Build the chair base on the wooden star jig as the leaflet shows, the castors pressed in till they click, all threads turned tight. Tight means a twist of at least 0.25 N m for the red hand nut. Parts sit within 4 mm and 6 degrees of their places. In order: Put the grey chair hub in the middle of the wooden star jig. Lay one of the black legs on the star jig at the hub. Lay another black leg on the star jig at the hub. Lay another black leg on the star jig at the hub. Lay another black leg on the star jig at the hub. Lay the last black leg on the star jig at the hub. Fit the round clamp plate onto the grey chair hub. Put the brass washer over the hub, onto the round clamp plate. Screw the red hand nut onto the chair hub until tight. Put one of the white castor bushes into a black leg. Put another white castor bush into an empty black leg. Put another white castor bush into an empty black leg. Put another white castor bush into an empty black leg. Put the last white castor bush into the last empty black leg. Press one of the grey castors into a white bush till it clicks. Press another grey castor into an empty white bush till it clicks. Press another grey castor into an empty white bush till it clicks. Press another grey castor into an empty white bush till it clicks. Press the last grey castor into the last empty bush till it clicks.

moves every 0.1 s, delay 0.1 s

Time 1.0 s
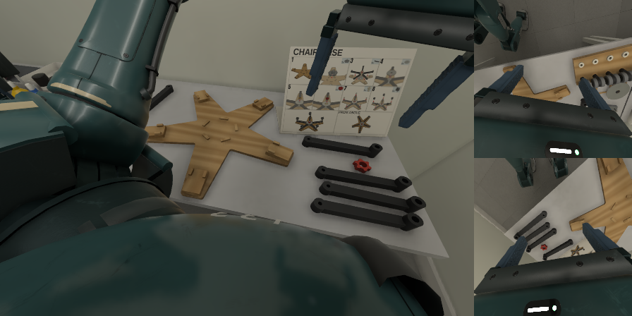C551 R540534301500600500420501560110e591492248 L405551312500600501420500560110e476499335 E537551

hold
R500497500 L500497500
R500490500e500491500 L500490500e500491500
R500482500e500482500 L500482500e500482500
R500477500e500477500 L500477500e500477500
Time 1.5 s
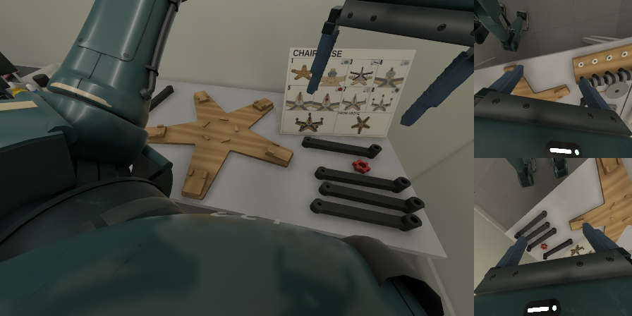C551 R540533301500600500420500560110e591491248 L405551312500600501420500560110e476498335 E537551

R500477500e499477500 L500477500e500478500
R500479500e500479500 L500479500e500479500
R500485500e501482500 L500485500e500482501
hold
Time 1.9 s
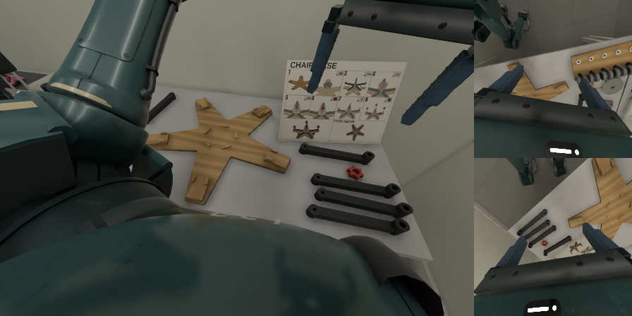C551 R540533301500600500420501560110e591491248 L405551312500600501420500560110e476498335 E537551

hold
hold
hold
hold
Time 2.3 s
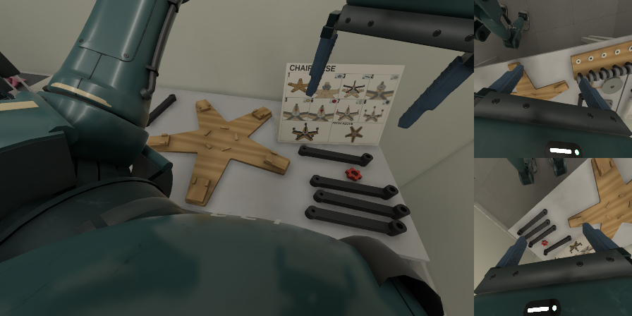C551 R540534301500600500420501560110e591492248 L405551312500600501420500560110e476499335 E537551

hold
B500502500
B499506501
B499510502
B498513502
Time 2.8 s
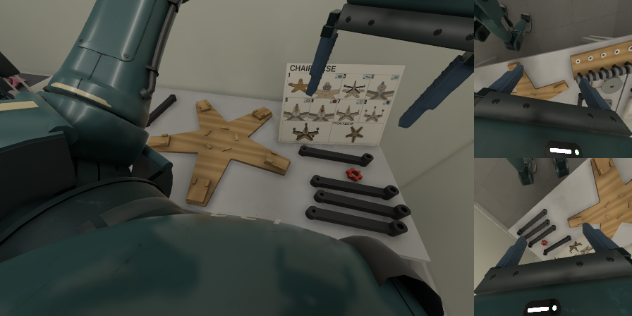C551 R540534301500600500420500560110e590492248 L405551312500600501420500560110e475499335 E537551

B498517502
B497520503
B497523503
B497526504
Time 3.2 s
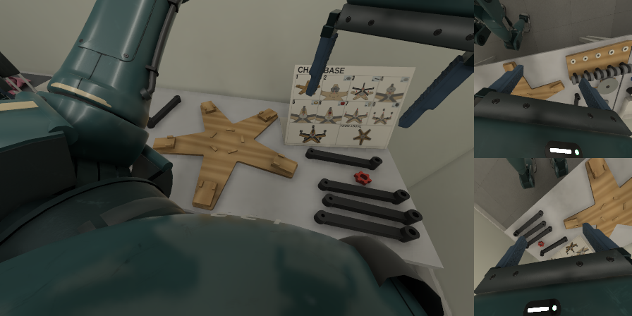C551 R540534301500600500420500560110e589492249 L405551312500600501420500560110e474499336 E537551

B496529504
B496531505
B496533505
B496535505
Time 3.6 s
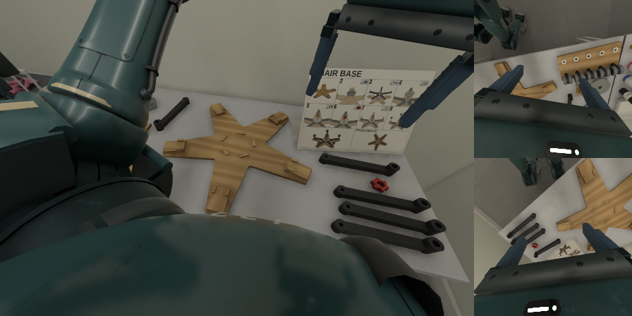C551 R540534301500600500420501560110e589492249 L405551312500600501420500560110e474499336 E537551

B495537505
B495538505
B495539506
B495540506
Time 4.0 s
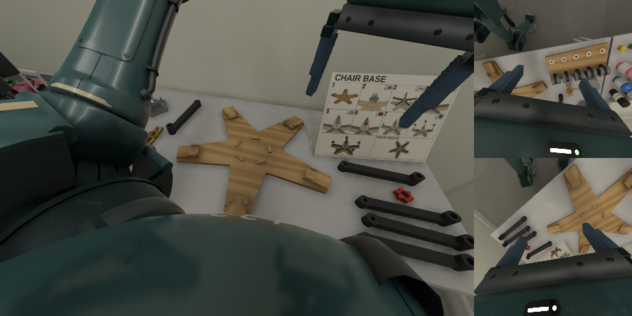C551 R540534301500600500420500560110e589492249 L405551312500600501420500560110e473499336 E537551

B494540506
B494540506
B495540506
B495539505
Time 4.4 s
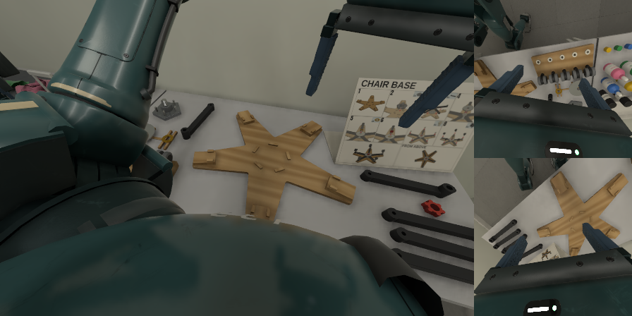C551 R540534301500600500420501560110e589492249 L405551312500600501420500560110e474499336 E537551

B495537505
B495536505
B496534505
B496532505
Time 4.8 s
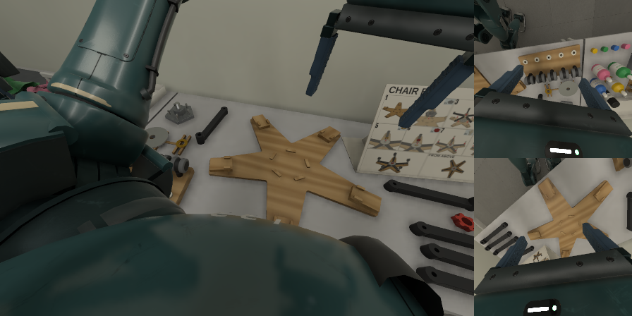C551 R540534301500600500420501560110e589492249 L405551312500600501420500560110e474499336 E537551

B496530505
B496528504
B497525503
B497521503
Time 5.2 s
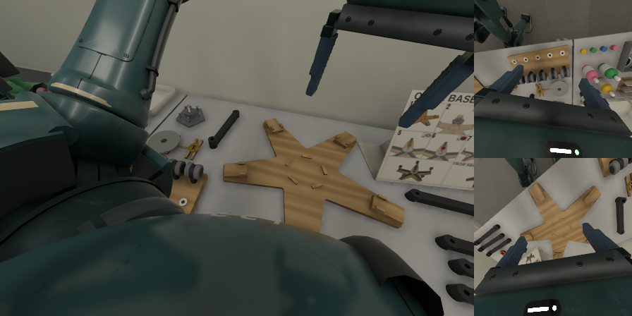C551 R540534301501600500420501560110e590492249 L405551312500600501420500560110e475499336 E537551

B498518503
B498515502
B499512502
B499508501
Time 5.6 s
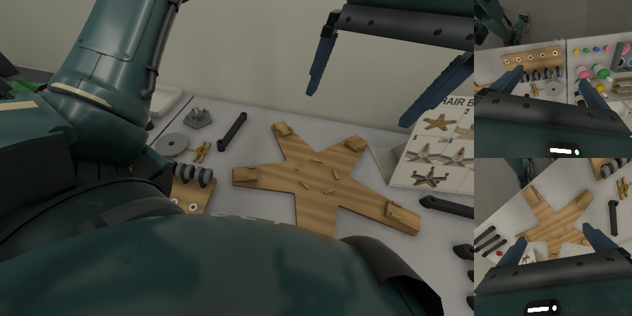C551 R540534301501600500420501560110e590492248 L405551312500600501420500560110e475499335 E537551

hold
hold
hold
hold
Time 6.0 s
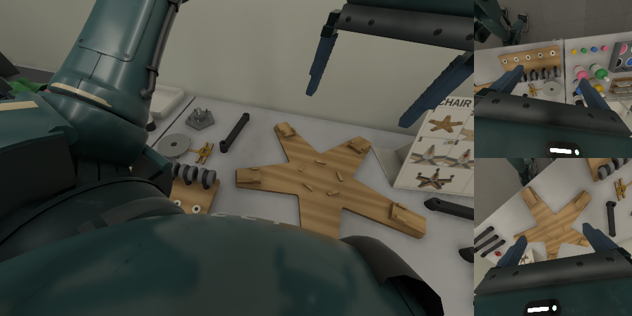C551 R540534301500600500420501560110e591492248 L405551312500600501420500560110e476499335 E537551

L500500499499501500500
L500500498498502500500
L500500496496504499500
L501500495494506499500e500506503
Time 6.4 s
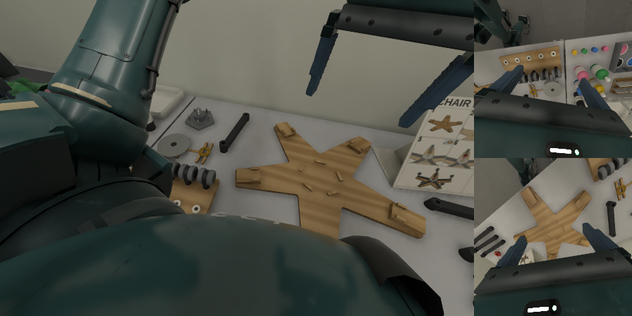C551 R540534301500600500420501560110e591492248 L405551311500600499422501562110e476499335 E537551

L501500493492508499500e501509505
L501500491491509498500e500509505
L501499489489511498500e500509504
L501498487487513497500e500511505
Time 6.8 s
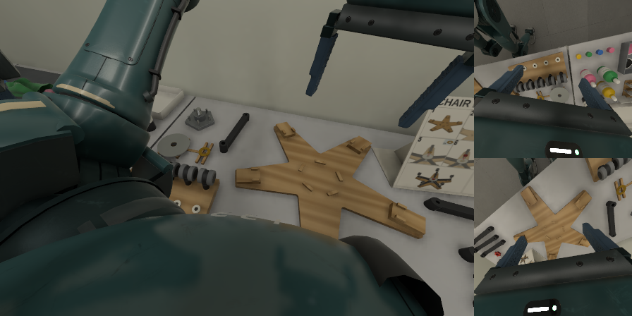C551 R540534301500600500420501560110e591492248 L405551308502599487430511570110e476503337 E537551

L501496486486514496500e500513506
L500494485484514494500e499514507
L500492485482516493500e499517507
L500490484481517492500e500518507
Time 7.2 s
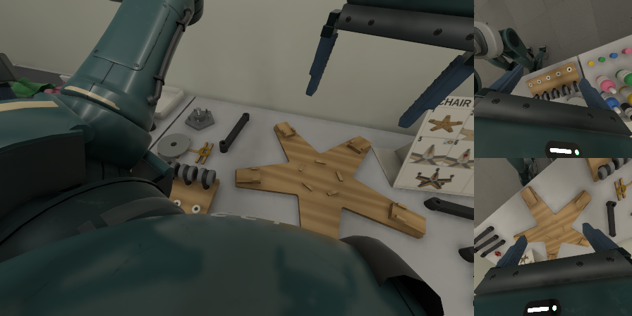C551 R540534301500600500420501560110e591492248 L406549302503593465447531579110e476509340 E537551

L500487483479517490500e500519507
L500484483478516488500e499522508
L500480485476516486500e498523507
L500477486475516484500e498523506
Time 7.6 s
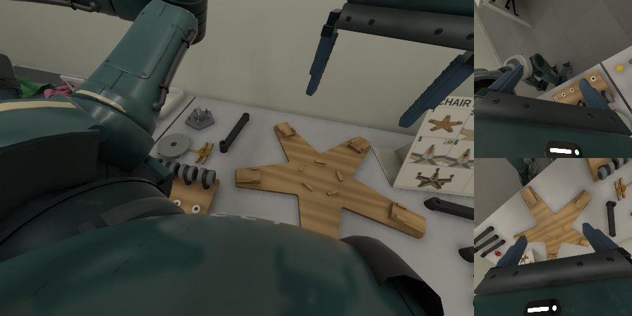C551 R540534301500600500420501560110e591492248 L406544295504577437474562574110e475517343 E537551

L499473489474514482500e497524506
L499469492472513480500e495527506
L500466496471510477500e496527505
L501463501470507475500e495528504
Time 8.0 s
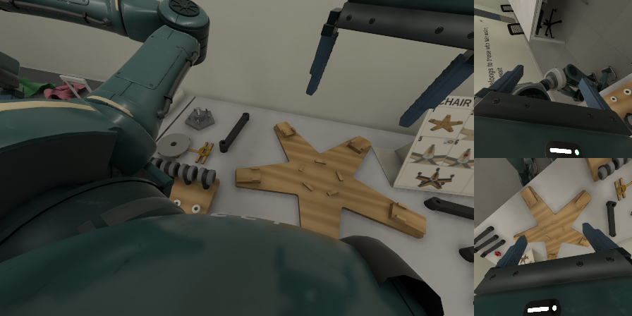C551 R540534301500600500420501560110e591492248 L405532290505545411508589545110e474528345 E537551

L501461508470504474500e492532504
L501459514469500474500e490532503
Re500499500 L502460521468496473500e491531501
L503461530468492472500e491533499
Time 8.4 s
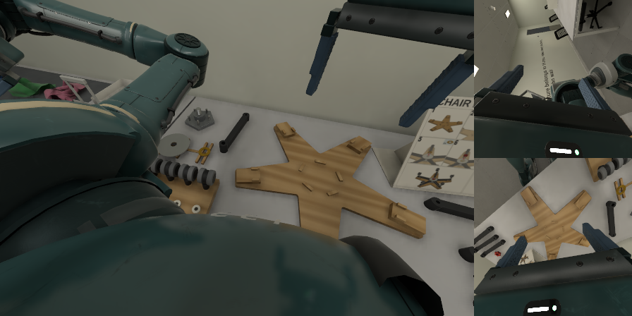C551 R540533301500600500420500560110e590491248 L406514294510499401544590503110e471540346 E537551

L504462538468487473500e488532498
L504468545468482475500e487533497
L505472554468477477500e485531496
L506478562468472480500e483532494
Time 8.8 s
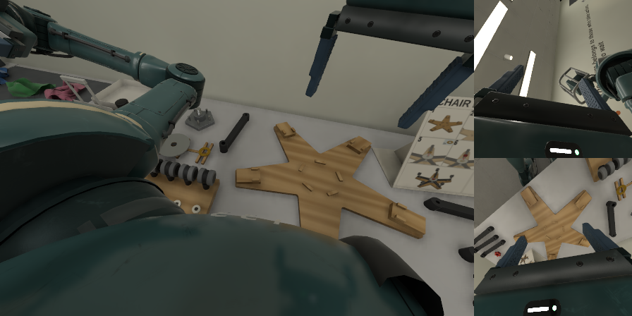C551 R540534301500600500420501560110e591491248 L407500311519449416577561480110e465554345 E537551

L507486571468468485500e483534491
L509496579468465492500e480534489
L513506586468464500500e478531488
L519515590468469510500e478528487
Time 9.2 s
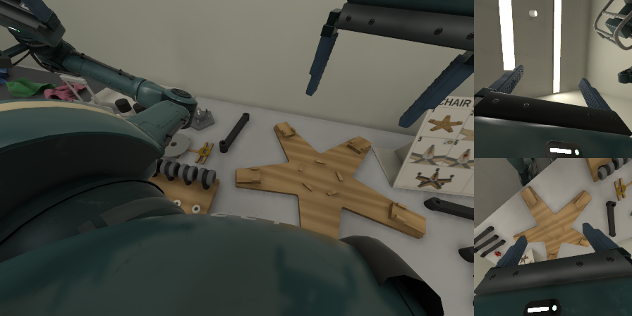C551 R540534301500600500420500560110e591491248 L411496343536414463592540498110e457568341 E537551

L531523591466480520500e478523488
L552528591459497530500e479518489
L571530581452514533500e483511493
L579530562449524529500e489504497
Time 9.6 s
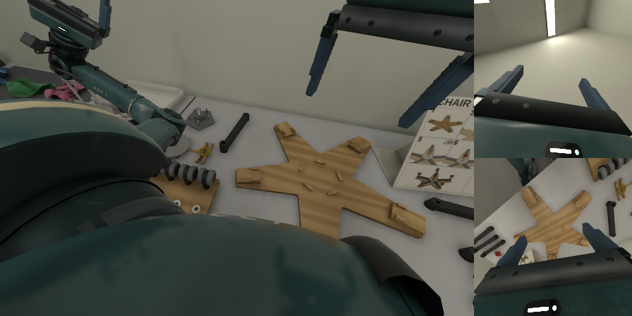C551 R540534301500600500420501560110e591491248 L428506380568428515574566486110e449576337 E537551

L579531546449526525500e493500499
L574534534449522523500e494497501
L570538526449517522500e495496501
L567541521451513521500
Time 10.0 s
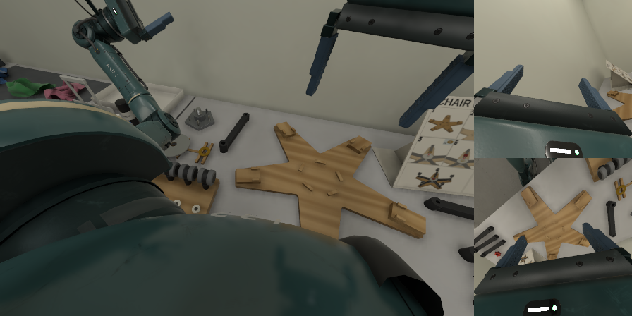C551 R540534301500600500420501560110e591491248 L459520398594475524534551421110e446575337 E537551

L561540516456510520500
L556537511462507519500
L551530507468506517500e499487507
L546524504473505514500e498484508
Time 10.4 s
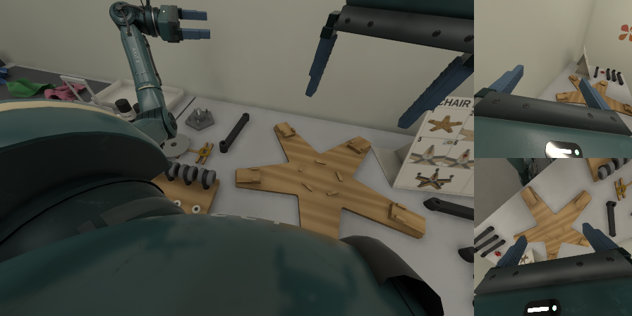C551 R540534301501600500420501560110e591492248 L484537405598516513513502401110e446571339 E537551

L539520504478504512500e499481509
L534516503481504511500e501479508
L528516504483502510500e501479509
L521516505484500510500e500479507
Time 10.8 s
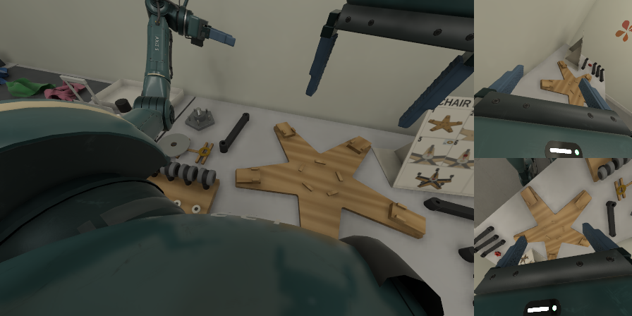C551 R540534301500600500420501560110e591491248 L500546406593536499509473404110e446562342 E537551

L515519506485498510500e499481506
L508520508485496510500e497480505
L501522509485494511500e498481505
L494522510486492512500e496481504
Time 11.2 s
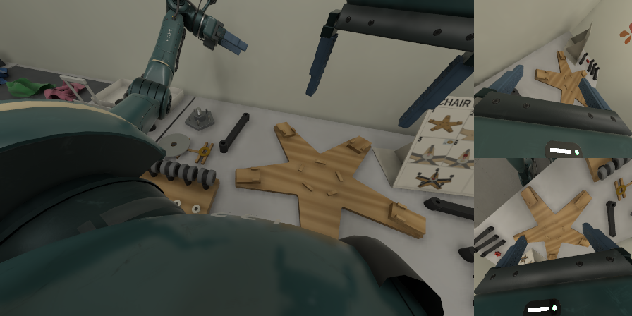C551 R540534301500600500420501560110e591491248 L505554409587548492518454413110e445554345 E537551

L489522511486490512500e497483503
L483521511485487513500e495484502
L478520510484484515500e493485501
L473519508483482517500e494485501
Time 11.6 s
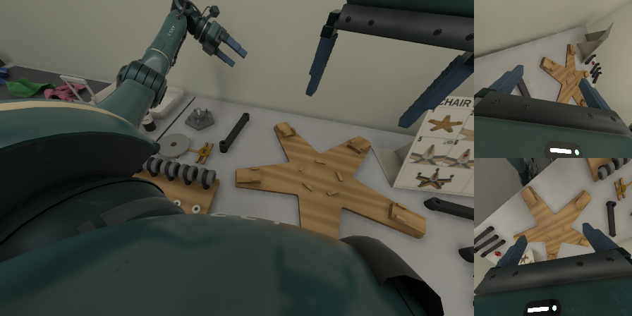C551 R540534301500600500420501560110e591491248 L500563414578563493541442429110e443547346 E537551

L470517506482479519500e494487499
L470515504483477519500e493488501
L470512503485477519500
L472509501487478518500
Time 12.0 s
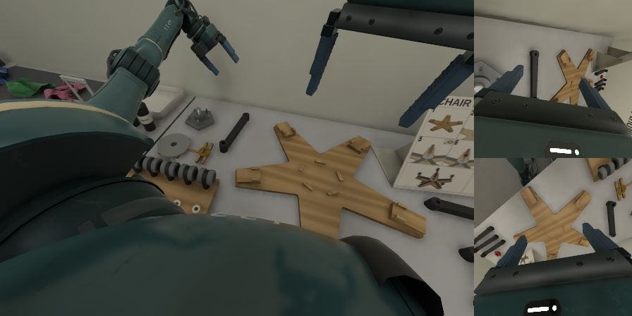C551 R540534301500600500420501560110e591491248 L487570416559580497574444462110e440542346 E537551

L474507500488478516500
L475505499490478515500
L476504499492480514500e493492499
L478503499493481513500
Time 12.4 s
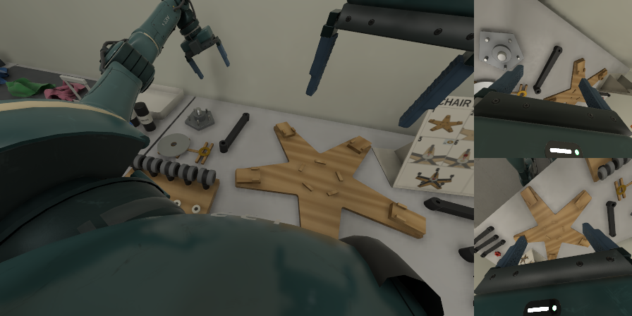C551 R540534301500600500420501560110e591491248 L476573416539592498592461498110e438539345 E537551

L479502499494481512500
L481502499496482511500
L482502499497483511500
L483501499497484510500
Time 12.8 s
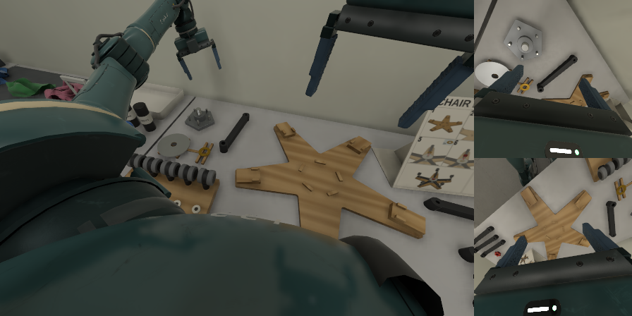C551 R540534301500600500420501560110e591491248 L467574416523597500594478525110e436538345 E537551

L484500499498485509500
L485500499498486508500
L487500499499488507500
L489500499499490506500e496496499
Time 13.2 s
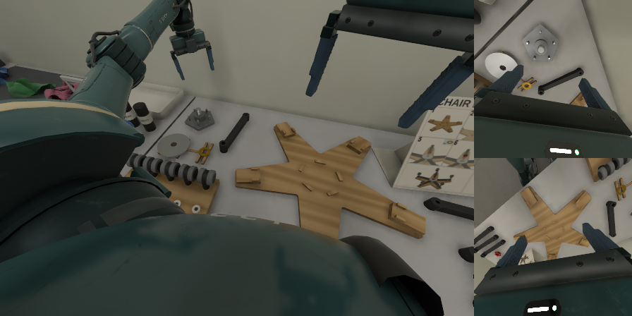C551 R540534301500600500420501560110e591491248 L461574416510600500588491546110e436537345 E537551

L490500499500491505500
L492500499500492504500
L493500499500494504500
L495500499500496503500
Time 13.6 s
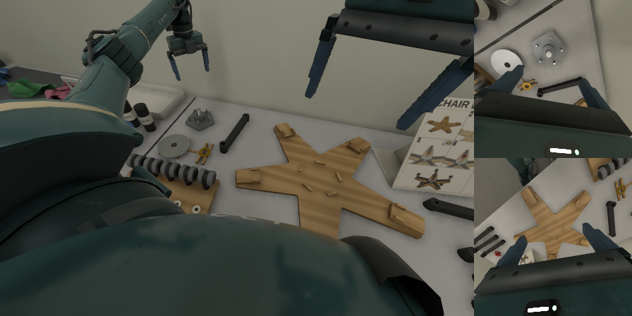C551 R540535301500600500420501560110e591492248 L457575415502600501582498557110e434537344 E537551

L497499500500497502500
L498500500
hold
hold
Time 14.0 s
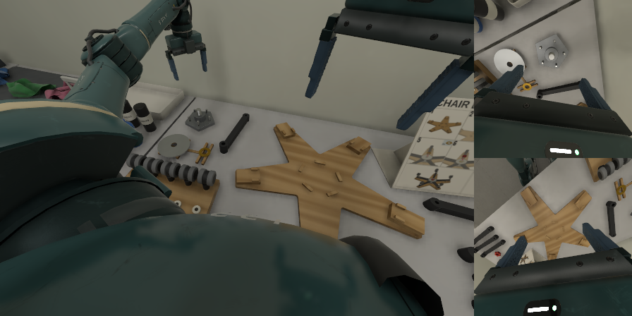C551 R540535301500600500420501560110e591492248 L455575415500600501580500560110e434536344 E537551

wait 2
R509505493500502500500 L500513500500500500460
R520510484500505500500 L500528500500500500460
R531517475500508500500 L501543499500500500460
R539521469500510500500 L502552499500500499460
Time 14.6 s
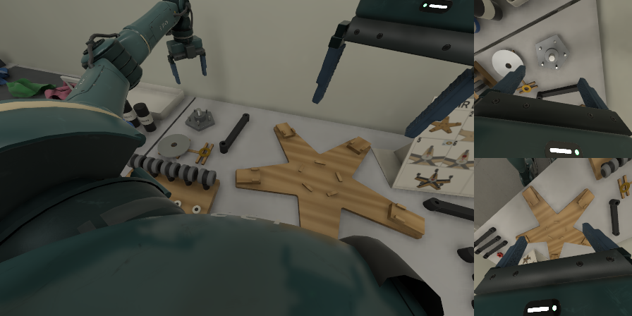C551 R546537297501600500423500564110e599494242 L455582415500600501580500560094e432541344 E537551

R543523466500511500500 L501553499500500499460
R544523465500511500500e532516455 L501546499500500500466
R544523465499511500500e528517452 L500533499500500500500
R544523465499511500500e525519451 L500522500e501506500
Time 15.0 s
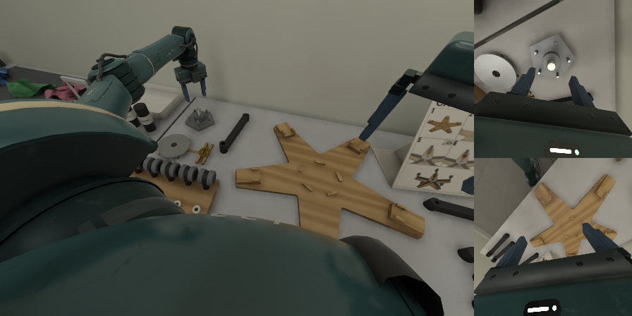C551 R563547282500600500434500575110e613500223 L456603414500600500580500560058e432548343 E537551

R544523465500512500500 L500510500
R544523465500512500500 L501503500
R544523465499511499500
R544523465499511499500
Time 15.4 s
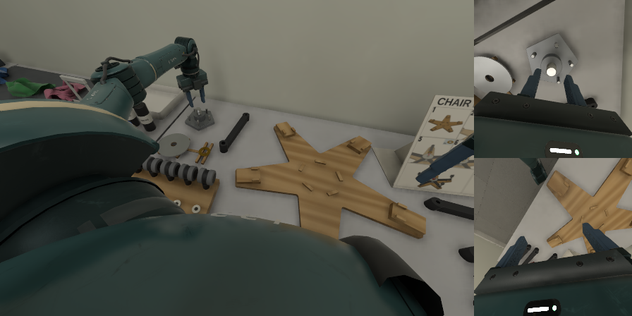C551 R582556268500600500448500585110e621511201 L456606415501600500580499560047e432548343 E537551

R544523465500511499500e503526447
R545523464500511500500
R544523465500511500500
R544524465499512500500
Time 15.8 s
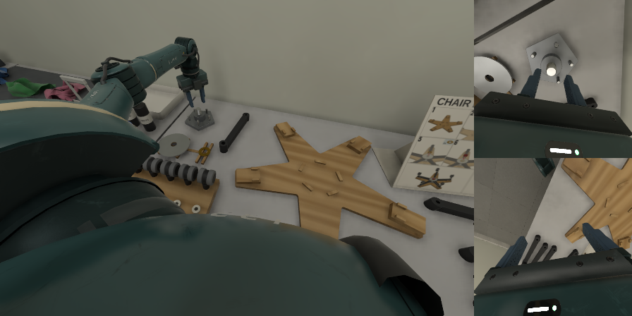C551 R600566253500600500462499593110e621523179 L456606415501600500580499560047e432548343 E537551

R544523465499512499500
R543522466500511499500
R539520468500510499500
R534517473499508499500
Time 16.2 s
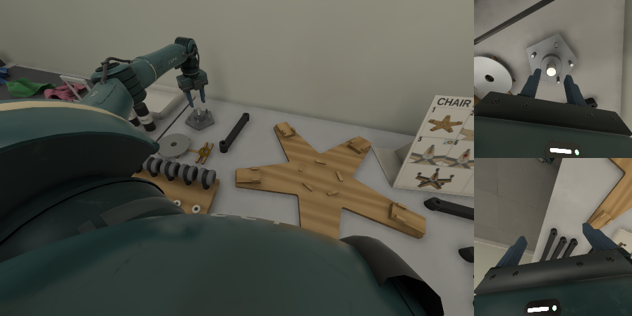C551 R618576238500600500478500598110e615533162 L456607414501600500580499560047e432548343 E537551

R524512482499506500500
R516508488500504500500
R508504494
R503501498500501499500
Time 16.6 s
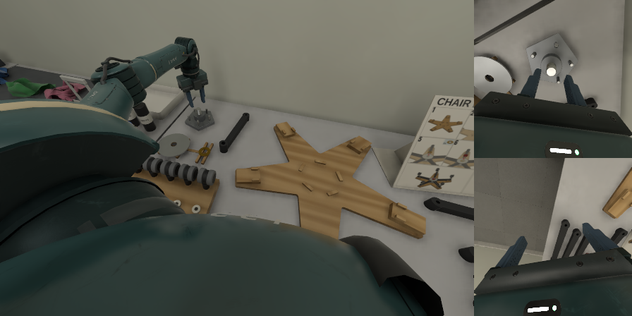C551 R628581230500600500486500599110e613536158 L456607414501600500580499560047e432548343 E537551

hold
hold
hold
hold
R499500501
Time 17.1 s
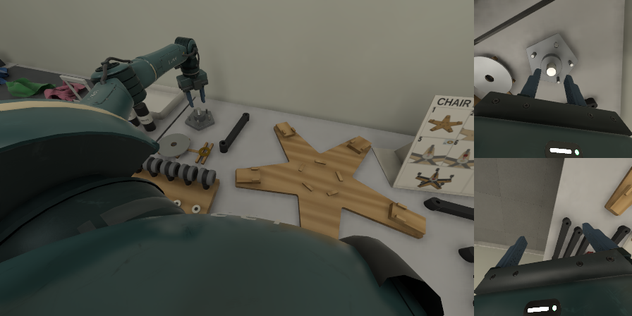C551 R628581230500600500486500599110e613536158 L456606415501600500580499560047e432548343 E537551

hold
hold
hold
L499508499499500500500
L499517497
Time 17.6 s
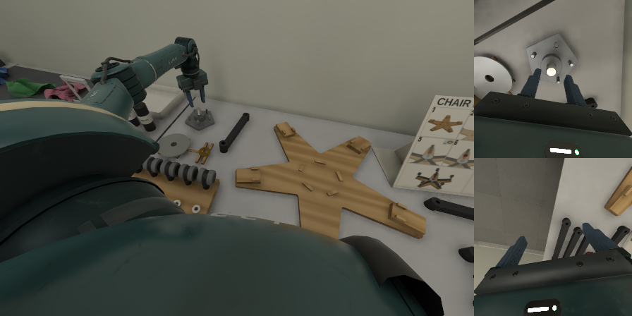C551 R628581231500600500486500599110e613536158 L456607415501600500580499560047e432549343 E537551

L500522498499501500500
L500521499
L500518499
L499513500
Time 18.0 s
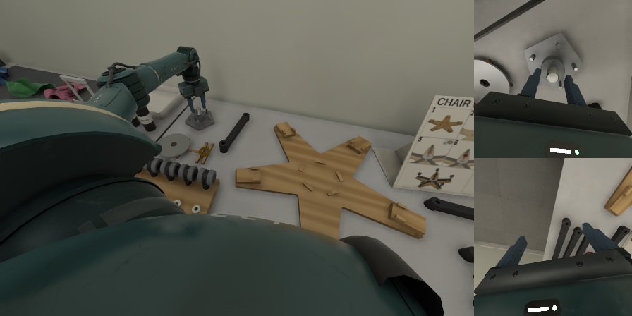C551 R628581231500600500486500599110e613536158 L456615414501600499580500559047e434552342 E537551

L500507500
hold
L500500500
L499500500500500501466
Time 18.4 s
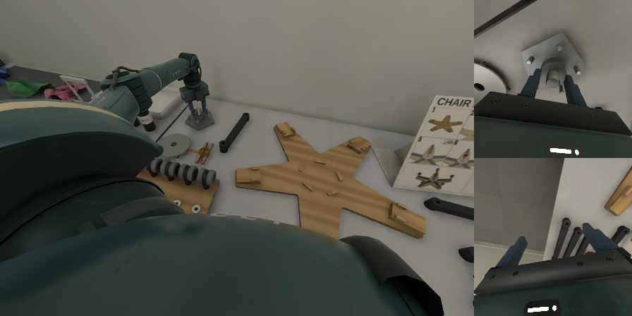C551 R628581231500600500486500599110e613536158 L456618414501600499580500560047e434553342 E537551

L500500500
hold
hold
hold
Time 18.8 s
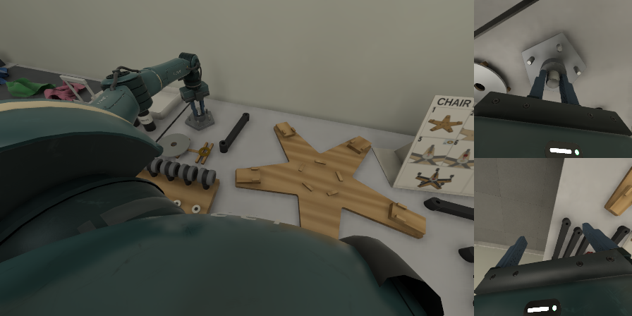C551 R628581231500600500486500599110e613536158 L456618414500600499580501560024e434553343 E537551

hold
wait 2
L500489500
L501477500
L505466497500500499500
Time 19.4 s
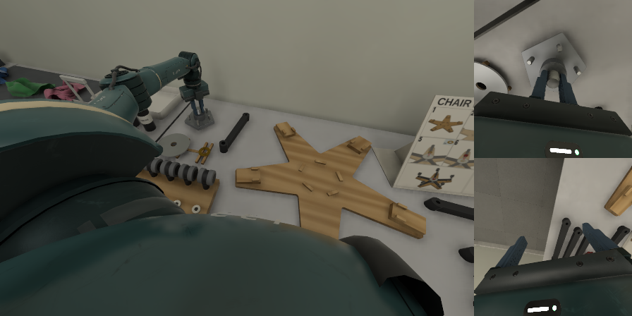C551 R628581231500600499486501599110e613536158 L456614413500600499580501559023e433551342 E537551

L513463491
L528473481500502499500
L544487471500504499500
L551497465500504499500
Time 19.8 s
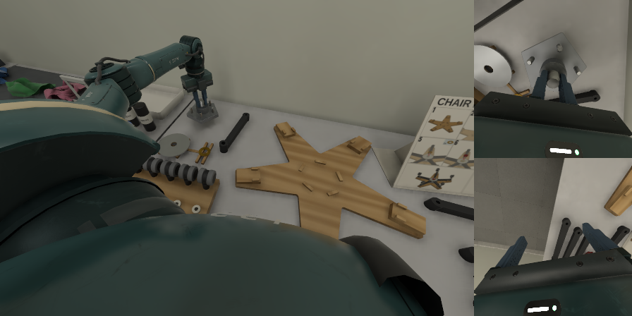C551 R628581231500600500486500599110e613536158 L467604406501600499582500557023e429548341 E537551

L552498464500504498500
R500500500 L552498464500504498500
L552498464500504498500
L552499464500504498500
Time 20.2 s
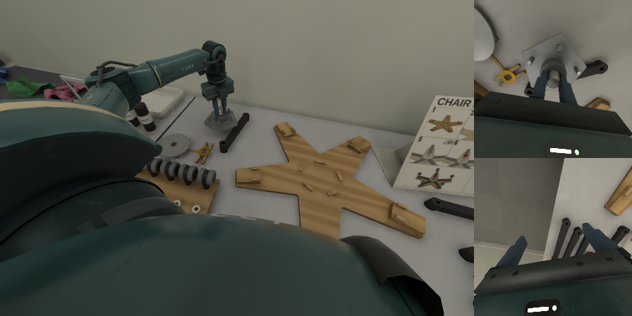C551 R628581231500600500486500599110e613536158 L488604391502600499585498552023e430550341 E537551

L552499464500504498500
L551498465500504499500
L551498465500504499500
L552497465500504499500
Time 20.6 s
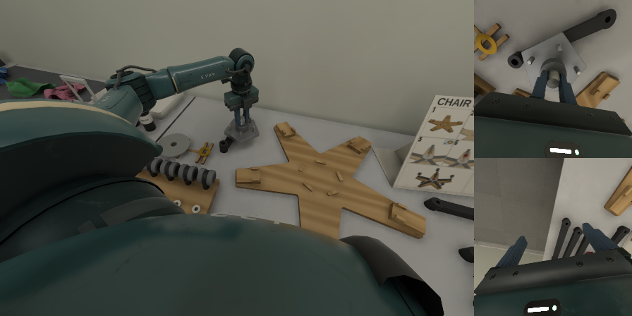C551 R628581231500600500486500599110e613536158 L510604376504600499588497547023e439553344 E537551

L552498464500504498500
L551498465500504498500e534504503
L550498465500504498500e538502502
L551497465500504499500e541502500
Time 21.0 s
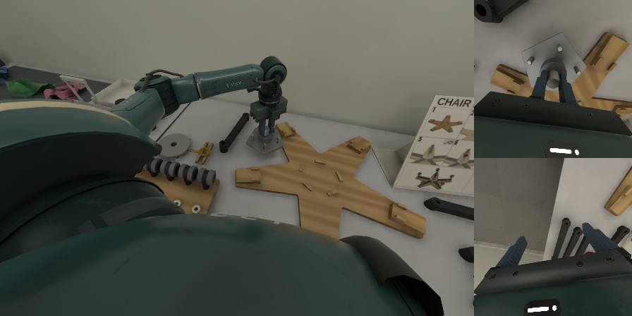C551 R628581231500600500486500599110e613536158 L532604361506600499590495542023e455556345 E537551

L551498465500504499500e544503497
L551498465500504498500e545503494
L550498465500504498500e545502491
L550498465500504498500e547502488
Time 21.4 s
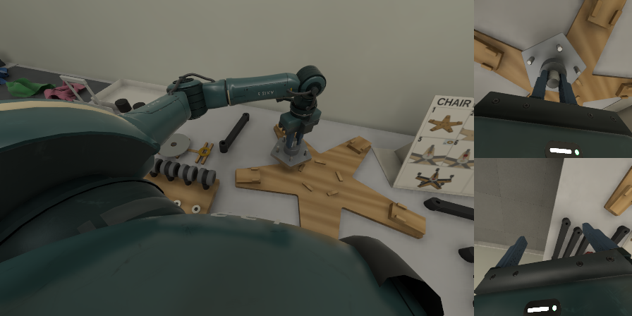C551 R628581231500600500486500599110e613536158 L553605346507600499593494537023e474557343 E537551

L548499467500504499500e544499486
L541502471500504499500
L533506476500503499500
L521510486
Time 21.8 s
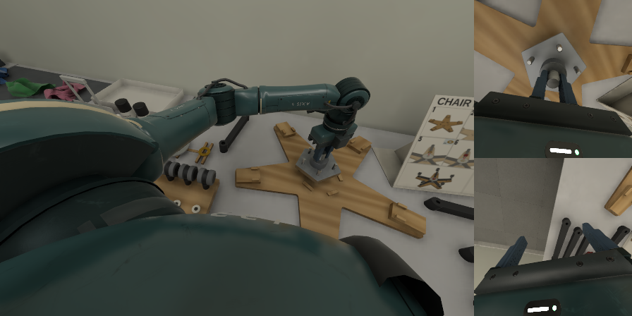C551 R628581231500600500486500599110e613536158 L571606334508600498594493532023e490557336 E537551

L511511493
L503507498
hold
hold
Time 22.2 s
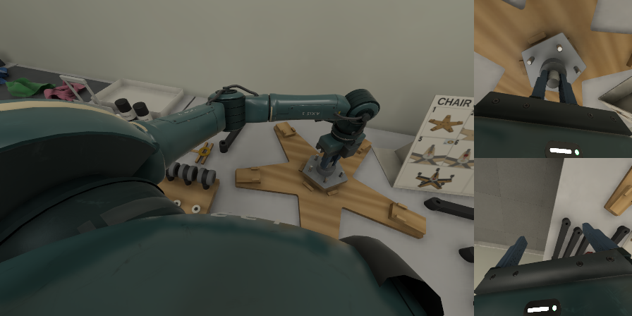C551 R628581231500600500486500599110e613536158 L574610332508600498595492532023e493559334 E537551

hold
hold
hold
L499498500
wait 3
L498499497501500500500
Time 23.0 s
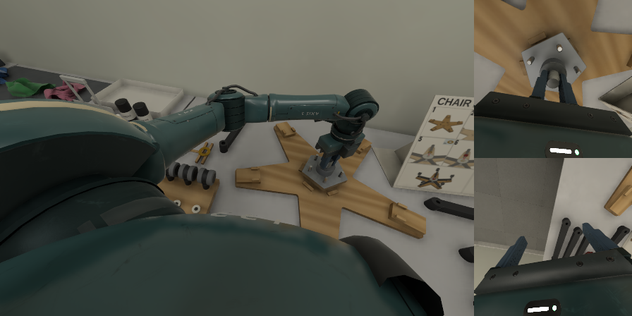C551 R628581231500600500486500599110e613536158 L573610332508600498595492532023e493559335 E537551

L497500495501501500500
L498501496
L499500498
L500502500
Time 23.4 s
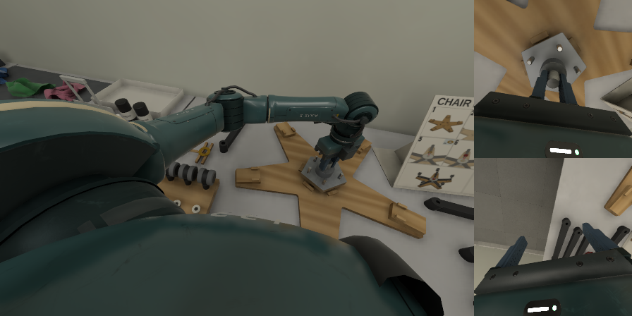C551 R628581231500600500486500599110e613536158 L573611331508600499595492531023e492559335 E537551

L500503500
L498501500
L496499499
L497500500501500502500
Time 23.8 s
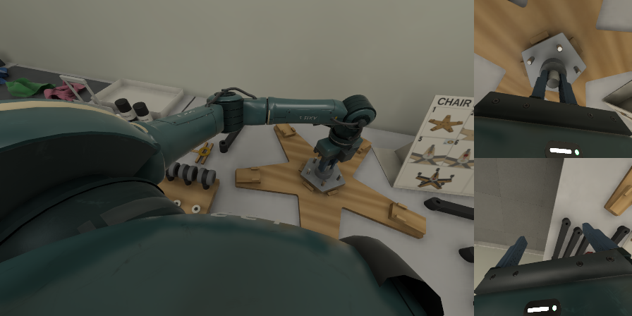C551 R628581231500600500486500599110e613536158 L572612330508600499595492531023e491560335 E537551

L500502500500500505500
L502504500500500507500
L503505500500500507500
hold
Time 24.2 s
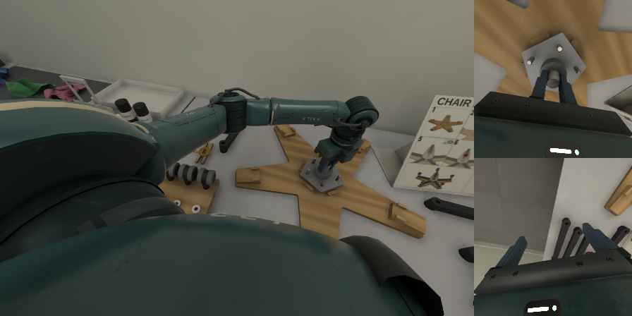C551 R628581231500600500486500599110e613536158 L573614330502600500595498531023e497559332 E537551

L501499500
hold
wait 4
L501499500
hold
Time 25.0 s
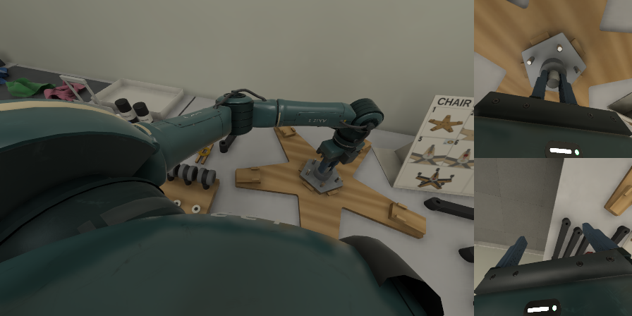C551 R628581231500600500486500599110e613536158 L573615331500600500595501531023e498559332 E537551

hold
hold
L500500500500500500523
hold
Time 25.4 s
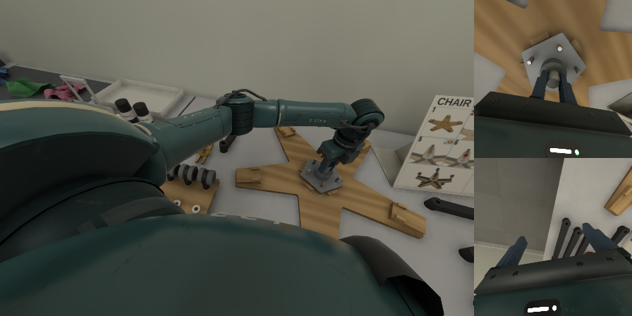C551 R628581231500600500486500599110e613536158 L573615331499600500595501531025e498559331 E537551

hold
L500501500
L500499500
L499488500
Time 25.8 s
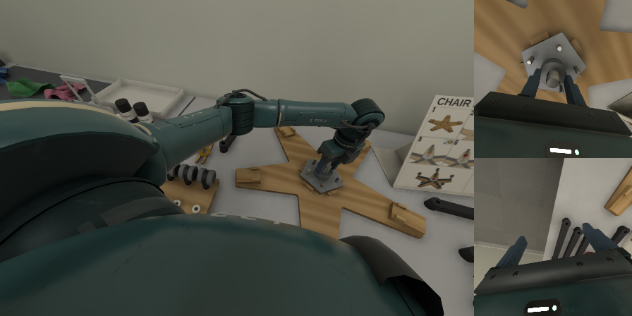C551 R628581231500600500486500599110e613536158 L573615331499600500595501531046e498559331 E537551

L497478503500501500500
L484479515500505500500
L470487529500509500500
L460497538500512500500
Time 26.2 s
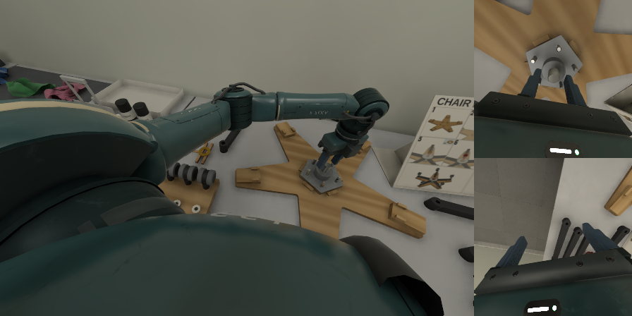C551 R628581231500600500486500599110e613536158 L569607335499600500596501526046e491556337 E537551

L458504540499513500500
L458508541499513500500
L457509542500513500500
L457508541500513500500
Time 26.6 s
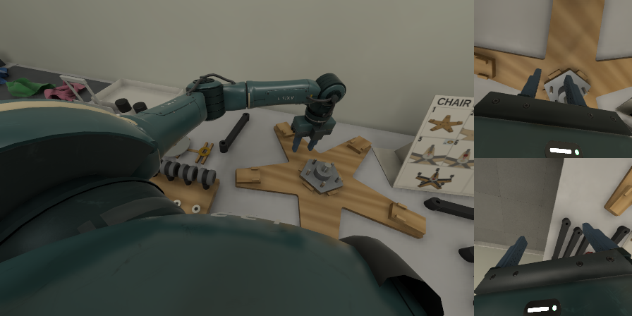C551 R628581231500600500486500599110e613536158 L551609352500600499600500508046e474556343 E537551

L457508541500513500500
L458508542500513500500
L458508541500513500500
L457508541500514500500
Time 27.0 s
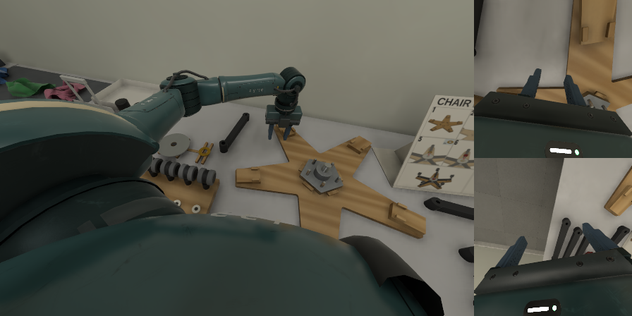C551 R628581231500600500486500599110e613536158 L533612370500600499599500489046e460555345 E537551

L457508541500514500500
L458508541500513501500
L459508541501513501500
L462507536501512500500
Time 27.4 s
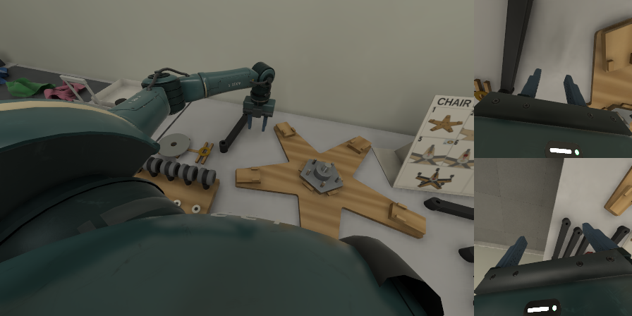C551 R628581231500600500486500599110e613536158 L515616387500600498595500470046e453554345 E537551

L468505530500510500500
L477504522500507500500
L486502515500505500500
L493501507
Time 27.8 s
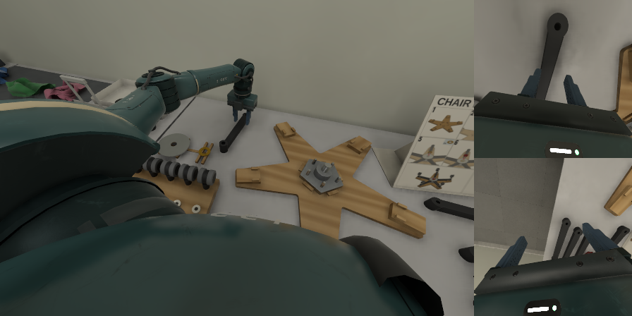C551 R628581231500600500486500599110e613536158 L503618399500600498591499458046e451554345 E537551

hold
L500500500
hold
L500502500
L500507499501500500500
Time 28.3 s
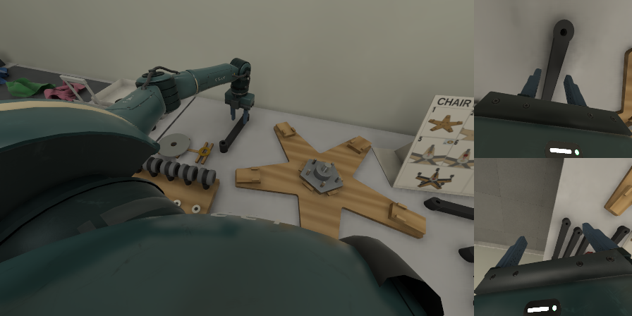C551 R628581231500600500486500599110e613536158 L502618400500600498590499457046e452554345 E537551

L501514499501500499500
L500518499
L500519500
L500516500
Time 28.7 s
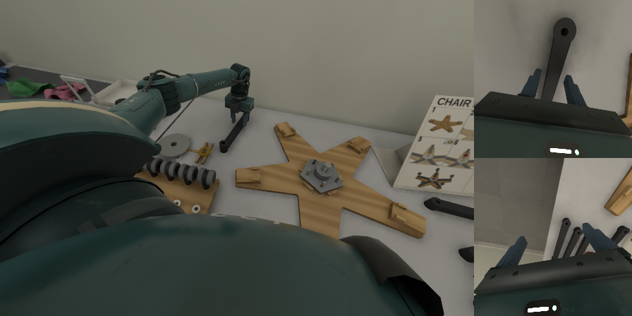C551 R628581231500600500486500599110e613536158 L502624399501600499590499457046e452557345 E537551

L500511500
L500506500
hold
L500500500
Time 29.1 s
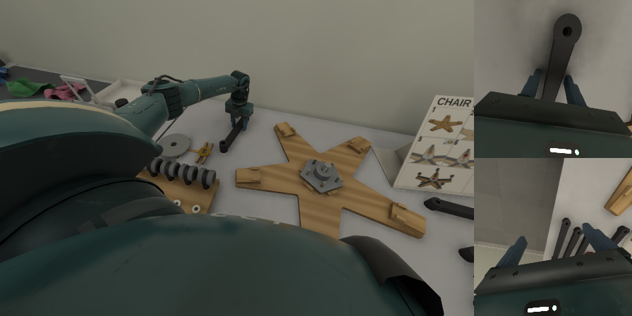C551 R628581231500600500486500599110e613536158 L502628399501600499590499457046e453558344 E537551

L500500500500500500471
L500500500
hold
hold
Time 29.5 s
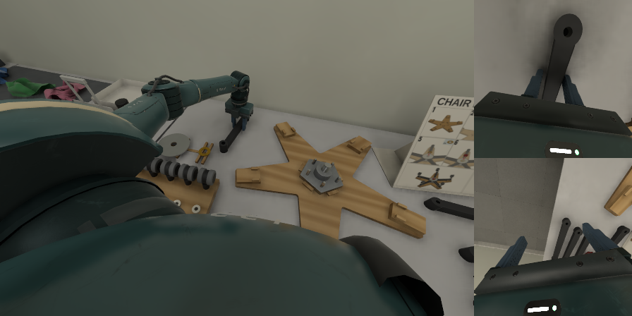C551 R628581231500600500486500599110e613536158 L502628399501600499590499457030e453558344 E537551

hold
hold
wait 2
L500489500
L501478499
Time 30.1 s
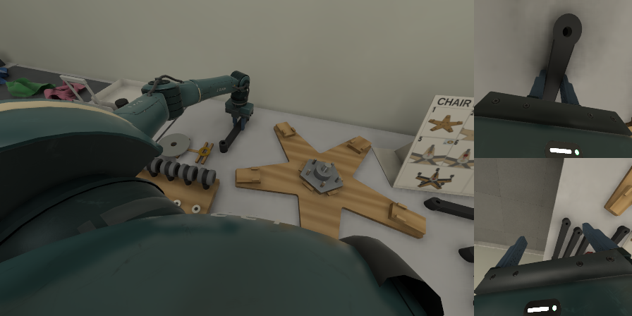C551 R628581231500600500486500599110e613536158 L502628399501600499590499457028e452558344 E537551

L503469498
L507468496500504500500
L514476492500515500500
L521487487500526500500
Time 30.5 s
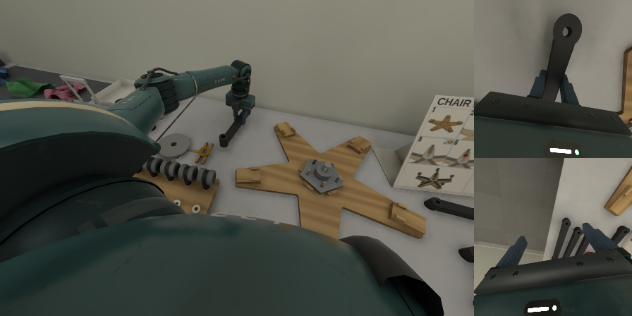C551 R628581231500600500486500599110e613536158 L505616398501600500588499452028e451553345 E537551

L526496483500531501500
L528498482500532501500
L529498482500532500500
L530498482500532500500
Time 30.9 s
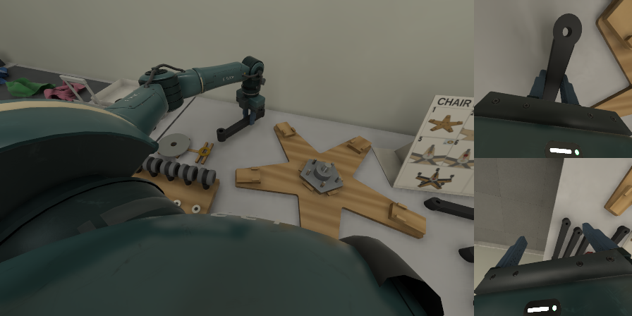C551 R628581231500600500486500599110e613536158 L515614391500600500558499419028e456553346 E537551

L529498482500531500500
L529498482500531500500
L529498482500531500500
L530498482500532500500
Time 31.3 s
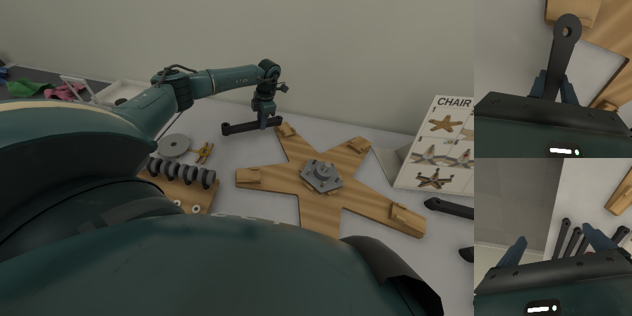C551 R628581231500600500486500599110e613536158 L528614384501600500516500401028e463553345 E537551

L529498482500532500500
L529498482501532499500
L529499482501532499500
L529498482500531500500
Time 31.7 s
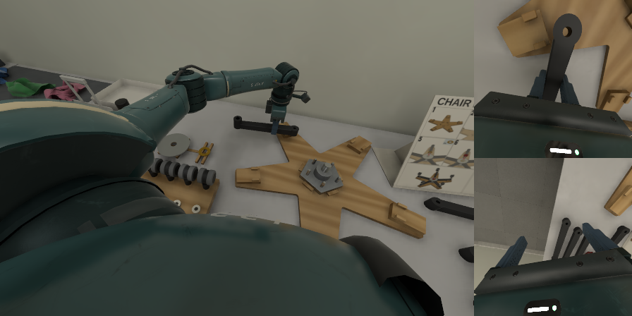C551 R628581231500600500486500599110e613536158 L540613376502600500468501405028e472553344 E537551

L529498482500532500500
L529498482500532500500
L529498483500532500500
L529498483500531500500
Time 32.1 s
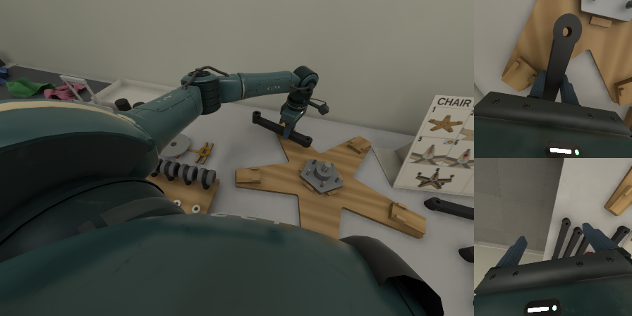C551 R628581231500600500486500599110e613536158 L552613368502600499429500430028e483552341 E537551

L525498485501527499500
L521499487501523499500
L515499490500517500500
L510499493500511500500
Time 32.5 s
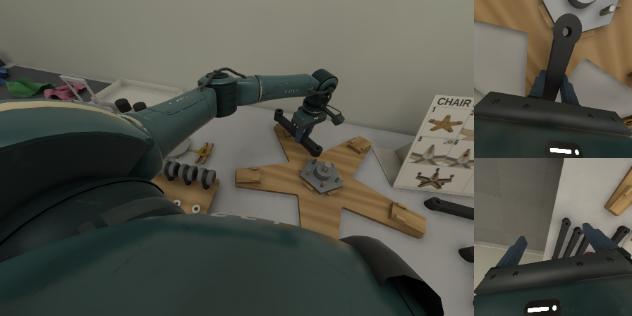C551 R628581231500600500486500599110e613536158 L562612362502600499408501461028e491551338 E537551

L505499497500506500500
hold
L500499500
hold
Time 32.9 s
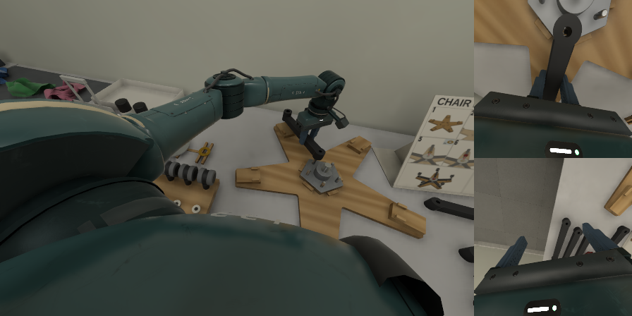C551 R628581231500600500486500599110e613536158 L564612361502600498405501469028e492551337 E537551

hold
L498502499501500501500
L497505498502500503500
L498506499
L500505499
L500505500
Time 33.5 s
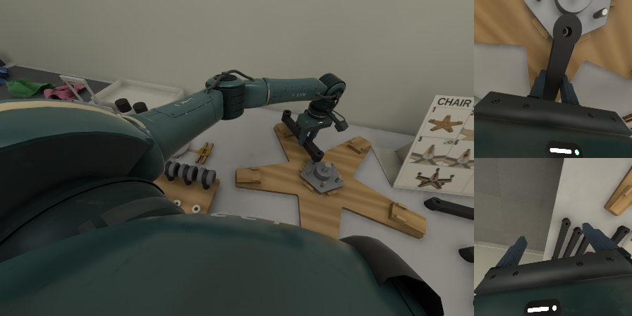C551 R628581231500600500486500599110e613536158 L564614361499600499405499469028e493552337 E537551

L500506500
hold
L499501500
hold
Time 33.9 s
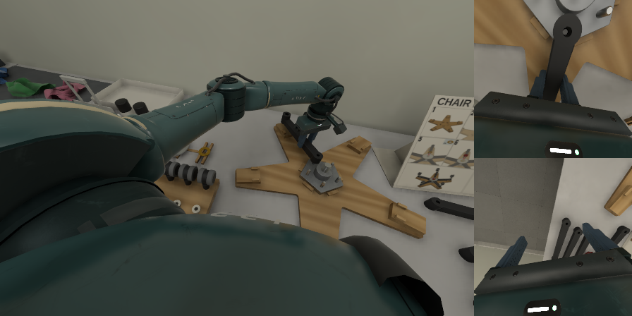C551 R628581231500600500486500599110e613536158 L564616360499600499405499469028e493553337 E537551

hold
L500505500
L500510500
L500512500
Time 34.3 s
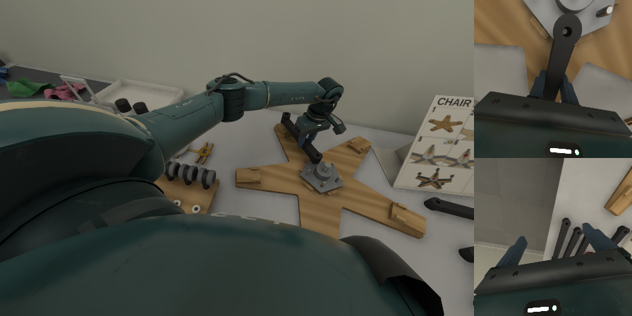C551 R628581231500600500486500599110e613536158 L563618360499600499405499468028e493554336 E537551

L500509500
L500505500
hold
hold
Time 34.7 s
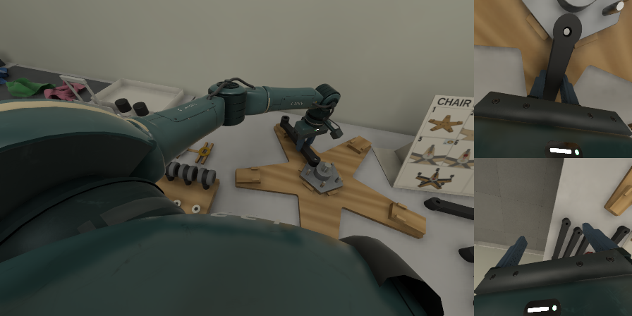C551 R628581231500600500486500599110e613536158 L563621361499600499405499468028e493555336 E537551

E498500
E481500
E452500
E418500
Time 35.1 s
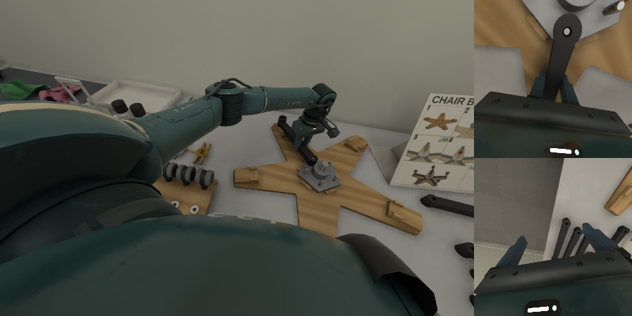C551 R627581239500600500480500598110e617536166 L555621364499600499407499462028e486555335 E533551

E393500
E386500
E399500
E430500
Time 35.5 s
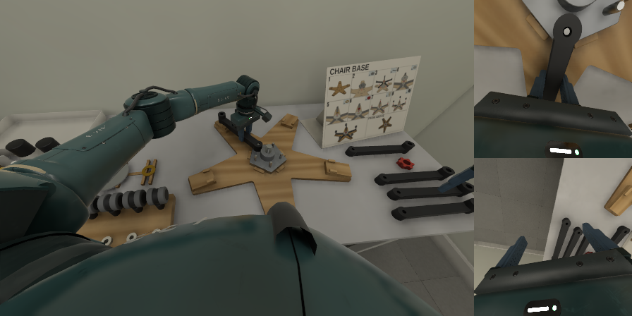C551 R611581294500600500439500579110e634536224 L491621375500600499433499426028e443555319 E508551

hold
hold
hold
hold
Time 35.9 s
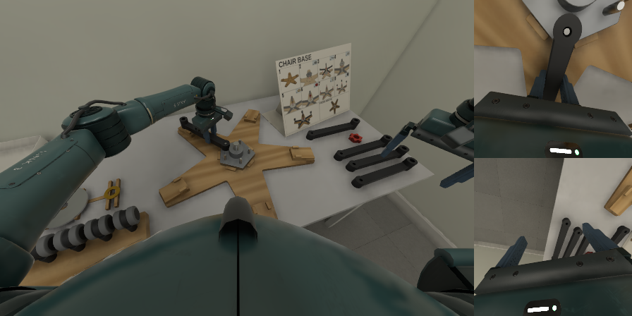C551 R602581308500600500429500571110e634536241 L473621373500600499443499418028e432555311 E500551

hold
hold
R505508509500503500460 L500500500500500500518
R511518520500506500460
R517528531500510500460
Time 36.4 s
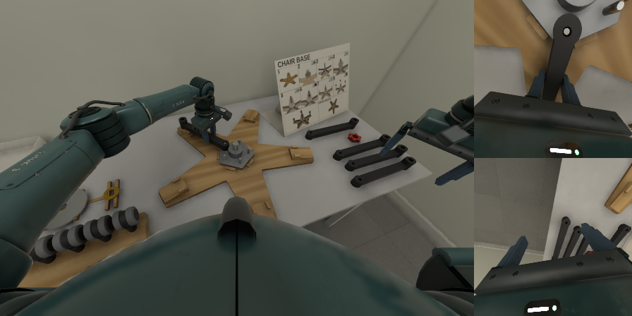C551 R604584312500600500432500574098e634535244 L473621373500600499443499418040e432555311 E500551

R521535539500513500460
R523539543500514500460e493492534
R524540544501514500466e491494537 L500499500
R524539544501514500500e488498540 L500488500
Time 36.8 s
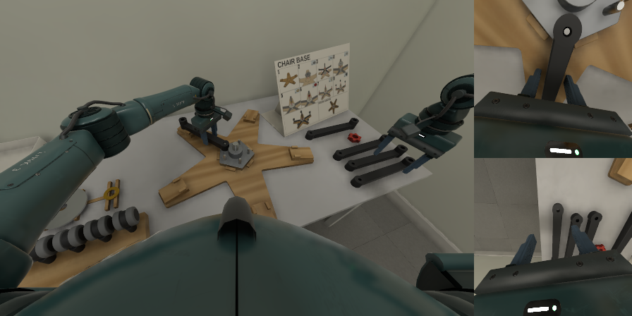C551 R613600329500600499448501585062e631533258 L473621373500600499443499418046e432555311 E500551

R523539543501514500500e484503544 L496475497
R521535539501513500500 L484468486
R518529534501511499500 L469469473
R512521525501508499500 L460474465
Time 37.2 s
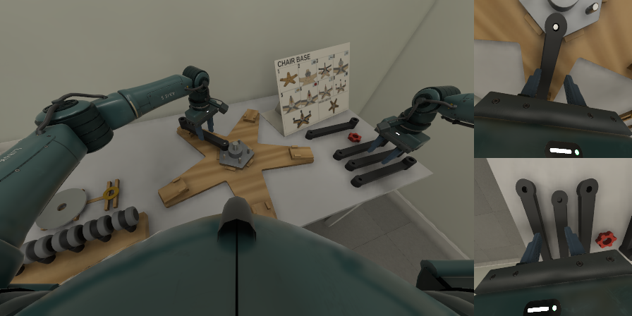C551 R622615346500600499465501594046e624535275 L466609368500600500443499418046e418550309 E500551

R508514517501506500500 L456478461
R504507508 L455481459
L454482459
L454482459
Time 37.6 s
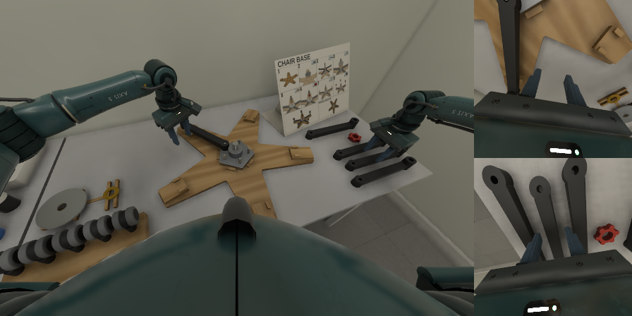C551 R625618350500600500470500595046e621537280 L447601351500600500443500418046e394547297 E500551

L454482459
L454482459
L454482460
L454481460
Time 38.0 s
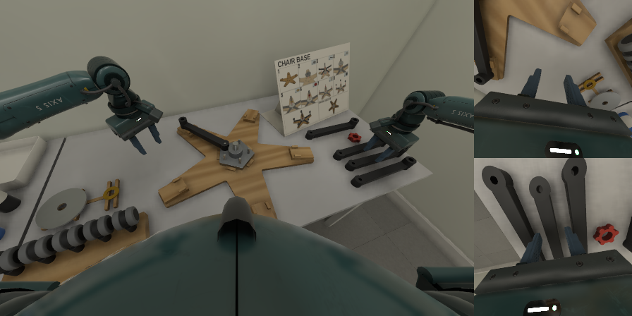C551 R625618350500600500470500595046e621537280 L428593334500600500443500418046e377543279 E500551

L454481460
L454481459
L456482460
L460484465
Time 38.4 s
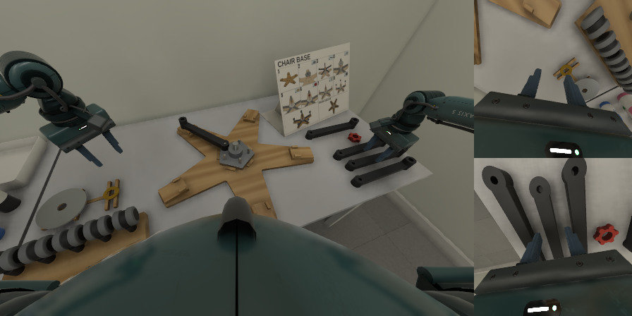C551 R625618350500600500470500595046e621537280 L409585318500600500443500418046e367538255 E500551

L466486470
L475490478
L483493485
L491497493
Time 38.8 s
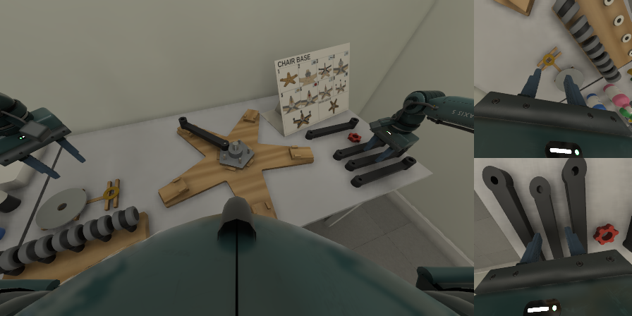C551 R625618350500600500470500595046e621537280 L398580308500600500443500418046e364536241 E500551

L497499498
L500500500500500500500
hold
R501501500
R501507499499500500500
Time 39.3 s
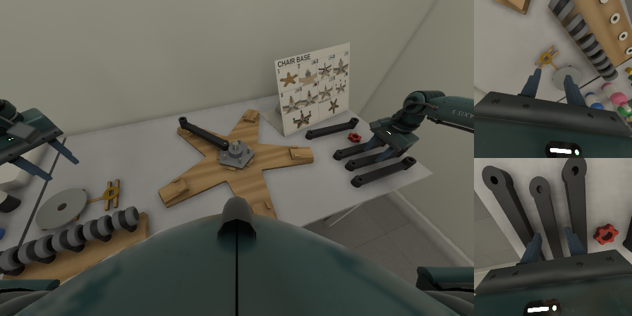C551 R625618350500600500470500595046e621537280 L397580307500600500443500418046e364535240 E500551

R500514497498500500500
R500518497
R500518498
R500515500
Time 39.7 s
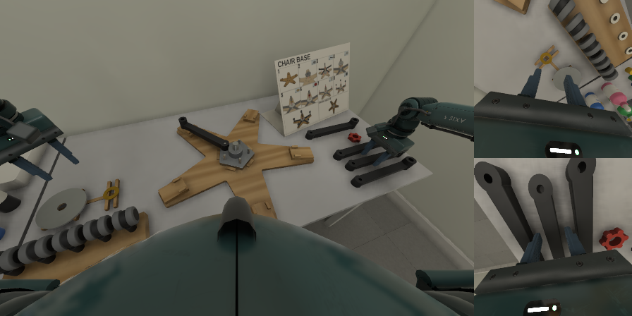C551 R625625349500600498470502595046e620540282 L397580307500600500443500418046e364535240 E500551

R500512500
R500506500
hold
hold
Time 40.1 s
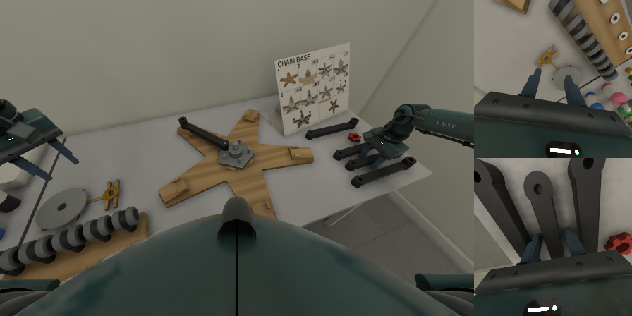C551 R625628349500600498470502595046e619542282 L397580307500600500443500418046e364535240 E500551

R500500500500500500472
hold
hold
hold
hold
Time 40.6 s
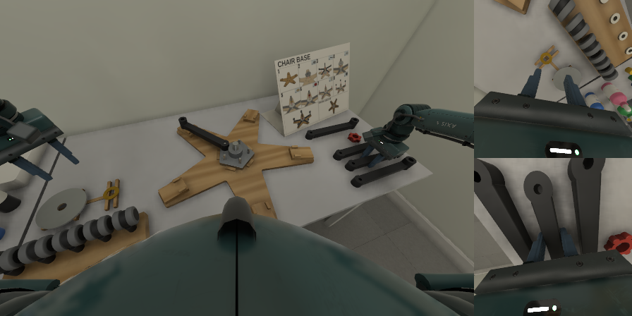C551 R625628349500600498470502595028e619542282 L397580307500600500443500418046e364535240 E500551

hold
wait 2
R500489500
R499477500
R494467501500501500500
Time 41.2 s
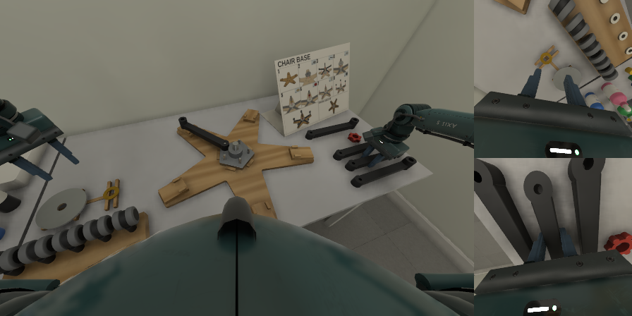C551 R625626349500600498470502595028e620540281 L397580307500600499443500418046e364535239 E500551

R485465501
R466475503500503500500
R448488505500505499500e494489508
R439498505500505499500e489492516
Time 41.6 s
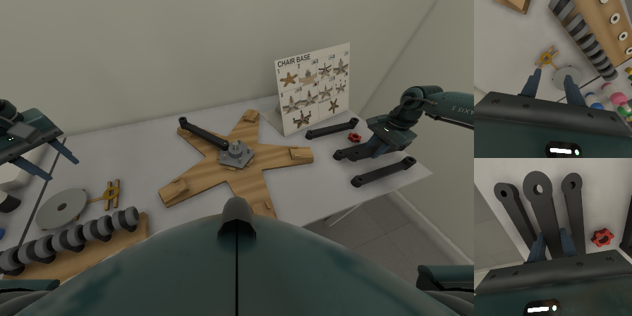C551 R614614350500600498473502596029e620535281 L397580307500600500443500418046e364535240 E500551

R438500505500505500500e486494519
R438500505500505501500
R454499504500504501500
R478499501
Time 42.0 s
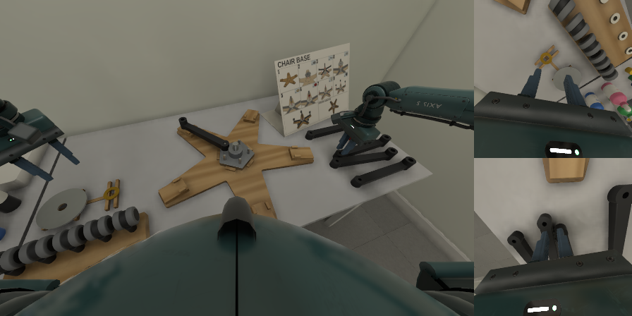C551 R589614352501600498480502598018e614533289 L397580307500600500443500418046e364535240 E500551

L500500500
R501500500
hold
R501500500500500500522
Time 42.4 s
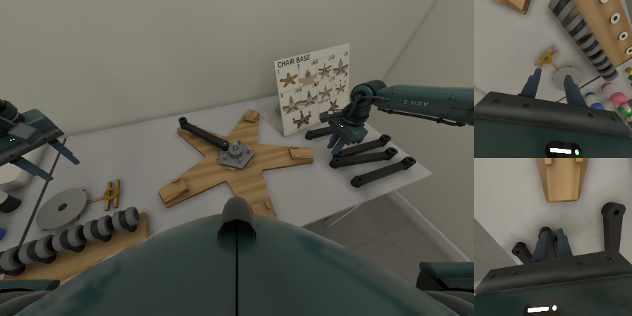C551 R586614352500600498481502598018e614533289 L397580307500600500443500418046e364535240 E500551

R511501504500498500500
R524503509500497500500
R540506515500495500500
R550508518500493500500
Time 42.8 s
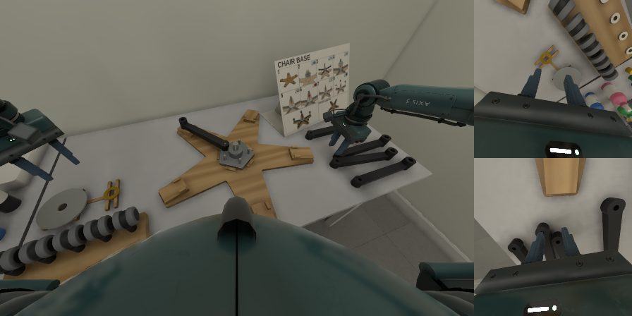C551 R593615355500600498478502597040e614535289 L397581307500600500443500418046e364535240 E500551

R551508519500493500500
R545507517500494500500
R534505512500495500500
R522503508501496500500
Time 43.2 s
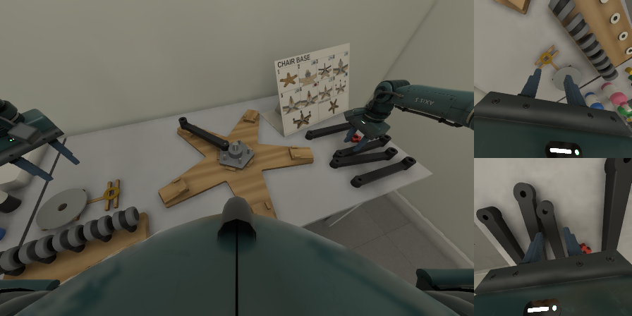C551 R613618362500600498469502595040e610540292 L397580307500600500443500418046e364535240 E500551

R511501504
R504500502
hold
hold
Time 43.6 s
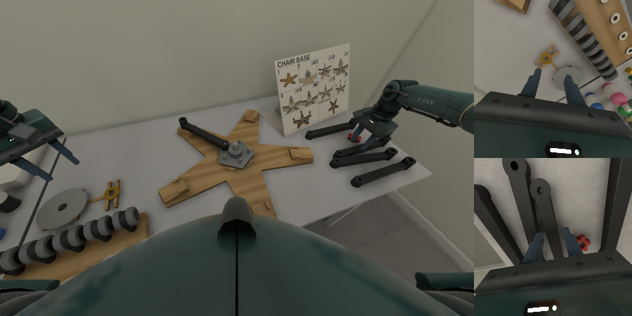C551 R617618364500600499466501594040e609541293 L397580307500600500443500418046e364535240 E500551

hold
hold
R501500500
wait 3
R503506501498500500500
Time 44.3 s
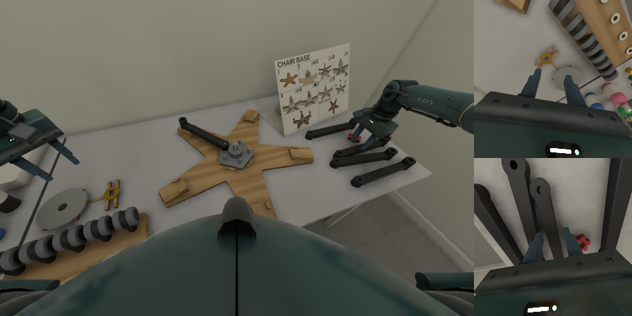C551 R617618364500600499466501594040e609541293 L397580307500600500443500418046e364535240 E500551

R505511501497500500500
R504512501
R502509500
R501509500
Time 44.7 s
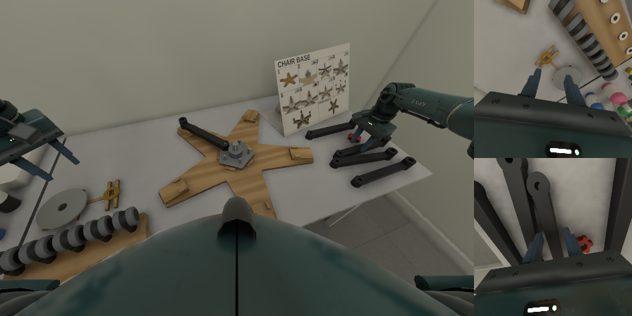C551 R619622364500600496466504594040e606545296 L397580307500600500443500418046e364535240 E500551

R500510500
R500513500
R501514500
R500509500
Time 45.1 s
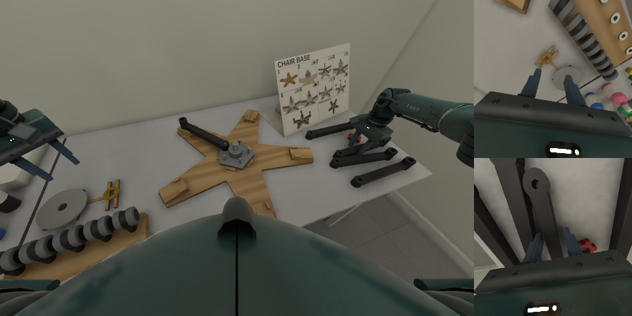C551 R619627364500600496466504594040e604548297 L397580307500600500443500418046e364535240 E500551

hold
hold
R500500500500500500478
hold
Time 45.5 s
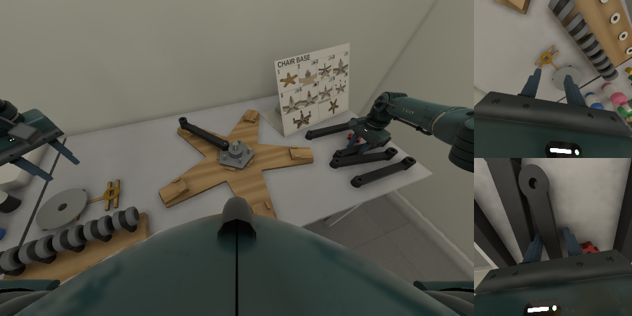C551 R619628364500600496466504594040e604548297 L397580307500600500443500418046e364535240 E500551

R500500500
hold
hold
hold
R500490500
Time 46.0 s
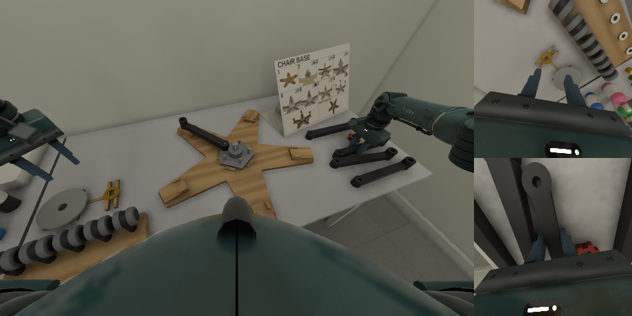C551 R619628364500600496466504594028e604548297 L397580307500600500443500418046e364535240 E500551

R499479500
R497468500
R490466500500501500500
R471475498500503500500e509478495
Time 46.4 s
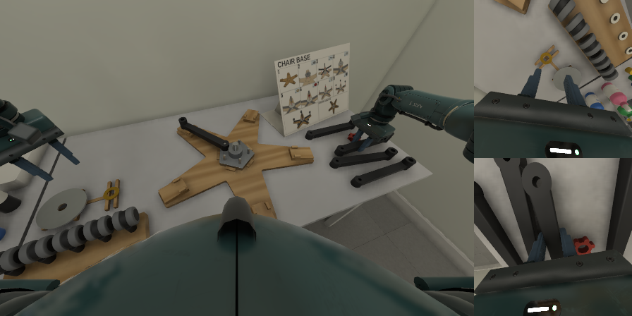C551 R618619364500600496466504594028e608542295 L397580307500600500443500418046e364535240 E500551

R453487496500505499500
R443495495500506500500
R441497495500506500500
R440497495500506500500
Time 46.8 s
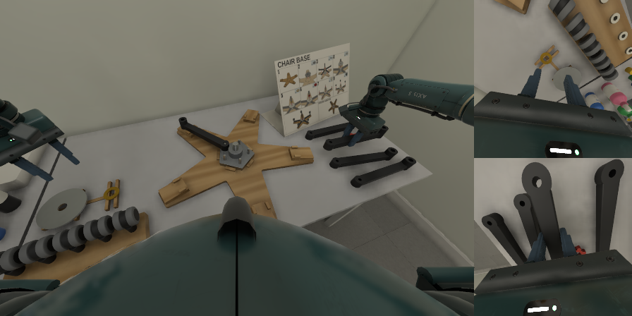C551 R598614362500600496474504596028e609536294 L397581307500600500443500418046e364535240 E500551

R441497495500506500500
R441497496500506500500
R442498495500506500500e481494515
R441498495500506500500e478495516
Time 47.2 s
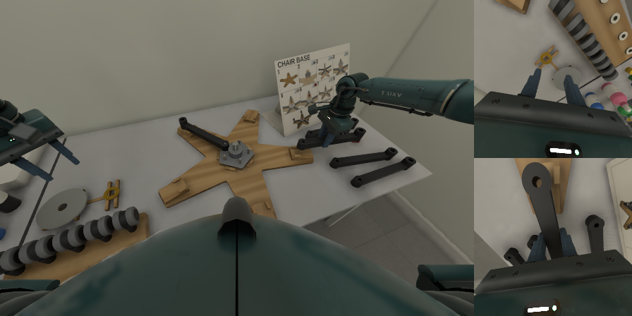C551 R573613360500600496482504598028e602534299 L397581307500600500443500418046e364535240 E500551

R441498495500506500500e475494516
R441498495500506501500
R443497495500506500500
R450498495499505500500
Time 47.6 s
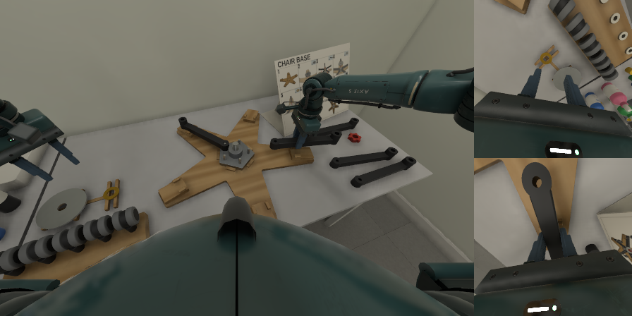C551 R549612358500600496491504600028e591532306 L397580307500600499443500418046e364535240 E500551

R458498496500504500500
R469499497500503500500
R480499498500502500500
R491499500
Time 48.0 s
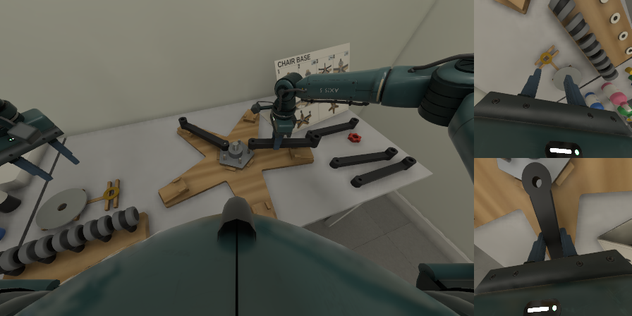C551 R533612357500600496497504600028e583533310 L397580307500600500443500418046e364535240 E500551

R497499500
hold
hold
R502503501502500500500
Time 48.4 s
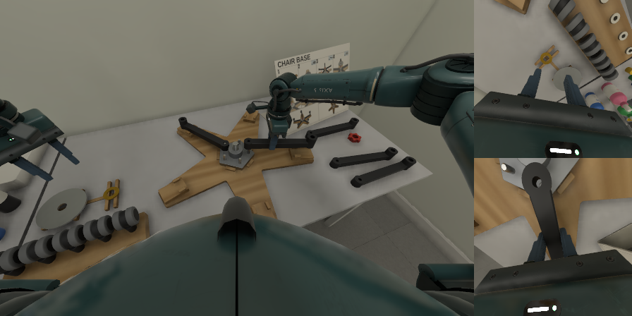C551 R531612357500600496497504600028e582533310 L397580307500600500443500418046e364535240 E500551

R502507501504500500500
R502507500
R501505499501500500500
R500505500
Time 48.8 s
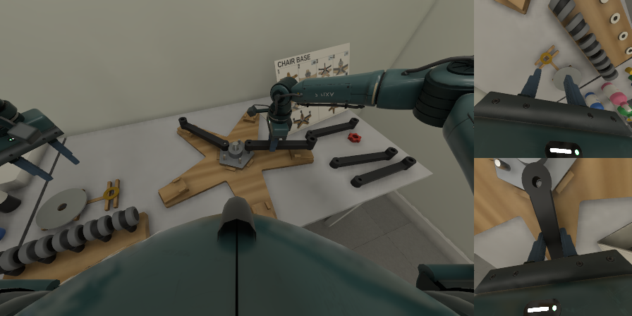C551 R532615357499600499497501600028e583533309 L397580307500600500443500418046e364535240 E500551

R500507500
hold
R500501500
hold
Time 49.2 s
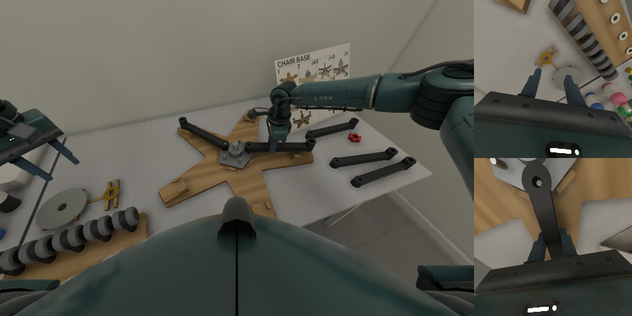C551 R532617357499600499497501600028e583535310 L397580307500600500443500418046e364535240 E500551

hold
R500505500
R500510500
R500512500
R500509500
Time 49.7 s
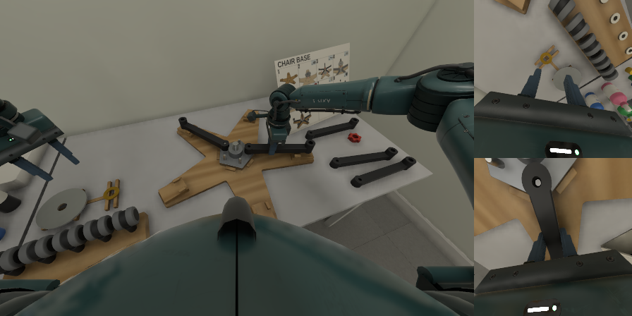C551 R532620357499600499497501600028e582536310 L397580307500600500443500418046e364535240 E500551

R500505500
hold
R500500500
hold
R500501500500500500518
hold
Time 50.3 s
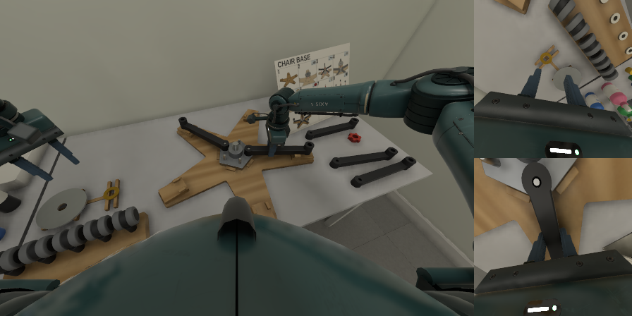C551 R532621357499600500497500600028e582537310 L397580307500600500443500418046e364535240 E500551

hold
hold
R500498500
R500487500
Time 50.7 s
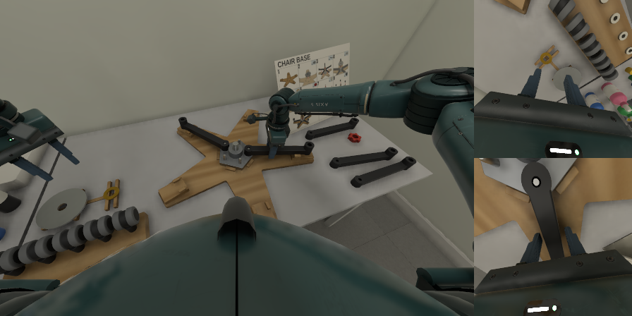C551 R532622357499600500497500600046e582537310 L397580307500600500443500418046e364535240 E500551

R503474500
R515468499e516480493
R530470498500499500500e525479488
R546481497500497500500
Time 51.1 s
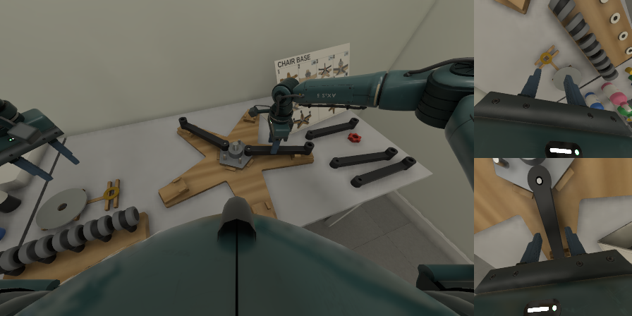C551 R536611356499600500497500600046e589530307 L397581307500600500443500418046e364535240 E500551

R557493496500496500500
R563499495500496499500
R563500495500496499500
R562500495499496499500
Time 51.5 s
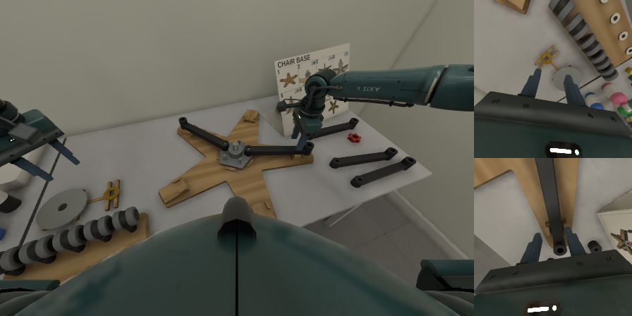C551 R559608355500600500491500600046e605529297 L397581307500600500443500418046e364535240 E500551

R563500495499497500500
R563500496500497500500e525499474
R563501496500496499500
R562502496500496499500
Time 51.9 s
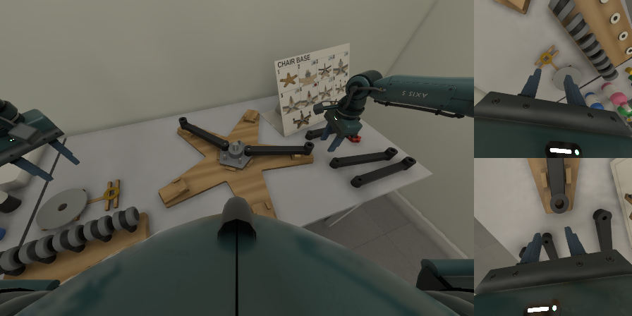C551 R586608353499600500486500599046e615530287 L397580307500600500443500418046e364536240 E500551

R560505495500496499500
R550514496
R538522497500498499500
R521524498
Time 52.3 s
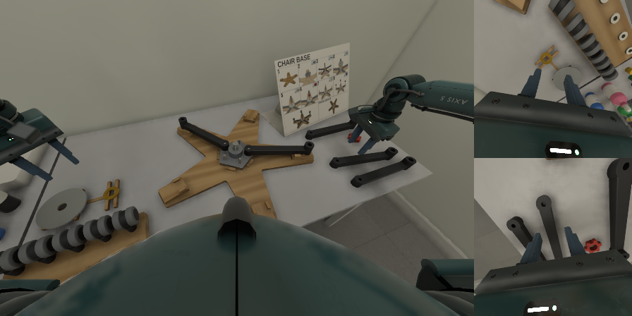C551 R609612351500600499481501598046e620534281 L397580307500600500443500418046e364535240 E500551

R508519500
R501511500500500500500
hold
hold
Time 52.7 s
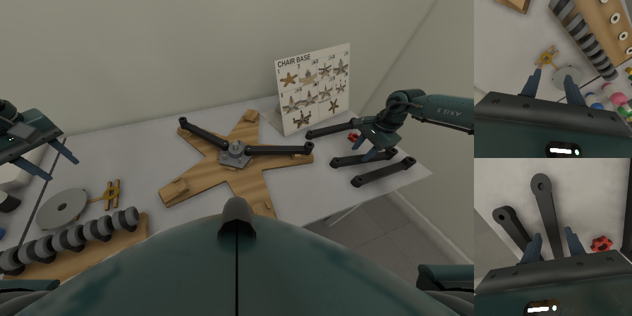C551 R613618350500600499481501598046e620536282 L397580307500600500443500418046e364535240 E500551

hold
R498507499500501500500
R497514498500502501500
R497518498
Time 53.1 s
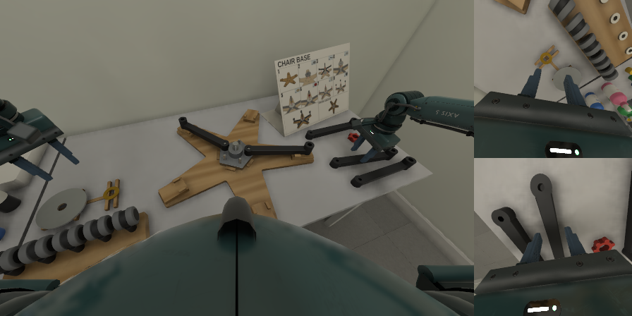C551 R612621350500600499482501598046e620537282 L397580307500600500443500418046e364535240 E500551

R498518500
R499516500
R500512500
R500506500
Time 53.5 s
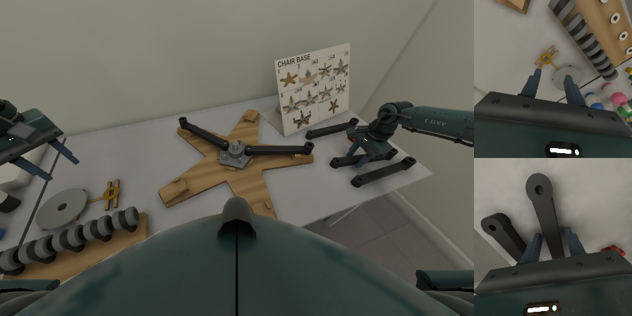C551 R612628350499600499482501598046e618540283 L397580307500600500443500418046e364535240 E500551

hold
hold
R500500500500500500471
hold
hold
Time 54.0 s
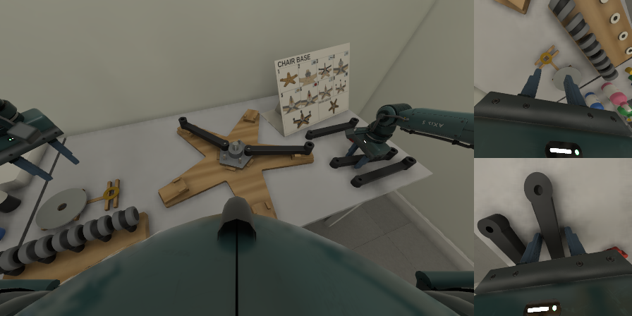C551 R612628350499600499482500598037e618540283 L397580307500600500443500418046e364535240 E500551

hold
hold
hold
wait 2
R500489500
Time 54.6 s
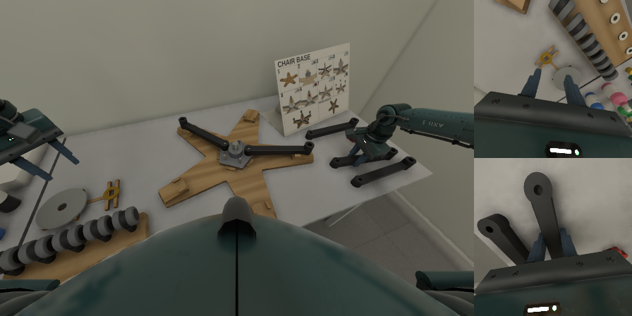C551 R612628350499600499482500598028e618540283 L397580307500600500443500418046e364535240 E500551

R500478500e503487497
R501466501
R498462500
R485465497499504499500
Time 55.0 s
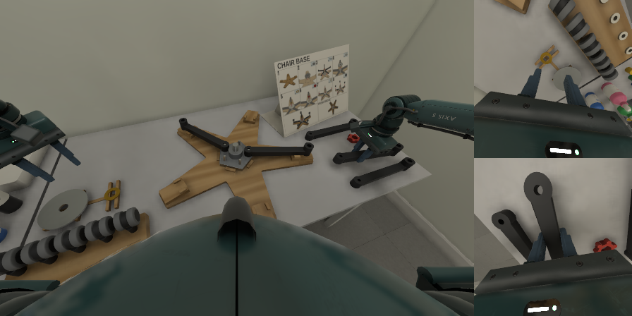C551 R611618350499600499482500598028e620536281 L397582307500600499443500418046e364536239 E500551

R470470494499510499500
R455481490500517500500
R446492488500522500500
R442499487500524500500e493494509
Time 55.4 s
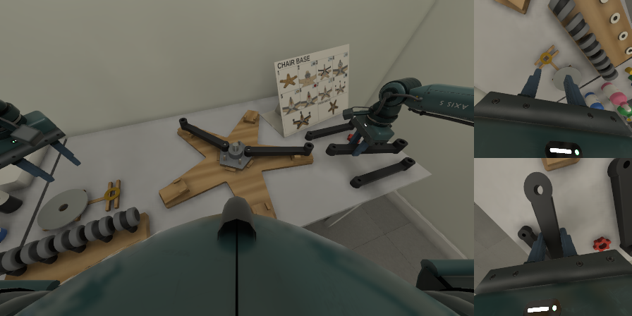C551 R594609346500600499505501600028e620532280 L397581307500600500443500418046e364536240 E500551

R441500487500524500500e489493514
R442499487500524500500e486493517
R441499487500523501500e483494520
R441500487500523501500
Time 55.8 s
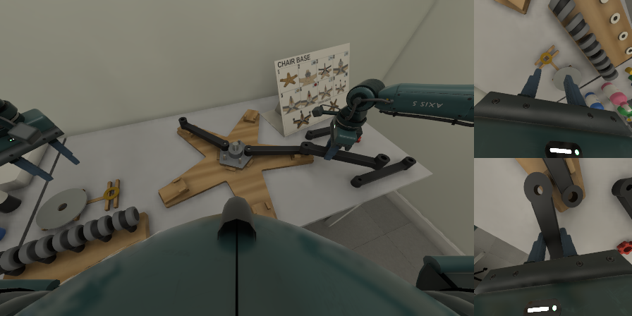C551 R570608341500600499538501592028e615528287 L397580307500600500443500418046e364535240 E500551

R441500486499523500500
R441500487499523500500
R441499487500523500500
R442499487500523500500e464494526
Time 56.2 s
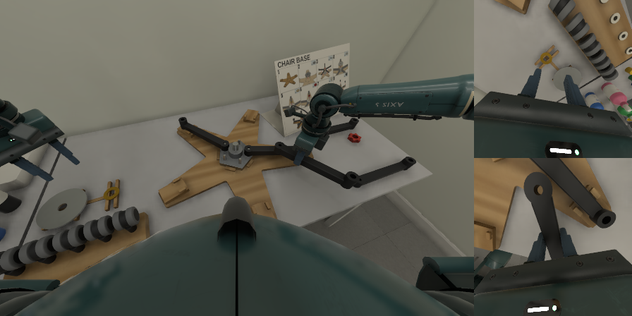C551 R545609335500600499567501575028e604527298 L397581307500600500443500418046e364535240 E500551

R442499486500523500500
R443500487499524500500
R445501487499524501500
R453502489500521501500
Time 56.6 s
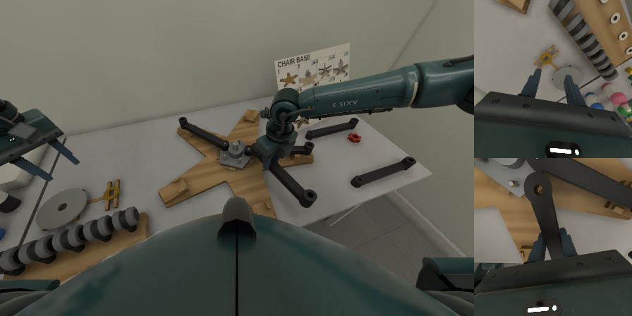C551 R521609329500600499588501548028e586526307 L397580307500600500443500418046e364535240 E500551

R463504492500516500500
R475507495500509500500
R486509496
R495506499
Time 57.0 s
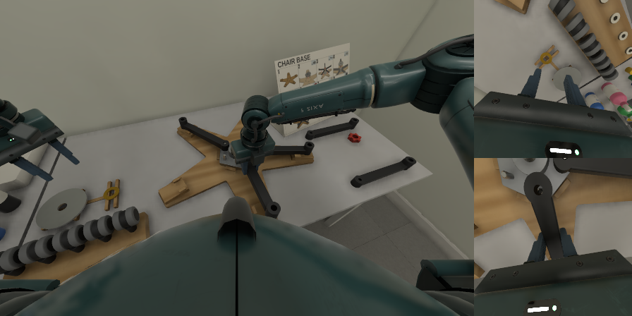C551 R509612327499600500594501534028e577528311 L397580307500600500443500418046e364535240 E500551

R498501500
R500499500
hold
hold
R500499500499501500500
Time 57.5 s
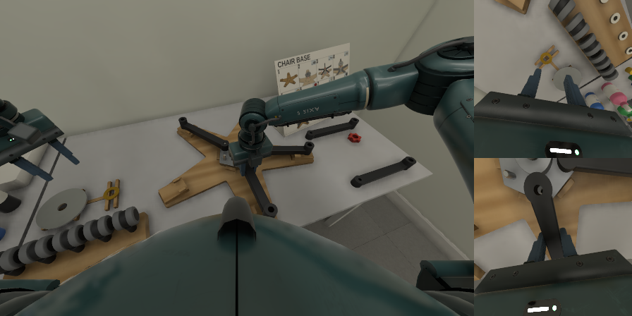C551 R509612327499600500594501534028e576528311 L397580307500600500443500418046e364535240 E500551

R500502499
R501506498500501499500
R501507497501500499500
R500505498
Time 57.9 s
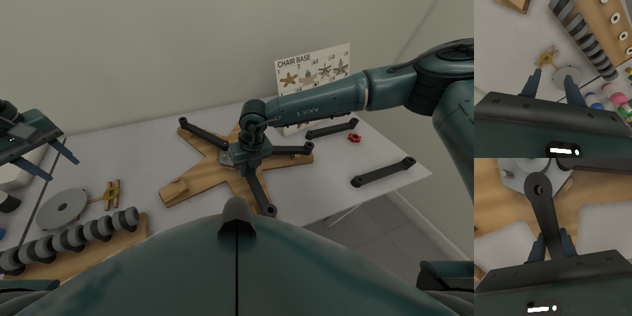C551 R509614326500600499595500533028e576529312 L397580307500600500443500418046e364535240 E500551

R500505500
R500506501
R500505500
hold
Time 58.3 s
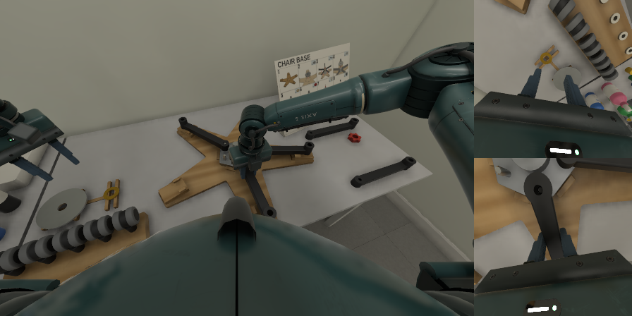C551 R509616326500600500594500533028e575531312 L397580307500600500443500418046e364535240 E500551

hold
hold
R500505500
R500511500e497503501
R500512499
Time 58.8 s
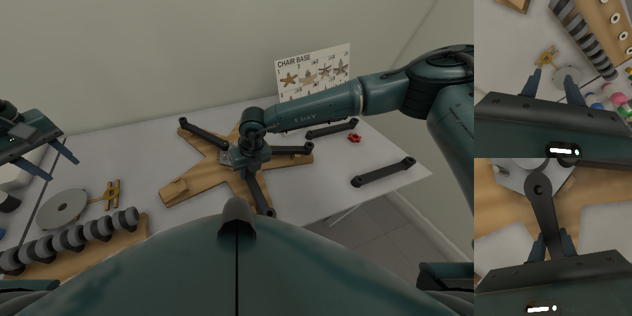C551 R509618326500600500594500533028e575532312 L397580307500600500443500418046e364535240 E500551

R500509500
R500505500
hold
hold
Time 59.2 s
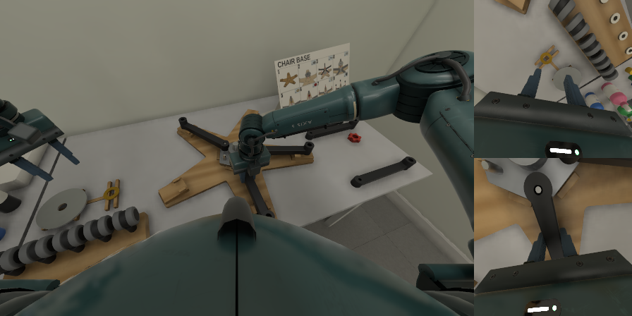C551 R509622326500600500594500533028e574533312 L397580307500600500443500418046e364535240 E500551

R500501500500500500518
hold
hold
hold
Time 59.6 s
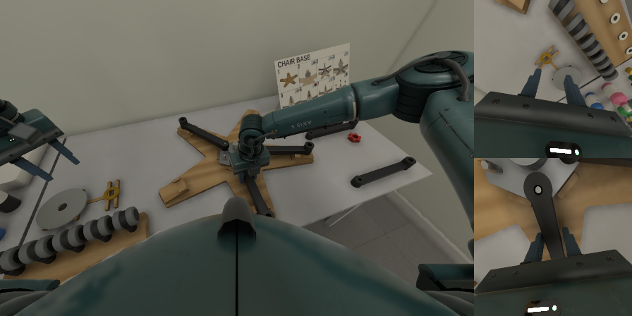C551 R509622326500600500594500533045e574533312 L397580307500600500443500418046e364535240 E500551

hold
hold
R501493500
R501481500
R513476501500495500500
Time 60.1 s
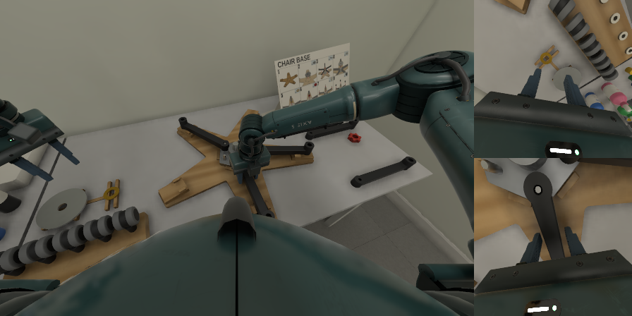C551 R509620326500600500594500533046e575531312 L397580307500600500443500418046e364535240 E500551

R533480502500487500500
R550489503500481500500
R557497503500478500500
R560502504500476500500e546497475
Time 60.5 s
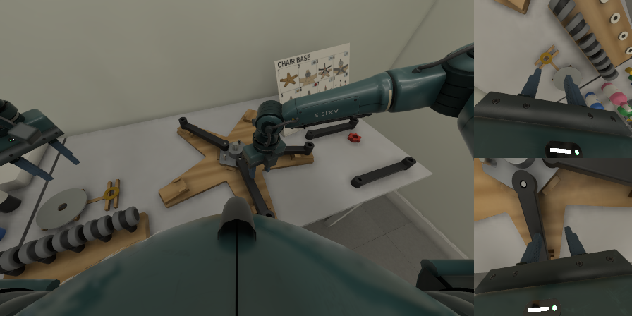C551 R524613327500600500586500551046e592527305 L397580307500600500443500418046e364535240 E500551

R561504504500475499500
R561504504500475499500
R561504503499476499500
R562504503500476499500
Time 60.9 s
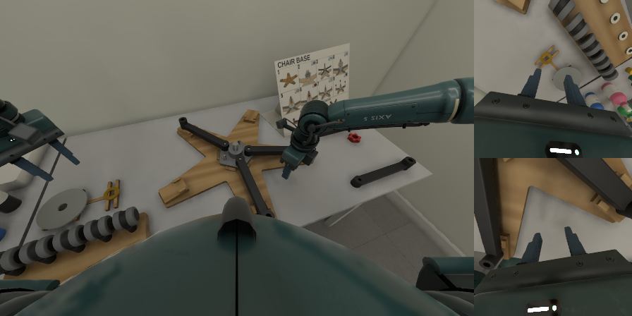C551 R549614328500600500563500578046e610528292 L397581307500600500443500418046e364535240 E500551

R562504504500475499500e531503466
R561504504500475499500e528507465
R560503504500476499500e524510467
R561503503500476499500
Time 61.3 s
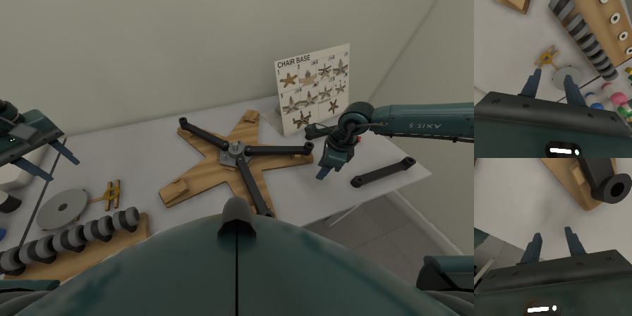C551 R575616330500600500532500595046e622531278 L397580307500600500443500418046e364535240 E500551

R561503504500475499500
R561505504500475499500
R560504504500475499500
R557503503500477499500
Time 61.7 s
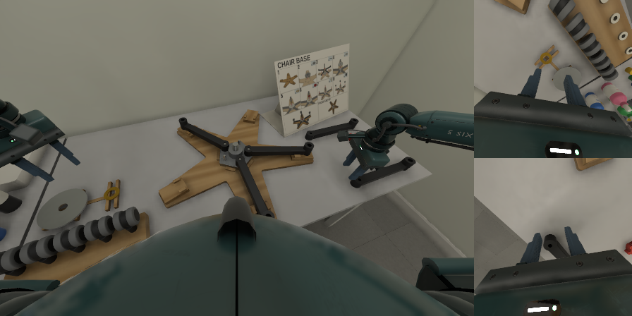C551 R601618331501600500497500600046e628534267 L397581307500600500443500418046e364535239 E500551

R550502503500480500500
R539502502500484500500
R527502502500488499500
R516501501500493499500
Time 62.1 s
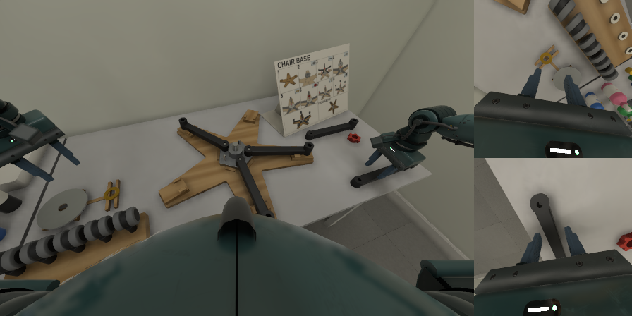C551 R620619332501600500471500596046e629535264 L397581307500600500443500418046e364535239 E500551

hold
hold
hold
hold
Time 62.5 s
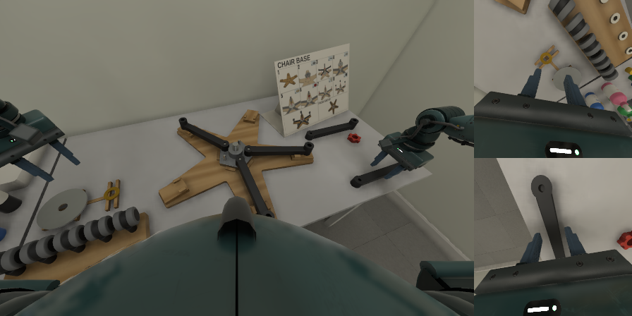C551 R623619333501600500467500594046e629536264 L397581307500600500443500418046e364535239 E500551

R499507500
R499514500500500501500
R499518499
R499518500
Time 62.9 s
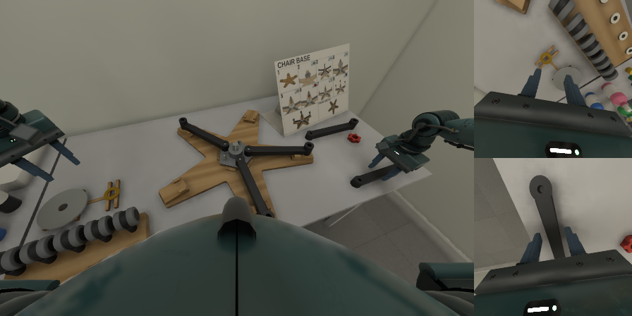C551 R623624332500600500467500594046e629537265 L397581307500600500443500418046e364535239 E500551

R499516500
R500512500e499500504
Re499498503
R500501500
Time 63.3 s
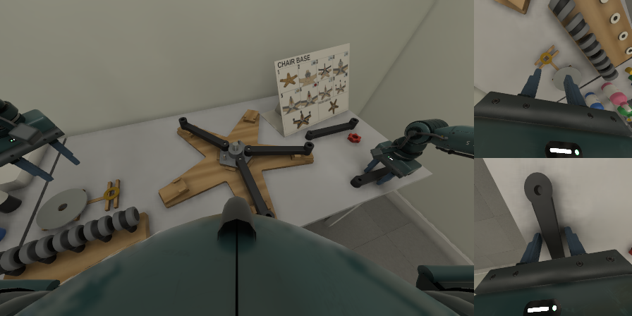C551 R622628332500600500467500594046e628537267 L397581307500600500443500418046e364535240 E500551

hold
R500500500500499500471
hold
R500500500
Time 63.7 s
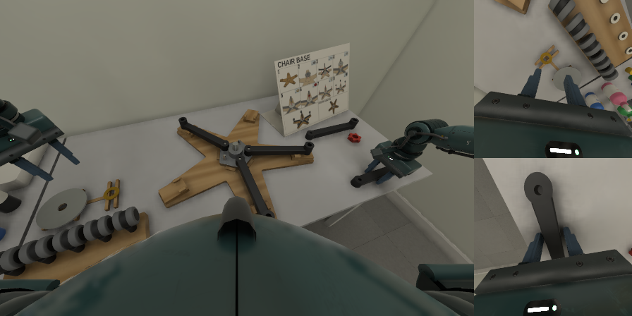C551 R622628332500600500466500594031e628537267 L397580307500600500443500418046e364535240 E500551

hold
hold
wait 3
R500491500
R500480500
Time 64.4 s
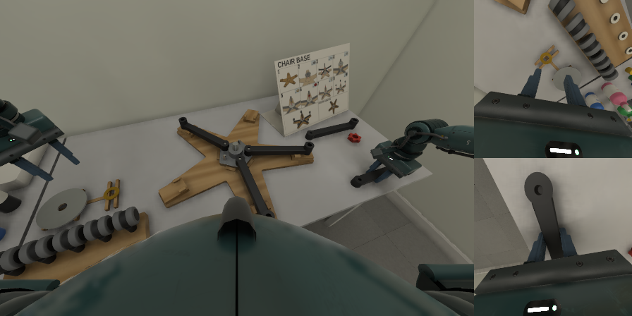C551 R622628332500600500466500594028e628537267 L397581307500600500443500418046e364535240 E500551

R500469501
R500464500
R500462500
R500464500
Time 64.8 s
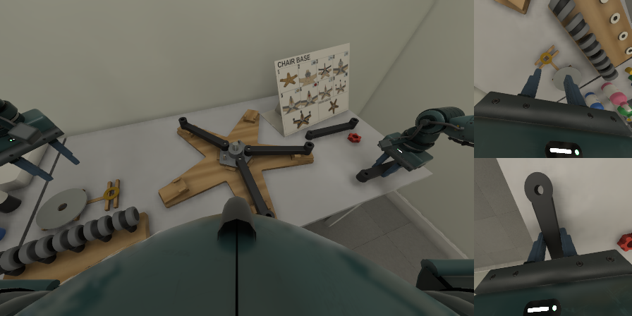C551 R622615332500600500466500594028e630534262 L397581307500600500443500418046e364535240 E500551

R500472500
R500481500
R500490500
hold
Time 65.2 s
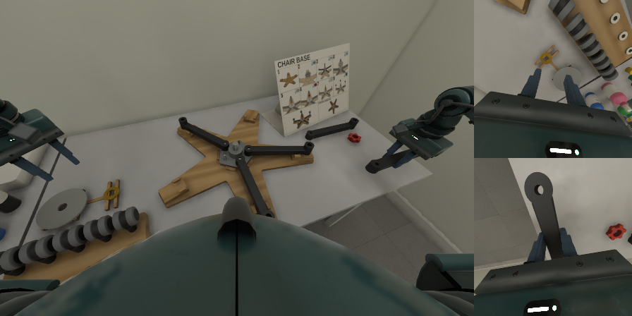C551 R622605332500600500466500594028e630533260 L397581307500600500443500418046e364535240 E500551

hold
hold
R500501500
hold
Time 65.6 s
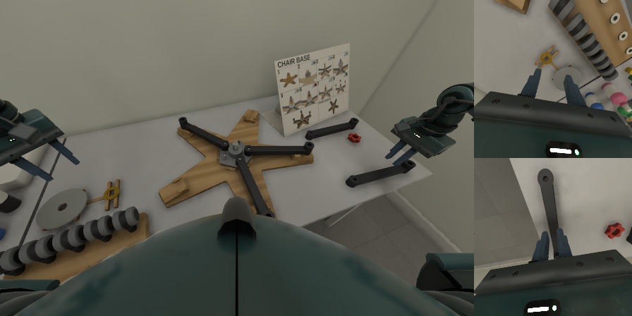C551 R622605332500600500466500594017e630533260 L397581307500600500443500418046e364535240 E500551

R500501500500500500529
R499507500500502500500
R497516500500504500500
R496525499500506500500
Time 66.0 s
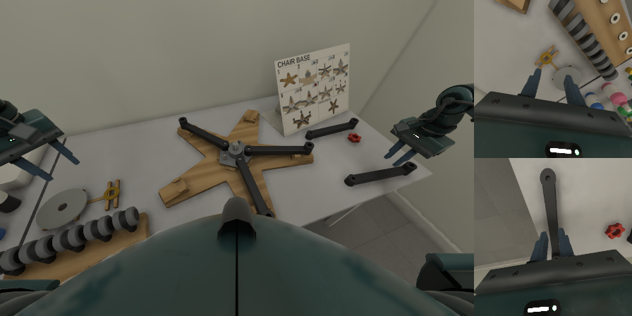C551 R622607332500600500468500595030e630533261 L397581307500600500443500418046e364535240 E500551

R495529499500508500500
R496525499500507500500
R497517499500505500500
R498509500
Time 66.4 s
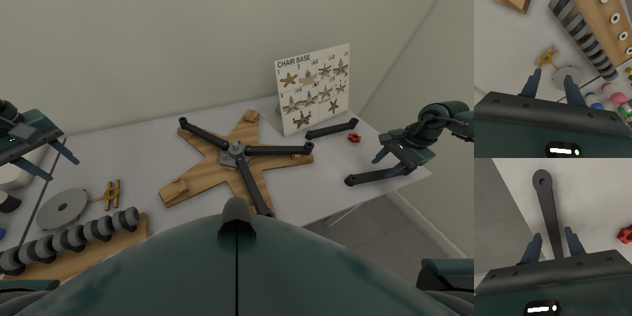C551 R620617332500600500477500597046e629535263 L397581307500600500443500418046e364535240 E500551

hold
hold
hold
R499506499
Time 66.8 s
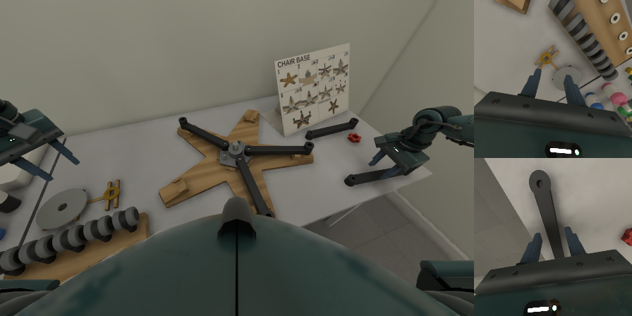C551 R620619332500600500479500598046e629535264 L397581307500600500443500418046e364535240 E500551

R499514498500501501500
R500519498
R500518499
R500515500
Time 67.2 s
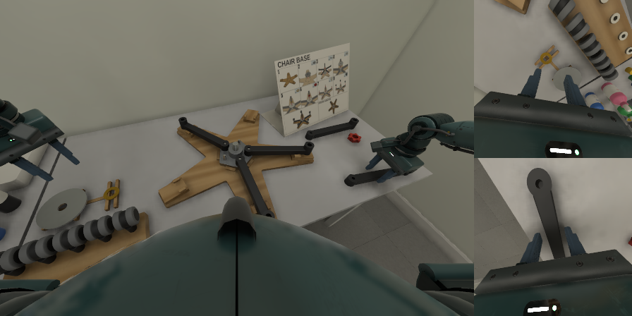C551 R620625331499600500480500598046e629537265 L397580307500600500443500418046e364535240 E500551

R500511501
R500506500
R500502500
hold
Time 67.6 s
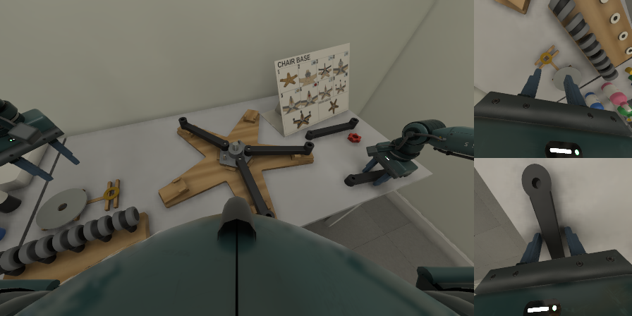C551 R620628331499600500479500598046e628538266 L397581307500600500443500418046e364535240 E500551

R500500500500500500471
hold
hold
hold
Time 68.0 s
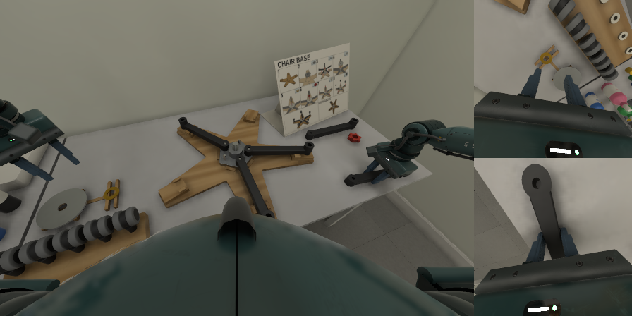C551 R620628331499600500479500598028e628538266 L397581307500600500443500418046e364535240 E500551

hold
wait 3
R500490500
R500480500
R501470501
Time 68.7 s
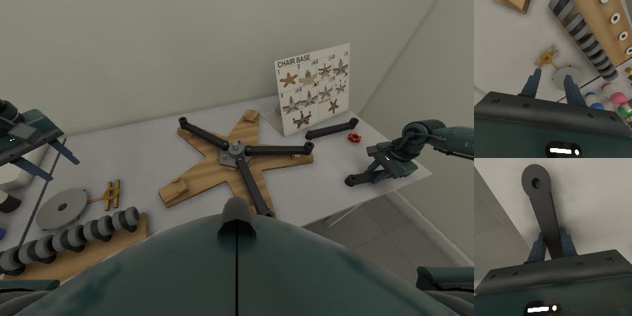C551 R620626331499600500479500598028e629537265 L397580307500600500443500418046e364535239 E500551

R500465500
R500462500e503490490
R500463500e502491492
R500471500e501493496
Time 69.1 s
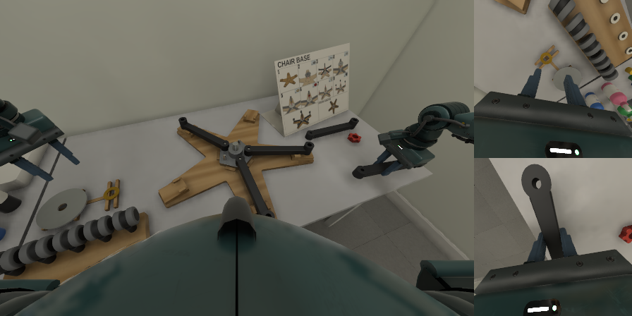C551 R620612332499600500479500598028e630534260 L397581307500600500443500418046e364536240 E500551

R500481500
R500490500
hold
hold
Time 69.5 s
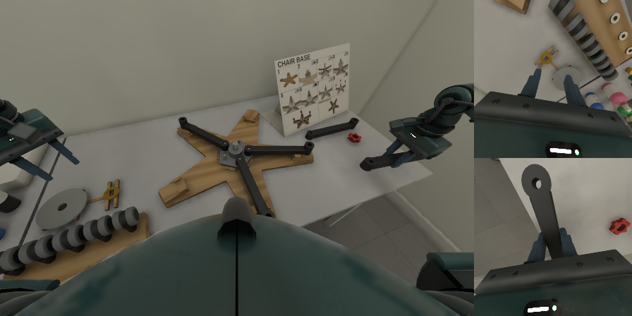C551 R620604331499600500479500598028e630532259 L397580307500600500443500418046e364535240 E500551

R500500500500500499500
hold
hold
B500500501
B501498509
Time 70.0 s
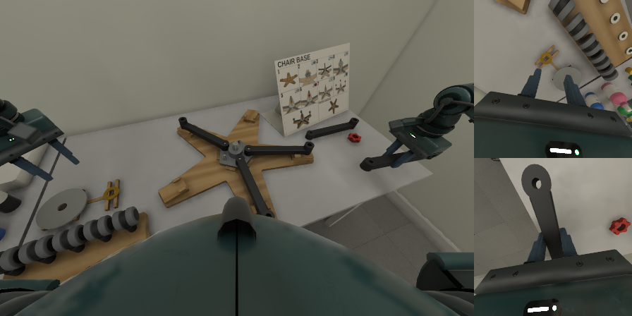C551 R620605331500600500479500598028e630532260 L397580307500600500443500418046e364535239 E500551

B503493525
B505488543
B507485556
B508483565
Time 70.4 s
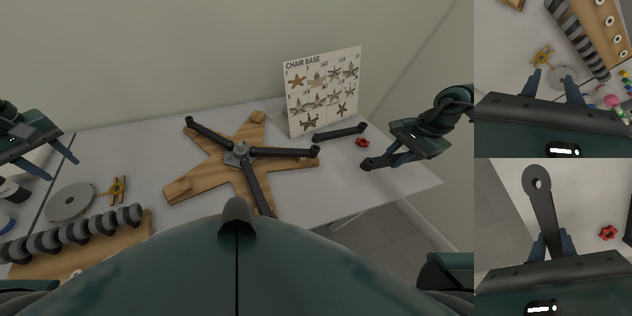C551 R620605331500600500479500598028e630532263 L397580307500600500443500418046e365535237 E500551

B509483568
B509483565
B507485557
B505489544
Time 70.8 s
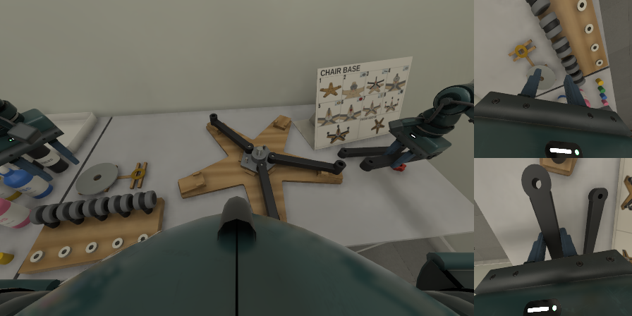C551 R620605331500600499479501598028e630532262 L397580307500600500443500418046e365535237 E500551

B503493527
hold
hold
R500499500
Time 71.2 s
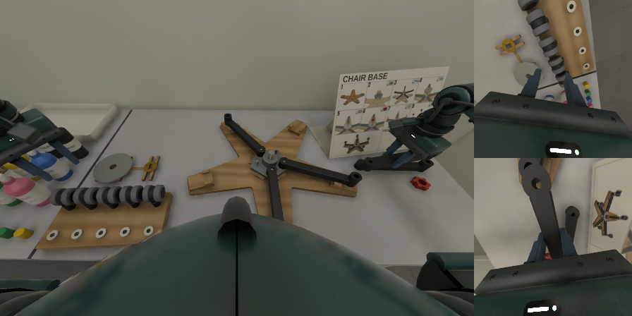C551 R620605331500600499479501598028e630532259 L397580307500600500443500418046e364535240 E500551

hold
hold
hold
R489496506
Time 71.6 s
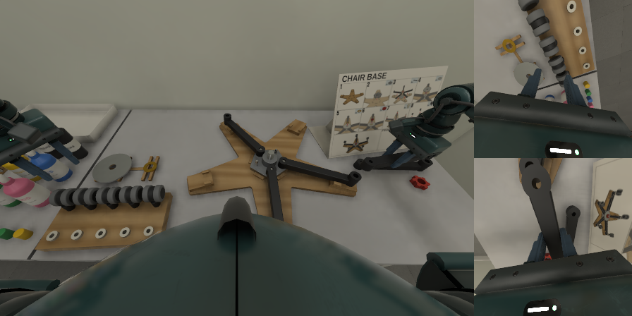C551 R620605331500600500479500598028e630532260 L397580307500600500443500418046e364535240 E500551

R476493513
R462490522
R454487527
R449486529
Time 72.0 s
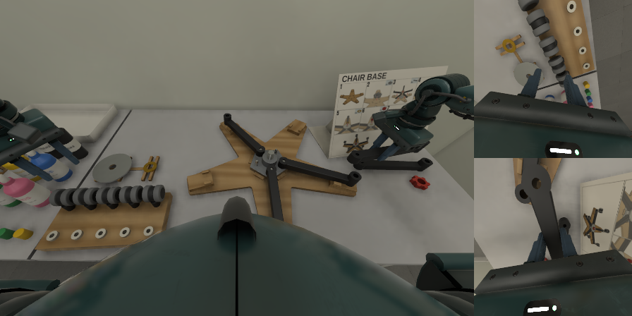C551 R606601340500600499479501598028e626530270 L397580307500600500443500418046e364535240 E500551

R448486529e477487538
R448486530
R449484530
R451479528
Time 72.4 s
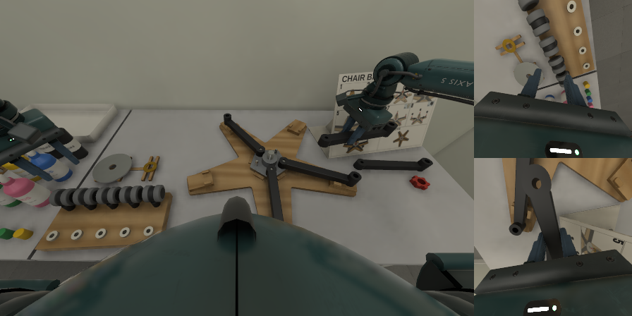C551 R584595352500600499479501598028e615525286 L397580307500600500443500418046e364535240 E500551

R458471524
R475456515
R490444507
R496439505e491475500
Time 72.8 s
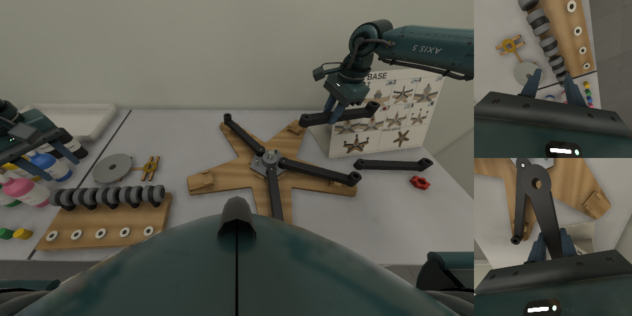C551 R572578359500600500480500598028e607519293 L397580307500600500443500418046e364535240 E500551

R494442510500498500500e484476505
R487454525500489500500e469483518
R480469538500479500500e453492529
R472486540500473500500e445499532
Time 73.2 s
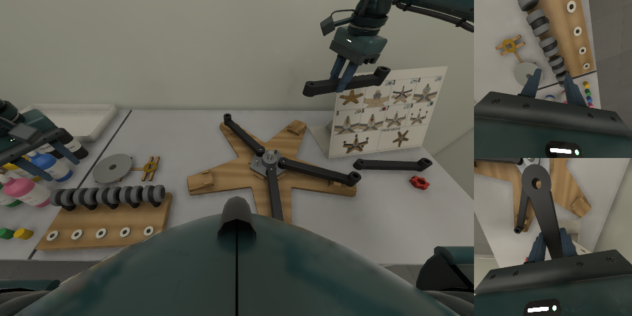C551 R567558369499600499465500594028e594512300 L397581307500600500443500418046e364535240 E500551

R467496534500470500500
R466503512501469500500
R469508492501471499500
R478516485501477500500
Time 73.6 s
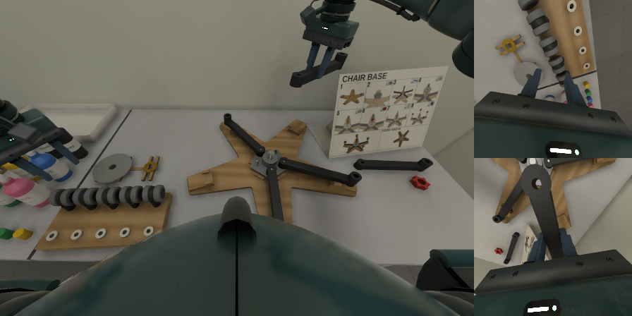C551 R553559375500600499428500570028e581513306 L397580307500600500443500418046e364535239 E500551

R486525488500486500500
R493532493500494500500
R496533496500498500500
R499533498
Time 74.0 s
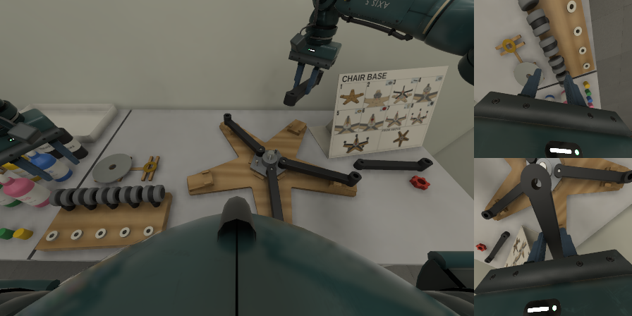C551 R549571372500600499420500559028e585518306 L397580307500600500443500418046e364535240 E500551

R499533499
R500533500
R500533500
R501533500
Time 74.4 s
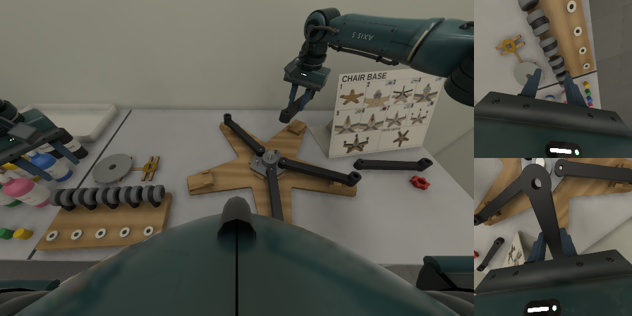C551 R549585371500600499420500559028e586524307 L397580307500600500443500418046e364535240 E500551

R500533500
R500533500
R500533500
R500533500e497513502
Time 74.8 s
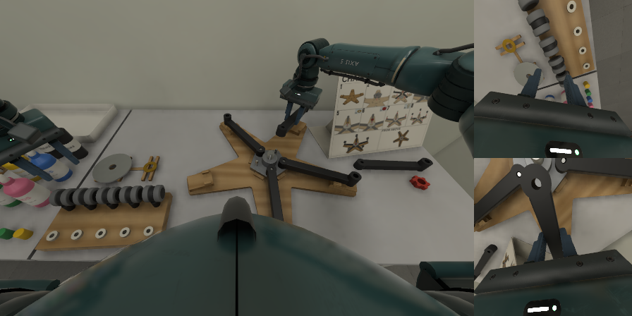C551 R549600371500600499420500559028e586531308 L397580307500600500443500418046e364535240 E500551

R500532500e496514503
R500526500e496511502
R500519500
R500509500
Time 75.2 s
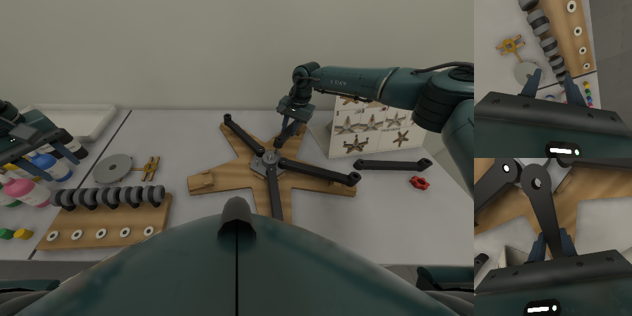C551 R549611371500600499420500559028e585536309 L397581307500600499443500418046e364535239 E500551

hold
R500499500
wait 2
R500497501504500497500
R500495502507500495500
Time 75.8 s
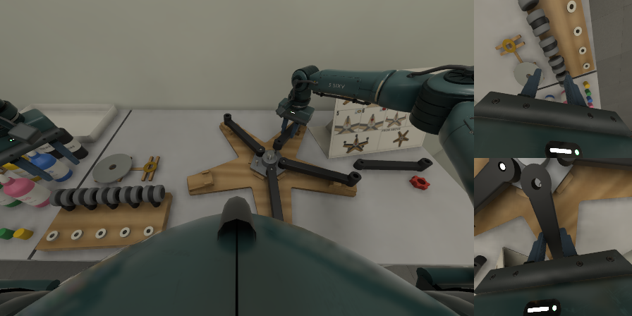C551 R549612371500600500420500559028e585536309 L397581307500600500443500418046e364535240 E500551

R500494502508500495500
R500496502506500496500
R500497501504500497500
R500499500501500499500
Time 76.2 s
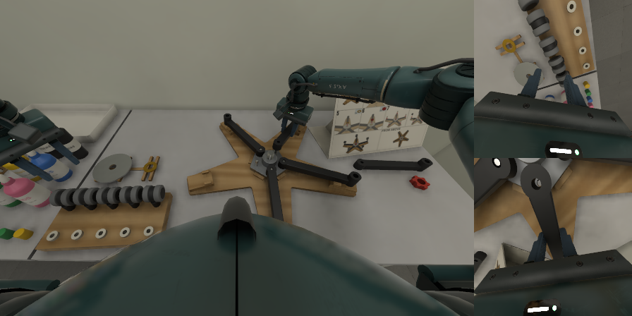C551 R549611372507599510420500559028e586533308 L397581307500600500443500418046e364535240 E500551

hold
hold
R500503500500500499500
R501506500
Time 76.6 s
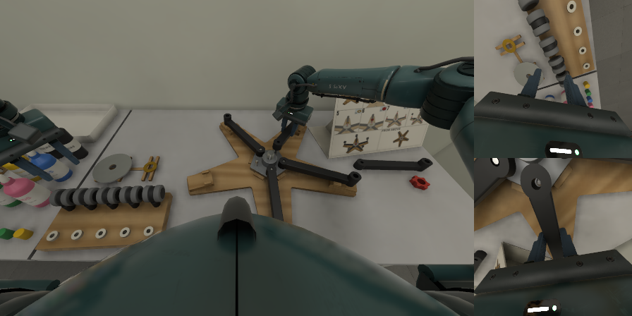C551 R549611372507599510420500559028e586534308 L397581307500600500443500418046e364535240 E500551

R501507500
R500505500
R499505500
R499505500
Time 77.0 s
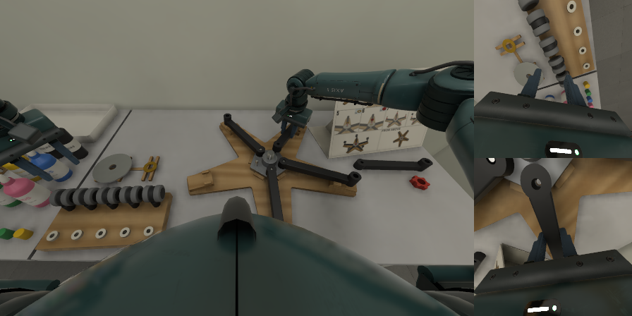C551 R549614372508599510420501559028e585535309 L397581307500600500443500418046e364535240 E500551

R500504500
hold
hold
hold
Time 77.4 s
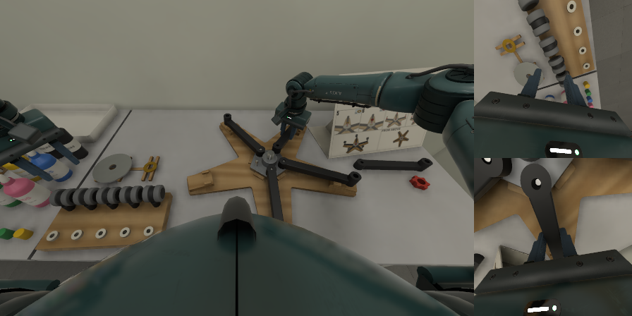C551 R549615372508599510419501559028e585536309 L397581307500600500443500418046e364535240 E500551

R500505500
R500510500
R500512500
R500509500
hold
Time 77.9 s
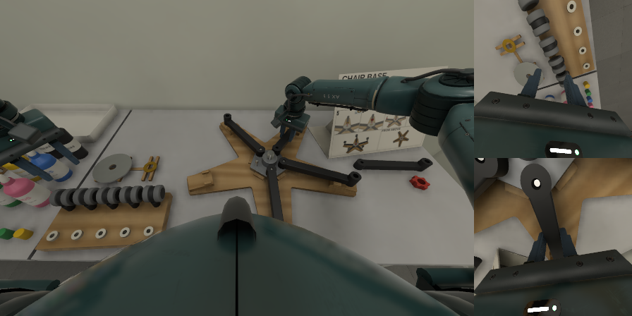C551 R549619372508599510420501559028e584538309 L397581307500600500443500418046e364535239 E500551

R500501500
hold
hold
R500501499500500500518
hold
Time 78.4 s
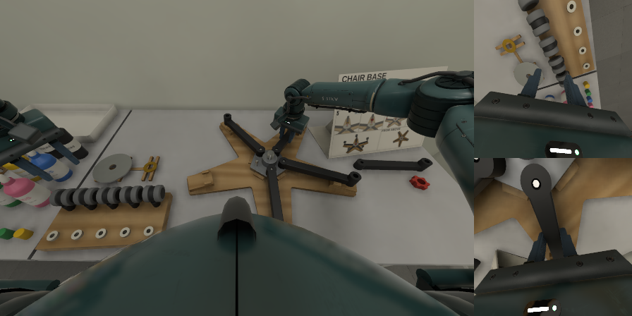C551 R549620372508599510419501559028e584538309 L397581307500600500443500418046e364535240 E500551

hold
hold
hold
hold
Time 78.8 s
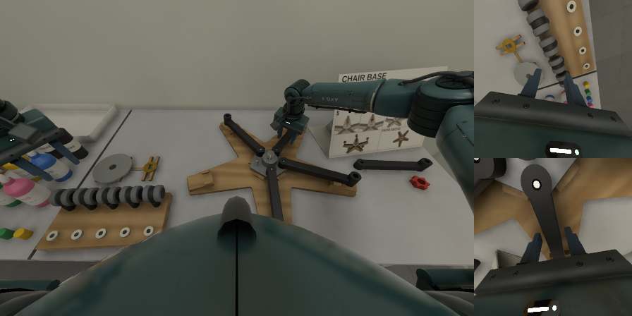C551 R549620372508599510419501559046e584538309 L397581307500600500443500418046e364535240 E500551

R500498501
R500487501
R500473500
R500457500
R502447499
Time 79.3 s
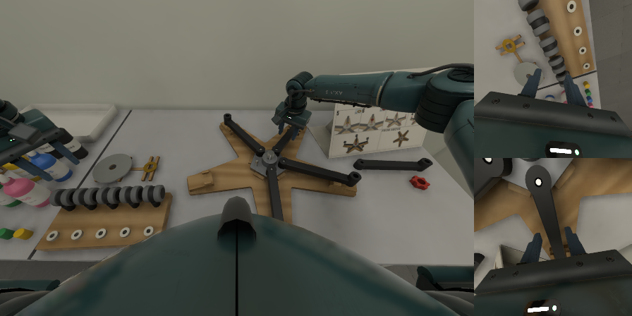C551 R549610372508599510419501559046e586533308 L397581307500600500443500418046e364535240 E500551

R515448495499504500500
R531458490498509501500
R546474486498514502500
R555489483498518502500e535490476
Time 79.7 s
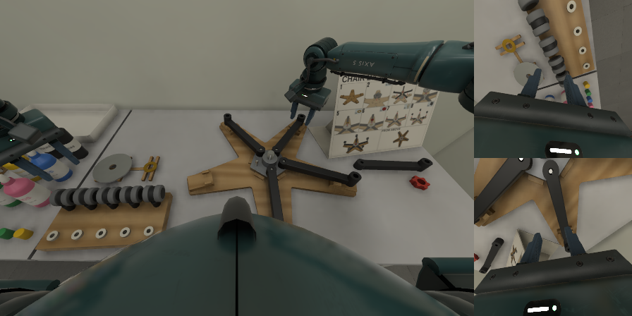C551 R561592369508599508427500568046e596525302 L397581307500600500443500418046e364535240 E500551

R559498481498519501500e535496474
R559499481498519501500e533500473
R559500482498519502500e530502473
R559501482498519502500
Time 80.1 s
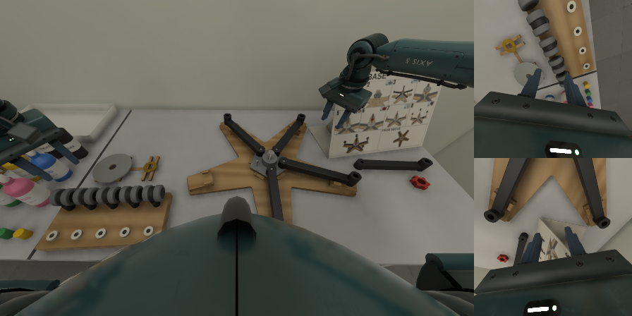C551 R585591361507600503449501586046e610524291 L397580307500600500443500418046e364535240 E500551

R559500482499518502500
R558500481499518502500
R558500481499519502500
R558501482499519502500
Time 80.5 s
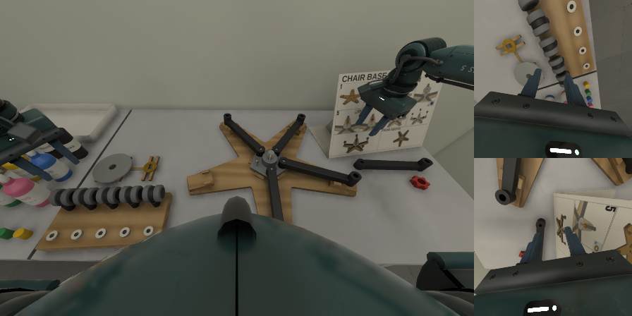C551 R610591353504600500474501597046e620526279 L397580307500600500443500418046e364535240 E500551

R557506482499520502500
R554514483500520502500
R543530487500514502500
R530544491500507501500e501512501
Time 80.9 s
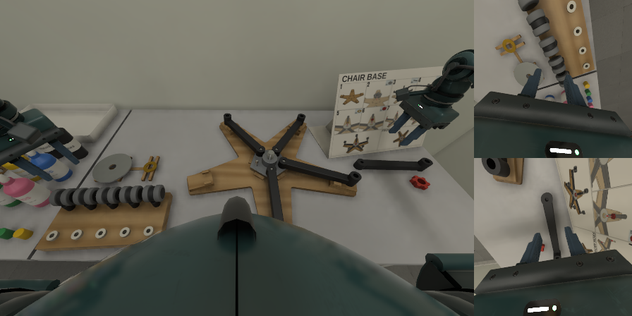C551 R632597346500600499500501600046e625531273 L397580307500600500443500418046e364535240 E500551

R516549495
R505544499500501499500
R500534500
R500522500
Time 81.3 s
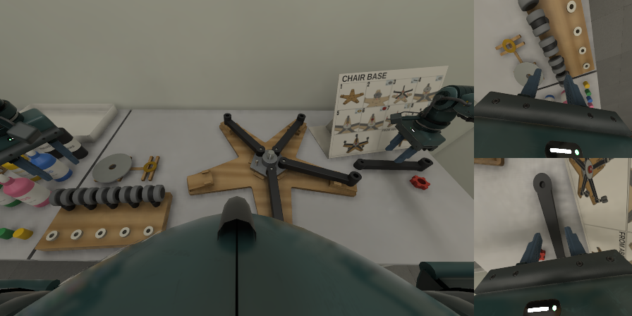C551 R636616344500600498503501600046e623536276 L397580307500600500443500418046e364535240 E500551

R500510500
hold
hold
hold
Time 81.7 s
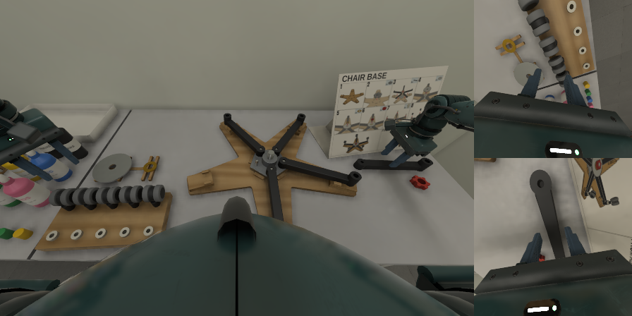C551 R636618344501600499503501600046e623537276 L397580307500600500443500418046e364535240 E500551

R500507500500500501500
R499514500
R499518500501500501500
R500518500
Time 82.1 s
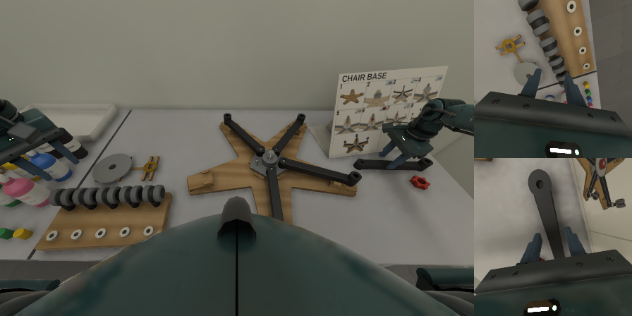C551 R636623345499600499503501600046e623539277 L397580307500600500443500418046e364535240 E500551

R500516499500500500500
R500512500
R500506500
hold
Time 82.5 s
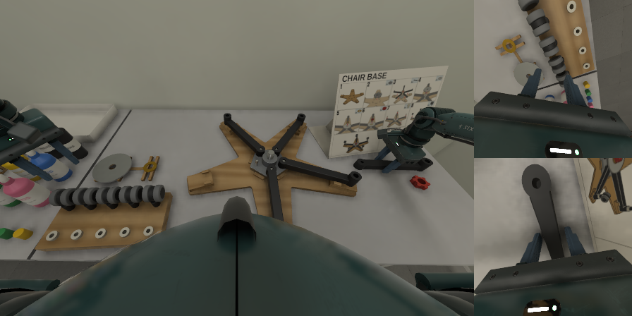C551 R636628344499600499503501600046e622541279 L397580307500600500443500418046e364535240 E500551

hold
R500500500500500500471
hold
hold
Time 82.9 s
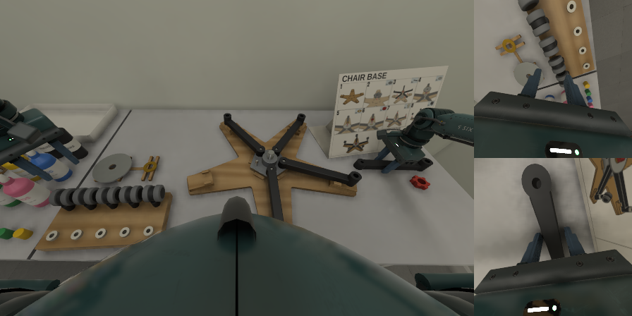C551 R636628344499600499503501600035e622541279 L397580307500600500443500418046e364535240 E500551

hold
hold
hold
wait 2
R500489500
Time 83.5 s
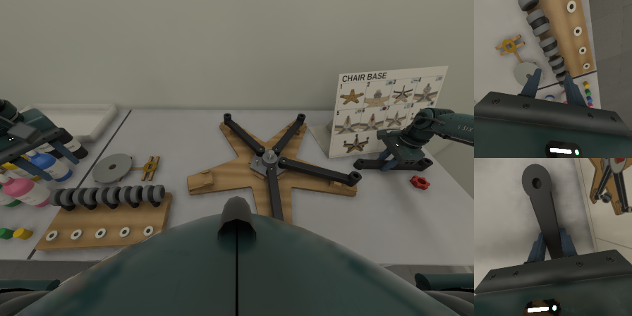C551 R636628344499600499503501600028e622541279 L397580307500600500443500418046e364535240 E500551

R501477500
R501465500
R499459500
R494451500
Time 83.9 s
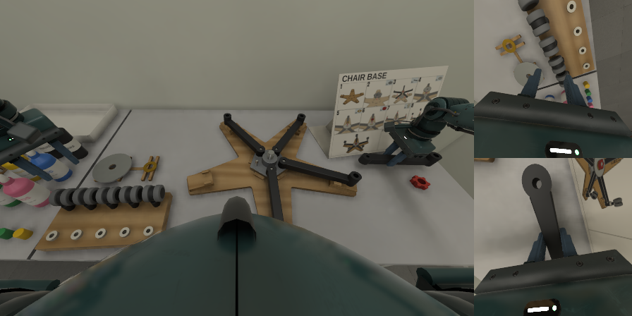C551 R636616344499600500502501600028e624536275 L397580307500600500443500418046e364535240 E500551

R487449499500502500500
R476462499500512500500e504485490
R466480498500523500500e502488494
R456493497500530500500
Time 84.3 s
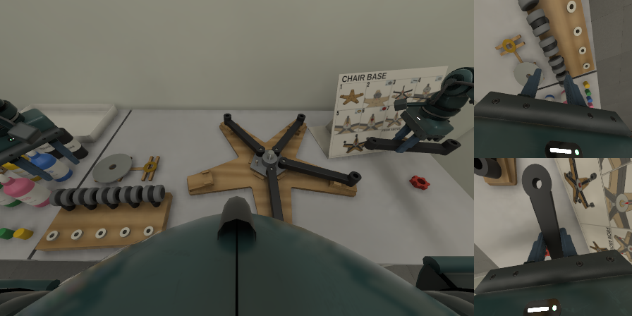C551 R626600344499600500519500598028e626530271 L397580307500600500443500418046e364535240 E500551

R449497497500532500500
R445498497500533500500
R444499497500533500500
R444500497500533501500e492494514
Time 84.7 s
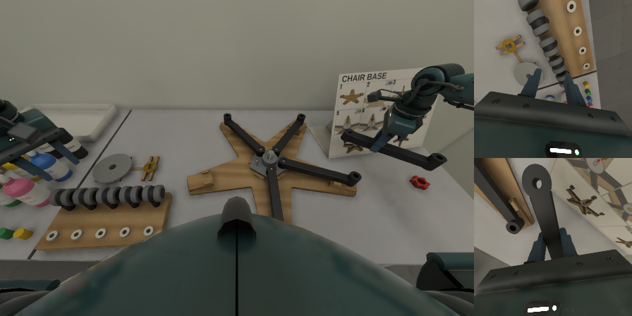C551 R604600342500600500562500579028e625529272 L397580307500600500443500418046e364535240 E500551

R443500496500533501500e490491516
R444499496500533500500
R444499496500533500500
R443500497499533500500
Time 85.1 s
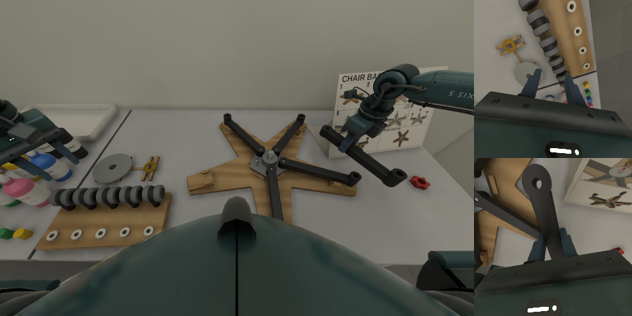C551 R580600341500600501591499541028e620526280 L397580307500600500443500418046e364535240 E500551

R444500497499533500500
R444499496500533501500e475491527
R444499495500533501500
R444499496500533500500
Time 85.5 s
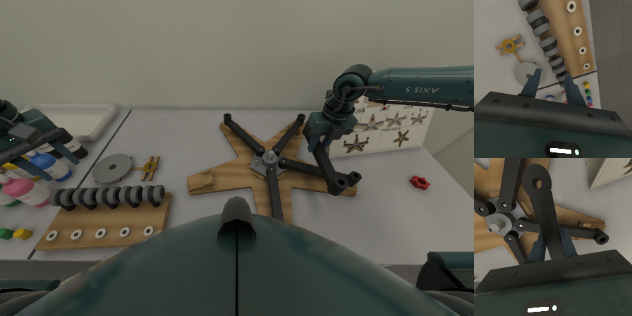C551 R557599339500600500600500494028e610522291 L397580307500600499443500418046e364535240 E500551

R443499496499533500500
R444499496499533500500
R444500496499533501500
R444499496500533501500e458495522
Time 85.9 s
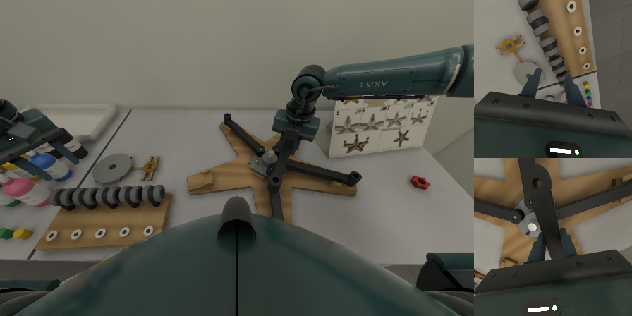C551 R533600338501600499586499448028e594521303 L397580307500600500443500418046e364535240 E500551

R444499496500533500500e455494520
R446500496500533500500e455497517
R450503496499532501500e458499513
R460506497499529501500e466502509
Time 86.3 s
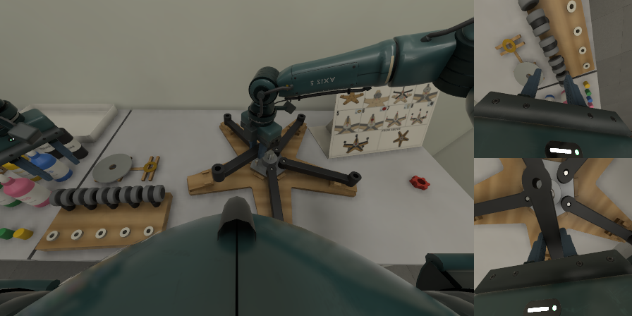C551 R510600336501600499552499414028e575519310 L397580307500600500443500418046e364535240 E500551

R469509498500524501500
R476517498500515501500
R482523499
R489523499
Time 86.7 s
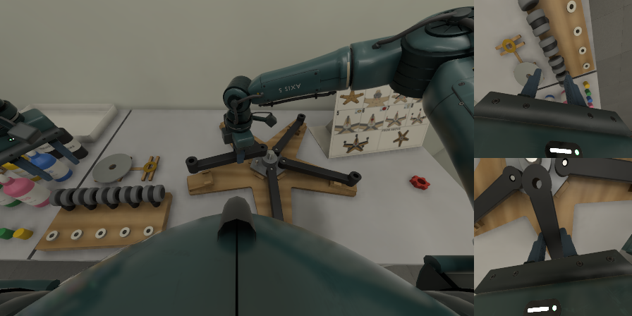C551 R499607335500600499531499405028e564524313 L397580307500600500443500418046e364535240 E500551

R496517500
R500509500
hold
R500500500
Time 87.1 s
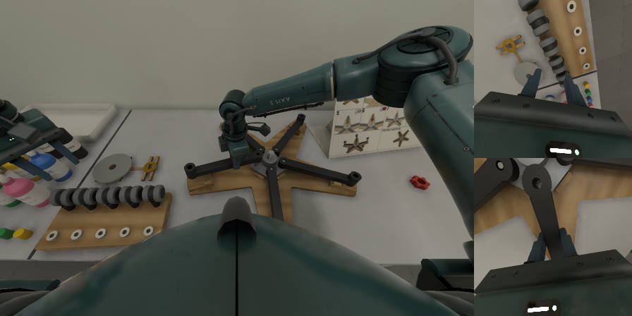C551 R498612335500600499531499405028e562526313 L397580307500600500443500418046e364535240 E500551

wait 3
R500503501501500499500
R500506501
R500506500501500499500
R500504500
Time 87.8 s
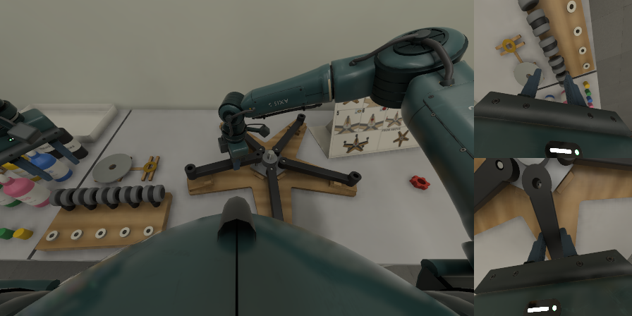C551 R498614336501600500531500405028e561527314 L397580307500600500443500418046e364535240 E500551

R499505500
R500506500
hold
R500501500
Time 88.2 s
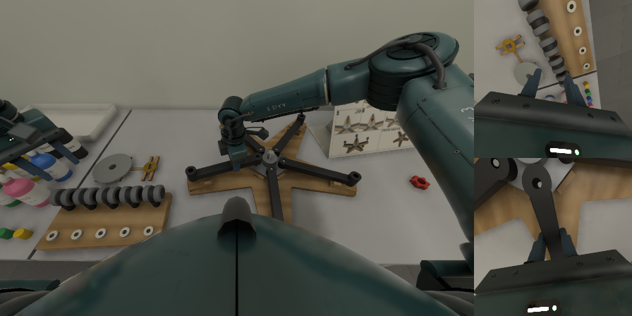C551 R498616336502600500531500405028e561528314 L397580307500600500443500418046e364535240 E500551

hold
hold
R500505500
R500510500
R500512500
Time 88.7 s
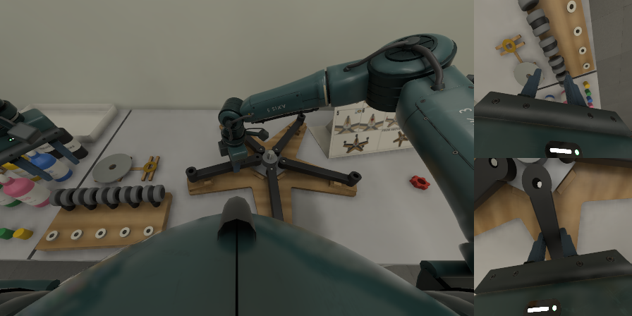C551 R498618336501600500531500405028e560530314 L397580307500600500443500418046e364535240 E500551

R500509500
R500505500
hold
hold
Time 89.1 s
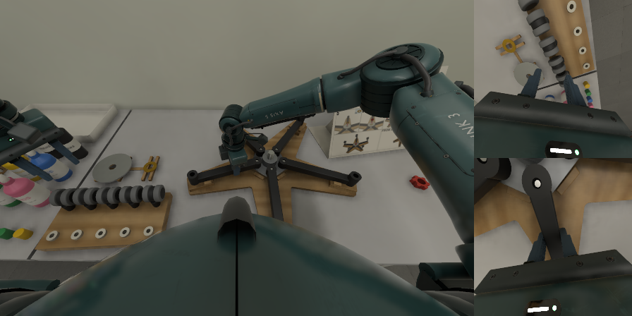C551 R498621336501600500531500405028e560532314 L397580307500600500443500418046e364535240 E500551

R500500500500500500518 L496511507500495500521
L492524515500490500500
L488538524500484500500
L485546529500480500500
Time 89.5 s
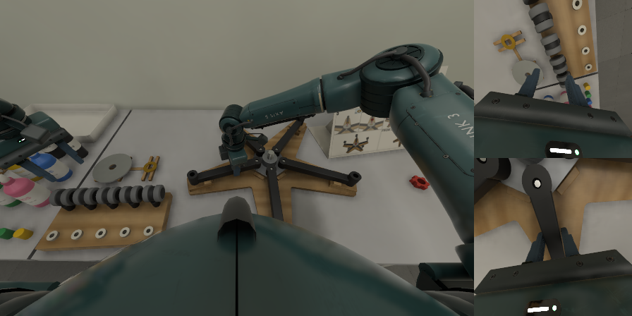C551 R498621336501600500531500405041e560532314 L395587311500600499451500413060e365537243 E500551

L483551532500477500500
R500498500 L483551533501477501500
R501488500 L484546530501479501500
R504477499 L486540526501482501500
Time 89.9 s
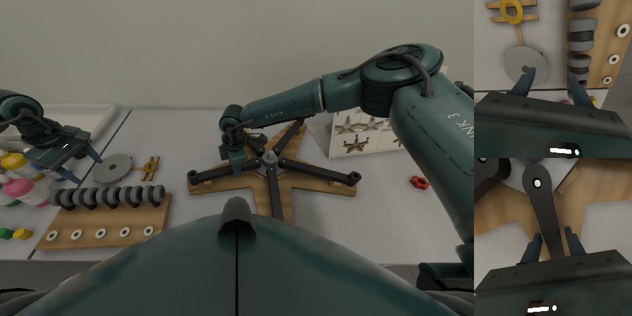C551 R498621336501600500531500405046e560530314 L388608325500600499482499402067e367542255 E500551

R519471495 L490528519501487500500
R535470491 L494519512501492500500
R548474488 L497509506501496500500
R554480486
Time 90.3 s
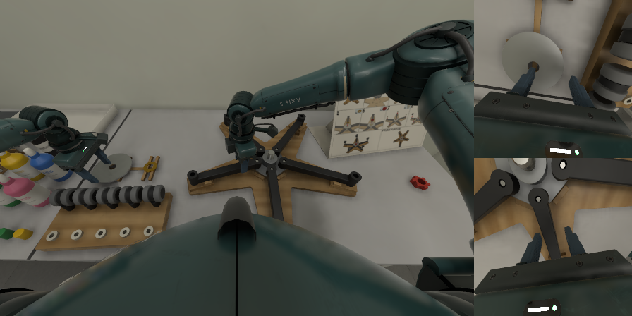C551 R508609333501600501531500405046e575521311 L384619331500600499499499400067e369546260 E500551

R556483486e551483478
R556484486
R556484486
R557484485
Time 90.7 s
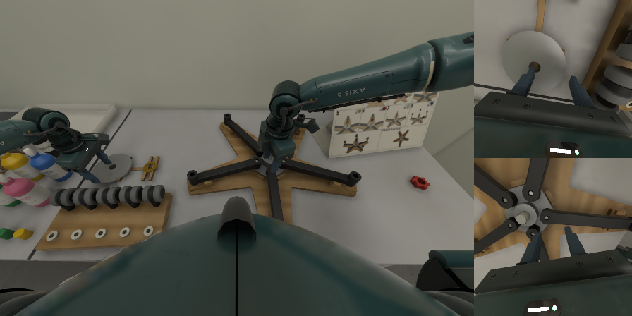C551 R531601327501600501531500405046e597515299 L384620332500600500499500400067e369546260 E500551

R557484485
R557484486
R556484486
R556484486e540515449
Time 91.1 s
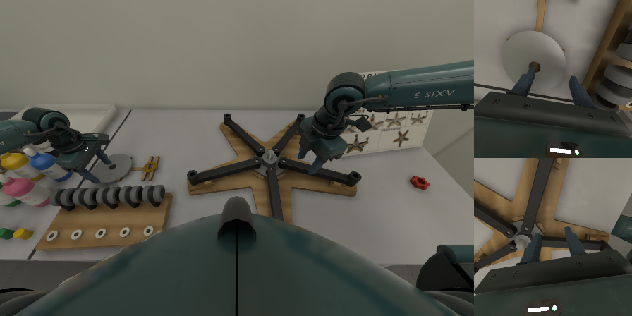C551 R555594321500600500531500405046e617516280 L384620332500600500499500400067e368546260 E500551

R557484486
R557484486
R557483486
R556483486
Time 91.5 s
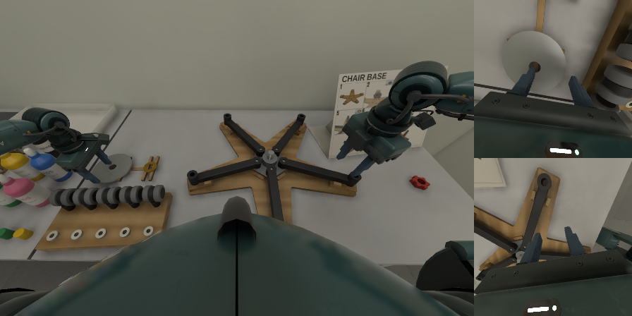C551 R578588314500600500531500405046e630526258 L384620332500600500499500400067e368546260 E500551

R550485487
R542488489
R531491493
R521494496
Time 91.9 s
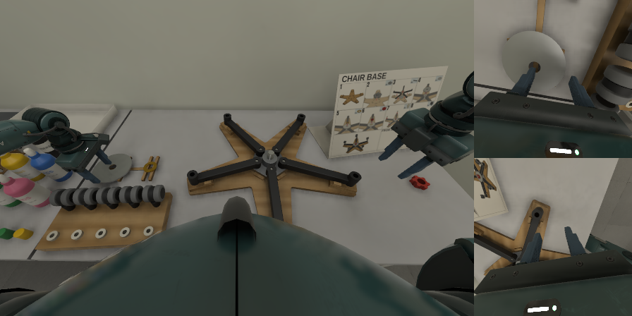C551 R597582309500600500531500405046e634535243 L384620332500600500499500400067e368546260 E500551

R511497498
hold
hold
hold
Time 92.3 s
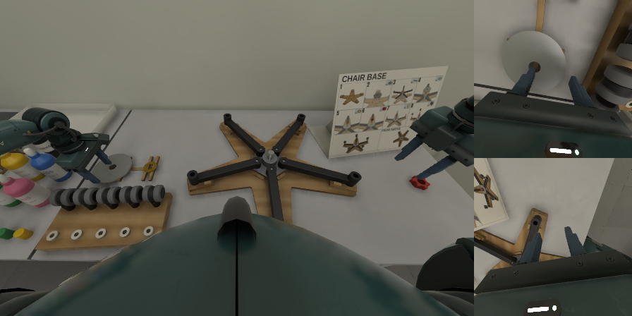C551 R601581308500600500531500405046e634536242 L384620332500600500499500400067e368546260 E500551

L500507501
L500514502
L499513501499500501500
L500508501
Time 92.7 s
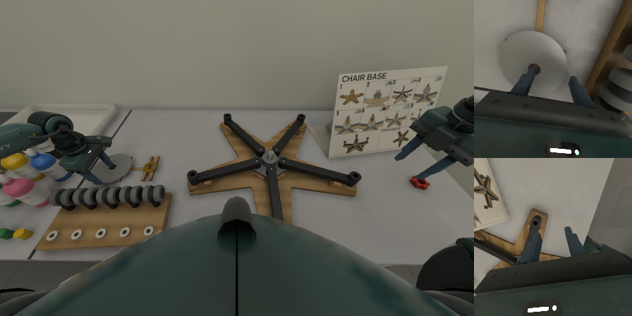C551 R601581308500600500531500405046e634536242 L384624332500600499499499400067e369547261 E500551

L500507500
L500507500
L500505500
hold
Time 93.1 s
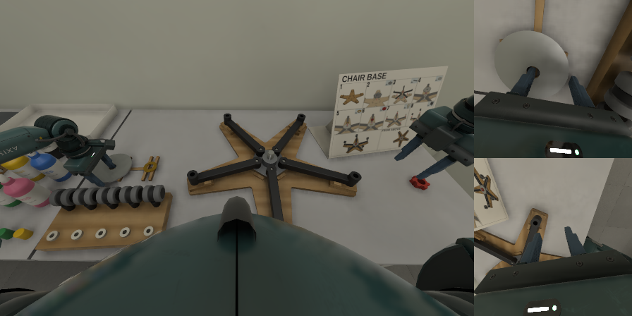C551 R601581308500600500531500405046e634536242 L384626332499600499499499400067e370548262 E500551

L500500500
L500499500500500500479
hold
L500500500
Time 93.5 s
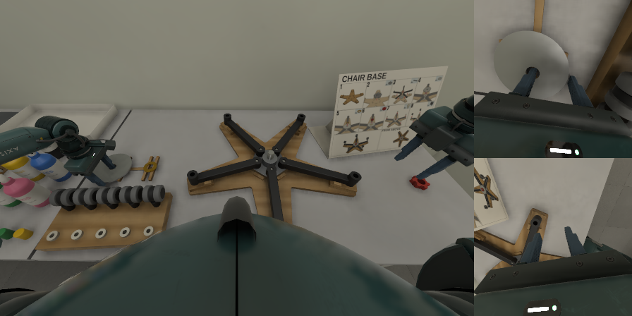C551 R601581308500600500531500405046e634536242 L384626332499600499499499400057e370548262 E500551

hold
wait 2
L500489500
L500478500
L500465502
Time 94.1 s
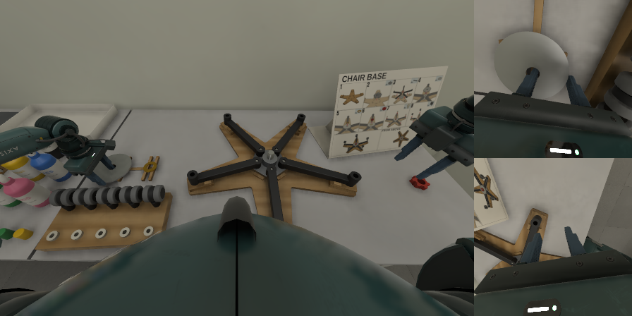C551 R601581308500600500531500405046e634536242 L384624332499600498499498400056e369547261 E500551

L502458500
L515458497501501500500
R500500500 L531465494501503499500
L546478491501505499500e500494502
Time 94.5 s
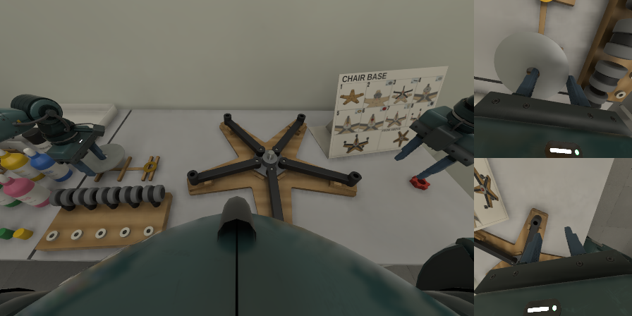C551 R601581308500600500531500405046e634536242 L388608331499600499498499400056e368544259 E500551

L556490489501506500500e503496510
L561497487500507500500e505503514
L560499487500506499500e508506519
L559499487500506499500e510507522
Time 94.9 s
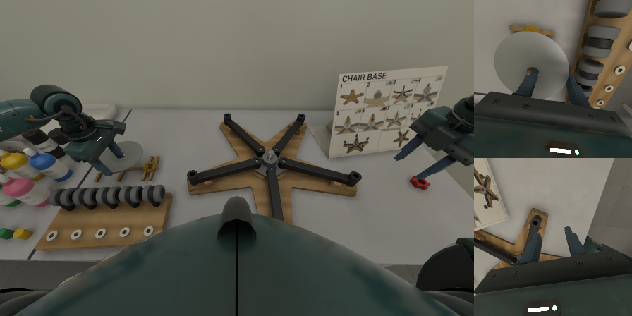C551 R601581309500600500531500405046e634535242 L411604326499600499489499401056e370544265 E500551

L560499488501507499500e513507526
L560499488501507500500e517507531
L560498487500506500500
L559498487500506499500
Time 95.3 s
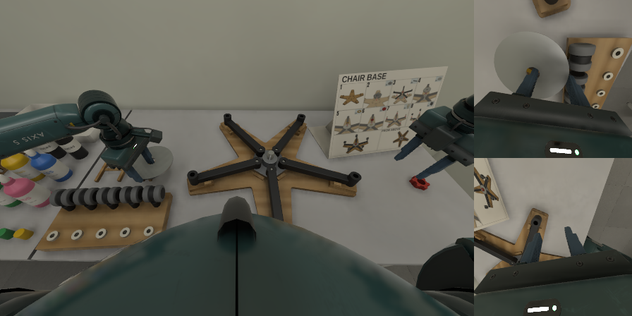C551 R601581309500600500531500405046e634536242 L436604321499600499480499402056e377547278 E500551

L560498487500506499500
L559499487501506499500
L560499487501507499500
L559499488500507499500
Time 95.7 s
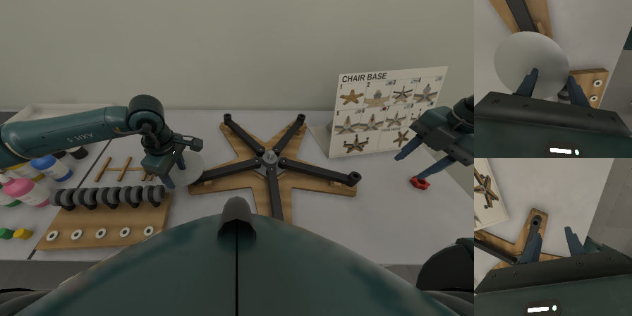C551 R601581309500600500531500405046e634536242 L461604315499600499471499404056e392552294 E500551

L559498488500507499500e549505533
L559498488501506499500e552504529
L559498488501506499500e556502525
L560498487501506500500
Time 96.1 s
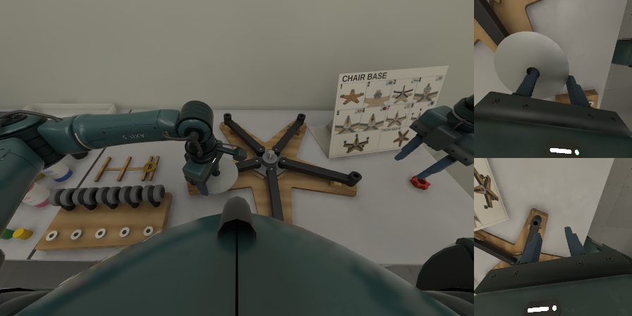C551 R601580309500600500531500405046e634535242 L487604310499600499462499407056e415554307 E500551

L559498487501507499500
L557500487501507499500
L554502489500506499500
L544506491500505499500
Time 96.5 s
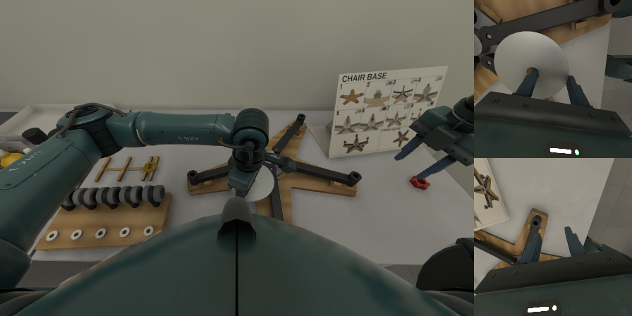C551 R601581309500600500531500405046e634536242 L511605304499600499453499412056e439555312 E500551

L534511493501504499500
L520515496
L509514498
L502508500
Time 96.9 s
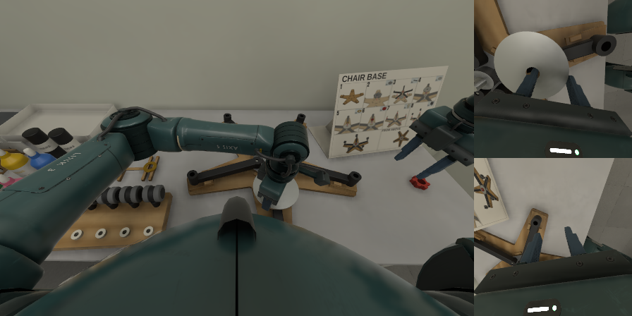C551 R601581309500600500531500405046e634536242 L524610302499600500450499414056e449558311 E500551

hold
hold
hold
L500503500501500500500
L499508500501501501500
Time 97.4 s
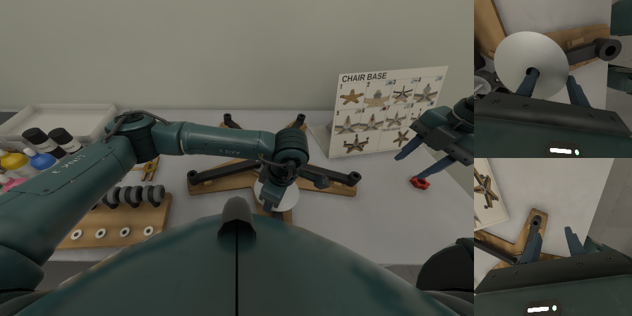C551 R601581309500600500531500405046e634536242 L524612302499600500450499414056e449558310 E500551

L499508500
L500505500501500500500
L500502500
hold
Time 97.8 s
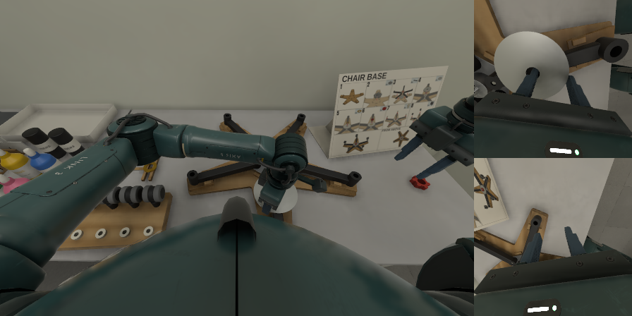C551 R601581309500600500531500405046e634536242 L524615302498600501449500414056e449559310 E500551

hold
R488506501499501501472 L500501500499500500510
R475514502499503503500 L500501500499500500506
R460522504499504505500
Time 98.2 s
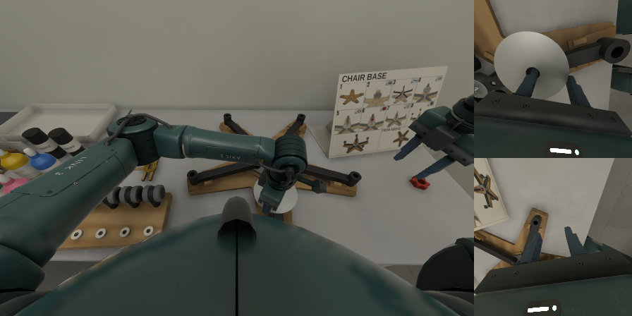C551 R598582309499600499530499405038e634534245 L524615302498600501449500414061e449559310 E500551

R451527505498504506500
R445529504498504507500
R443530504499505508500 L500498500
R443530505499505508500e485489543 L499487500
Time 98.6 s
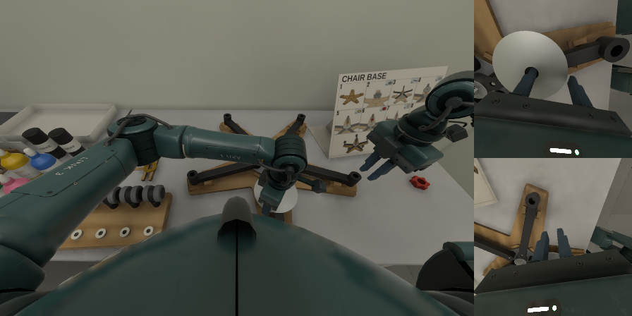C551 R577594310491600497524499403018e631529258 L524615302499600500449499414062e449559310 E500551

R443529505499505508500e482491545 L498477501500498500512
R449526505499504507500 L492478503499489498500
R457522504499503506500 L487487505498478495500
R468516503500503505500 L483496507498471493500
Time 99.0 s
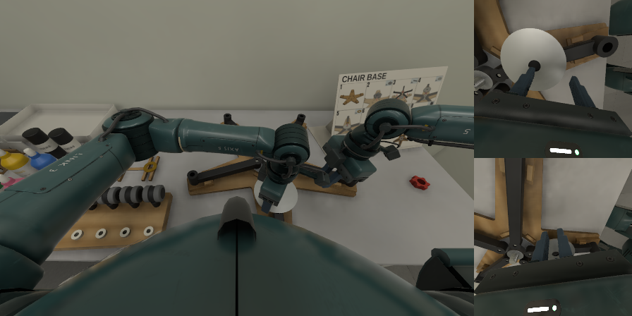C551 R555606312481598496518499402018e623527276 L522608303501600499458500409074e444557311 E500551

R479510502500502504500 L482502508499469493500
R490505501 L484505508499472493500
L486505507500476494500e474514493
L489504505500482496500
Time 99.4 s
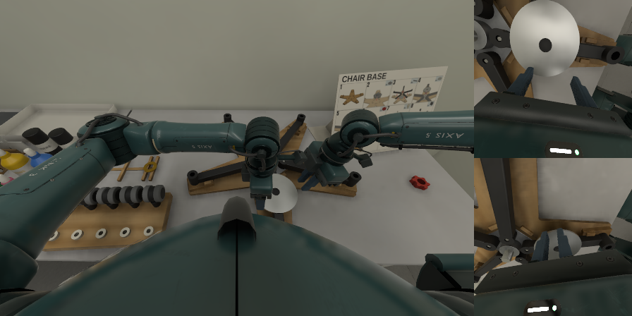C551 R548609313477597496515499401018e620528280 L515608306511599500500500400074e432562309 E500551

L492502504501488498500
L496501503501494499500
hold
hold
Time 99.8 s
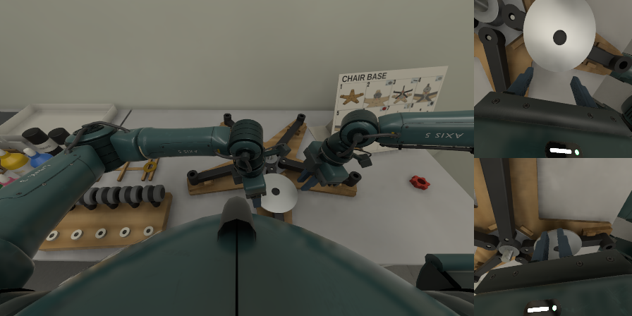C551 R548609313477597496515500401018e621528280 L512609307514599503515501401074e429563308 E500551

hold
R500508501 L501508500499501500500
R500517502 L501516501
R500519501e497504506 L501519501499500500500
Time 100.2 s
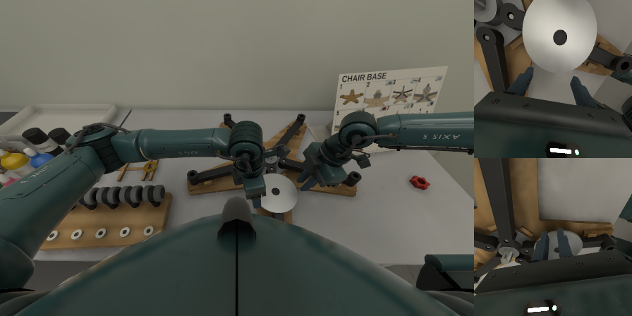C551 R548613313477597496515499401018e620530281 L512612308514599502514500401074e429565307 E500551

R499515500e496502506 L501515501
R497509500 L503509501
R495504499 L505504501
R493500499 L507500501
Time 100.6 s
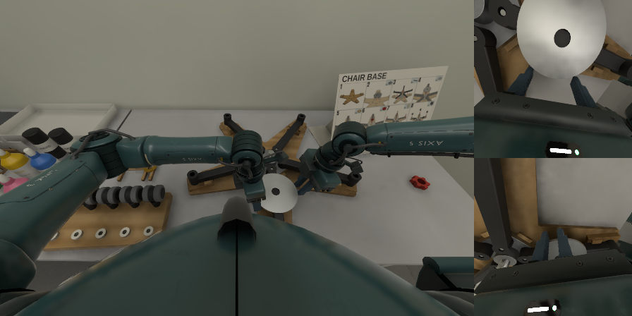C551 R547617313477597496515499401018e618530283 L513617308514599502515500401074e430567307 E500551

R492500498 L508500501
R491500499
L508499499
hold
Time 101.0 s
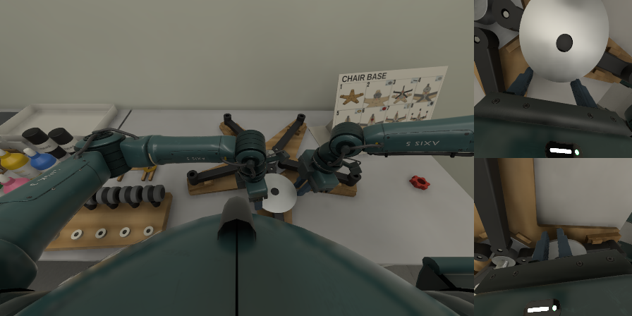C551 R547617313479598496515499401017e618530284 L513617309512599502517500401075e431567307 E500551

hold
R493487500 L507487498
R494475502 L506475499
R494468509501499503500 L507467505500502497500
R494470517501498503500 L507469513500501497500
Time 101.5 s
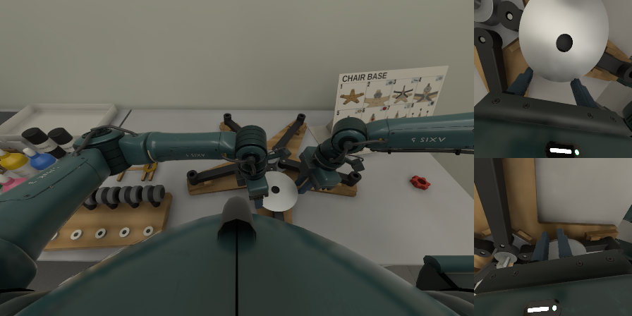C551 R546611313479598496515499401017e618528282 L513611309512599502517500401075e431563308 E500551

R495479533500496502500 L504479527500498498500
R495489546500494502500 L505489537500496498500
R495496552500494502500e478499525 L505496543500496498500
R496498553501494502500 L505498543500496498500
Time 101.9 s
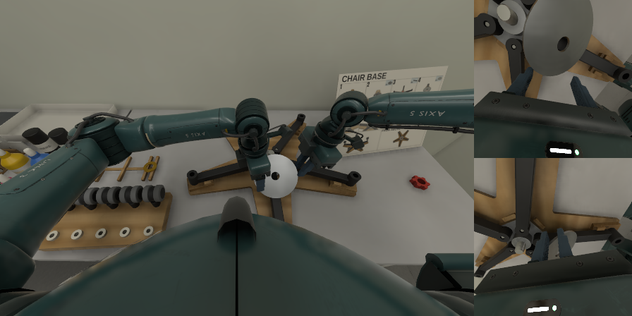C551 R546605328478597494521498402018e612526289 L514604322513599503523500403075e433559310 E500551

R495497550501494502500 L505498541501496499500
R495498546501495502500 L505499538501496499500
R496504533501496501500 L505503527
R495508518 L505507514501500498500
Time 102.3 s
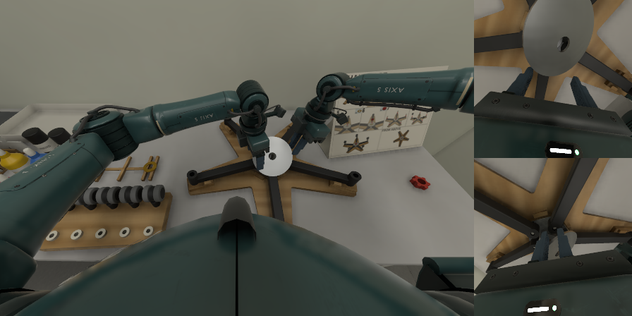C551 R546605347478597492529499404018e603529298 L514605339512599504530500405075e437557311 E500551

R495506507 L505506504
hold
hold
L504498499
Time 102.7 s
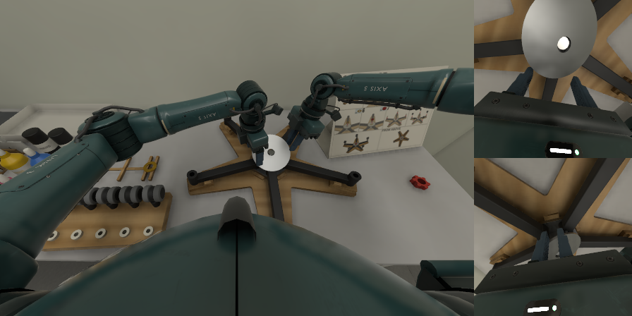C551 R546608350479597492530499405018e602530299 L514607341512599504531500405075e437558311 E500551

hold
R496499501 L505499499
R497501501 L505501500
R496502502 L505502500500504498500
R496503501 L503503499500506498500
R496503501 L502503499500507499500
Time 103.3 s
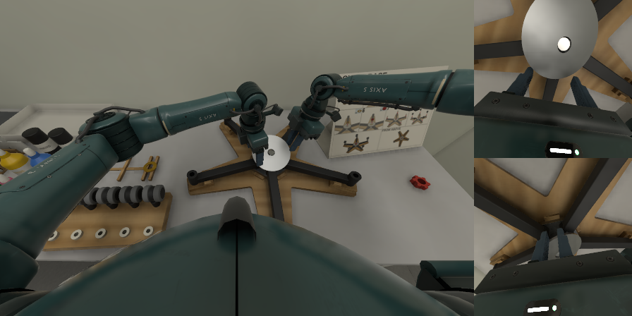C551 R546609351479597492530499405018e601531300 L515608342513599504529500404075e437558311 E500551

R496504501 L502504499500508499500
R496504501 L502504499500509499500
R496504501 L502505499500509498500
R496505501 L502506499500509498500
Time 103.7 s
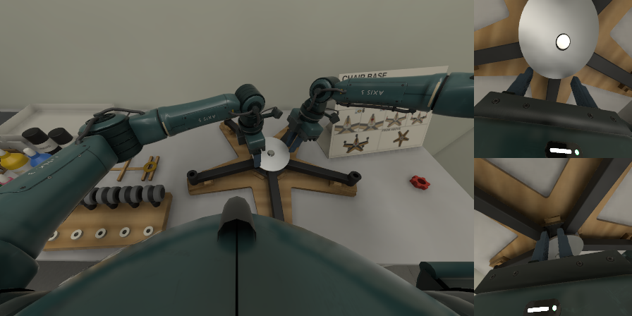C551 R546611351479597492530499405018e601532300 L514611342513599503520500402075e437559311 E500551

R496504501 L502504499500509499500
R495502500
L504499498
hold
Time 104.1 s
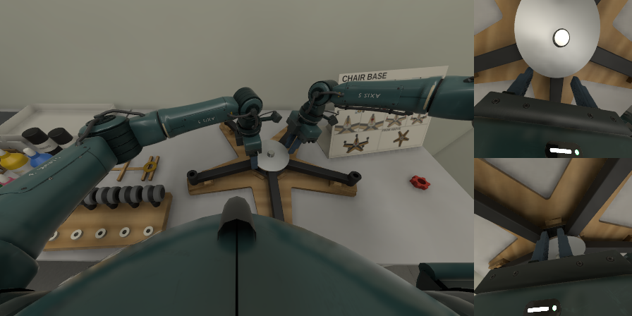C551 R546613351479597492530499405018e601533300 L513613342513599501513500401075e437559310 E500551

hold
R496501500 L504503498
R496504500500500502500 L504507498
R496506500 L505508498
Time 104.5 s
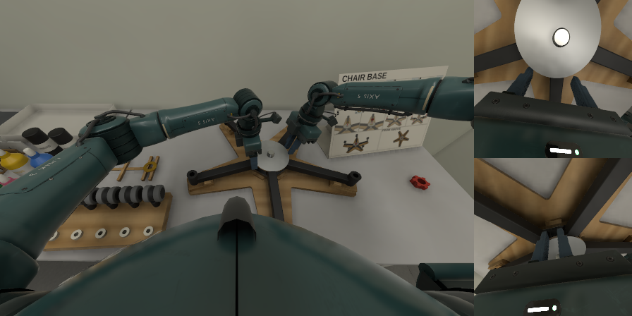C551 R546614351479597492530499405018e601533300 L513615342513599501513500401075e437560310 E500551

R496505500 L505506499
L505503498
hold
hold
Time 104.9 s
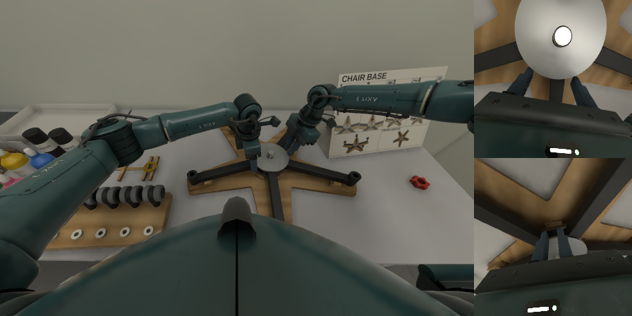C551 R546615351478597492530499405018e601534301 L513616342513599502513500401075e437561310 E500551

R500501501500500501504 L500499497500502498510
R504498502 L496496496
R507487502 L493483497
R509474500 L489472498500499500480
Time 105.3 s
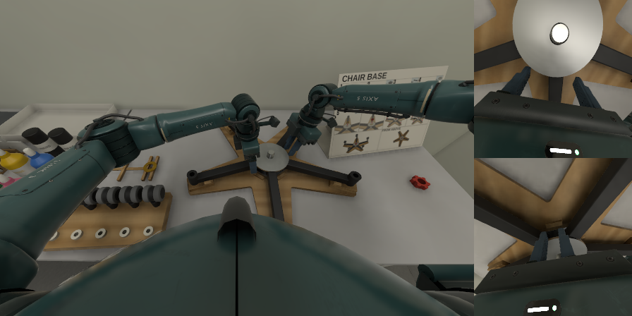C551 R547613352478597492531499405022e601533300 L511614341514599502512500401085e434560310 E500551

R517467490501500499500 L473475500500490501500
R528467479501500497500 L454488501499480502500
R537472470501500495500e532481467 L442499501499474502500
R542477466502500494500e533484461 L439505501499472503500
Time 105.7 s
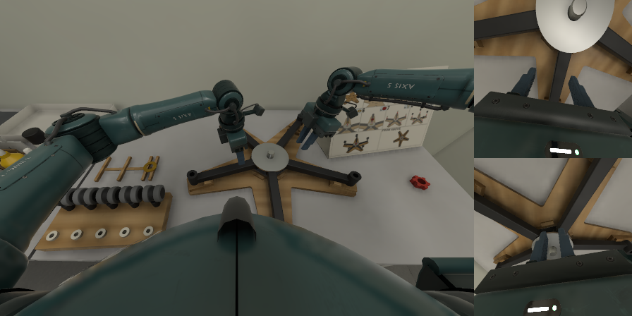C551 R558600344481598494530500405022e612526290 L495607341511599505535500406065e419558308 E500551

R544480464502500494500 L438508501498471503500
R544481463501500494500 L438509501498471503500
R544481463501500494500 L437508501498471502500
R544481463501500494500 L437508501498471502500
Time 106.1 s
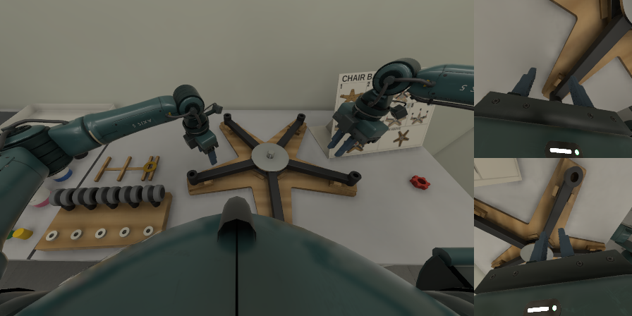C551 R576592329489599497530501405022e625524270 L468611342506600506571500430065e401558298 E500551

R544481463501500494500 L437508501497471502500
R543482464501500494500 L438508500497471502500
R539484467501500494500 L437509500497471502500
R532486473500500495500 L439508501497472502500
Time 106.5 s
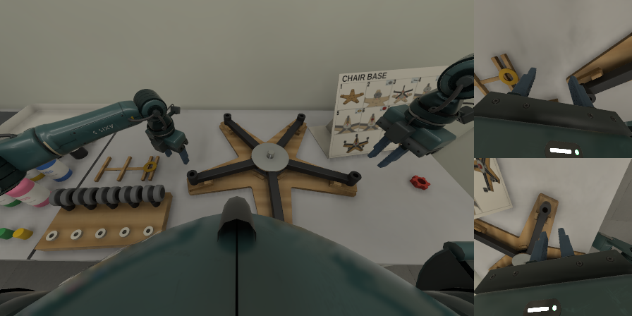C551 R593584314497600500530501405022e633531250 L442614342501600503594500466065e387557287 E500551

R524489480500500496500 L445507501498474501500
R516493487 L454506501498478501500
R509497494 L466505500498485500500
L477503500499490500500
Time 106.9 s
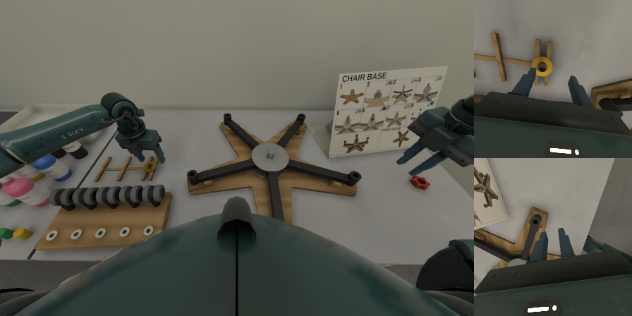C551 R601581308500600500530500405022e634536242 L422617342500600500600500498065e380556279 E500551

L489501500
L497500500500498501500
R500500500
hold
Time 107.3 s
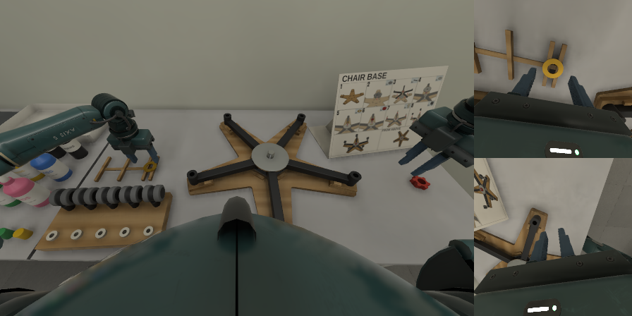C551 R601581308500600500530500405022e634536242 L419617342499600500600501503065e379556278 E500551

L500502500
L500510500
L500519499499501500500
L500522500
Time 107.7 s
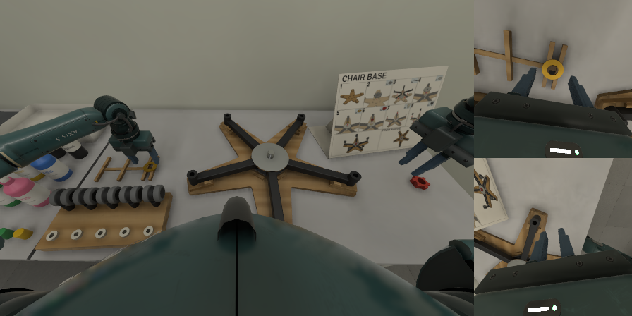C551 R601581308500600500530500405022e634536242 L419621342499600499600501502065e380557278 E500551

L500518500
L500511500
L500504500
hold
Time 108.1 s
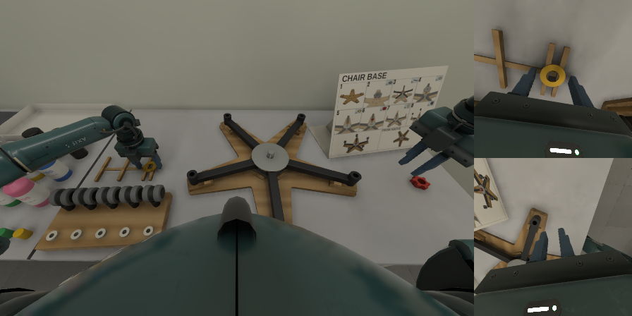C551 R601581308500600500530500405022e634536242 L419626342499600499600501502065e381559279 E500551

L500499500500500500472
hold
hold
L500500500
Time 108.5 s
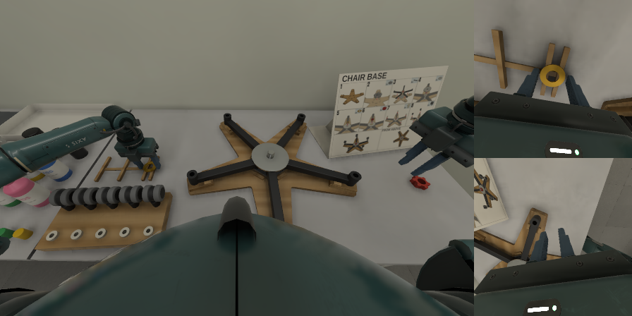C551 R601581308500600500530500405022e634536242 L419626342499600499600501502048e381559279 E500551

hold
hold
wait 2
L500489500
L501477500
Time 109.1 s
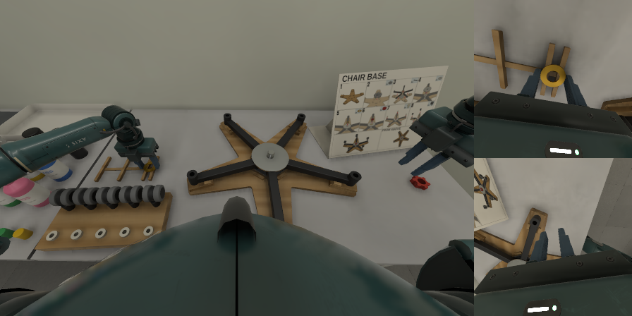C551 R601581308500600500530500405022e634536242 L419625342499600499600501502047e381558278 E500551

L507468500
L517467500
L536476502
L553488502
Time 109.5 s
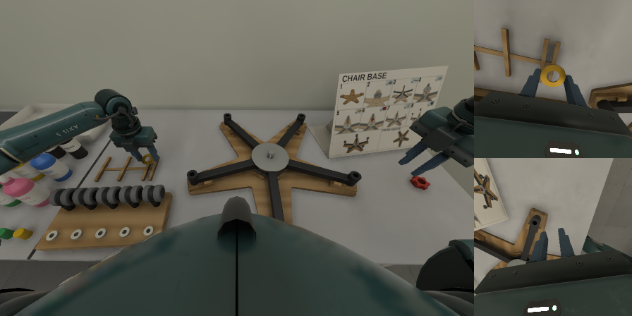C551 R601581308500600500530500405022e634536242 L426612342499600499600501502047e382556282 E500551

L562495502
L564496502500501499500
L563497502
L562497502
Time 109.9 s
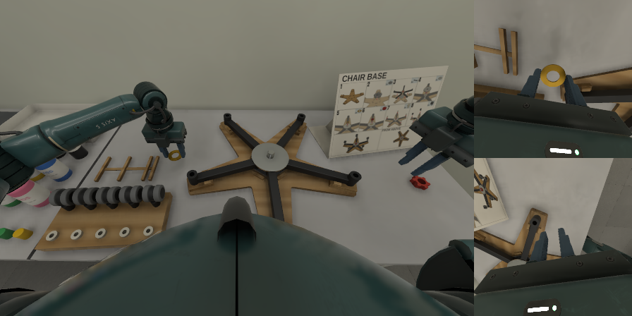C551 R601581308500600500530500405022e634536242 L453610343499600499600501501047e396559294 E500551

L563496502
L564496502
L564496502500501500500
L563497502
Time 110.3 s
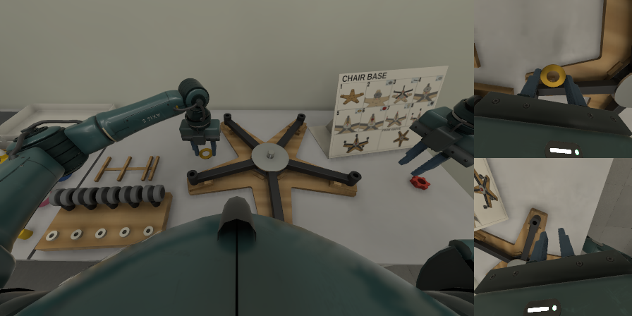C551 R601581308501600500530500405022e634536242 L480609344499600498600501500047e416560305 E500551

L562496502501501499500
L563496502
L562496502
L562496502
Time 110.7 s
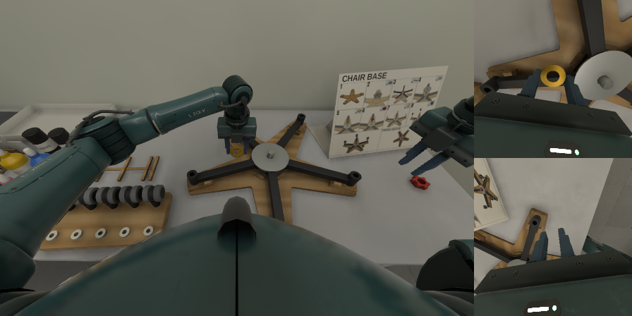C551 R601581308501600500530500405022e634536242 L506607344499600499600501500047e439559311 E500551

L556497502500501500500
L547497502
L535497501
L523498501
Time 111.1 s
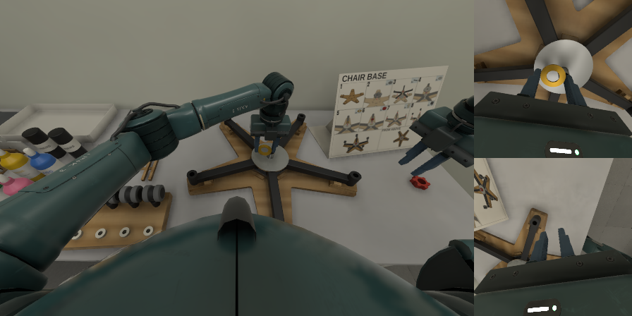C551 R601581308500600500530500405022e634536242 L526606345499600498600501499047e461555309 E500551

L511499501
hold
hold
L499503499
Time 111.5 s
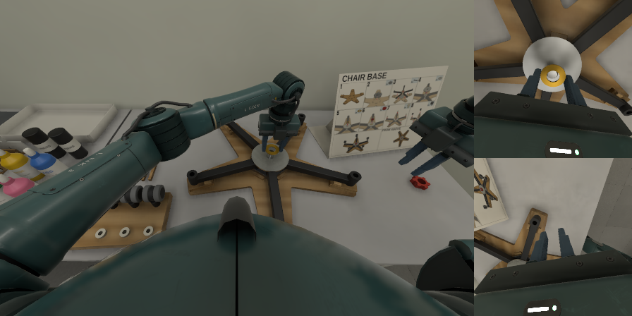C551 R601581308500600500530500405022e634536242 L529606345499600499600501499047e464554309 E500551

L499506498
L499507499
L499505500501500500500
L500505500
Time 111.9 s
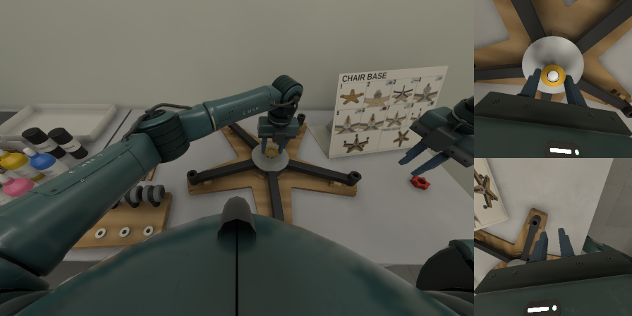C551 R601581308500600500530500405022e634536242 L529608345499600499600501499047e463555309 E500551

L500506500
hold
L500502500
hold
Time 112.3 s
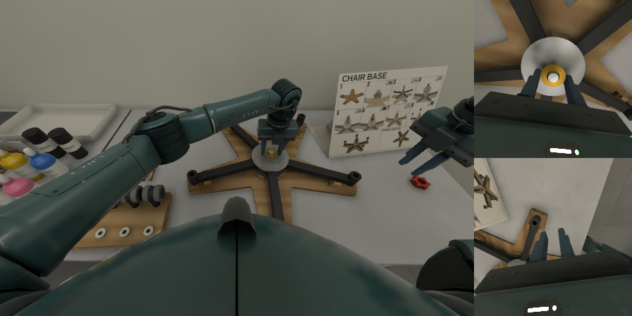C551 R601581308500600500530500405022e634536242 L529610345499600500600501499047e463556308 E500551

hold
L500504500
L500509500
L499510500
L499508500
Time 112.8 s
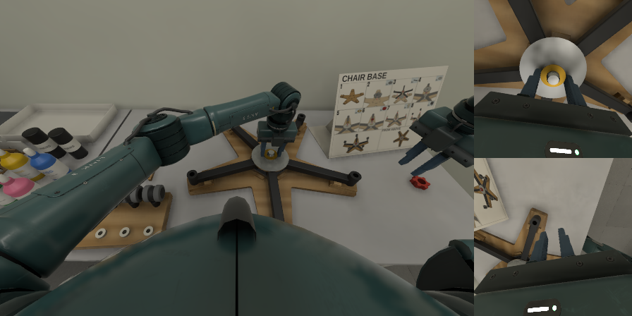C551 R601581308500600500530500405022e634536242 L529613345499600499600501499047e463557308 E500551

L500505500
hold
hold
R505504502500494500540 L500502501500500501517
R512508504500487500540
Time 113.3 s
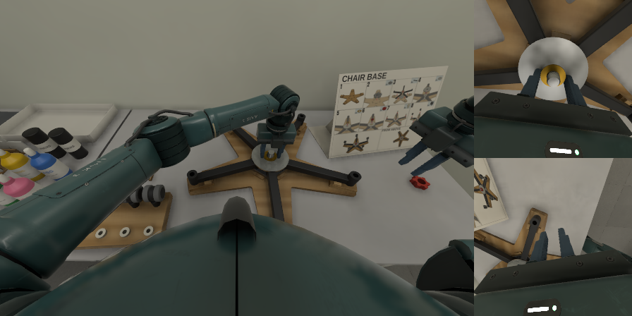C551 R601581308500600500531500405022e634536242 L529613345500600499600500499047e463558308 E500551

R519512506500479500540
R523515507500473500500 L501502500
R526517508500470500500 L502502499
R527517508500468499500 L502500499
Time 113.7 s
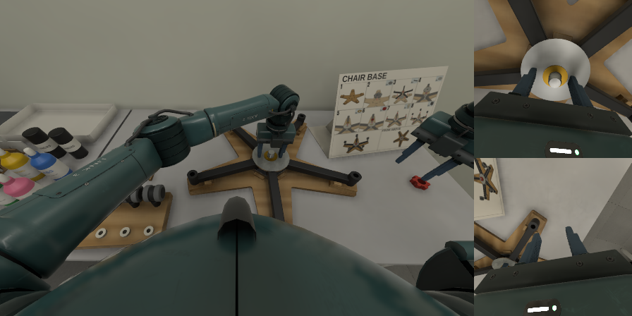C551 R609586311500600500560500420058e634537240 L529613345499600499600501499063e463558308 E500551

R527517508500468499500 L501489499
R527517508500468500500 L497477498
R527517508500468500500 L480471494
R526517508500468499500 L462474489
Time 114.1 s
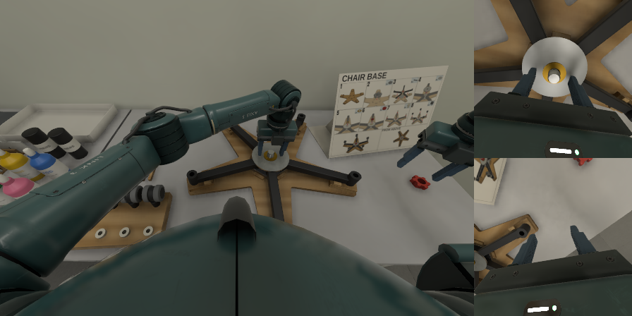C551 R620593314500600500590500456066e634537241 L527607344499600500600501498064e458555310 E500551

R525517508500468499500 L448481486
R526516508500468500500 L443487484
R527517508500468500500 L441490483
R526517508500468499500 L442490482499500500500e439495493
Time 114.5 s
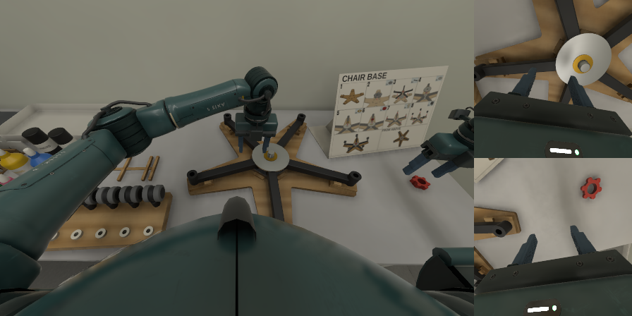C551 R632601317500600500600500500066e634536244 L506600338499600500600501498064e433556311 E500551

R526517508500468499500 L441490482e440491489
R526516509500468500500 L441490482e442492484
R527517508500468500500 L441490483
R527517508500468499500 L441490483
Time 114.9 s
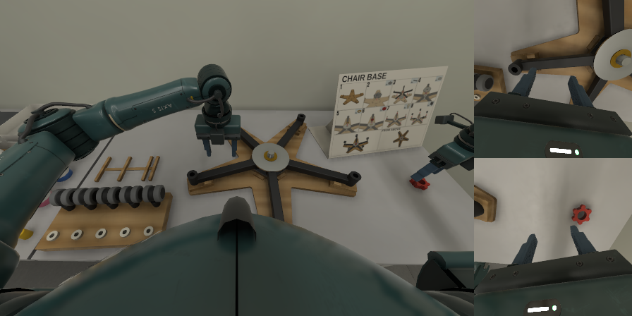C551 R643608321500600499589501545066e633535250 L482595331500600500600500499064e408553304 E500551

R526517508501468499500 L441490483
R525517509500469500500 L441490482
R523515507500472500500 L441490482
R519512506500476500500 L441490483
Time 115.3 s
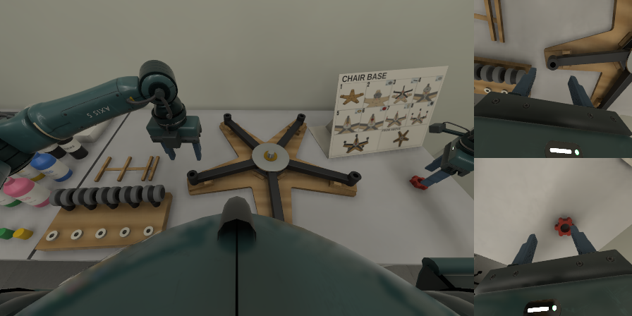C551 R654615324500600499561501580066e631536258 L457591324500600500600500498064e387550290 E500551

R514508504501483499500 L441490483
R509506503501489499500 L442490483
R504503502500494500500 L442489483
L442489483
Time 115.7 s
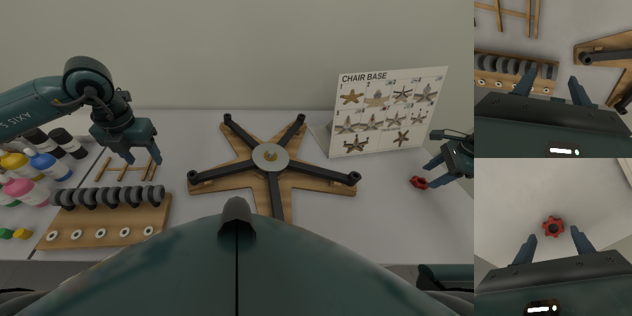C551 R659619326501600500541500591066e630538262 L432587317500600500600500499064e372545269 E500551

L442490483
L443490484
L449491486500501501500
L457493487
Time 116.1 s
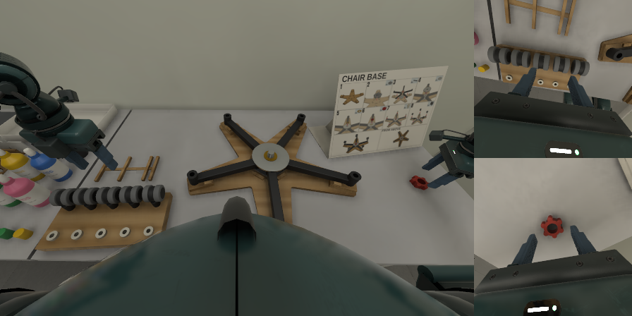C551 R659619326500600500540500591066e630538262 L408582310500600500600500498064e365538247 E500551

L469495491
L479496494
L490498498
hold
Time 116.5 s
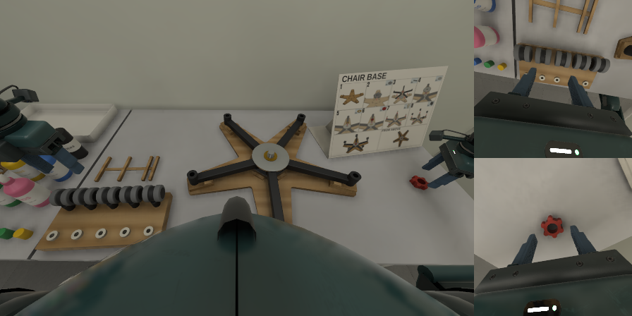C551 R659619326500600500540500591066e630537262 L396580306500600500600500498064e364535239 E500551

L500500500
hold
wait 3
R500500499
hold
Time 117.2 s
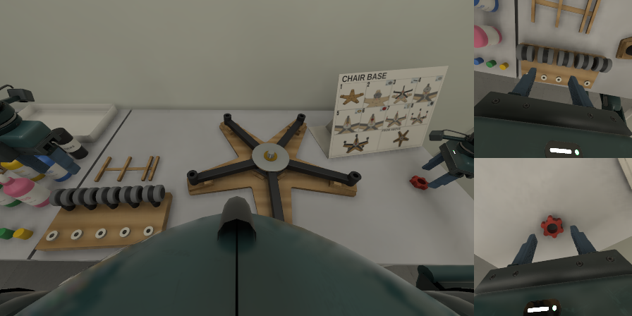C551 R659619326500600500540500591066e630537262 L396580306499600500600501498064e364535239 E500551

hold
hold
R500508500
R500515500500499499500
R500519500
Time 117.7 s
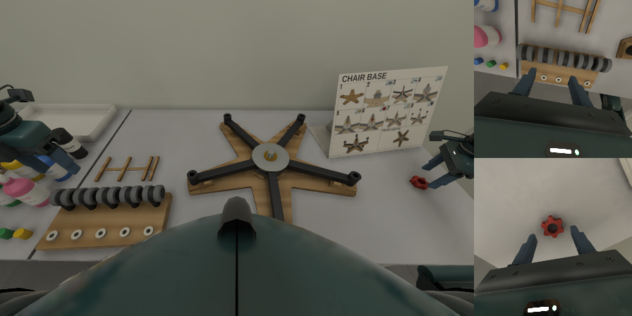C551 R659621326501600500540500591066e629538263 L396580306499600500600501498064e364535239 E500551

R499519500
R499516500
R500512500
hold
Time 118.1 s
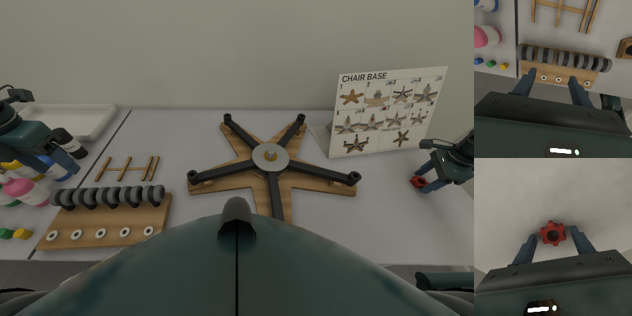C551 R659628326501600500540500592066e628541265 L396580306499600500600501498064e364535239 E500551

R500502500
hold
R500500500500500500469
hold
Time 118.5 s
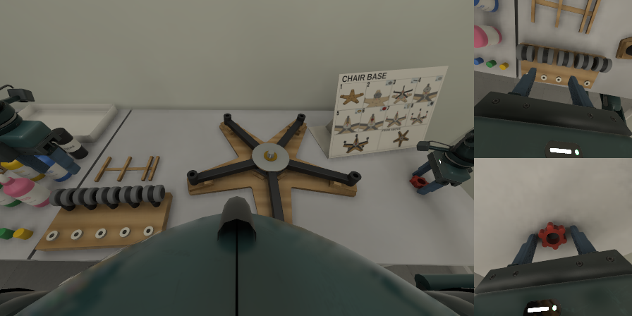C551 R659629326501600500540500592063e628541266 L396580306499600500600501498064e364535239 E500551

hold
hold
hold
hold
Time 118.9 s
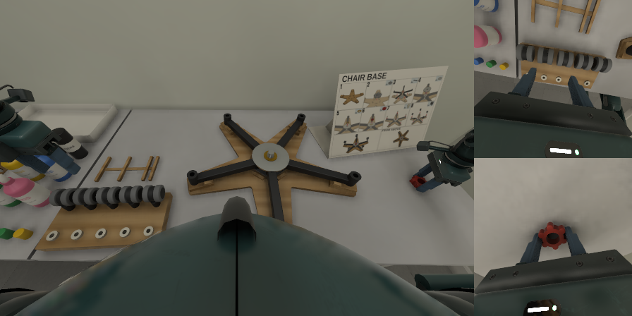C551 R659629326501600500540500592046e628541266 L396580306499600500600501498064e364535239 E500551

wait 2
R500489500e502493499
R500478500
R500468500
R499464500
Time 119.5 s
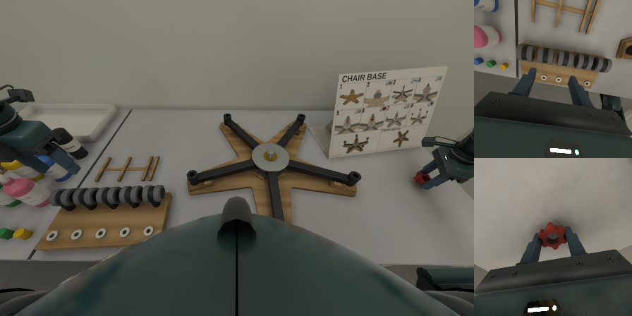C551 R659621326501600500540500592046e630538263 L396581306499600500600501498064e364535239 E500551

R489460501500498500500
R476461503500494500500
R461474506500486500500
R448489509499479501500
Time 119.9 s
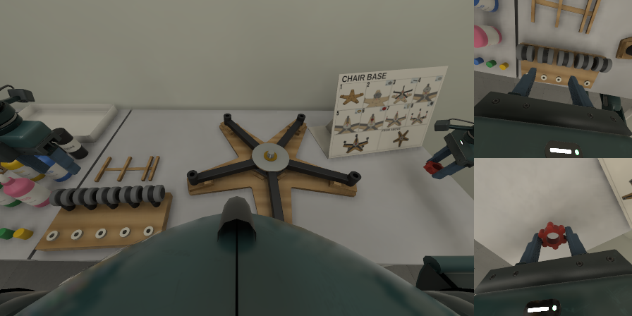C551 R650606327501600501530499595047e632534256 L396580306499600500600501498064e364535239 E500551

R442498509499477501500
R441500510500478501500
R441500509500479500500e496494511
R441500509500479500500
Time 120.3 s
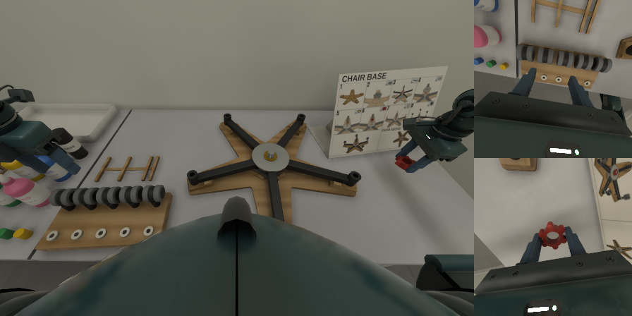C551 R625606331501600500498500600046e631533259 L396580306499600500600501498064e364535239 E500551

R440500509500479501500
R440501509499479501500
R441500509500479501500
R441500509500479501500e486491529
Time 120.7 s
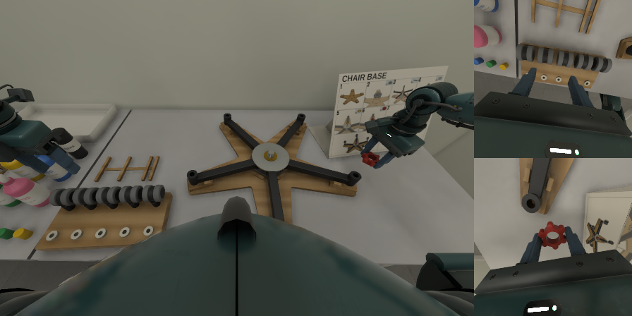C551 R600606335501600500468500595046e627531268 L396580306499600500600501498064e364535239 E500551

R441500509500479500500e483492532
R441499510500479500500e480495534
R440500509500479501500e477495534
R441500509500479501500
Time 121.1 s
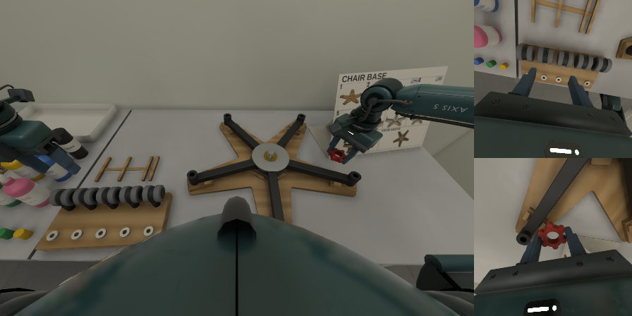C551 R575606339501600500440500580046e619528282 L396580306499600500600501498064e364535239 E500551

R441500509500479500500
R441500509500479500500
R442500508500479500500
R444499508500480501500
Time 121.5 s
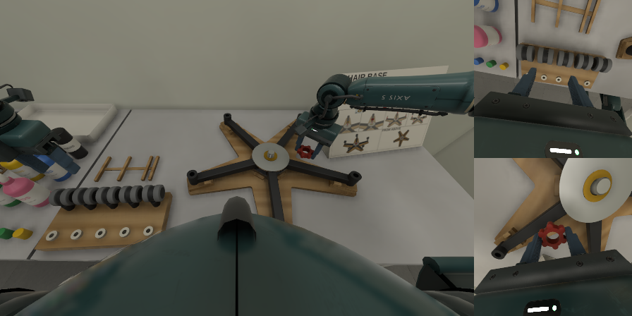C551 R550605342501600500418501558046e605527297 L396580306499600500600501498064e364535239 E500551

R448500507500482501500e464499525
R457500507500485501500
R469500505500488500500
R480500503500492500500
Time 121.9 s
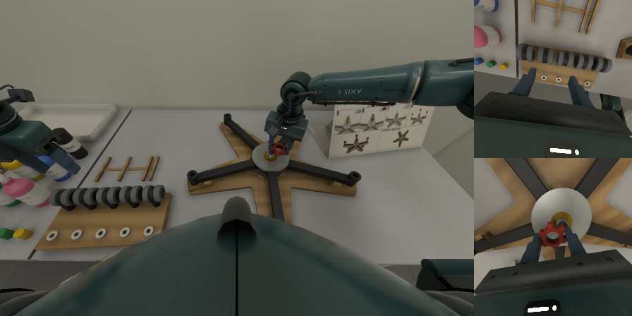C551 R532606345500600500407501538046e591528306 L396581306499600500600501498064e364535239 E500551

R490500501
hold
hold
hold
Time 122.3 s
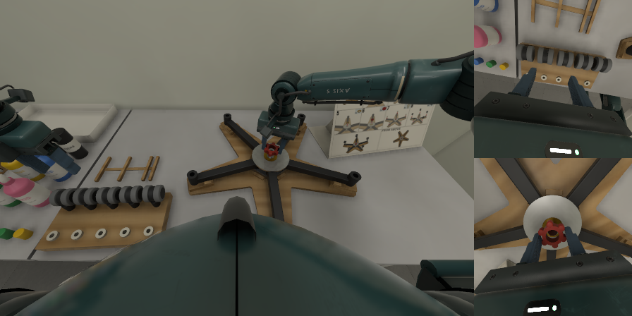C551 R529606345500600500406500535046e589528307 L396580306499600500600501498064e364535239 E500551

hold
R501499501497500501500
R501498502494500502500
R500498502493500503500
R500498500494500502500
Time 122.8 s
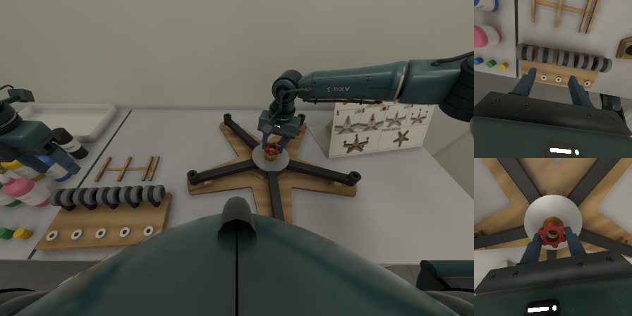C551 R529605346498600494406500535046e588529307 L396580306499600500600501498064e364535239 E500551

R500499500497500501500
hold
hold
R500503500
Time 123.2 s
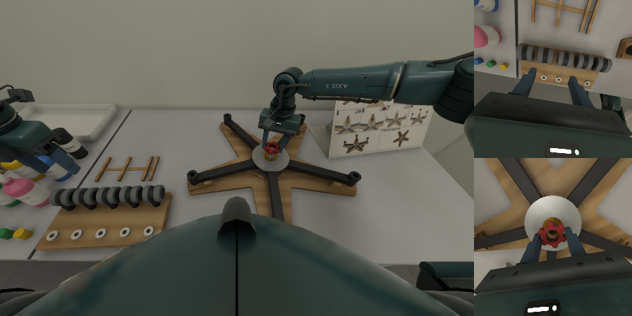C551 R529605346497599490406500535046e588530307 L396580306499600500600501498064e364535239 E500551

R500506499499500500500
R500507499
R500506500
R500506500
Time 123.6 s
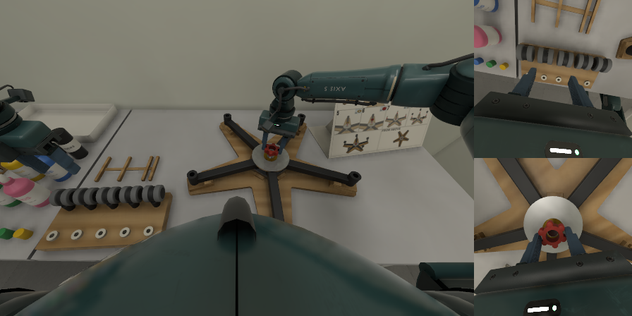C551 R529607346497599490406501535046e588531308 L396580306499600500600501498064e364535239 E500551

R500507500
R500508500
R500507500
R500504500
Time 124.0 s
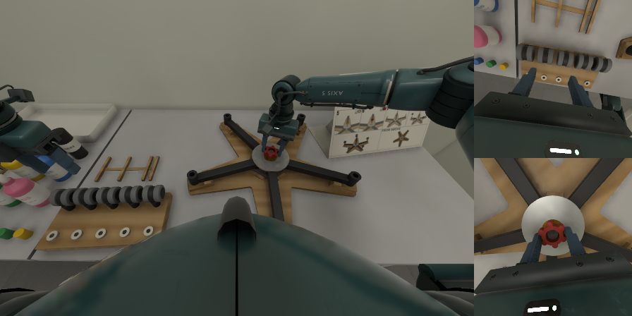C551 R529610346497599490406501535046e587533308 L396580306499600500600501498064e364535239 E500551

hold
hold
R500502500499522498500
R500502500498543496500e499495500
R500502500497553494500
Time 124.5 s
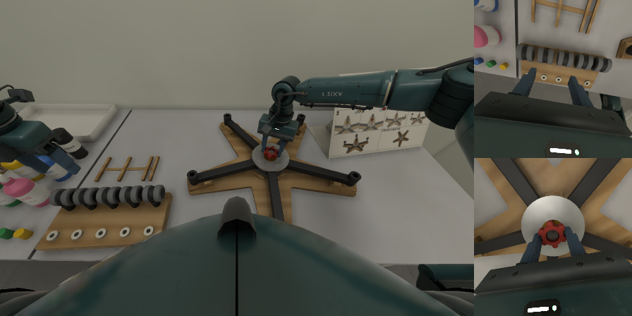C551 R529610346495599490415501553046e588532308 L396580307499600500600501498064e364535239 E500551

R500502500496555493500
R500502500496555492500
R499501501496555492500e491492503
R499501501495554493500
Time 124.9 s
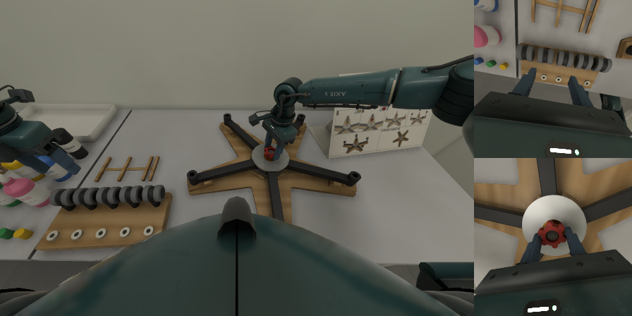C551 R530611346496600492477507597046e587530308 L396580307499600500600501498064e364535239 E500551

R499500501495554495500
R498500502496555495500
R498500503496555495500
R499499503497555495500e494491501
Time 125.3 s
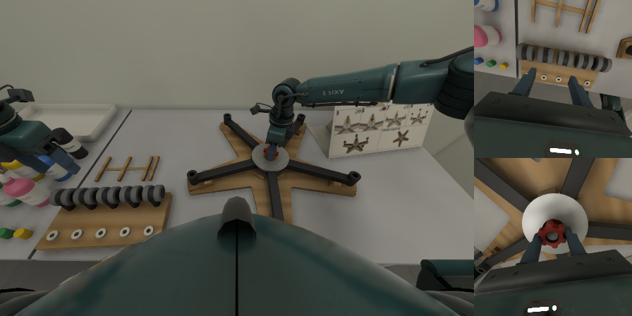C551 R530611345498600491552509585046e585527309 L396580307499600500600501498064e364535239 E500551

R499499504498555496500
R499499504498555495500
R500499505499555494500
R501499505499555493500
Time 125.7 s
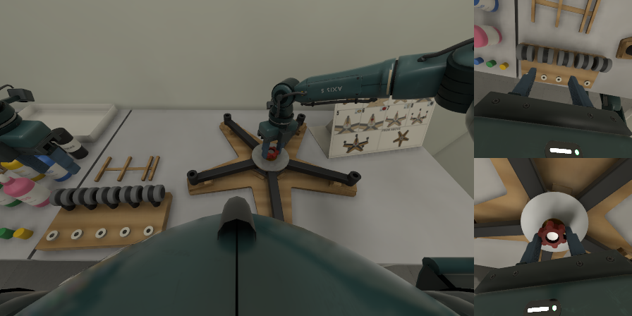C551 R529611345496599488597507523046e584525309 L396580306499600500600501498064e364535239 E500551

R501498505499554493500e492488501
R502498505499555492500
R502498505498555491500e494494501
R503498505497554491500e494498502
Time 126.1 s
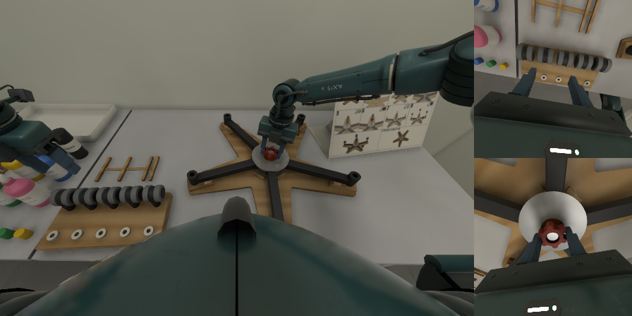C551 R529611345493599490585500447046e583522308 L396581307499600500600501498064e364535239 E500551

R503499504496555491500e493497502
R504498503496555491500e495500502
R504499502495554490500e495499501
R504499501495554491500e491495502
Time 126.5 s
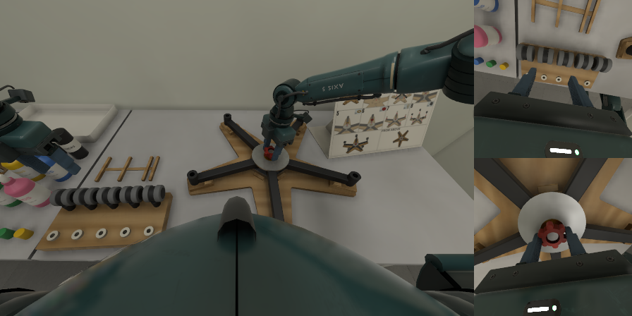C551 R529611346494599492523493403046e583521308 L396581306499600500600501498064e364535239 E500551

R504499501495552493500e489491502
R504500500495534495500e492496502
hold
R503500499
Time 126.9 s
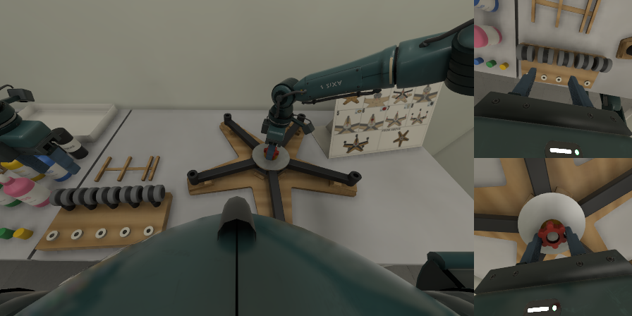C551 R529611346496600493466492406046e580518308 L396580306499600500600501498064e364535239 E500551

R503500499496501500500
R503500499496501500516
hold
hold
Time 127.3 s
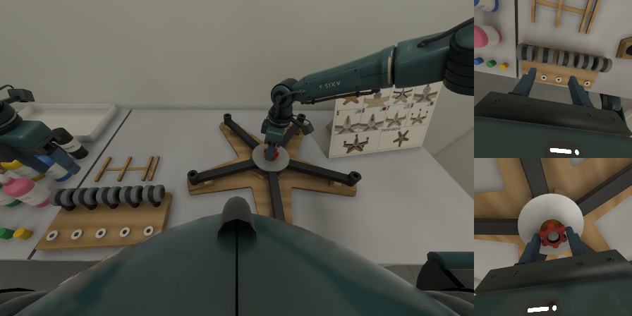C551 R529611346497600491465491407059e580519308 L396580306499600500600501498064e364535239 E500551

hold
R500500499499496500500
R500500500500478502500
R500500500501458504500
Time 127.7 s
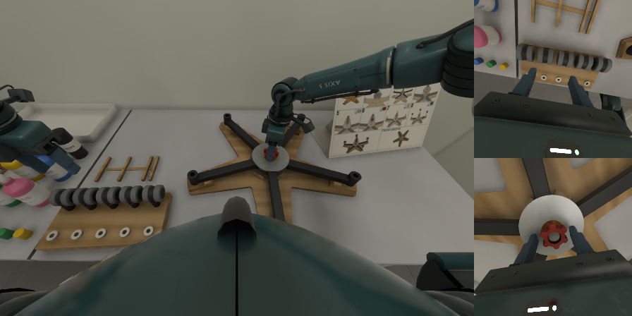C551 R530611346497599490477489403062e580520309 L396580306499600500600501498064e364535239 E500551

R500500500502447506500
R500500500502445506500
R500500500502445506500
R500500500502445505500
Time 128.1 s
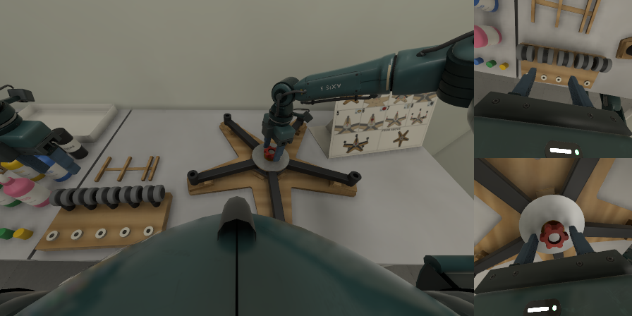C551 R530611346497599489553493415062e583524309 L396580306499600500600501498064e364535239 E500551

R500500500503445505500
R500500500502445506500
R500500500502445506500e504505499
R500500500502445506500
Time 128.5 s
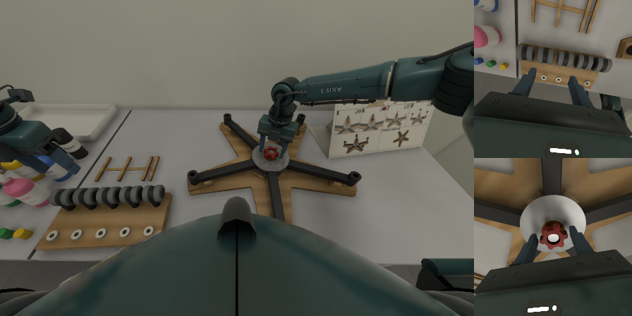C551 R530611346497599489598501479062e585527308 L396580306499600500600501498064e364535239 E500551

R499500500502445506500
R500500500502445506500
R500500500503445506500
R500500500503445505500e502502499
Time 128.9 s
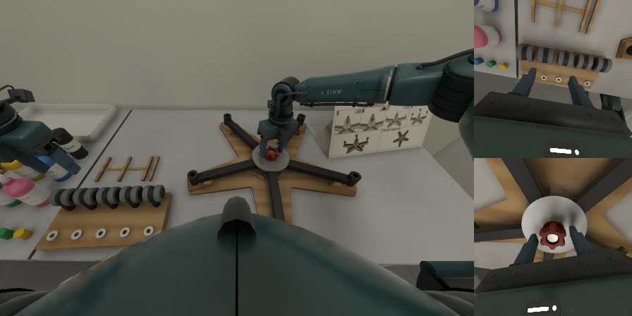C551 R529611346497599490583509555062e586531308 L396581306499600500600501498064e364535239 E500551

R500500500502445505500
R500500500502445506500
R500500500502445506500
R500500500502445506500
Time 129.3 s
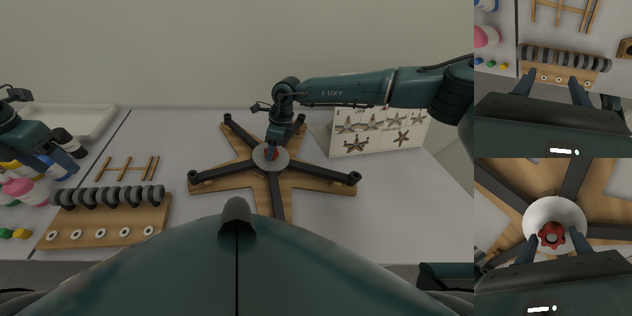C551 R529611346496599490517511598062e587532308 L396580306499600500600501498064e364535239 E500551

R500500500502445505500
R500500500502445505500e500501500
R500500500502445506500
R500500500502445506500
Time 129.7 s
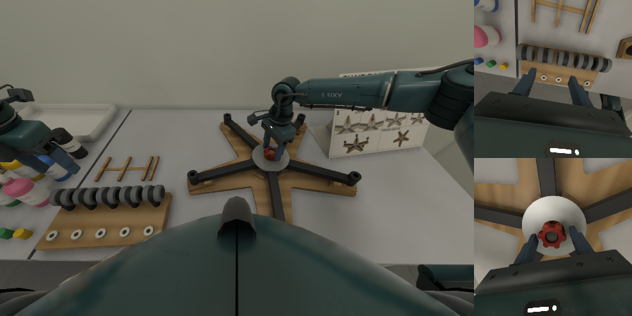C551 R529611346496599490440506580062e588534308 L396581306499600500600501498064e364535239 E500551

R501501500502446506500
R500500500502445506500
R500500500502445505500
R500500500502449505500
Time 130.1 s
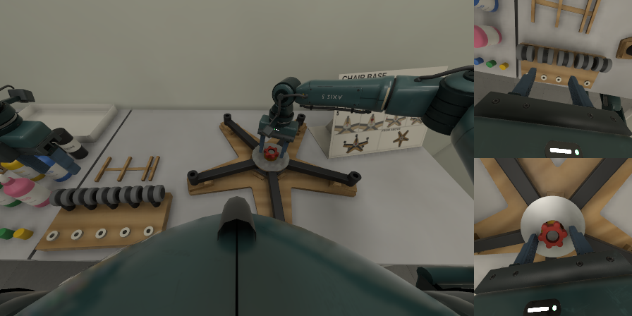C551 R529611346497599489401498514062e588537307 L396581306499600500600501498064e364535239 E500551

R500500500502467504500
R500500500501487501500
hold
R500500500500500500473
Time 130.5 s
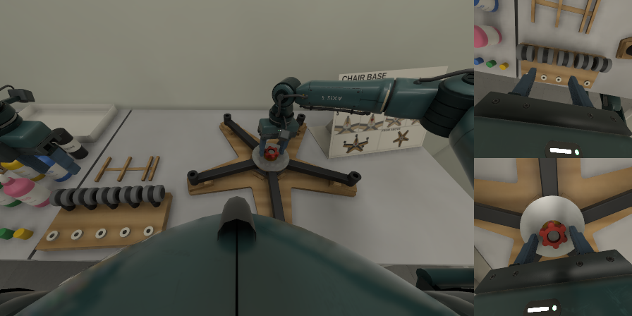C551 R529611346497599490402495483062e588537307 L396581306499600500600501498064e364535239 E500551

hold
R500500500
hold
R501500500500504499500
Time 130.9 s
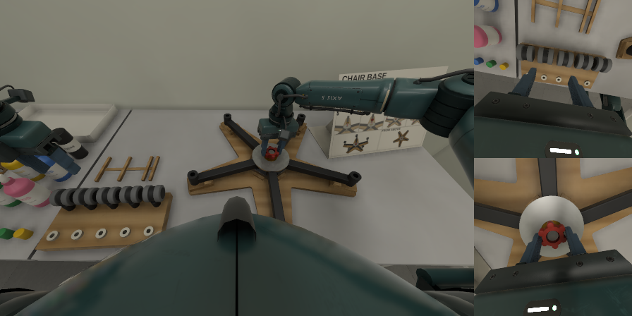C551 R529611346496599490401494484046e589537307 L396581306499600500600501498064e364535239 E500551

R501500500499523497500e499495501
R501500500498543495500
R501500500497553494500
R500500500497556492500
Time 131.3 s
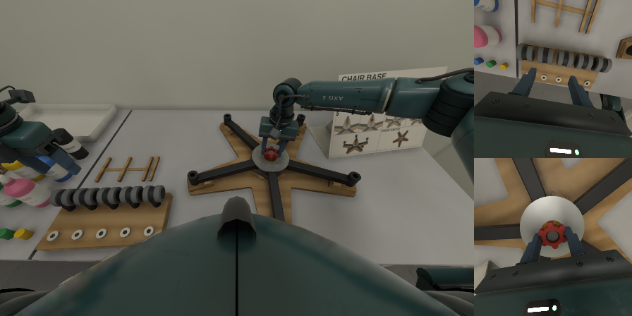C551 R529612346494599490406498535046e589537307 L396581306499600500600501498064e364535239 E500551

R500500500497556491500e494491502
R500499500496556492500
R500499500495556492500
R499499500495555492500
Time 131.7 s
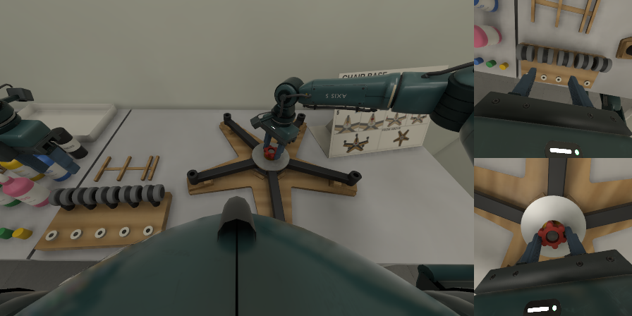C551 R530610346494599492461505592046e589533307 L396580306499600500600501498064e364535239 E500551

R499500500494555492500
R499500500494556493500
R499500500494556494500e491494504
R499500500494556495500
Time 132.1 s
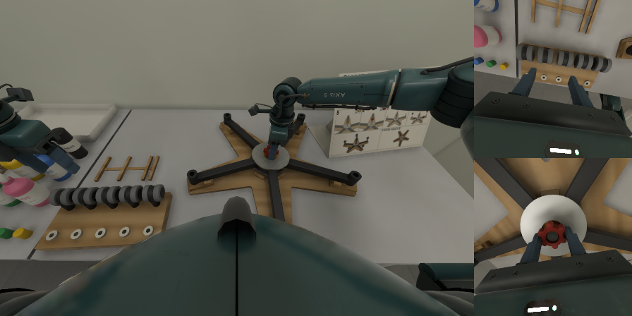C551 R530611346497600493540508591046e588531308 L396580307499600500600501498064e364535239 E500551

R499500501494556495500
R499500501495557496500
R499499502496556496500e496494501
R500498503497556496500
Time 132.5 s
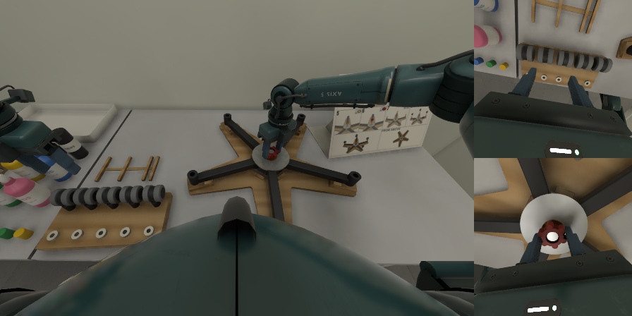C551 R529612345498600491594505534046e586529308 L396581306499600500600501498064e364535239 E500551

R500497504497556496500
R501497505498556495500
R501497505498556493500e493489501
R502497504498557492500
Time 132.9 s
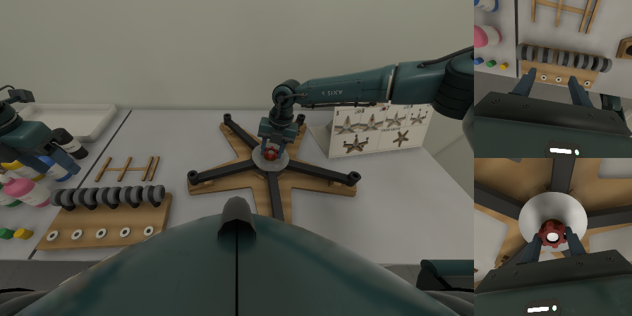C551 R529612345494599489589501455046e586527308 L396580306499600500600501498064e364535239 E500551

R502497504497556491500
R503497504496556491500
R503498503495556490500
R503498502495556491500
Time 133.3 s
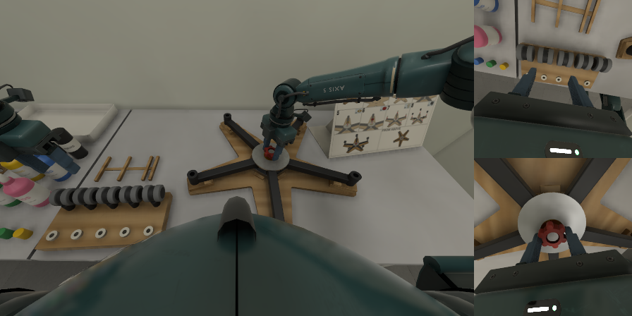C551 R529611346494599491529494404046e584523308 L396580306499600500600501498064e364535239 E500551

R503499501495556492500
R503499500494552493500e488489502
R503499499494533495500
R503499499495513497500
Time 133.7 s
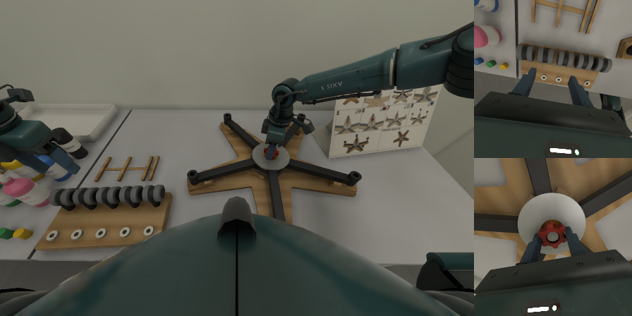C551 R529611346496600493461492408046e581519308 L396580306499600500600501498064e364535239 E500551

hold
hold
R502499499496500500516
hold
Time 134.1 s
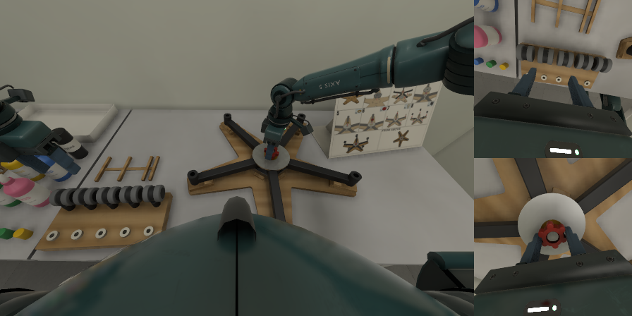C551 R529611346497600492459491409053e580518309 L396580306499600500600501498064e364535239 E500551

hold
hold
R500500499499496501500
R500500499500477503500
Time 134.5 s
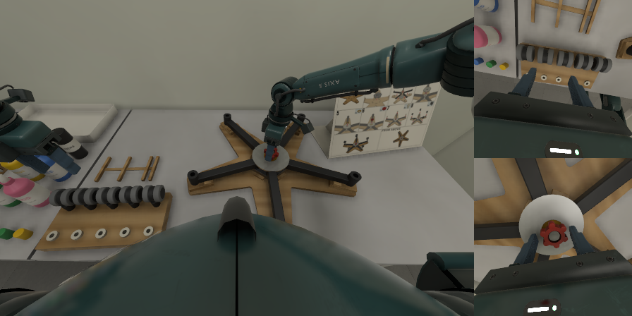C551 R529611346497599489461489409062e580519309 L396580306499600500600501498064e364535239 E500551

R500500500502457504500
R499500500502447505500
R500500500502446506500
R500500500502446506500
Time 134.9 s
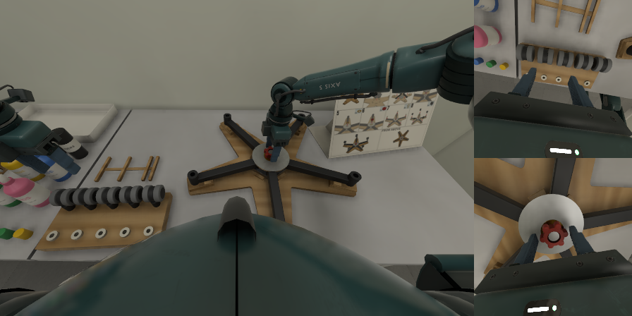C551 R529611346497599489529491405062e583523309 L396580306499600500600501498064e364535239 E500551

R500500500502445506500
R500500500502445506500
R501500500503445506500
R500500500503445506500
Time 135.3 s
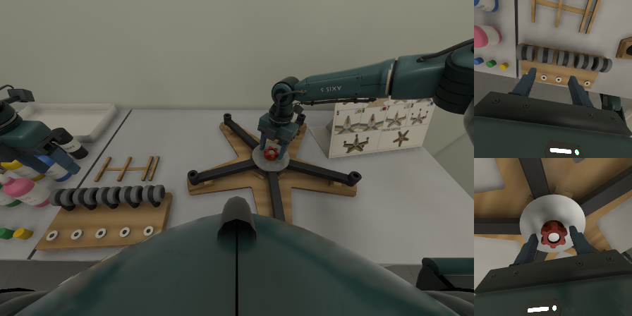C551 R530611346496599489589498454062e585527308 L396580306499600500600501498064e364535239 E500551

R500500500502445505500e501504500
R500500500502445505500
R500500500502445506500
R500500500502445506500
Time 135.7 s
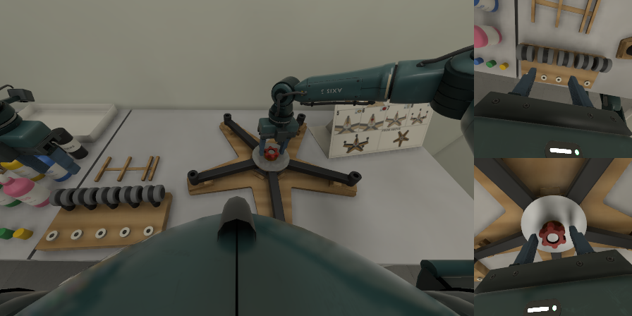C551 R530611346497599489594507532062e586529308 L396580306499600500600501498064e364535239 E500551

R500500500502445506500
R500500501503445506500
R500500500503445506500e501502500
R500501500502445505500
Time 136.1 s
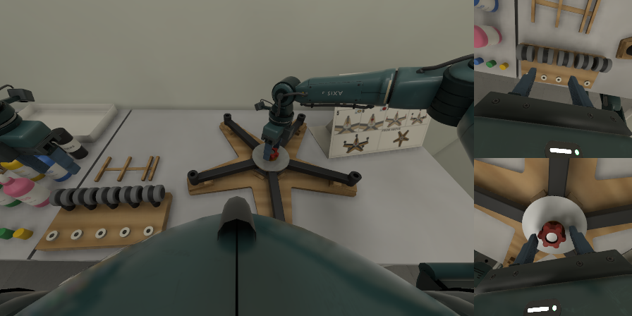C551 R530611346496599490542511590062e587532308 L396580306499600500600501498064e364535239 E500551

R499500500502445505500
R500500500502445506500
R500500500502445506500
R500500500502446505500
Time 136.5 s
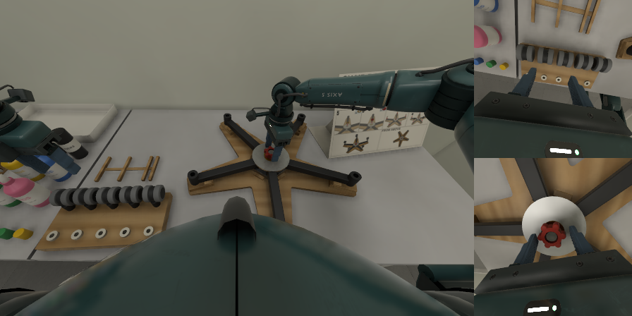C551 R529611346496599490464508593062e588534308 L396580306499600500600501498064e364535239 E500551

R500500500502445506500
R500500500502445506500e502503499
R501500500502445506500
R500500500502445505500
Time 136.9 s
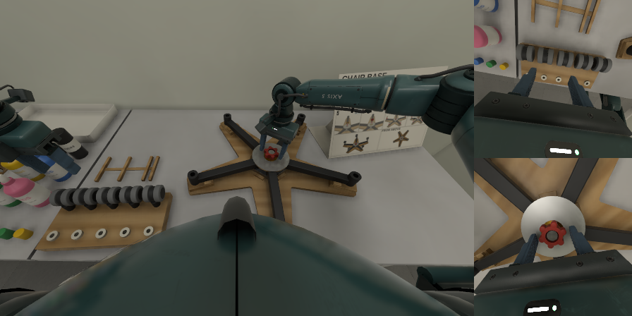C551 R529611346496599489408501538062e588536307 L396581306499600500600501498064e364535239 E500551

R500500500502449505500
R499500500501467503500
R500500500
R500500500500498500500
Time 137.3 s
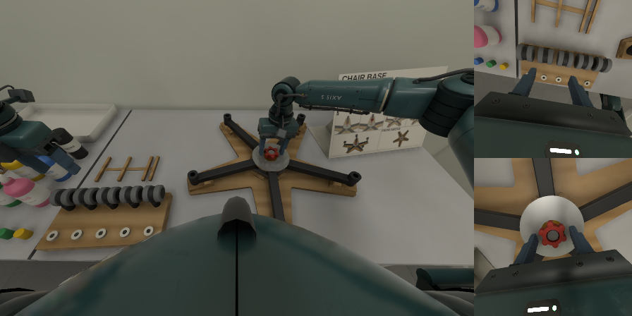C551 R529611346497599489401496490062e588537308 L396581306499600500600501498064e364535239 E500551

R501500500500500500473
hold
hold
hold
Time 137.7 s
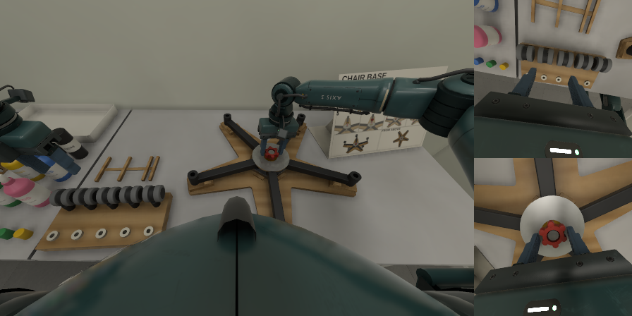C551 R529611346497599489401496490047e588537307 L396581306499600500600501498064e364535239 E500551

hold
hold
R500500500500504500500
R500500500499522498500e500496501
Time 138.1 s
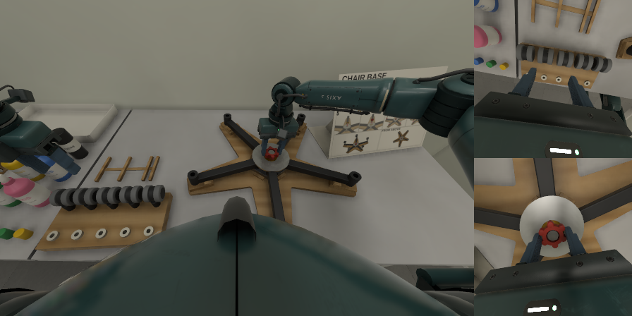C551 R529611346496599489400496492046e589537307 L396581306499600500600501498064e364535239 E500551

R500500500499542496500
R500500500498553494500
R500501500497555493500
R500500500496555492500e493493503
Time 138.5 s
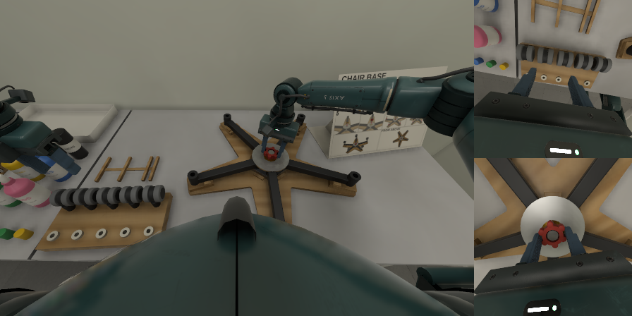C551 R529611346494599491418500557046e589536307 L396581306499600500600501498064e364535239 E500551

R500500500496556492500
R499500500496555492500
R500500500495555492500
R499500500494555492500
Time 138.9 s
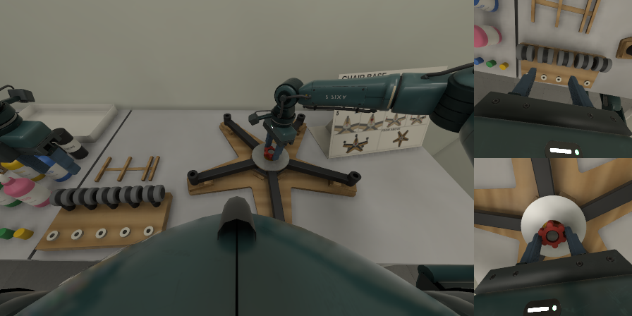C551 R530611346494600493484506598046e589534307 L396580306499600500600501498064e364535239 E500551

R499500500494555493500e490492504
R499500500494555494500
R499500501494555495500
R499500501494555495500
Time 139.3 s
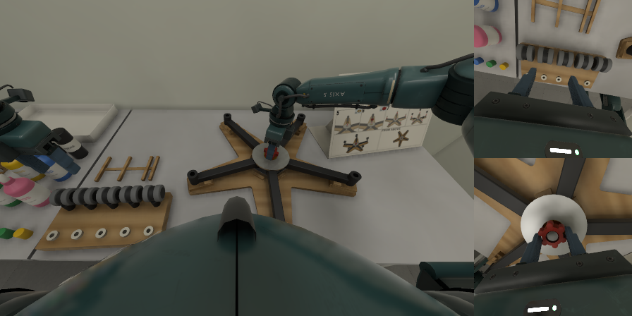C551 R530611346497600492559508580046e587530308 L396580306499600500600501498064e364535239 E500551

R499500501495556496500
R499499502497556496500
R499498504497556496500
R500497504498555495500e496493501
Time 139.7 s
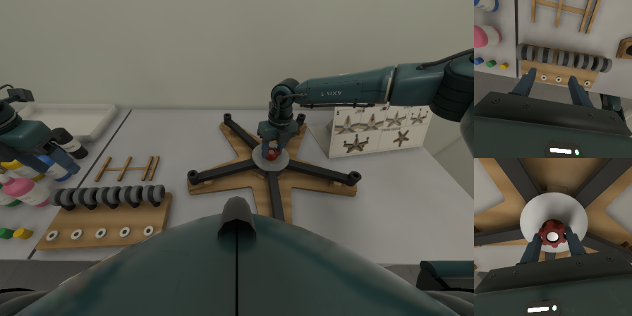C551 R529611345497599489599504512046e586529308 L396580306499600500600501498064e364535239 E500551

R501497504499555494500e495489501
R501497504499555493500e494488501
R502497504498555492500
R502498504497555491500
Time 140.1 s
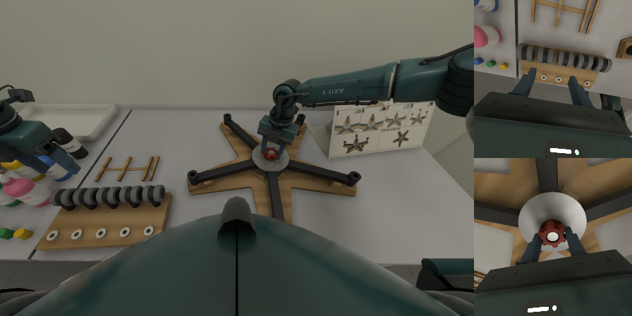C551 R529612345494599490578499437046e586526308 L396580306499600500600501498064e364535239 E500551

R502498504496555491500
R502497503496555491500
R502498502496555491500
R502498501495555492500e488488502
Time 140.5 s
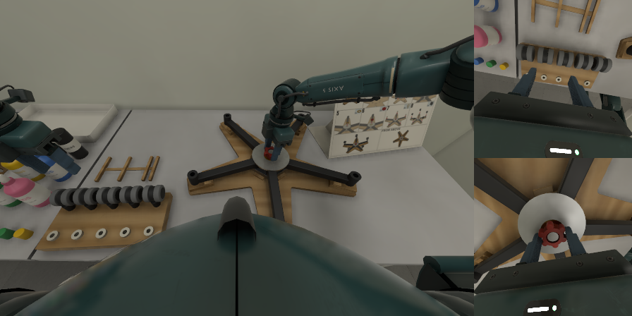C551 R529611346495600492509493401046e584523308 L396581306499600500600501498064e364535239 E500551

R502499500494552493500
R502499500494533495500
R502499499495513497500
hold
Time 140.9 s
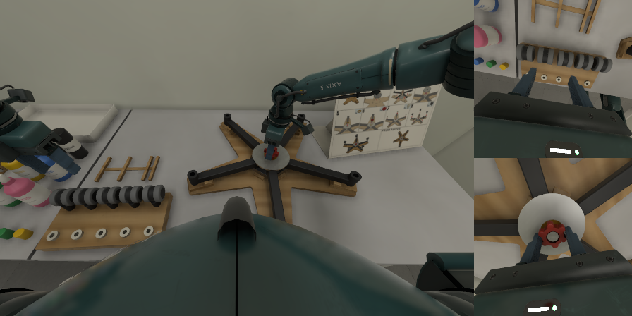C551 R529611346496600493460492409046e581519308 L396581306499600500600501498064e364535239 E500551

hold
R502499499496500500516
hold
hold
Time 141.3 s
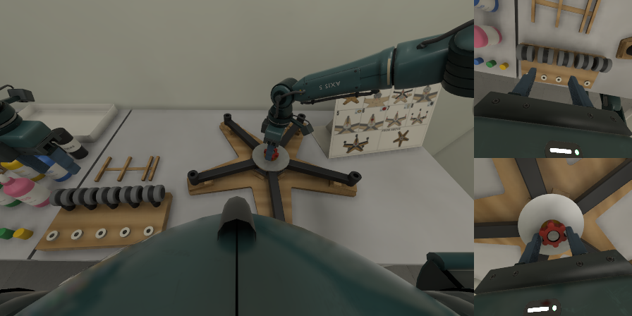C551 R530611346497600491459491409058e580519309 L396580306499600500600501498064e364535239 E500551

hold
R499500499499496501500
R499500499501477503500
R500500500502457505500
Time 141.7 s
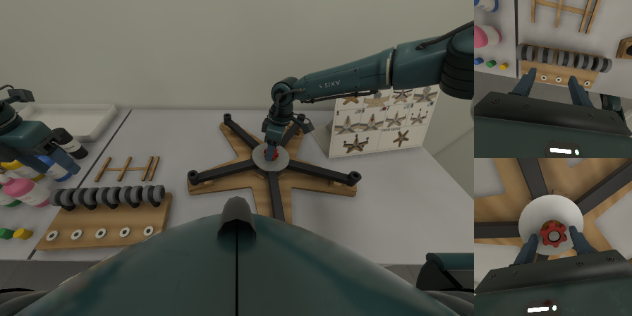C551 R529611346496599490472489405062e581520309 L396580306499600500600501498064e364535239 E500551

R500500500502447505500
R500500500502446505500
R500500500502445505500
R501501500502445506500
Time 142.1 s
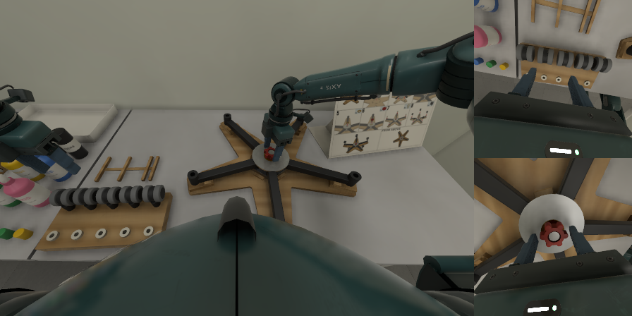C551 R529611346497599489548492413062e583525309 L396580306499600500600501498064e364535239 E500551

R500500500502445506500
R500500500502445506500e502505500
R500500500503444506500
R500500500503445505500
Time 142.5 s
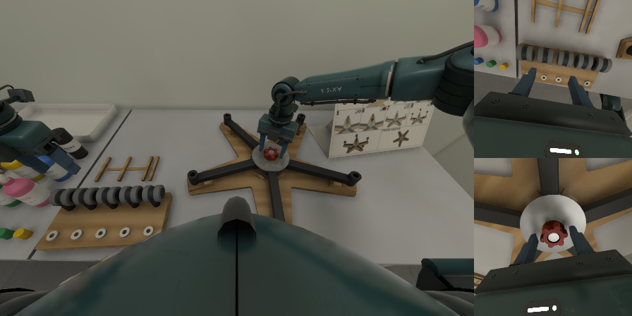C551 R530611346496599490597501474062e585527308 L396580306499600500600501498064e364535239 E500551

R500500500502446505500
R500500500502445505500
R500500500502445506500
R500500500502446506500
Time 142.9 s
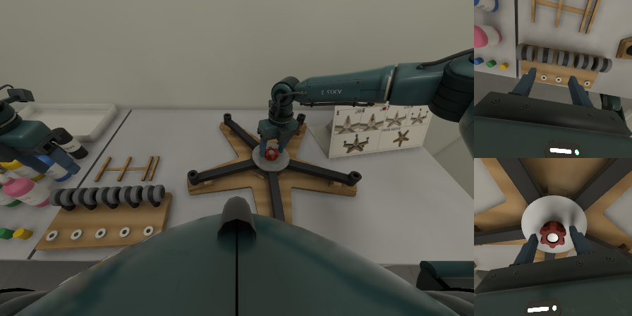C551 R529611346497599490586508551062e586530308 L396580306499600500600501498064e364535239 E500551

R500500500502445506500e501503500
R500500500502445505500
R500500500502445506500
R500500500502445506500
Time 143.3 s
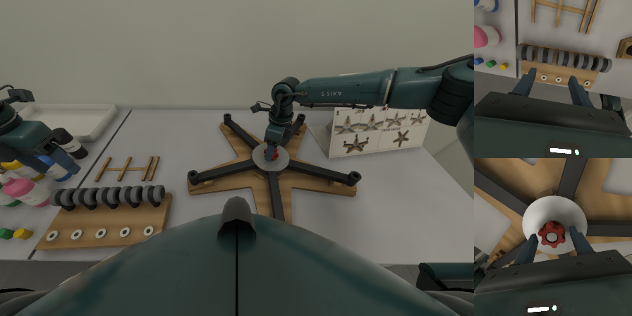C551 R529611346497599490522511597062e587532308 L396581306499600500600501498064e364535239 E500551

R500500500502445506500
R500500500502445506500
R500501500502445506500e500501500
R500500500503445506500
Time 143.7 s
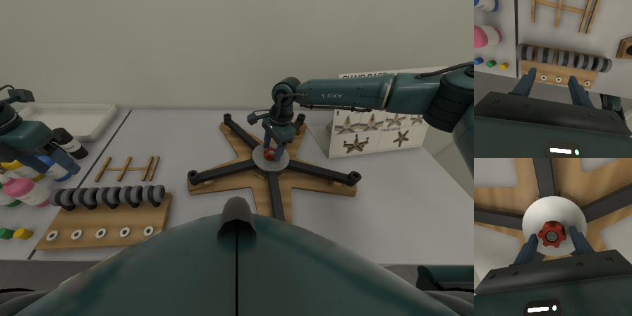C551 R529611346496599489445507583062e588535308 L396581306499600500600501498064e364535239 E500551

R500499500503445505500
R500500500502445505500
R500500500502446505500
R500500500502449505500
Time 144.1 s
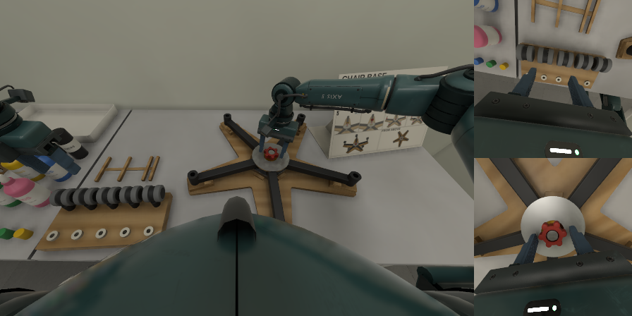C551 R529611346497599490402499518062e588536307 L396581306499600500600501498064e364535239 E500551

R500500500501468503500
R500500500500487502500
hold
R500500500500500500473
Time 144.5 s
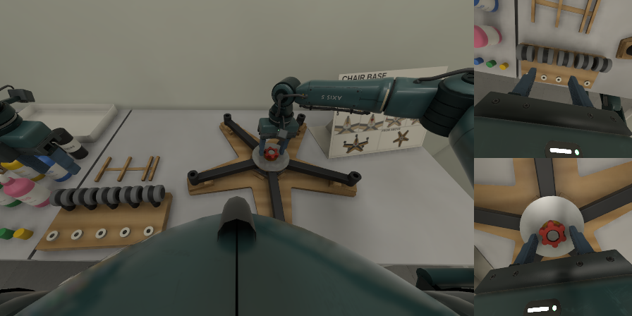C551 R530611346496599489401495489062e589537307 L396581306499600500600501498064e364535239 E500551

hold
hold
hold
R500500500500504500500
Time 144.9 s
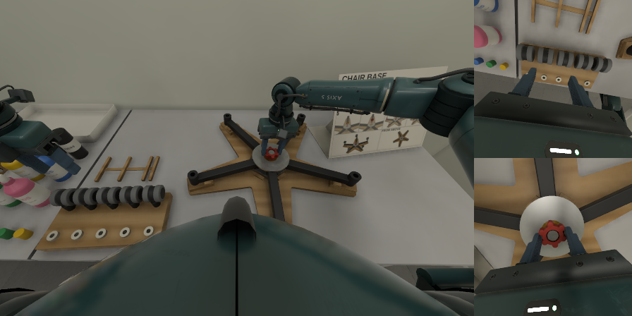C551 R529611346496599489401495489046e589537307 L396581306499600500600501498064e364535239 E500551

R500500500499522498500
R500500500498542495500
R500500500498553494500e498494501 Le500501500
R500500500498555493500
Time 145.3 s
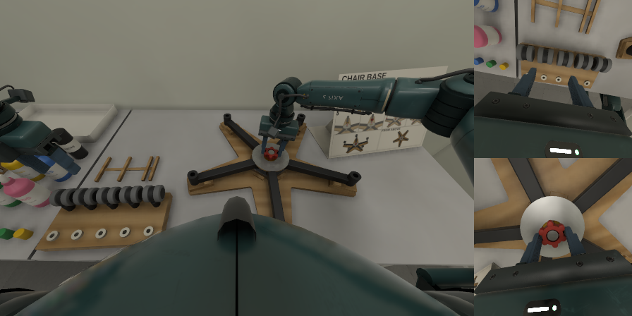C551 R529611346494599490408499539046e589536307 L396580306499600500600501498064e364535239 E500551

R500500500497555492500
R500500500496555492500
R499499500495555492500e491493504
R499499500494555492500
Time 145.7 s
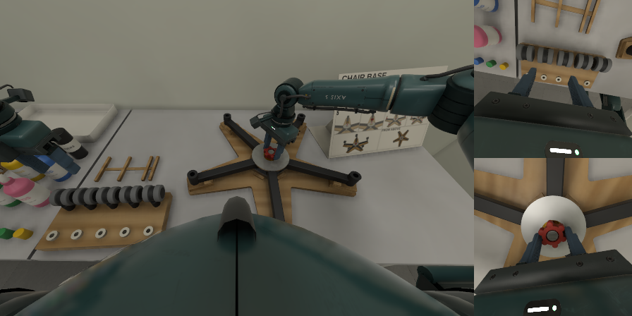C551 R529611346494600492464505593046e589534307 L396580306499600500600501498064e364535239 E500551

R499500500494555492500
R500500500494555493500
R499500500495555494500
R499500500495556495500e493494503
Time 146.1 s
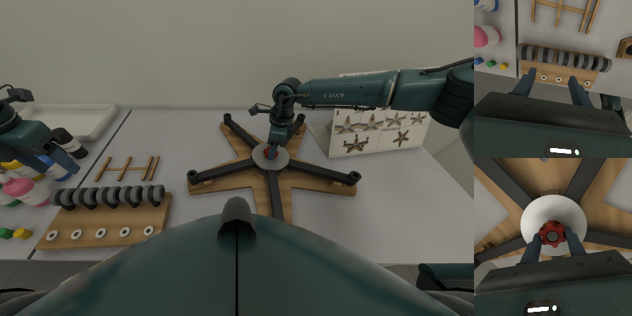C551 R530611346497600492542508591046e588532308 L396580307499600500600501498064e364535239 E500551

R499500501495556495500
R499500501495555496500
R500499502496555496500
R500499503496556496500
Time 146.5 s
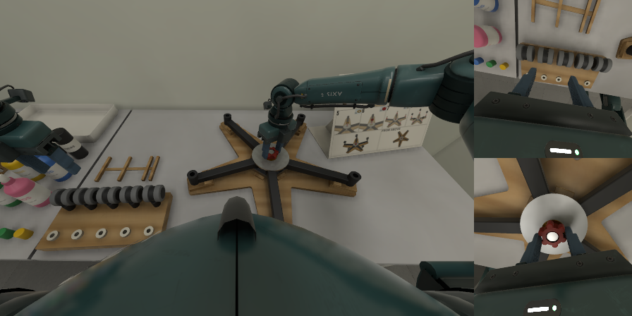C551 R529612345498600491595505532046e586530308 L396581306499600500600501498064e364535239 E500551

R500498504497555496500e497492500
R501497504498556495500
R501497504498556493500
R502497504497556491500
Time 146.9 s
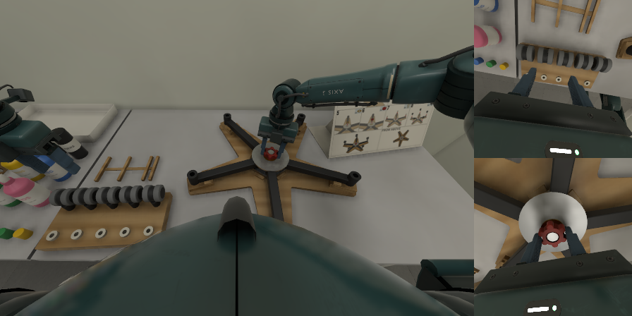C551 R529611345494599489589501454046e586527308 L396580306499600500600501498064e364535239 E500551

R502497504497555491500
R503498504497555491500
R503498503496556491500e488488503
R503499502495555491500
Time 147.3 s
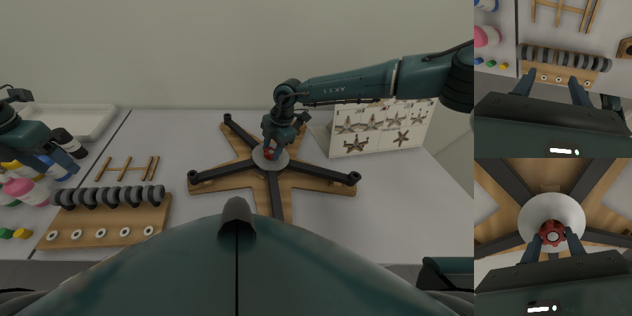C551 R529611345494599492529494404046e585524308 L396580306499600500600501498064e364535239 E500551

R502498501495555492500
R502499501494551493500
R502499500495533495500
hold
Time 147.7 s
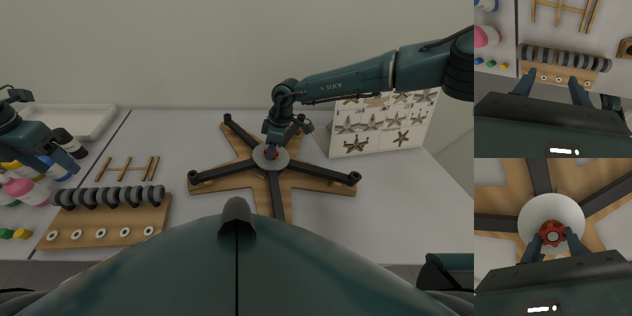C551 R529611346496600493462492408046e581520308 L396580306499600500600501498064e364535239 E500551

hold
R502499499496500500500
R502499499496500500516
hold
hold
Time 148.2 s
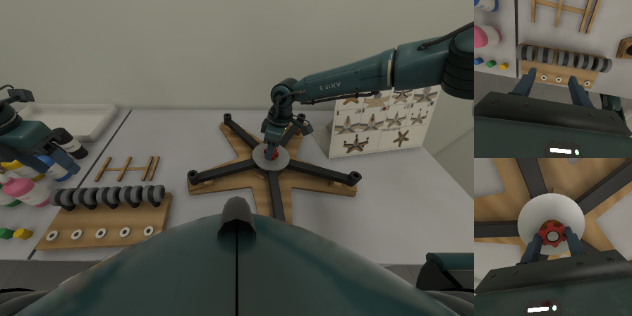C551 R529611346497600492460491409053e581520309 L396580306499600500600501498064e364535239 E500551

hold
R500500500499496501500
R500500500500478503500
R500500500501458504500
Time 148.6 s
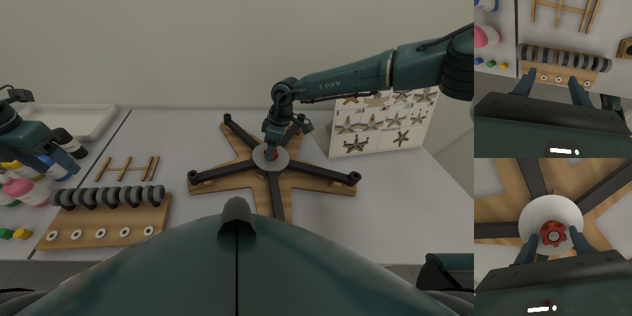C551 R530611346496599489465489407062e582521309 L396580306499600500600501498064e364535239 E500551

R500500500502447505500
R500500500503445506500
R500500499502445506500
R500500500502445506500e504505499
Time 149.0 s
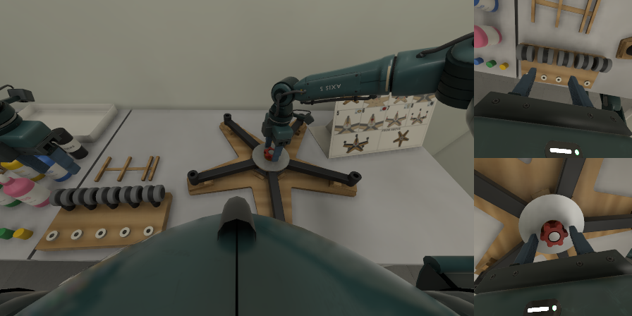C551 R529611346496599489539492408062e584525308 L396580306499600500600501498064e364535239 E500551

R500500501502445505500
R500500500503445505500
R500500500502445506500
R501500500502445506500
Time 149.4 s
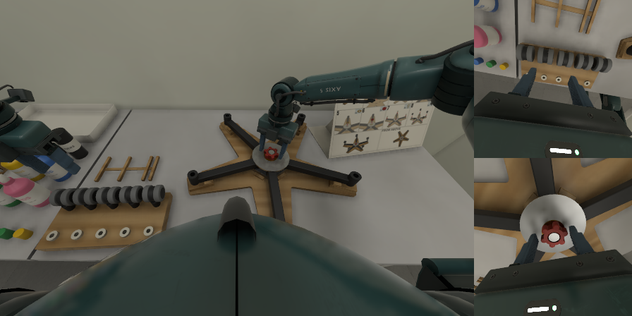C551 R529611346497599490594499465062e585528308 L396580306499600500600501498064e364535239 E500551

R500500500502445506500
R500500500502445506500
R500500500502445506500e501503500
R500500500503445506500
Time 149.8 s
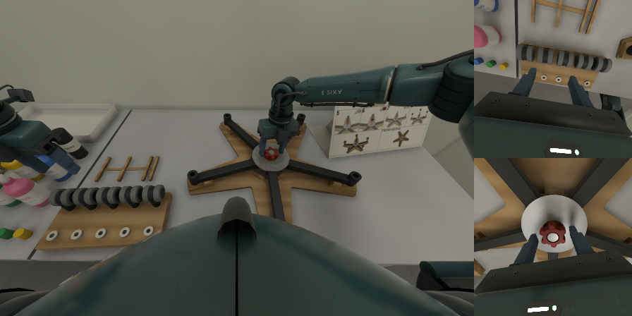C551 R530611346497599489590508543062e586531308 L396580306499600500600501498064e364535239 E500551

R500500500503445505500
R500500500502445505500
R500500500502446506500
R500500500502446506500
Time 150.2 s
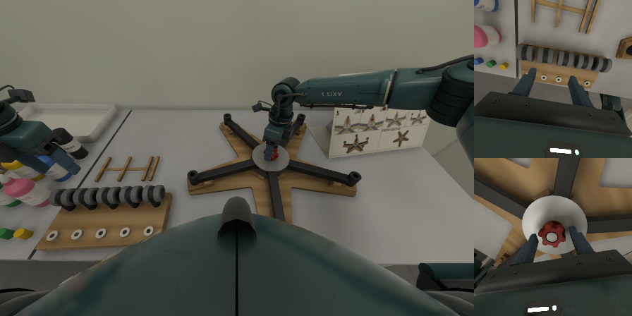C551 R529611346497599490531511594062e587533308 L396581306499600500600501498064e364535239 E500551

R500500500502445506500
R500500500502445505500e500502500
R500500500502445505500
R500500500502445506500
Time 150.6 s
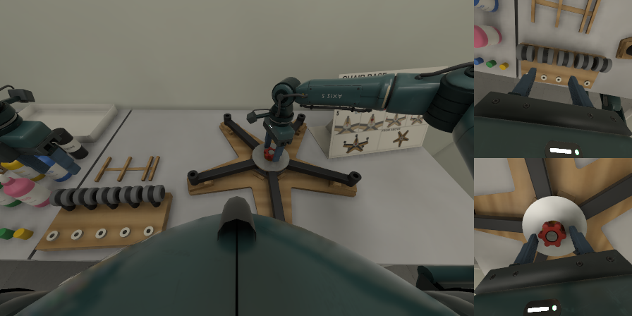C551 R530611346497599490453508588062e588535308 L396581306499600500600501498064e364535239 E500551

R500500500502445506500
R500500500502445506500
R500500500502445506500
R500500500502449505500e501500500
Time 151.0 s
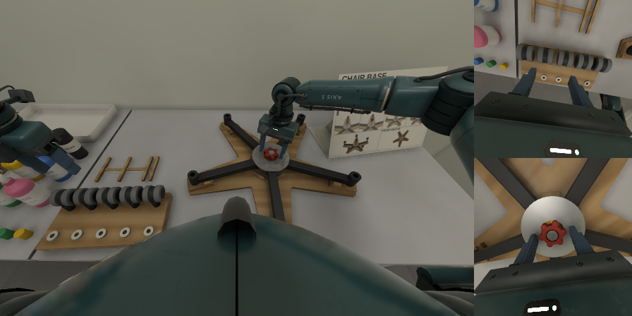C551 R529611346496599489404499528062e589537307 L396581306499600500600501498064e364535239 E500551

R500500500502467503500
hold
hold
R500500500500500500473
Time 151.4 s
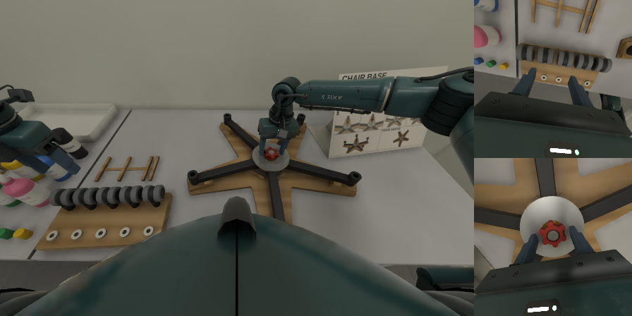C551 R529611346497599490401495489062e589537307 L396580306499600500600501498064e364535239 E500551

hold
hold
hold
hold
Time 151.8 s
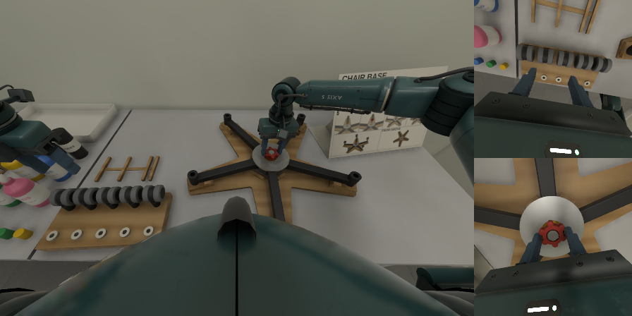C551 R529611346496599490401495488046e589537307 L396580306499600500600501498064e364535239 E500551

R500502500
R500504500499504500500
R500504500499522498500
R500504500498541496500
R500504500497551494500
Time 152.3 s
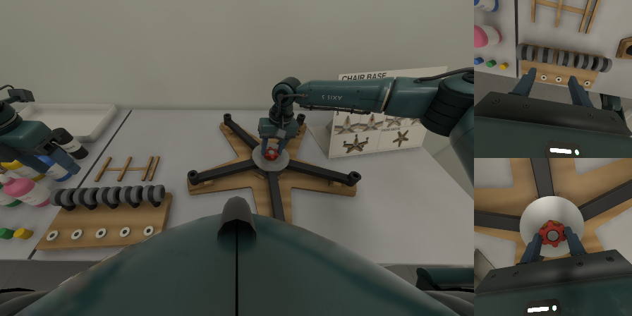C551 R529611346495599490400496509046e589537307 L396580307499600500600501498064e364535239 E500551

R500504500497553493500
R500503500497554493500e495496502
R500503500496554493500
R499502500496554492500
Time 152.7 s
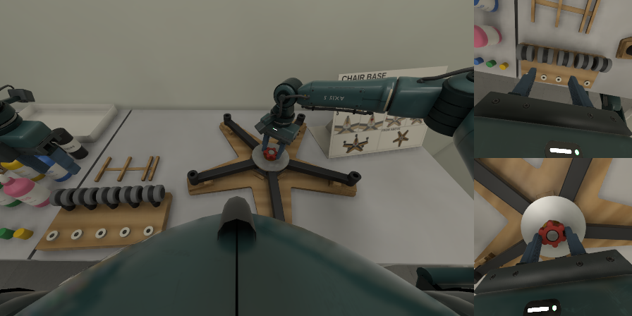C551 R529611346494599491434503575046e589536307 L396580307499600500600501498064e364535239 E500551

R499502500495554492500e491495504
R498501500495554493500
R498501501495554494500
R498501501495554495500
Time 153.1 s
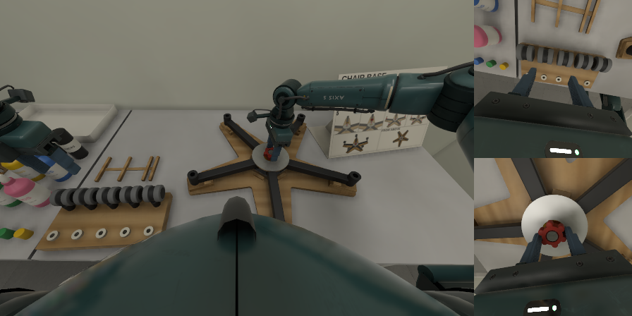C551 R530612346497600492506508599046e588534308 L396580307499600500600501498064e364535239 E500551

R498500502496553495500e493495503
R498500502496554496500
R498500503496554496500
R499499503497554496500
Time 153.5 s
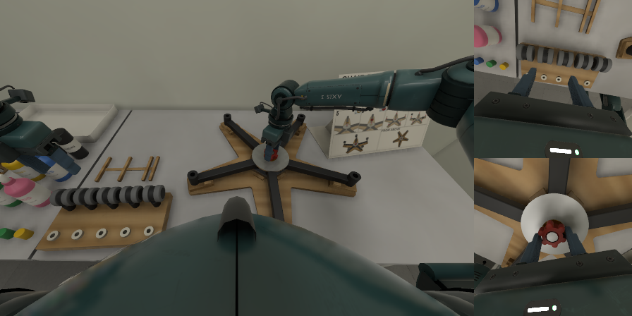C551 R530612345497599490574508567046e587532308 L396581306499600500600501498064e364535239 E500551

R499499504498554495500e496493501
R499499504499554494500e495490501
R500499504499554493500
R501499504499554493500
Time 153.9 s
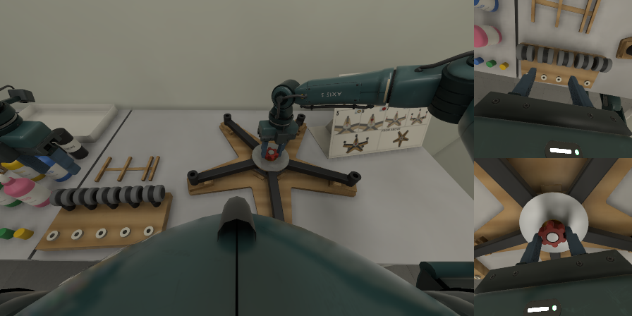C551 R529612345495599489600504496046e586529308 L396580306499600500600501498064e364535239 E500551

R501499504498554492500
R502499504498554492500
R502499504497554491500
R502499503496554491500e488488503
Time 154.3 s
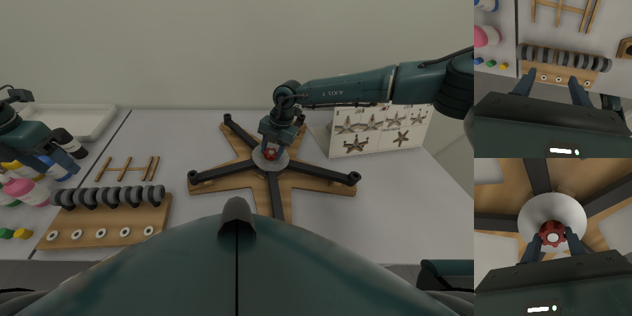C551 R529612345493599491569498427046e586527308 L396580306499600500600501498064e364535239 E500551

R502499503495550491500
R502498502496533493500
R503498502496514496500
hold
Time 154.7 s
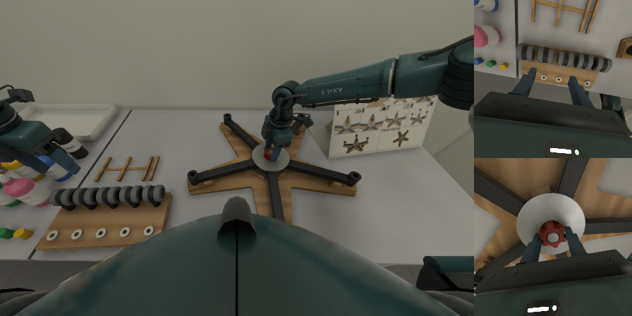C551 R529612345495600492519493402046e584524308 L396580306499600500600501498064e364535239 E500551

hold
R502498502497506498500
R502498502496510498500
R502498502496508498500
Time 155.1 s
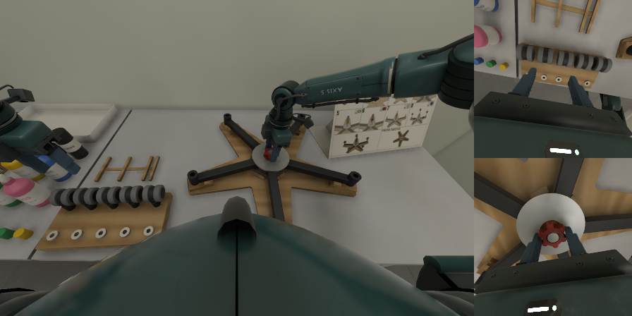C551 R529612345495600492514493401046e584524308 L396580306499600500600501498064e364535239 E500551

hold
hold
R502498502497506498500
R502498502497509498500
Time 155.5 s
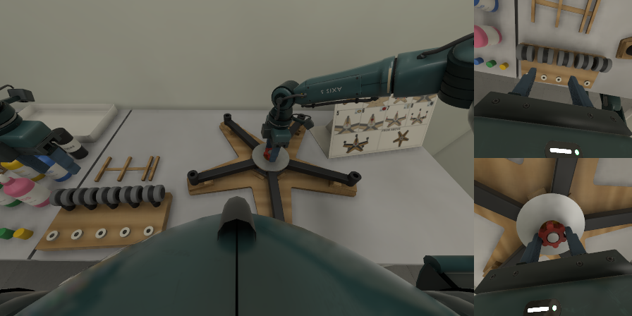C551 R529613345496600492510492401047e583523309 L396580306499600500600501498064e364535239 E500551

R502498502497508498500
hold
hold
R501499501498501499500
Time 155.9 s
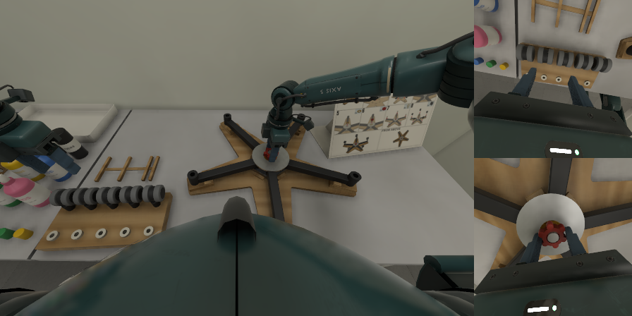C551 R529613345496600492504492400047e583523309 L396580306499600500600501498064e364535239 E500551

R500500500500500500515
hold
hold
hold
R499499500
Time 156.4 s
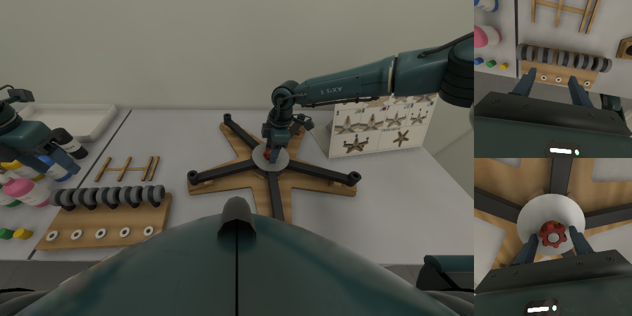C551 R529612345496600492504492400062e583523308 L396580306499600500600501498064e364535239 E500551

R500490500
R500480500
R500472500
R500470500
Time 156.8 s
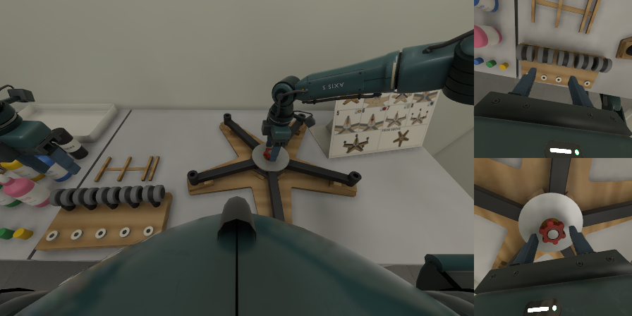C551 R529607345496600492504492400062e584519307 L396580306499600500600501498064e364535239 E500551

R501475500
R501483499
R500492500
hold
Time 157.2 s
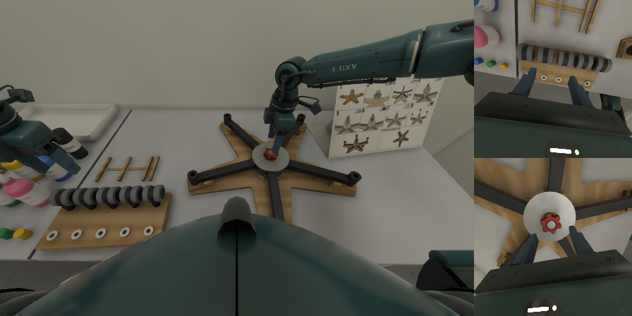C551 R529598345496600492504492400062e585516306 L396580306499600500600501498064e364535239 E500551

hold
hold
B500501502
B499501507
B499502516
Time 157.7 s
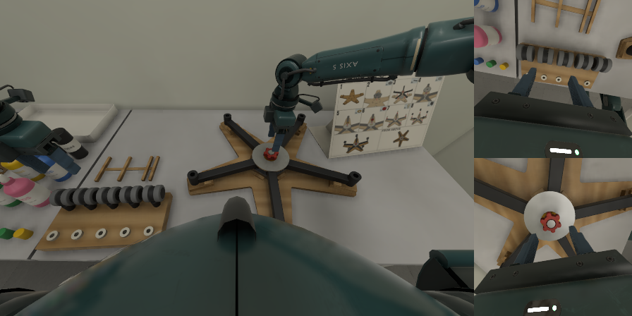C551 R529598345496600492504492400062e585516306 L396580306499600500600501498064e364535238 E500551

B498504525
B498506534
B497507541
B496508549
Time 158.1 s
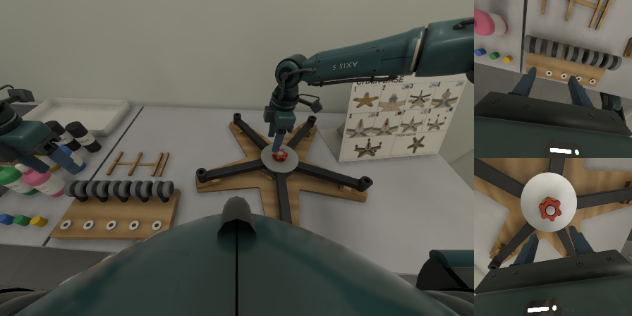C551 R529598345496600492504492400062e583516307 L396580306499600500600501498064e364535236 E500551

B495509555
B495510562
B495510568
B494511573
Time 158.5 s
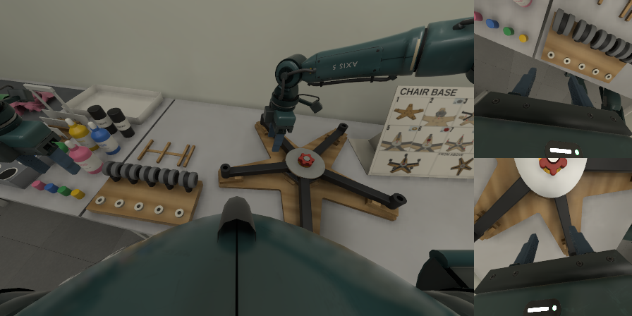C551 R529598345496600492504492400062e582516308 L396580306499600500600501498064e363535235 E500551

B493512577
R500499499 B493513580
B493513582
B493513584
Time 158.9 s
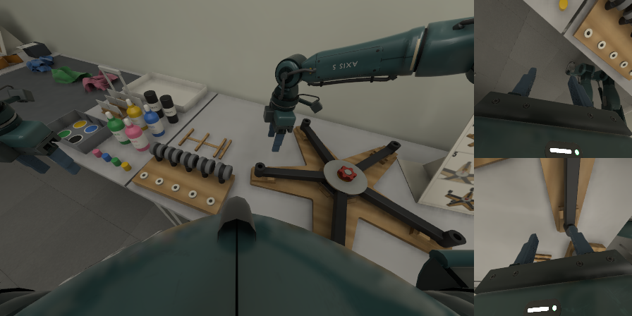C551 R529597345496600492504492400062e582516308 L396581306499600500600501498064e363535234 E500551

B493513585
B493513585
B493512584
B493512582
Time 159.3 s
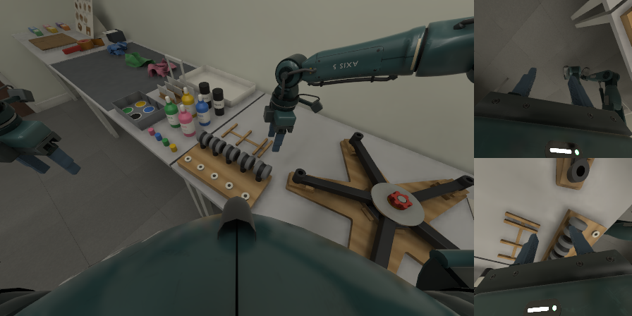C551 R529597345496600492504492400062e582516308 L396580306499600500600501498064e363535234 E500551

B494512578
B494512575
B495511570
B495510564
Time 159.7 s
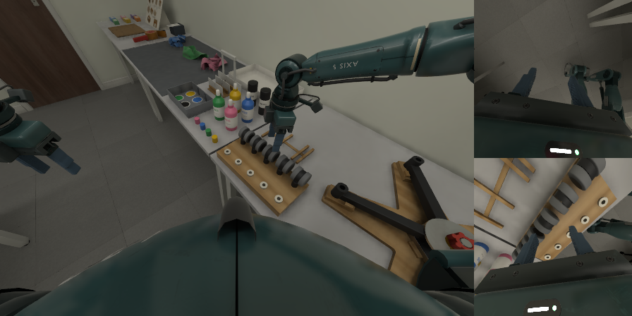C551 R529597345496600492504492400062e583516307 L396581306499600500600501498064e364535235 E500551

B495509559
B496508552
B497507544
B497506536
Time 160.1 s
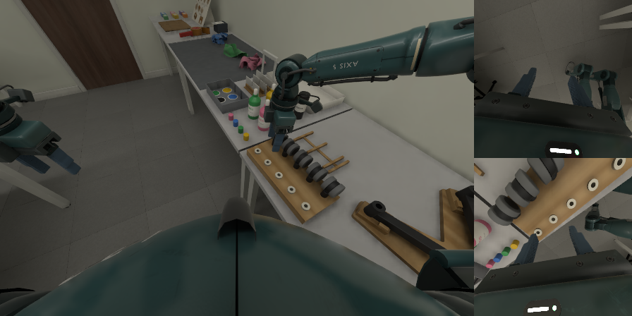C551 R529597345496600492504492400062e584516307 L396580306499600500600501498064e364535237 E500551

B498505529
B499503521
B499502512
hold
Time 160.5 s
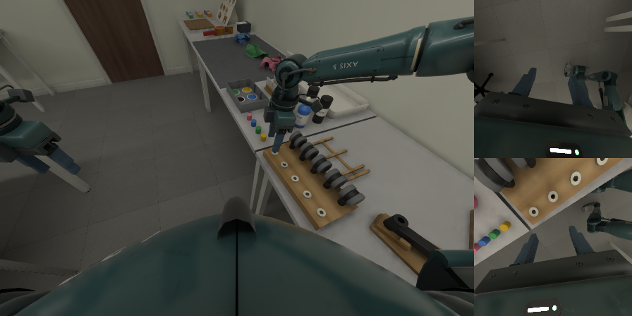C551 R529597345496600492504492400062e585516306 L396581306499600500600501498064e364535238 E500551

hold
hold
hold
hold
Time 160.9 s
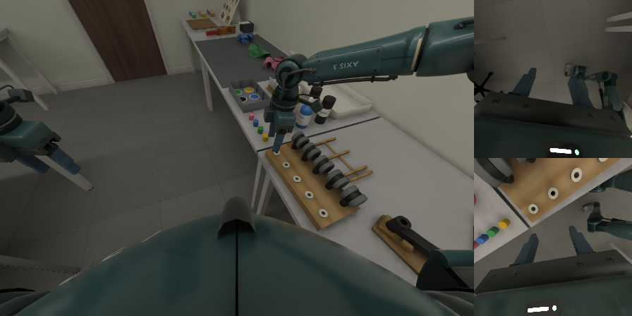C551 R529597345496600492504492400062e585516306 L396580306499600500600501498064e364535239 E500551

R506511506501501499480
R512522514503501498500
R517531519504502498500
R518533520505502498500
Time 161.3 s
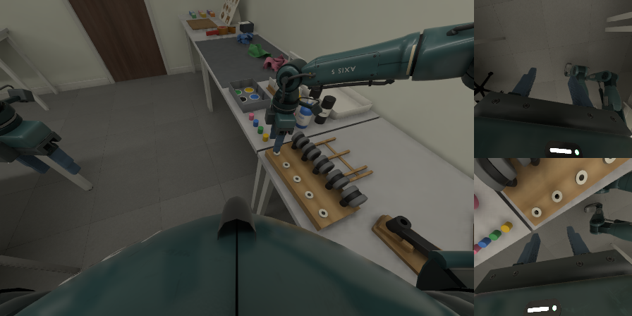C551 R532603349497600494503495400045e585520307 L396580306499600500600501498064e364535239 E500551

R516528517504502498500
R511519512503501498500
R505509506
hold
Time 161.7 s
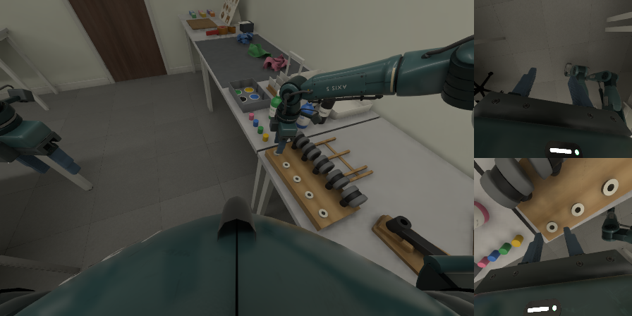C551 R538614355500600499501499400042e584525308 L396580306499600500600501498064e364535239 E500551

hold
hold
R499508499
R498516498
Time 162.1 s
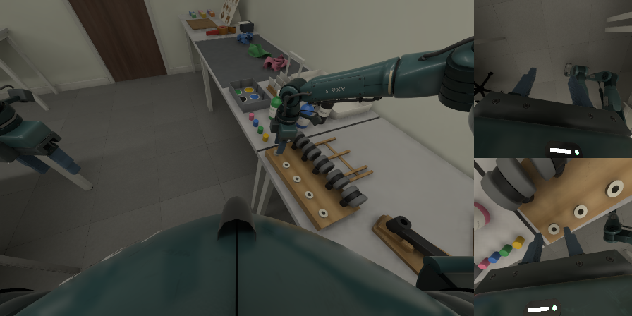C551 R538615355500600500500500400042e584525308 L396580306499600500600501498064e364535239 E500551

R498519498
R499515500
R500508500
R500503500
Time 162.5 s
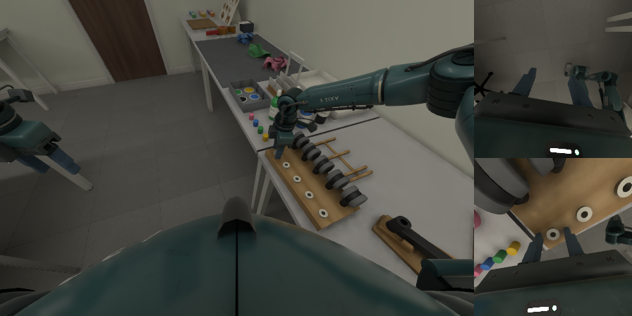C551 R538621355500600499500499400042e583529309 L396580306499600500600501498064e364535239 E500551

hold
R500500500500500500471
hold
hold
hold
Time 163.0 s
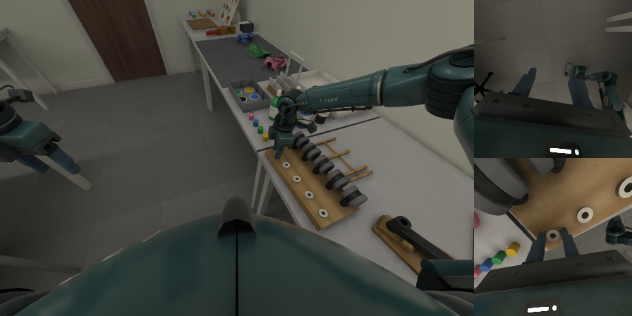C551 R538621355500600500500500400023e583529309 L396580306499600500600501498064e364535239 E500551

hold
hold
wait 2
R500489500
R500478500
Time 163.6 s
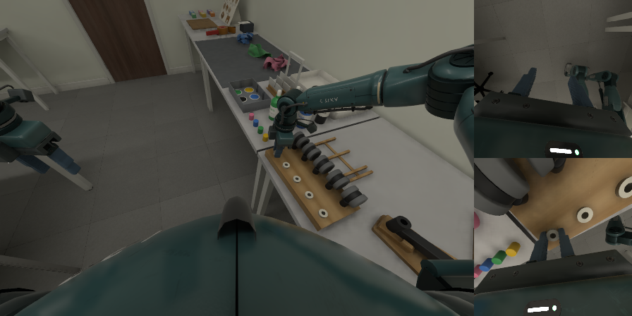C551 R538620355500600500500500400022e583528309 L396580306499600500600501498064e364535239 E500551

R499467500
R502462499
R510458496
R521459491500500499500
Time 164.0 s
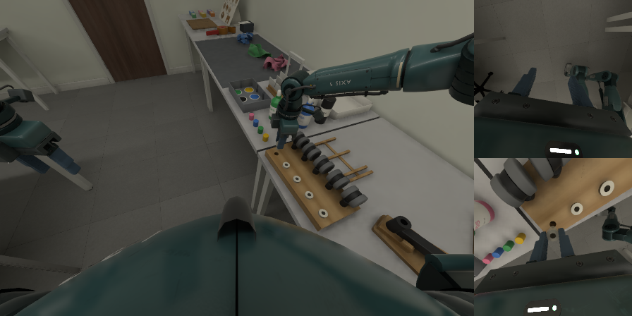C551 R539605354500600500500500400022e587519306 L396581306499600500600501498064e364535239 E500551

R537472485502500499500
R549487479502500498500e545494470
R556497476502500498500e548503466
R556500476502500498500e548512462
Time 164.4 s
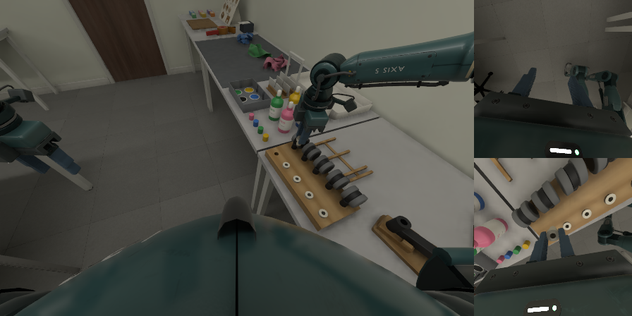C551 R558597346502600503501503400022e605516294 L396581306499600500600501498064e364535239 E500551

R556501476502500498500e544514459
R555500477502500498500e541520456
R556499477502500498500
R556501476502501498500
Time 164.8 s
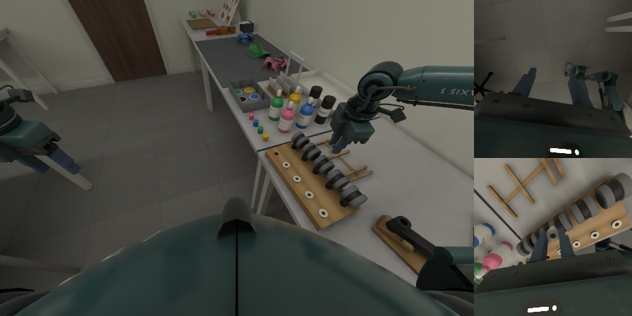C551 R581597336504600506501506400022e623523275 L396581306499600500600501498064e364535239 E500551

R556500476502501497500
R556500476502500497500
R556500476502500498500
R556500476502500498500
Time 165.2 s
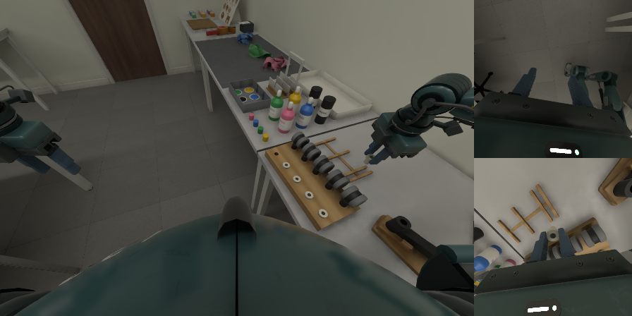C551 R605597326507599510501510400022e632531253 L396581306499600500600501498064e364535239 E500551

R556500476503500498500
R556500476503500498500
R556500476502500498500
R555500476502500497500
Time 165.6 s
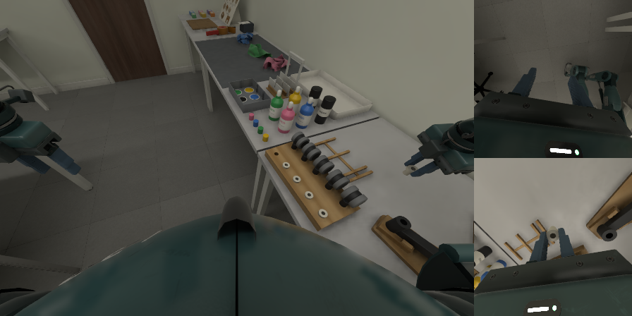C551 R628597316509599514501514401022e634541234 L396581306499600500600501498064e364535239 E500551

R555500476502500497500
R555500476502500498500e495515473
R555500476502500498500e495513478
R555500476502501498500e496509484
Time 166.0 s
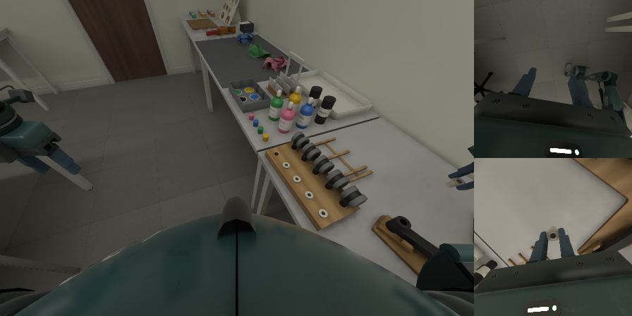C551 R651597306511598517502517401022e632547223 L396581306499600500600501498064e364535239 E500551

R555499476502500498500e497506489
R555499477503500498500e497505491
R554501477503500498500e498504495
R550504478502500498500
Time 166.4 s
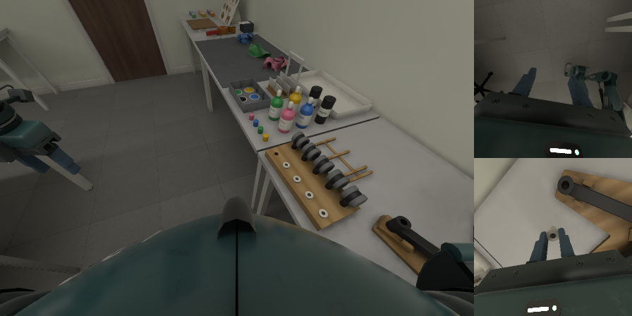C551 R675597296513597521502521402022e631549219 L396580306499600500600501498064e364535239 E500551

R541508483502500498500
R531512488501500498500
R518515493
R508515497
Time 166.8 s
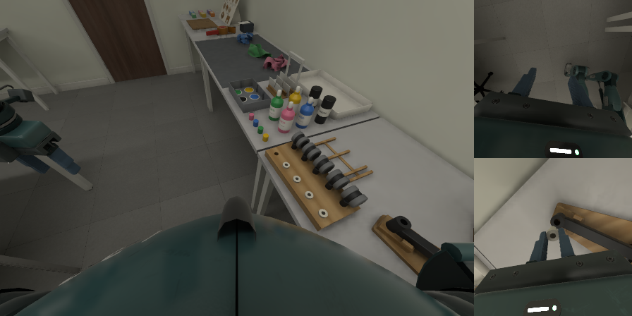C551 R688602290515596522502522403022e631548220 L396580306499600500600501498064e364535239 E500551

R502509500
R501503500
hold
hold
hold
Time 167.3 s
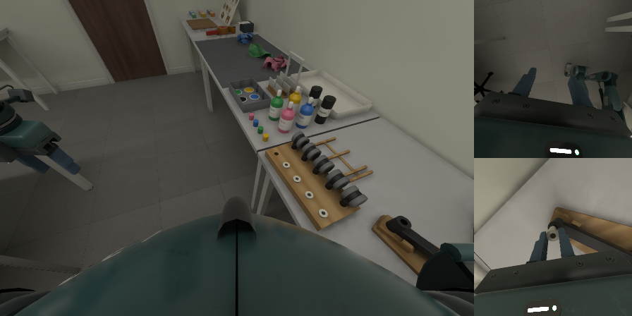C551 R689604289515596522502522403022e631548221 L396580306499600500600501498064e364535239 E500551

hold
R499505501
R499509502500500501500e500504503
R499509501e500504502
R499505500
R499503498
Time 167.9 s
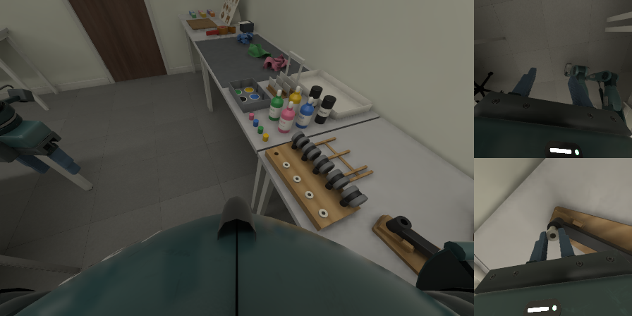C551 R689607290515596522502522403022e631548221 L396580306499600500600501498064e364535239 E500551

R498503498499500501500
R499504499495500504500
R500505501490500507500
R500507502487500509500
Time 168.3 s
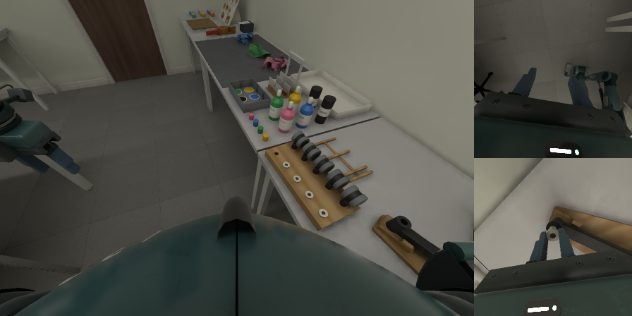C551 R689607290512597519501519402022e633546226 L396580307499600500600501498064e364535239 E500551

R500508502487500509500
R500508502491500507500
hold
hold
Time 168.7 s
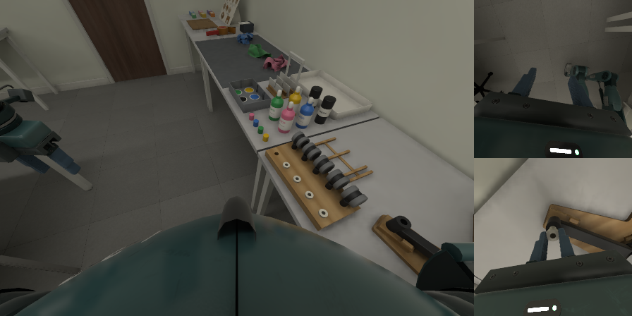C551 R690607291502600504500504400022e634539239 L396581307500600500600500498064e365535239 E500551

hold
R499506500504500498500
R499503499508500496500e499507471
R499500499511500494500
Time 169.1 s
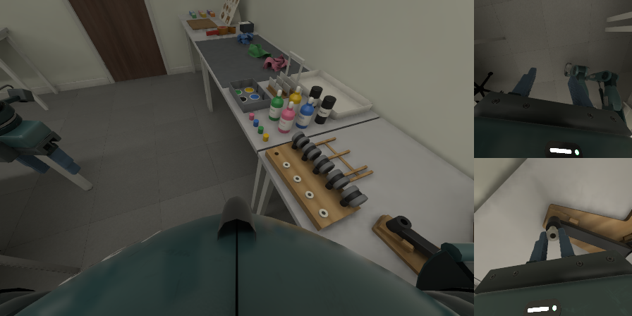C551 R689607290505600507500507400022e634541233 L396580306499600500600501498064e365535239 E500551

R499496499511500493500
R499494500509500494500
R500494499506500496500
R500497500503500498500
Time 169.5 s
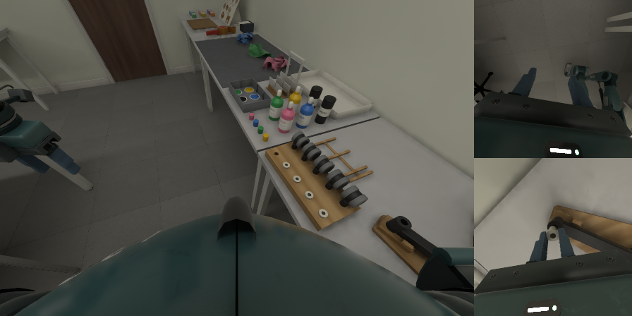C551 R689605290513597521502521402022e632545222 L396580306499600500600501498064e364535239 E500551

hold
hold
hold
R501504499500499501500
R501507498
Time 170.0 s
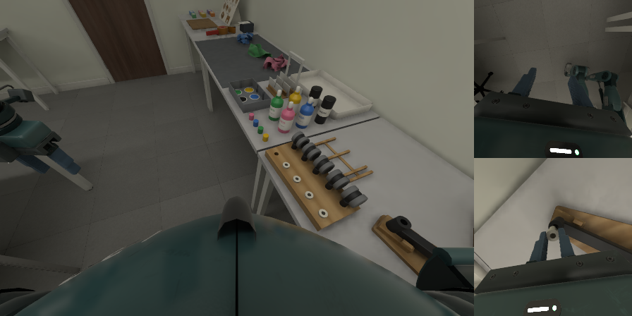C551 R689605290514596523502522403022e632545221 L396580306499600500600501498064e364535239 E500551

R501507499
R500505500
R499503499
R498502497499500501500
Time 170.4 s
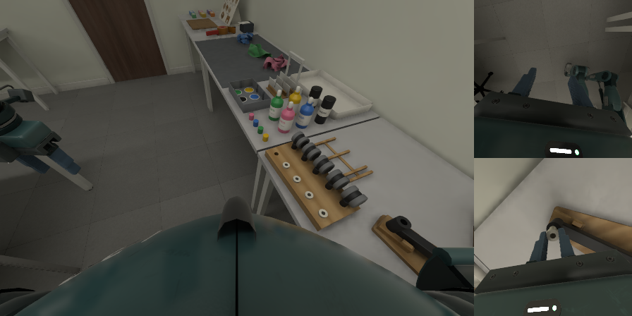C551 R689607290513596523503523403022e632545221 L396581306499600500600501498064e364535239 E500551

R499503499495500504500
R500504501490500507500
R501505502486500509500
R501504502487500509500
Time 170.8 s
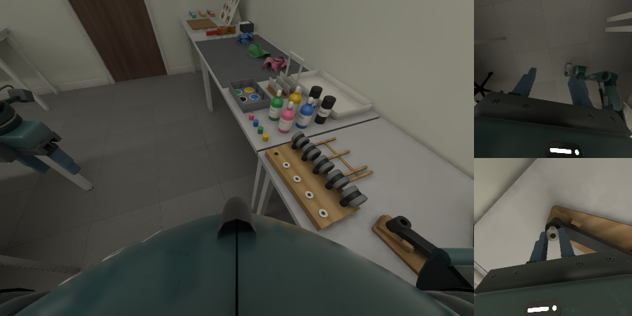C551 R689609290507599514501514401022e634541232 L396580306499600500600501498064e364535239 E500551

R501501501492500505500
hold
hold
hold
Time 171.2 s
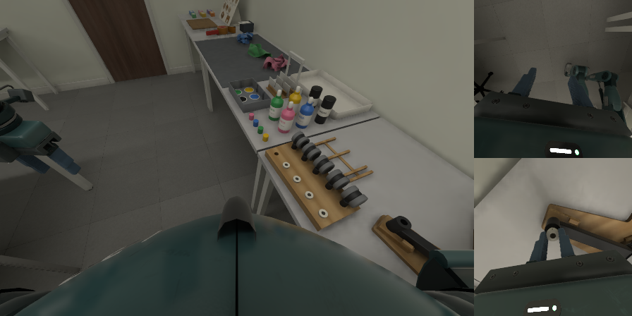C551 R689609290501600504501504400022e634539239 L396580306499600500600501498064e364535239 E500551

R500503500497500502500
R500506501495500503500
R500509501496500502500
R500509500
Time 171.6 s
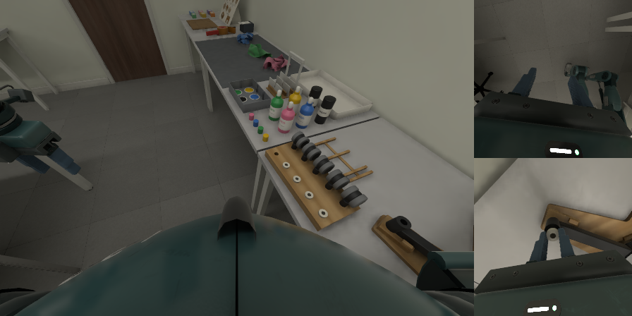C551 R689611290498600500501500400022e634537245 L396581306499600500600501498064e364535239 E500551

hold
R500503500
hold
hold
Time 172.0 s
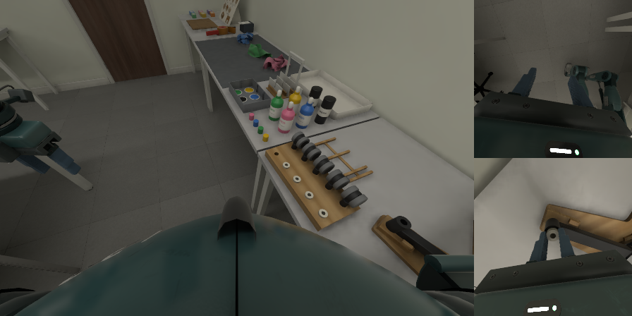C551 R689612290498600499501499400022e634538246 L396581306499600500600501498064e364535239 E500551

R500503500500500500520
hold
hold
hold
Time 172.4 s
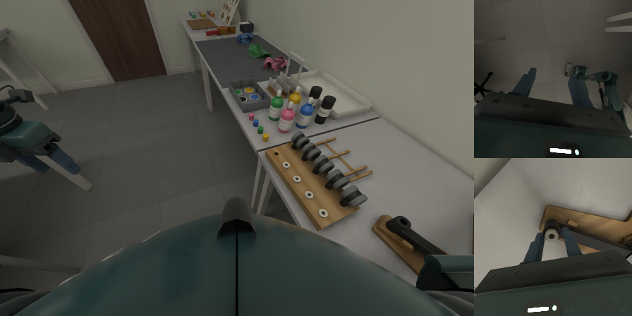C551 R689612290498600499500499400042e634538246 L396581306499600500600501498064e364535239 E500551

R500495501
R499481500
R488475503500498501500
R469478507500495501500
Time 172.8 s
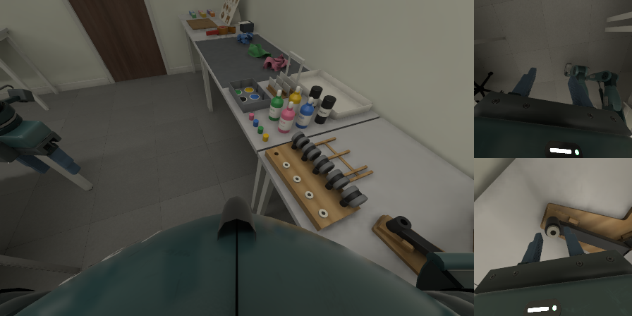C551 R687606291497600499502499400042e634538242 L396580306499600500600501498064e364535239 E500551

R454485512500493500500
R447492514500492499500
R443498515500491500500
R441500514500490500500
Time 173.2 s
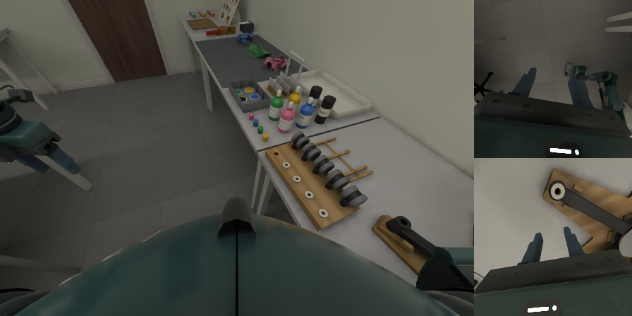C551 R666602296499600499513499401042e634541230 L396580306499600500600501498064e364535239 E500551

R440501514500490501500
R441501515500491501500
R441501515500491501500
R440500515500490501500
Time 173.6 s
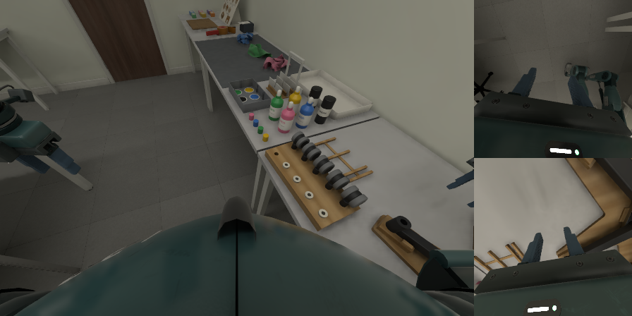C551 R642602302499600499527500404042e633541229 L396580306499600500600501498064e364535239 E500551

R440501515500490501500
R440501515500490501500
R440501515500491501500
R441500515500491500500
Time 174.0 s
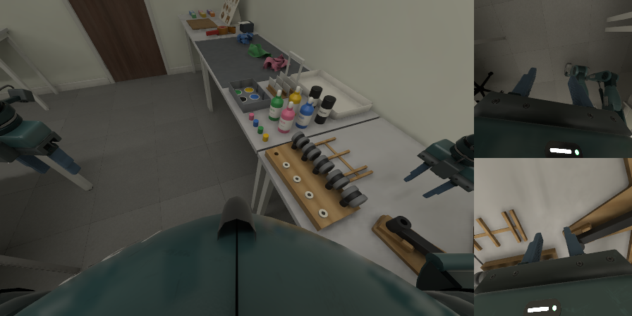C551 R616602309499600499540500409042e634538237 L396580306499600500600501498064e364535239 E500551

R442500515500490500500
R442500515500490501500
R442500515500491501500e492488544 Le501500500
R441500515500491501500
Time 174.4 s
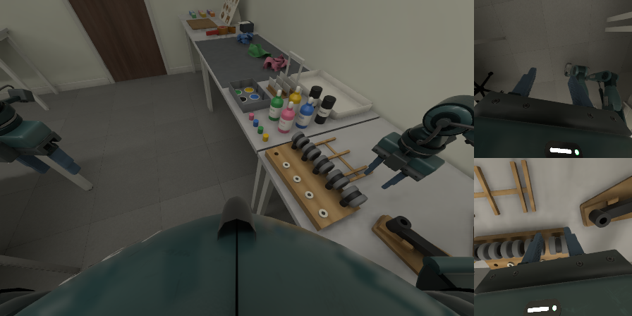C551 R592602315499600499553499415042e632534254 L396580306499600500600501498064e364535239 E500551

R442499515500490500500
R441500514500490500500
R442502514500490501500
R442506514500490501500e470494550
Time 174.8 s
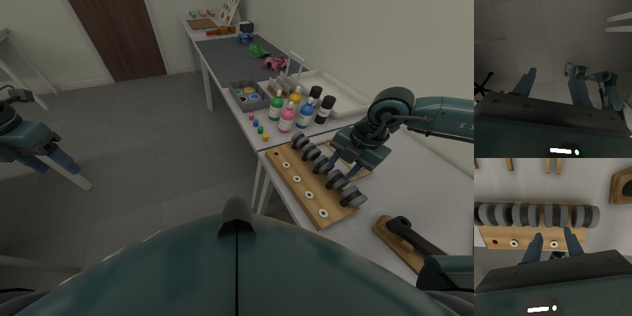C551 R567602321500600499565499424042e623531275 L396580306499600500600501498064e364535239 E500551

R450513513500491500500e470497544
R462523510500494500500e474504534
R478526506e482509521
R491523502
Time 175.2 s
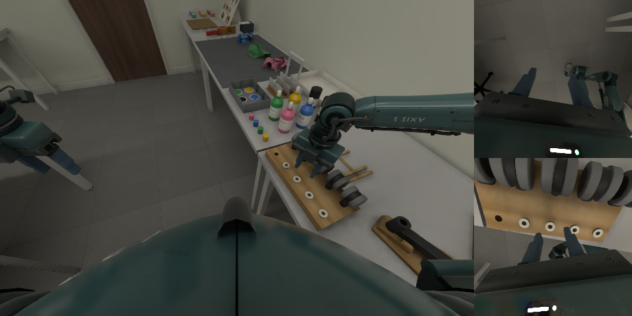C551 R551610325500600498571499430042e612531291 L396580306499600500600501498064e364535239 E500551

R498514501501500501500
R500506500
hold
hold
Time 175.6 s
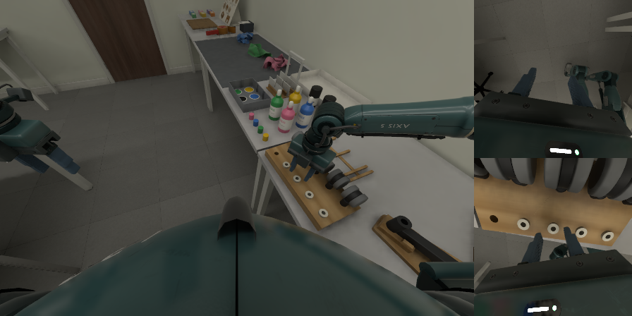C551 R550614325499600499571500430042e611533291 L396580306499600500600501498064e364535239 E500551

R501500500
hold
hold
R501500501
hold
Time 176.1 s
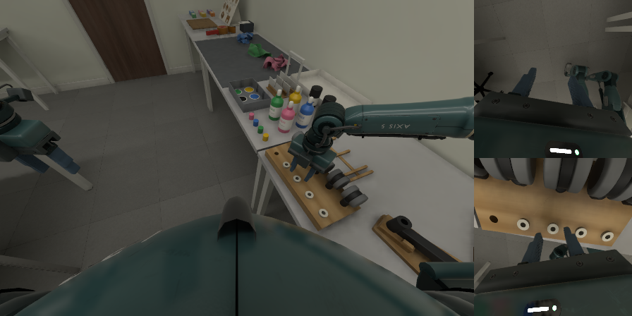C551 R550614325499600499571500430042e612533291 L396580306499600500600501498064e364535239 E500551

hold
hold
R499509499
R498517498500500499500
R499519498
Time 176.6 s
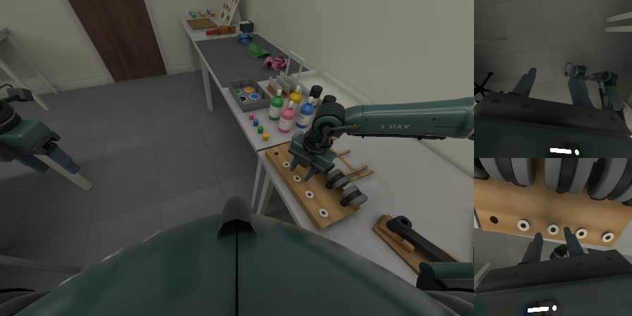C551 R550616325500600499571500430042e611535292 L396580306499600500600501498064e364535239 E500551

R499514500
R500509500
hold
hold
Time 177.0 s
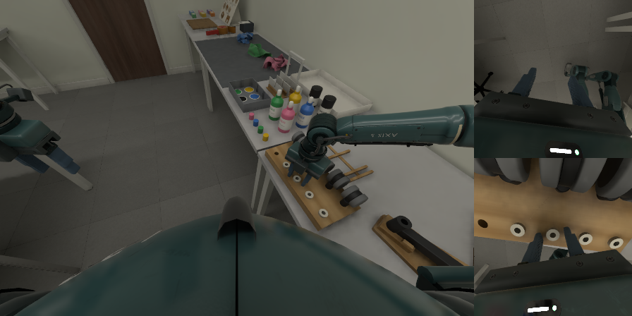C551 R550621325500600499571499430042e610536293 L396580306499600500600501498064e364535239 E500551

R500500500500500500471
hold
hold
hold
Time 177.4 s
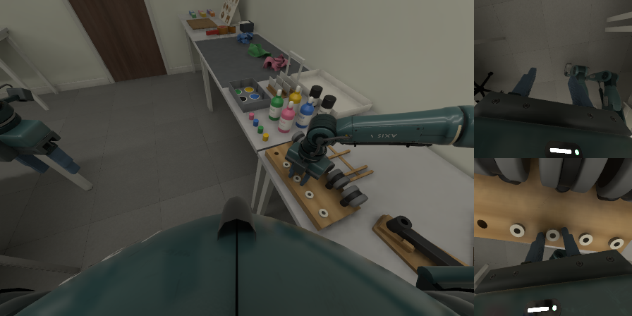C551 R550621325500600499571499430025e610536293 L396580306499600500600501498064e364535239 E500551

hold
hold
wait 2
R500489500
R500476500
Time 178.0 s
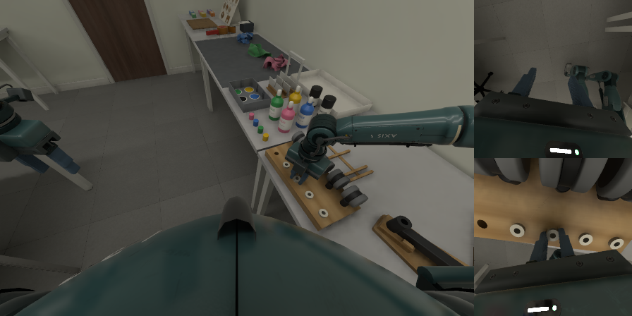C551 R550621325500600499571499430022e610536293 L396580306499600500600501498064e364535239 E500551

R500465500
R500459500e506480493
R500455500e505478493
R500456500e503480494
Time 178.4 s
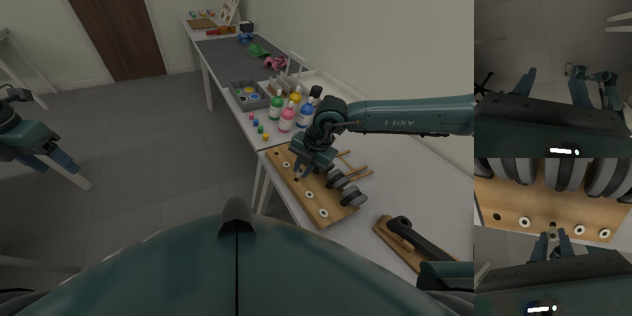C551 R550606325500600500571500430022e613529290 L396580306499600500600501498064e364535239 E500551

R500466500
R500477500
R500489500
hold
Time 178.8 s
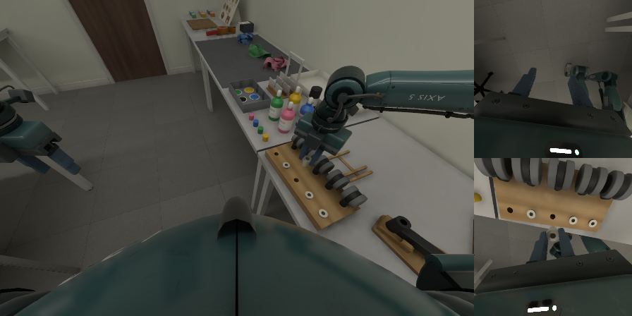C551 R550593325500600499571499430022e613525288 L396581306499600500600501498064e364535239 E500551

hold
hold
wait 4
B499499497
B496496490
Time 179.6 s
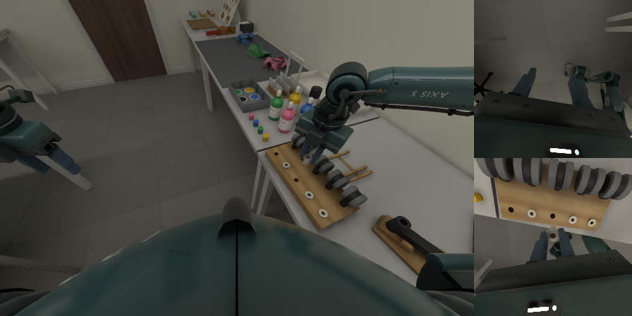C551 R550593325500600499571499430022e613525288 L396581306499600500600501498064e364535239 E500551

R500500500 B492491480
B488485470
B484481459
B480477450
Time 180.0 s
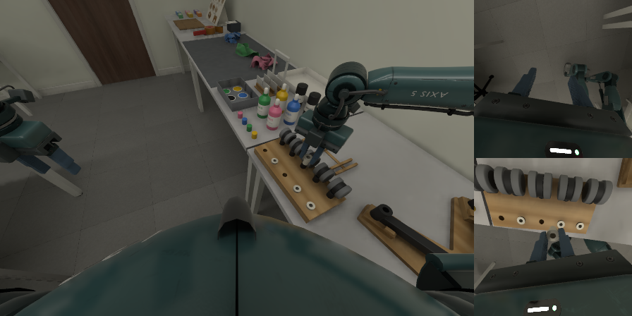C551 R550593325500600499571499430022e613525288 L396581306499600500600501498064e364535239 E500551

B476473442
B473470435
B471469429
B469467424
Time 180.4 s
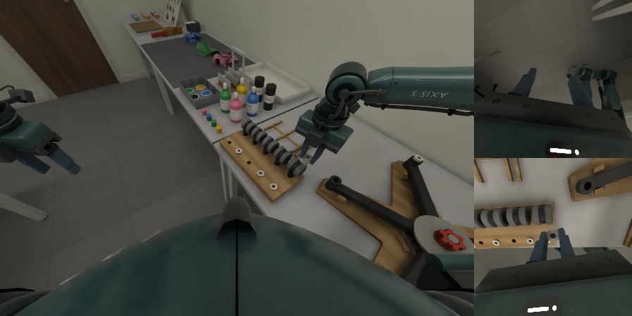C551 R550593325500600499571499430022e613525288 L396581306499600499600501498064e364535239 E500551

B467465421
B466464419
B466464419
B467465421
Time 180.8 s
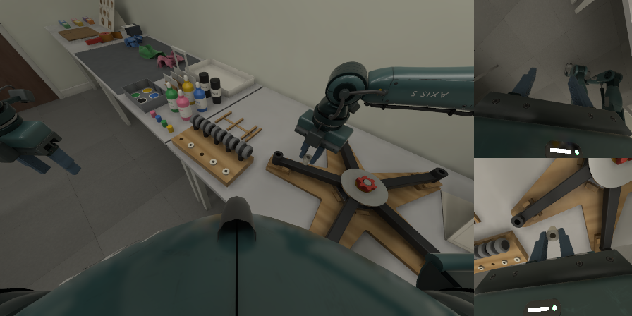C551 R550593325500600499571499430022e613525288 L396581306499600499600501498064e364535239 E500551

B468466423
B470468428
B473470433
B476474440
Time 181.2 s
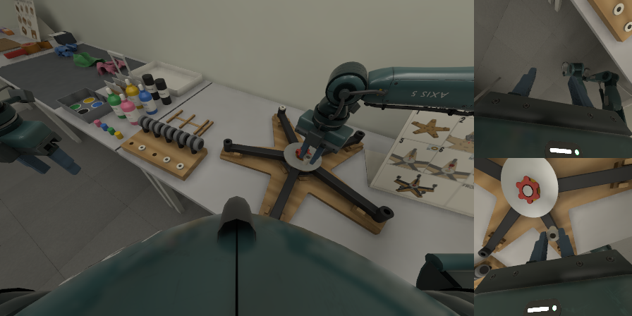C551 R550593325500600499571499430022e613525288 L396581306499600500600501498064e364535239 E500551

B479477447
B483481457
B487484467
B491489477
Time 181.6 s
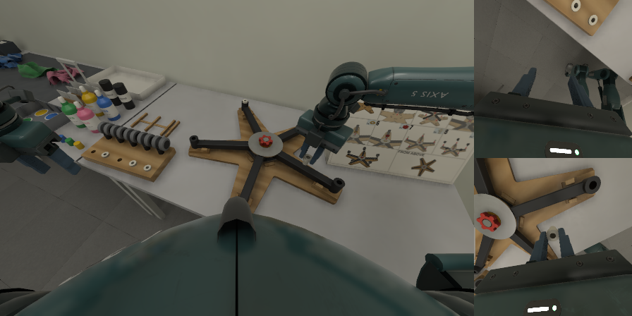C551 R550593325500600499571499430022e613525288 L396581306499600500600501498064e364535239 E500551

B495494488
hold
hold
hold
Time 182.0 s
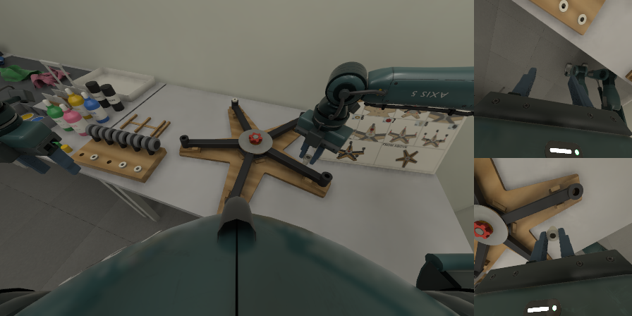C551 R550593325500600499571499430022e613525288 L396581306499600500600501498064e364535239 E500551

hold
hold
R509505499502500502500
R519510497504500505500
R531516495507500509500
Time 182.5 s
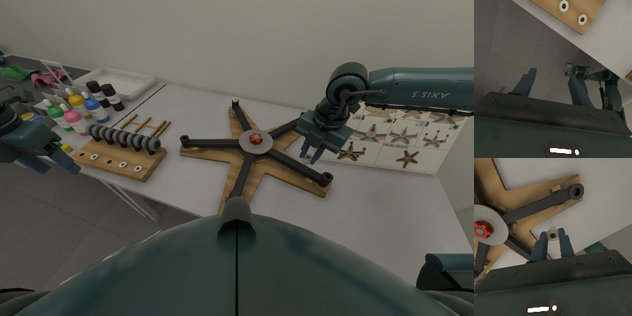C551 R552595325499600501571502430022e617527284 L396581306499600500600501498064e364535239 E500551

R537519495508499511500
R537519495508500510500
R531515495507500508500
R523511496505500506500
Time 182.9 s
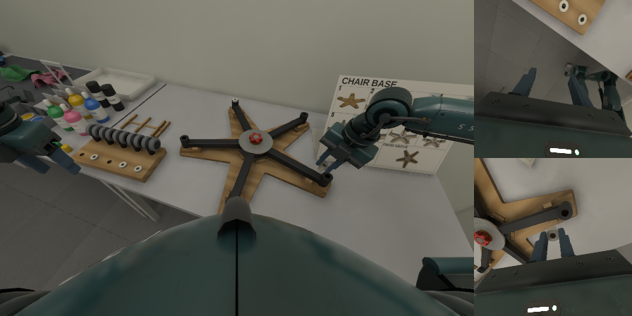C551 R566602323484598512570520431022e629534263 L396581306499600500600501498064e364535239 E500551

R515507498503500504500
R508504499
hold
hold
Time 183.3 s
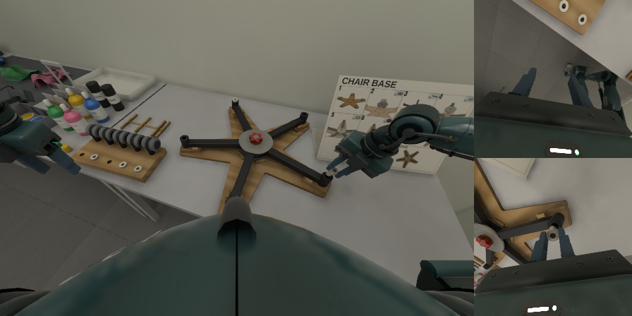C551 R572605322479596516569526432022e631535258 L396581306499600500600501498064e364535239 E500551

hold
hold
hold
R499499501
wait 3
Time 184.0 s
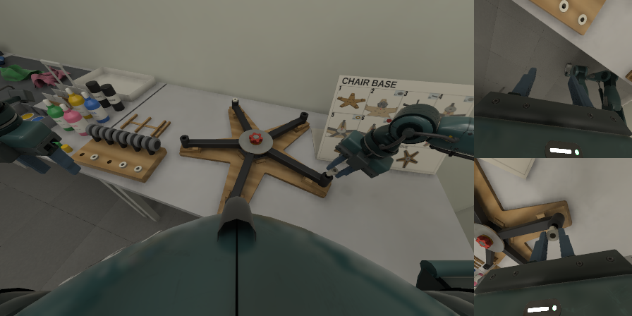C551 R572604322479597516569526432022e631535258 L396581306499600500600501498064e364535239 E500551

R500504500501499501500
R500508500501499502500
R500508500
R500505500
R501502499
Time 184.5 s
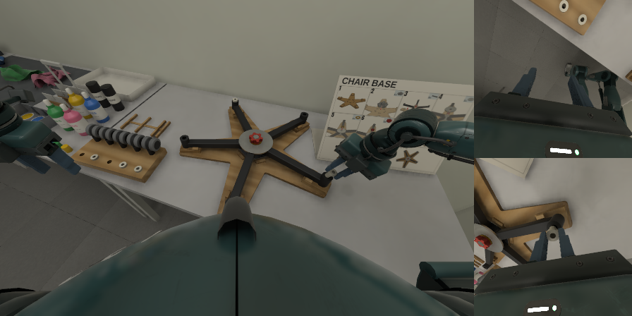C551 R572607322477596516569528433022e631536258 L396581306499600500600501498064e364535239 E500551

R502502498500500499500
R501502499497500495500
R499502501493500491500
R498503502490500488500
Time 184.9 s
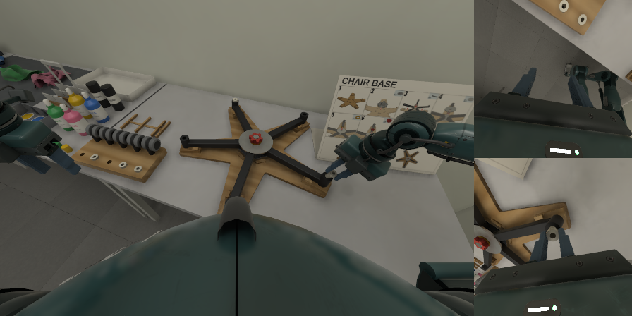C551 R572608322481597514570523432022e630536262 L396581306499600500600501498064e364535239 E500551

R497503502491500488500e485491535
R498502501495500492500
R499500501
hold
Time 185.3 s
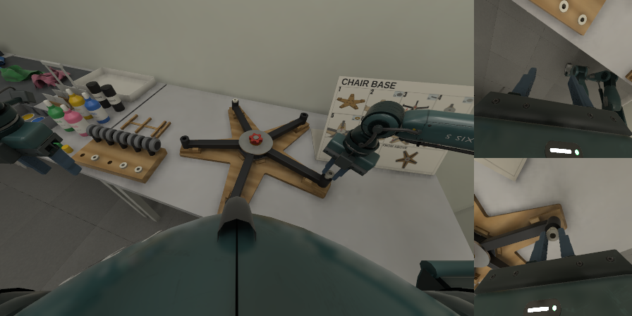C551 R571610322496600503572505431022e626534271 L396582306499600500600501498064e364535239 E500551

hold
R499503500498500498500
R498506500497500496500
R498509500497500497500
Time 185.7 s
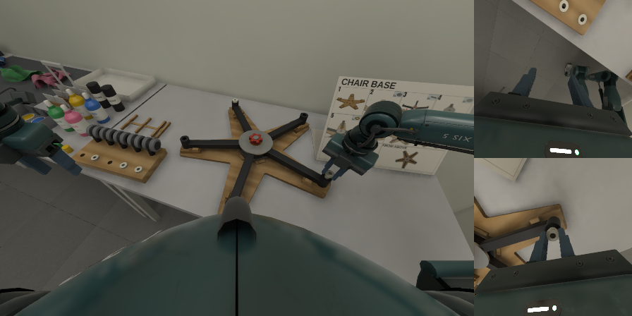C551 R571610322498600501572503431022e625534274 L396582306499600500600501498064e364535239 E500551

R499509500
hold
hold
hold
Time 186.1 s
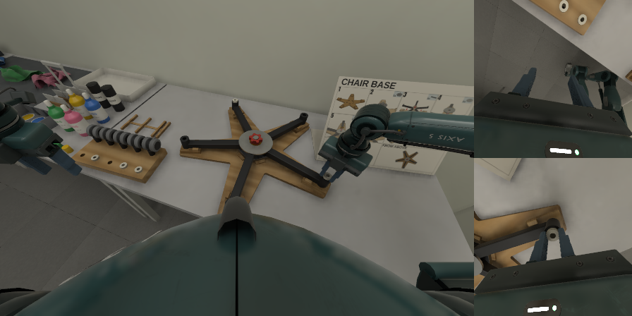C551 R571613322499600500572500431022e624534275 L396582306499600500600501498064e364535239 E500551

R499501500500500500520 L500510510500500500478
L500520521
L500532533500499500500
L500539540
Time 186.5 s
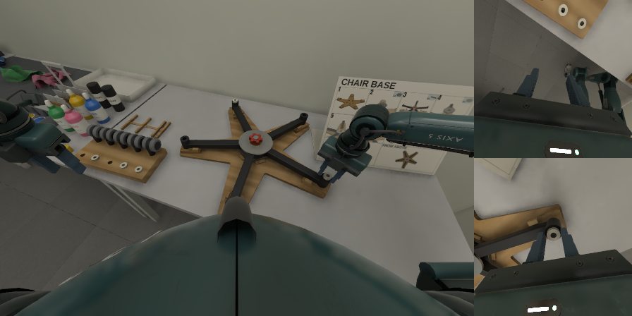C551 R571613323500600500572500431040e624534275 L396587312499600499600501498046e365538246 E500551

L500544545500499500500
R501498500 L500544545
R501486500 L500540541
R504473498 L500533535501499501500
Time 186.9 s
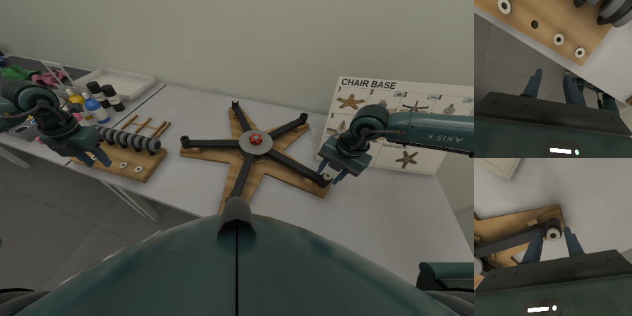C551 R571612322500600499572500431042e624534274 L397605330500600499600500499042e370548262 E500551

R517463492 L499525526
R531460485 L499517518
R542460479 L500507509
R545464477500500499500
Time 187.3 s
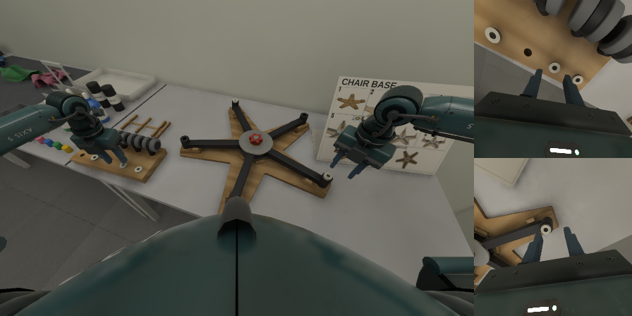C551 R580597318499600500572501431042e630532260 L396615340499600499600501500042e373552269 E500551

R543469478
R537474481 L500500500
R528481486
R518488491
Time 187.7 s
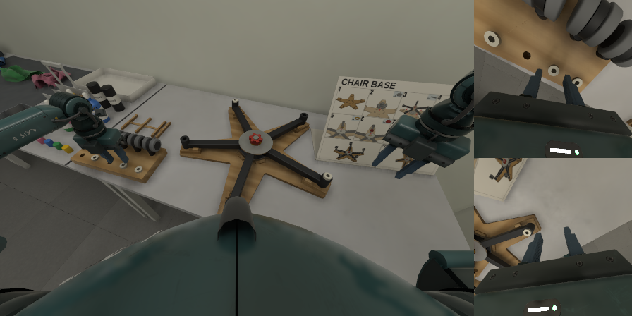C551 R596584309500600500572501431042e634535243 L396615341499600500600501500042e373552269 E500551

R509494496
hold
hold
R500500500
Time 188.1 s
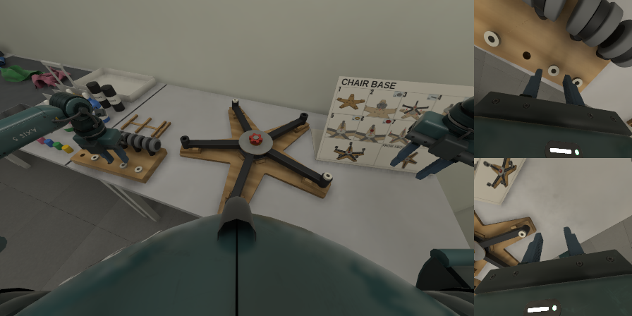C551 R600582308500600500572500431042e634536242 L396615341499600500600501500042e373552269 E500551

L500501500
L501508500500499500500
L501516499500499499500
L501519499
L500516500
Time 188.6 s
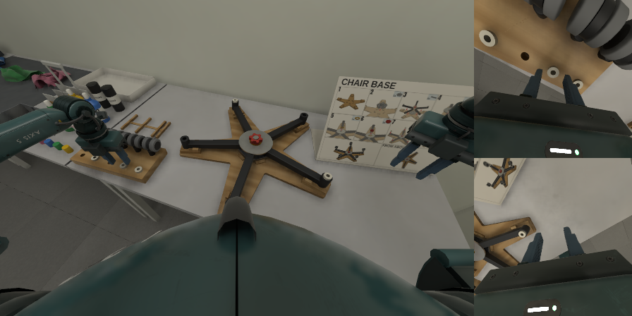C551 R600582308500600500572500431042e634536242 L397619340500600499600500501042e374554269 E500551

L500509500
hold
hold
L500500500500500500471
hold
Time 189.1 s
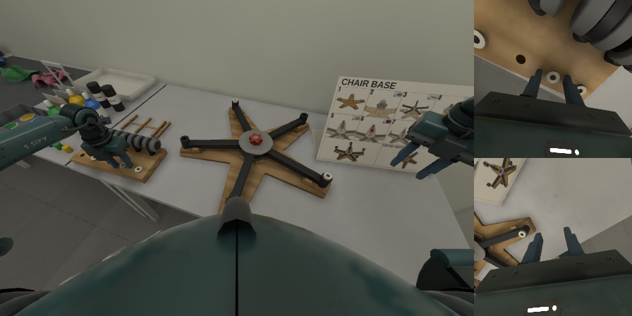C551 R600582308500600500572500431042e634536242 L397623340500600500600500501042e374555269 E500551

hold
hold
hold
hold
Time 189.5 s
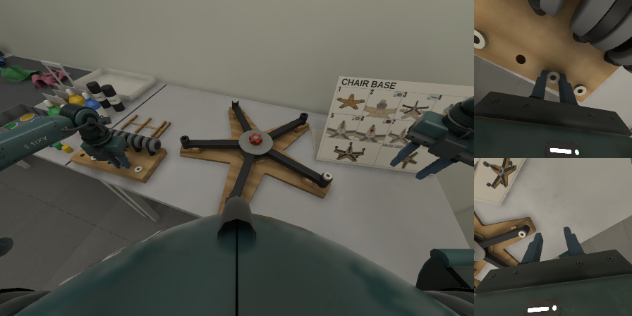C551 R600582308500600500572500431042e634536242 L397623340500600500600500501023e374555270 E500551

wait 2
L500489500
L500478500
L500468500
L502464501
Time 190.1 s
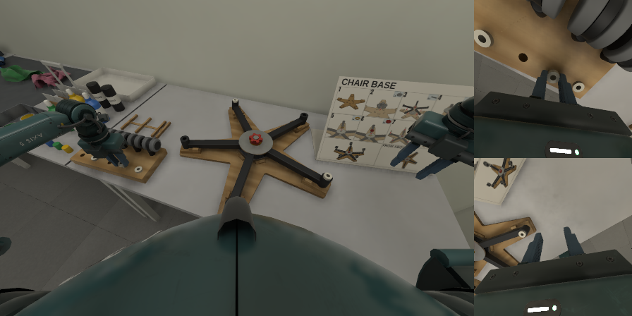C551 R600582308500600500572500431042e634536242 L397617340500600500600500501023e373552269 E500551

L509459505499500501500
L519459509
L534471516500500504500
L545487522500500508500
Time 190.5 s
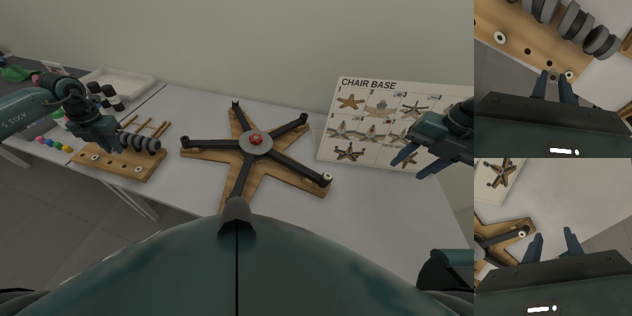C551 R600582308500600500572500431042e634536242 L402600343499600499600501501023e376549275 E500551

L551497525500500509500
L551499526500500508500e536502543
L551500525501500508500e540498542
L551500525501500508500e545500539
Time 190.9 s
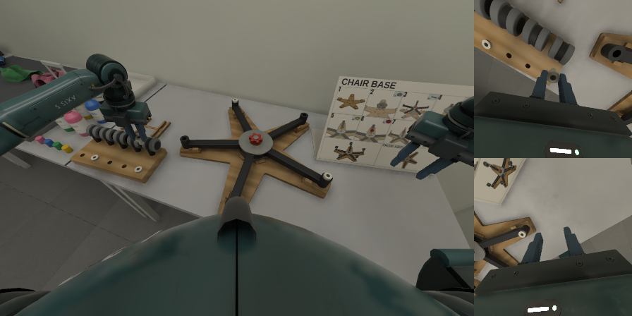C551 R600581308500600500572500431042e634536242 L423597353486599499599514501023e391550294 E500551

L550501524501500508500e548499535
L546504522500500508500
L538508519501500506500
L529513514501500504500
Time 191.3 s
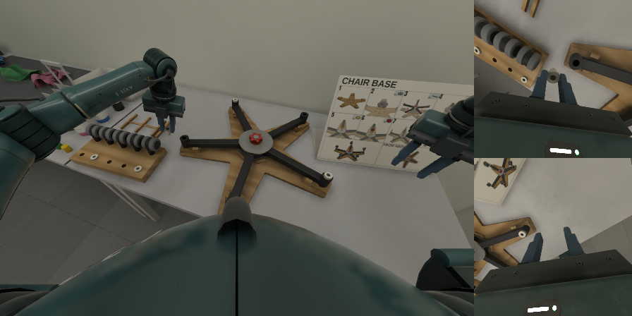C551 R600581308500600500572500431042e634536242 L444598363474597499597526501023e411549306 E500551

L516516508
L508515504
L502509501
L500504500
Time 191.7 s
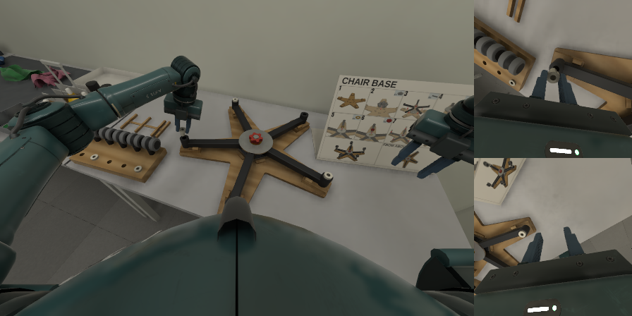C551 R600581308500600500572500431042e634536242 L450604366472596500596528501023e417551308 E500551

hold
L500500500
L500500500
L500503500
L499506500500501500500
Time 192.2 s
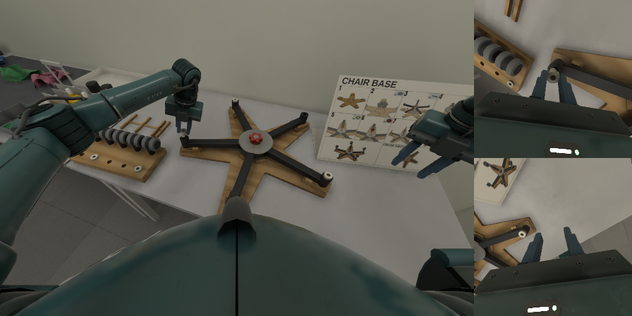C551 R600581308500600500572500431042e634536242 L450604366472596500596528501023e417552308 E500551

L499506499
L499504499
L501502500
L503502500500500499500
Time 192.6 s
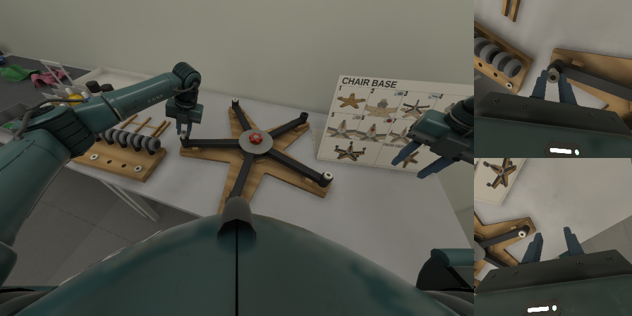C551 R600581308500600500572500431042e634536242 L450607366472596500596528500023e416553308 E500551

L502502500500500494500
L499502500499500488500
L497504500499500484500
L497504500500500485500
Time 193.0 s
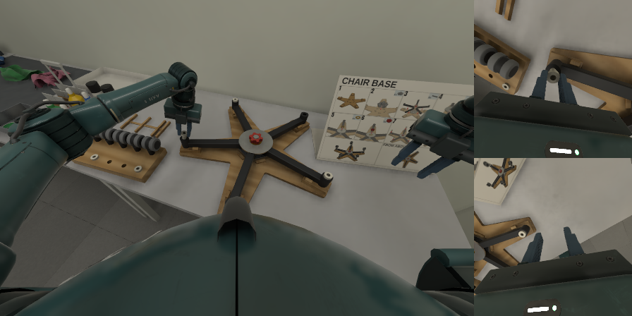C551 R600581308500600500572500431042e634536242 L450607366484599499599516500023e412554306 E500551

L498502500500500491500
L499500500
hold
hold
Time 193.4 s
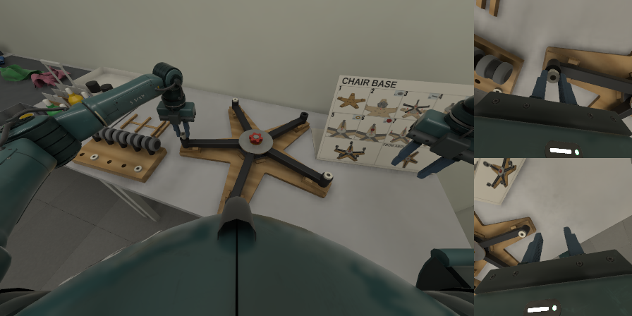C551 R600581308500600500572500431042e634536242 L449608366495600499600505500023e409555304 E500551

hold
hold
L499499500
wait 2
L499500500500500500500
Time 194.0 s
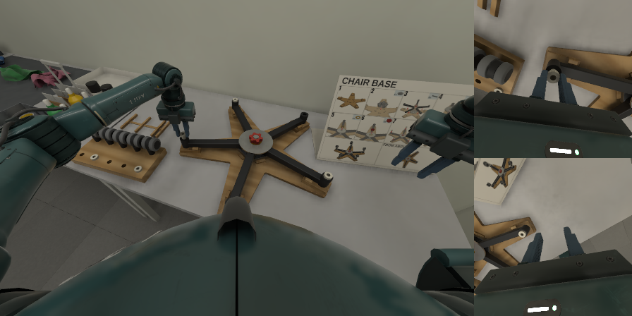C551 R600581308500600500572500431042e634536242 L449608366495600499600505500023e409555304 E500551

hold
L499501500
L499503500500500497500
L498506501500500495500
L498508501
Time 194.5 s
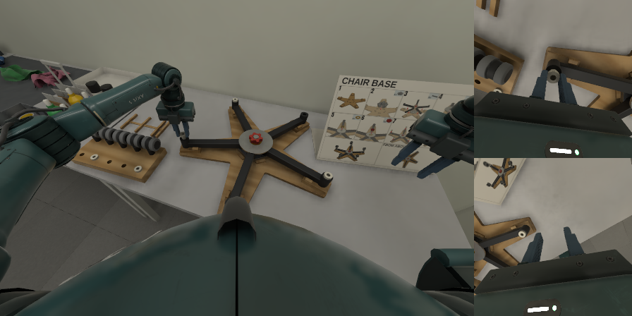C551 R600581308500600500572500431042e634536242 L449609366498600499600502500023e408556303 E500551

L498509500500500499500
L499507500
hold
hold
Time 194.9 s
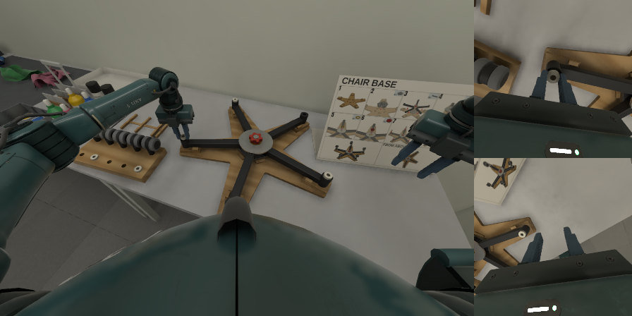C551 R600581308500600500572500431042e634536242 L449612366501600499600499500023e408557303 E500551

hold
L499500500500500500519
hold
hold
hold
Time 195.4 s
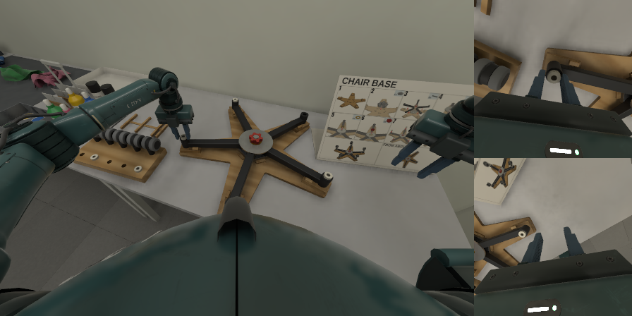C551 R600581308500600500572500431042e634536242 L448612366501600499600499500040e407557303 E500551

hold
hold
L500494500
L500484500
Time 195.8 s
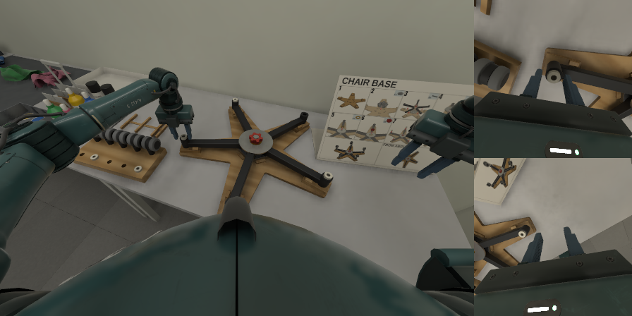C551 R600581308500600500572500431042e634536242 L449611366501600499600499500042e407557303 E500551

L492477494
L480477484
L468483474
L461492468
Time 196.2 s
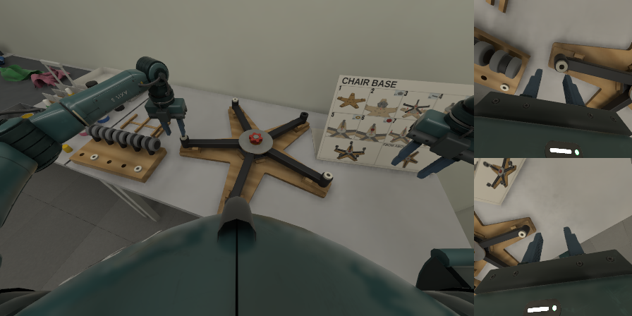C551 R600581308500600500572500431042e634536242 L441602360501600500600499500042e398554298 E500551

L457499465
L457501464
L459503466
L460508466
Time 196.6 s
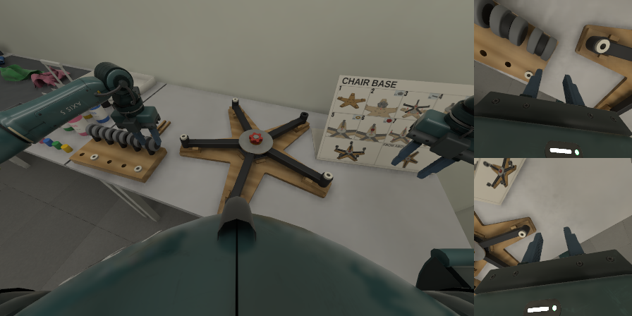C551 R600581308500600500572500431042e634536242 L423602346501600500600499500042e381553282 E500551

L465516472
L475523480
L486525489
L494521495500500501500
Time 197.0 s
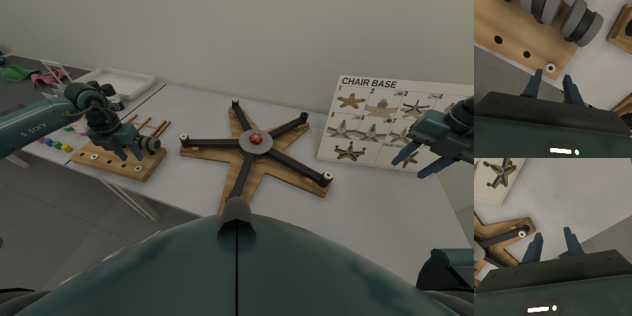C551 R600581308500600500572500431042e634536242 L412610337501600499600499500042e374553271 E500551

L498513499
L500506500
hold
hold
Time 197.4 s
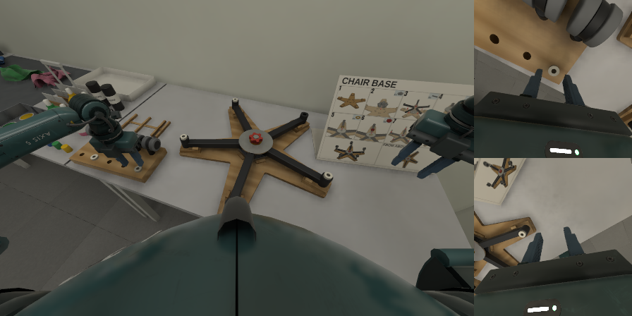C551 R600581308500600500572500431042e634536242 L412614336500600500600500500042e374553271 E500551

hold
L502508500
L503516499500499500500
L502519499
L500516500
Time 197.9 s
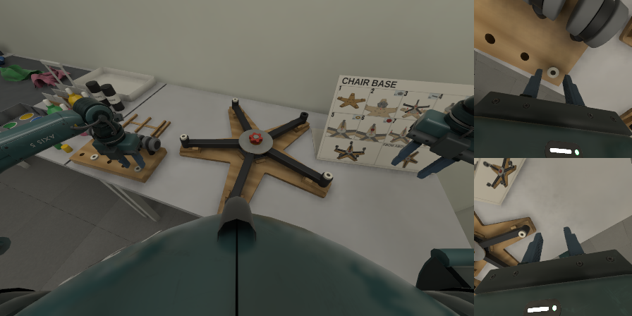C551 R600581308500600500572500431042e634536242 L412618336500600499600500501042e375555271 E500551

L500509500
hold
hold
L500500499499500500471
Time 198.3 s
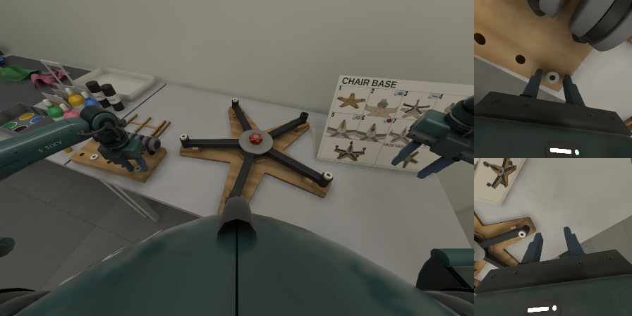C551 R600581308500600500572500431042e634536242 L412622336500600500600500501042e375556271 E500551

hold
L500500500500500500500
hold
hold
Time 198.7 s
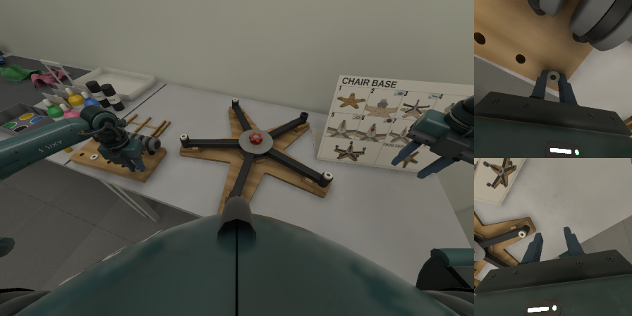C551 R600581308500600500572500431042e634536242 L412622336500600499600500501022e375556271 E500551

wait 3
L500490500
L500479500
L500469501
L502465500
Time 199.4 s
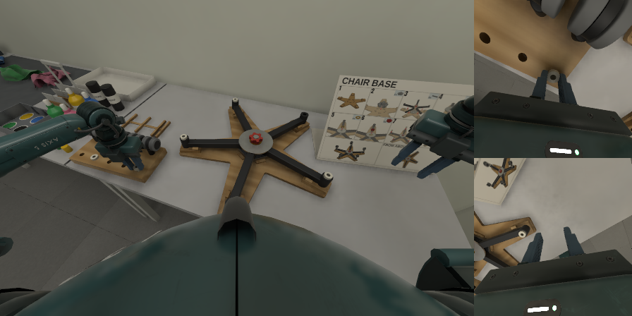C551 R600581308500600500572500431042e634536242 L412616336500600499600500501022e374554271 E500551

L513464495499500500500
L526467489498500500500
L540479483496500501500
L550492479495500502500
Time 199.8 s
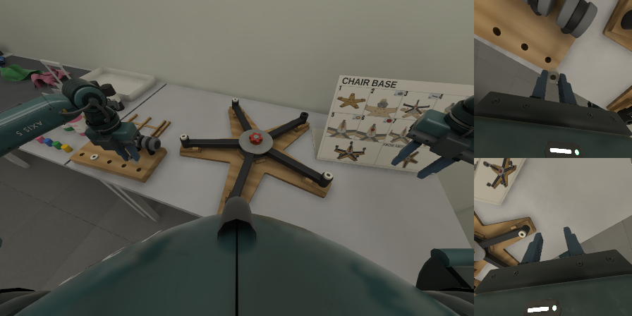C551 R600581308500600500572500431042e634536242 L419601333500600498600500501022e376552274 E500551

L553499478494500502500
L554500478494500501500
L554500477495500501500e524506528
L554500477495500501500e526498530
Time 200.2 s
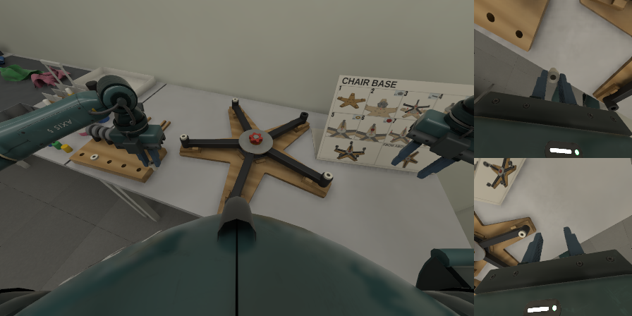C551 R600581308500600500572500431042e634536242 L442601323497599490600503501022e385555286 E500551

L554499477495500501500e530493532
L554499477495500501500e534493532
L554500478495500501500e538493531
L554500478494500501500e541494529
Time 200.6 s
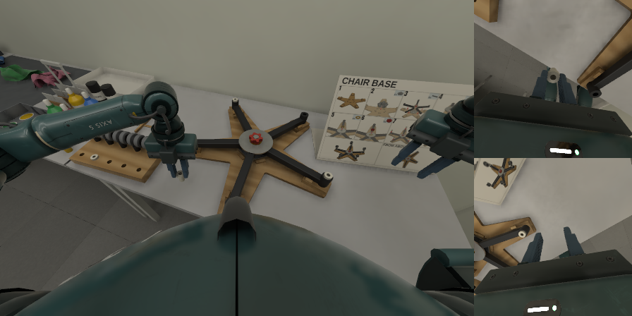C551 R600581308500600500572500431042e634536242 L465600314494598483600506500022e399552299 E500551

L553500478494500501500e545497526
L550501478495500501500e547503521
L544502481496500501500
L535505485496499501500
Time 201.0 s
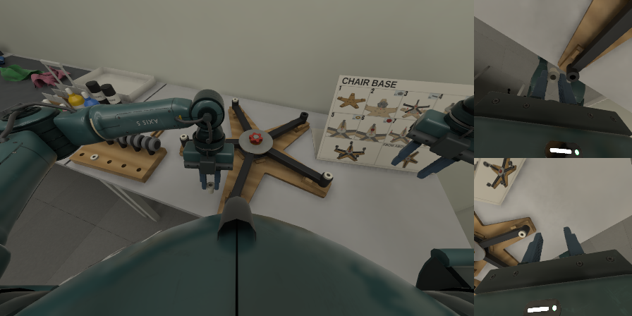C551 R600581308500600500572500431042e634536242 L486600304491597476600509499022e418553308 E500551

L524508490
L514509494
L506506498
hold
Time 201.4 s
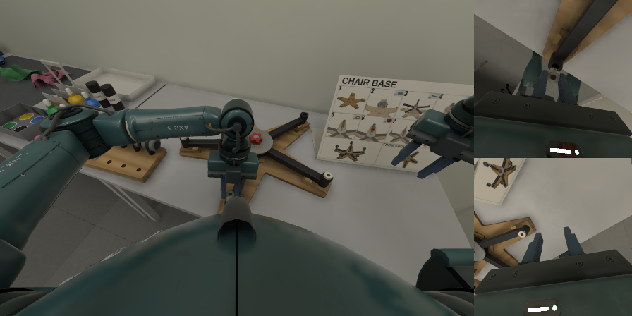C551 R600581308500600500572500431042e634536242 L495603301491596473600510500022e425555310 E500551

hold
hold
L498504500499501500500
L498508499
L498508500499501500500
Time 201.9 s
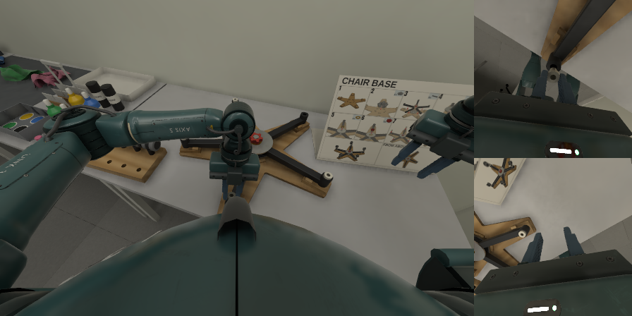C551 R600581308500600500572500431042e634536242 L495605301491596472600509499022e425556309 E500551

L499505500
L501502502
L501502503501500500500
L501503501506500498500
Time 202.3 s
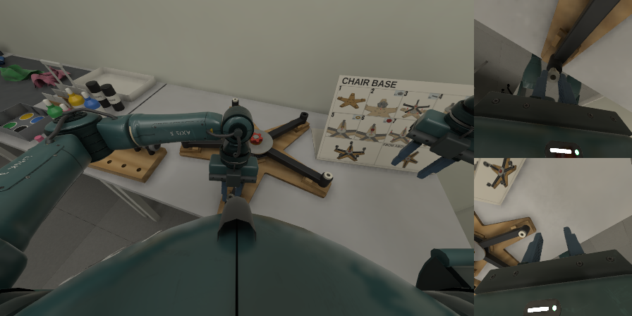C551 R600581308500600500572500431042e634536242 L495606301491596472600509499022e425557309 E500551

L500503499511500496500
L499503498514500495500
L498502497514500495500
L499501498509500497500
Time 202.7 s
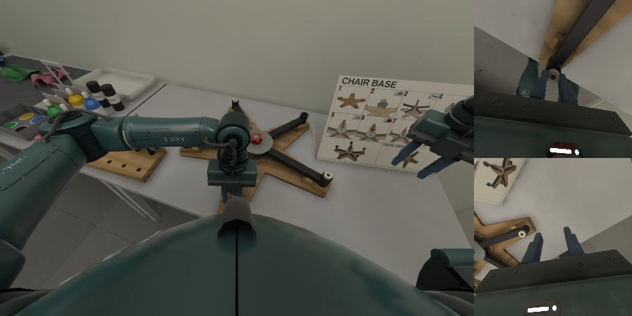C551 R600581308500600500572500431042e634536242 L495608300496599488600504500022e421556309 E500551

hold
hold
hold
hold
L499503499503500499500
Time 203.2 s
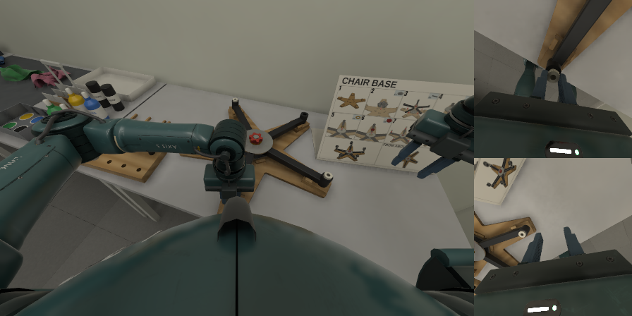C551 R600581308500600500572500431042e634536242 L495608300498600493600502500022e420556308 E500551

L499506499505500498500
L499508500
L500509500501500500500
hold
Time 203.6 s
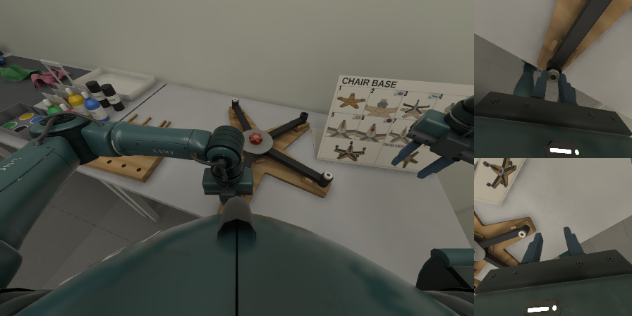C551 R600581308500600500572500431042e634536242 L495610300500600497600500500022e419557308 E500551

L500502500
hold
hold
L500501500500500500520
hold
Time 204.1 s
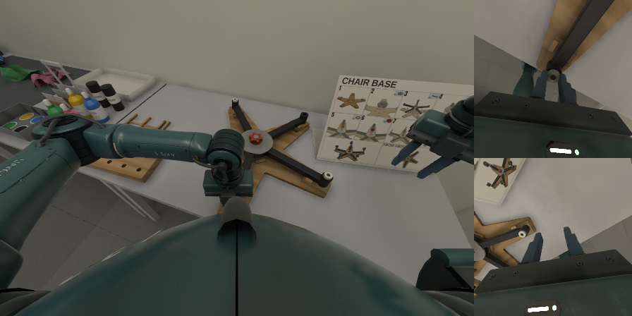C551 R600581308500600500572500431042e634536242 L495611300499600497600501500025e419558308 E500551

hold
hold
hold
hold
L500493500
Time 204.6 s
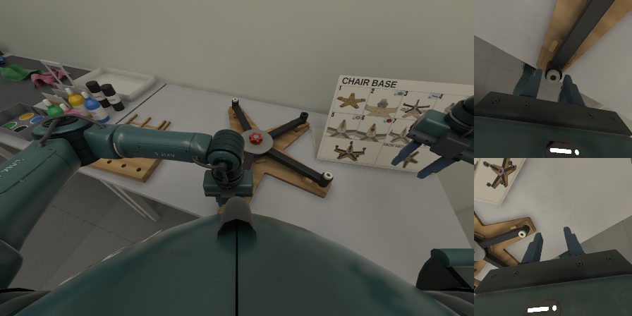C551 R600581308500600500572500431042e634536242 L495612300499600497600501500042e419558308 E500551

L499481501
L489476505500494500500
L471481511499485500500
L456490516498477500500
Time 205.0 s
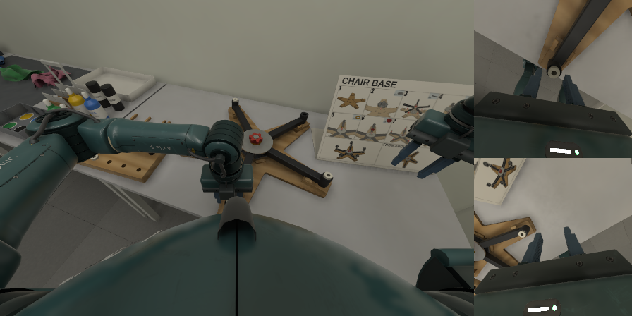C551 R600581308500600500572500431042e634536242 L491604301500600497600501506042e413554307 E500551

L448499519498472499500
L445504521498471499500
L444505522498471499500
L444505522498471499500
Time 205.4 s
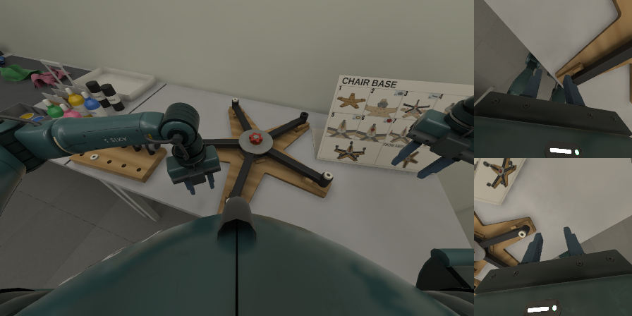C551 R600581308500600500572500431042e634536242 L469604310503600495590500545042e392552293 E500551

L445506521498471499500
L445506522498470499500
L444506522498470499500
L444505522499471499500
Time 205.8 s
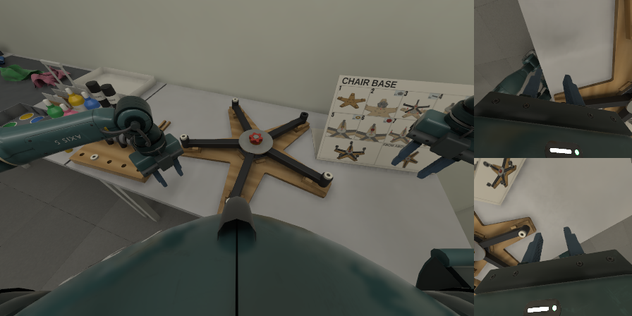C551 R600581308500600500572500431042e634536242 L446606319507600494562500578042e378550278 E500551

L444505522500471499500
L444505523500471498500e486491476
L444505523499470498500e490491482
L444505523500470498500
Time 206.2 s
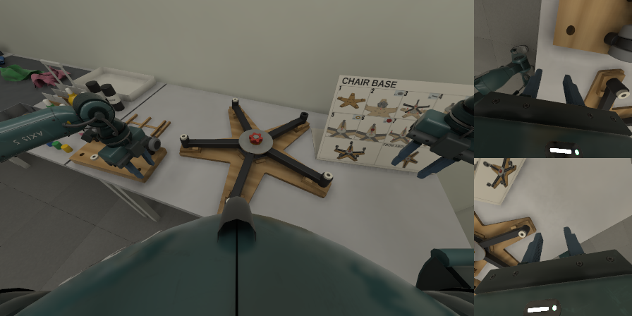C551 R600581308500600500572500431042e634536242 L422609328512599497524500597042e372547267 E500551

L444505523501471498500
L444505523501471498500
L445505523500471499500
L444505523500471499500
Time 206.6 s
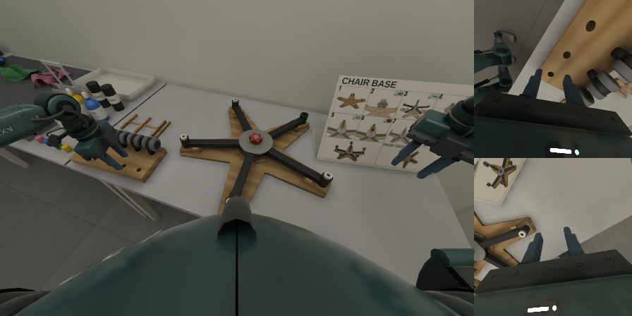C551 R600581308500600500572500431042e634536242 L399611338516599503480500598042e370546264 E500551

L444505523501471498500
L448505521502473498500
L454504519502476499500
L464503515501481500500
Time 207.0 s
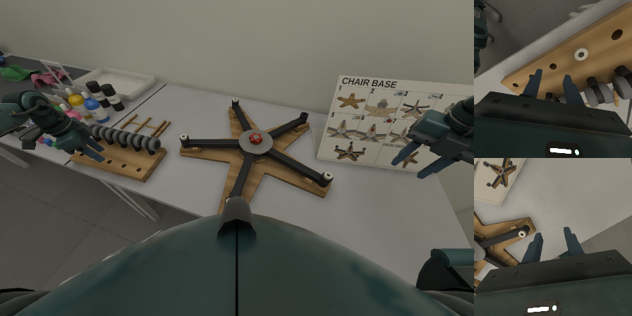C551 R600581308500600500572500431042e634536242 L376613347516598510443501582042e372548267 E500551

L475502511501487500500
L486502507501492500500
L495501503
hold
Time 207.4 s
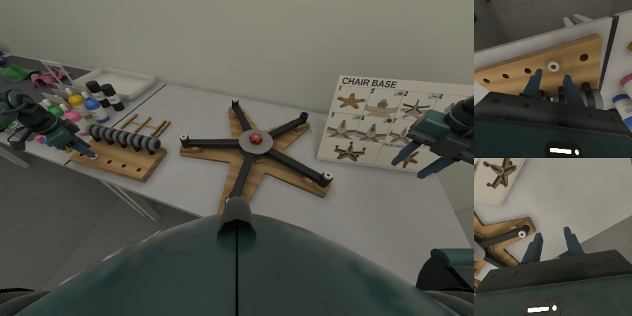C551 R600581308500600500572500431042e634536242 L366614351515598514429501571042e373549270 E500551

hold
L500500500
L500501500
L501508499
L502516498
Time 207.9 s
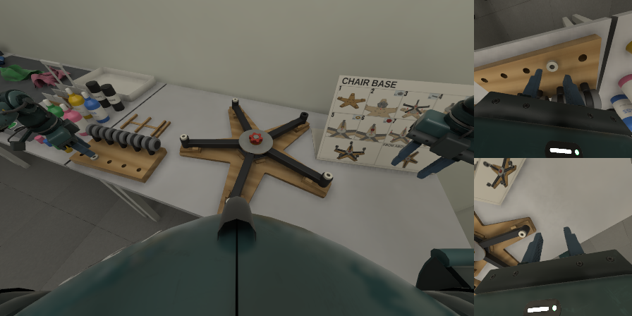C551 R600581308500600500572500431042e634536242 L366614351515598514429500571042e373549270 E500551

L502518498
L500514499
L500508500
hold
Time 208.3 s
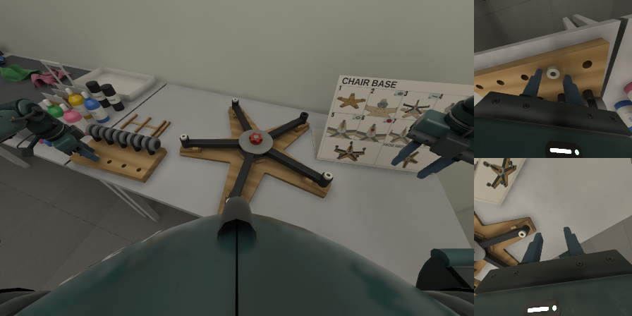C551 R600581308500600500572500431042e634536242 L367621350515598514429500571042e374551270 E500551

hold
L500500500500500500471
hold
hold
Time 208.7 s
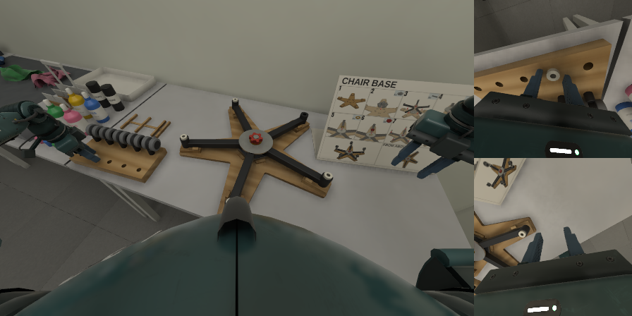C551 R600581308500600500572500431042e634536242 L367621351515598514429500571032e374551270 E500551

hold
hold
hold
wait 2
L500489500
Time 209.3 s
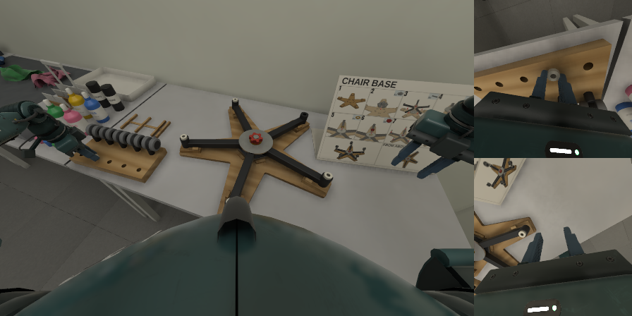C551 R600581308500600500572500431042e634536242 L367621351515598514429500571023e374551270 E500551

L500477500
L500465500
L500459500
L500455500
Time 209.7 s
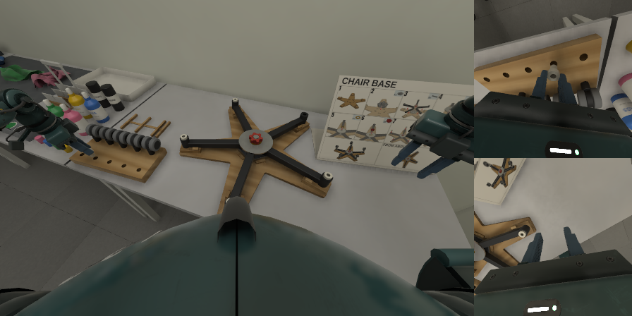C551 R600581308500600500572500431042e634536242 L367608351515598514429500571023e372547269 E500551

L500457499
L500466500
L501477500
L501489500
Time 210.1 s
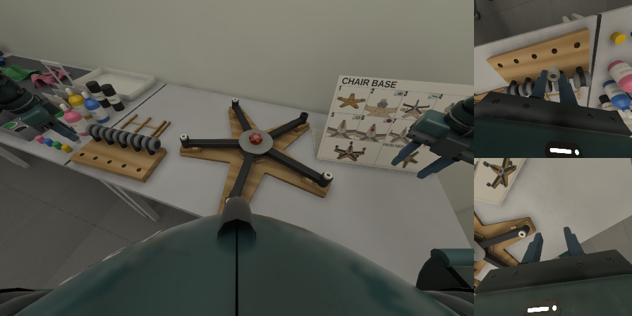C551 R600581308500600500572500431042e634536242 L367593351515598514429500571023e371543268 E500551

hold
hold
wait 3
L500501500
hold
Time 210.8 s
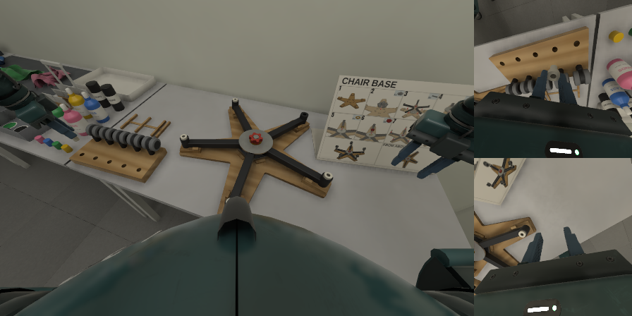C551 R600581308500600500572500431042e634536242 L367592351515598514429500571023e371543268 E500551

hold
hold
B500500498
B501500492
B501499483
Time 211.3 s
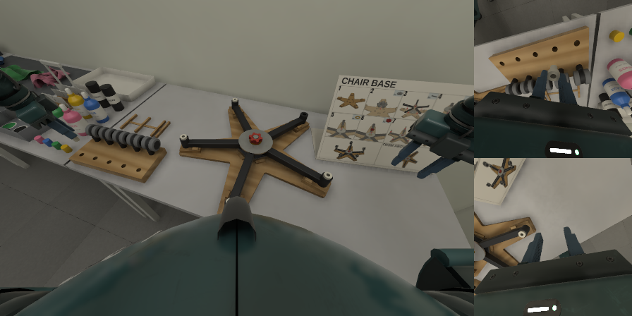C551 R600581308500600500572500431042e634536242 L367592351515598514429500571023e371543268 E500551

B502497474
B502496465
B503495456
B503495448
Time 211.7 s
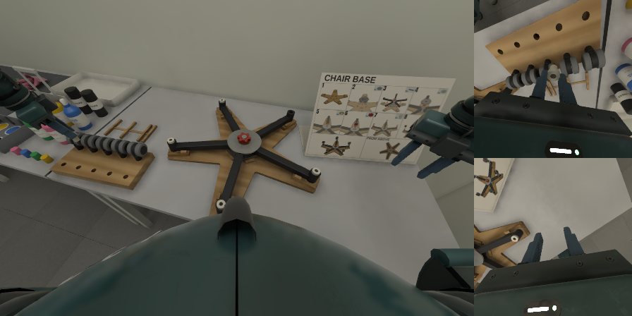C551 R600581308500600500572500431042e634536242 L367593351515598514430500571023e371543268 E500551

B504494441
B504494434
B504493429
B504493425
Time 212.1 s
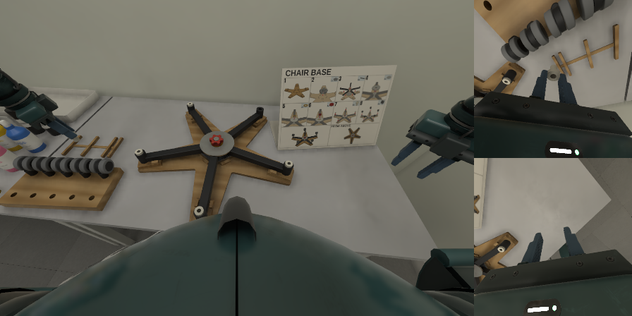C551 R600581308500600500572500431042e634536242 L367593351515598514430500571023e371543268 E500551

B505492422
B505492418
B505491416
B505491416
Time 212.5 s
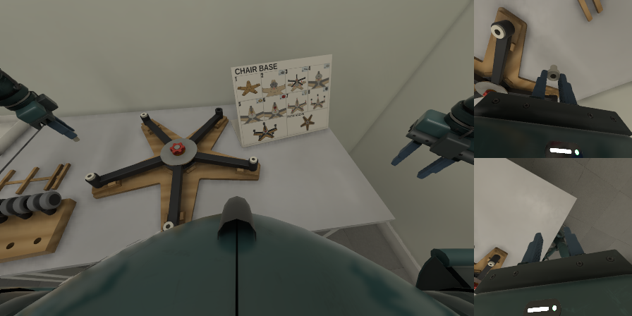C551 R600581308500600500572500431042e634536242 L367593351515598514430500571023e371543268 E500551

B505492417
B505492419
B504492420
B504492424
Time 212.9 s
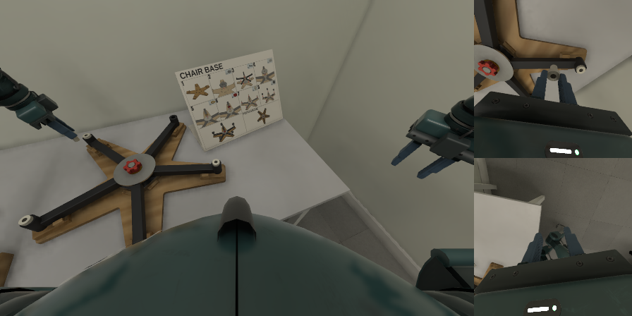C551 R600581308500600500572500431042e634536242 L367593351515598514430500571023e371543268 E500551

B504493428
B504494434
B504494440
L500500500 B503495447
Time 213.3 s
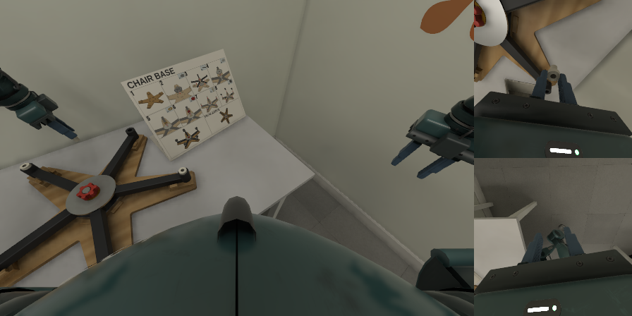C551 R600581308500600500572500431042e634536242 L367593351515598514430500571023e371543268 E500551

B503496455
B502497464
B502497472
B501498481
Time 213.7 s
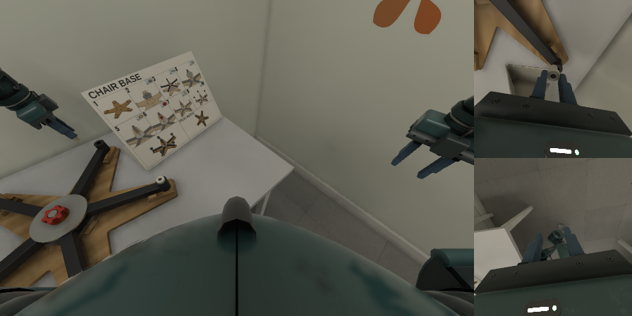C551 R600581308500600500572500431042e634536242 L367593351514598514430500571023e371543268 E500551

B501499490
hold
hold
hold
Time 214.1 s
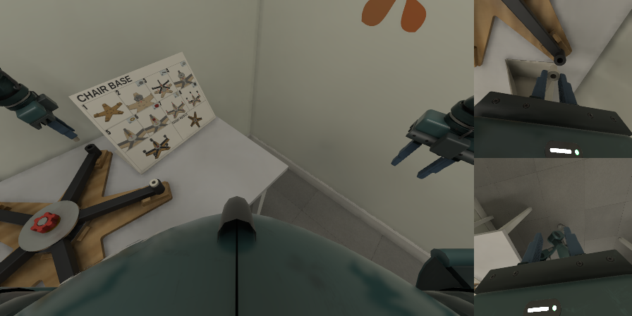C551 R600581308500600500572500431042e634536242 L367593351515598514429500571023e371543268 E500551

hold
L499508503505500501500
L498516505511501502500
L497521507515502502500
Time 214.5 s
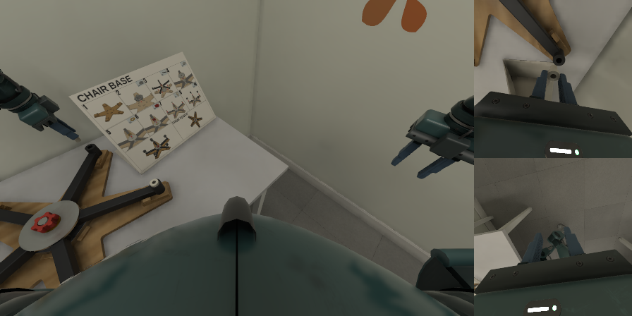C551 R600581308500600500572500431042e634536242 L367596352513597521430494571023e370544265 E500551

L498521507516502502500
L499518506513501502500
L499512504509501501500
L499506502505500500500
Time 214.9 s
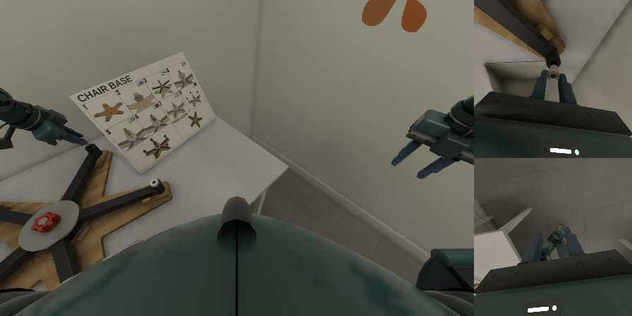C551 R600581308500600500572500431042e634536242 L366603354511592539432479570023e368545258 E500551

L500502501502500500500
hold
hold
hold
L500503500
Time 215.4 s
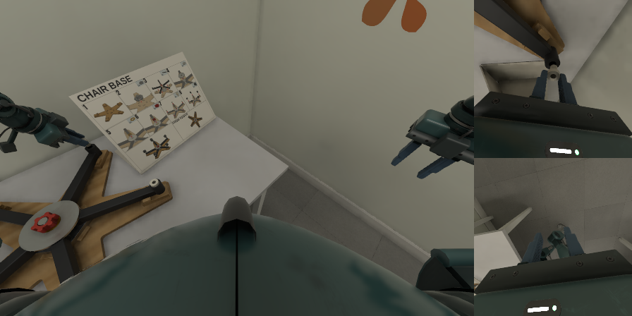C551 R600581308500600500572500431042e634536242 L366604354511591540432478570023e368545258 E500551

L500506500501499499500
L500507500
L500505499
L500503498
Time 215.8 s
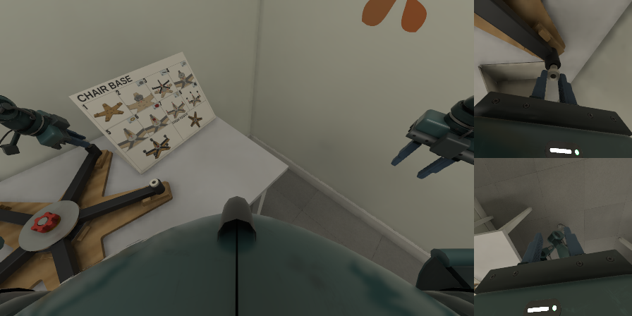C551 R600581308500600500572500431042e634536242 L366606354512590541431478569023e368545257 E500551

L500501497499500500500
L500502499494500500500
L499503502489500499500
L499504504485500498500
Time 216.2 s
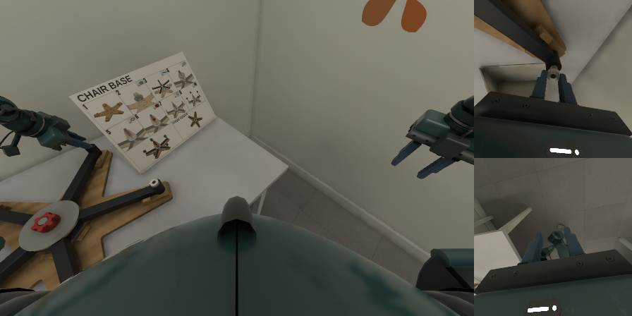C551 R600581308500600500572500431042e634536242 L366607354512592536431482570023e369546261 E500551

L499504504485500498500
L500501503490500499500
L500500501
hold
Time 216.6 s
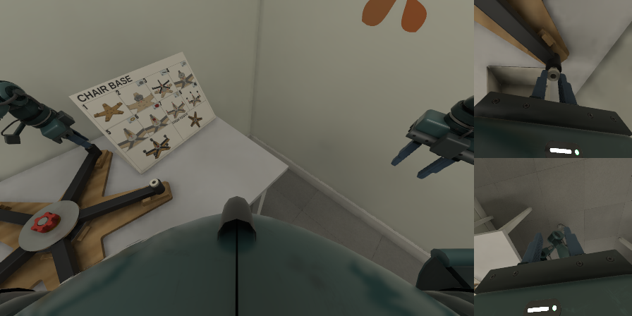C551 R600581308500600500572500431042e634536242 L366608355514597519431496572023e373548271 E500551

hold
L500503501497500499500
L500506501495500499500
L500508501
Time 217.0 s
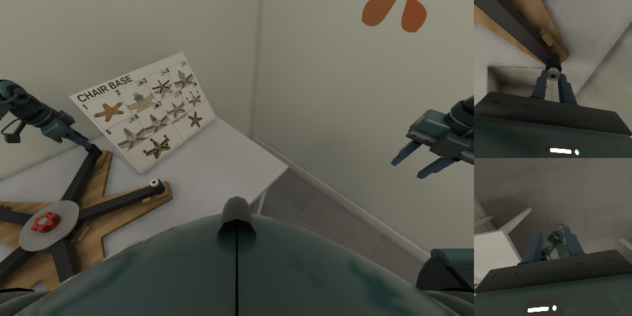C551 R600581308500600500572500431042e634536242 L366609355515597517431498572023e375549273 E500551

L500508500499500500500
L500506500
hold
hold
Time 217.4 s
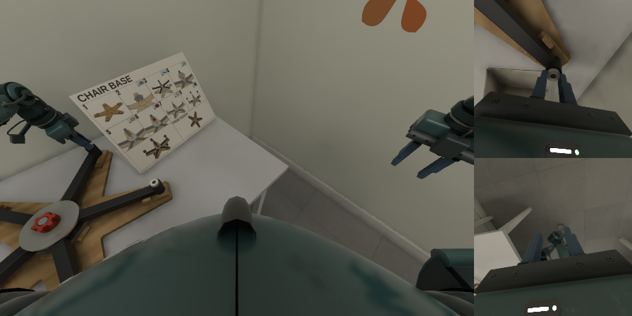C551 R600581308500600500572500431042e634536242 L366611356515598515431500572023e375549274 E500551

L500501500500500500520
hold
hold
hold
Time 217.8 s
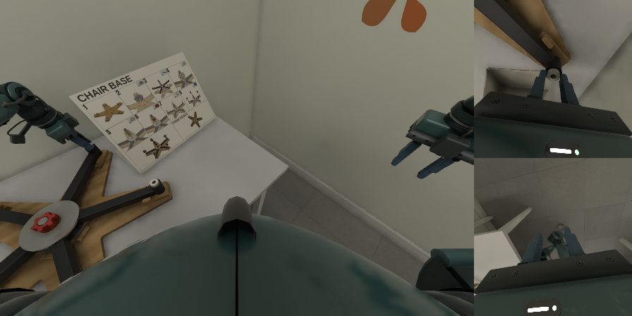C551 R600581308500600500572500431042e634536242 L366611355515598515431500572037e375549274 E500551

hold
hold
L499493500
L500481500
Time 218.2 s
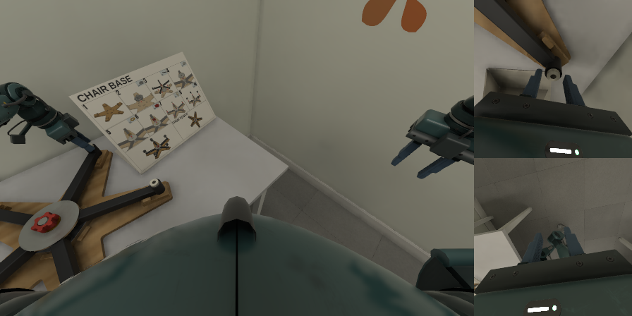C551 R600581308500600500572500431042e634536242 L366611355515598515431500572043e375549274 E500551

L500468500
L500460501
L500463501
L500472500
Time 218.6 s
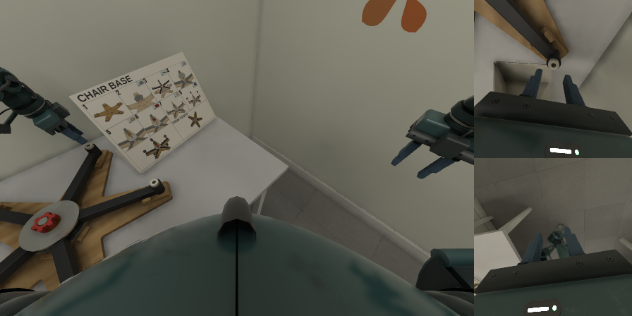C551 R600581308500600500572500431042e634536242 L366597356515598515431500572043e374544274 E500551

L500484499
L500493500
hold
hold
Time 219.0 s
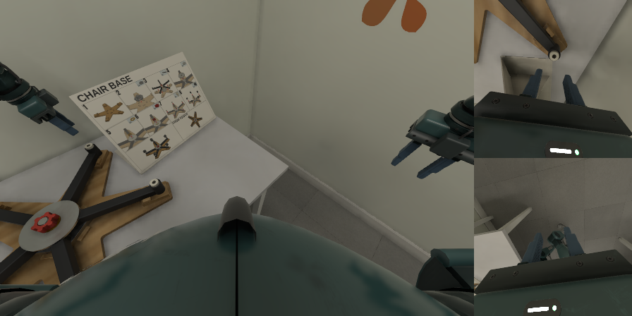C551 R600581308500600500572500431042e634536242 L366591356515598515431500572043e374543274 E500551

hold
B500500503
B500500510
B500500522
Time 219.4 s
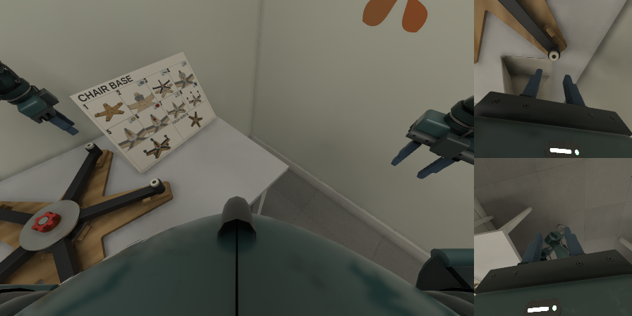C551 R600581308500600500572500431042e634536242 L366591356515598515431500572043e374543274 E500551

B499500534
B499500545
B499500554
B499499563
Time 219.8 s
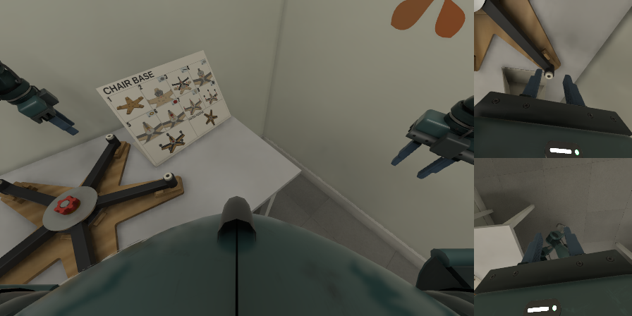C551 R600581308500600500572500431042e634536242 L366591356515598515431500572043e374543274 E500551

B499499570
B499499574
B499500578
B499500580
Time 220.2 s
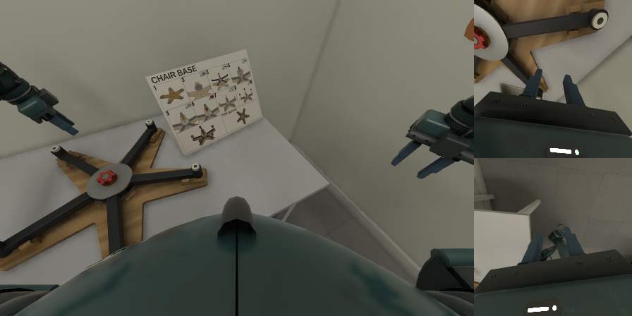C551 R600581308500600500572500431042e634536242 L366591356515598515431500572043e374543274 E500551

B499500580
B498499578
B498499573
B499500568
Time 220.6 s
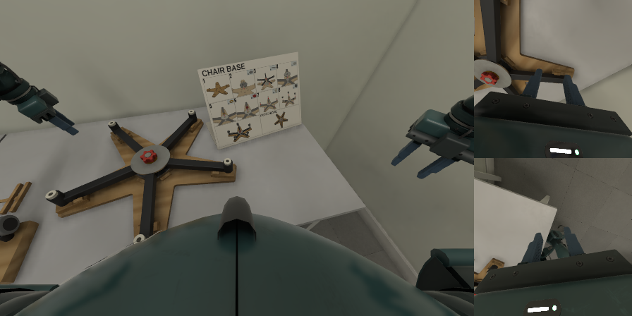C551 R600581308500600500572500431042e634536242 L366591356515598515431500572043e374543274 E500551

B500500560
B499500552
B499500542
B499500532
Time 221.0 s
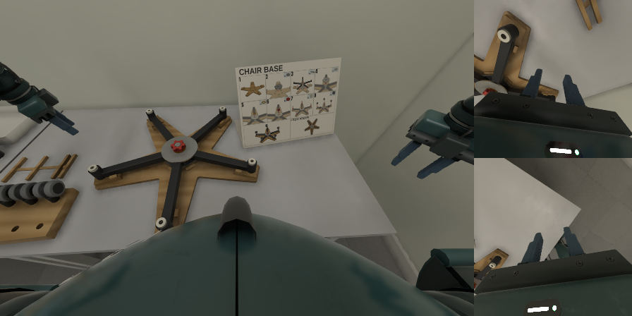C551 R600581308500600500572500431042e634536242 L366591356515598515431500572043e374543274 E500551

B500500520
hold
hold
hold
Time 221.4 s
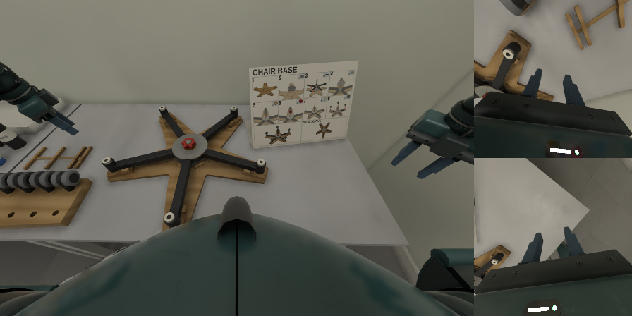C551 R600581308500600500572500431042e634536242 L366591356515598515431500572043e374543274 E500551

hold
hold
L495503490498506501526
L490507479497513502500
L483512466495520503500
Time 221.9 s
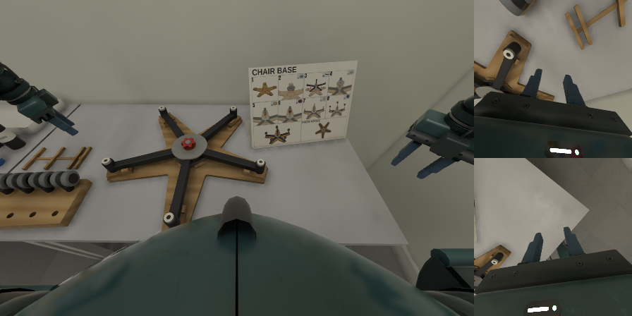C551 R600581308500600500572500431042e634536242 L364592353515598513435500576052e373543272 E500551

L479515457494525505500
L476516452493528506500
L476516452494529506500
L478514458495526506500
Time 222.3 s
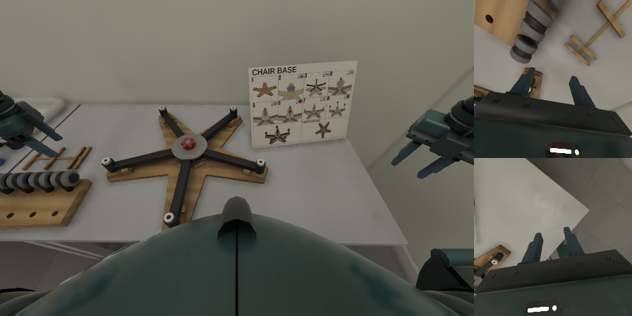C551 R600581308500600500572500431042e634536242 L355598335510599499467504594069e368543260 E500551

L481512466496521506500
L487508475497515504500
L491505484499510502500
L496503492500506501500
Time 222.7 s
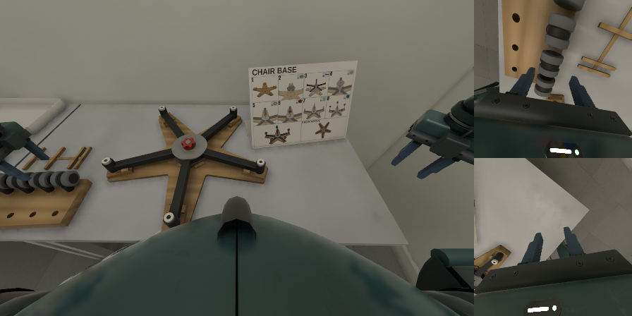C551 R600581308500600500572500431042e634536242 L348603322503600493494507600069e366541252 E500551

hold
hold
hold
hold
hold
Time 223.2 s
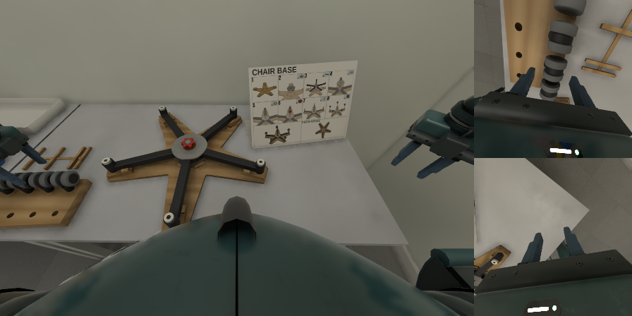C551 R600581308500600500572500431042e634536242 L348603321502600493497507600069e366541251 E500551

L500499501
hold
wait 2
L501509500499499501500
L501518500499498501500
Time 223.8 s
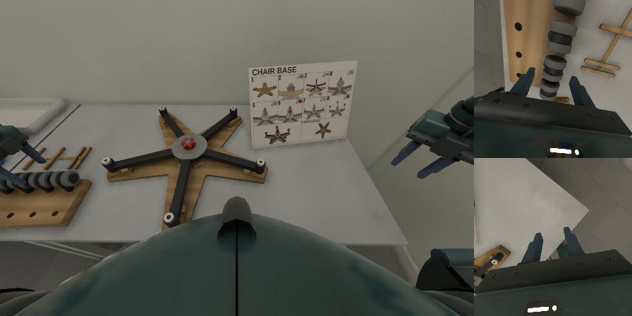C551 R600581308500600500572500431042e634536242 L348603321502600493497507600069e366541252 E500551

L500523500
L500524499
L500520500
L500516500
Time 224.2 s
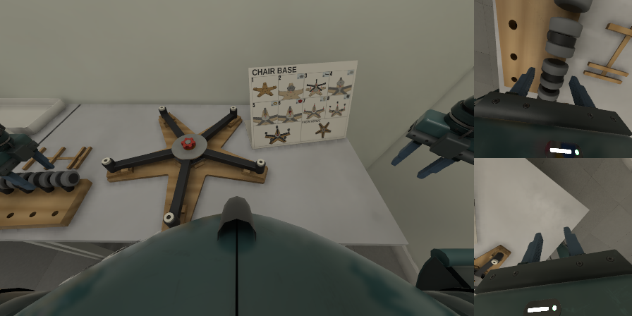C551 R600581308500600500572500431042e634536242 L348613321501600492495508600069e366543253 E500551

L500509500
hold
hold
L500499500500500500469
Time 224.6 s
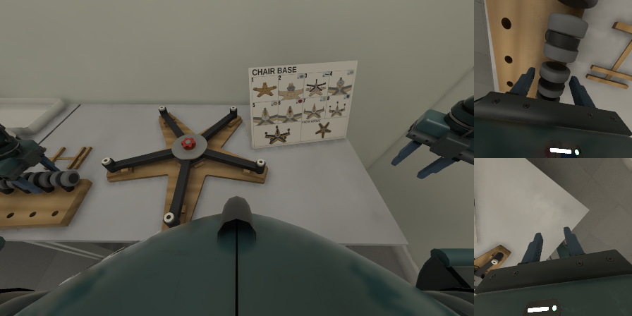C551 R600581308500600500572500431042e634536242 L348616321501600492495508600069e367544254 E500551

hold
hold
hold
hold
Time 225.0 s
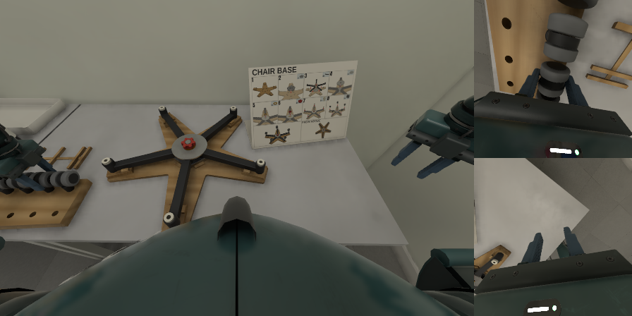C551 R600581308500600500572500431042e634536242 L348616321501600492495508600049e367544254 E500551

hold
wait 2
L500491500
L500481500
L500472500
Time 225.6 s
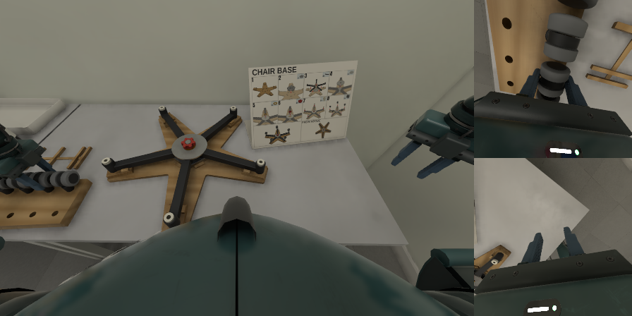C551 R600581308500600500572500431042e634536242 L348614321501600492495508600049e366543253 E500551

L501467500
L505459501
L513455502
L532468503500502500500
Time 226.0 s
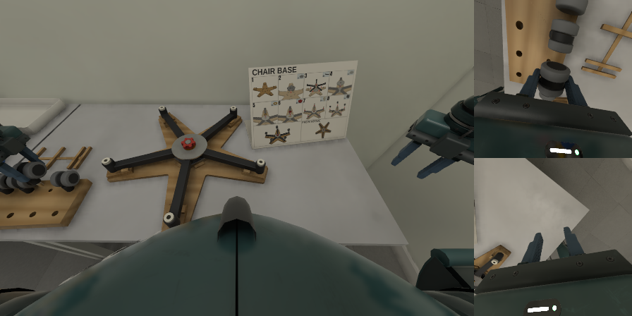C551 R600581308500600500572500431042e634536242 L349598321501600493495507600049e366540251 E500551

L552485506500503499500
L562497507500504499500
L564500507501504499500
L563501507501504499500
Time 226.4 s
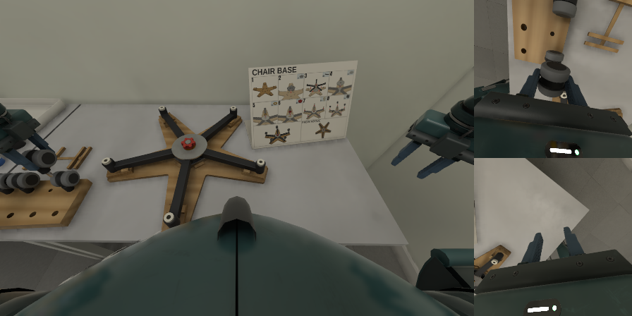C551 R600581308500600500572500431042e634536242 L370592323500600493500507600049e366540252 E500551

L564500507501504499500e504502518
L564500507501504499500e506503522
L564500507501504500500e509505528
L563500507500504500500e511507531
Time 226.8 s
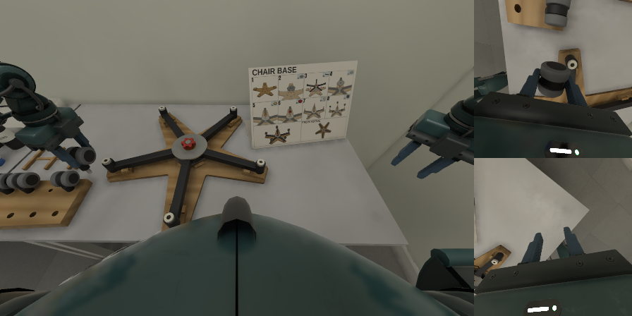C551 R600581308500600500572500431042e634536242 L397592326500600495506505600049e368542261 E500551

L563500507500504499500
L563500507500504499500
L563500507501504499500
L563500507501504499500
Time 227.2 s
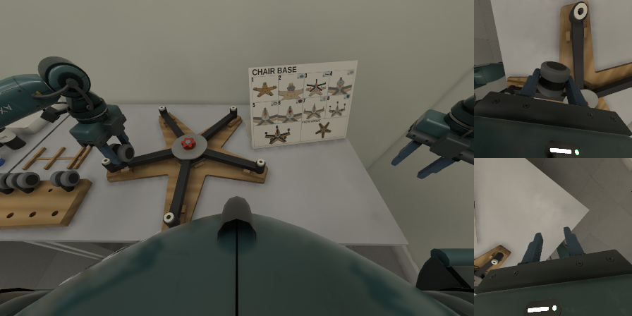C551 R600581308500600500572500431042e634536242 L424592329500600495511505599049e376545277 E500551

L562500507501504499500
L562500507501504500500
L563500507501503500500
L563499507501503499500e543500537
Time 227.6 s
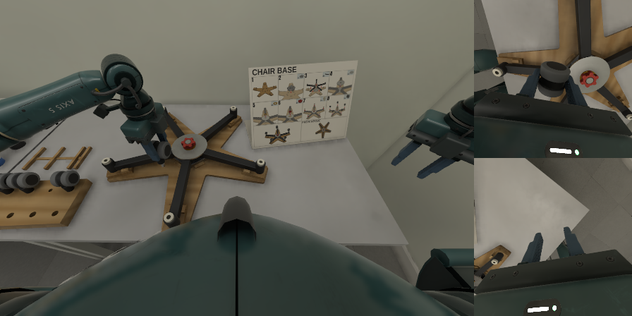C551 R600581308500600500572500431042e634536242 L450592332500600496517504598049e391549294 E500551

L563499507501504499500
L562499507501504499500
L563500507501504499500
L563500508501504499500
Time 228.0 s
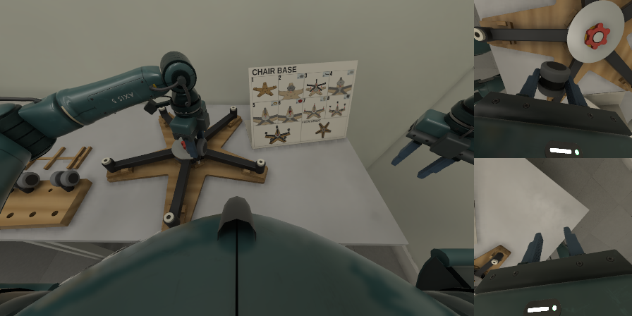C551 R600581308500600500572500431042e634536242 L477592335500600497522503597049e411548307 E500551

L563500507501504500500
L563500507501504500500
L561500507501504499500
L553502506501504499500
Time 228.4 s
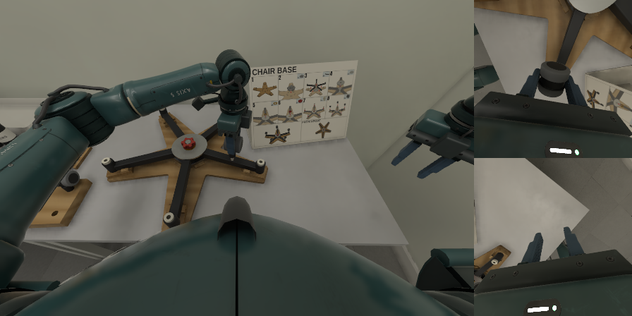C551 R600581308500600500572500431042e634536242 L504592337500600498528502596049e436547313 E500551

L543505505501503499500
L529508504501502499500
L517509503
L507507501
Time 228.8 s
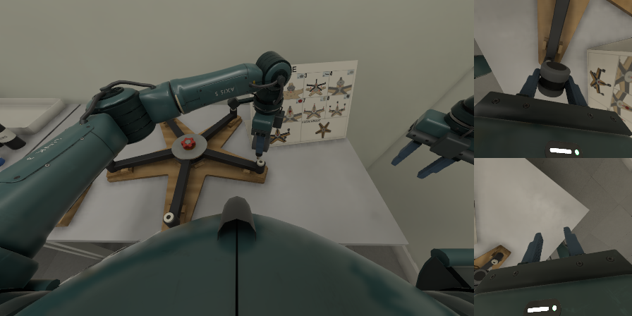C551 R600581308500600500572500431042e634536242 L520594339501600499532501595049e450547313 E500551

L502503500
hold
hold
L499502500500500501500
L498505500501500502500
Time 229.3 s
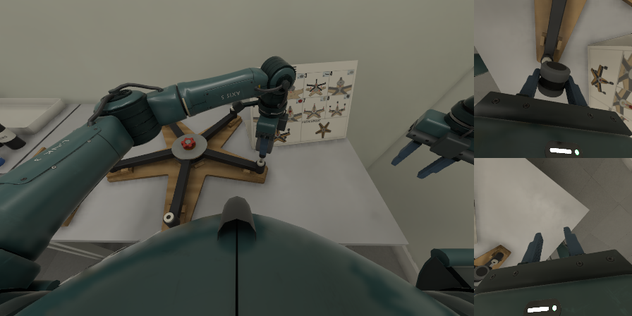C551 R600581308500600500572500431042e634536242 L521596339501600499532501595049e450548313 E500551

L499505499
L500504499
L500505500
L500506500
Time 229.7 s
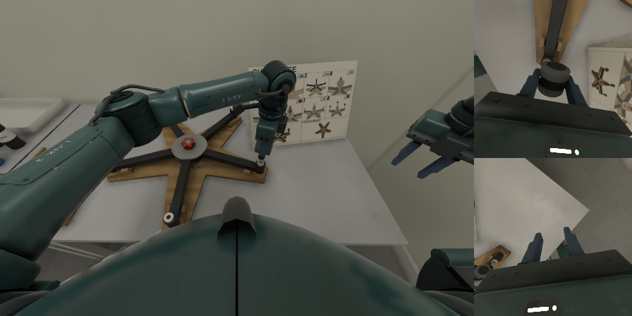C551 R600581308500600500572500431042e634536242 L521598339499600500532500595049e451549313 E500551

L500504500
hold
hold
L500506500
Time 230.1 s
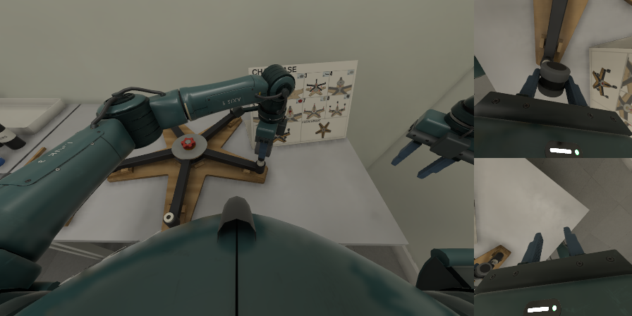C551 R600581308500600500572500431042e634536242 L521599339499600500532500595049e451549312 E500551

L499512500
L499514500
L499512500
L499513500
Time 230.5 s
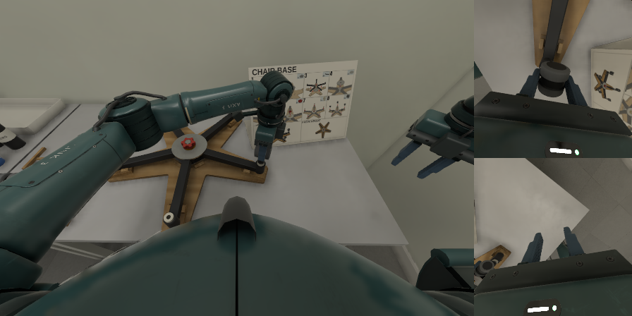C551 R600581308500600500572500431042e634536242 L521603339500600500532500595049e451551312 E500551

L498517499
L497521499
L496524499
L496525499
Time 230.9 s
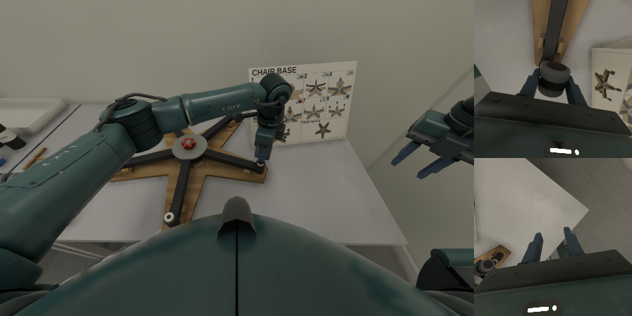C551 R600581308500600500572500431042e634536242 L521604340501600500532500595049e450552313 E500551

hold
hold
L497517499
L497509500
L498503500
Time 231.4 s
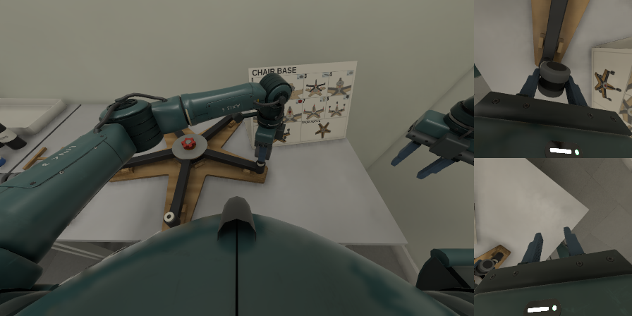C551 R600581308500600500572500431042e634536242 L521603339501600500532500595049e450551313 E500551

L498498500
L499497500
hold
hold
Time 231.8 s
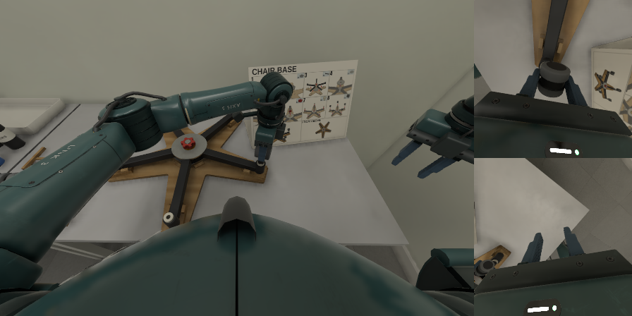C551 R600581308500600500572500431042e634536242 L521603339500600500532500595049e450551312 E500551

hold
L499498500500499501520
hold
hold
L500500499499500500500
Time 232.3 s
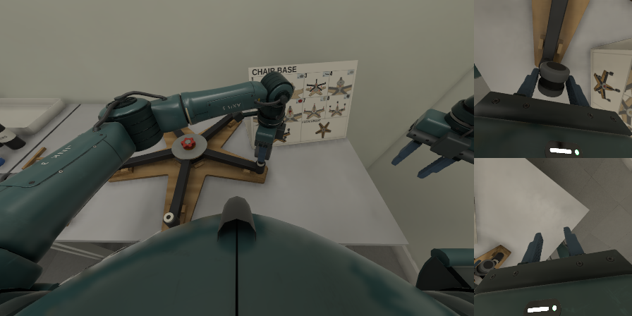C551 R600581308500600500572500431042e634536242 L521603339499600501531500595063e450551312 E500551

hold
hold
L500499500
L500491500
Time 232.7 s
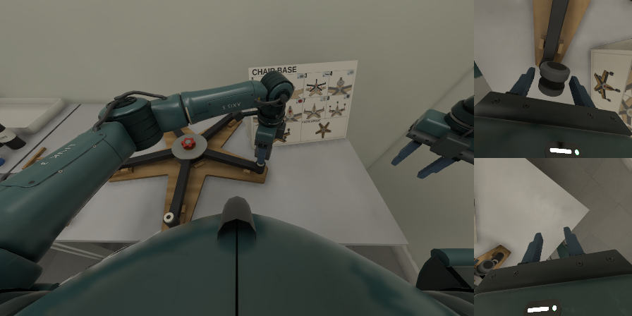C551 R600581308500600500572500431042e634536242 L521602339499600500531500595069e450551312 E500551

L500482500
L500475500
L500473500
L500477500
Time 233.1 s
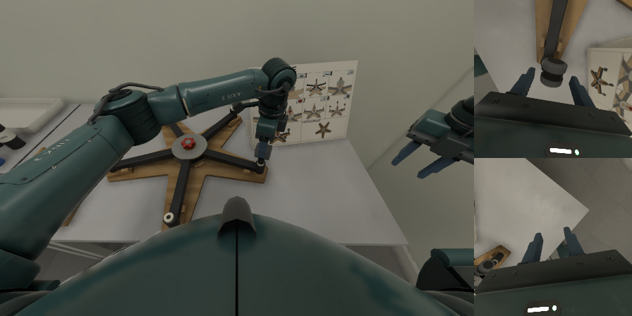C551 R600581308500600500572500431042e634536242 L521593339499600500531500595069e451546313 E500551

L500485500
L500493500
hold
hold
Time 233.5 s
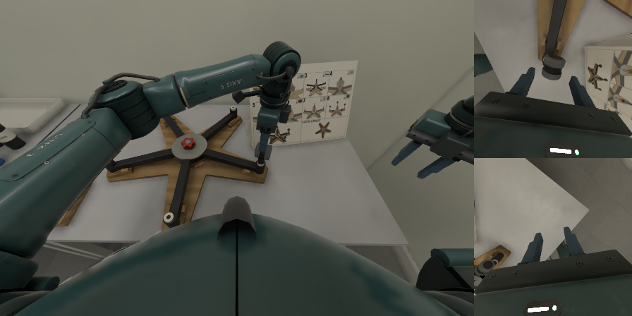C551 R600581308500600500572500431042e634536242 L521589339499600500531501595069e451544313 E500551

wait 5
B500501501
B500505506
B501511512
B501518518
B501523524
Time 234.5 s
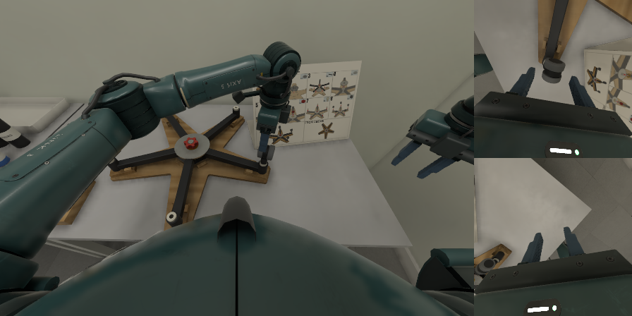C551 R600581308500600500572500431042e632536243 L521589339499600500531501595069e449544313 E500551

B501528529
B501531533
B501534536
B501536539
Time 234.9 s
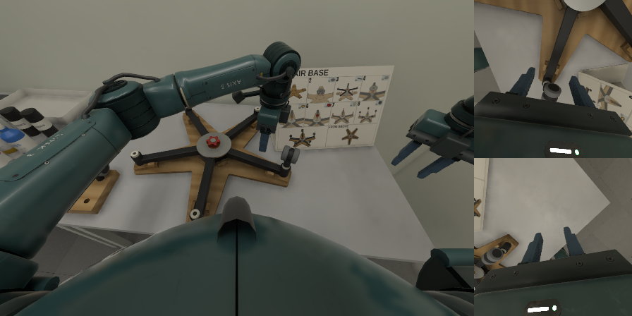C551 R600581308500600500572500431042e632536244 L521589339499600500531501595069e447544312 E500551

B501537539
B501536539
B501535537
B501533536
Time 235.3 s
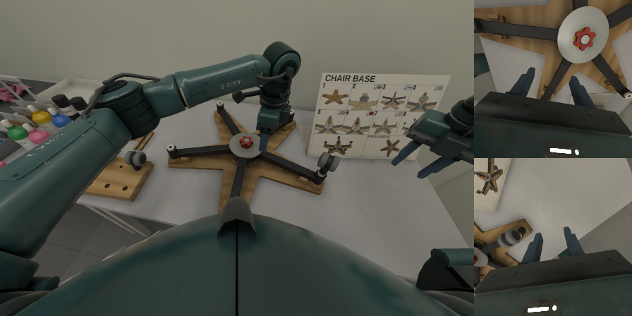C551 R600581308500600500572500431042e632536244 L521589339499600500531500595069e448544313 E500551

B501530532
B501526528
B501520522
B501515516
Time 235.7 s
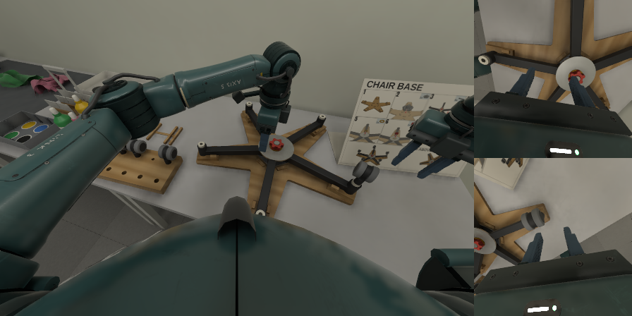C551 R600581308500600500572500431042e633536243 L521589339499600500531500595069e449544313 E500551

B500509510
hold
hold
hold
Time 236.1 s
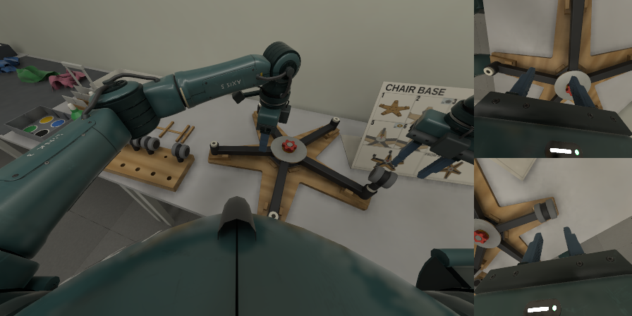C551 R600581308500600500572500431042e634536242 L521589339499600500531500595069e451544313 E500551

hold
hold
hold
L498500500
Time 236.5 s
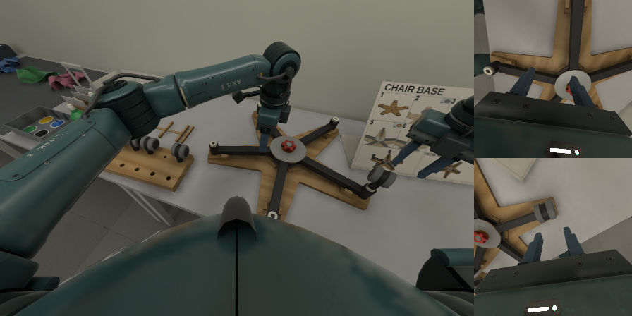C551 R600581308500600500572500431042e634536242 L521589339499600500531501595069e451544313 E500551

L487503502
L472506504499500500500
L456509507
L445510509498499501500
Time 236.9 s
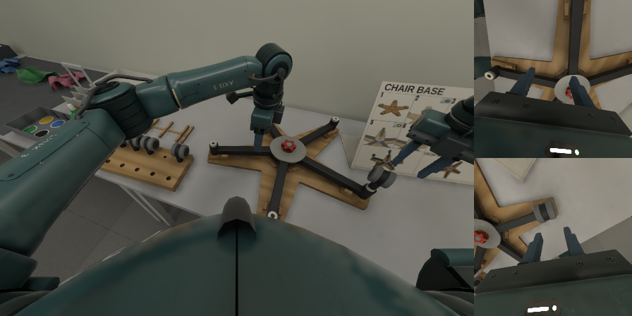C551 R600581308500600500572500431042e634536242 L513591340499600499531501595069e441545313 E500551

L439512509498499501500
L438512509
L438512509498500500500
L438512510498500501500
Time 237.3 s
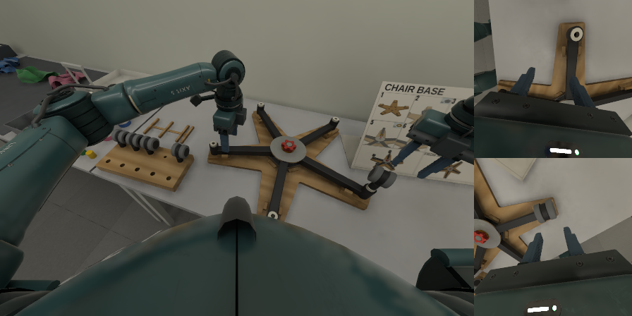C551 R600581308500600500572500431042e634536242 L487596344499600497530503595069e419548310 E500551

L438512510498499501500
L440512509
L444510508499500501500
L452509507499500501500
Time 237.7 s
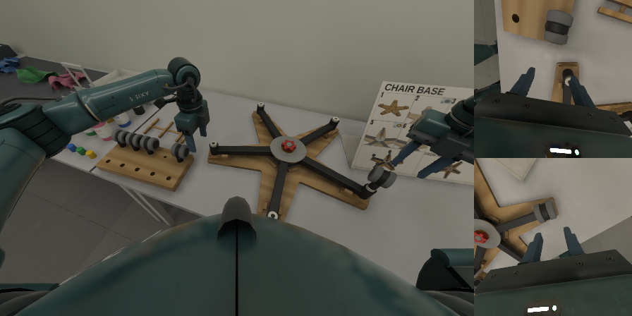C551 R600581308500600500572500431042e634536242 L462601348498600495530505595069e403550302 E500551

L465507506
L477505504499500501500
L489502502
hold
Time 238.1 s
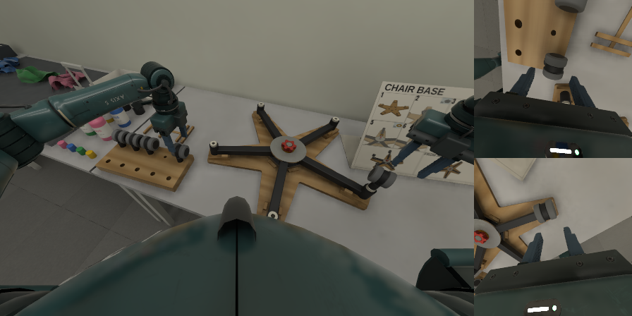C551 R600581308500600500572500431042e634536242 L448603350497600493530507595069e398550299 E500551

hold
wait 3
L501499500
hold
hold
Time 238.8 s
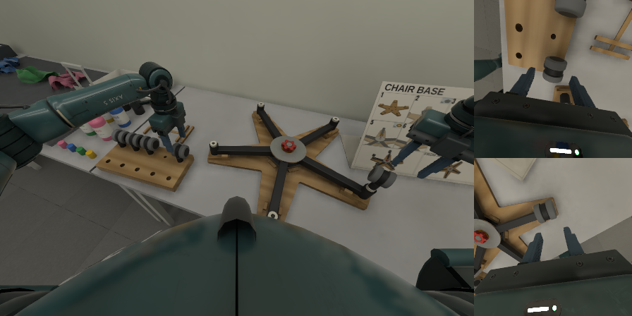C551 R600581308500600500572500431042e634536242 L448603351497600493530507595069e398550299 E500551

hold
L501508500499499499500
L501517500
L501523500
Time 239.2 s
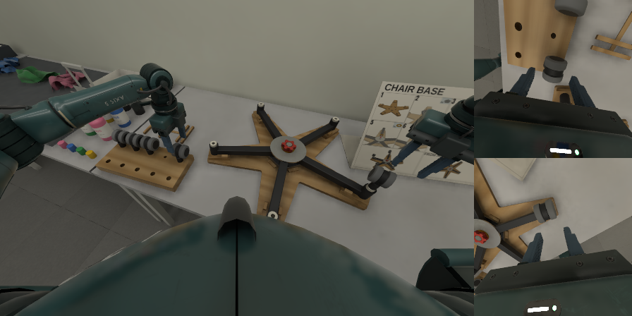C551 R600581308500600500572500431042e634536242 L448606351498600492529508595069e398551299 E500551

L501524500
L500520500
L499515500
L500508500
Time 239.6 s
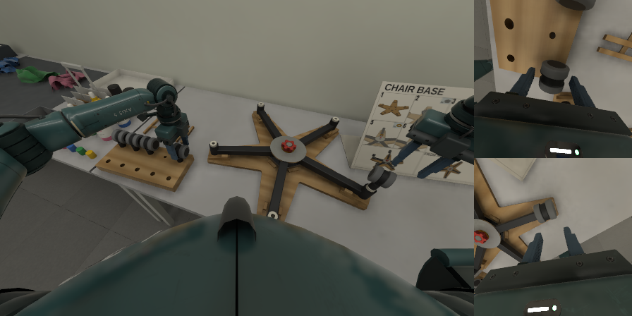C551 R600581308500600500572500431042e634536242 L449615351498600492529508595069e399555298 E500551

L500503500
hold
L499500500500500500469
hold
L500500500
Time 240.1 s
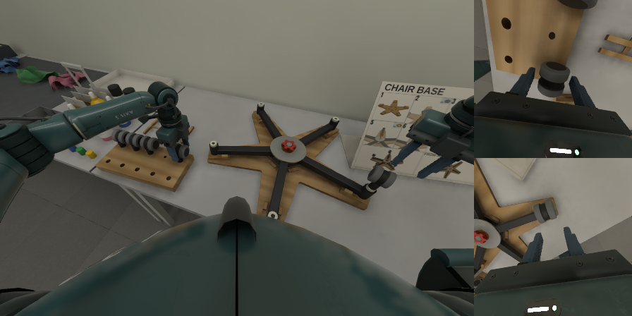C551 R600581308500600500572500431042e634536242 L448615351498600493529508595063e399555298 E500551

hold
hold
hold
hold
hold
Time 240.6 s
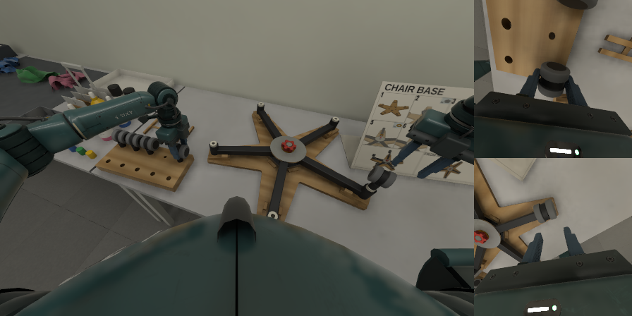C551 R600581308500600500572500431042e634536242 L448615351498600493529508595049e399555298 E500551

L500491500
L500481500
L500472500
L502469498500501499500
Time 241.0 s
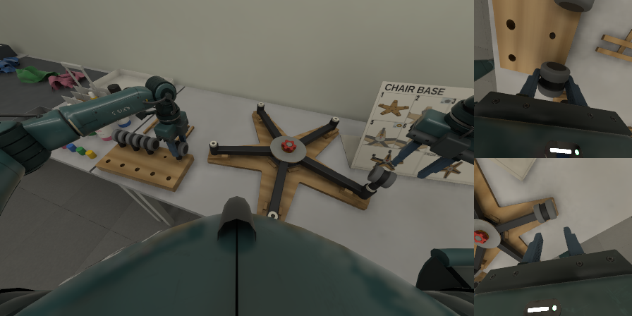C551 R600581308500600500572500431042e634536242 L448609350498600493529508595049e398552299 E500551

L511467492500506499500
L523468483500513500500
L536479472501521500500
L545492465501526499500
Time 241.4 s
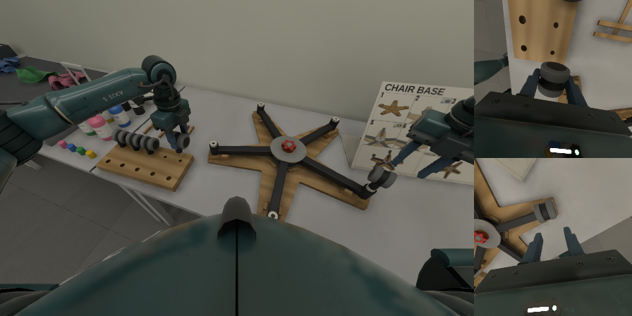C551 R600581308500600500572500431042e634536242 L457597344498600494545506589049e399548300 E500551

L548499462500529499500
L550499461500530499500
L550499460501529499500
L549499461501529499500
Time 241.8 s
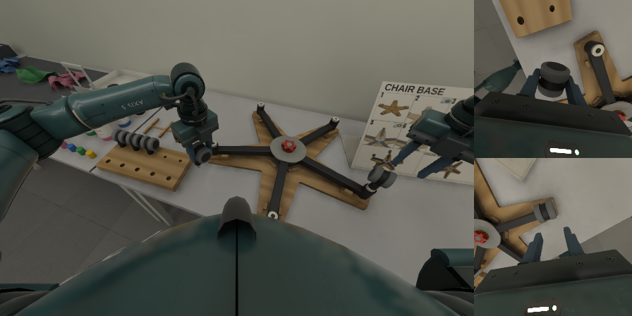C551 R600581308500600500572500431042e634536242 L478596327497600497578505562049e408550305 E500551

L549499461500529498500
L549499462500529498500
L549499461500529498500
L549499461500529498500
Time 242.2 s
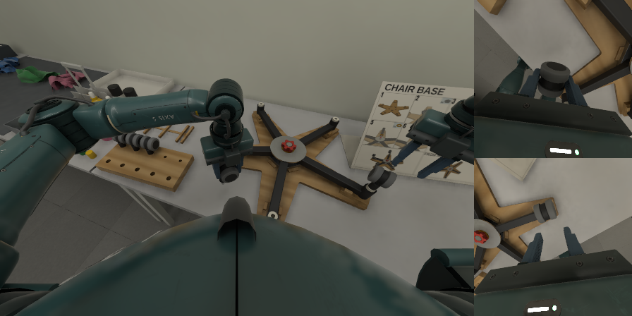C551 R600581308500600500572500431042e634536242 L499596311498600498597503524049e425551311 E500551

L549499462500529498500
L548499463500528499500
L544499465500525499500
L538499470500522498500
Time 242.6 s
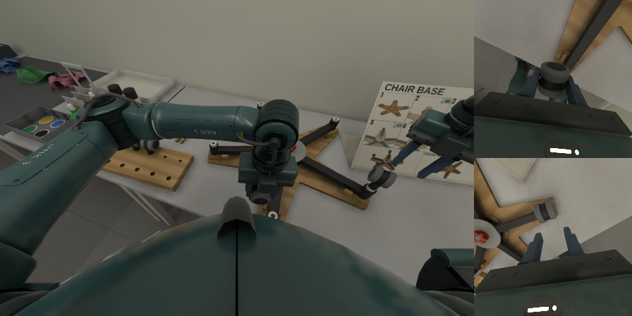C551 R600581308500600500572500431042e634536242 L518596295498600499599501483049e446550313 E500551

L527499478499516498500
L518499486499510499500
L509500494500505500500
L503500498500502500500
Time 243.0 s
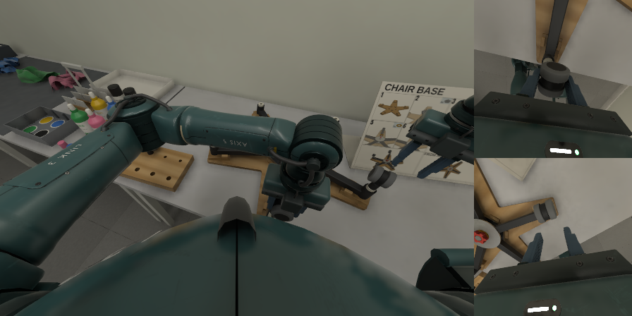C551 R600581308500600500572500431042e634536242 L527595288500600499594500466049e455550312 E500551

hold
hold
hold
L499503501501500500500
L499505501
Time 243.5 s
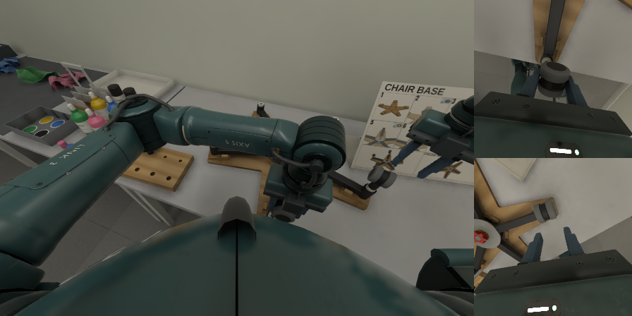C551 R600581308500600500572500431042e634536242 L527595288500600499594500466049e455550312 E500551

L499506501
L500505500
L500505500
L500506500
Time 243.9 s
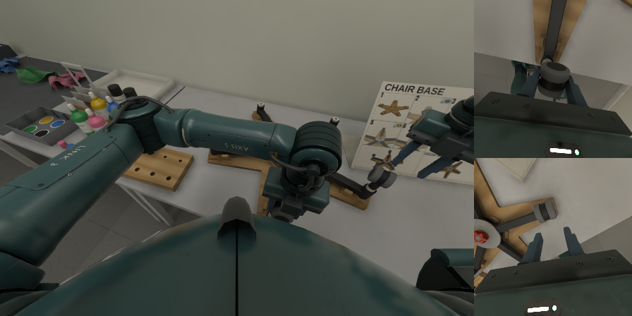C551 R600581308500600500572500431042e634536242 L527598288500600499594500466049e455551311 E500551

hold
hold
hold
L500507500
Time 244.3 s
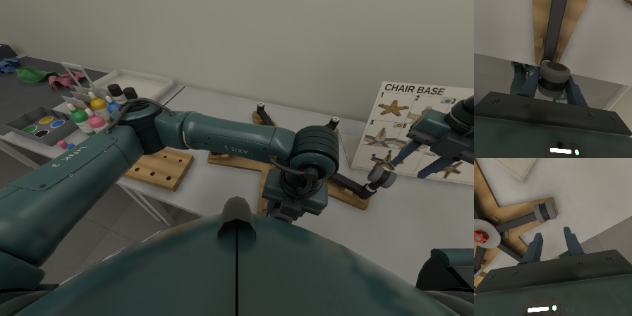C551 R600581308500600500572500431042e634536242 L527599289500600499594500466049e455552311 E500551

L500514501
L499516500
L499514500
L499516499
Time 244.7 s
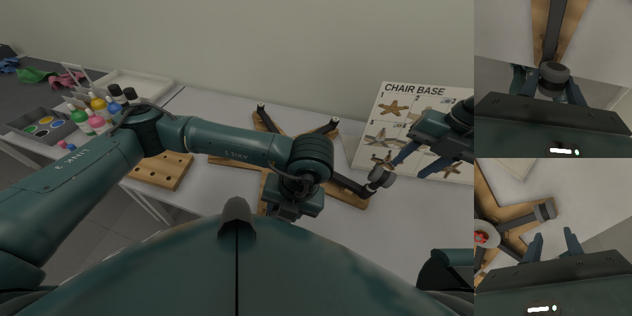C551 R600581308500600500572500431042e634536242 L527603289500600499594500466049e454554311 E500551

L498520499
L498521499
hold
hold
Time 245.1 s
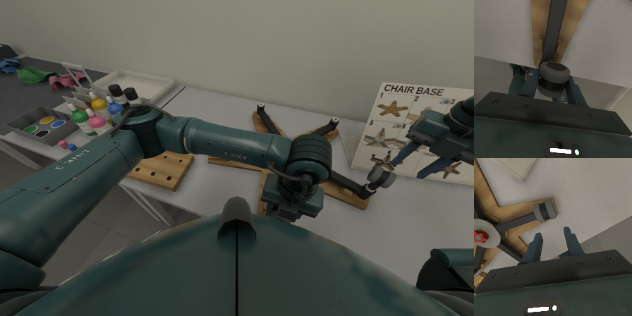C551 R600581308500600500572500431042e634536242 L527604289500600500594499466049e454554311 E500551

hold
L499514500
L499507500
L500502500
L500498500
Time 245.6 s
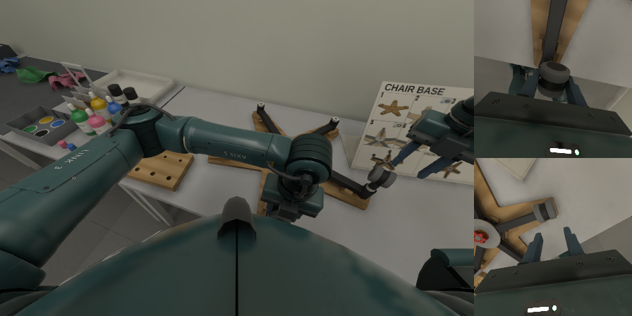C551 R600581308500600500572500431042e634536242 L527603289500600499594499466049e454554311 E500551

hold
hold
L500498500501501501520
hold
hold
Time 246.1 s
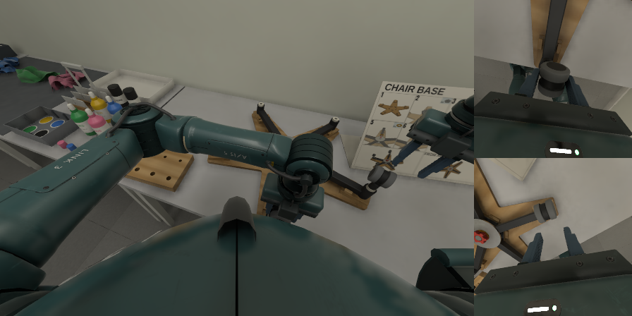C551 R600581308500600500572500431042e634536242 L527603289500600500594500466061e454553311 E500551

hold
L500498500
L500488500
L498477501500499500500
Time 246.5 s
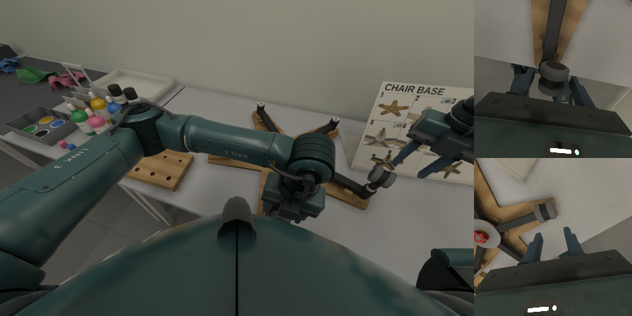C551 R600581308500600500572500431042e634536242 L527601289500600500594500465069e455552311 E500551

L487471508500495500500
L475471516500491500500e473476507
L462484523500486500500e459476506
L454498528500483501500
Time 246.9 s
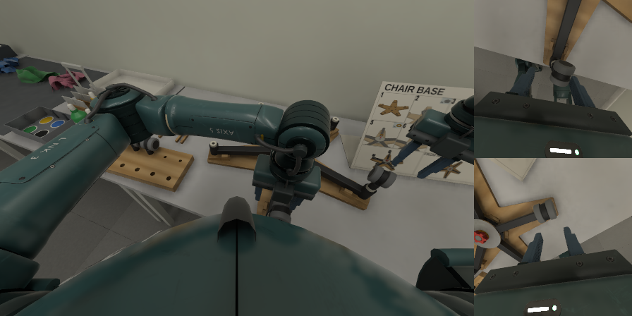C551 R600581308500600500572500431042e634536242 L517590295500600500597500477069e444544314 E500551

L449506531500481501500
L449506531500481501500
L449506532500481501500
L449506532500481501500
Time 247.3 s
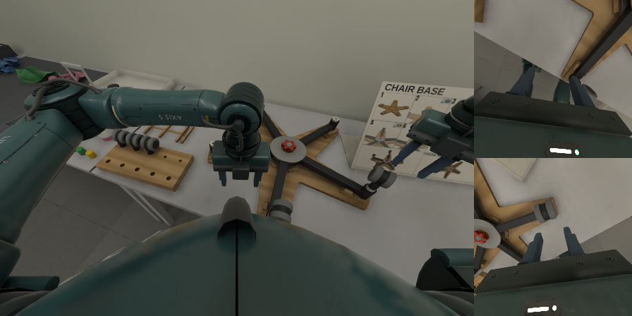C551 R600581308500600500572500431042e634536242 L496592308499600500600501505069e421544311 E500551

L449506531500481501500
L449506531500481502500
L450506531500481502500
L450506531500481501500
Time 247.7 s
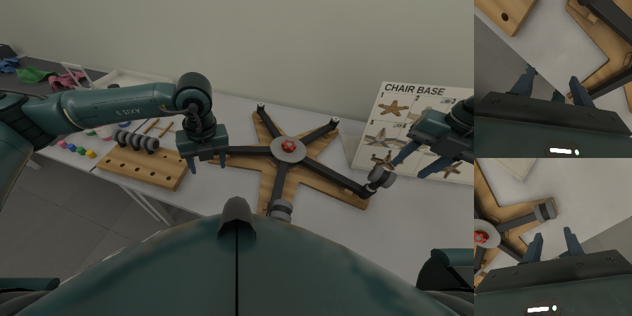C551 R600581308500600500572500431042e634536242 L474595321497600499594503533069e402545303 E500551

L449506531500481501500
L449506531500481501500
L450506531500482501500
L450506532500482501500
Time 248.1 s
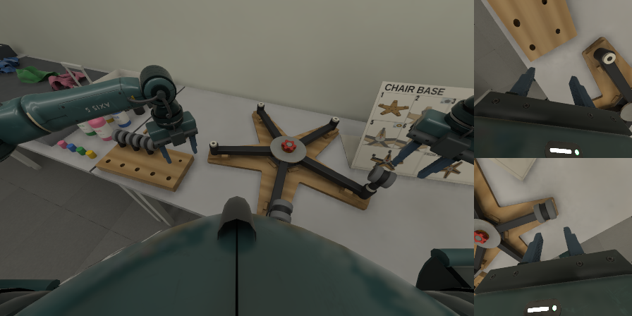C551 R600581308500600500572500431042e634536242 L453597334497600498582504557069e391545294 E500551

L449506531500481501500
L449506531500481501500
L449506531500481501500
L450506531500481501500e498496499
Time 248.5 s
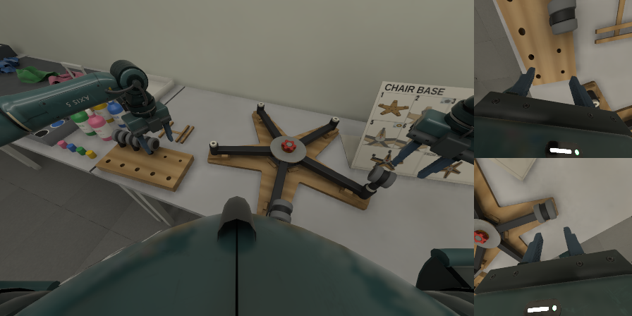C551 R600581308500600500572500431042e634536242 L431600348497600496563505578069e386545290 E500551

L450505531500482501500
L451505530500482501500
L457505527499484501500
L464504523500486501500
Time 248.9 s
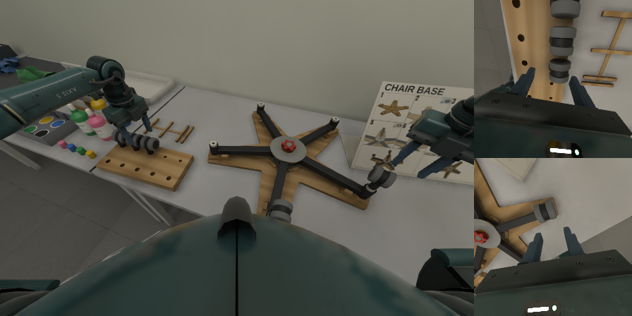C551 R600581308500600500572500431042e634536242 L411602360497600494540507591069e388544292 E500551

L474502517500490501500
L483502511500494501500
L492501506500497501500
hold
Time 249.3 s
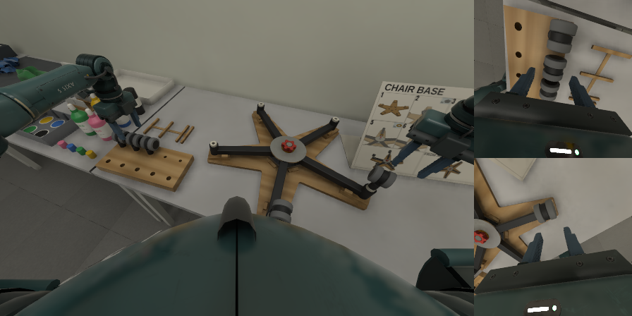C551 R600581308500600500572500431042e634536242 L403603365497600493530507595069e391544295 E500551

L500500500501500500500
hold
hold
L501509499499499499500
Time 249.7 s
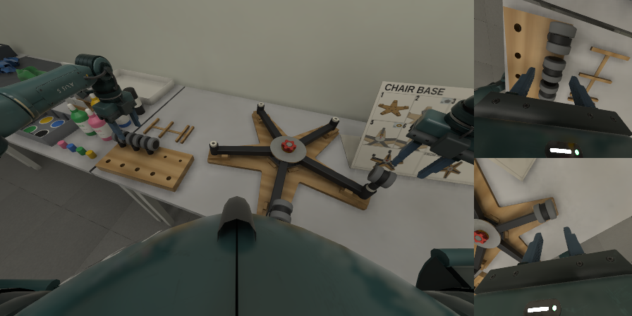C551 R600581308500600500572500431042e634536242 L403603365497600494530507595069e391544294 E500551

L501517498
L501523499
L500522500
L500520500
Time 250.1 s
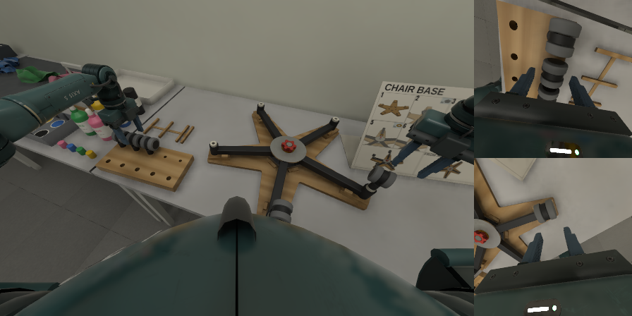C551 R600581308500600500572500431042e634536242 L403612365498600493529507595069e392548295 E500551

L500515500
L501509500
hold
L500500500
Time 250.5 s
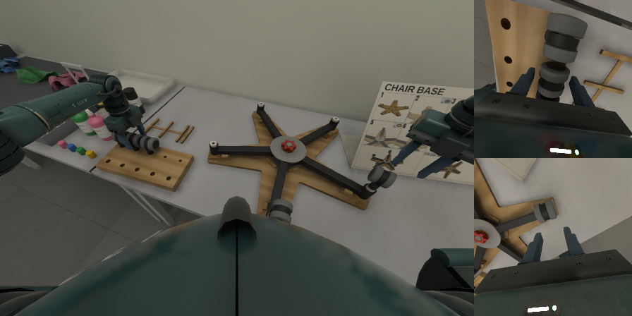C551 R600581308500600500572500431042e634536242 L403616365498600493529507595069e393550295 E500551

L499499500500500500469
hold
L500500500
hold
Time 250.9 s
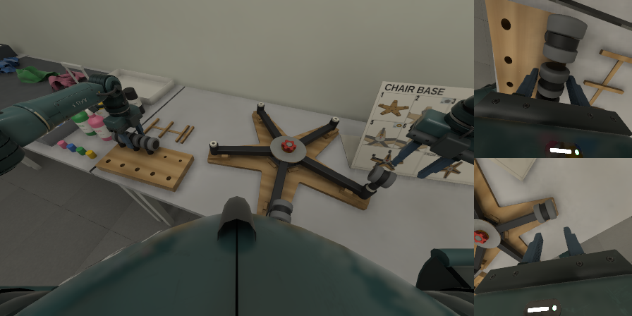C551 R600581308500600500572500431042e634536242 L403616365498600493529507595050e392550295 E500551

hold
hold
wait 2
L501491500
L501482500
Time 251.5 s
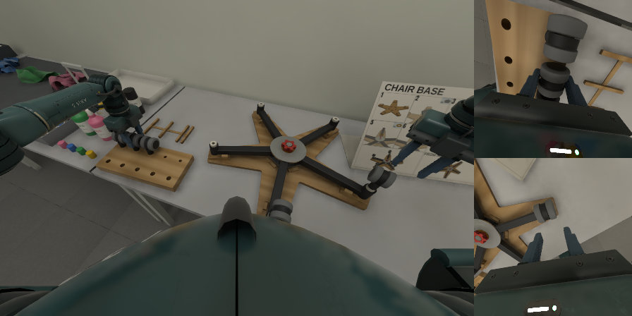C551 R600581308500600500572500431042e634536242 L403615365498600493529507595049e392549294 E500551

L500474500
L500470500
L501460500
L504454499499501499500
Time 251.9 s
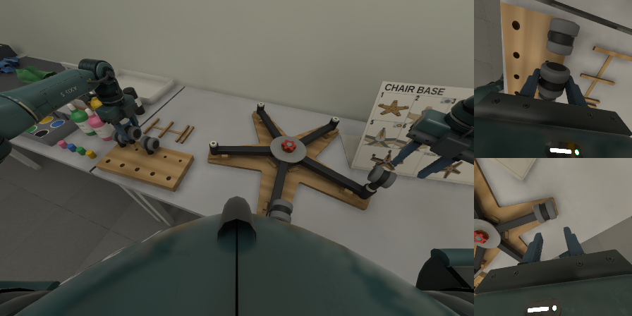C551 R600581308500600500572500431042e634536242 L403602365498600493529507595049e391544294 E500551

L513465498500509500500
L523484497500518500500
L525496496500526500500
L523498497500530499500
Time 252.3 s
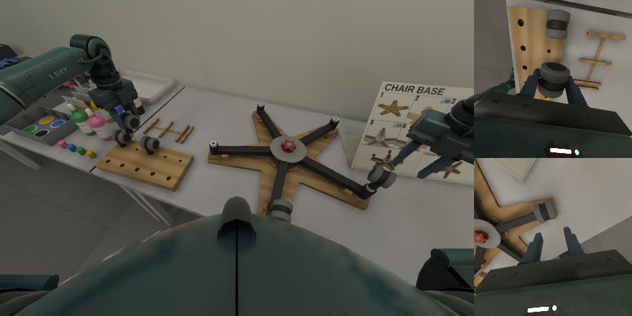C551 R600581308500600500572500431042e634536242 L411592364497600494550507586049e391540295 E500551

L523499497501532499500
L525499497501532499500
L527500496501532499500
L528500496500532499500
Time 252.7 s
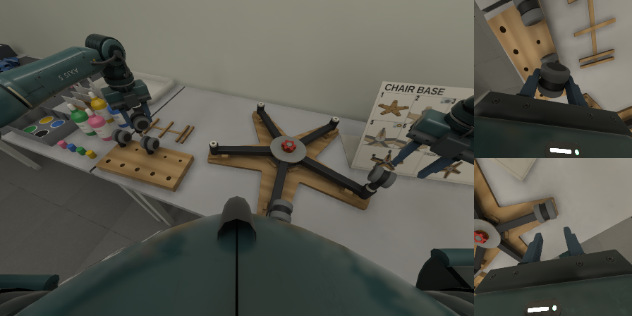C551 R600581308500600500572500431042e634536242 L421592362496600497584505554049e391541295 E500551

L529500495500532499500
L529500495500532499500
L529500496501532499500
L529500496501532499500
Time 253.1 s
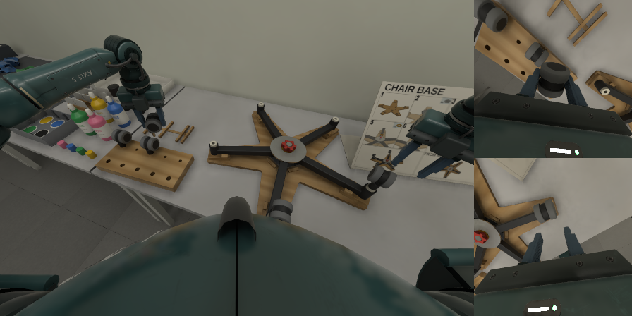C551 R600581308500600500572500431042e634536242 L433592360496600499599504509049e394541297 E500551

L530500496500532499500
L530500495500532499500e510496508
L529500495500532499500
L529499495500532499500
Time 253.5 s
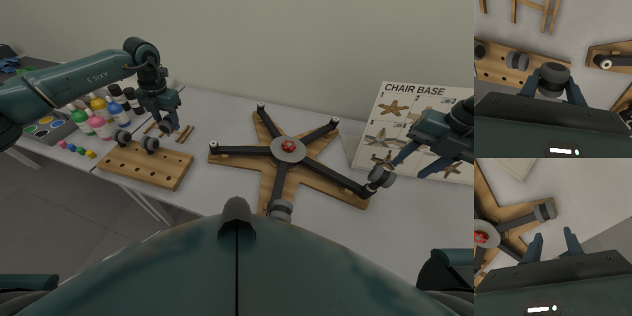C551 R600581308500600500572500431042e634536242 L446592358498600501593503463049e398540300 E500551

L529499496500532499500
L530500496500532499500
L529500495499532500500
L529500495499532500500
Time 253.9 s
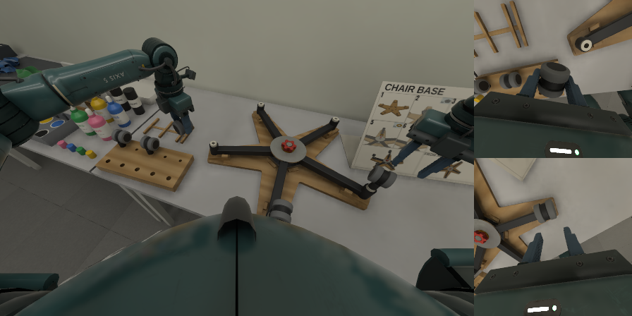C551 R600581308500600500572500431042e634536242 L458592356499600501565501424049e404540304 E500551

L527500496499532499500
L526500496499532499500
L523501496500532500500
L520501497500530500500
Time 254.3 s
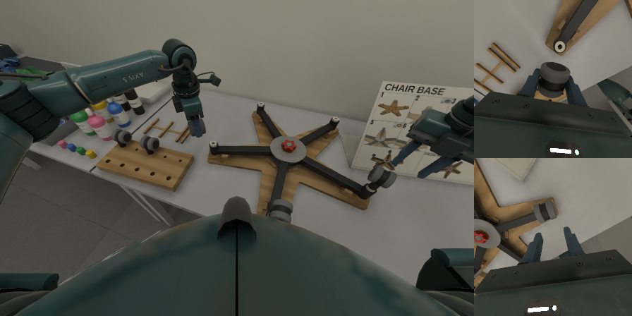C551 R600581308500600500572500431042e634536242 L469592354500600500524500403049e410540307 E500551

L518502497499525500500
L517504497499518500500
L514507497500510500500
L511508498
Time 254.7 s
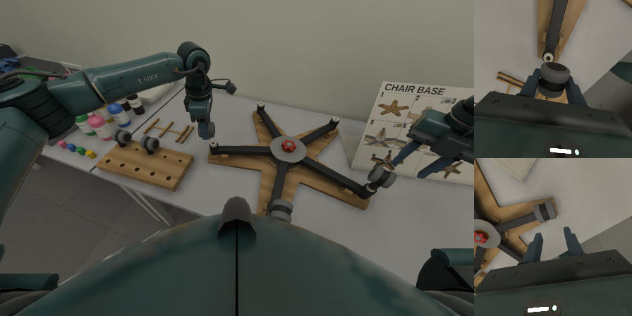C551 R600581308500600500572500431042e634536242 L476594353500600499496499400049e415541309 E500551

L506506499
hold
hold
hold
hold
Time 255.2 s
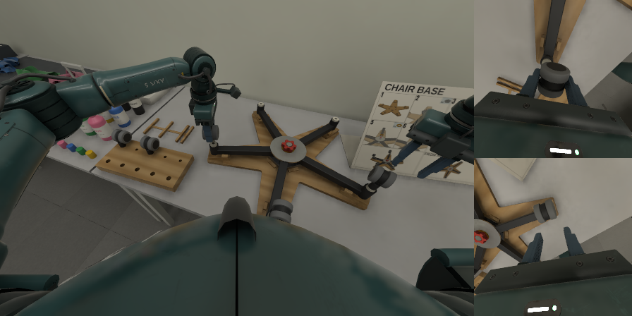C551 R600581308500600500572500431042e634536242 L478595353500600499496499400049e416542309 E500551

L500503500
L500506500
L500506500
L500505500
L500505500
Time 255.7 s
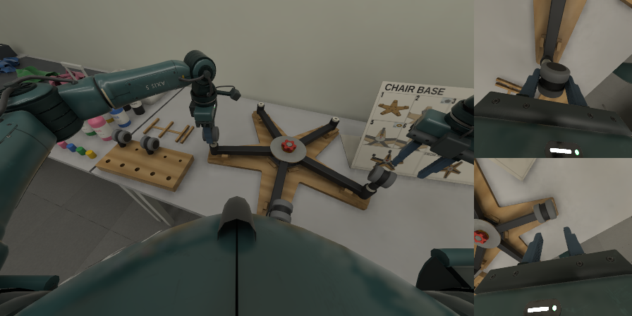C551 R600581308500600500572500431042e634536242 L478598353500600499496499400049e416543309 E500551

L500506500
L500504500
hold
hold
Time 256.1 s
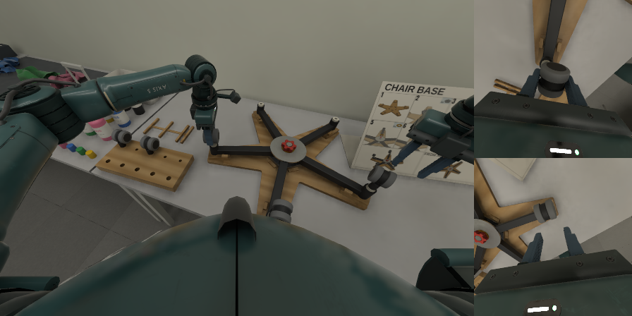C551 R600581308500600500572500431042e634536242 L478600353500600499496499400049e416544309 E500551

L500506500
L500512501
L500515500
L500513499
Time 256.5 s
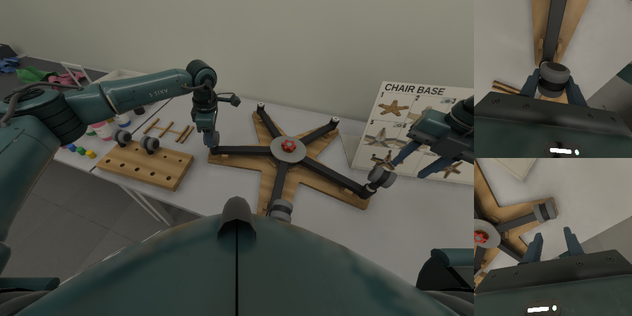C551 R600581308500600500572500431042e634536242 L478603353500600499496499400049e416546309 E500551

L499514498
L499519498
L498524498
L498527498
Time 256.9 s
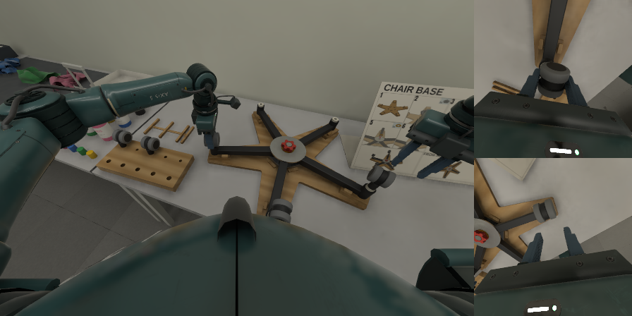C551 R600581308500600500572500431042e634536243 L478604354500600501496501400049e416546310 E500551

L498528498
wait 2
L499519499
L499511500
L500504500
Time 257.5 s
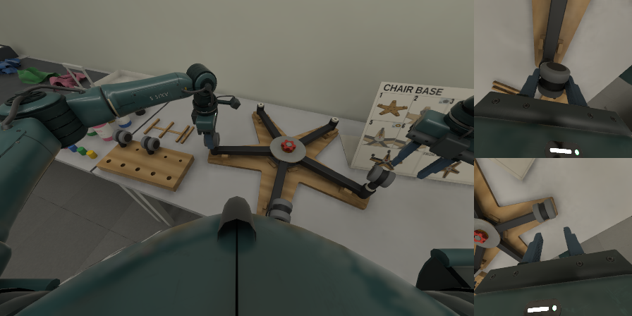C551 R600581308500600500572500431042e634536242 L478603354500600501496501400049e416546310 E500551

L500499500
L500498500
hold
hold
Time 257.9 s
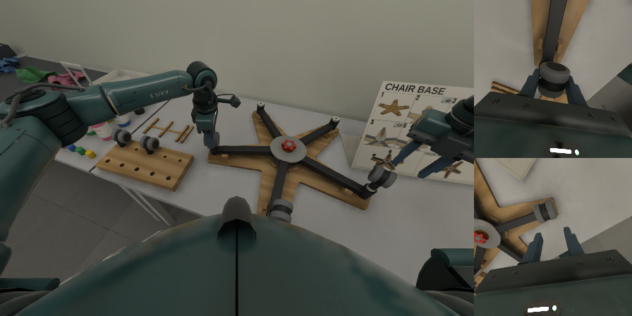C551 R600581308500600500572500431042e634536242 L478603353500600499496499400049e416546309 E500551

hold
L500498500501500500520
hold
hold
hold
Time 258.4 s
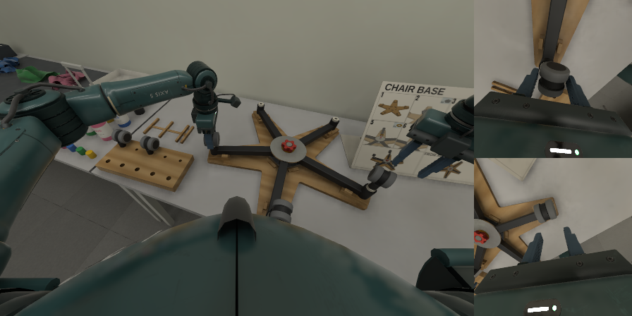C551 R600581308500600500572500431042e634536242 L478603353500600500496500400065e416546309 E500551

L500499500
L500487500
L497475501
L483472503499502497500
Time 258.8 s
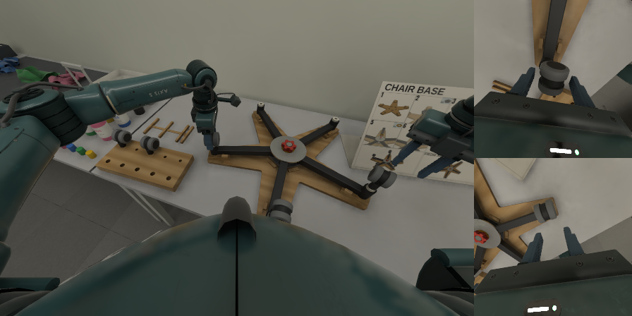C551 R600581308500600500572500431042e634536242 L478599353500600500496500400069e416543309 E500551

L466479504498504494500
L452493506498506492500
L445507506497507492500
L441514507497508491500
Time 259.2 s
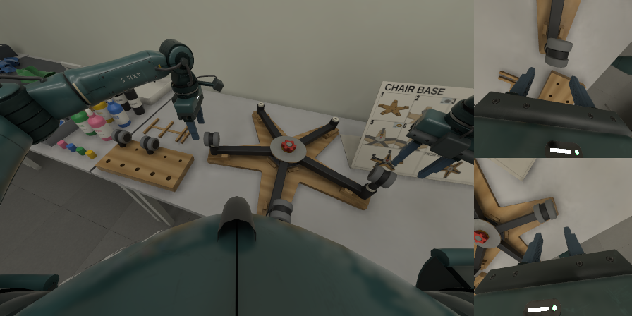C551 R600581308500600500572500431042e634536242 L463593355509600497490498401069e402543303 E500551

L440515507497508491500
L440514507496507491500
L441514507496507491500
L447513506496507492500
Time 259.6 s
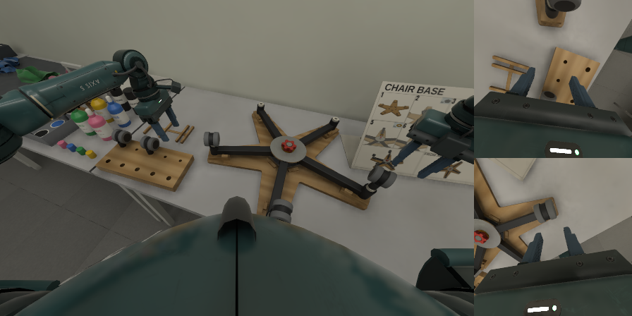C551 R600581308500600500572500431042e634536242 L437599358522597490479495402069e392546295 E500551

L455511504497506494500
L467508503498504496500
L478505502498503497500
L490503501
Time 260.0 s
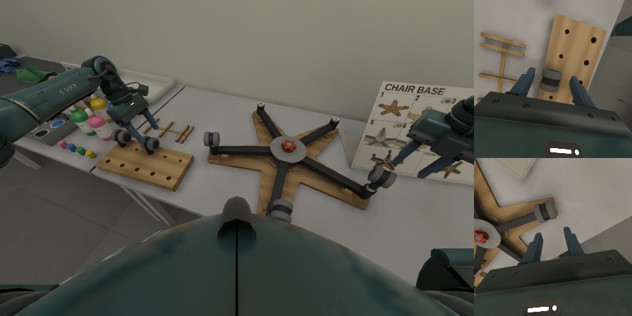C551 R600581308500600500572500431042e634536242 L420603360530594484471493405069e391548294 E500551

L497501501
hold
hold
L501508499
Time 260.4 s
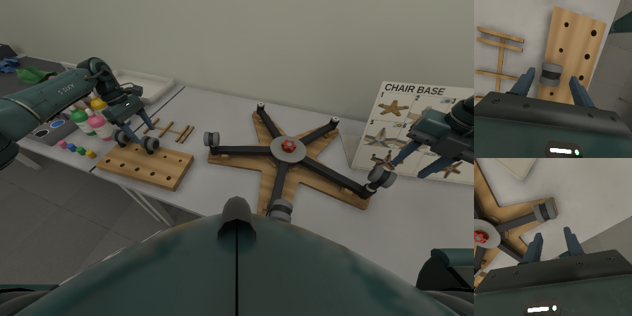C551 R600581308500600500572500431042e634536242 L418603360530594483470493405069e392548295 E500551

L501517498501499501500
L501523498
L500522500
L500520500
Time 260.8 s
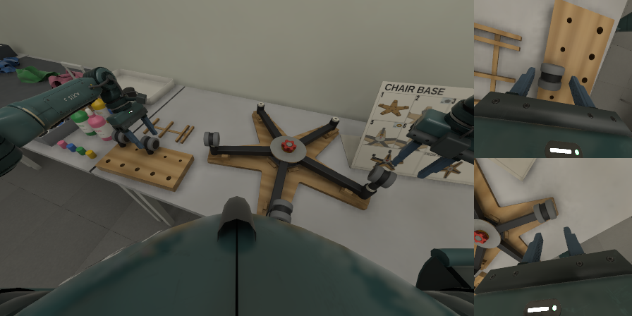C551 R600581308500600500572500431042e634536242 L419611360530594484471493405069e392551294 E500551

L500515500
L500508500
hold
L500500500
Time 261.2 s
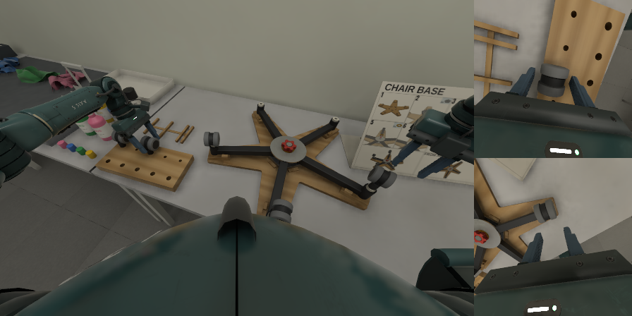C551 R600581308500600500572500431042e634536242 L419615360530594484471493405069e393553294 E500551

L500500500500500500469
hold
hold
hold
hold
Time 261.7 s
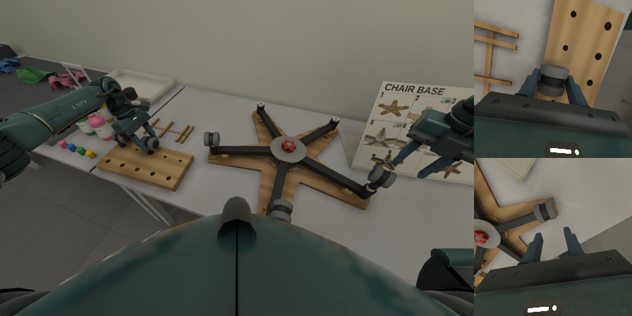C551 R600581308500600500572500431042e634536242 L419615360530594484471493405049e393553294 E500551

hold
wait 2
L500493501
L500484501
L500478501
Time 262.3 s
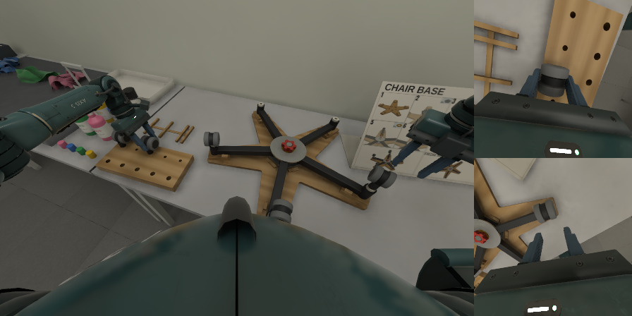C551 R600581308500600500572500431042e634536242 L419612360529594484471493405049e392552294 E500551

L501476500
L501473500
L500471500
L500475500
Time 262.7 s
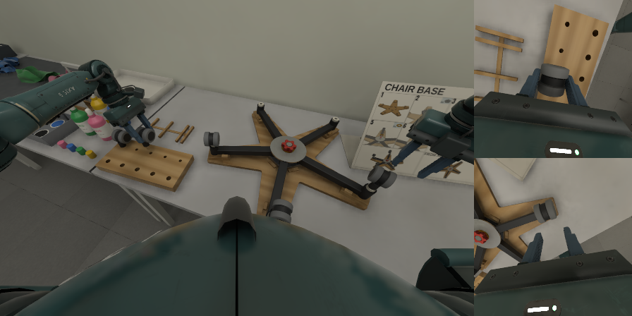C551 R600581308500600500572500431042e634536242 L419601360529594484471493405049e391547294 E500551

L500483499
L500491500
hold
hold
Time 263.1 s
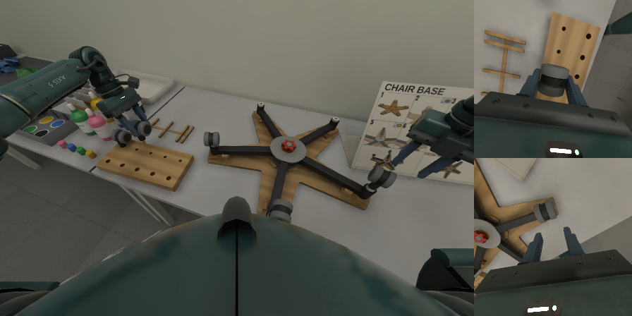C551 R600581308500600500572500431042e634536242 L419596360530594484471493405049e390546294 E500551

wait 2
B500500499
B501498494
B503494483
B505490469
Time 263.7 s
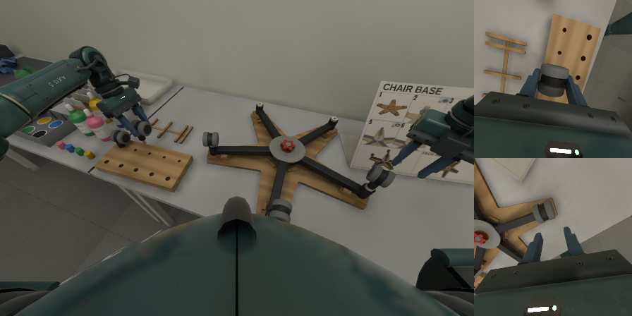C551 R600581308500600500572500431042e634536242 L419597360530594484471493405049e391546294 E500551

B506486457
B507483447
B508479438
B510477430
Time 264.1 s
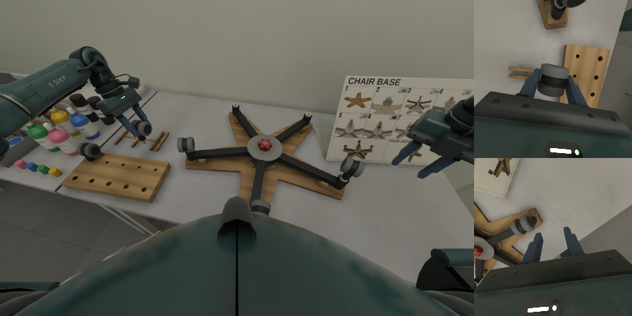C551 R600581308500600500572500431042e634536242 L419597360530594484471493405049e391546294 E500551

B510476425
B510475422
B510474421
B511475423
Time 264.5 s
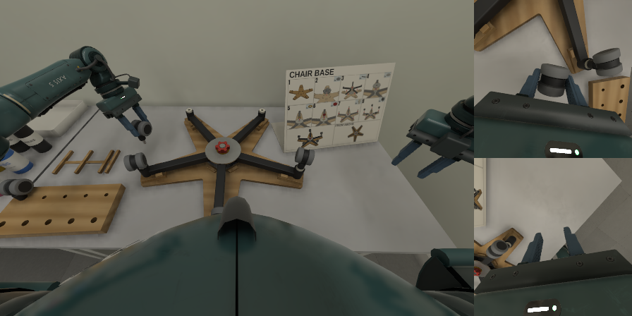C551 R600581308500600500572500431042e634536242 L419597360530594484471493405049e391546294 E500551

B510476427
B509478432
B508480439
B507483448
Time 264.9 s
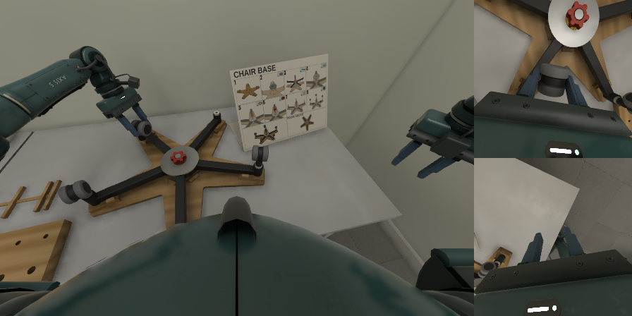C551 R600581308500600500572500431042e634536242 L419597360529594484471493405049e390546294 E500551

B506487459
B505491471
B503495484
hold
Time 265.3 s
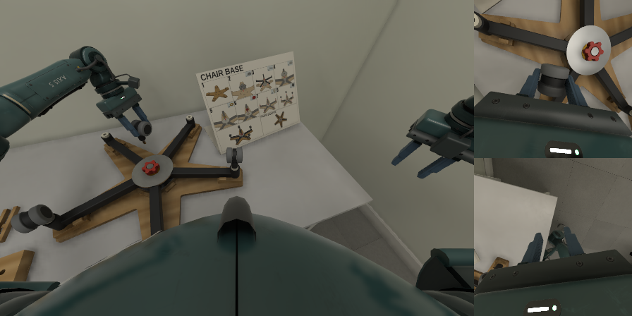C551 R600581308500600500572500431042e634536242 L419597360529594484471493405049e390546294 E500551

hold
hold
hold
hold
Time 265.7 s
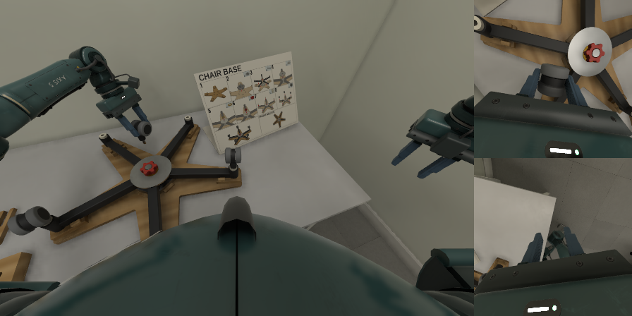C551 R600581308500600500572500431042e634536242 L419597360530594484471493405049e390546294 E500551

hold
L504499506500493500500
L509499513501485500500
L515499520502477500500
L518499525502471499500
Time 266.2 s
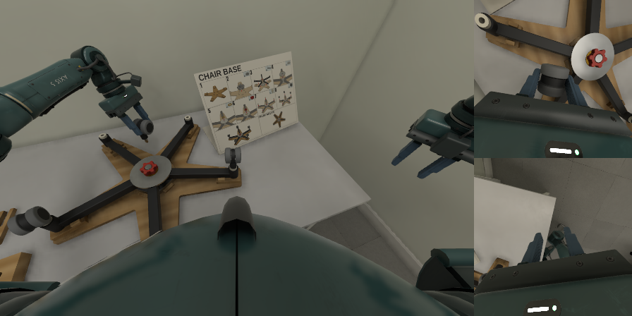C551 R600581308500600500572500431042e634536242 L421596363531594489485494401049e392546295 E500551

L520499527502468499500
L519499528502467500500
L518499528502467501500
L519498528502467500500
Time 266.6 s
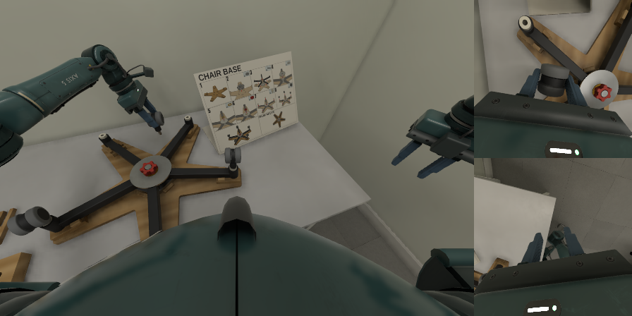C551 R600581308500600500572500431042e634536242 L429596375532594507531496405049e395546298 E500551

L518498528502466500500
L518498528502466501500
L517498528501467501500
L517498527501468501500
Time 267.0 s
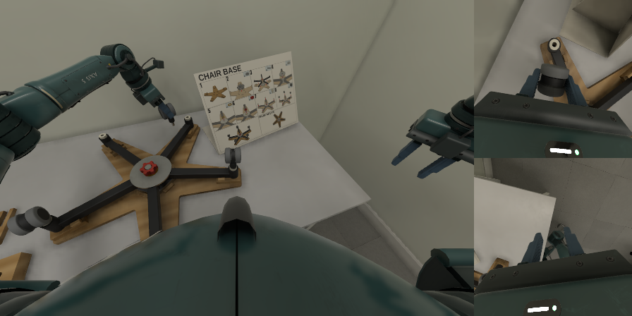C551 R600581308500600500572500431042e634536242 L437596387524595523572499431049e403545303 E500551

L515499523501471501500
L512499520501475501500
L508499515501481500500
L506499509501487500500
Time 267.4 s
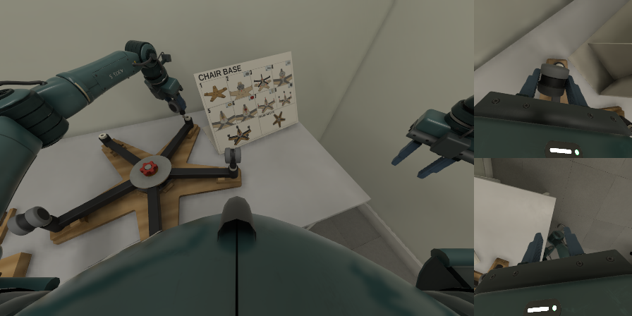C551 R600581308500600500572500431042e634536242 L443595396511595531593500464049e413544308 E500551

L503499504
hold
L499500500500500500500
hold
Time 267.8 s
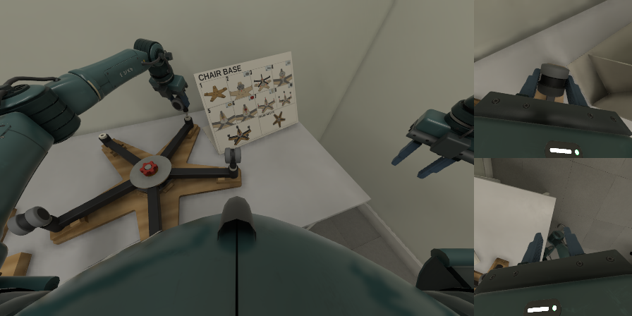C551 R600581308500600500572500431042e634536242 L444595398509594532596501472049e414543309 E500551

hold
L500503499499500500500
L500506498498500499500
L500506499
L500505500
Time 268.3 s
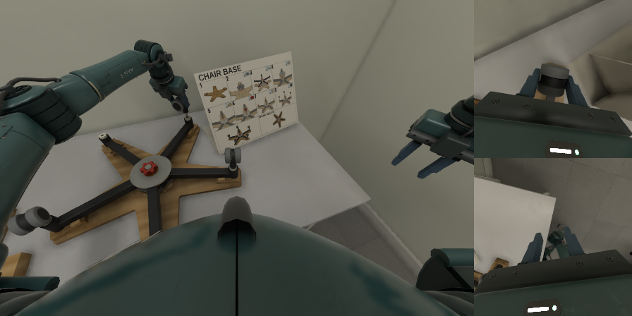C551 R600581308500600500572500431042e634536242 L444597397509595530596499472049e415544309 E500551

L500505500
L500506500
L500504500
hold
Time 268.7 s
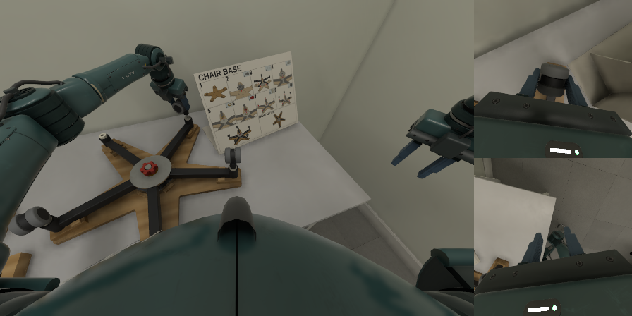C551 R600581308500600500572500431042e634536242 L444599397510595530596499472049e415545309 E500551

hold
hold
hold
L499499500
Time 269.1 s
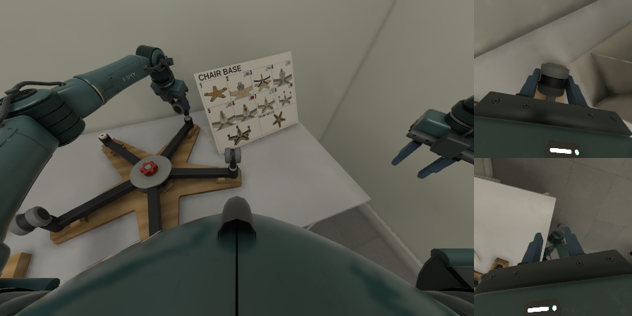C551 R600581308500600500572500431042e634536242 L444599397510595530596499472049e415545309 E500551

hold
hold
L499500500
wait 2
L499506500
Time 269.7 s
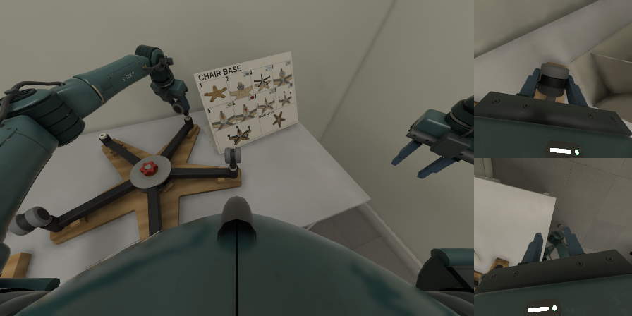C551 R600581308500600500572500431042e634536242 L444599397510595530596499472049e415545309 E500551

L499512500
L498514500
L498512500
L499512499
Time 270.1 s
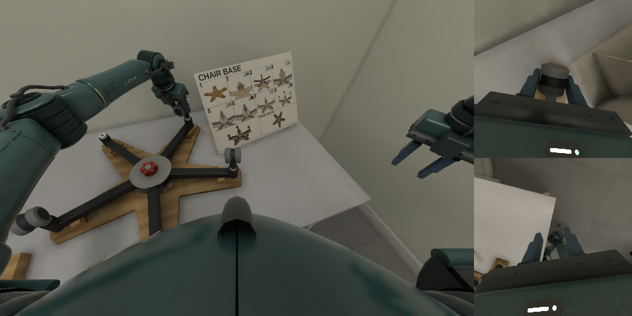C551 R600581308500600500572500431042e634536242 L443603398510595531596499472049e415547309 E500551

L499517499
L499521499
L499525498
L498529498
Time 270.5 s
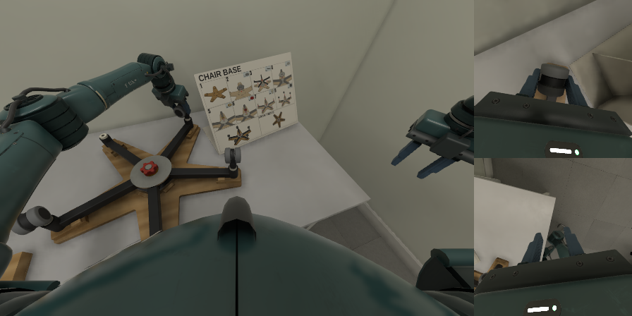C551 R600581308500600500572500431042e634536243 L443603398511594532596498472049e415548309 E500551

L498533498
hold
L498534498
hold
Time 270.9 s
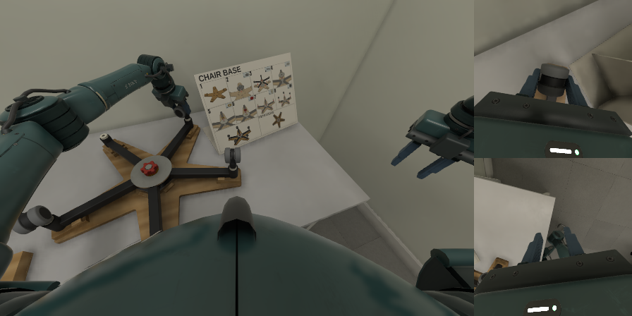C550 R600581308500600500572500431042e633536243 L443604399512594533596498472049e415548310 E500551

hold
L498523498
L499514499
L499505499
L499499499
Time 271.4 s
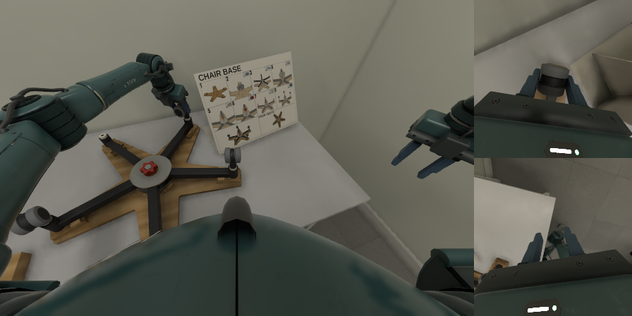C551 R600581308500600500572500431042e634536242 L443603398512594531596497472049e415547308 E500551

L499497499
hold
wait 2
L501498499
L502499499
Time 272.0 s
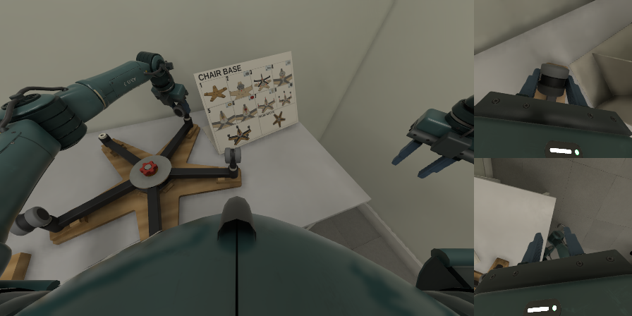C551 R600581308500600500572500431042e634536242 L444603397512595531596497472049e415547308 E500551

hold
hold
L503499498
hold
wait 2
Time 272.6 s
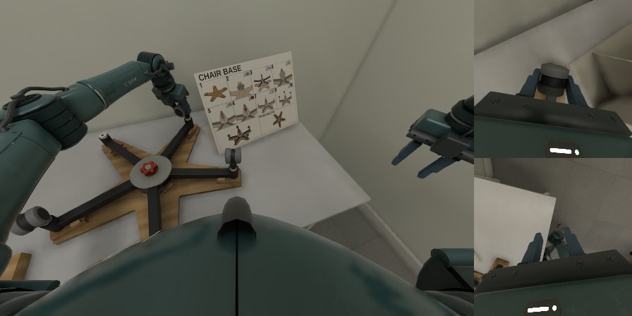C551 R600581308500600500572500431042e634536242 L444603397512595530596497471049e415547308 E500551

L502499499500499503519
hold
hold
L500500500500500501500
hold
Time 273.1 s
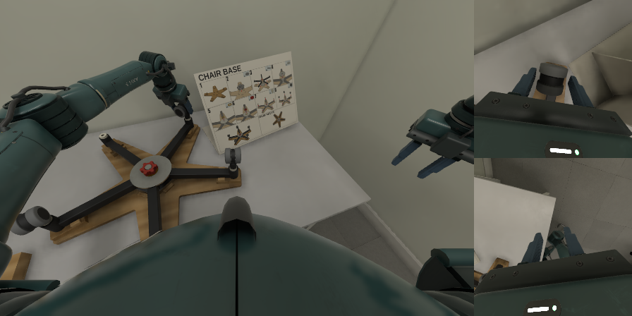C551 R600581308500600500572500431042e634536242 L444603397510595531596499472068e416547309 E500551

hold
L500493500
L500481500
L499470493
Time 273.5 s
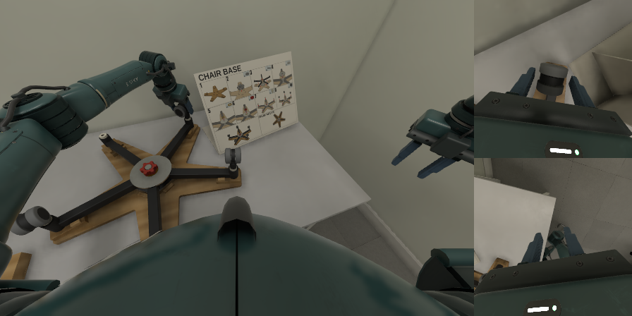C551 R600581308500600500572500431042e634536242 L444601397510595530596499472068e415545309 E500551

L496464481
L487472467499501500500
L476486456499503500500
L466499452498505500500
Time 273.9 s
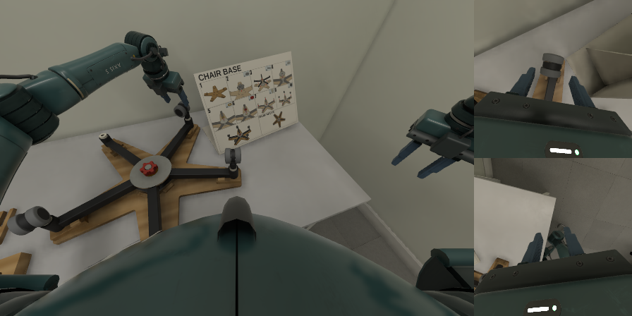C551 R600581308500600500572500431042e634536242 L441589388510595530596500471068e399541301 E500551

L459505452497507500500
L457506454496508500500
L456506454496508500500
L456506455496508501500
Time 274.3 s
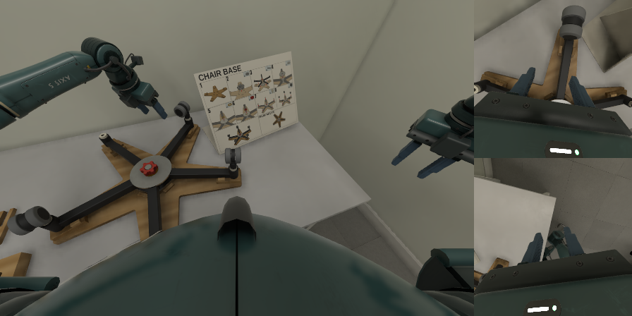C551 R600581308500600500572500431042e634536242 L424590368512596526592499462068e381542284 E500551

L455505455496508501500
L456505455497508501500
L456505455497508501500
L456505455497508501500
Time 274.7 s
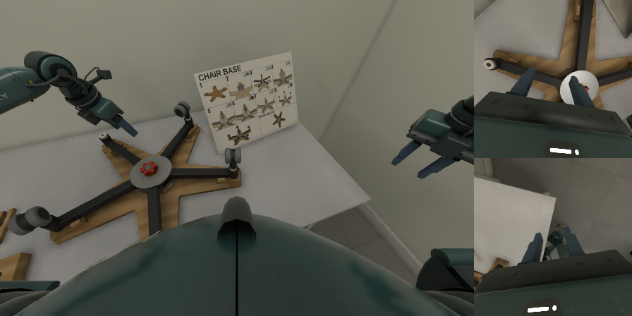C551 R600581308500600500572500431042e634536242 L405592349513597521587499451068e370541264 E500551

L456505456496508501500
L456505456497508501500
L456505456497508501500
L456505456497508502500
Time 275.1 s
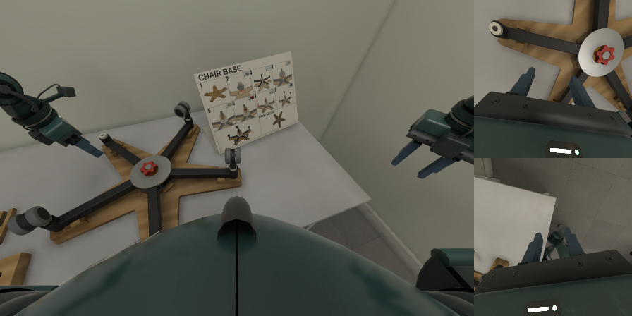C551 R600581308500600500572500431042e634536242 L386594330514598515581497441068e365538245 E500551

L456505456497508502500
L456504456497508502500
L455504455497508502500e501493466
L456505456497508502500e503496469
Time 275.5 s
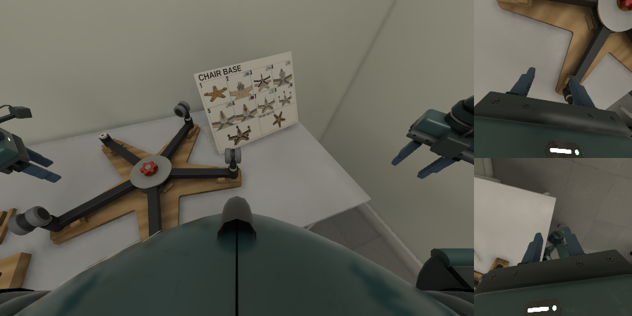C551 R600581308500600500572500431042e634536242 L368596311513599510573497432068e365534229 E500551

L456505456497507502500e504496472
L456505456497507502500e505495474
L456504456497508502500e505496478
L455504456497508502500
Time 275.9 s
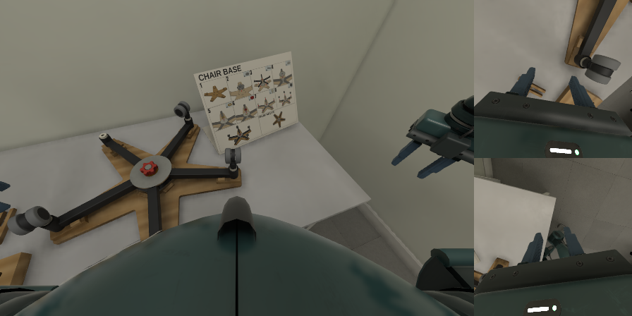C551 R600581308500600500572500431042e634536242 L349598293512599505566496425068e367532218 E500551

L455504456498508502500
L456505456498508502500
L456505456497508503500
L455504456497508503500
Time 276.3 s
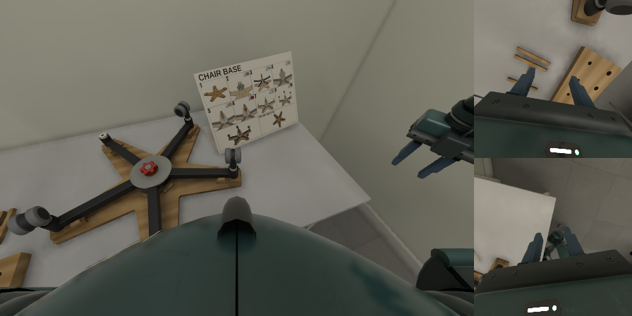C551 R600581308500600500572500431042e634536242 L330600274510600501557495418068e368530213 E500551

L455504456498508503500
L456505456498508502500e499505503
L456505456498508503500e497507507
L458504460498508503500e496507513
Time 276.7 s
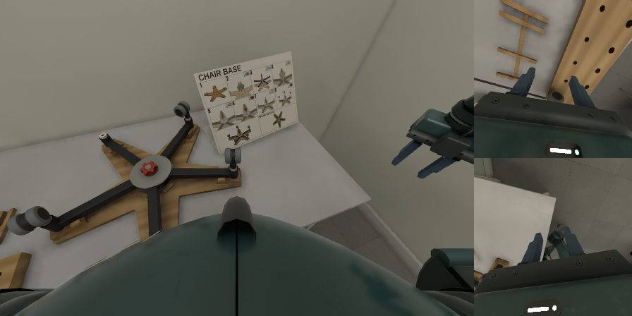C551 R600581308500600500572500431042e634536242 L311602255506600497547494412068e368532214 E500551

L463503464498507502500e495508519
L471503473498506502500
L480502481499504502500
L488501489
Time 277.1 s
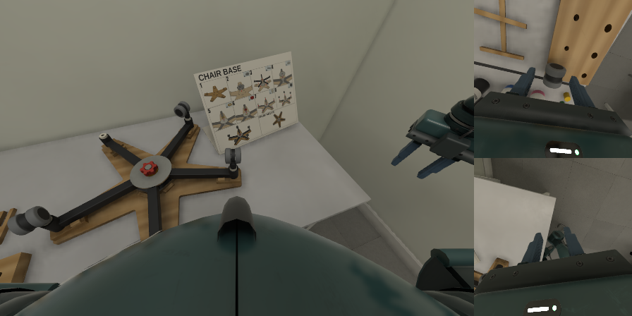C551 R600581308500600500572500431042e634536242 L297603241503600495539494408068e366535222 E500551

hold
hold
hold
hold
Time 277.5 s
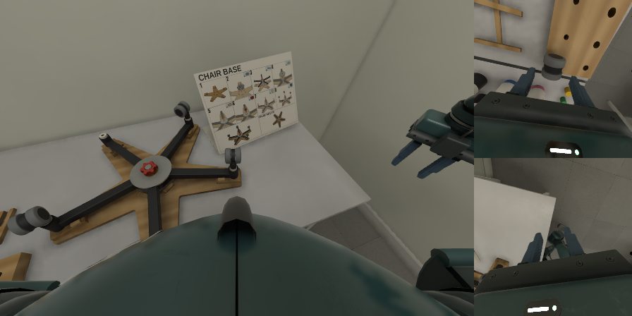C551 R600581308500600500572500431042e634536242 L295603240502600495538494408068e365536223 E500551

L501509499499500500500
L502518498
L502524500
L501524500
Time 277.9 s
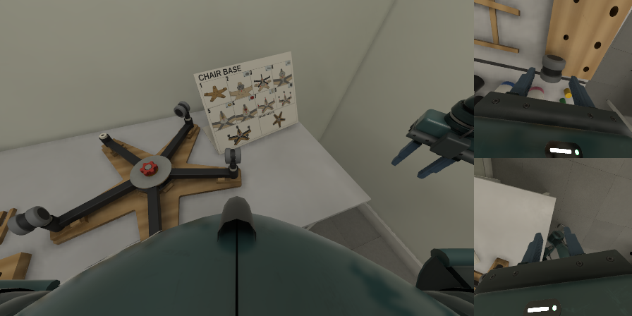C551 R600581308500600500572500431042e634536242 L295608239502600494538493408068e365537224 E500551

L501521500500499499500
L500516500
L499508500500500500500
L500502500
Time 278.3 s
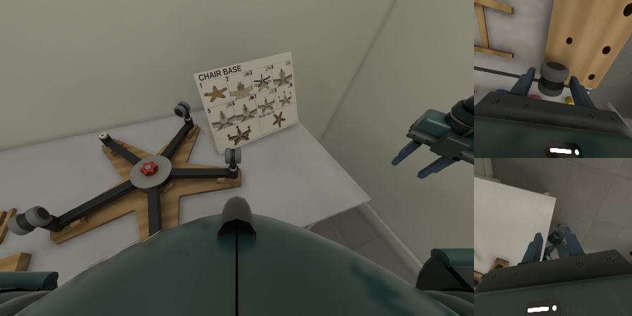C551 R600581308500600500572500431042e634536242 L295616239503600494539493408068e365540229 E500551

hold
L500500500500500500470
hold
L500500500
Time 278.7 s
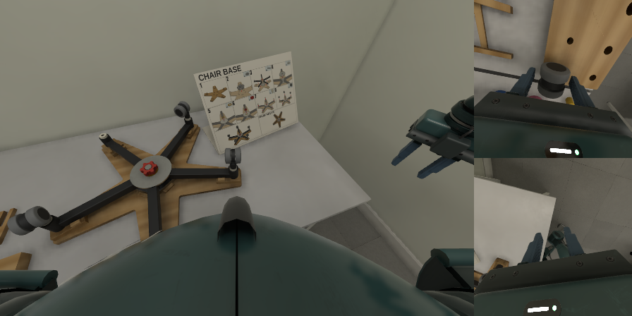C551 R600581308500600500572500431042e634536242 L295616239503600494539493408064e365540229 E500551

hold
hold
L500501502500500500500
hold
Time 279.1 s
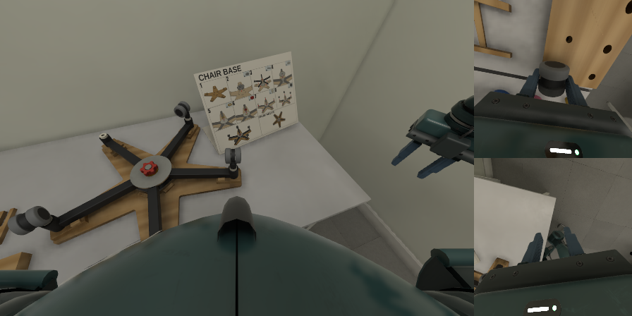C551 R600581308500600500572500431042e634536242 L295616239503600493539493408049e365540229 E500551

hold
L501492502
L500482502
L500473502
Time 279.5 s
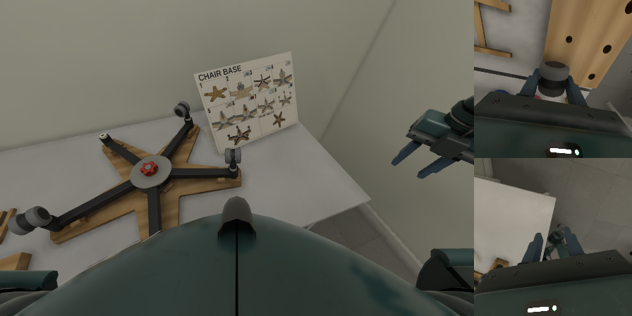C551 R600581308500600500572500431042e634536242 L296614239503600493539492408049e365538226 E500551

L501471503501499500500
L506468510501495500500
L512466521500490501500e503489482
L520476536500483501500
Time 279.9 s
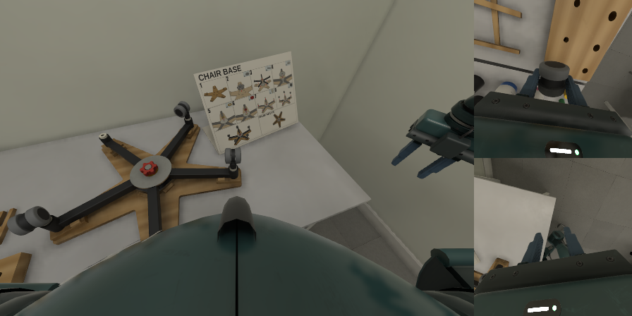C551 R600581308500600500572500431042e634536242 L297601242503600494543493410049e366533220 E500551

L527490547501478501500
L531499552502475500500
L531500552502474500500
L531500553501474500500
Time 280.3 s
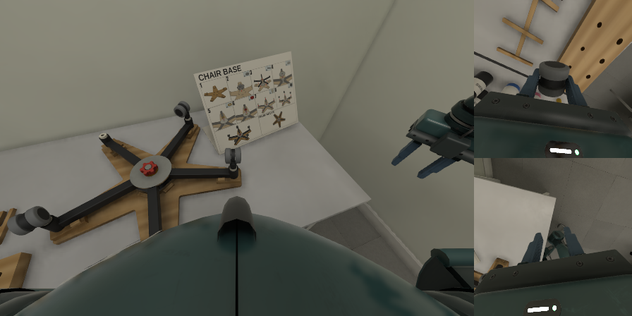C551 R600581308500600500572500431042e634536242 L308597261504600496569494428049e366531219 E500551

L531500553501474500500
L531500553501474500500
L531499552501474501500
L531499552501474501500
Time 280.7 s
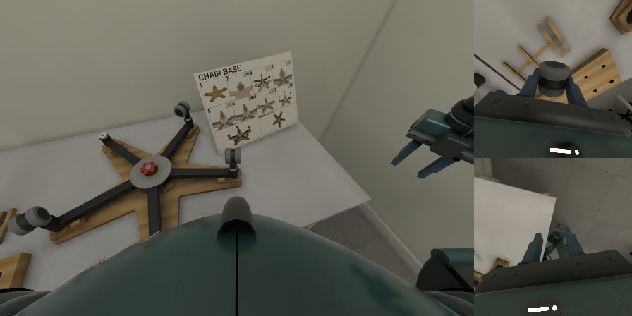C551 R600581308500600500572500431042e634536242 L322597283504600497591495458049e365532226 E500551

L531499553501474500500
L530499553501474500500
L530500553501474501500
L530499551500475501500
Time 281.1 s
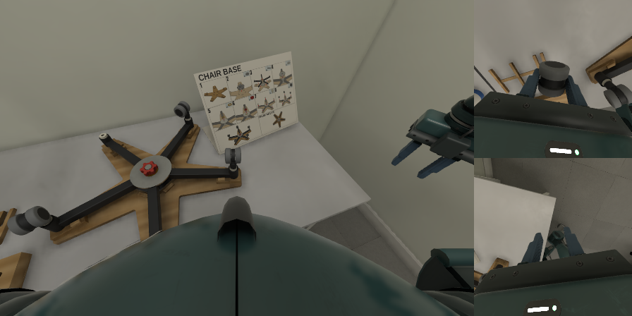C551 R600581308500600500572500431042e634536242 L335596305504600499600496495049e364536239 E500551

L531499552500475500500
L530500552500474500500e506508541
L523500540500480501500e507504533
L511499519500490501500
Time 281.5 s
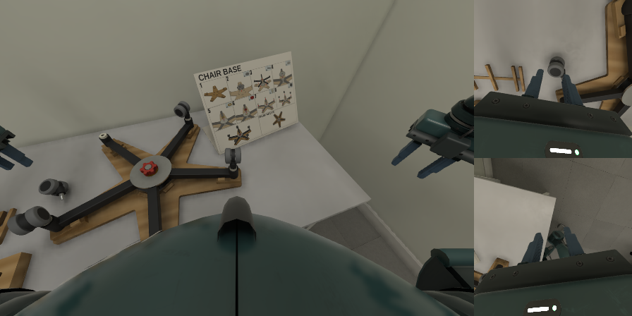C551 R600581308500600500572500431042e634536242 L347596327503600500595497531038e367539255 E500551

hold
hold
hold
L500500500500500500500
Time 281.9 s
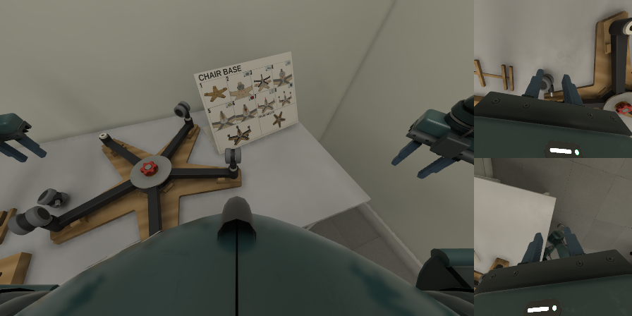C551 R600581308500600500572500431042e634536242 L349596329502600500594498535038e367540256 E500551

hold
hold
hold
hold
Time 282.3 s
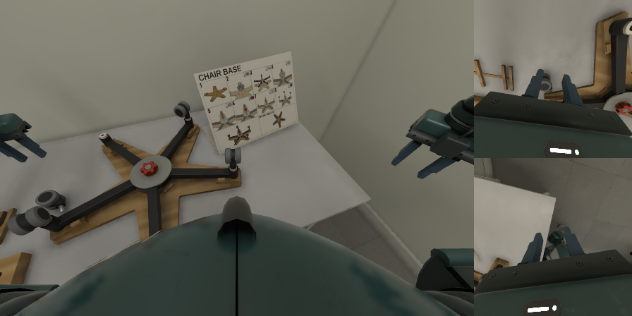C551 R600581308500600500572500431042e634536242 L349596329502600500593498536038e367540256 E500551

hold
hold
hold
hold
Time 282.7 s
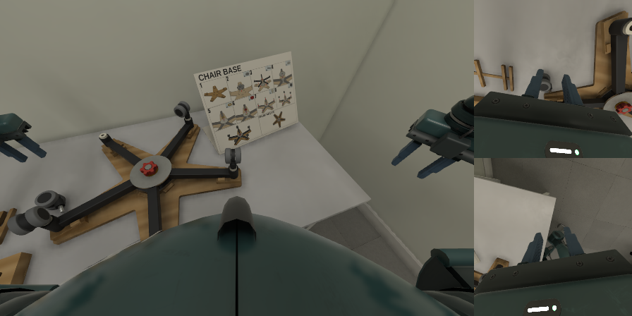C551 R600581308500600500572500431042e634536242 L349596329502600500593498535038e367540256 E500551

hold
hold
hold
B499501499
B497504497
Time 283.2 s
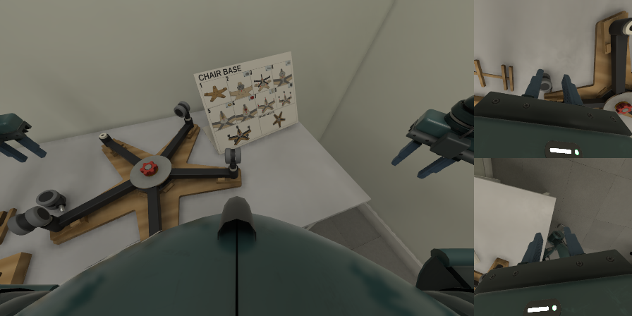C551 R600581308500600500572500431042e634536242 L349596329502600500593498535038e367540256 E500551

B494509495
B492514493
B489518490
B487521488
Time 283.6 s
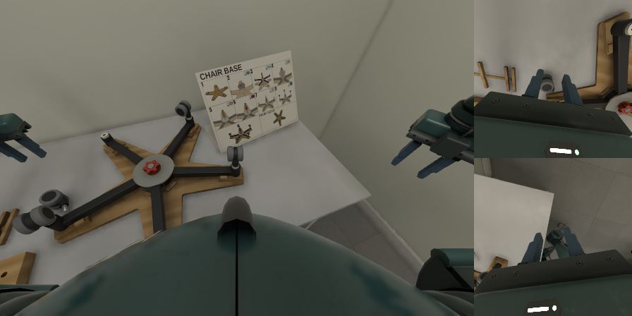C551 R600581308500600500572500431042e634536242 L349596329502600500593498535038e367540256 E500551

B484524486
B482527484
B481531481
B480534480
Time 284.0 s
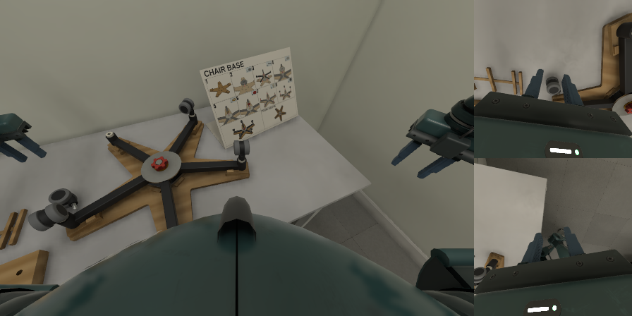C551 R600581308500600500572500431042e634536242 L349596329502600500593498535038e367540256 E500551

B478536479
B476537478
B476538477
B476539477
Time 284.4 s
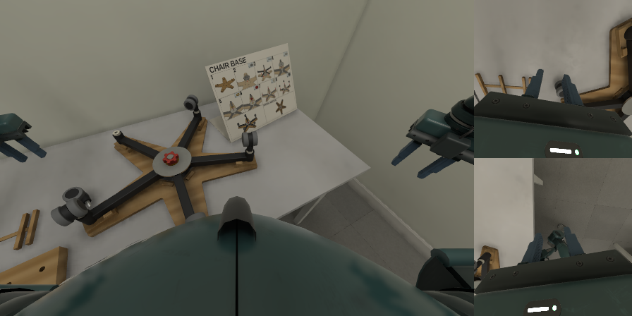C551 R600581308500600500572500431042e634536242 L349596329502600500593498535038e367540256 E500551

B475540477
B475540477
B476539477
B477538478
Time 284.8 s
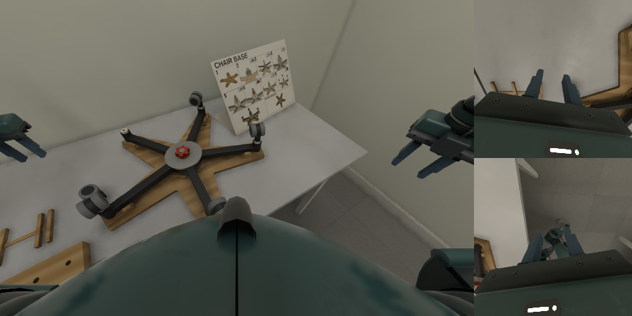C551 R600581308500600500572500431042e634536242 L349596329502600500593498535038e367540256 E500551

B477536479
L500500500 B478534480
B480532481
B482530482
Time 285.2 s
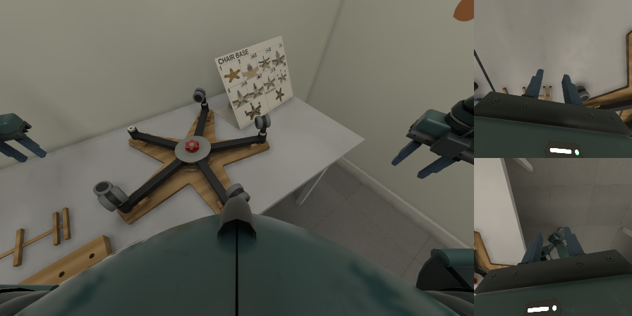C551 R600581308500600500572500431042e634536242 L349596329502600500593498535038e367540256 E500551

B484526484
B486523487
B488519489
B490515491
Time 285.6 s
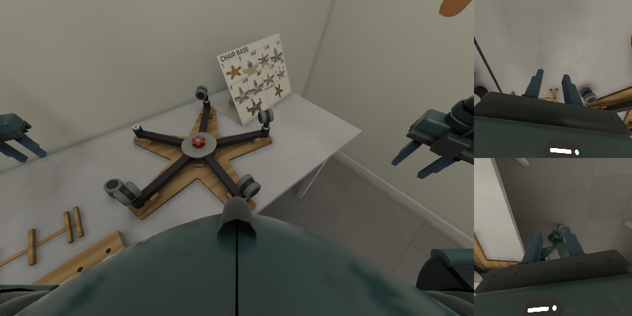C551 R600581308500600500572500431042e634536242 L349596329502600500593498535038e367540256 E500551

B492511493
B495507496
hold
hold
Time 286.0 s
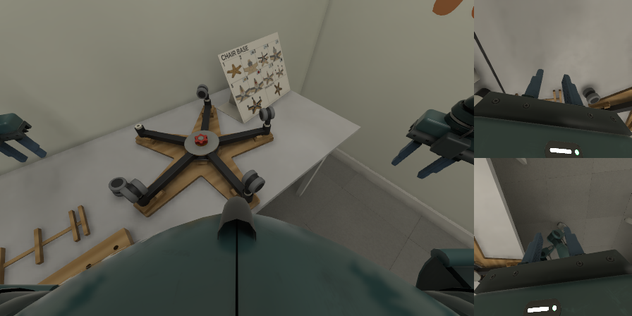C551 R600581308500600500572500431042e634536242 L349596329502600500593498535038e367540256 E500551

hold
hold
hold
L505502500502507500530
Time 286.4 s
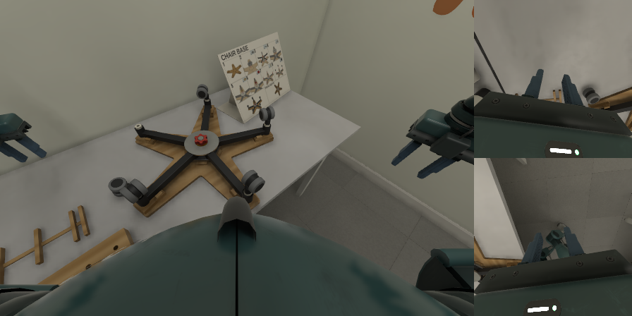C551 R600581308500600500572500431042e634536242 L349596329502600500593498535038e367540256 E500551

L510503500504514501500
L516505499507522501500
L521507499509528500500
L524508498509530499500
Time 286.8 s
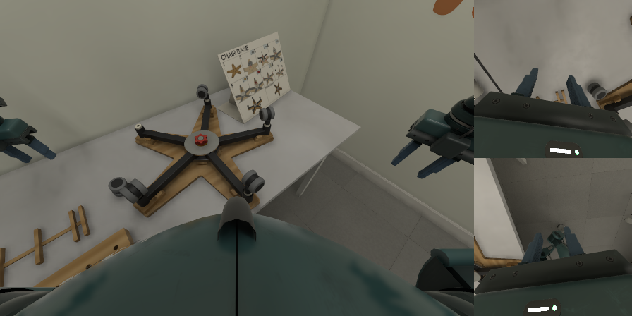C551 R600581308500600500572500431042e634536242 L355598329503600509600497506067e365539250 E500551

L525507498509531498500
L525507498509532497500
L525508498509532496500
L525508497508531494500
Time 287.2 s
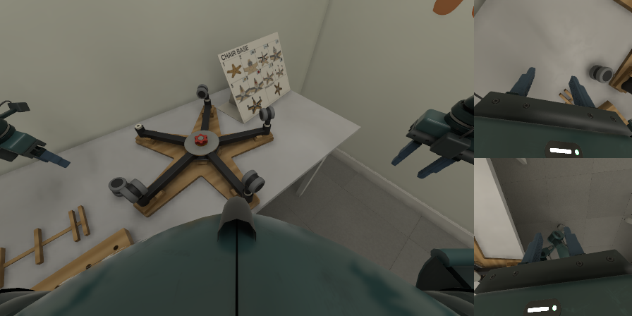C551 R600581308500600500572500431042e634536242 L366601328513597519592495461068e365538243 E500551

L526507496507531493500
L526507496506531493500
L526507496506532493500
L526507495505532492500
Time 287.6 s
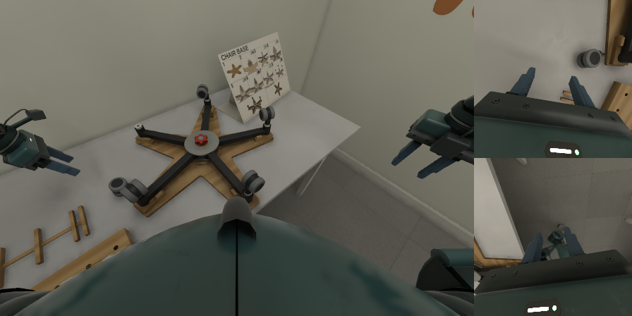C551 R600581308500600500572500431042e634536242 L377605327531593518564493423068e364538243 E500551

L526507494504532491500
L526507494503532490500
L526507494501531490500
L525507493500531491500
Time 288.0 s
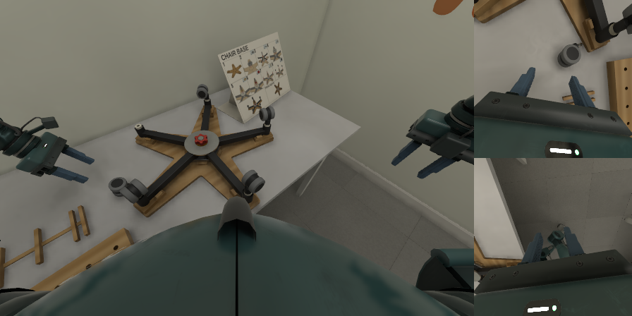C551 R600581308500600500572500431042e634536242 L388607324550587503522491403068e365541249 E500551

L524507492500532491500
L524507491498532490500e508509528
L523507491497531491500e510510531
L520505493497528492500
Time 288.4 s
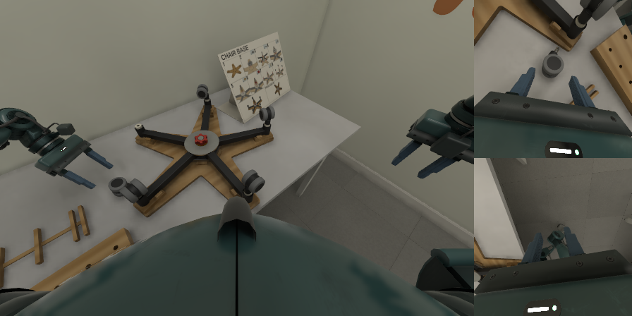C551 R600581308500600500572500431042e634536242 L398610320556579476475489404068e369546260 E500551

L517505493496524494500
L512504495497517496500
L508502497498511497500
L503501497
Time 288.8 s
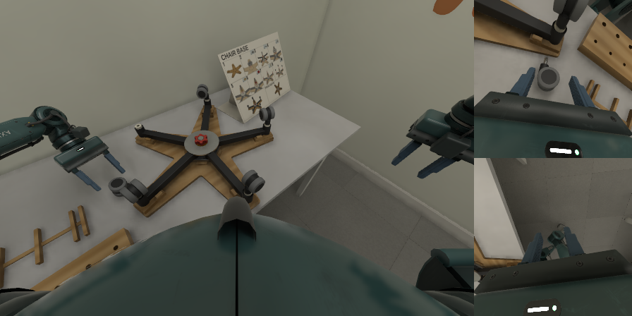C551 R600581308500600500572500431042e634536242 L403612318553574458449488415068e372549268 E500551

L501501499499502500500
hold
L500500501500500500500
L499501500
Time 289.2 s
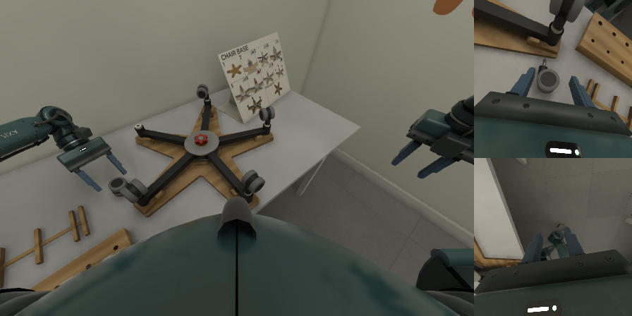C551 R600581308500600500572500431042e634536242 L404612318553573457448488416068e373550269 E500551

L499509500501499500500
L500517501
L500522501501500501500
L500522500
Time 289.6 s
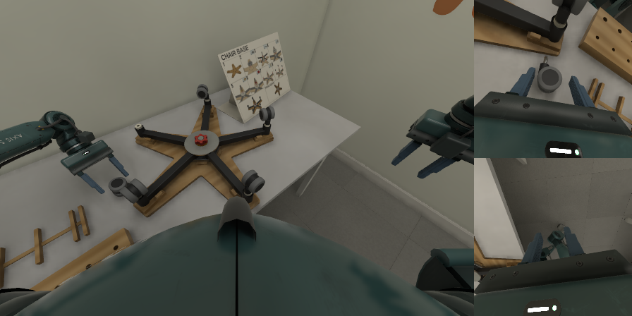C551 R600581308500600500572500431042e634536242 L404618318553574458448488415068e374552270 E500551

L500520500
L500515500
L500509500
hold
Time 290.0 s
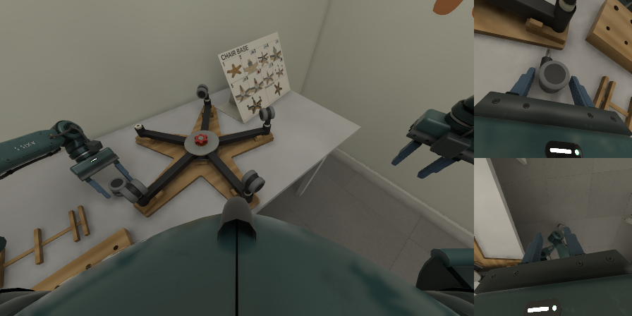C551 R600581308500600500572500431042e634536242 L404624318552574458448489415068e375554271 E500551

hold
L500499500500500500470
hold
hold
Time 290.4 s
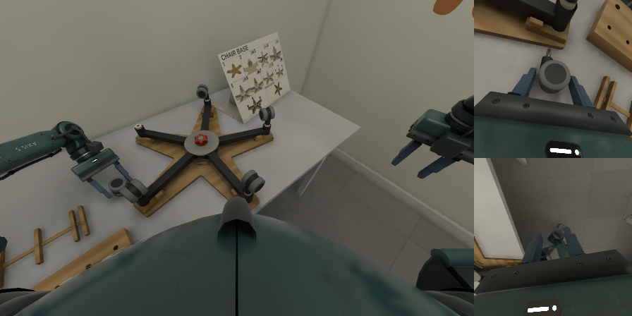C551 R600581308500600500572500431042e634536242 L404624318552574458448489415056e375554271 E500551

L500500500
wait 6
L501501500
hold
hold
L500493500
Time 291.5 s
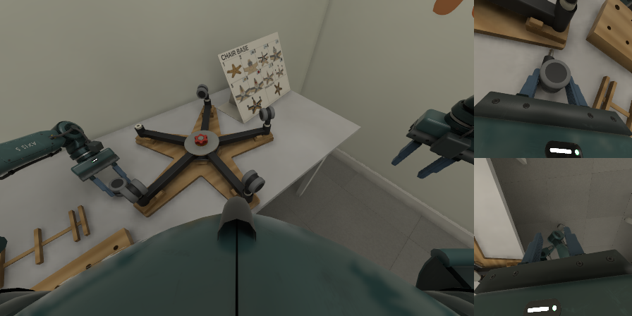C551 R600581308500600500572500431042e634536242 L404624318552574458448489415049e375554271 E500551

L501483500
L500475501
L500471501
L500462500
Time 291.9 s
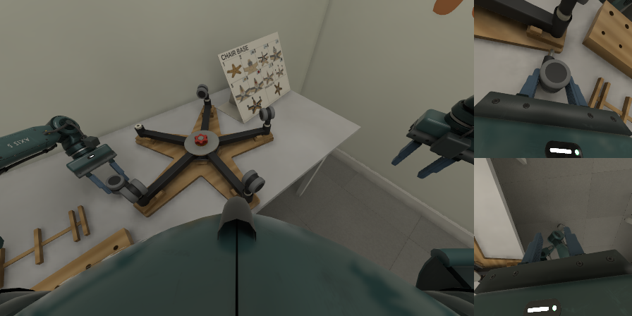C551 R600581308500600500572500431042e634536242 L404617318552574458448488415049e373551269 E500551

L500453502
L500455511502499502500
L500464521504498505500
L499480529509497513500e503487510
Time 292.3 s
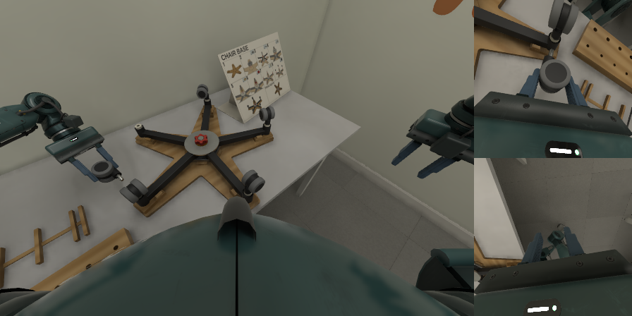C551 R600581308500600500572500431042e634536242 L404599321551577460449489414049e372546269 E500551

L497493534515496521500
L496499538518495525500
L495501543518495525500
L495501546517495525500
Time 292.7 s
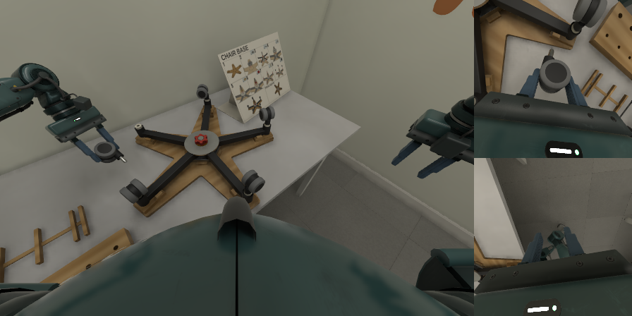C551 R600581308500600500572500431042e634536242 L402596336526595481458494410049e374542273 E500551

L495501547516495526500
L495500547516495527500
L494499546515495527500
L494498545515495527500
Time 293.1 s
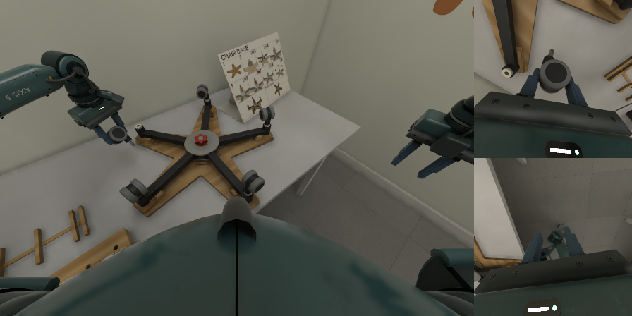C551 R600581308500600500572500431042e634536242 L400596356489599504466500406049e381541284 E500551

L494497544514495527500
L495498539512495525500
L496498533509496521500
L497498524507497515500
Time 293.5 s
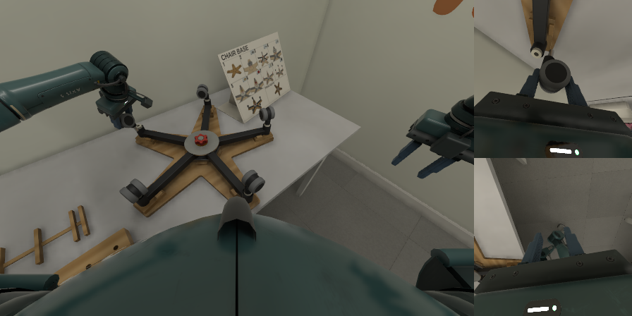C551 R600581308500600500572500431042e634536242 L398595373453586520471506404049e392541296 E500551

L497498515504498510500
L498500507502499505500
hold
hold
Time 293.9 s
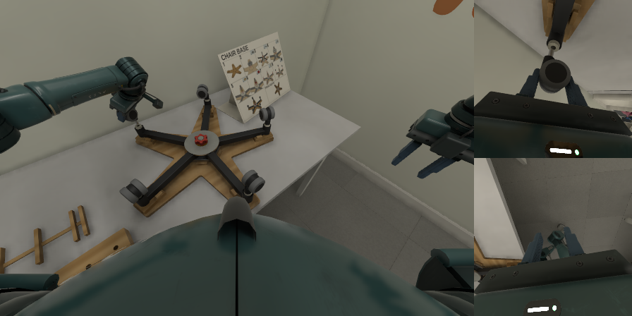C551 R600581308500600500572500431042e634536242 L397594379443579523473508404049e396541299 E500551

hold
L500503498500500501500
L499505498501499501500
L499506498501499501500
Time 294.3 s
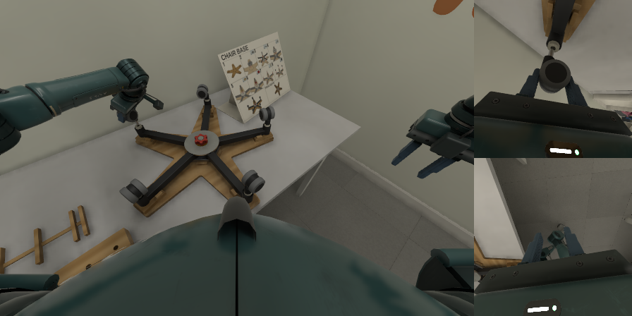C551 R600581308500600500572500431042e634536242 L397595379442578523473509404049e396542298 E500551

L499505499
L500506500
L500506500
hold
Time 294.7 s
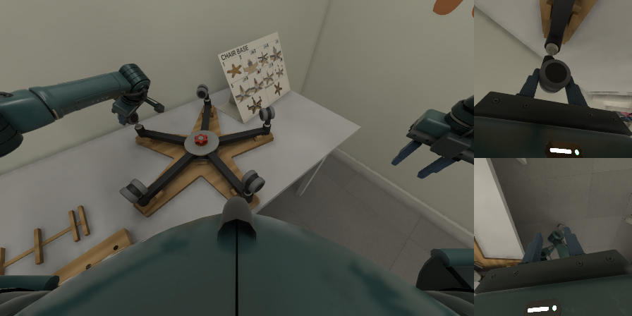C551 R600581308500600500572500431042e634536242 L397598378441578523474509404049e396543298 E500551

hold
L500500500
hold
hold
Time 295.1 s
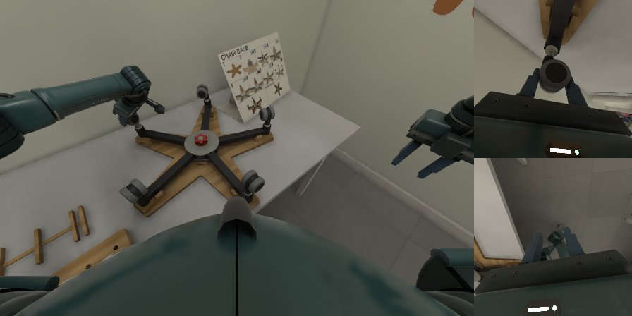C551 R600581308500600500572500431042e634536242 L397598378441578523474509404049e396543298 E500551

L500506500
L500512500
L500514499
L499513499
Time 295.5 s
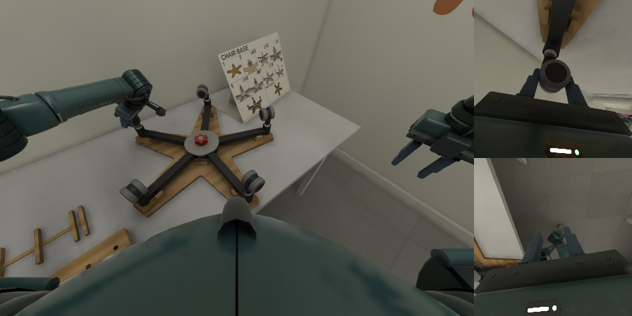C551 R600581308500600500572500431042e634536242 L397602378441577524474509404049e396545299 E500551

L499514498
L498519498
L498524498
L497527498
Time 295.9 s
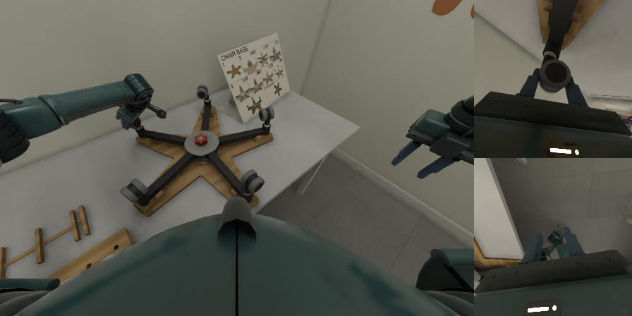C551 R600581308500600500572500431042e633536243 L396602379441576525474511404049e396546300 E500551

L497528498
hold
hold
L498519499
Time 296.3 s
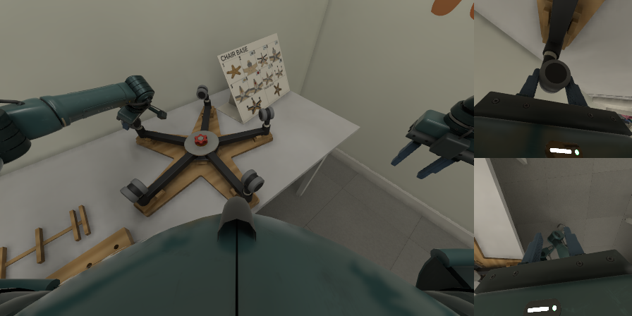C551 R600581308500600500572501431042e633536243 L396602380440575526473512404049e396546300 E500551

L499511499
L500505500
L501500500
L501498499
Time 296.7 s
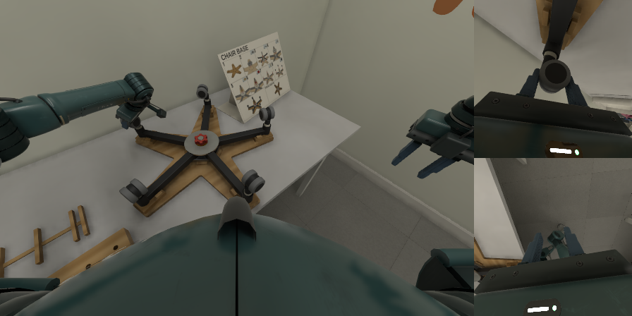C551 R600581308500600500572500431042e634536242 L397602379441577524473510404049e396545299 E500551

hold
hold
L501499500499500499519
hold
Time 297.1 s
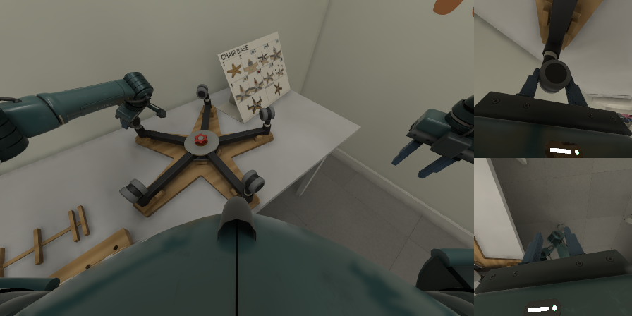C551 R600581308500600500572500431042e634536242 L397602378441577524474510404053e396545299 E500551

L501499499
hold
L499498500
L500488500
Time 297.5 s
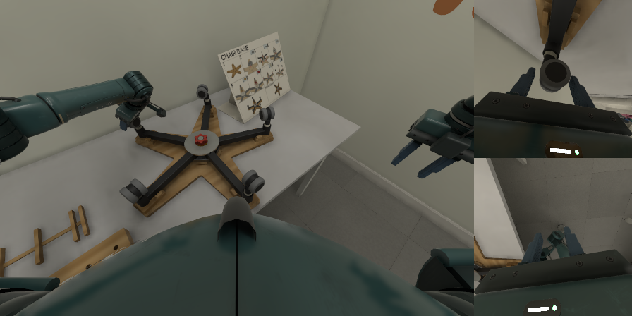C551 R600581308500600500572500431042e634536242 L397601378441577523474509404068e396544299 E500551

L500477498499500499500
L500468487498501496500
L500466473497501493500
L499476457496500489500
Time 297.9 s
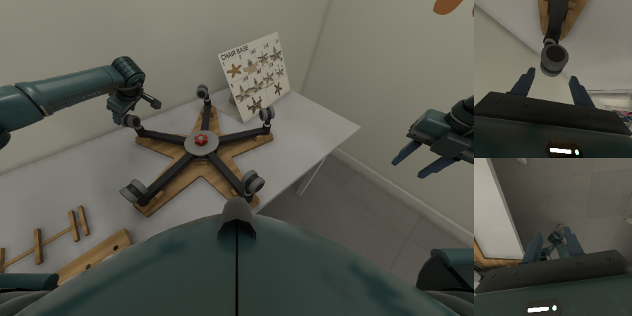C551 R600581308500600500572500431042e634536242 L397589373446581522473508404068e390539294 E500551

L500488445494500486500
L499494439493501485500e463494456
L500495438493501485500e466495453
L500495438493500484500e470497451
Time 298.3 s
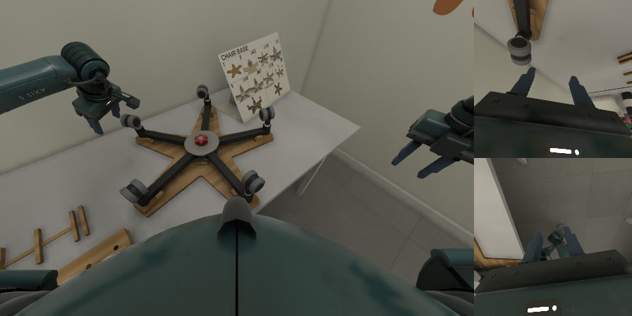C551 R600581308500600500572500431042e634536242 L397585349464592516473506404068e376537277 E500551

L501495438493500484500e476499449
L501494438493500484500e480499447
L501494440493501484500e484499447
L501494446493501486500
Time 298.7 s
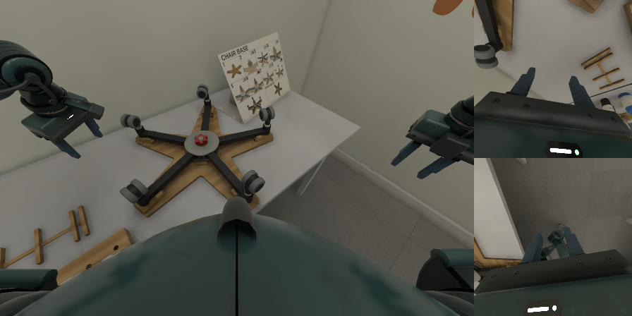C551 R600581308500600500572500431042e634536242 L397582324485599507473503404068e366536255 E500551

L501495454494500488500
L501497467496500491500
L500498478497500494500
L500499489
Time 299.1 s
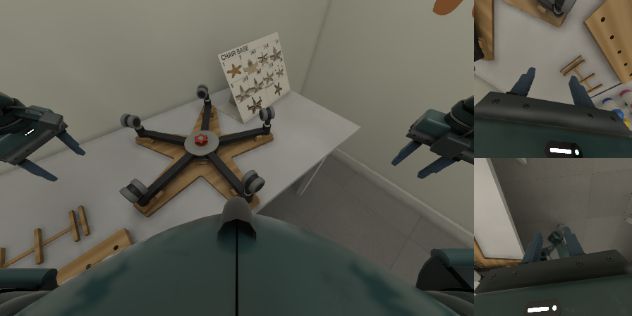C551 R600581308500600500572500431042e634536242 L397581309499600502473501404068e364536241 E500551

L500500496499500499500
hold
hold
hold
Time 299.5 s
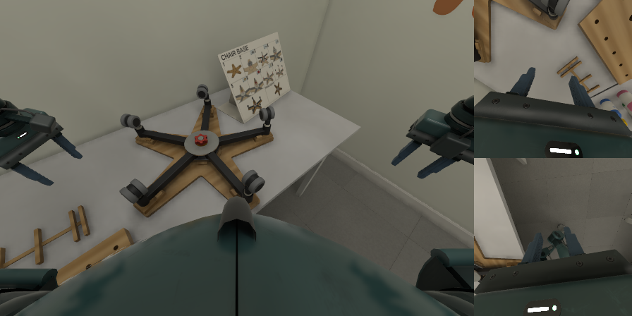C551 R600581308500600500572500431042e634536242 L397581308500600501473501404068e364536240 E500551

hold
hold
hold
hold
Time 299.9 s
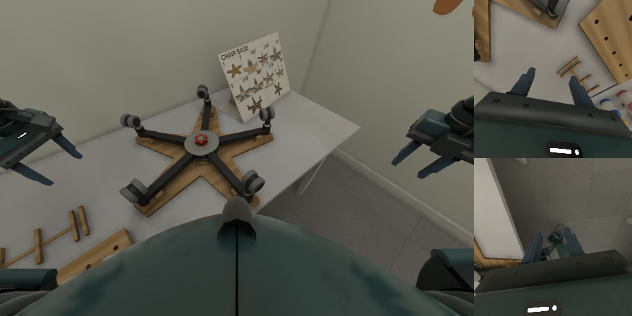C551 R600581308500600500572500431042e634536242 L397581308500600501473501404068e364536240 E500551

hold
hold
hold
hold
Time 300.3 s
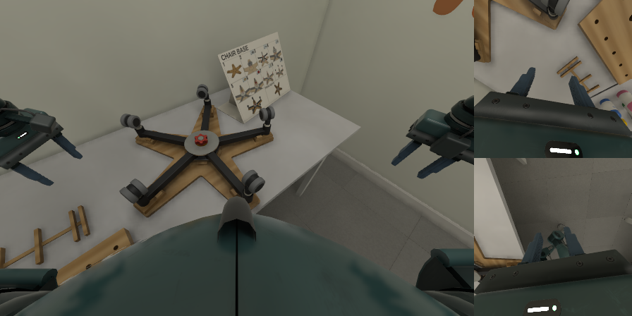C551 R600581308500600500572500431042e634536242 L397581308500600501473501404068e364536240 E500551

done
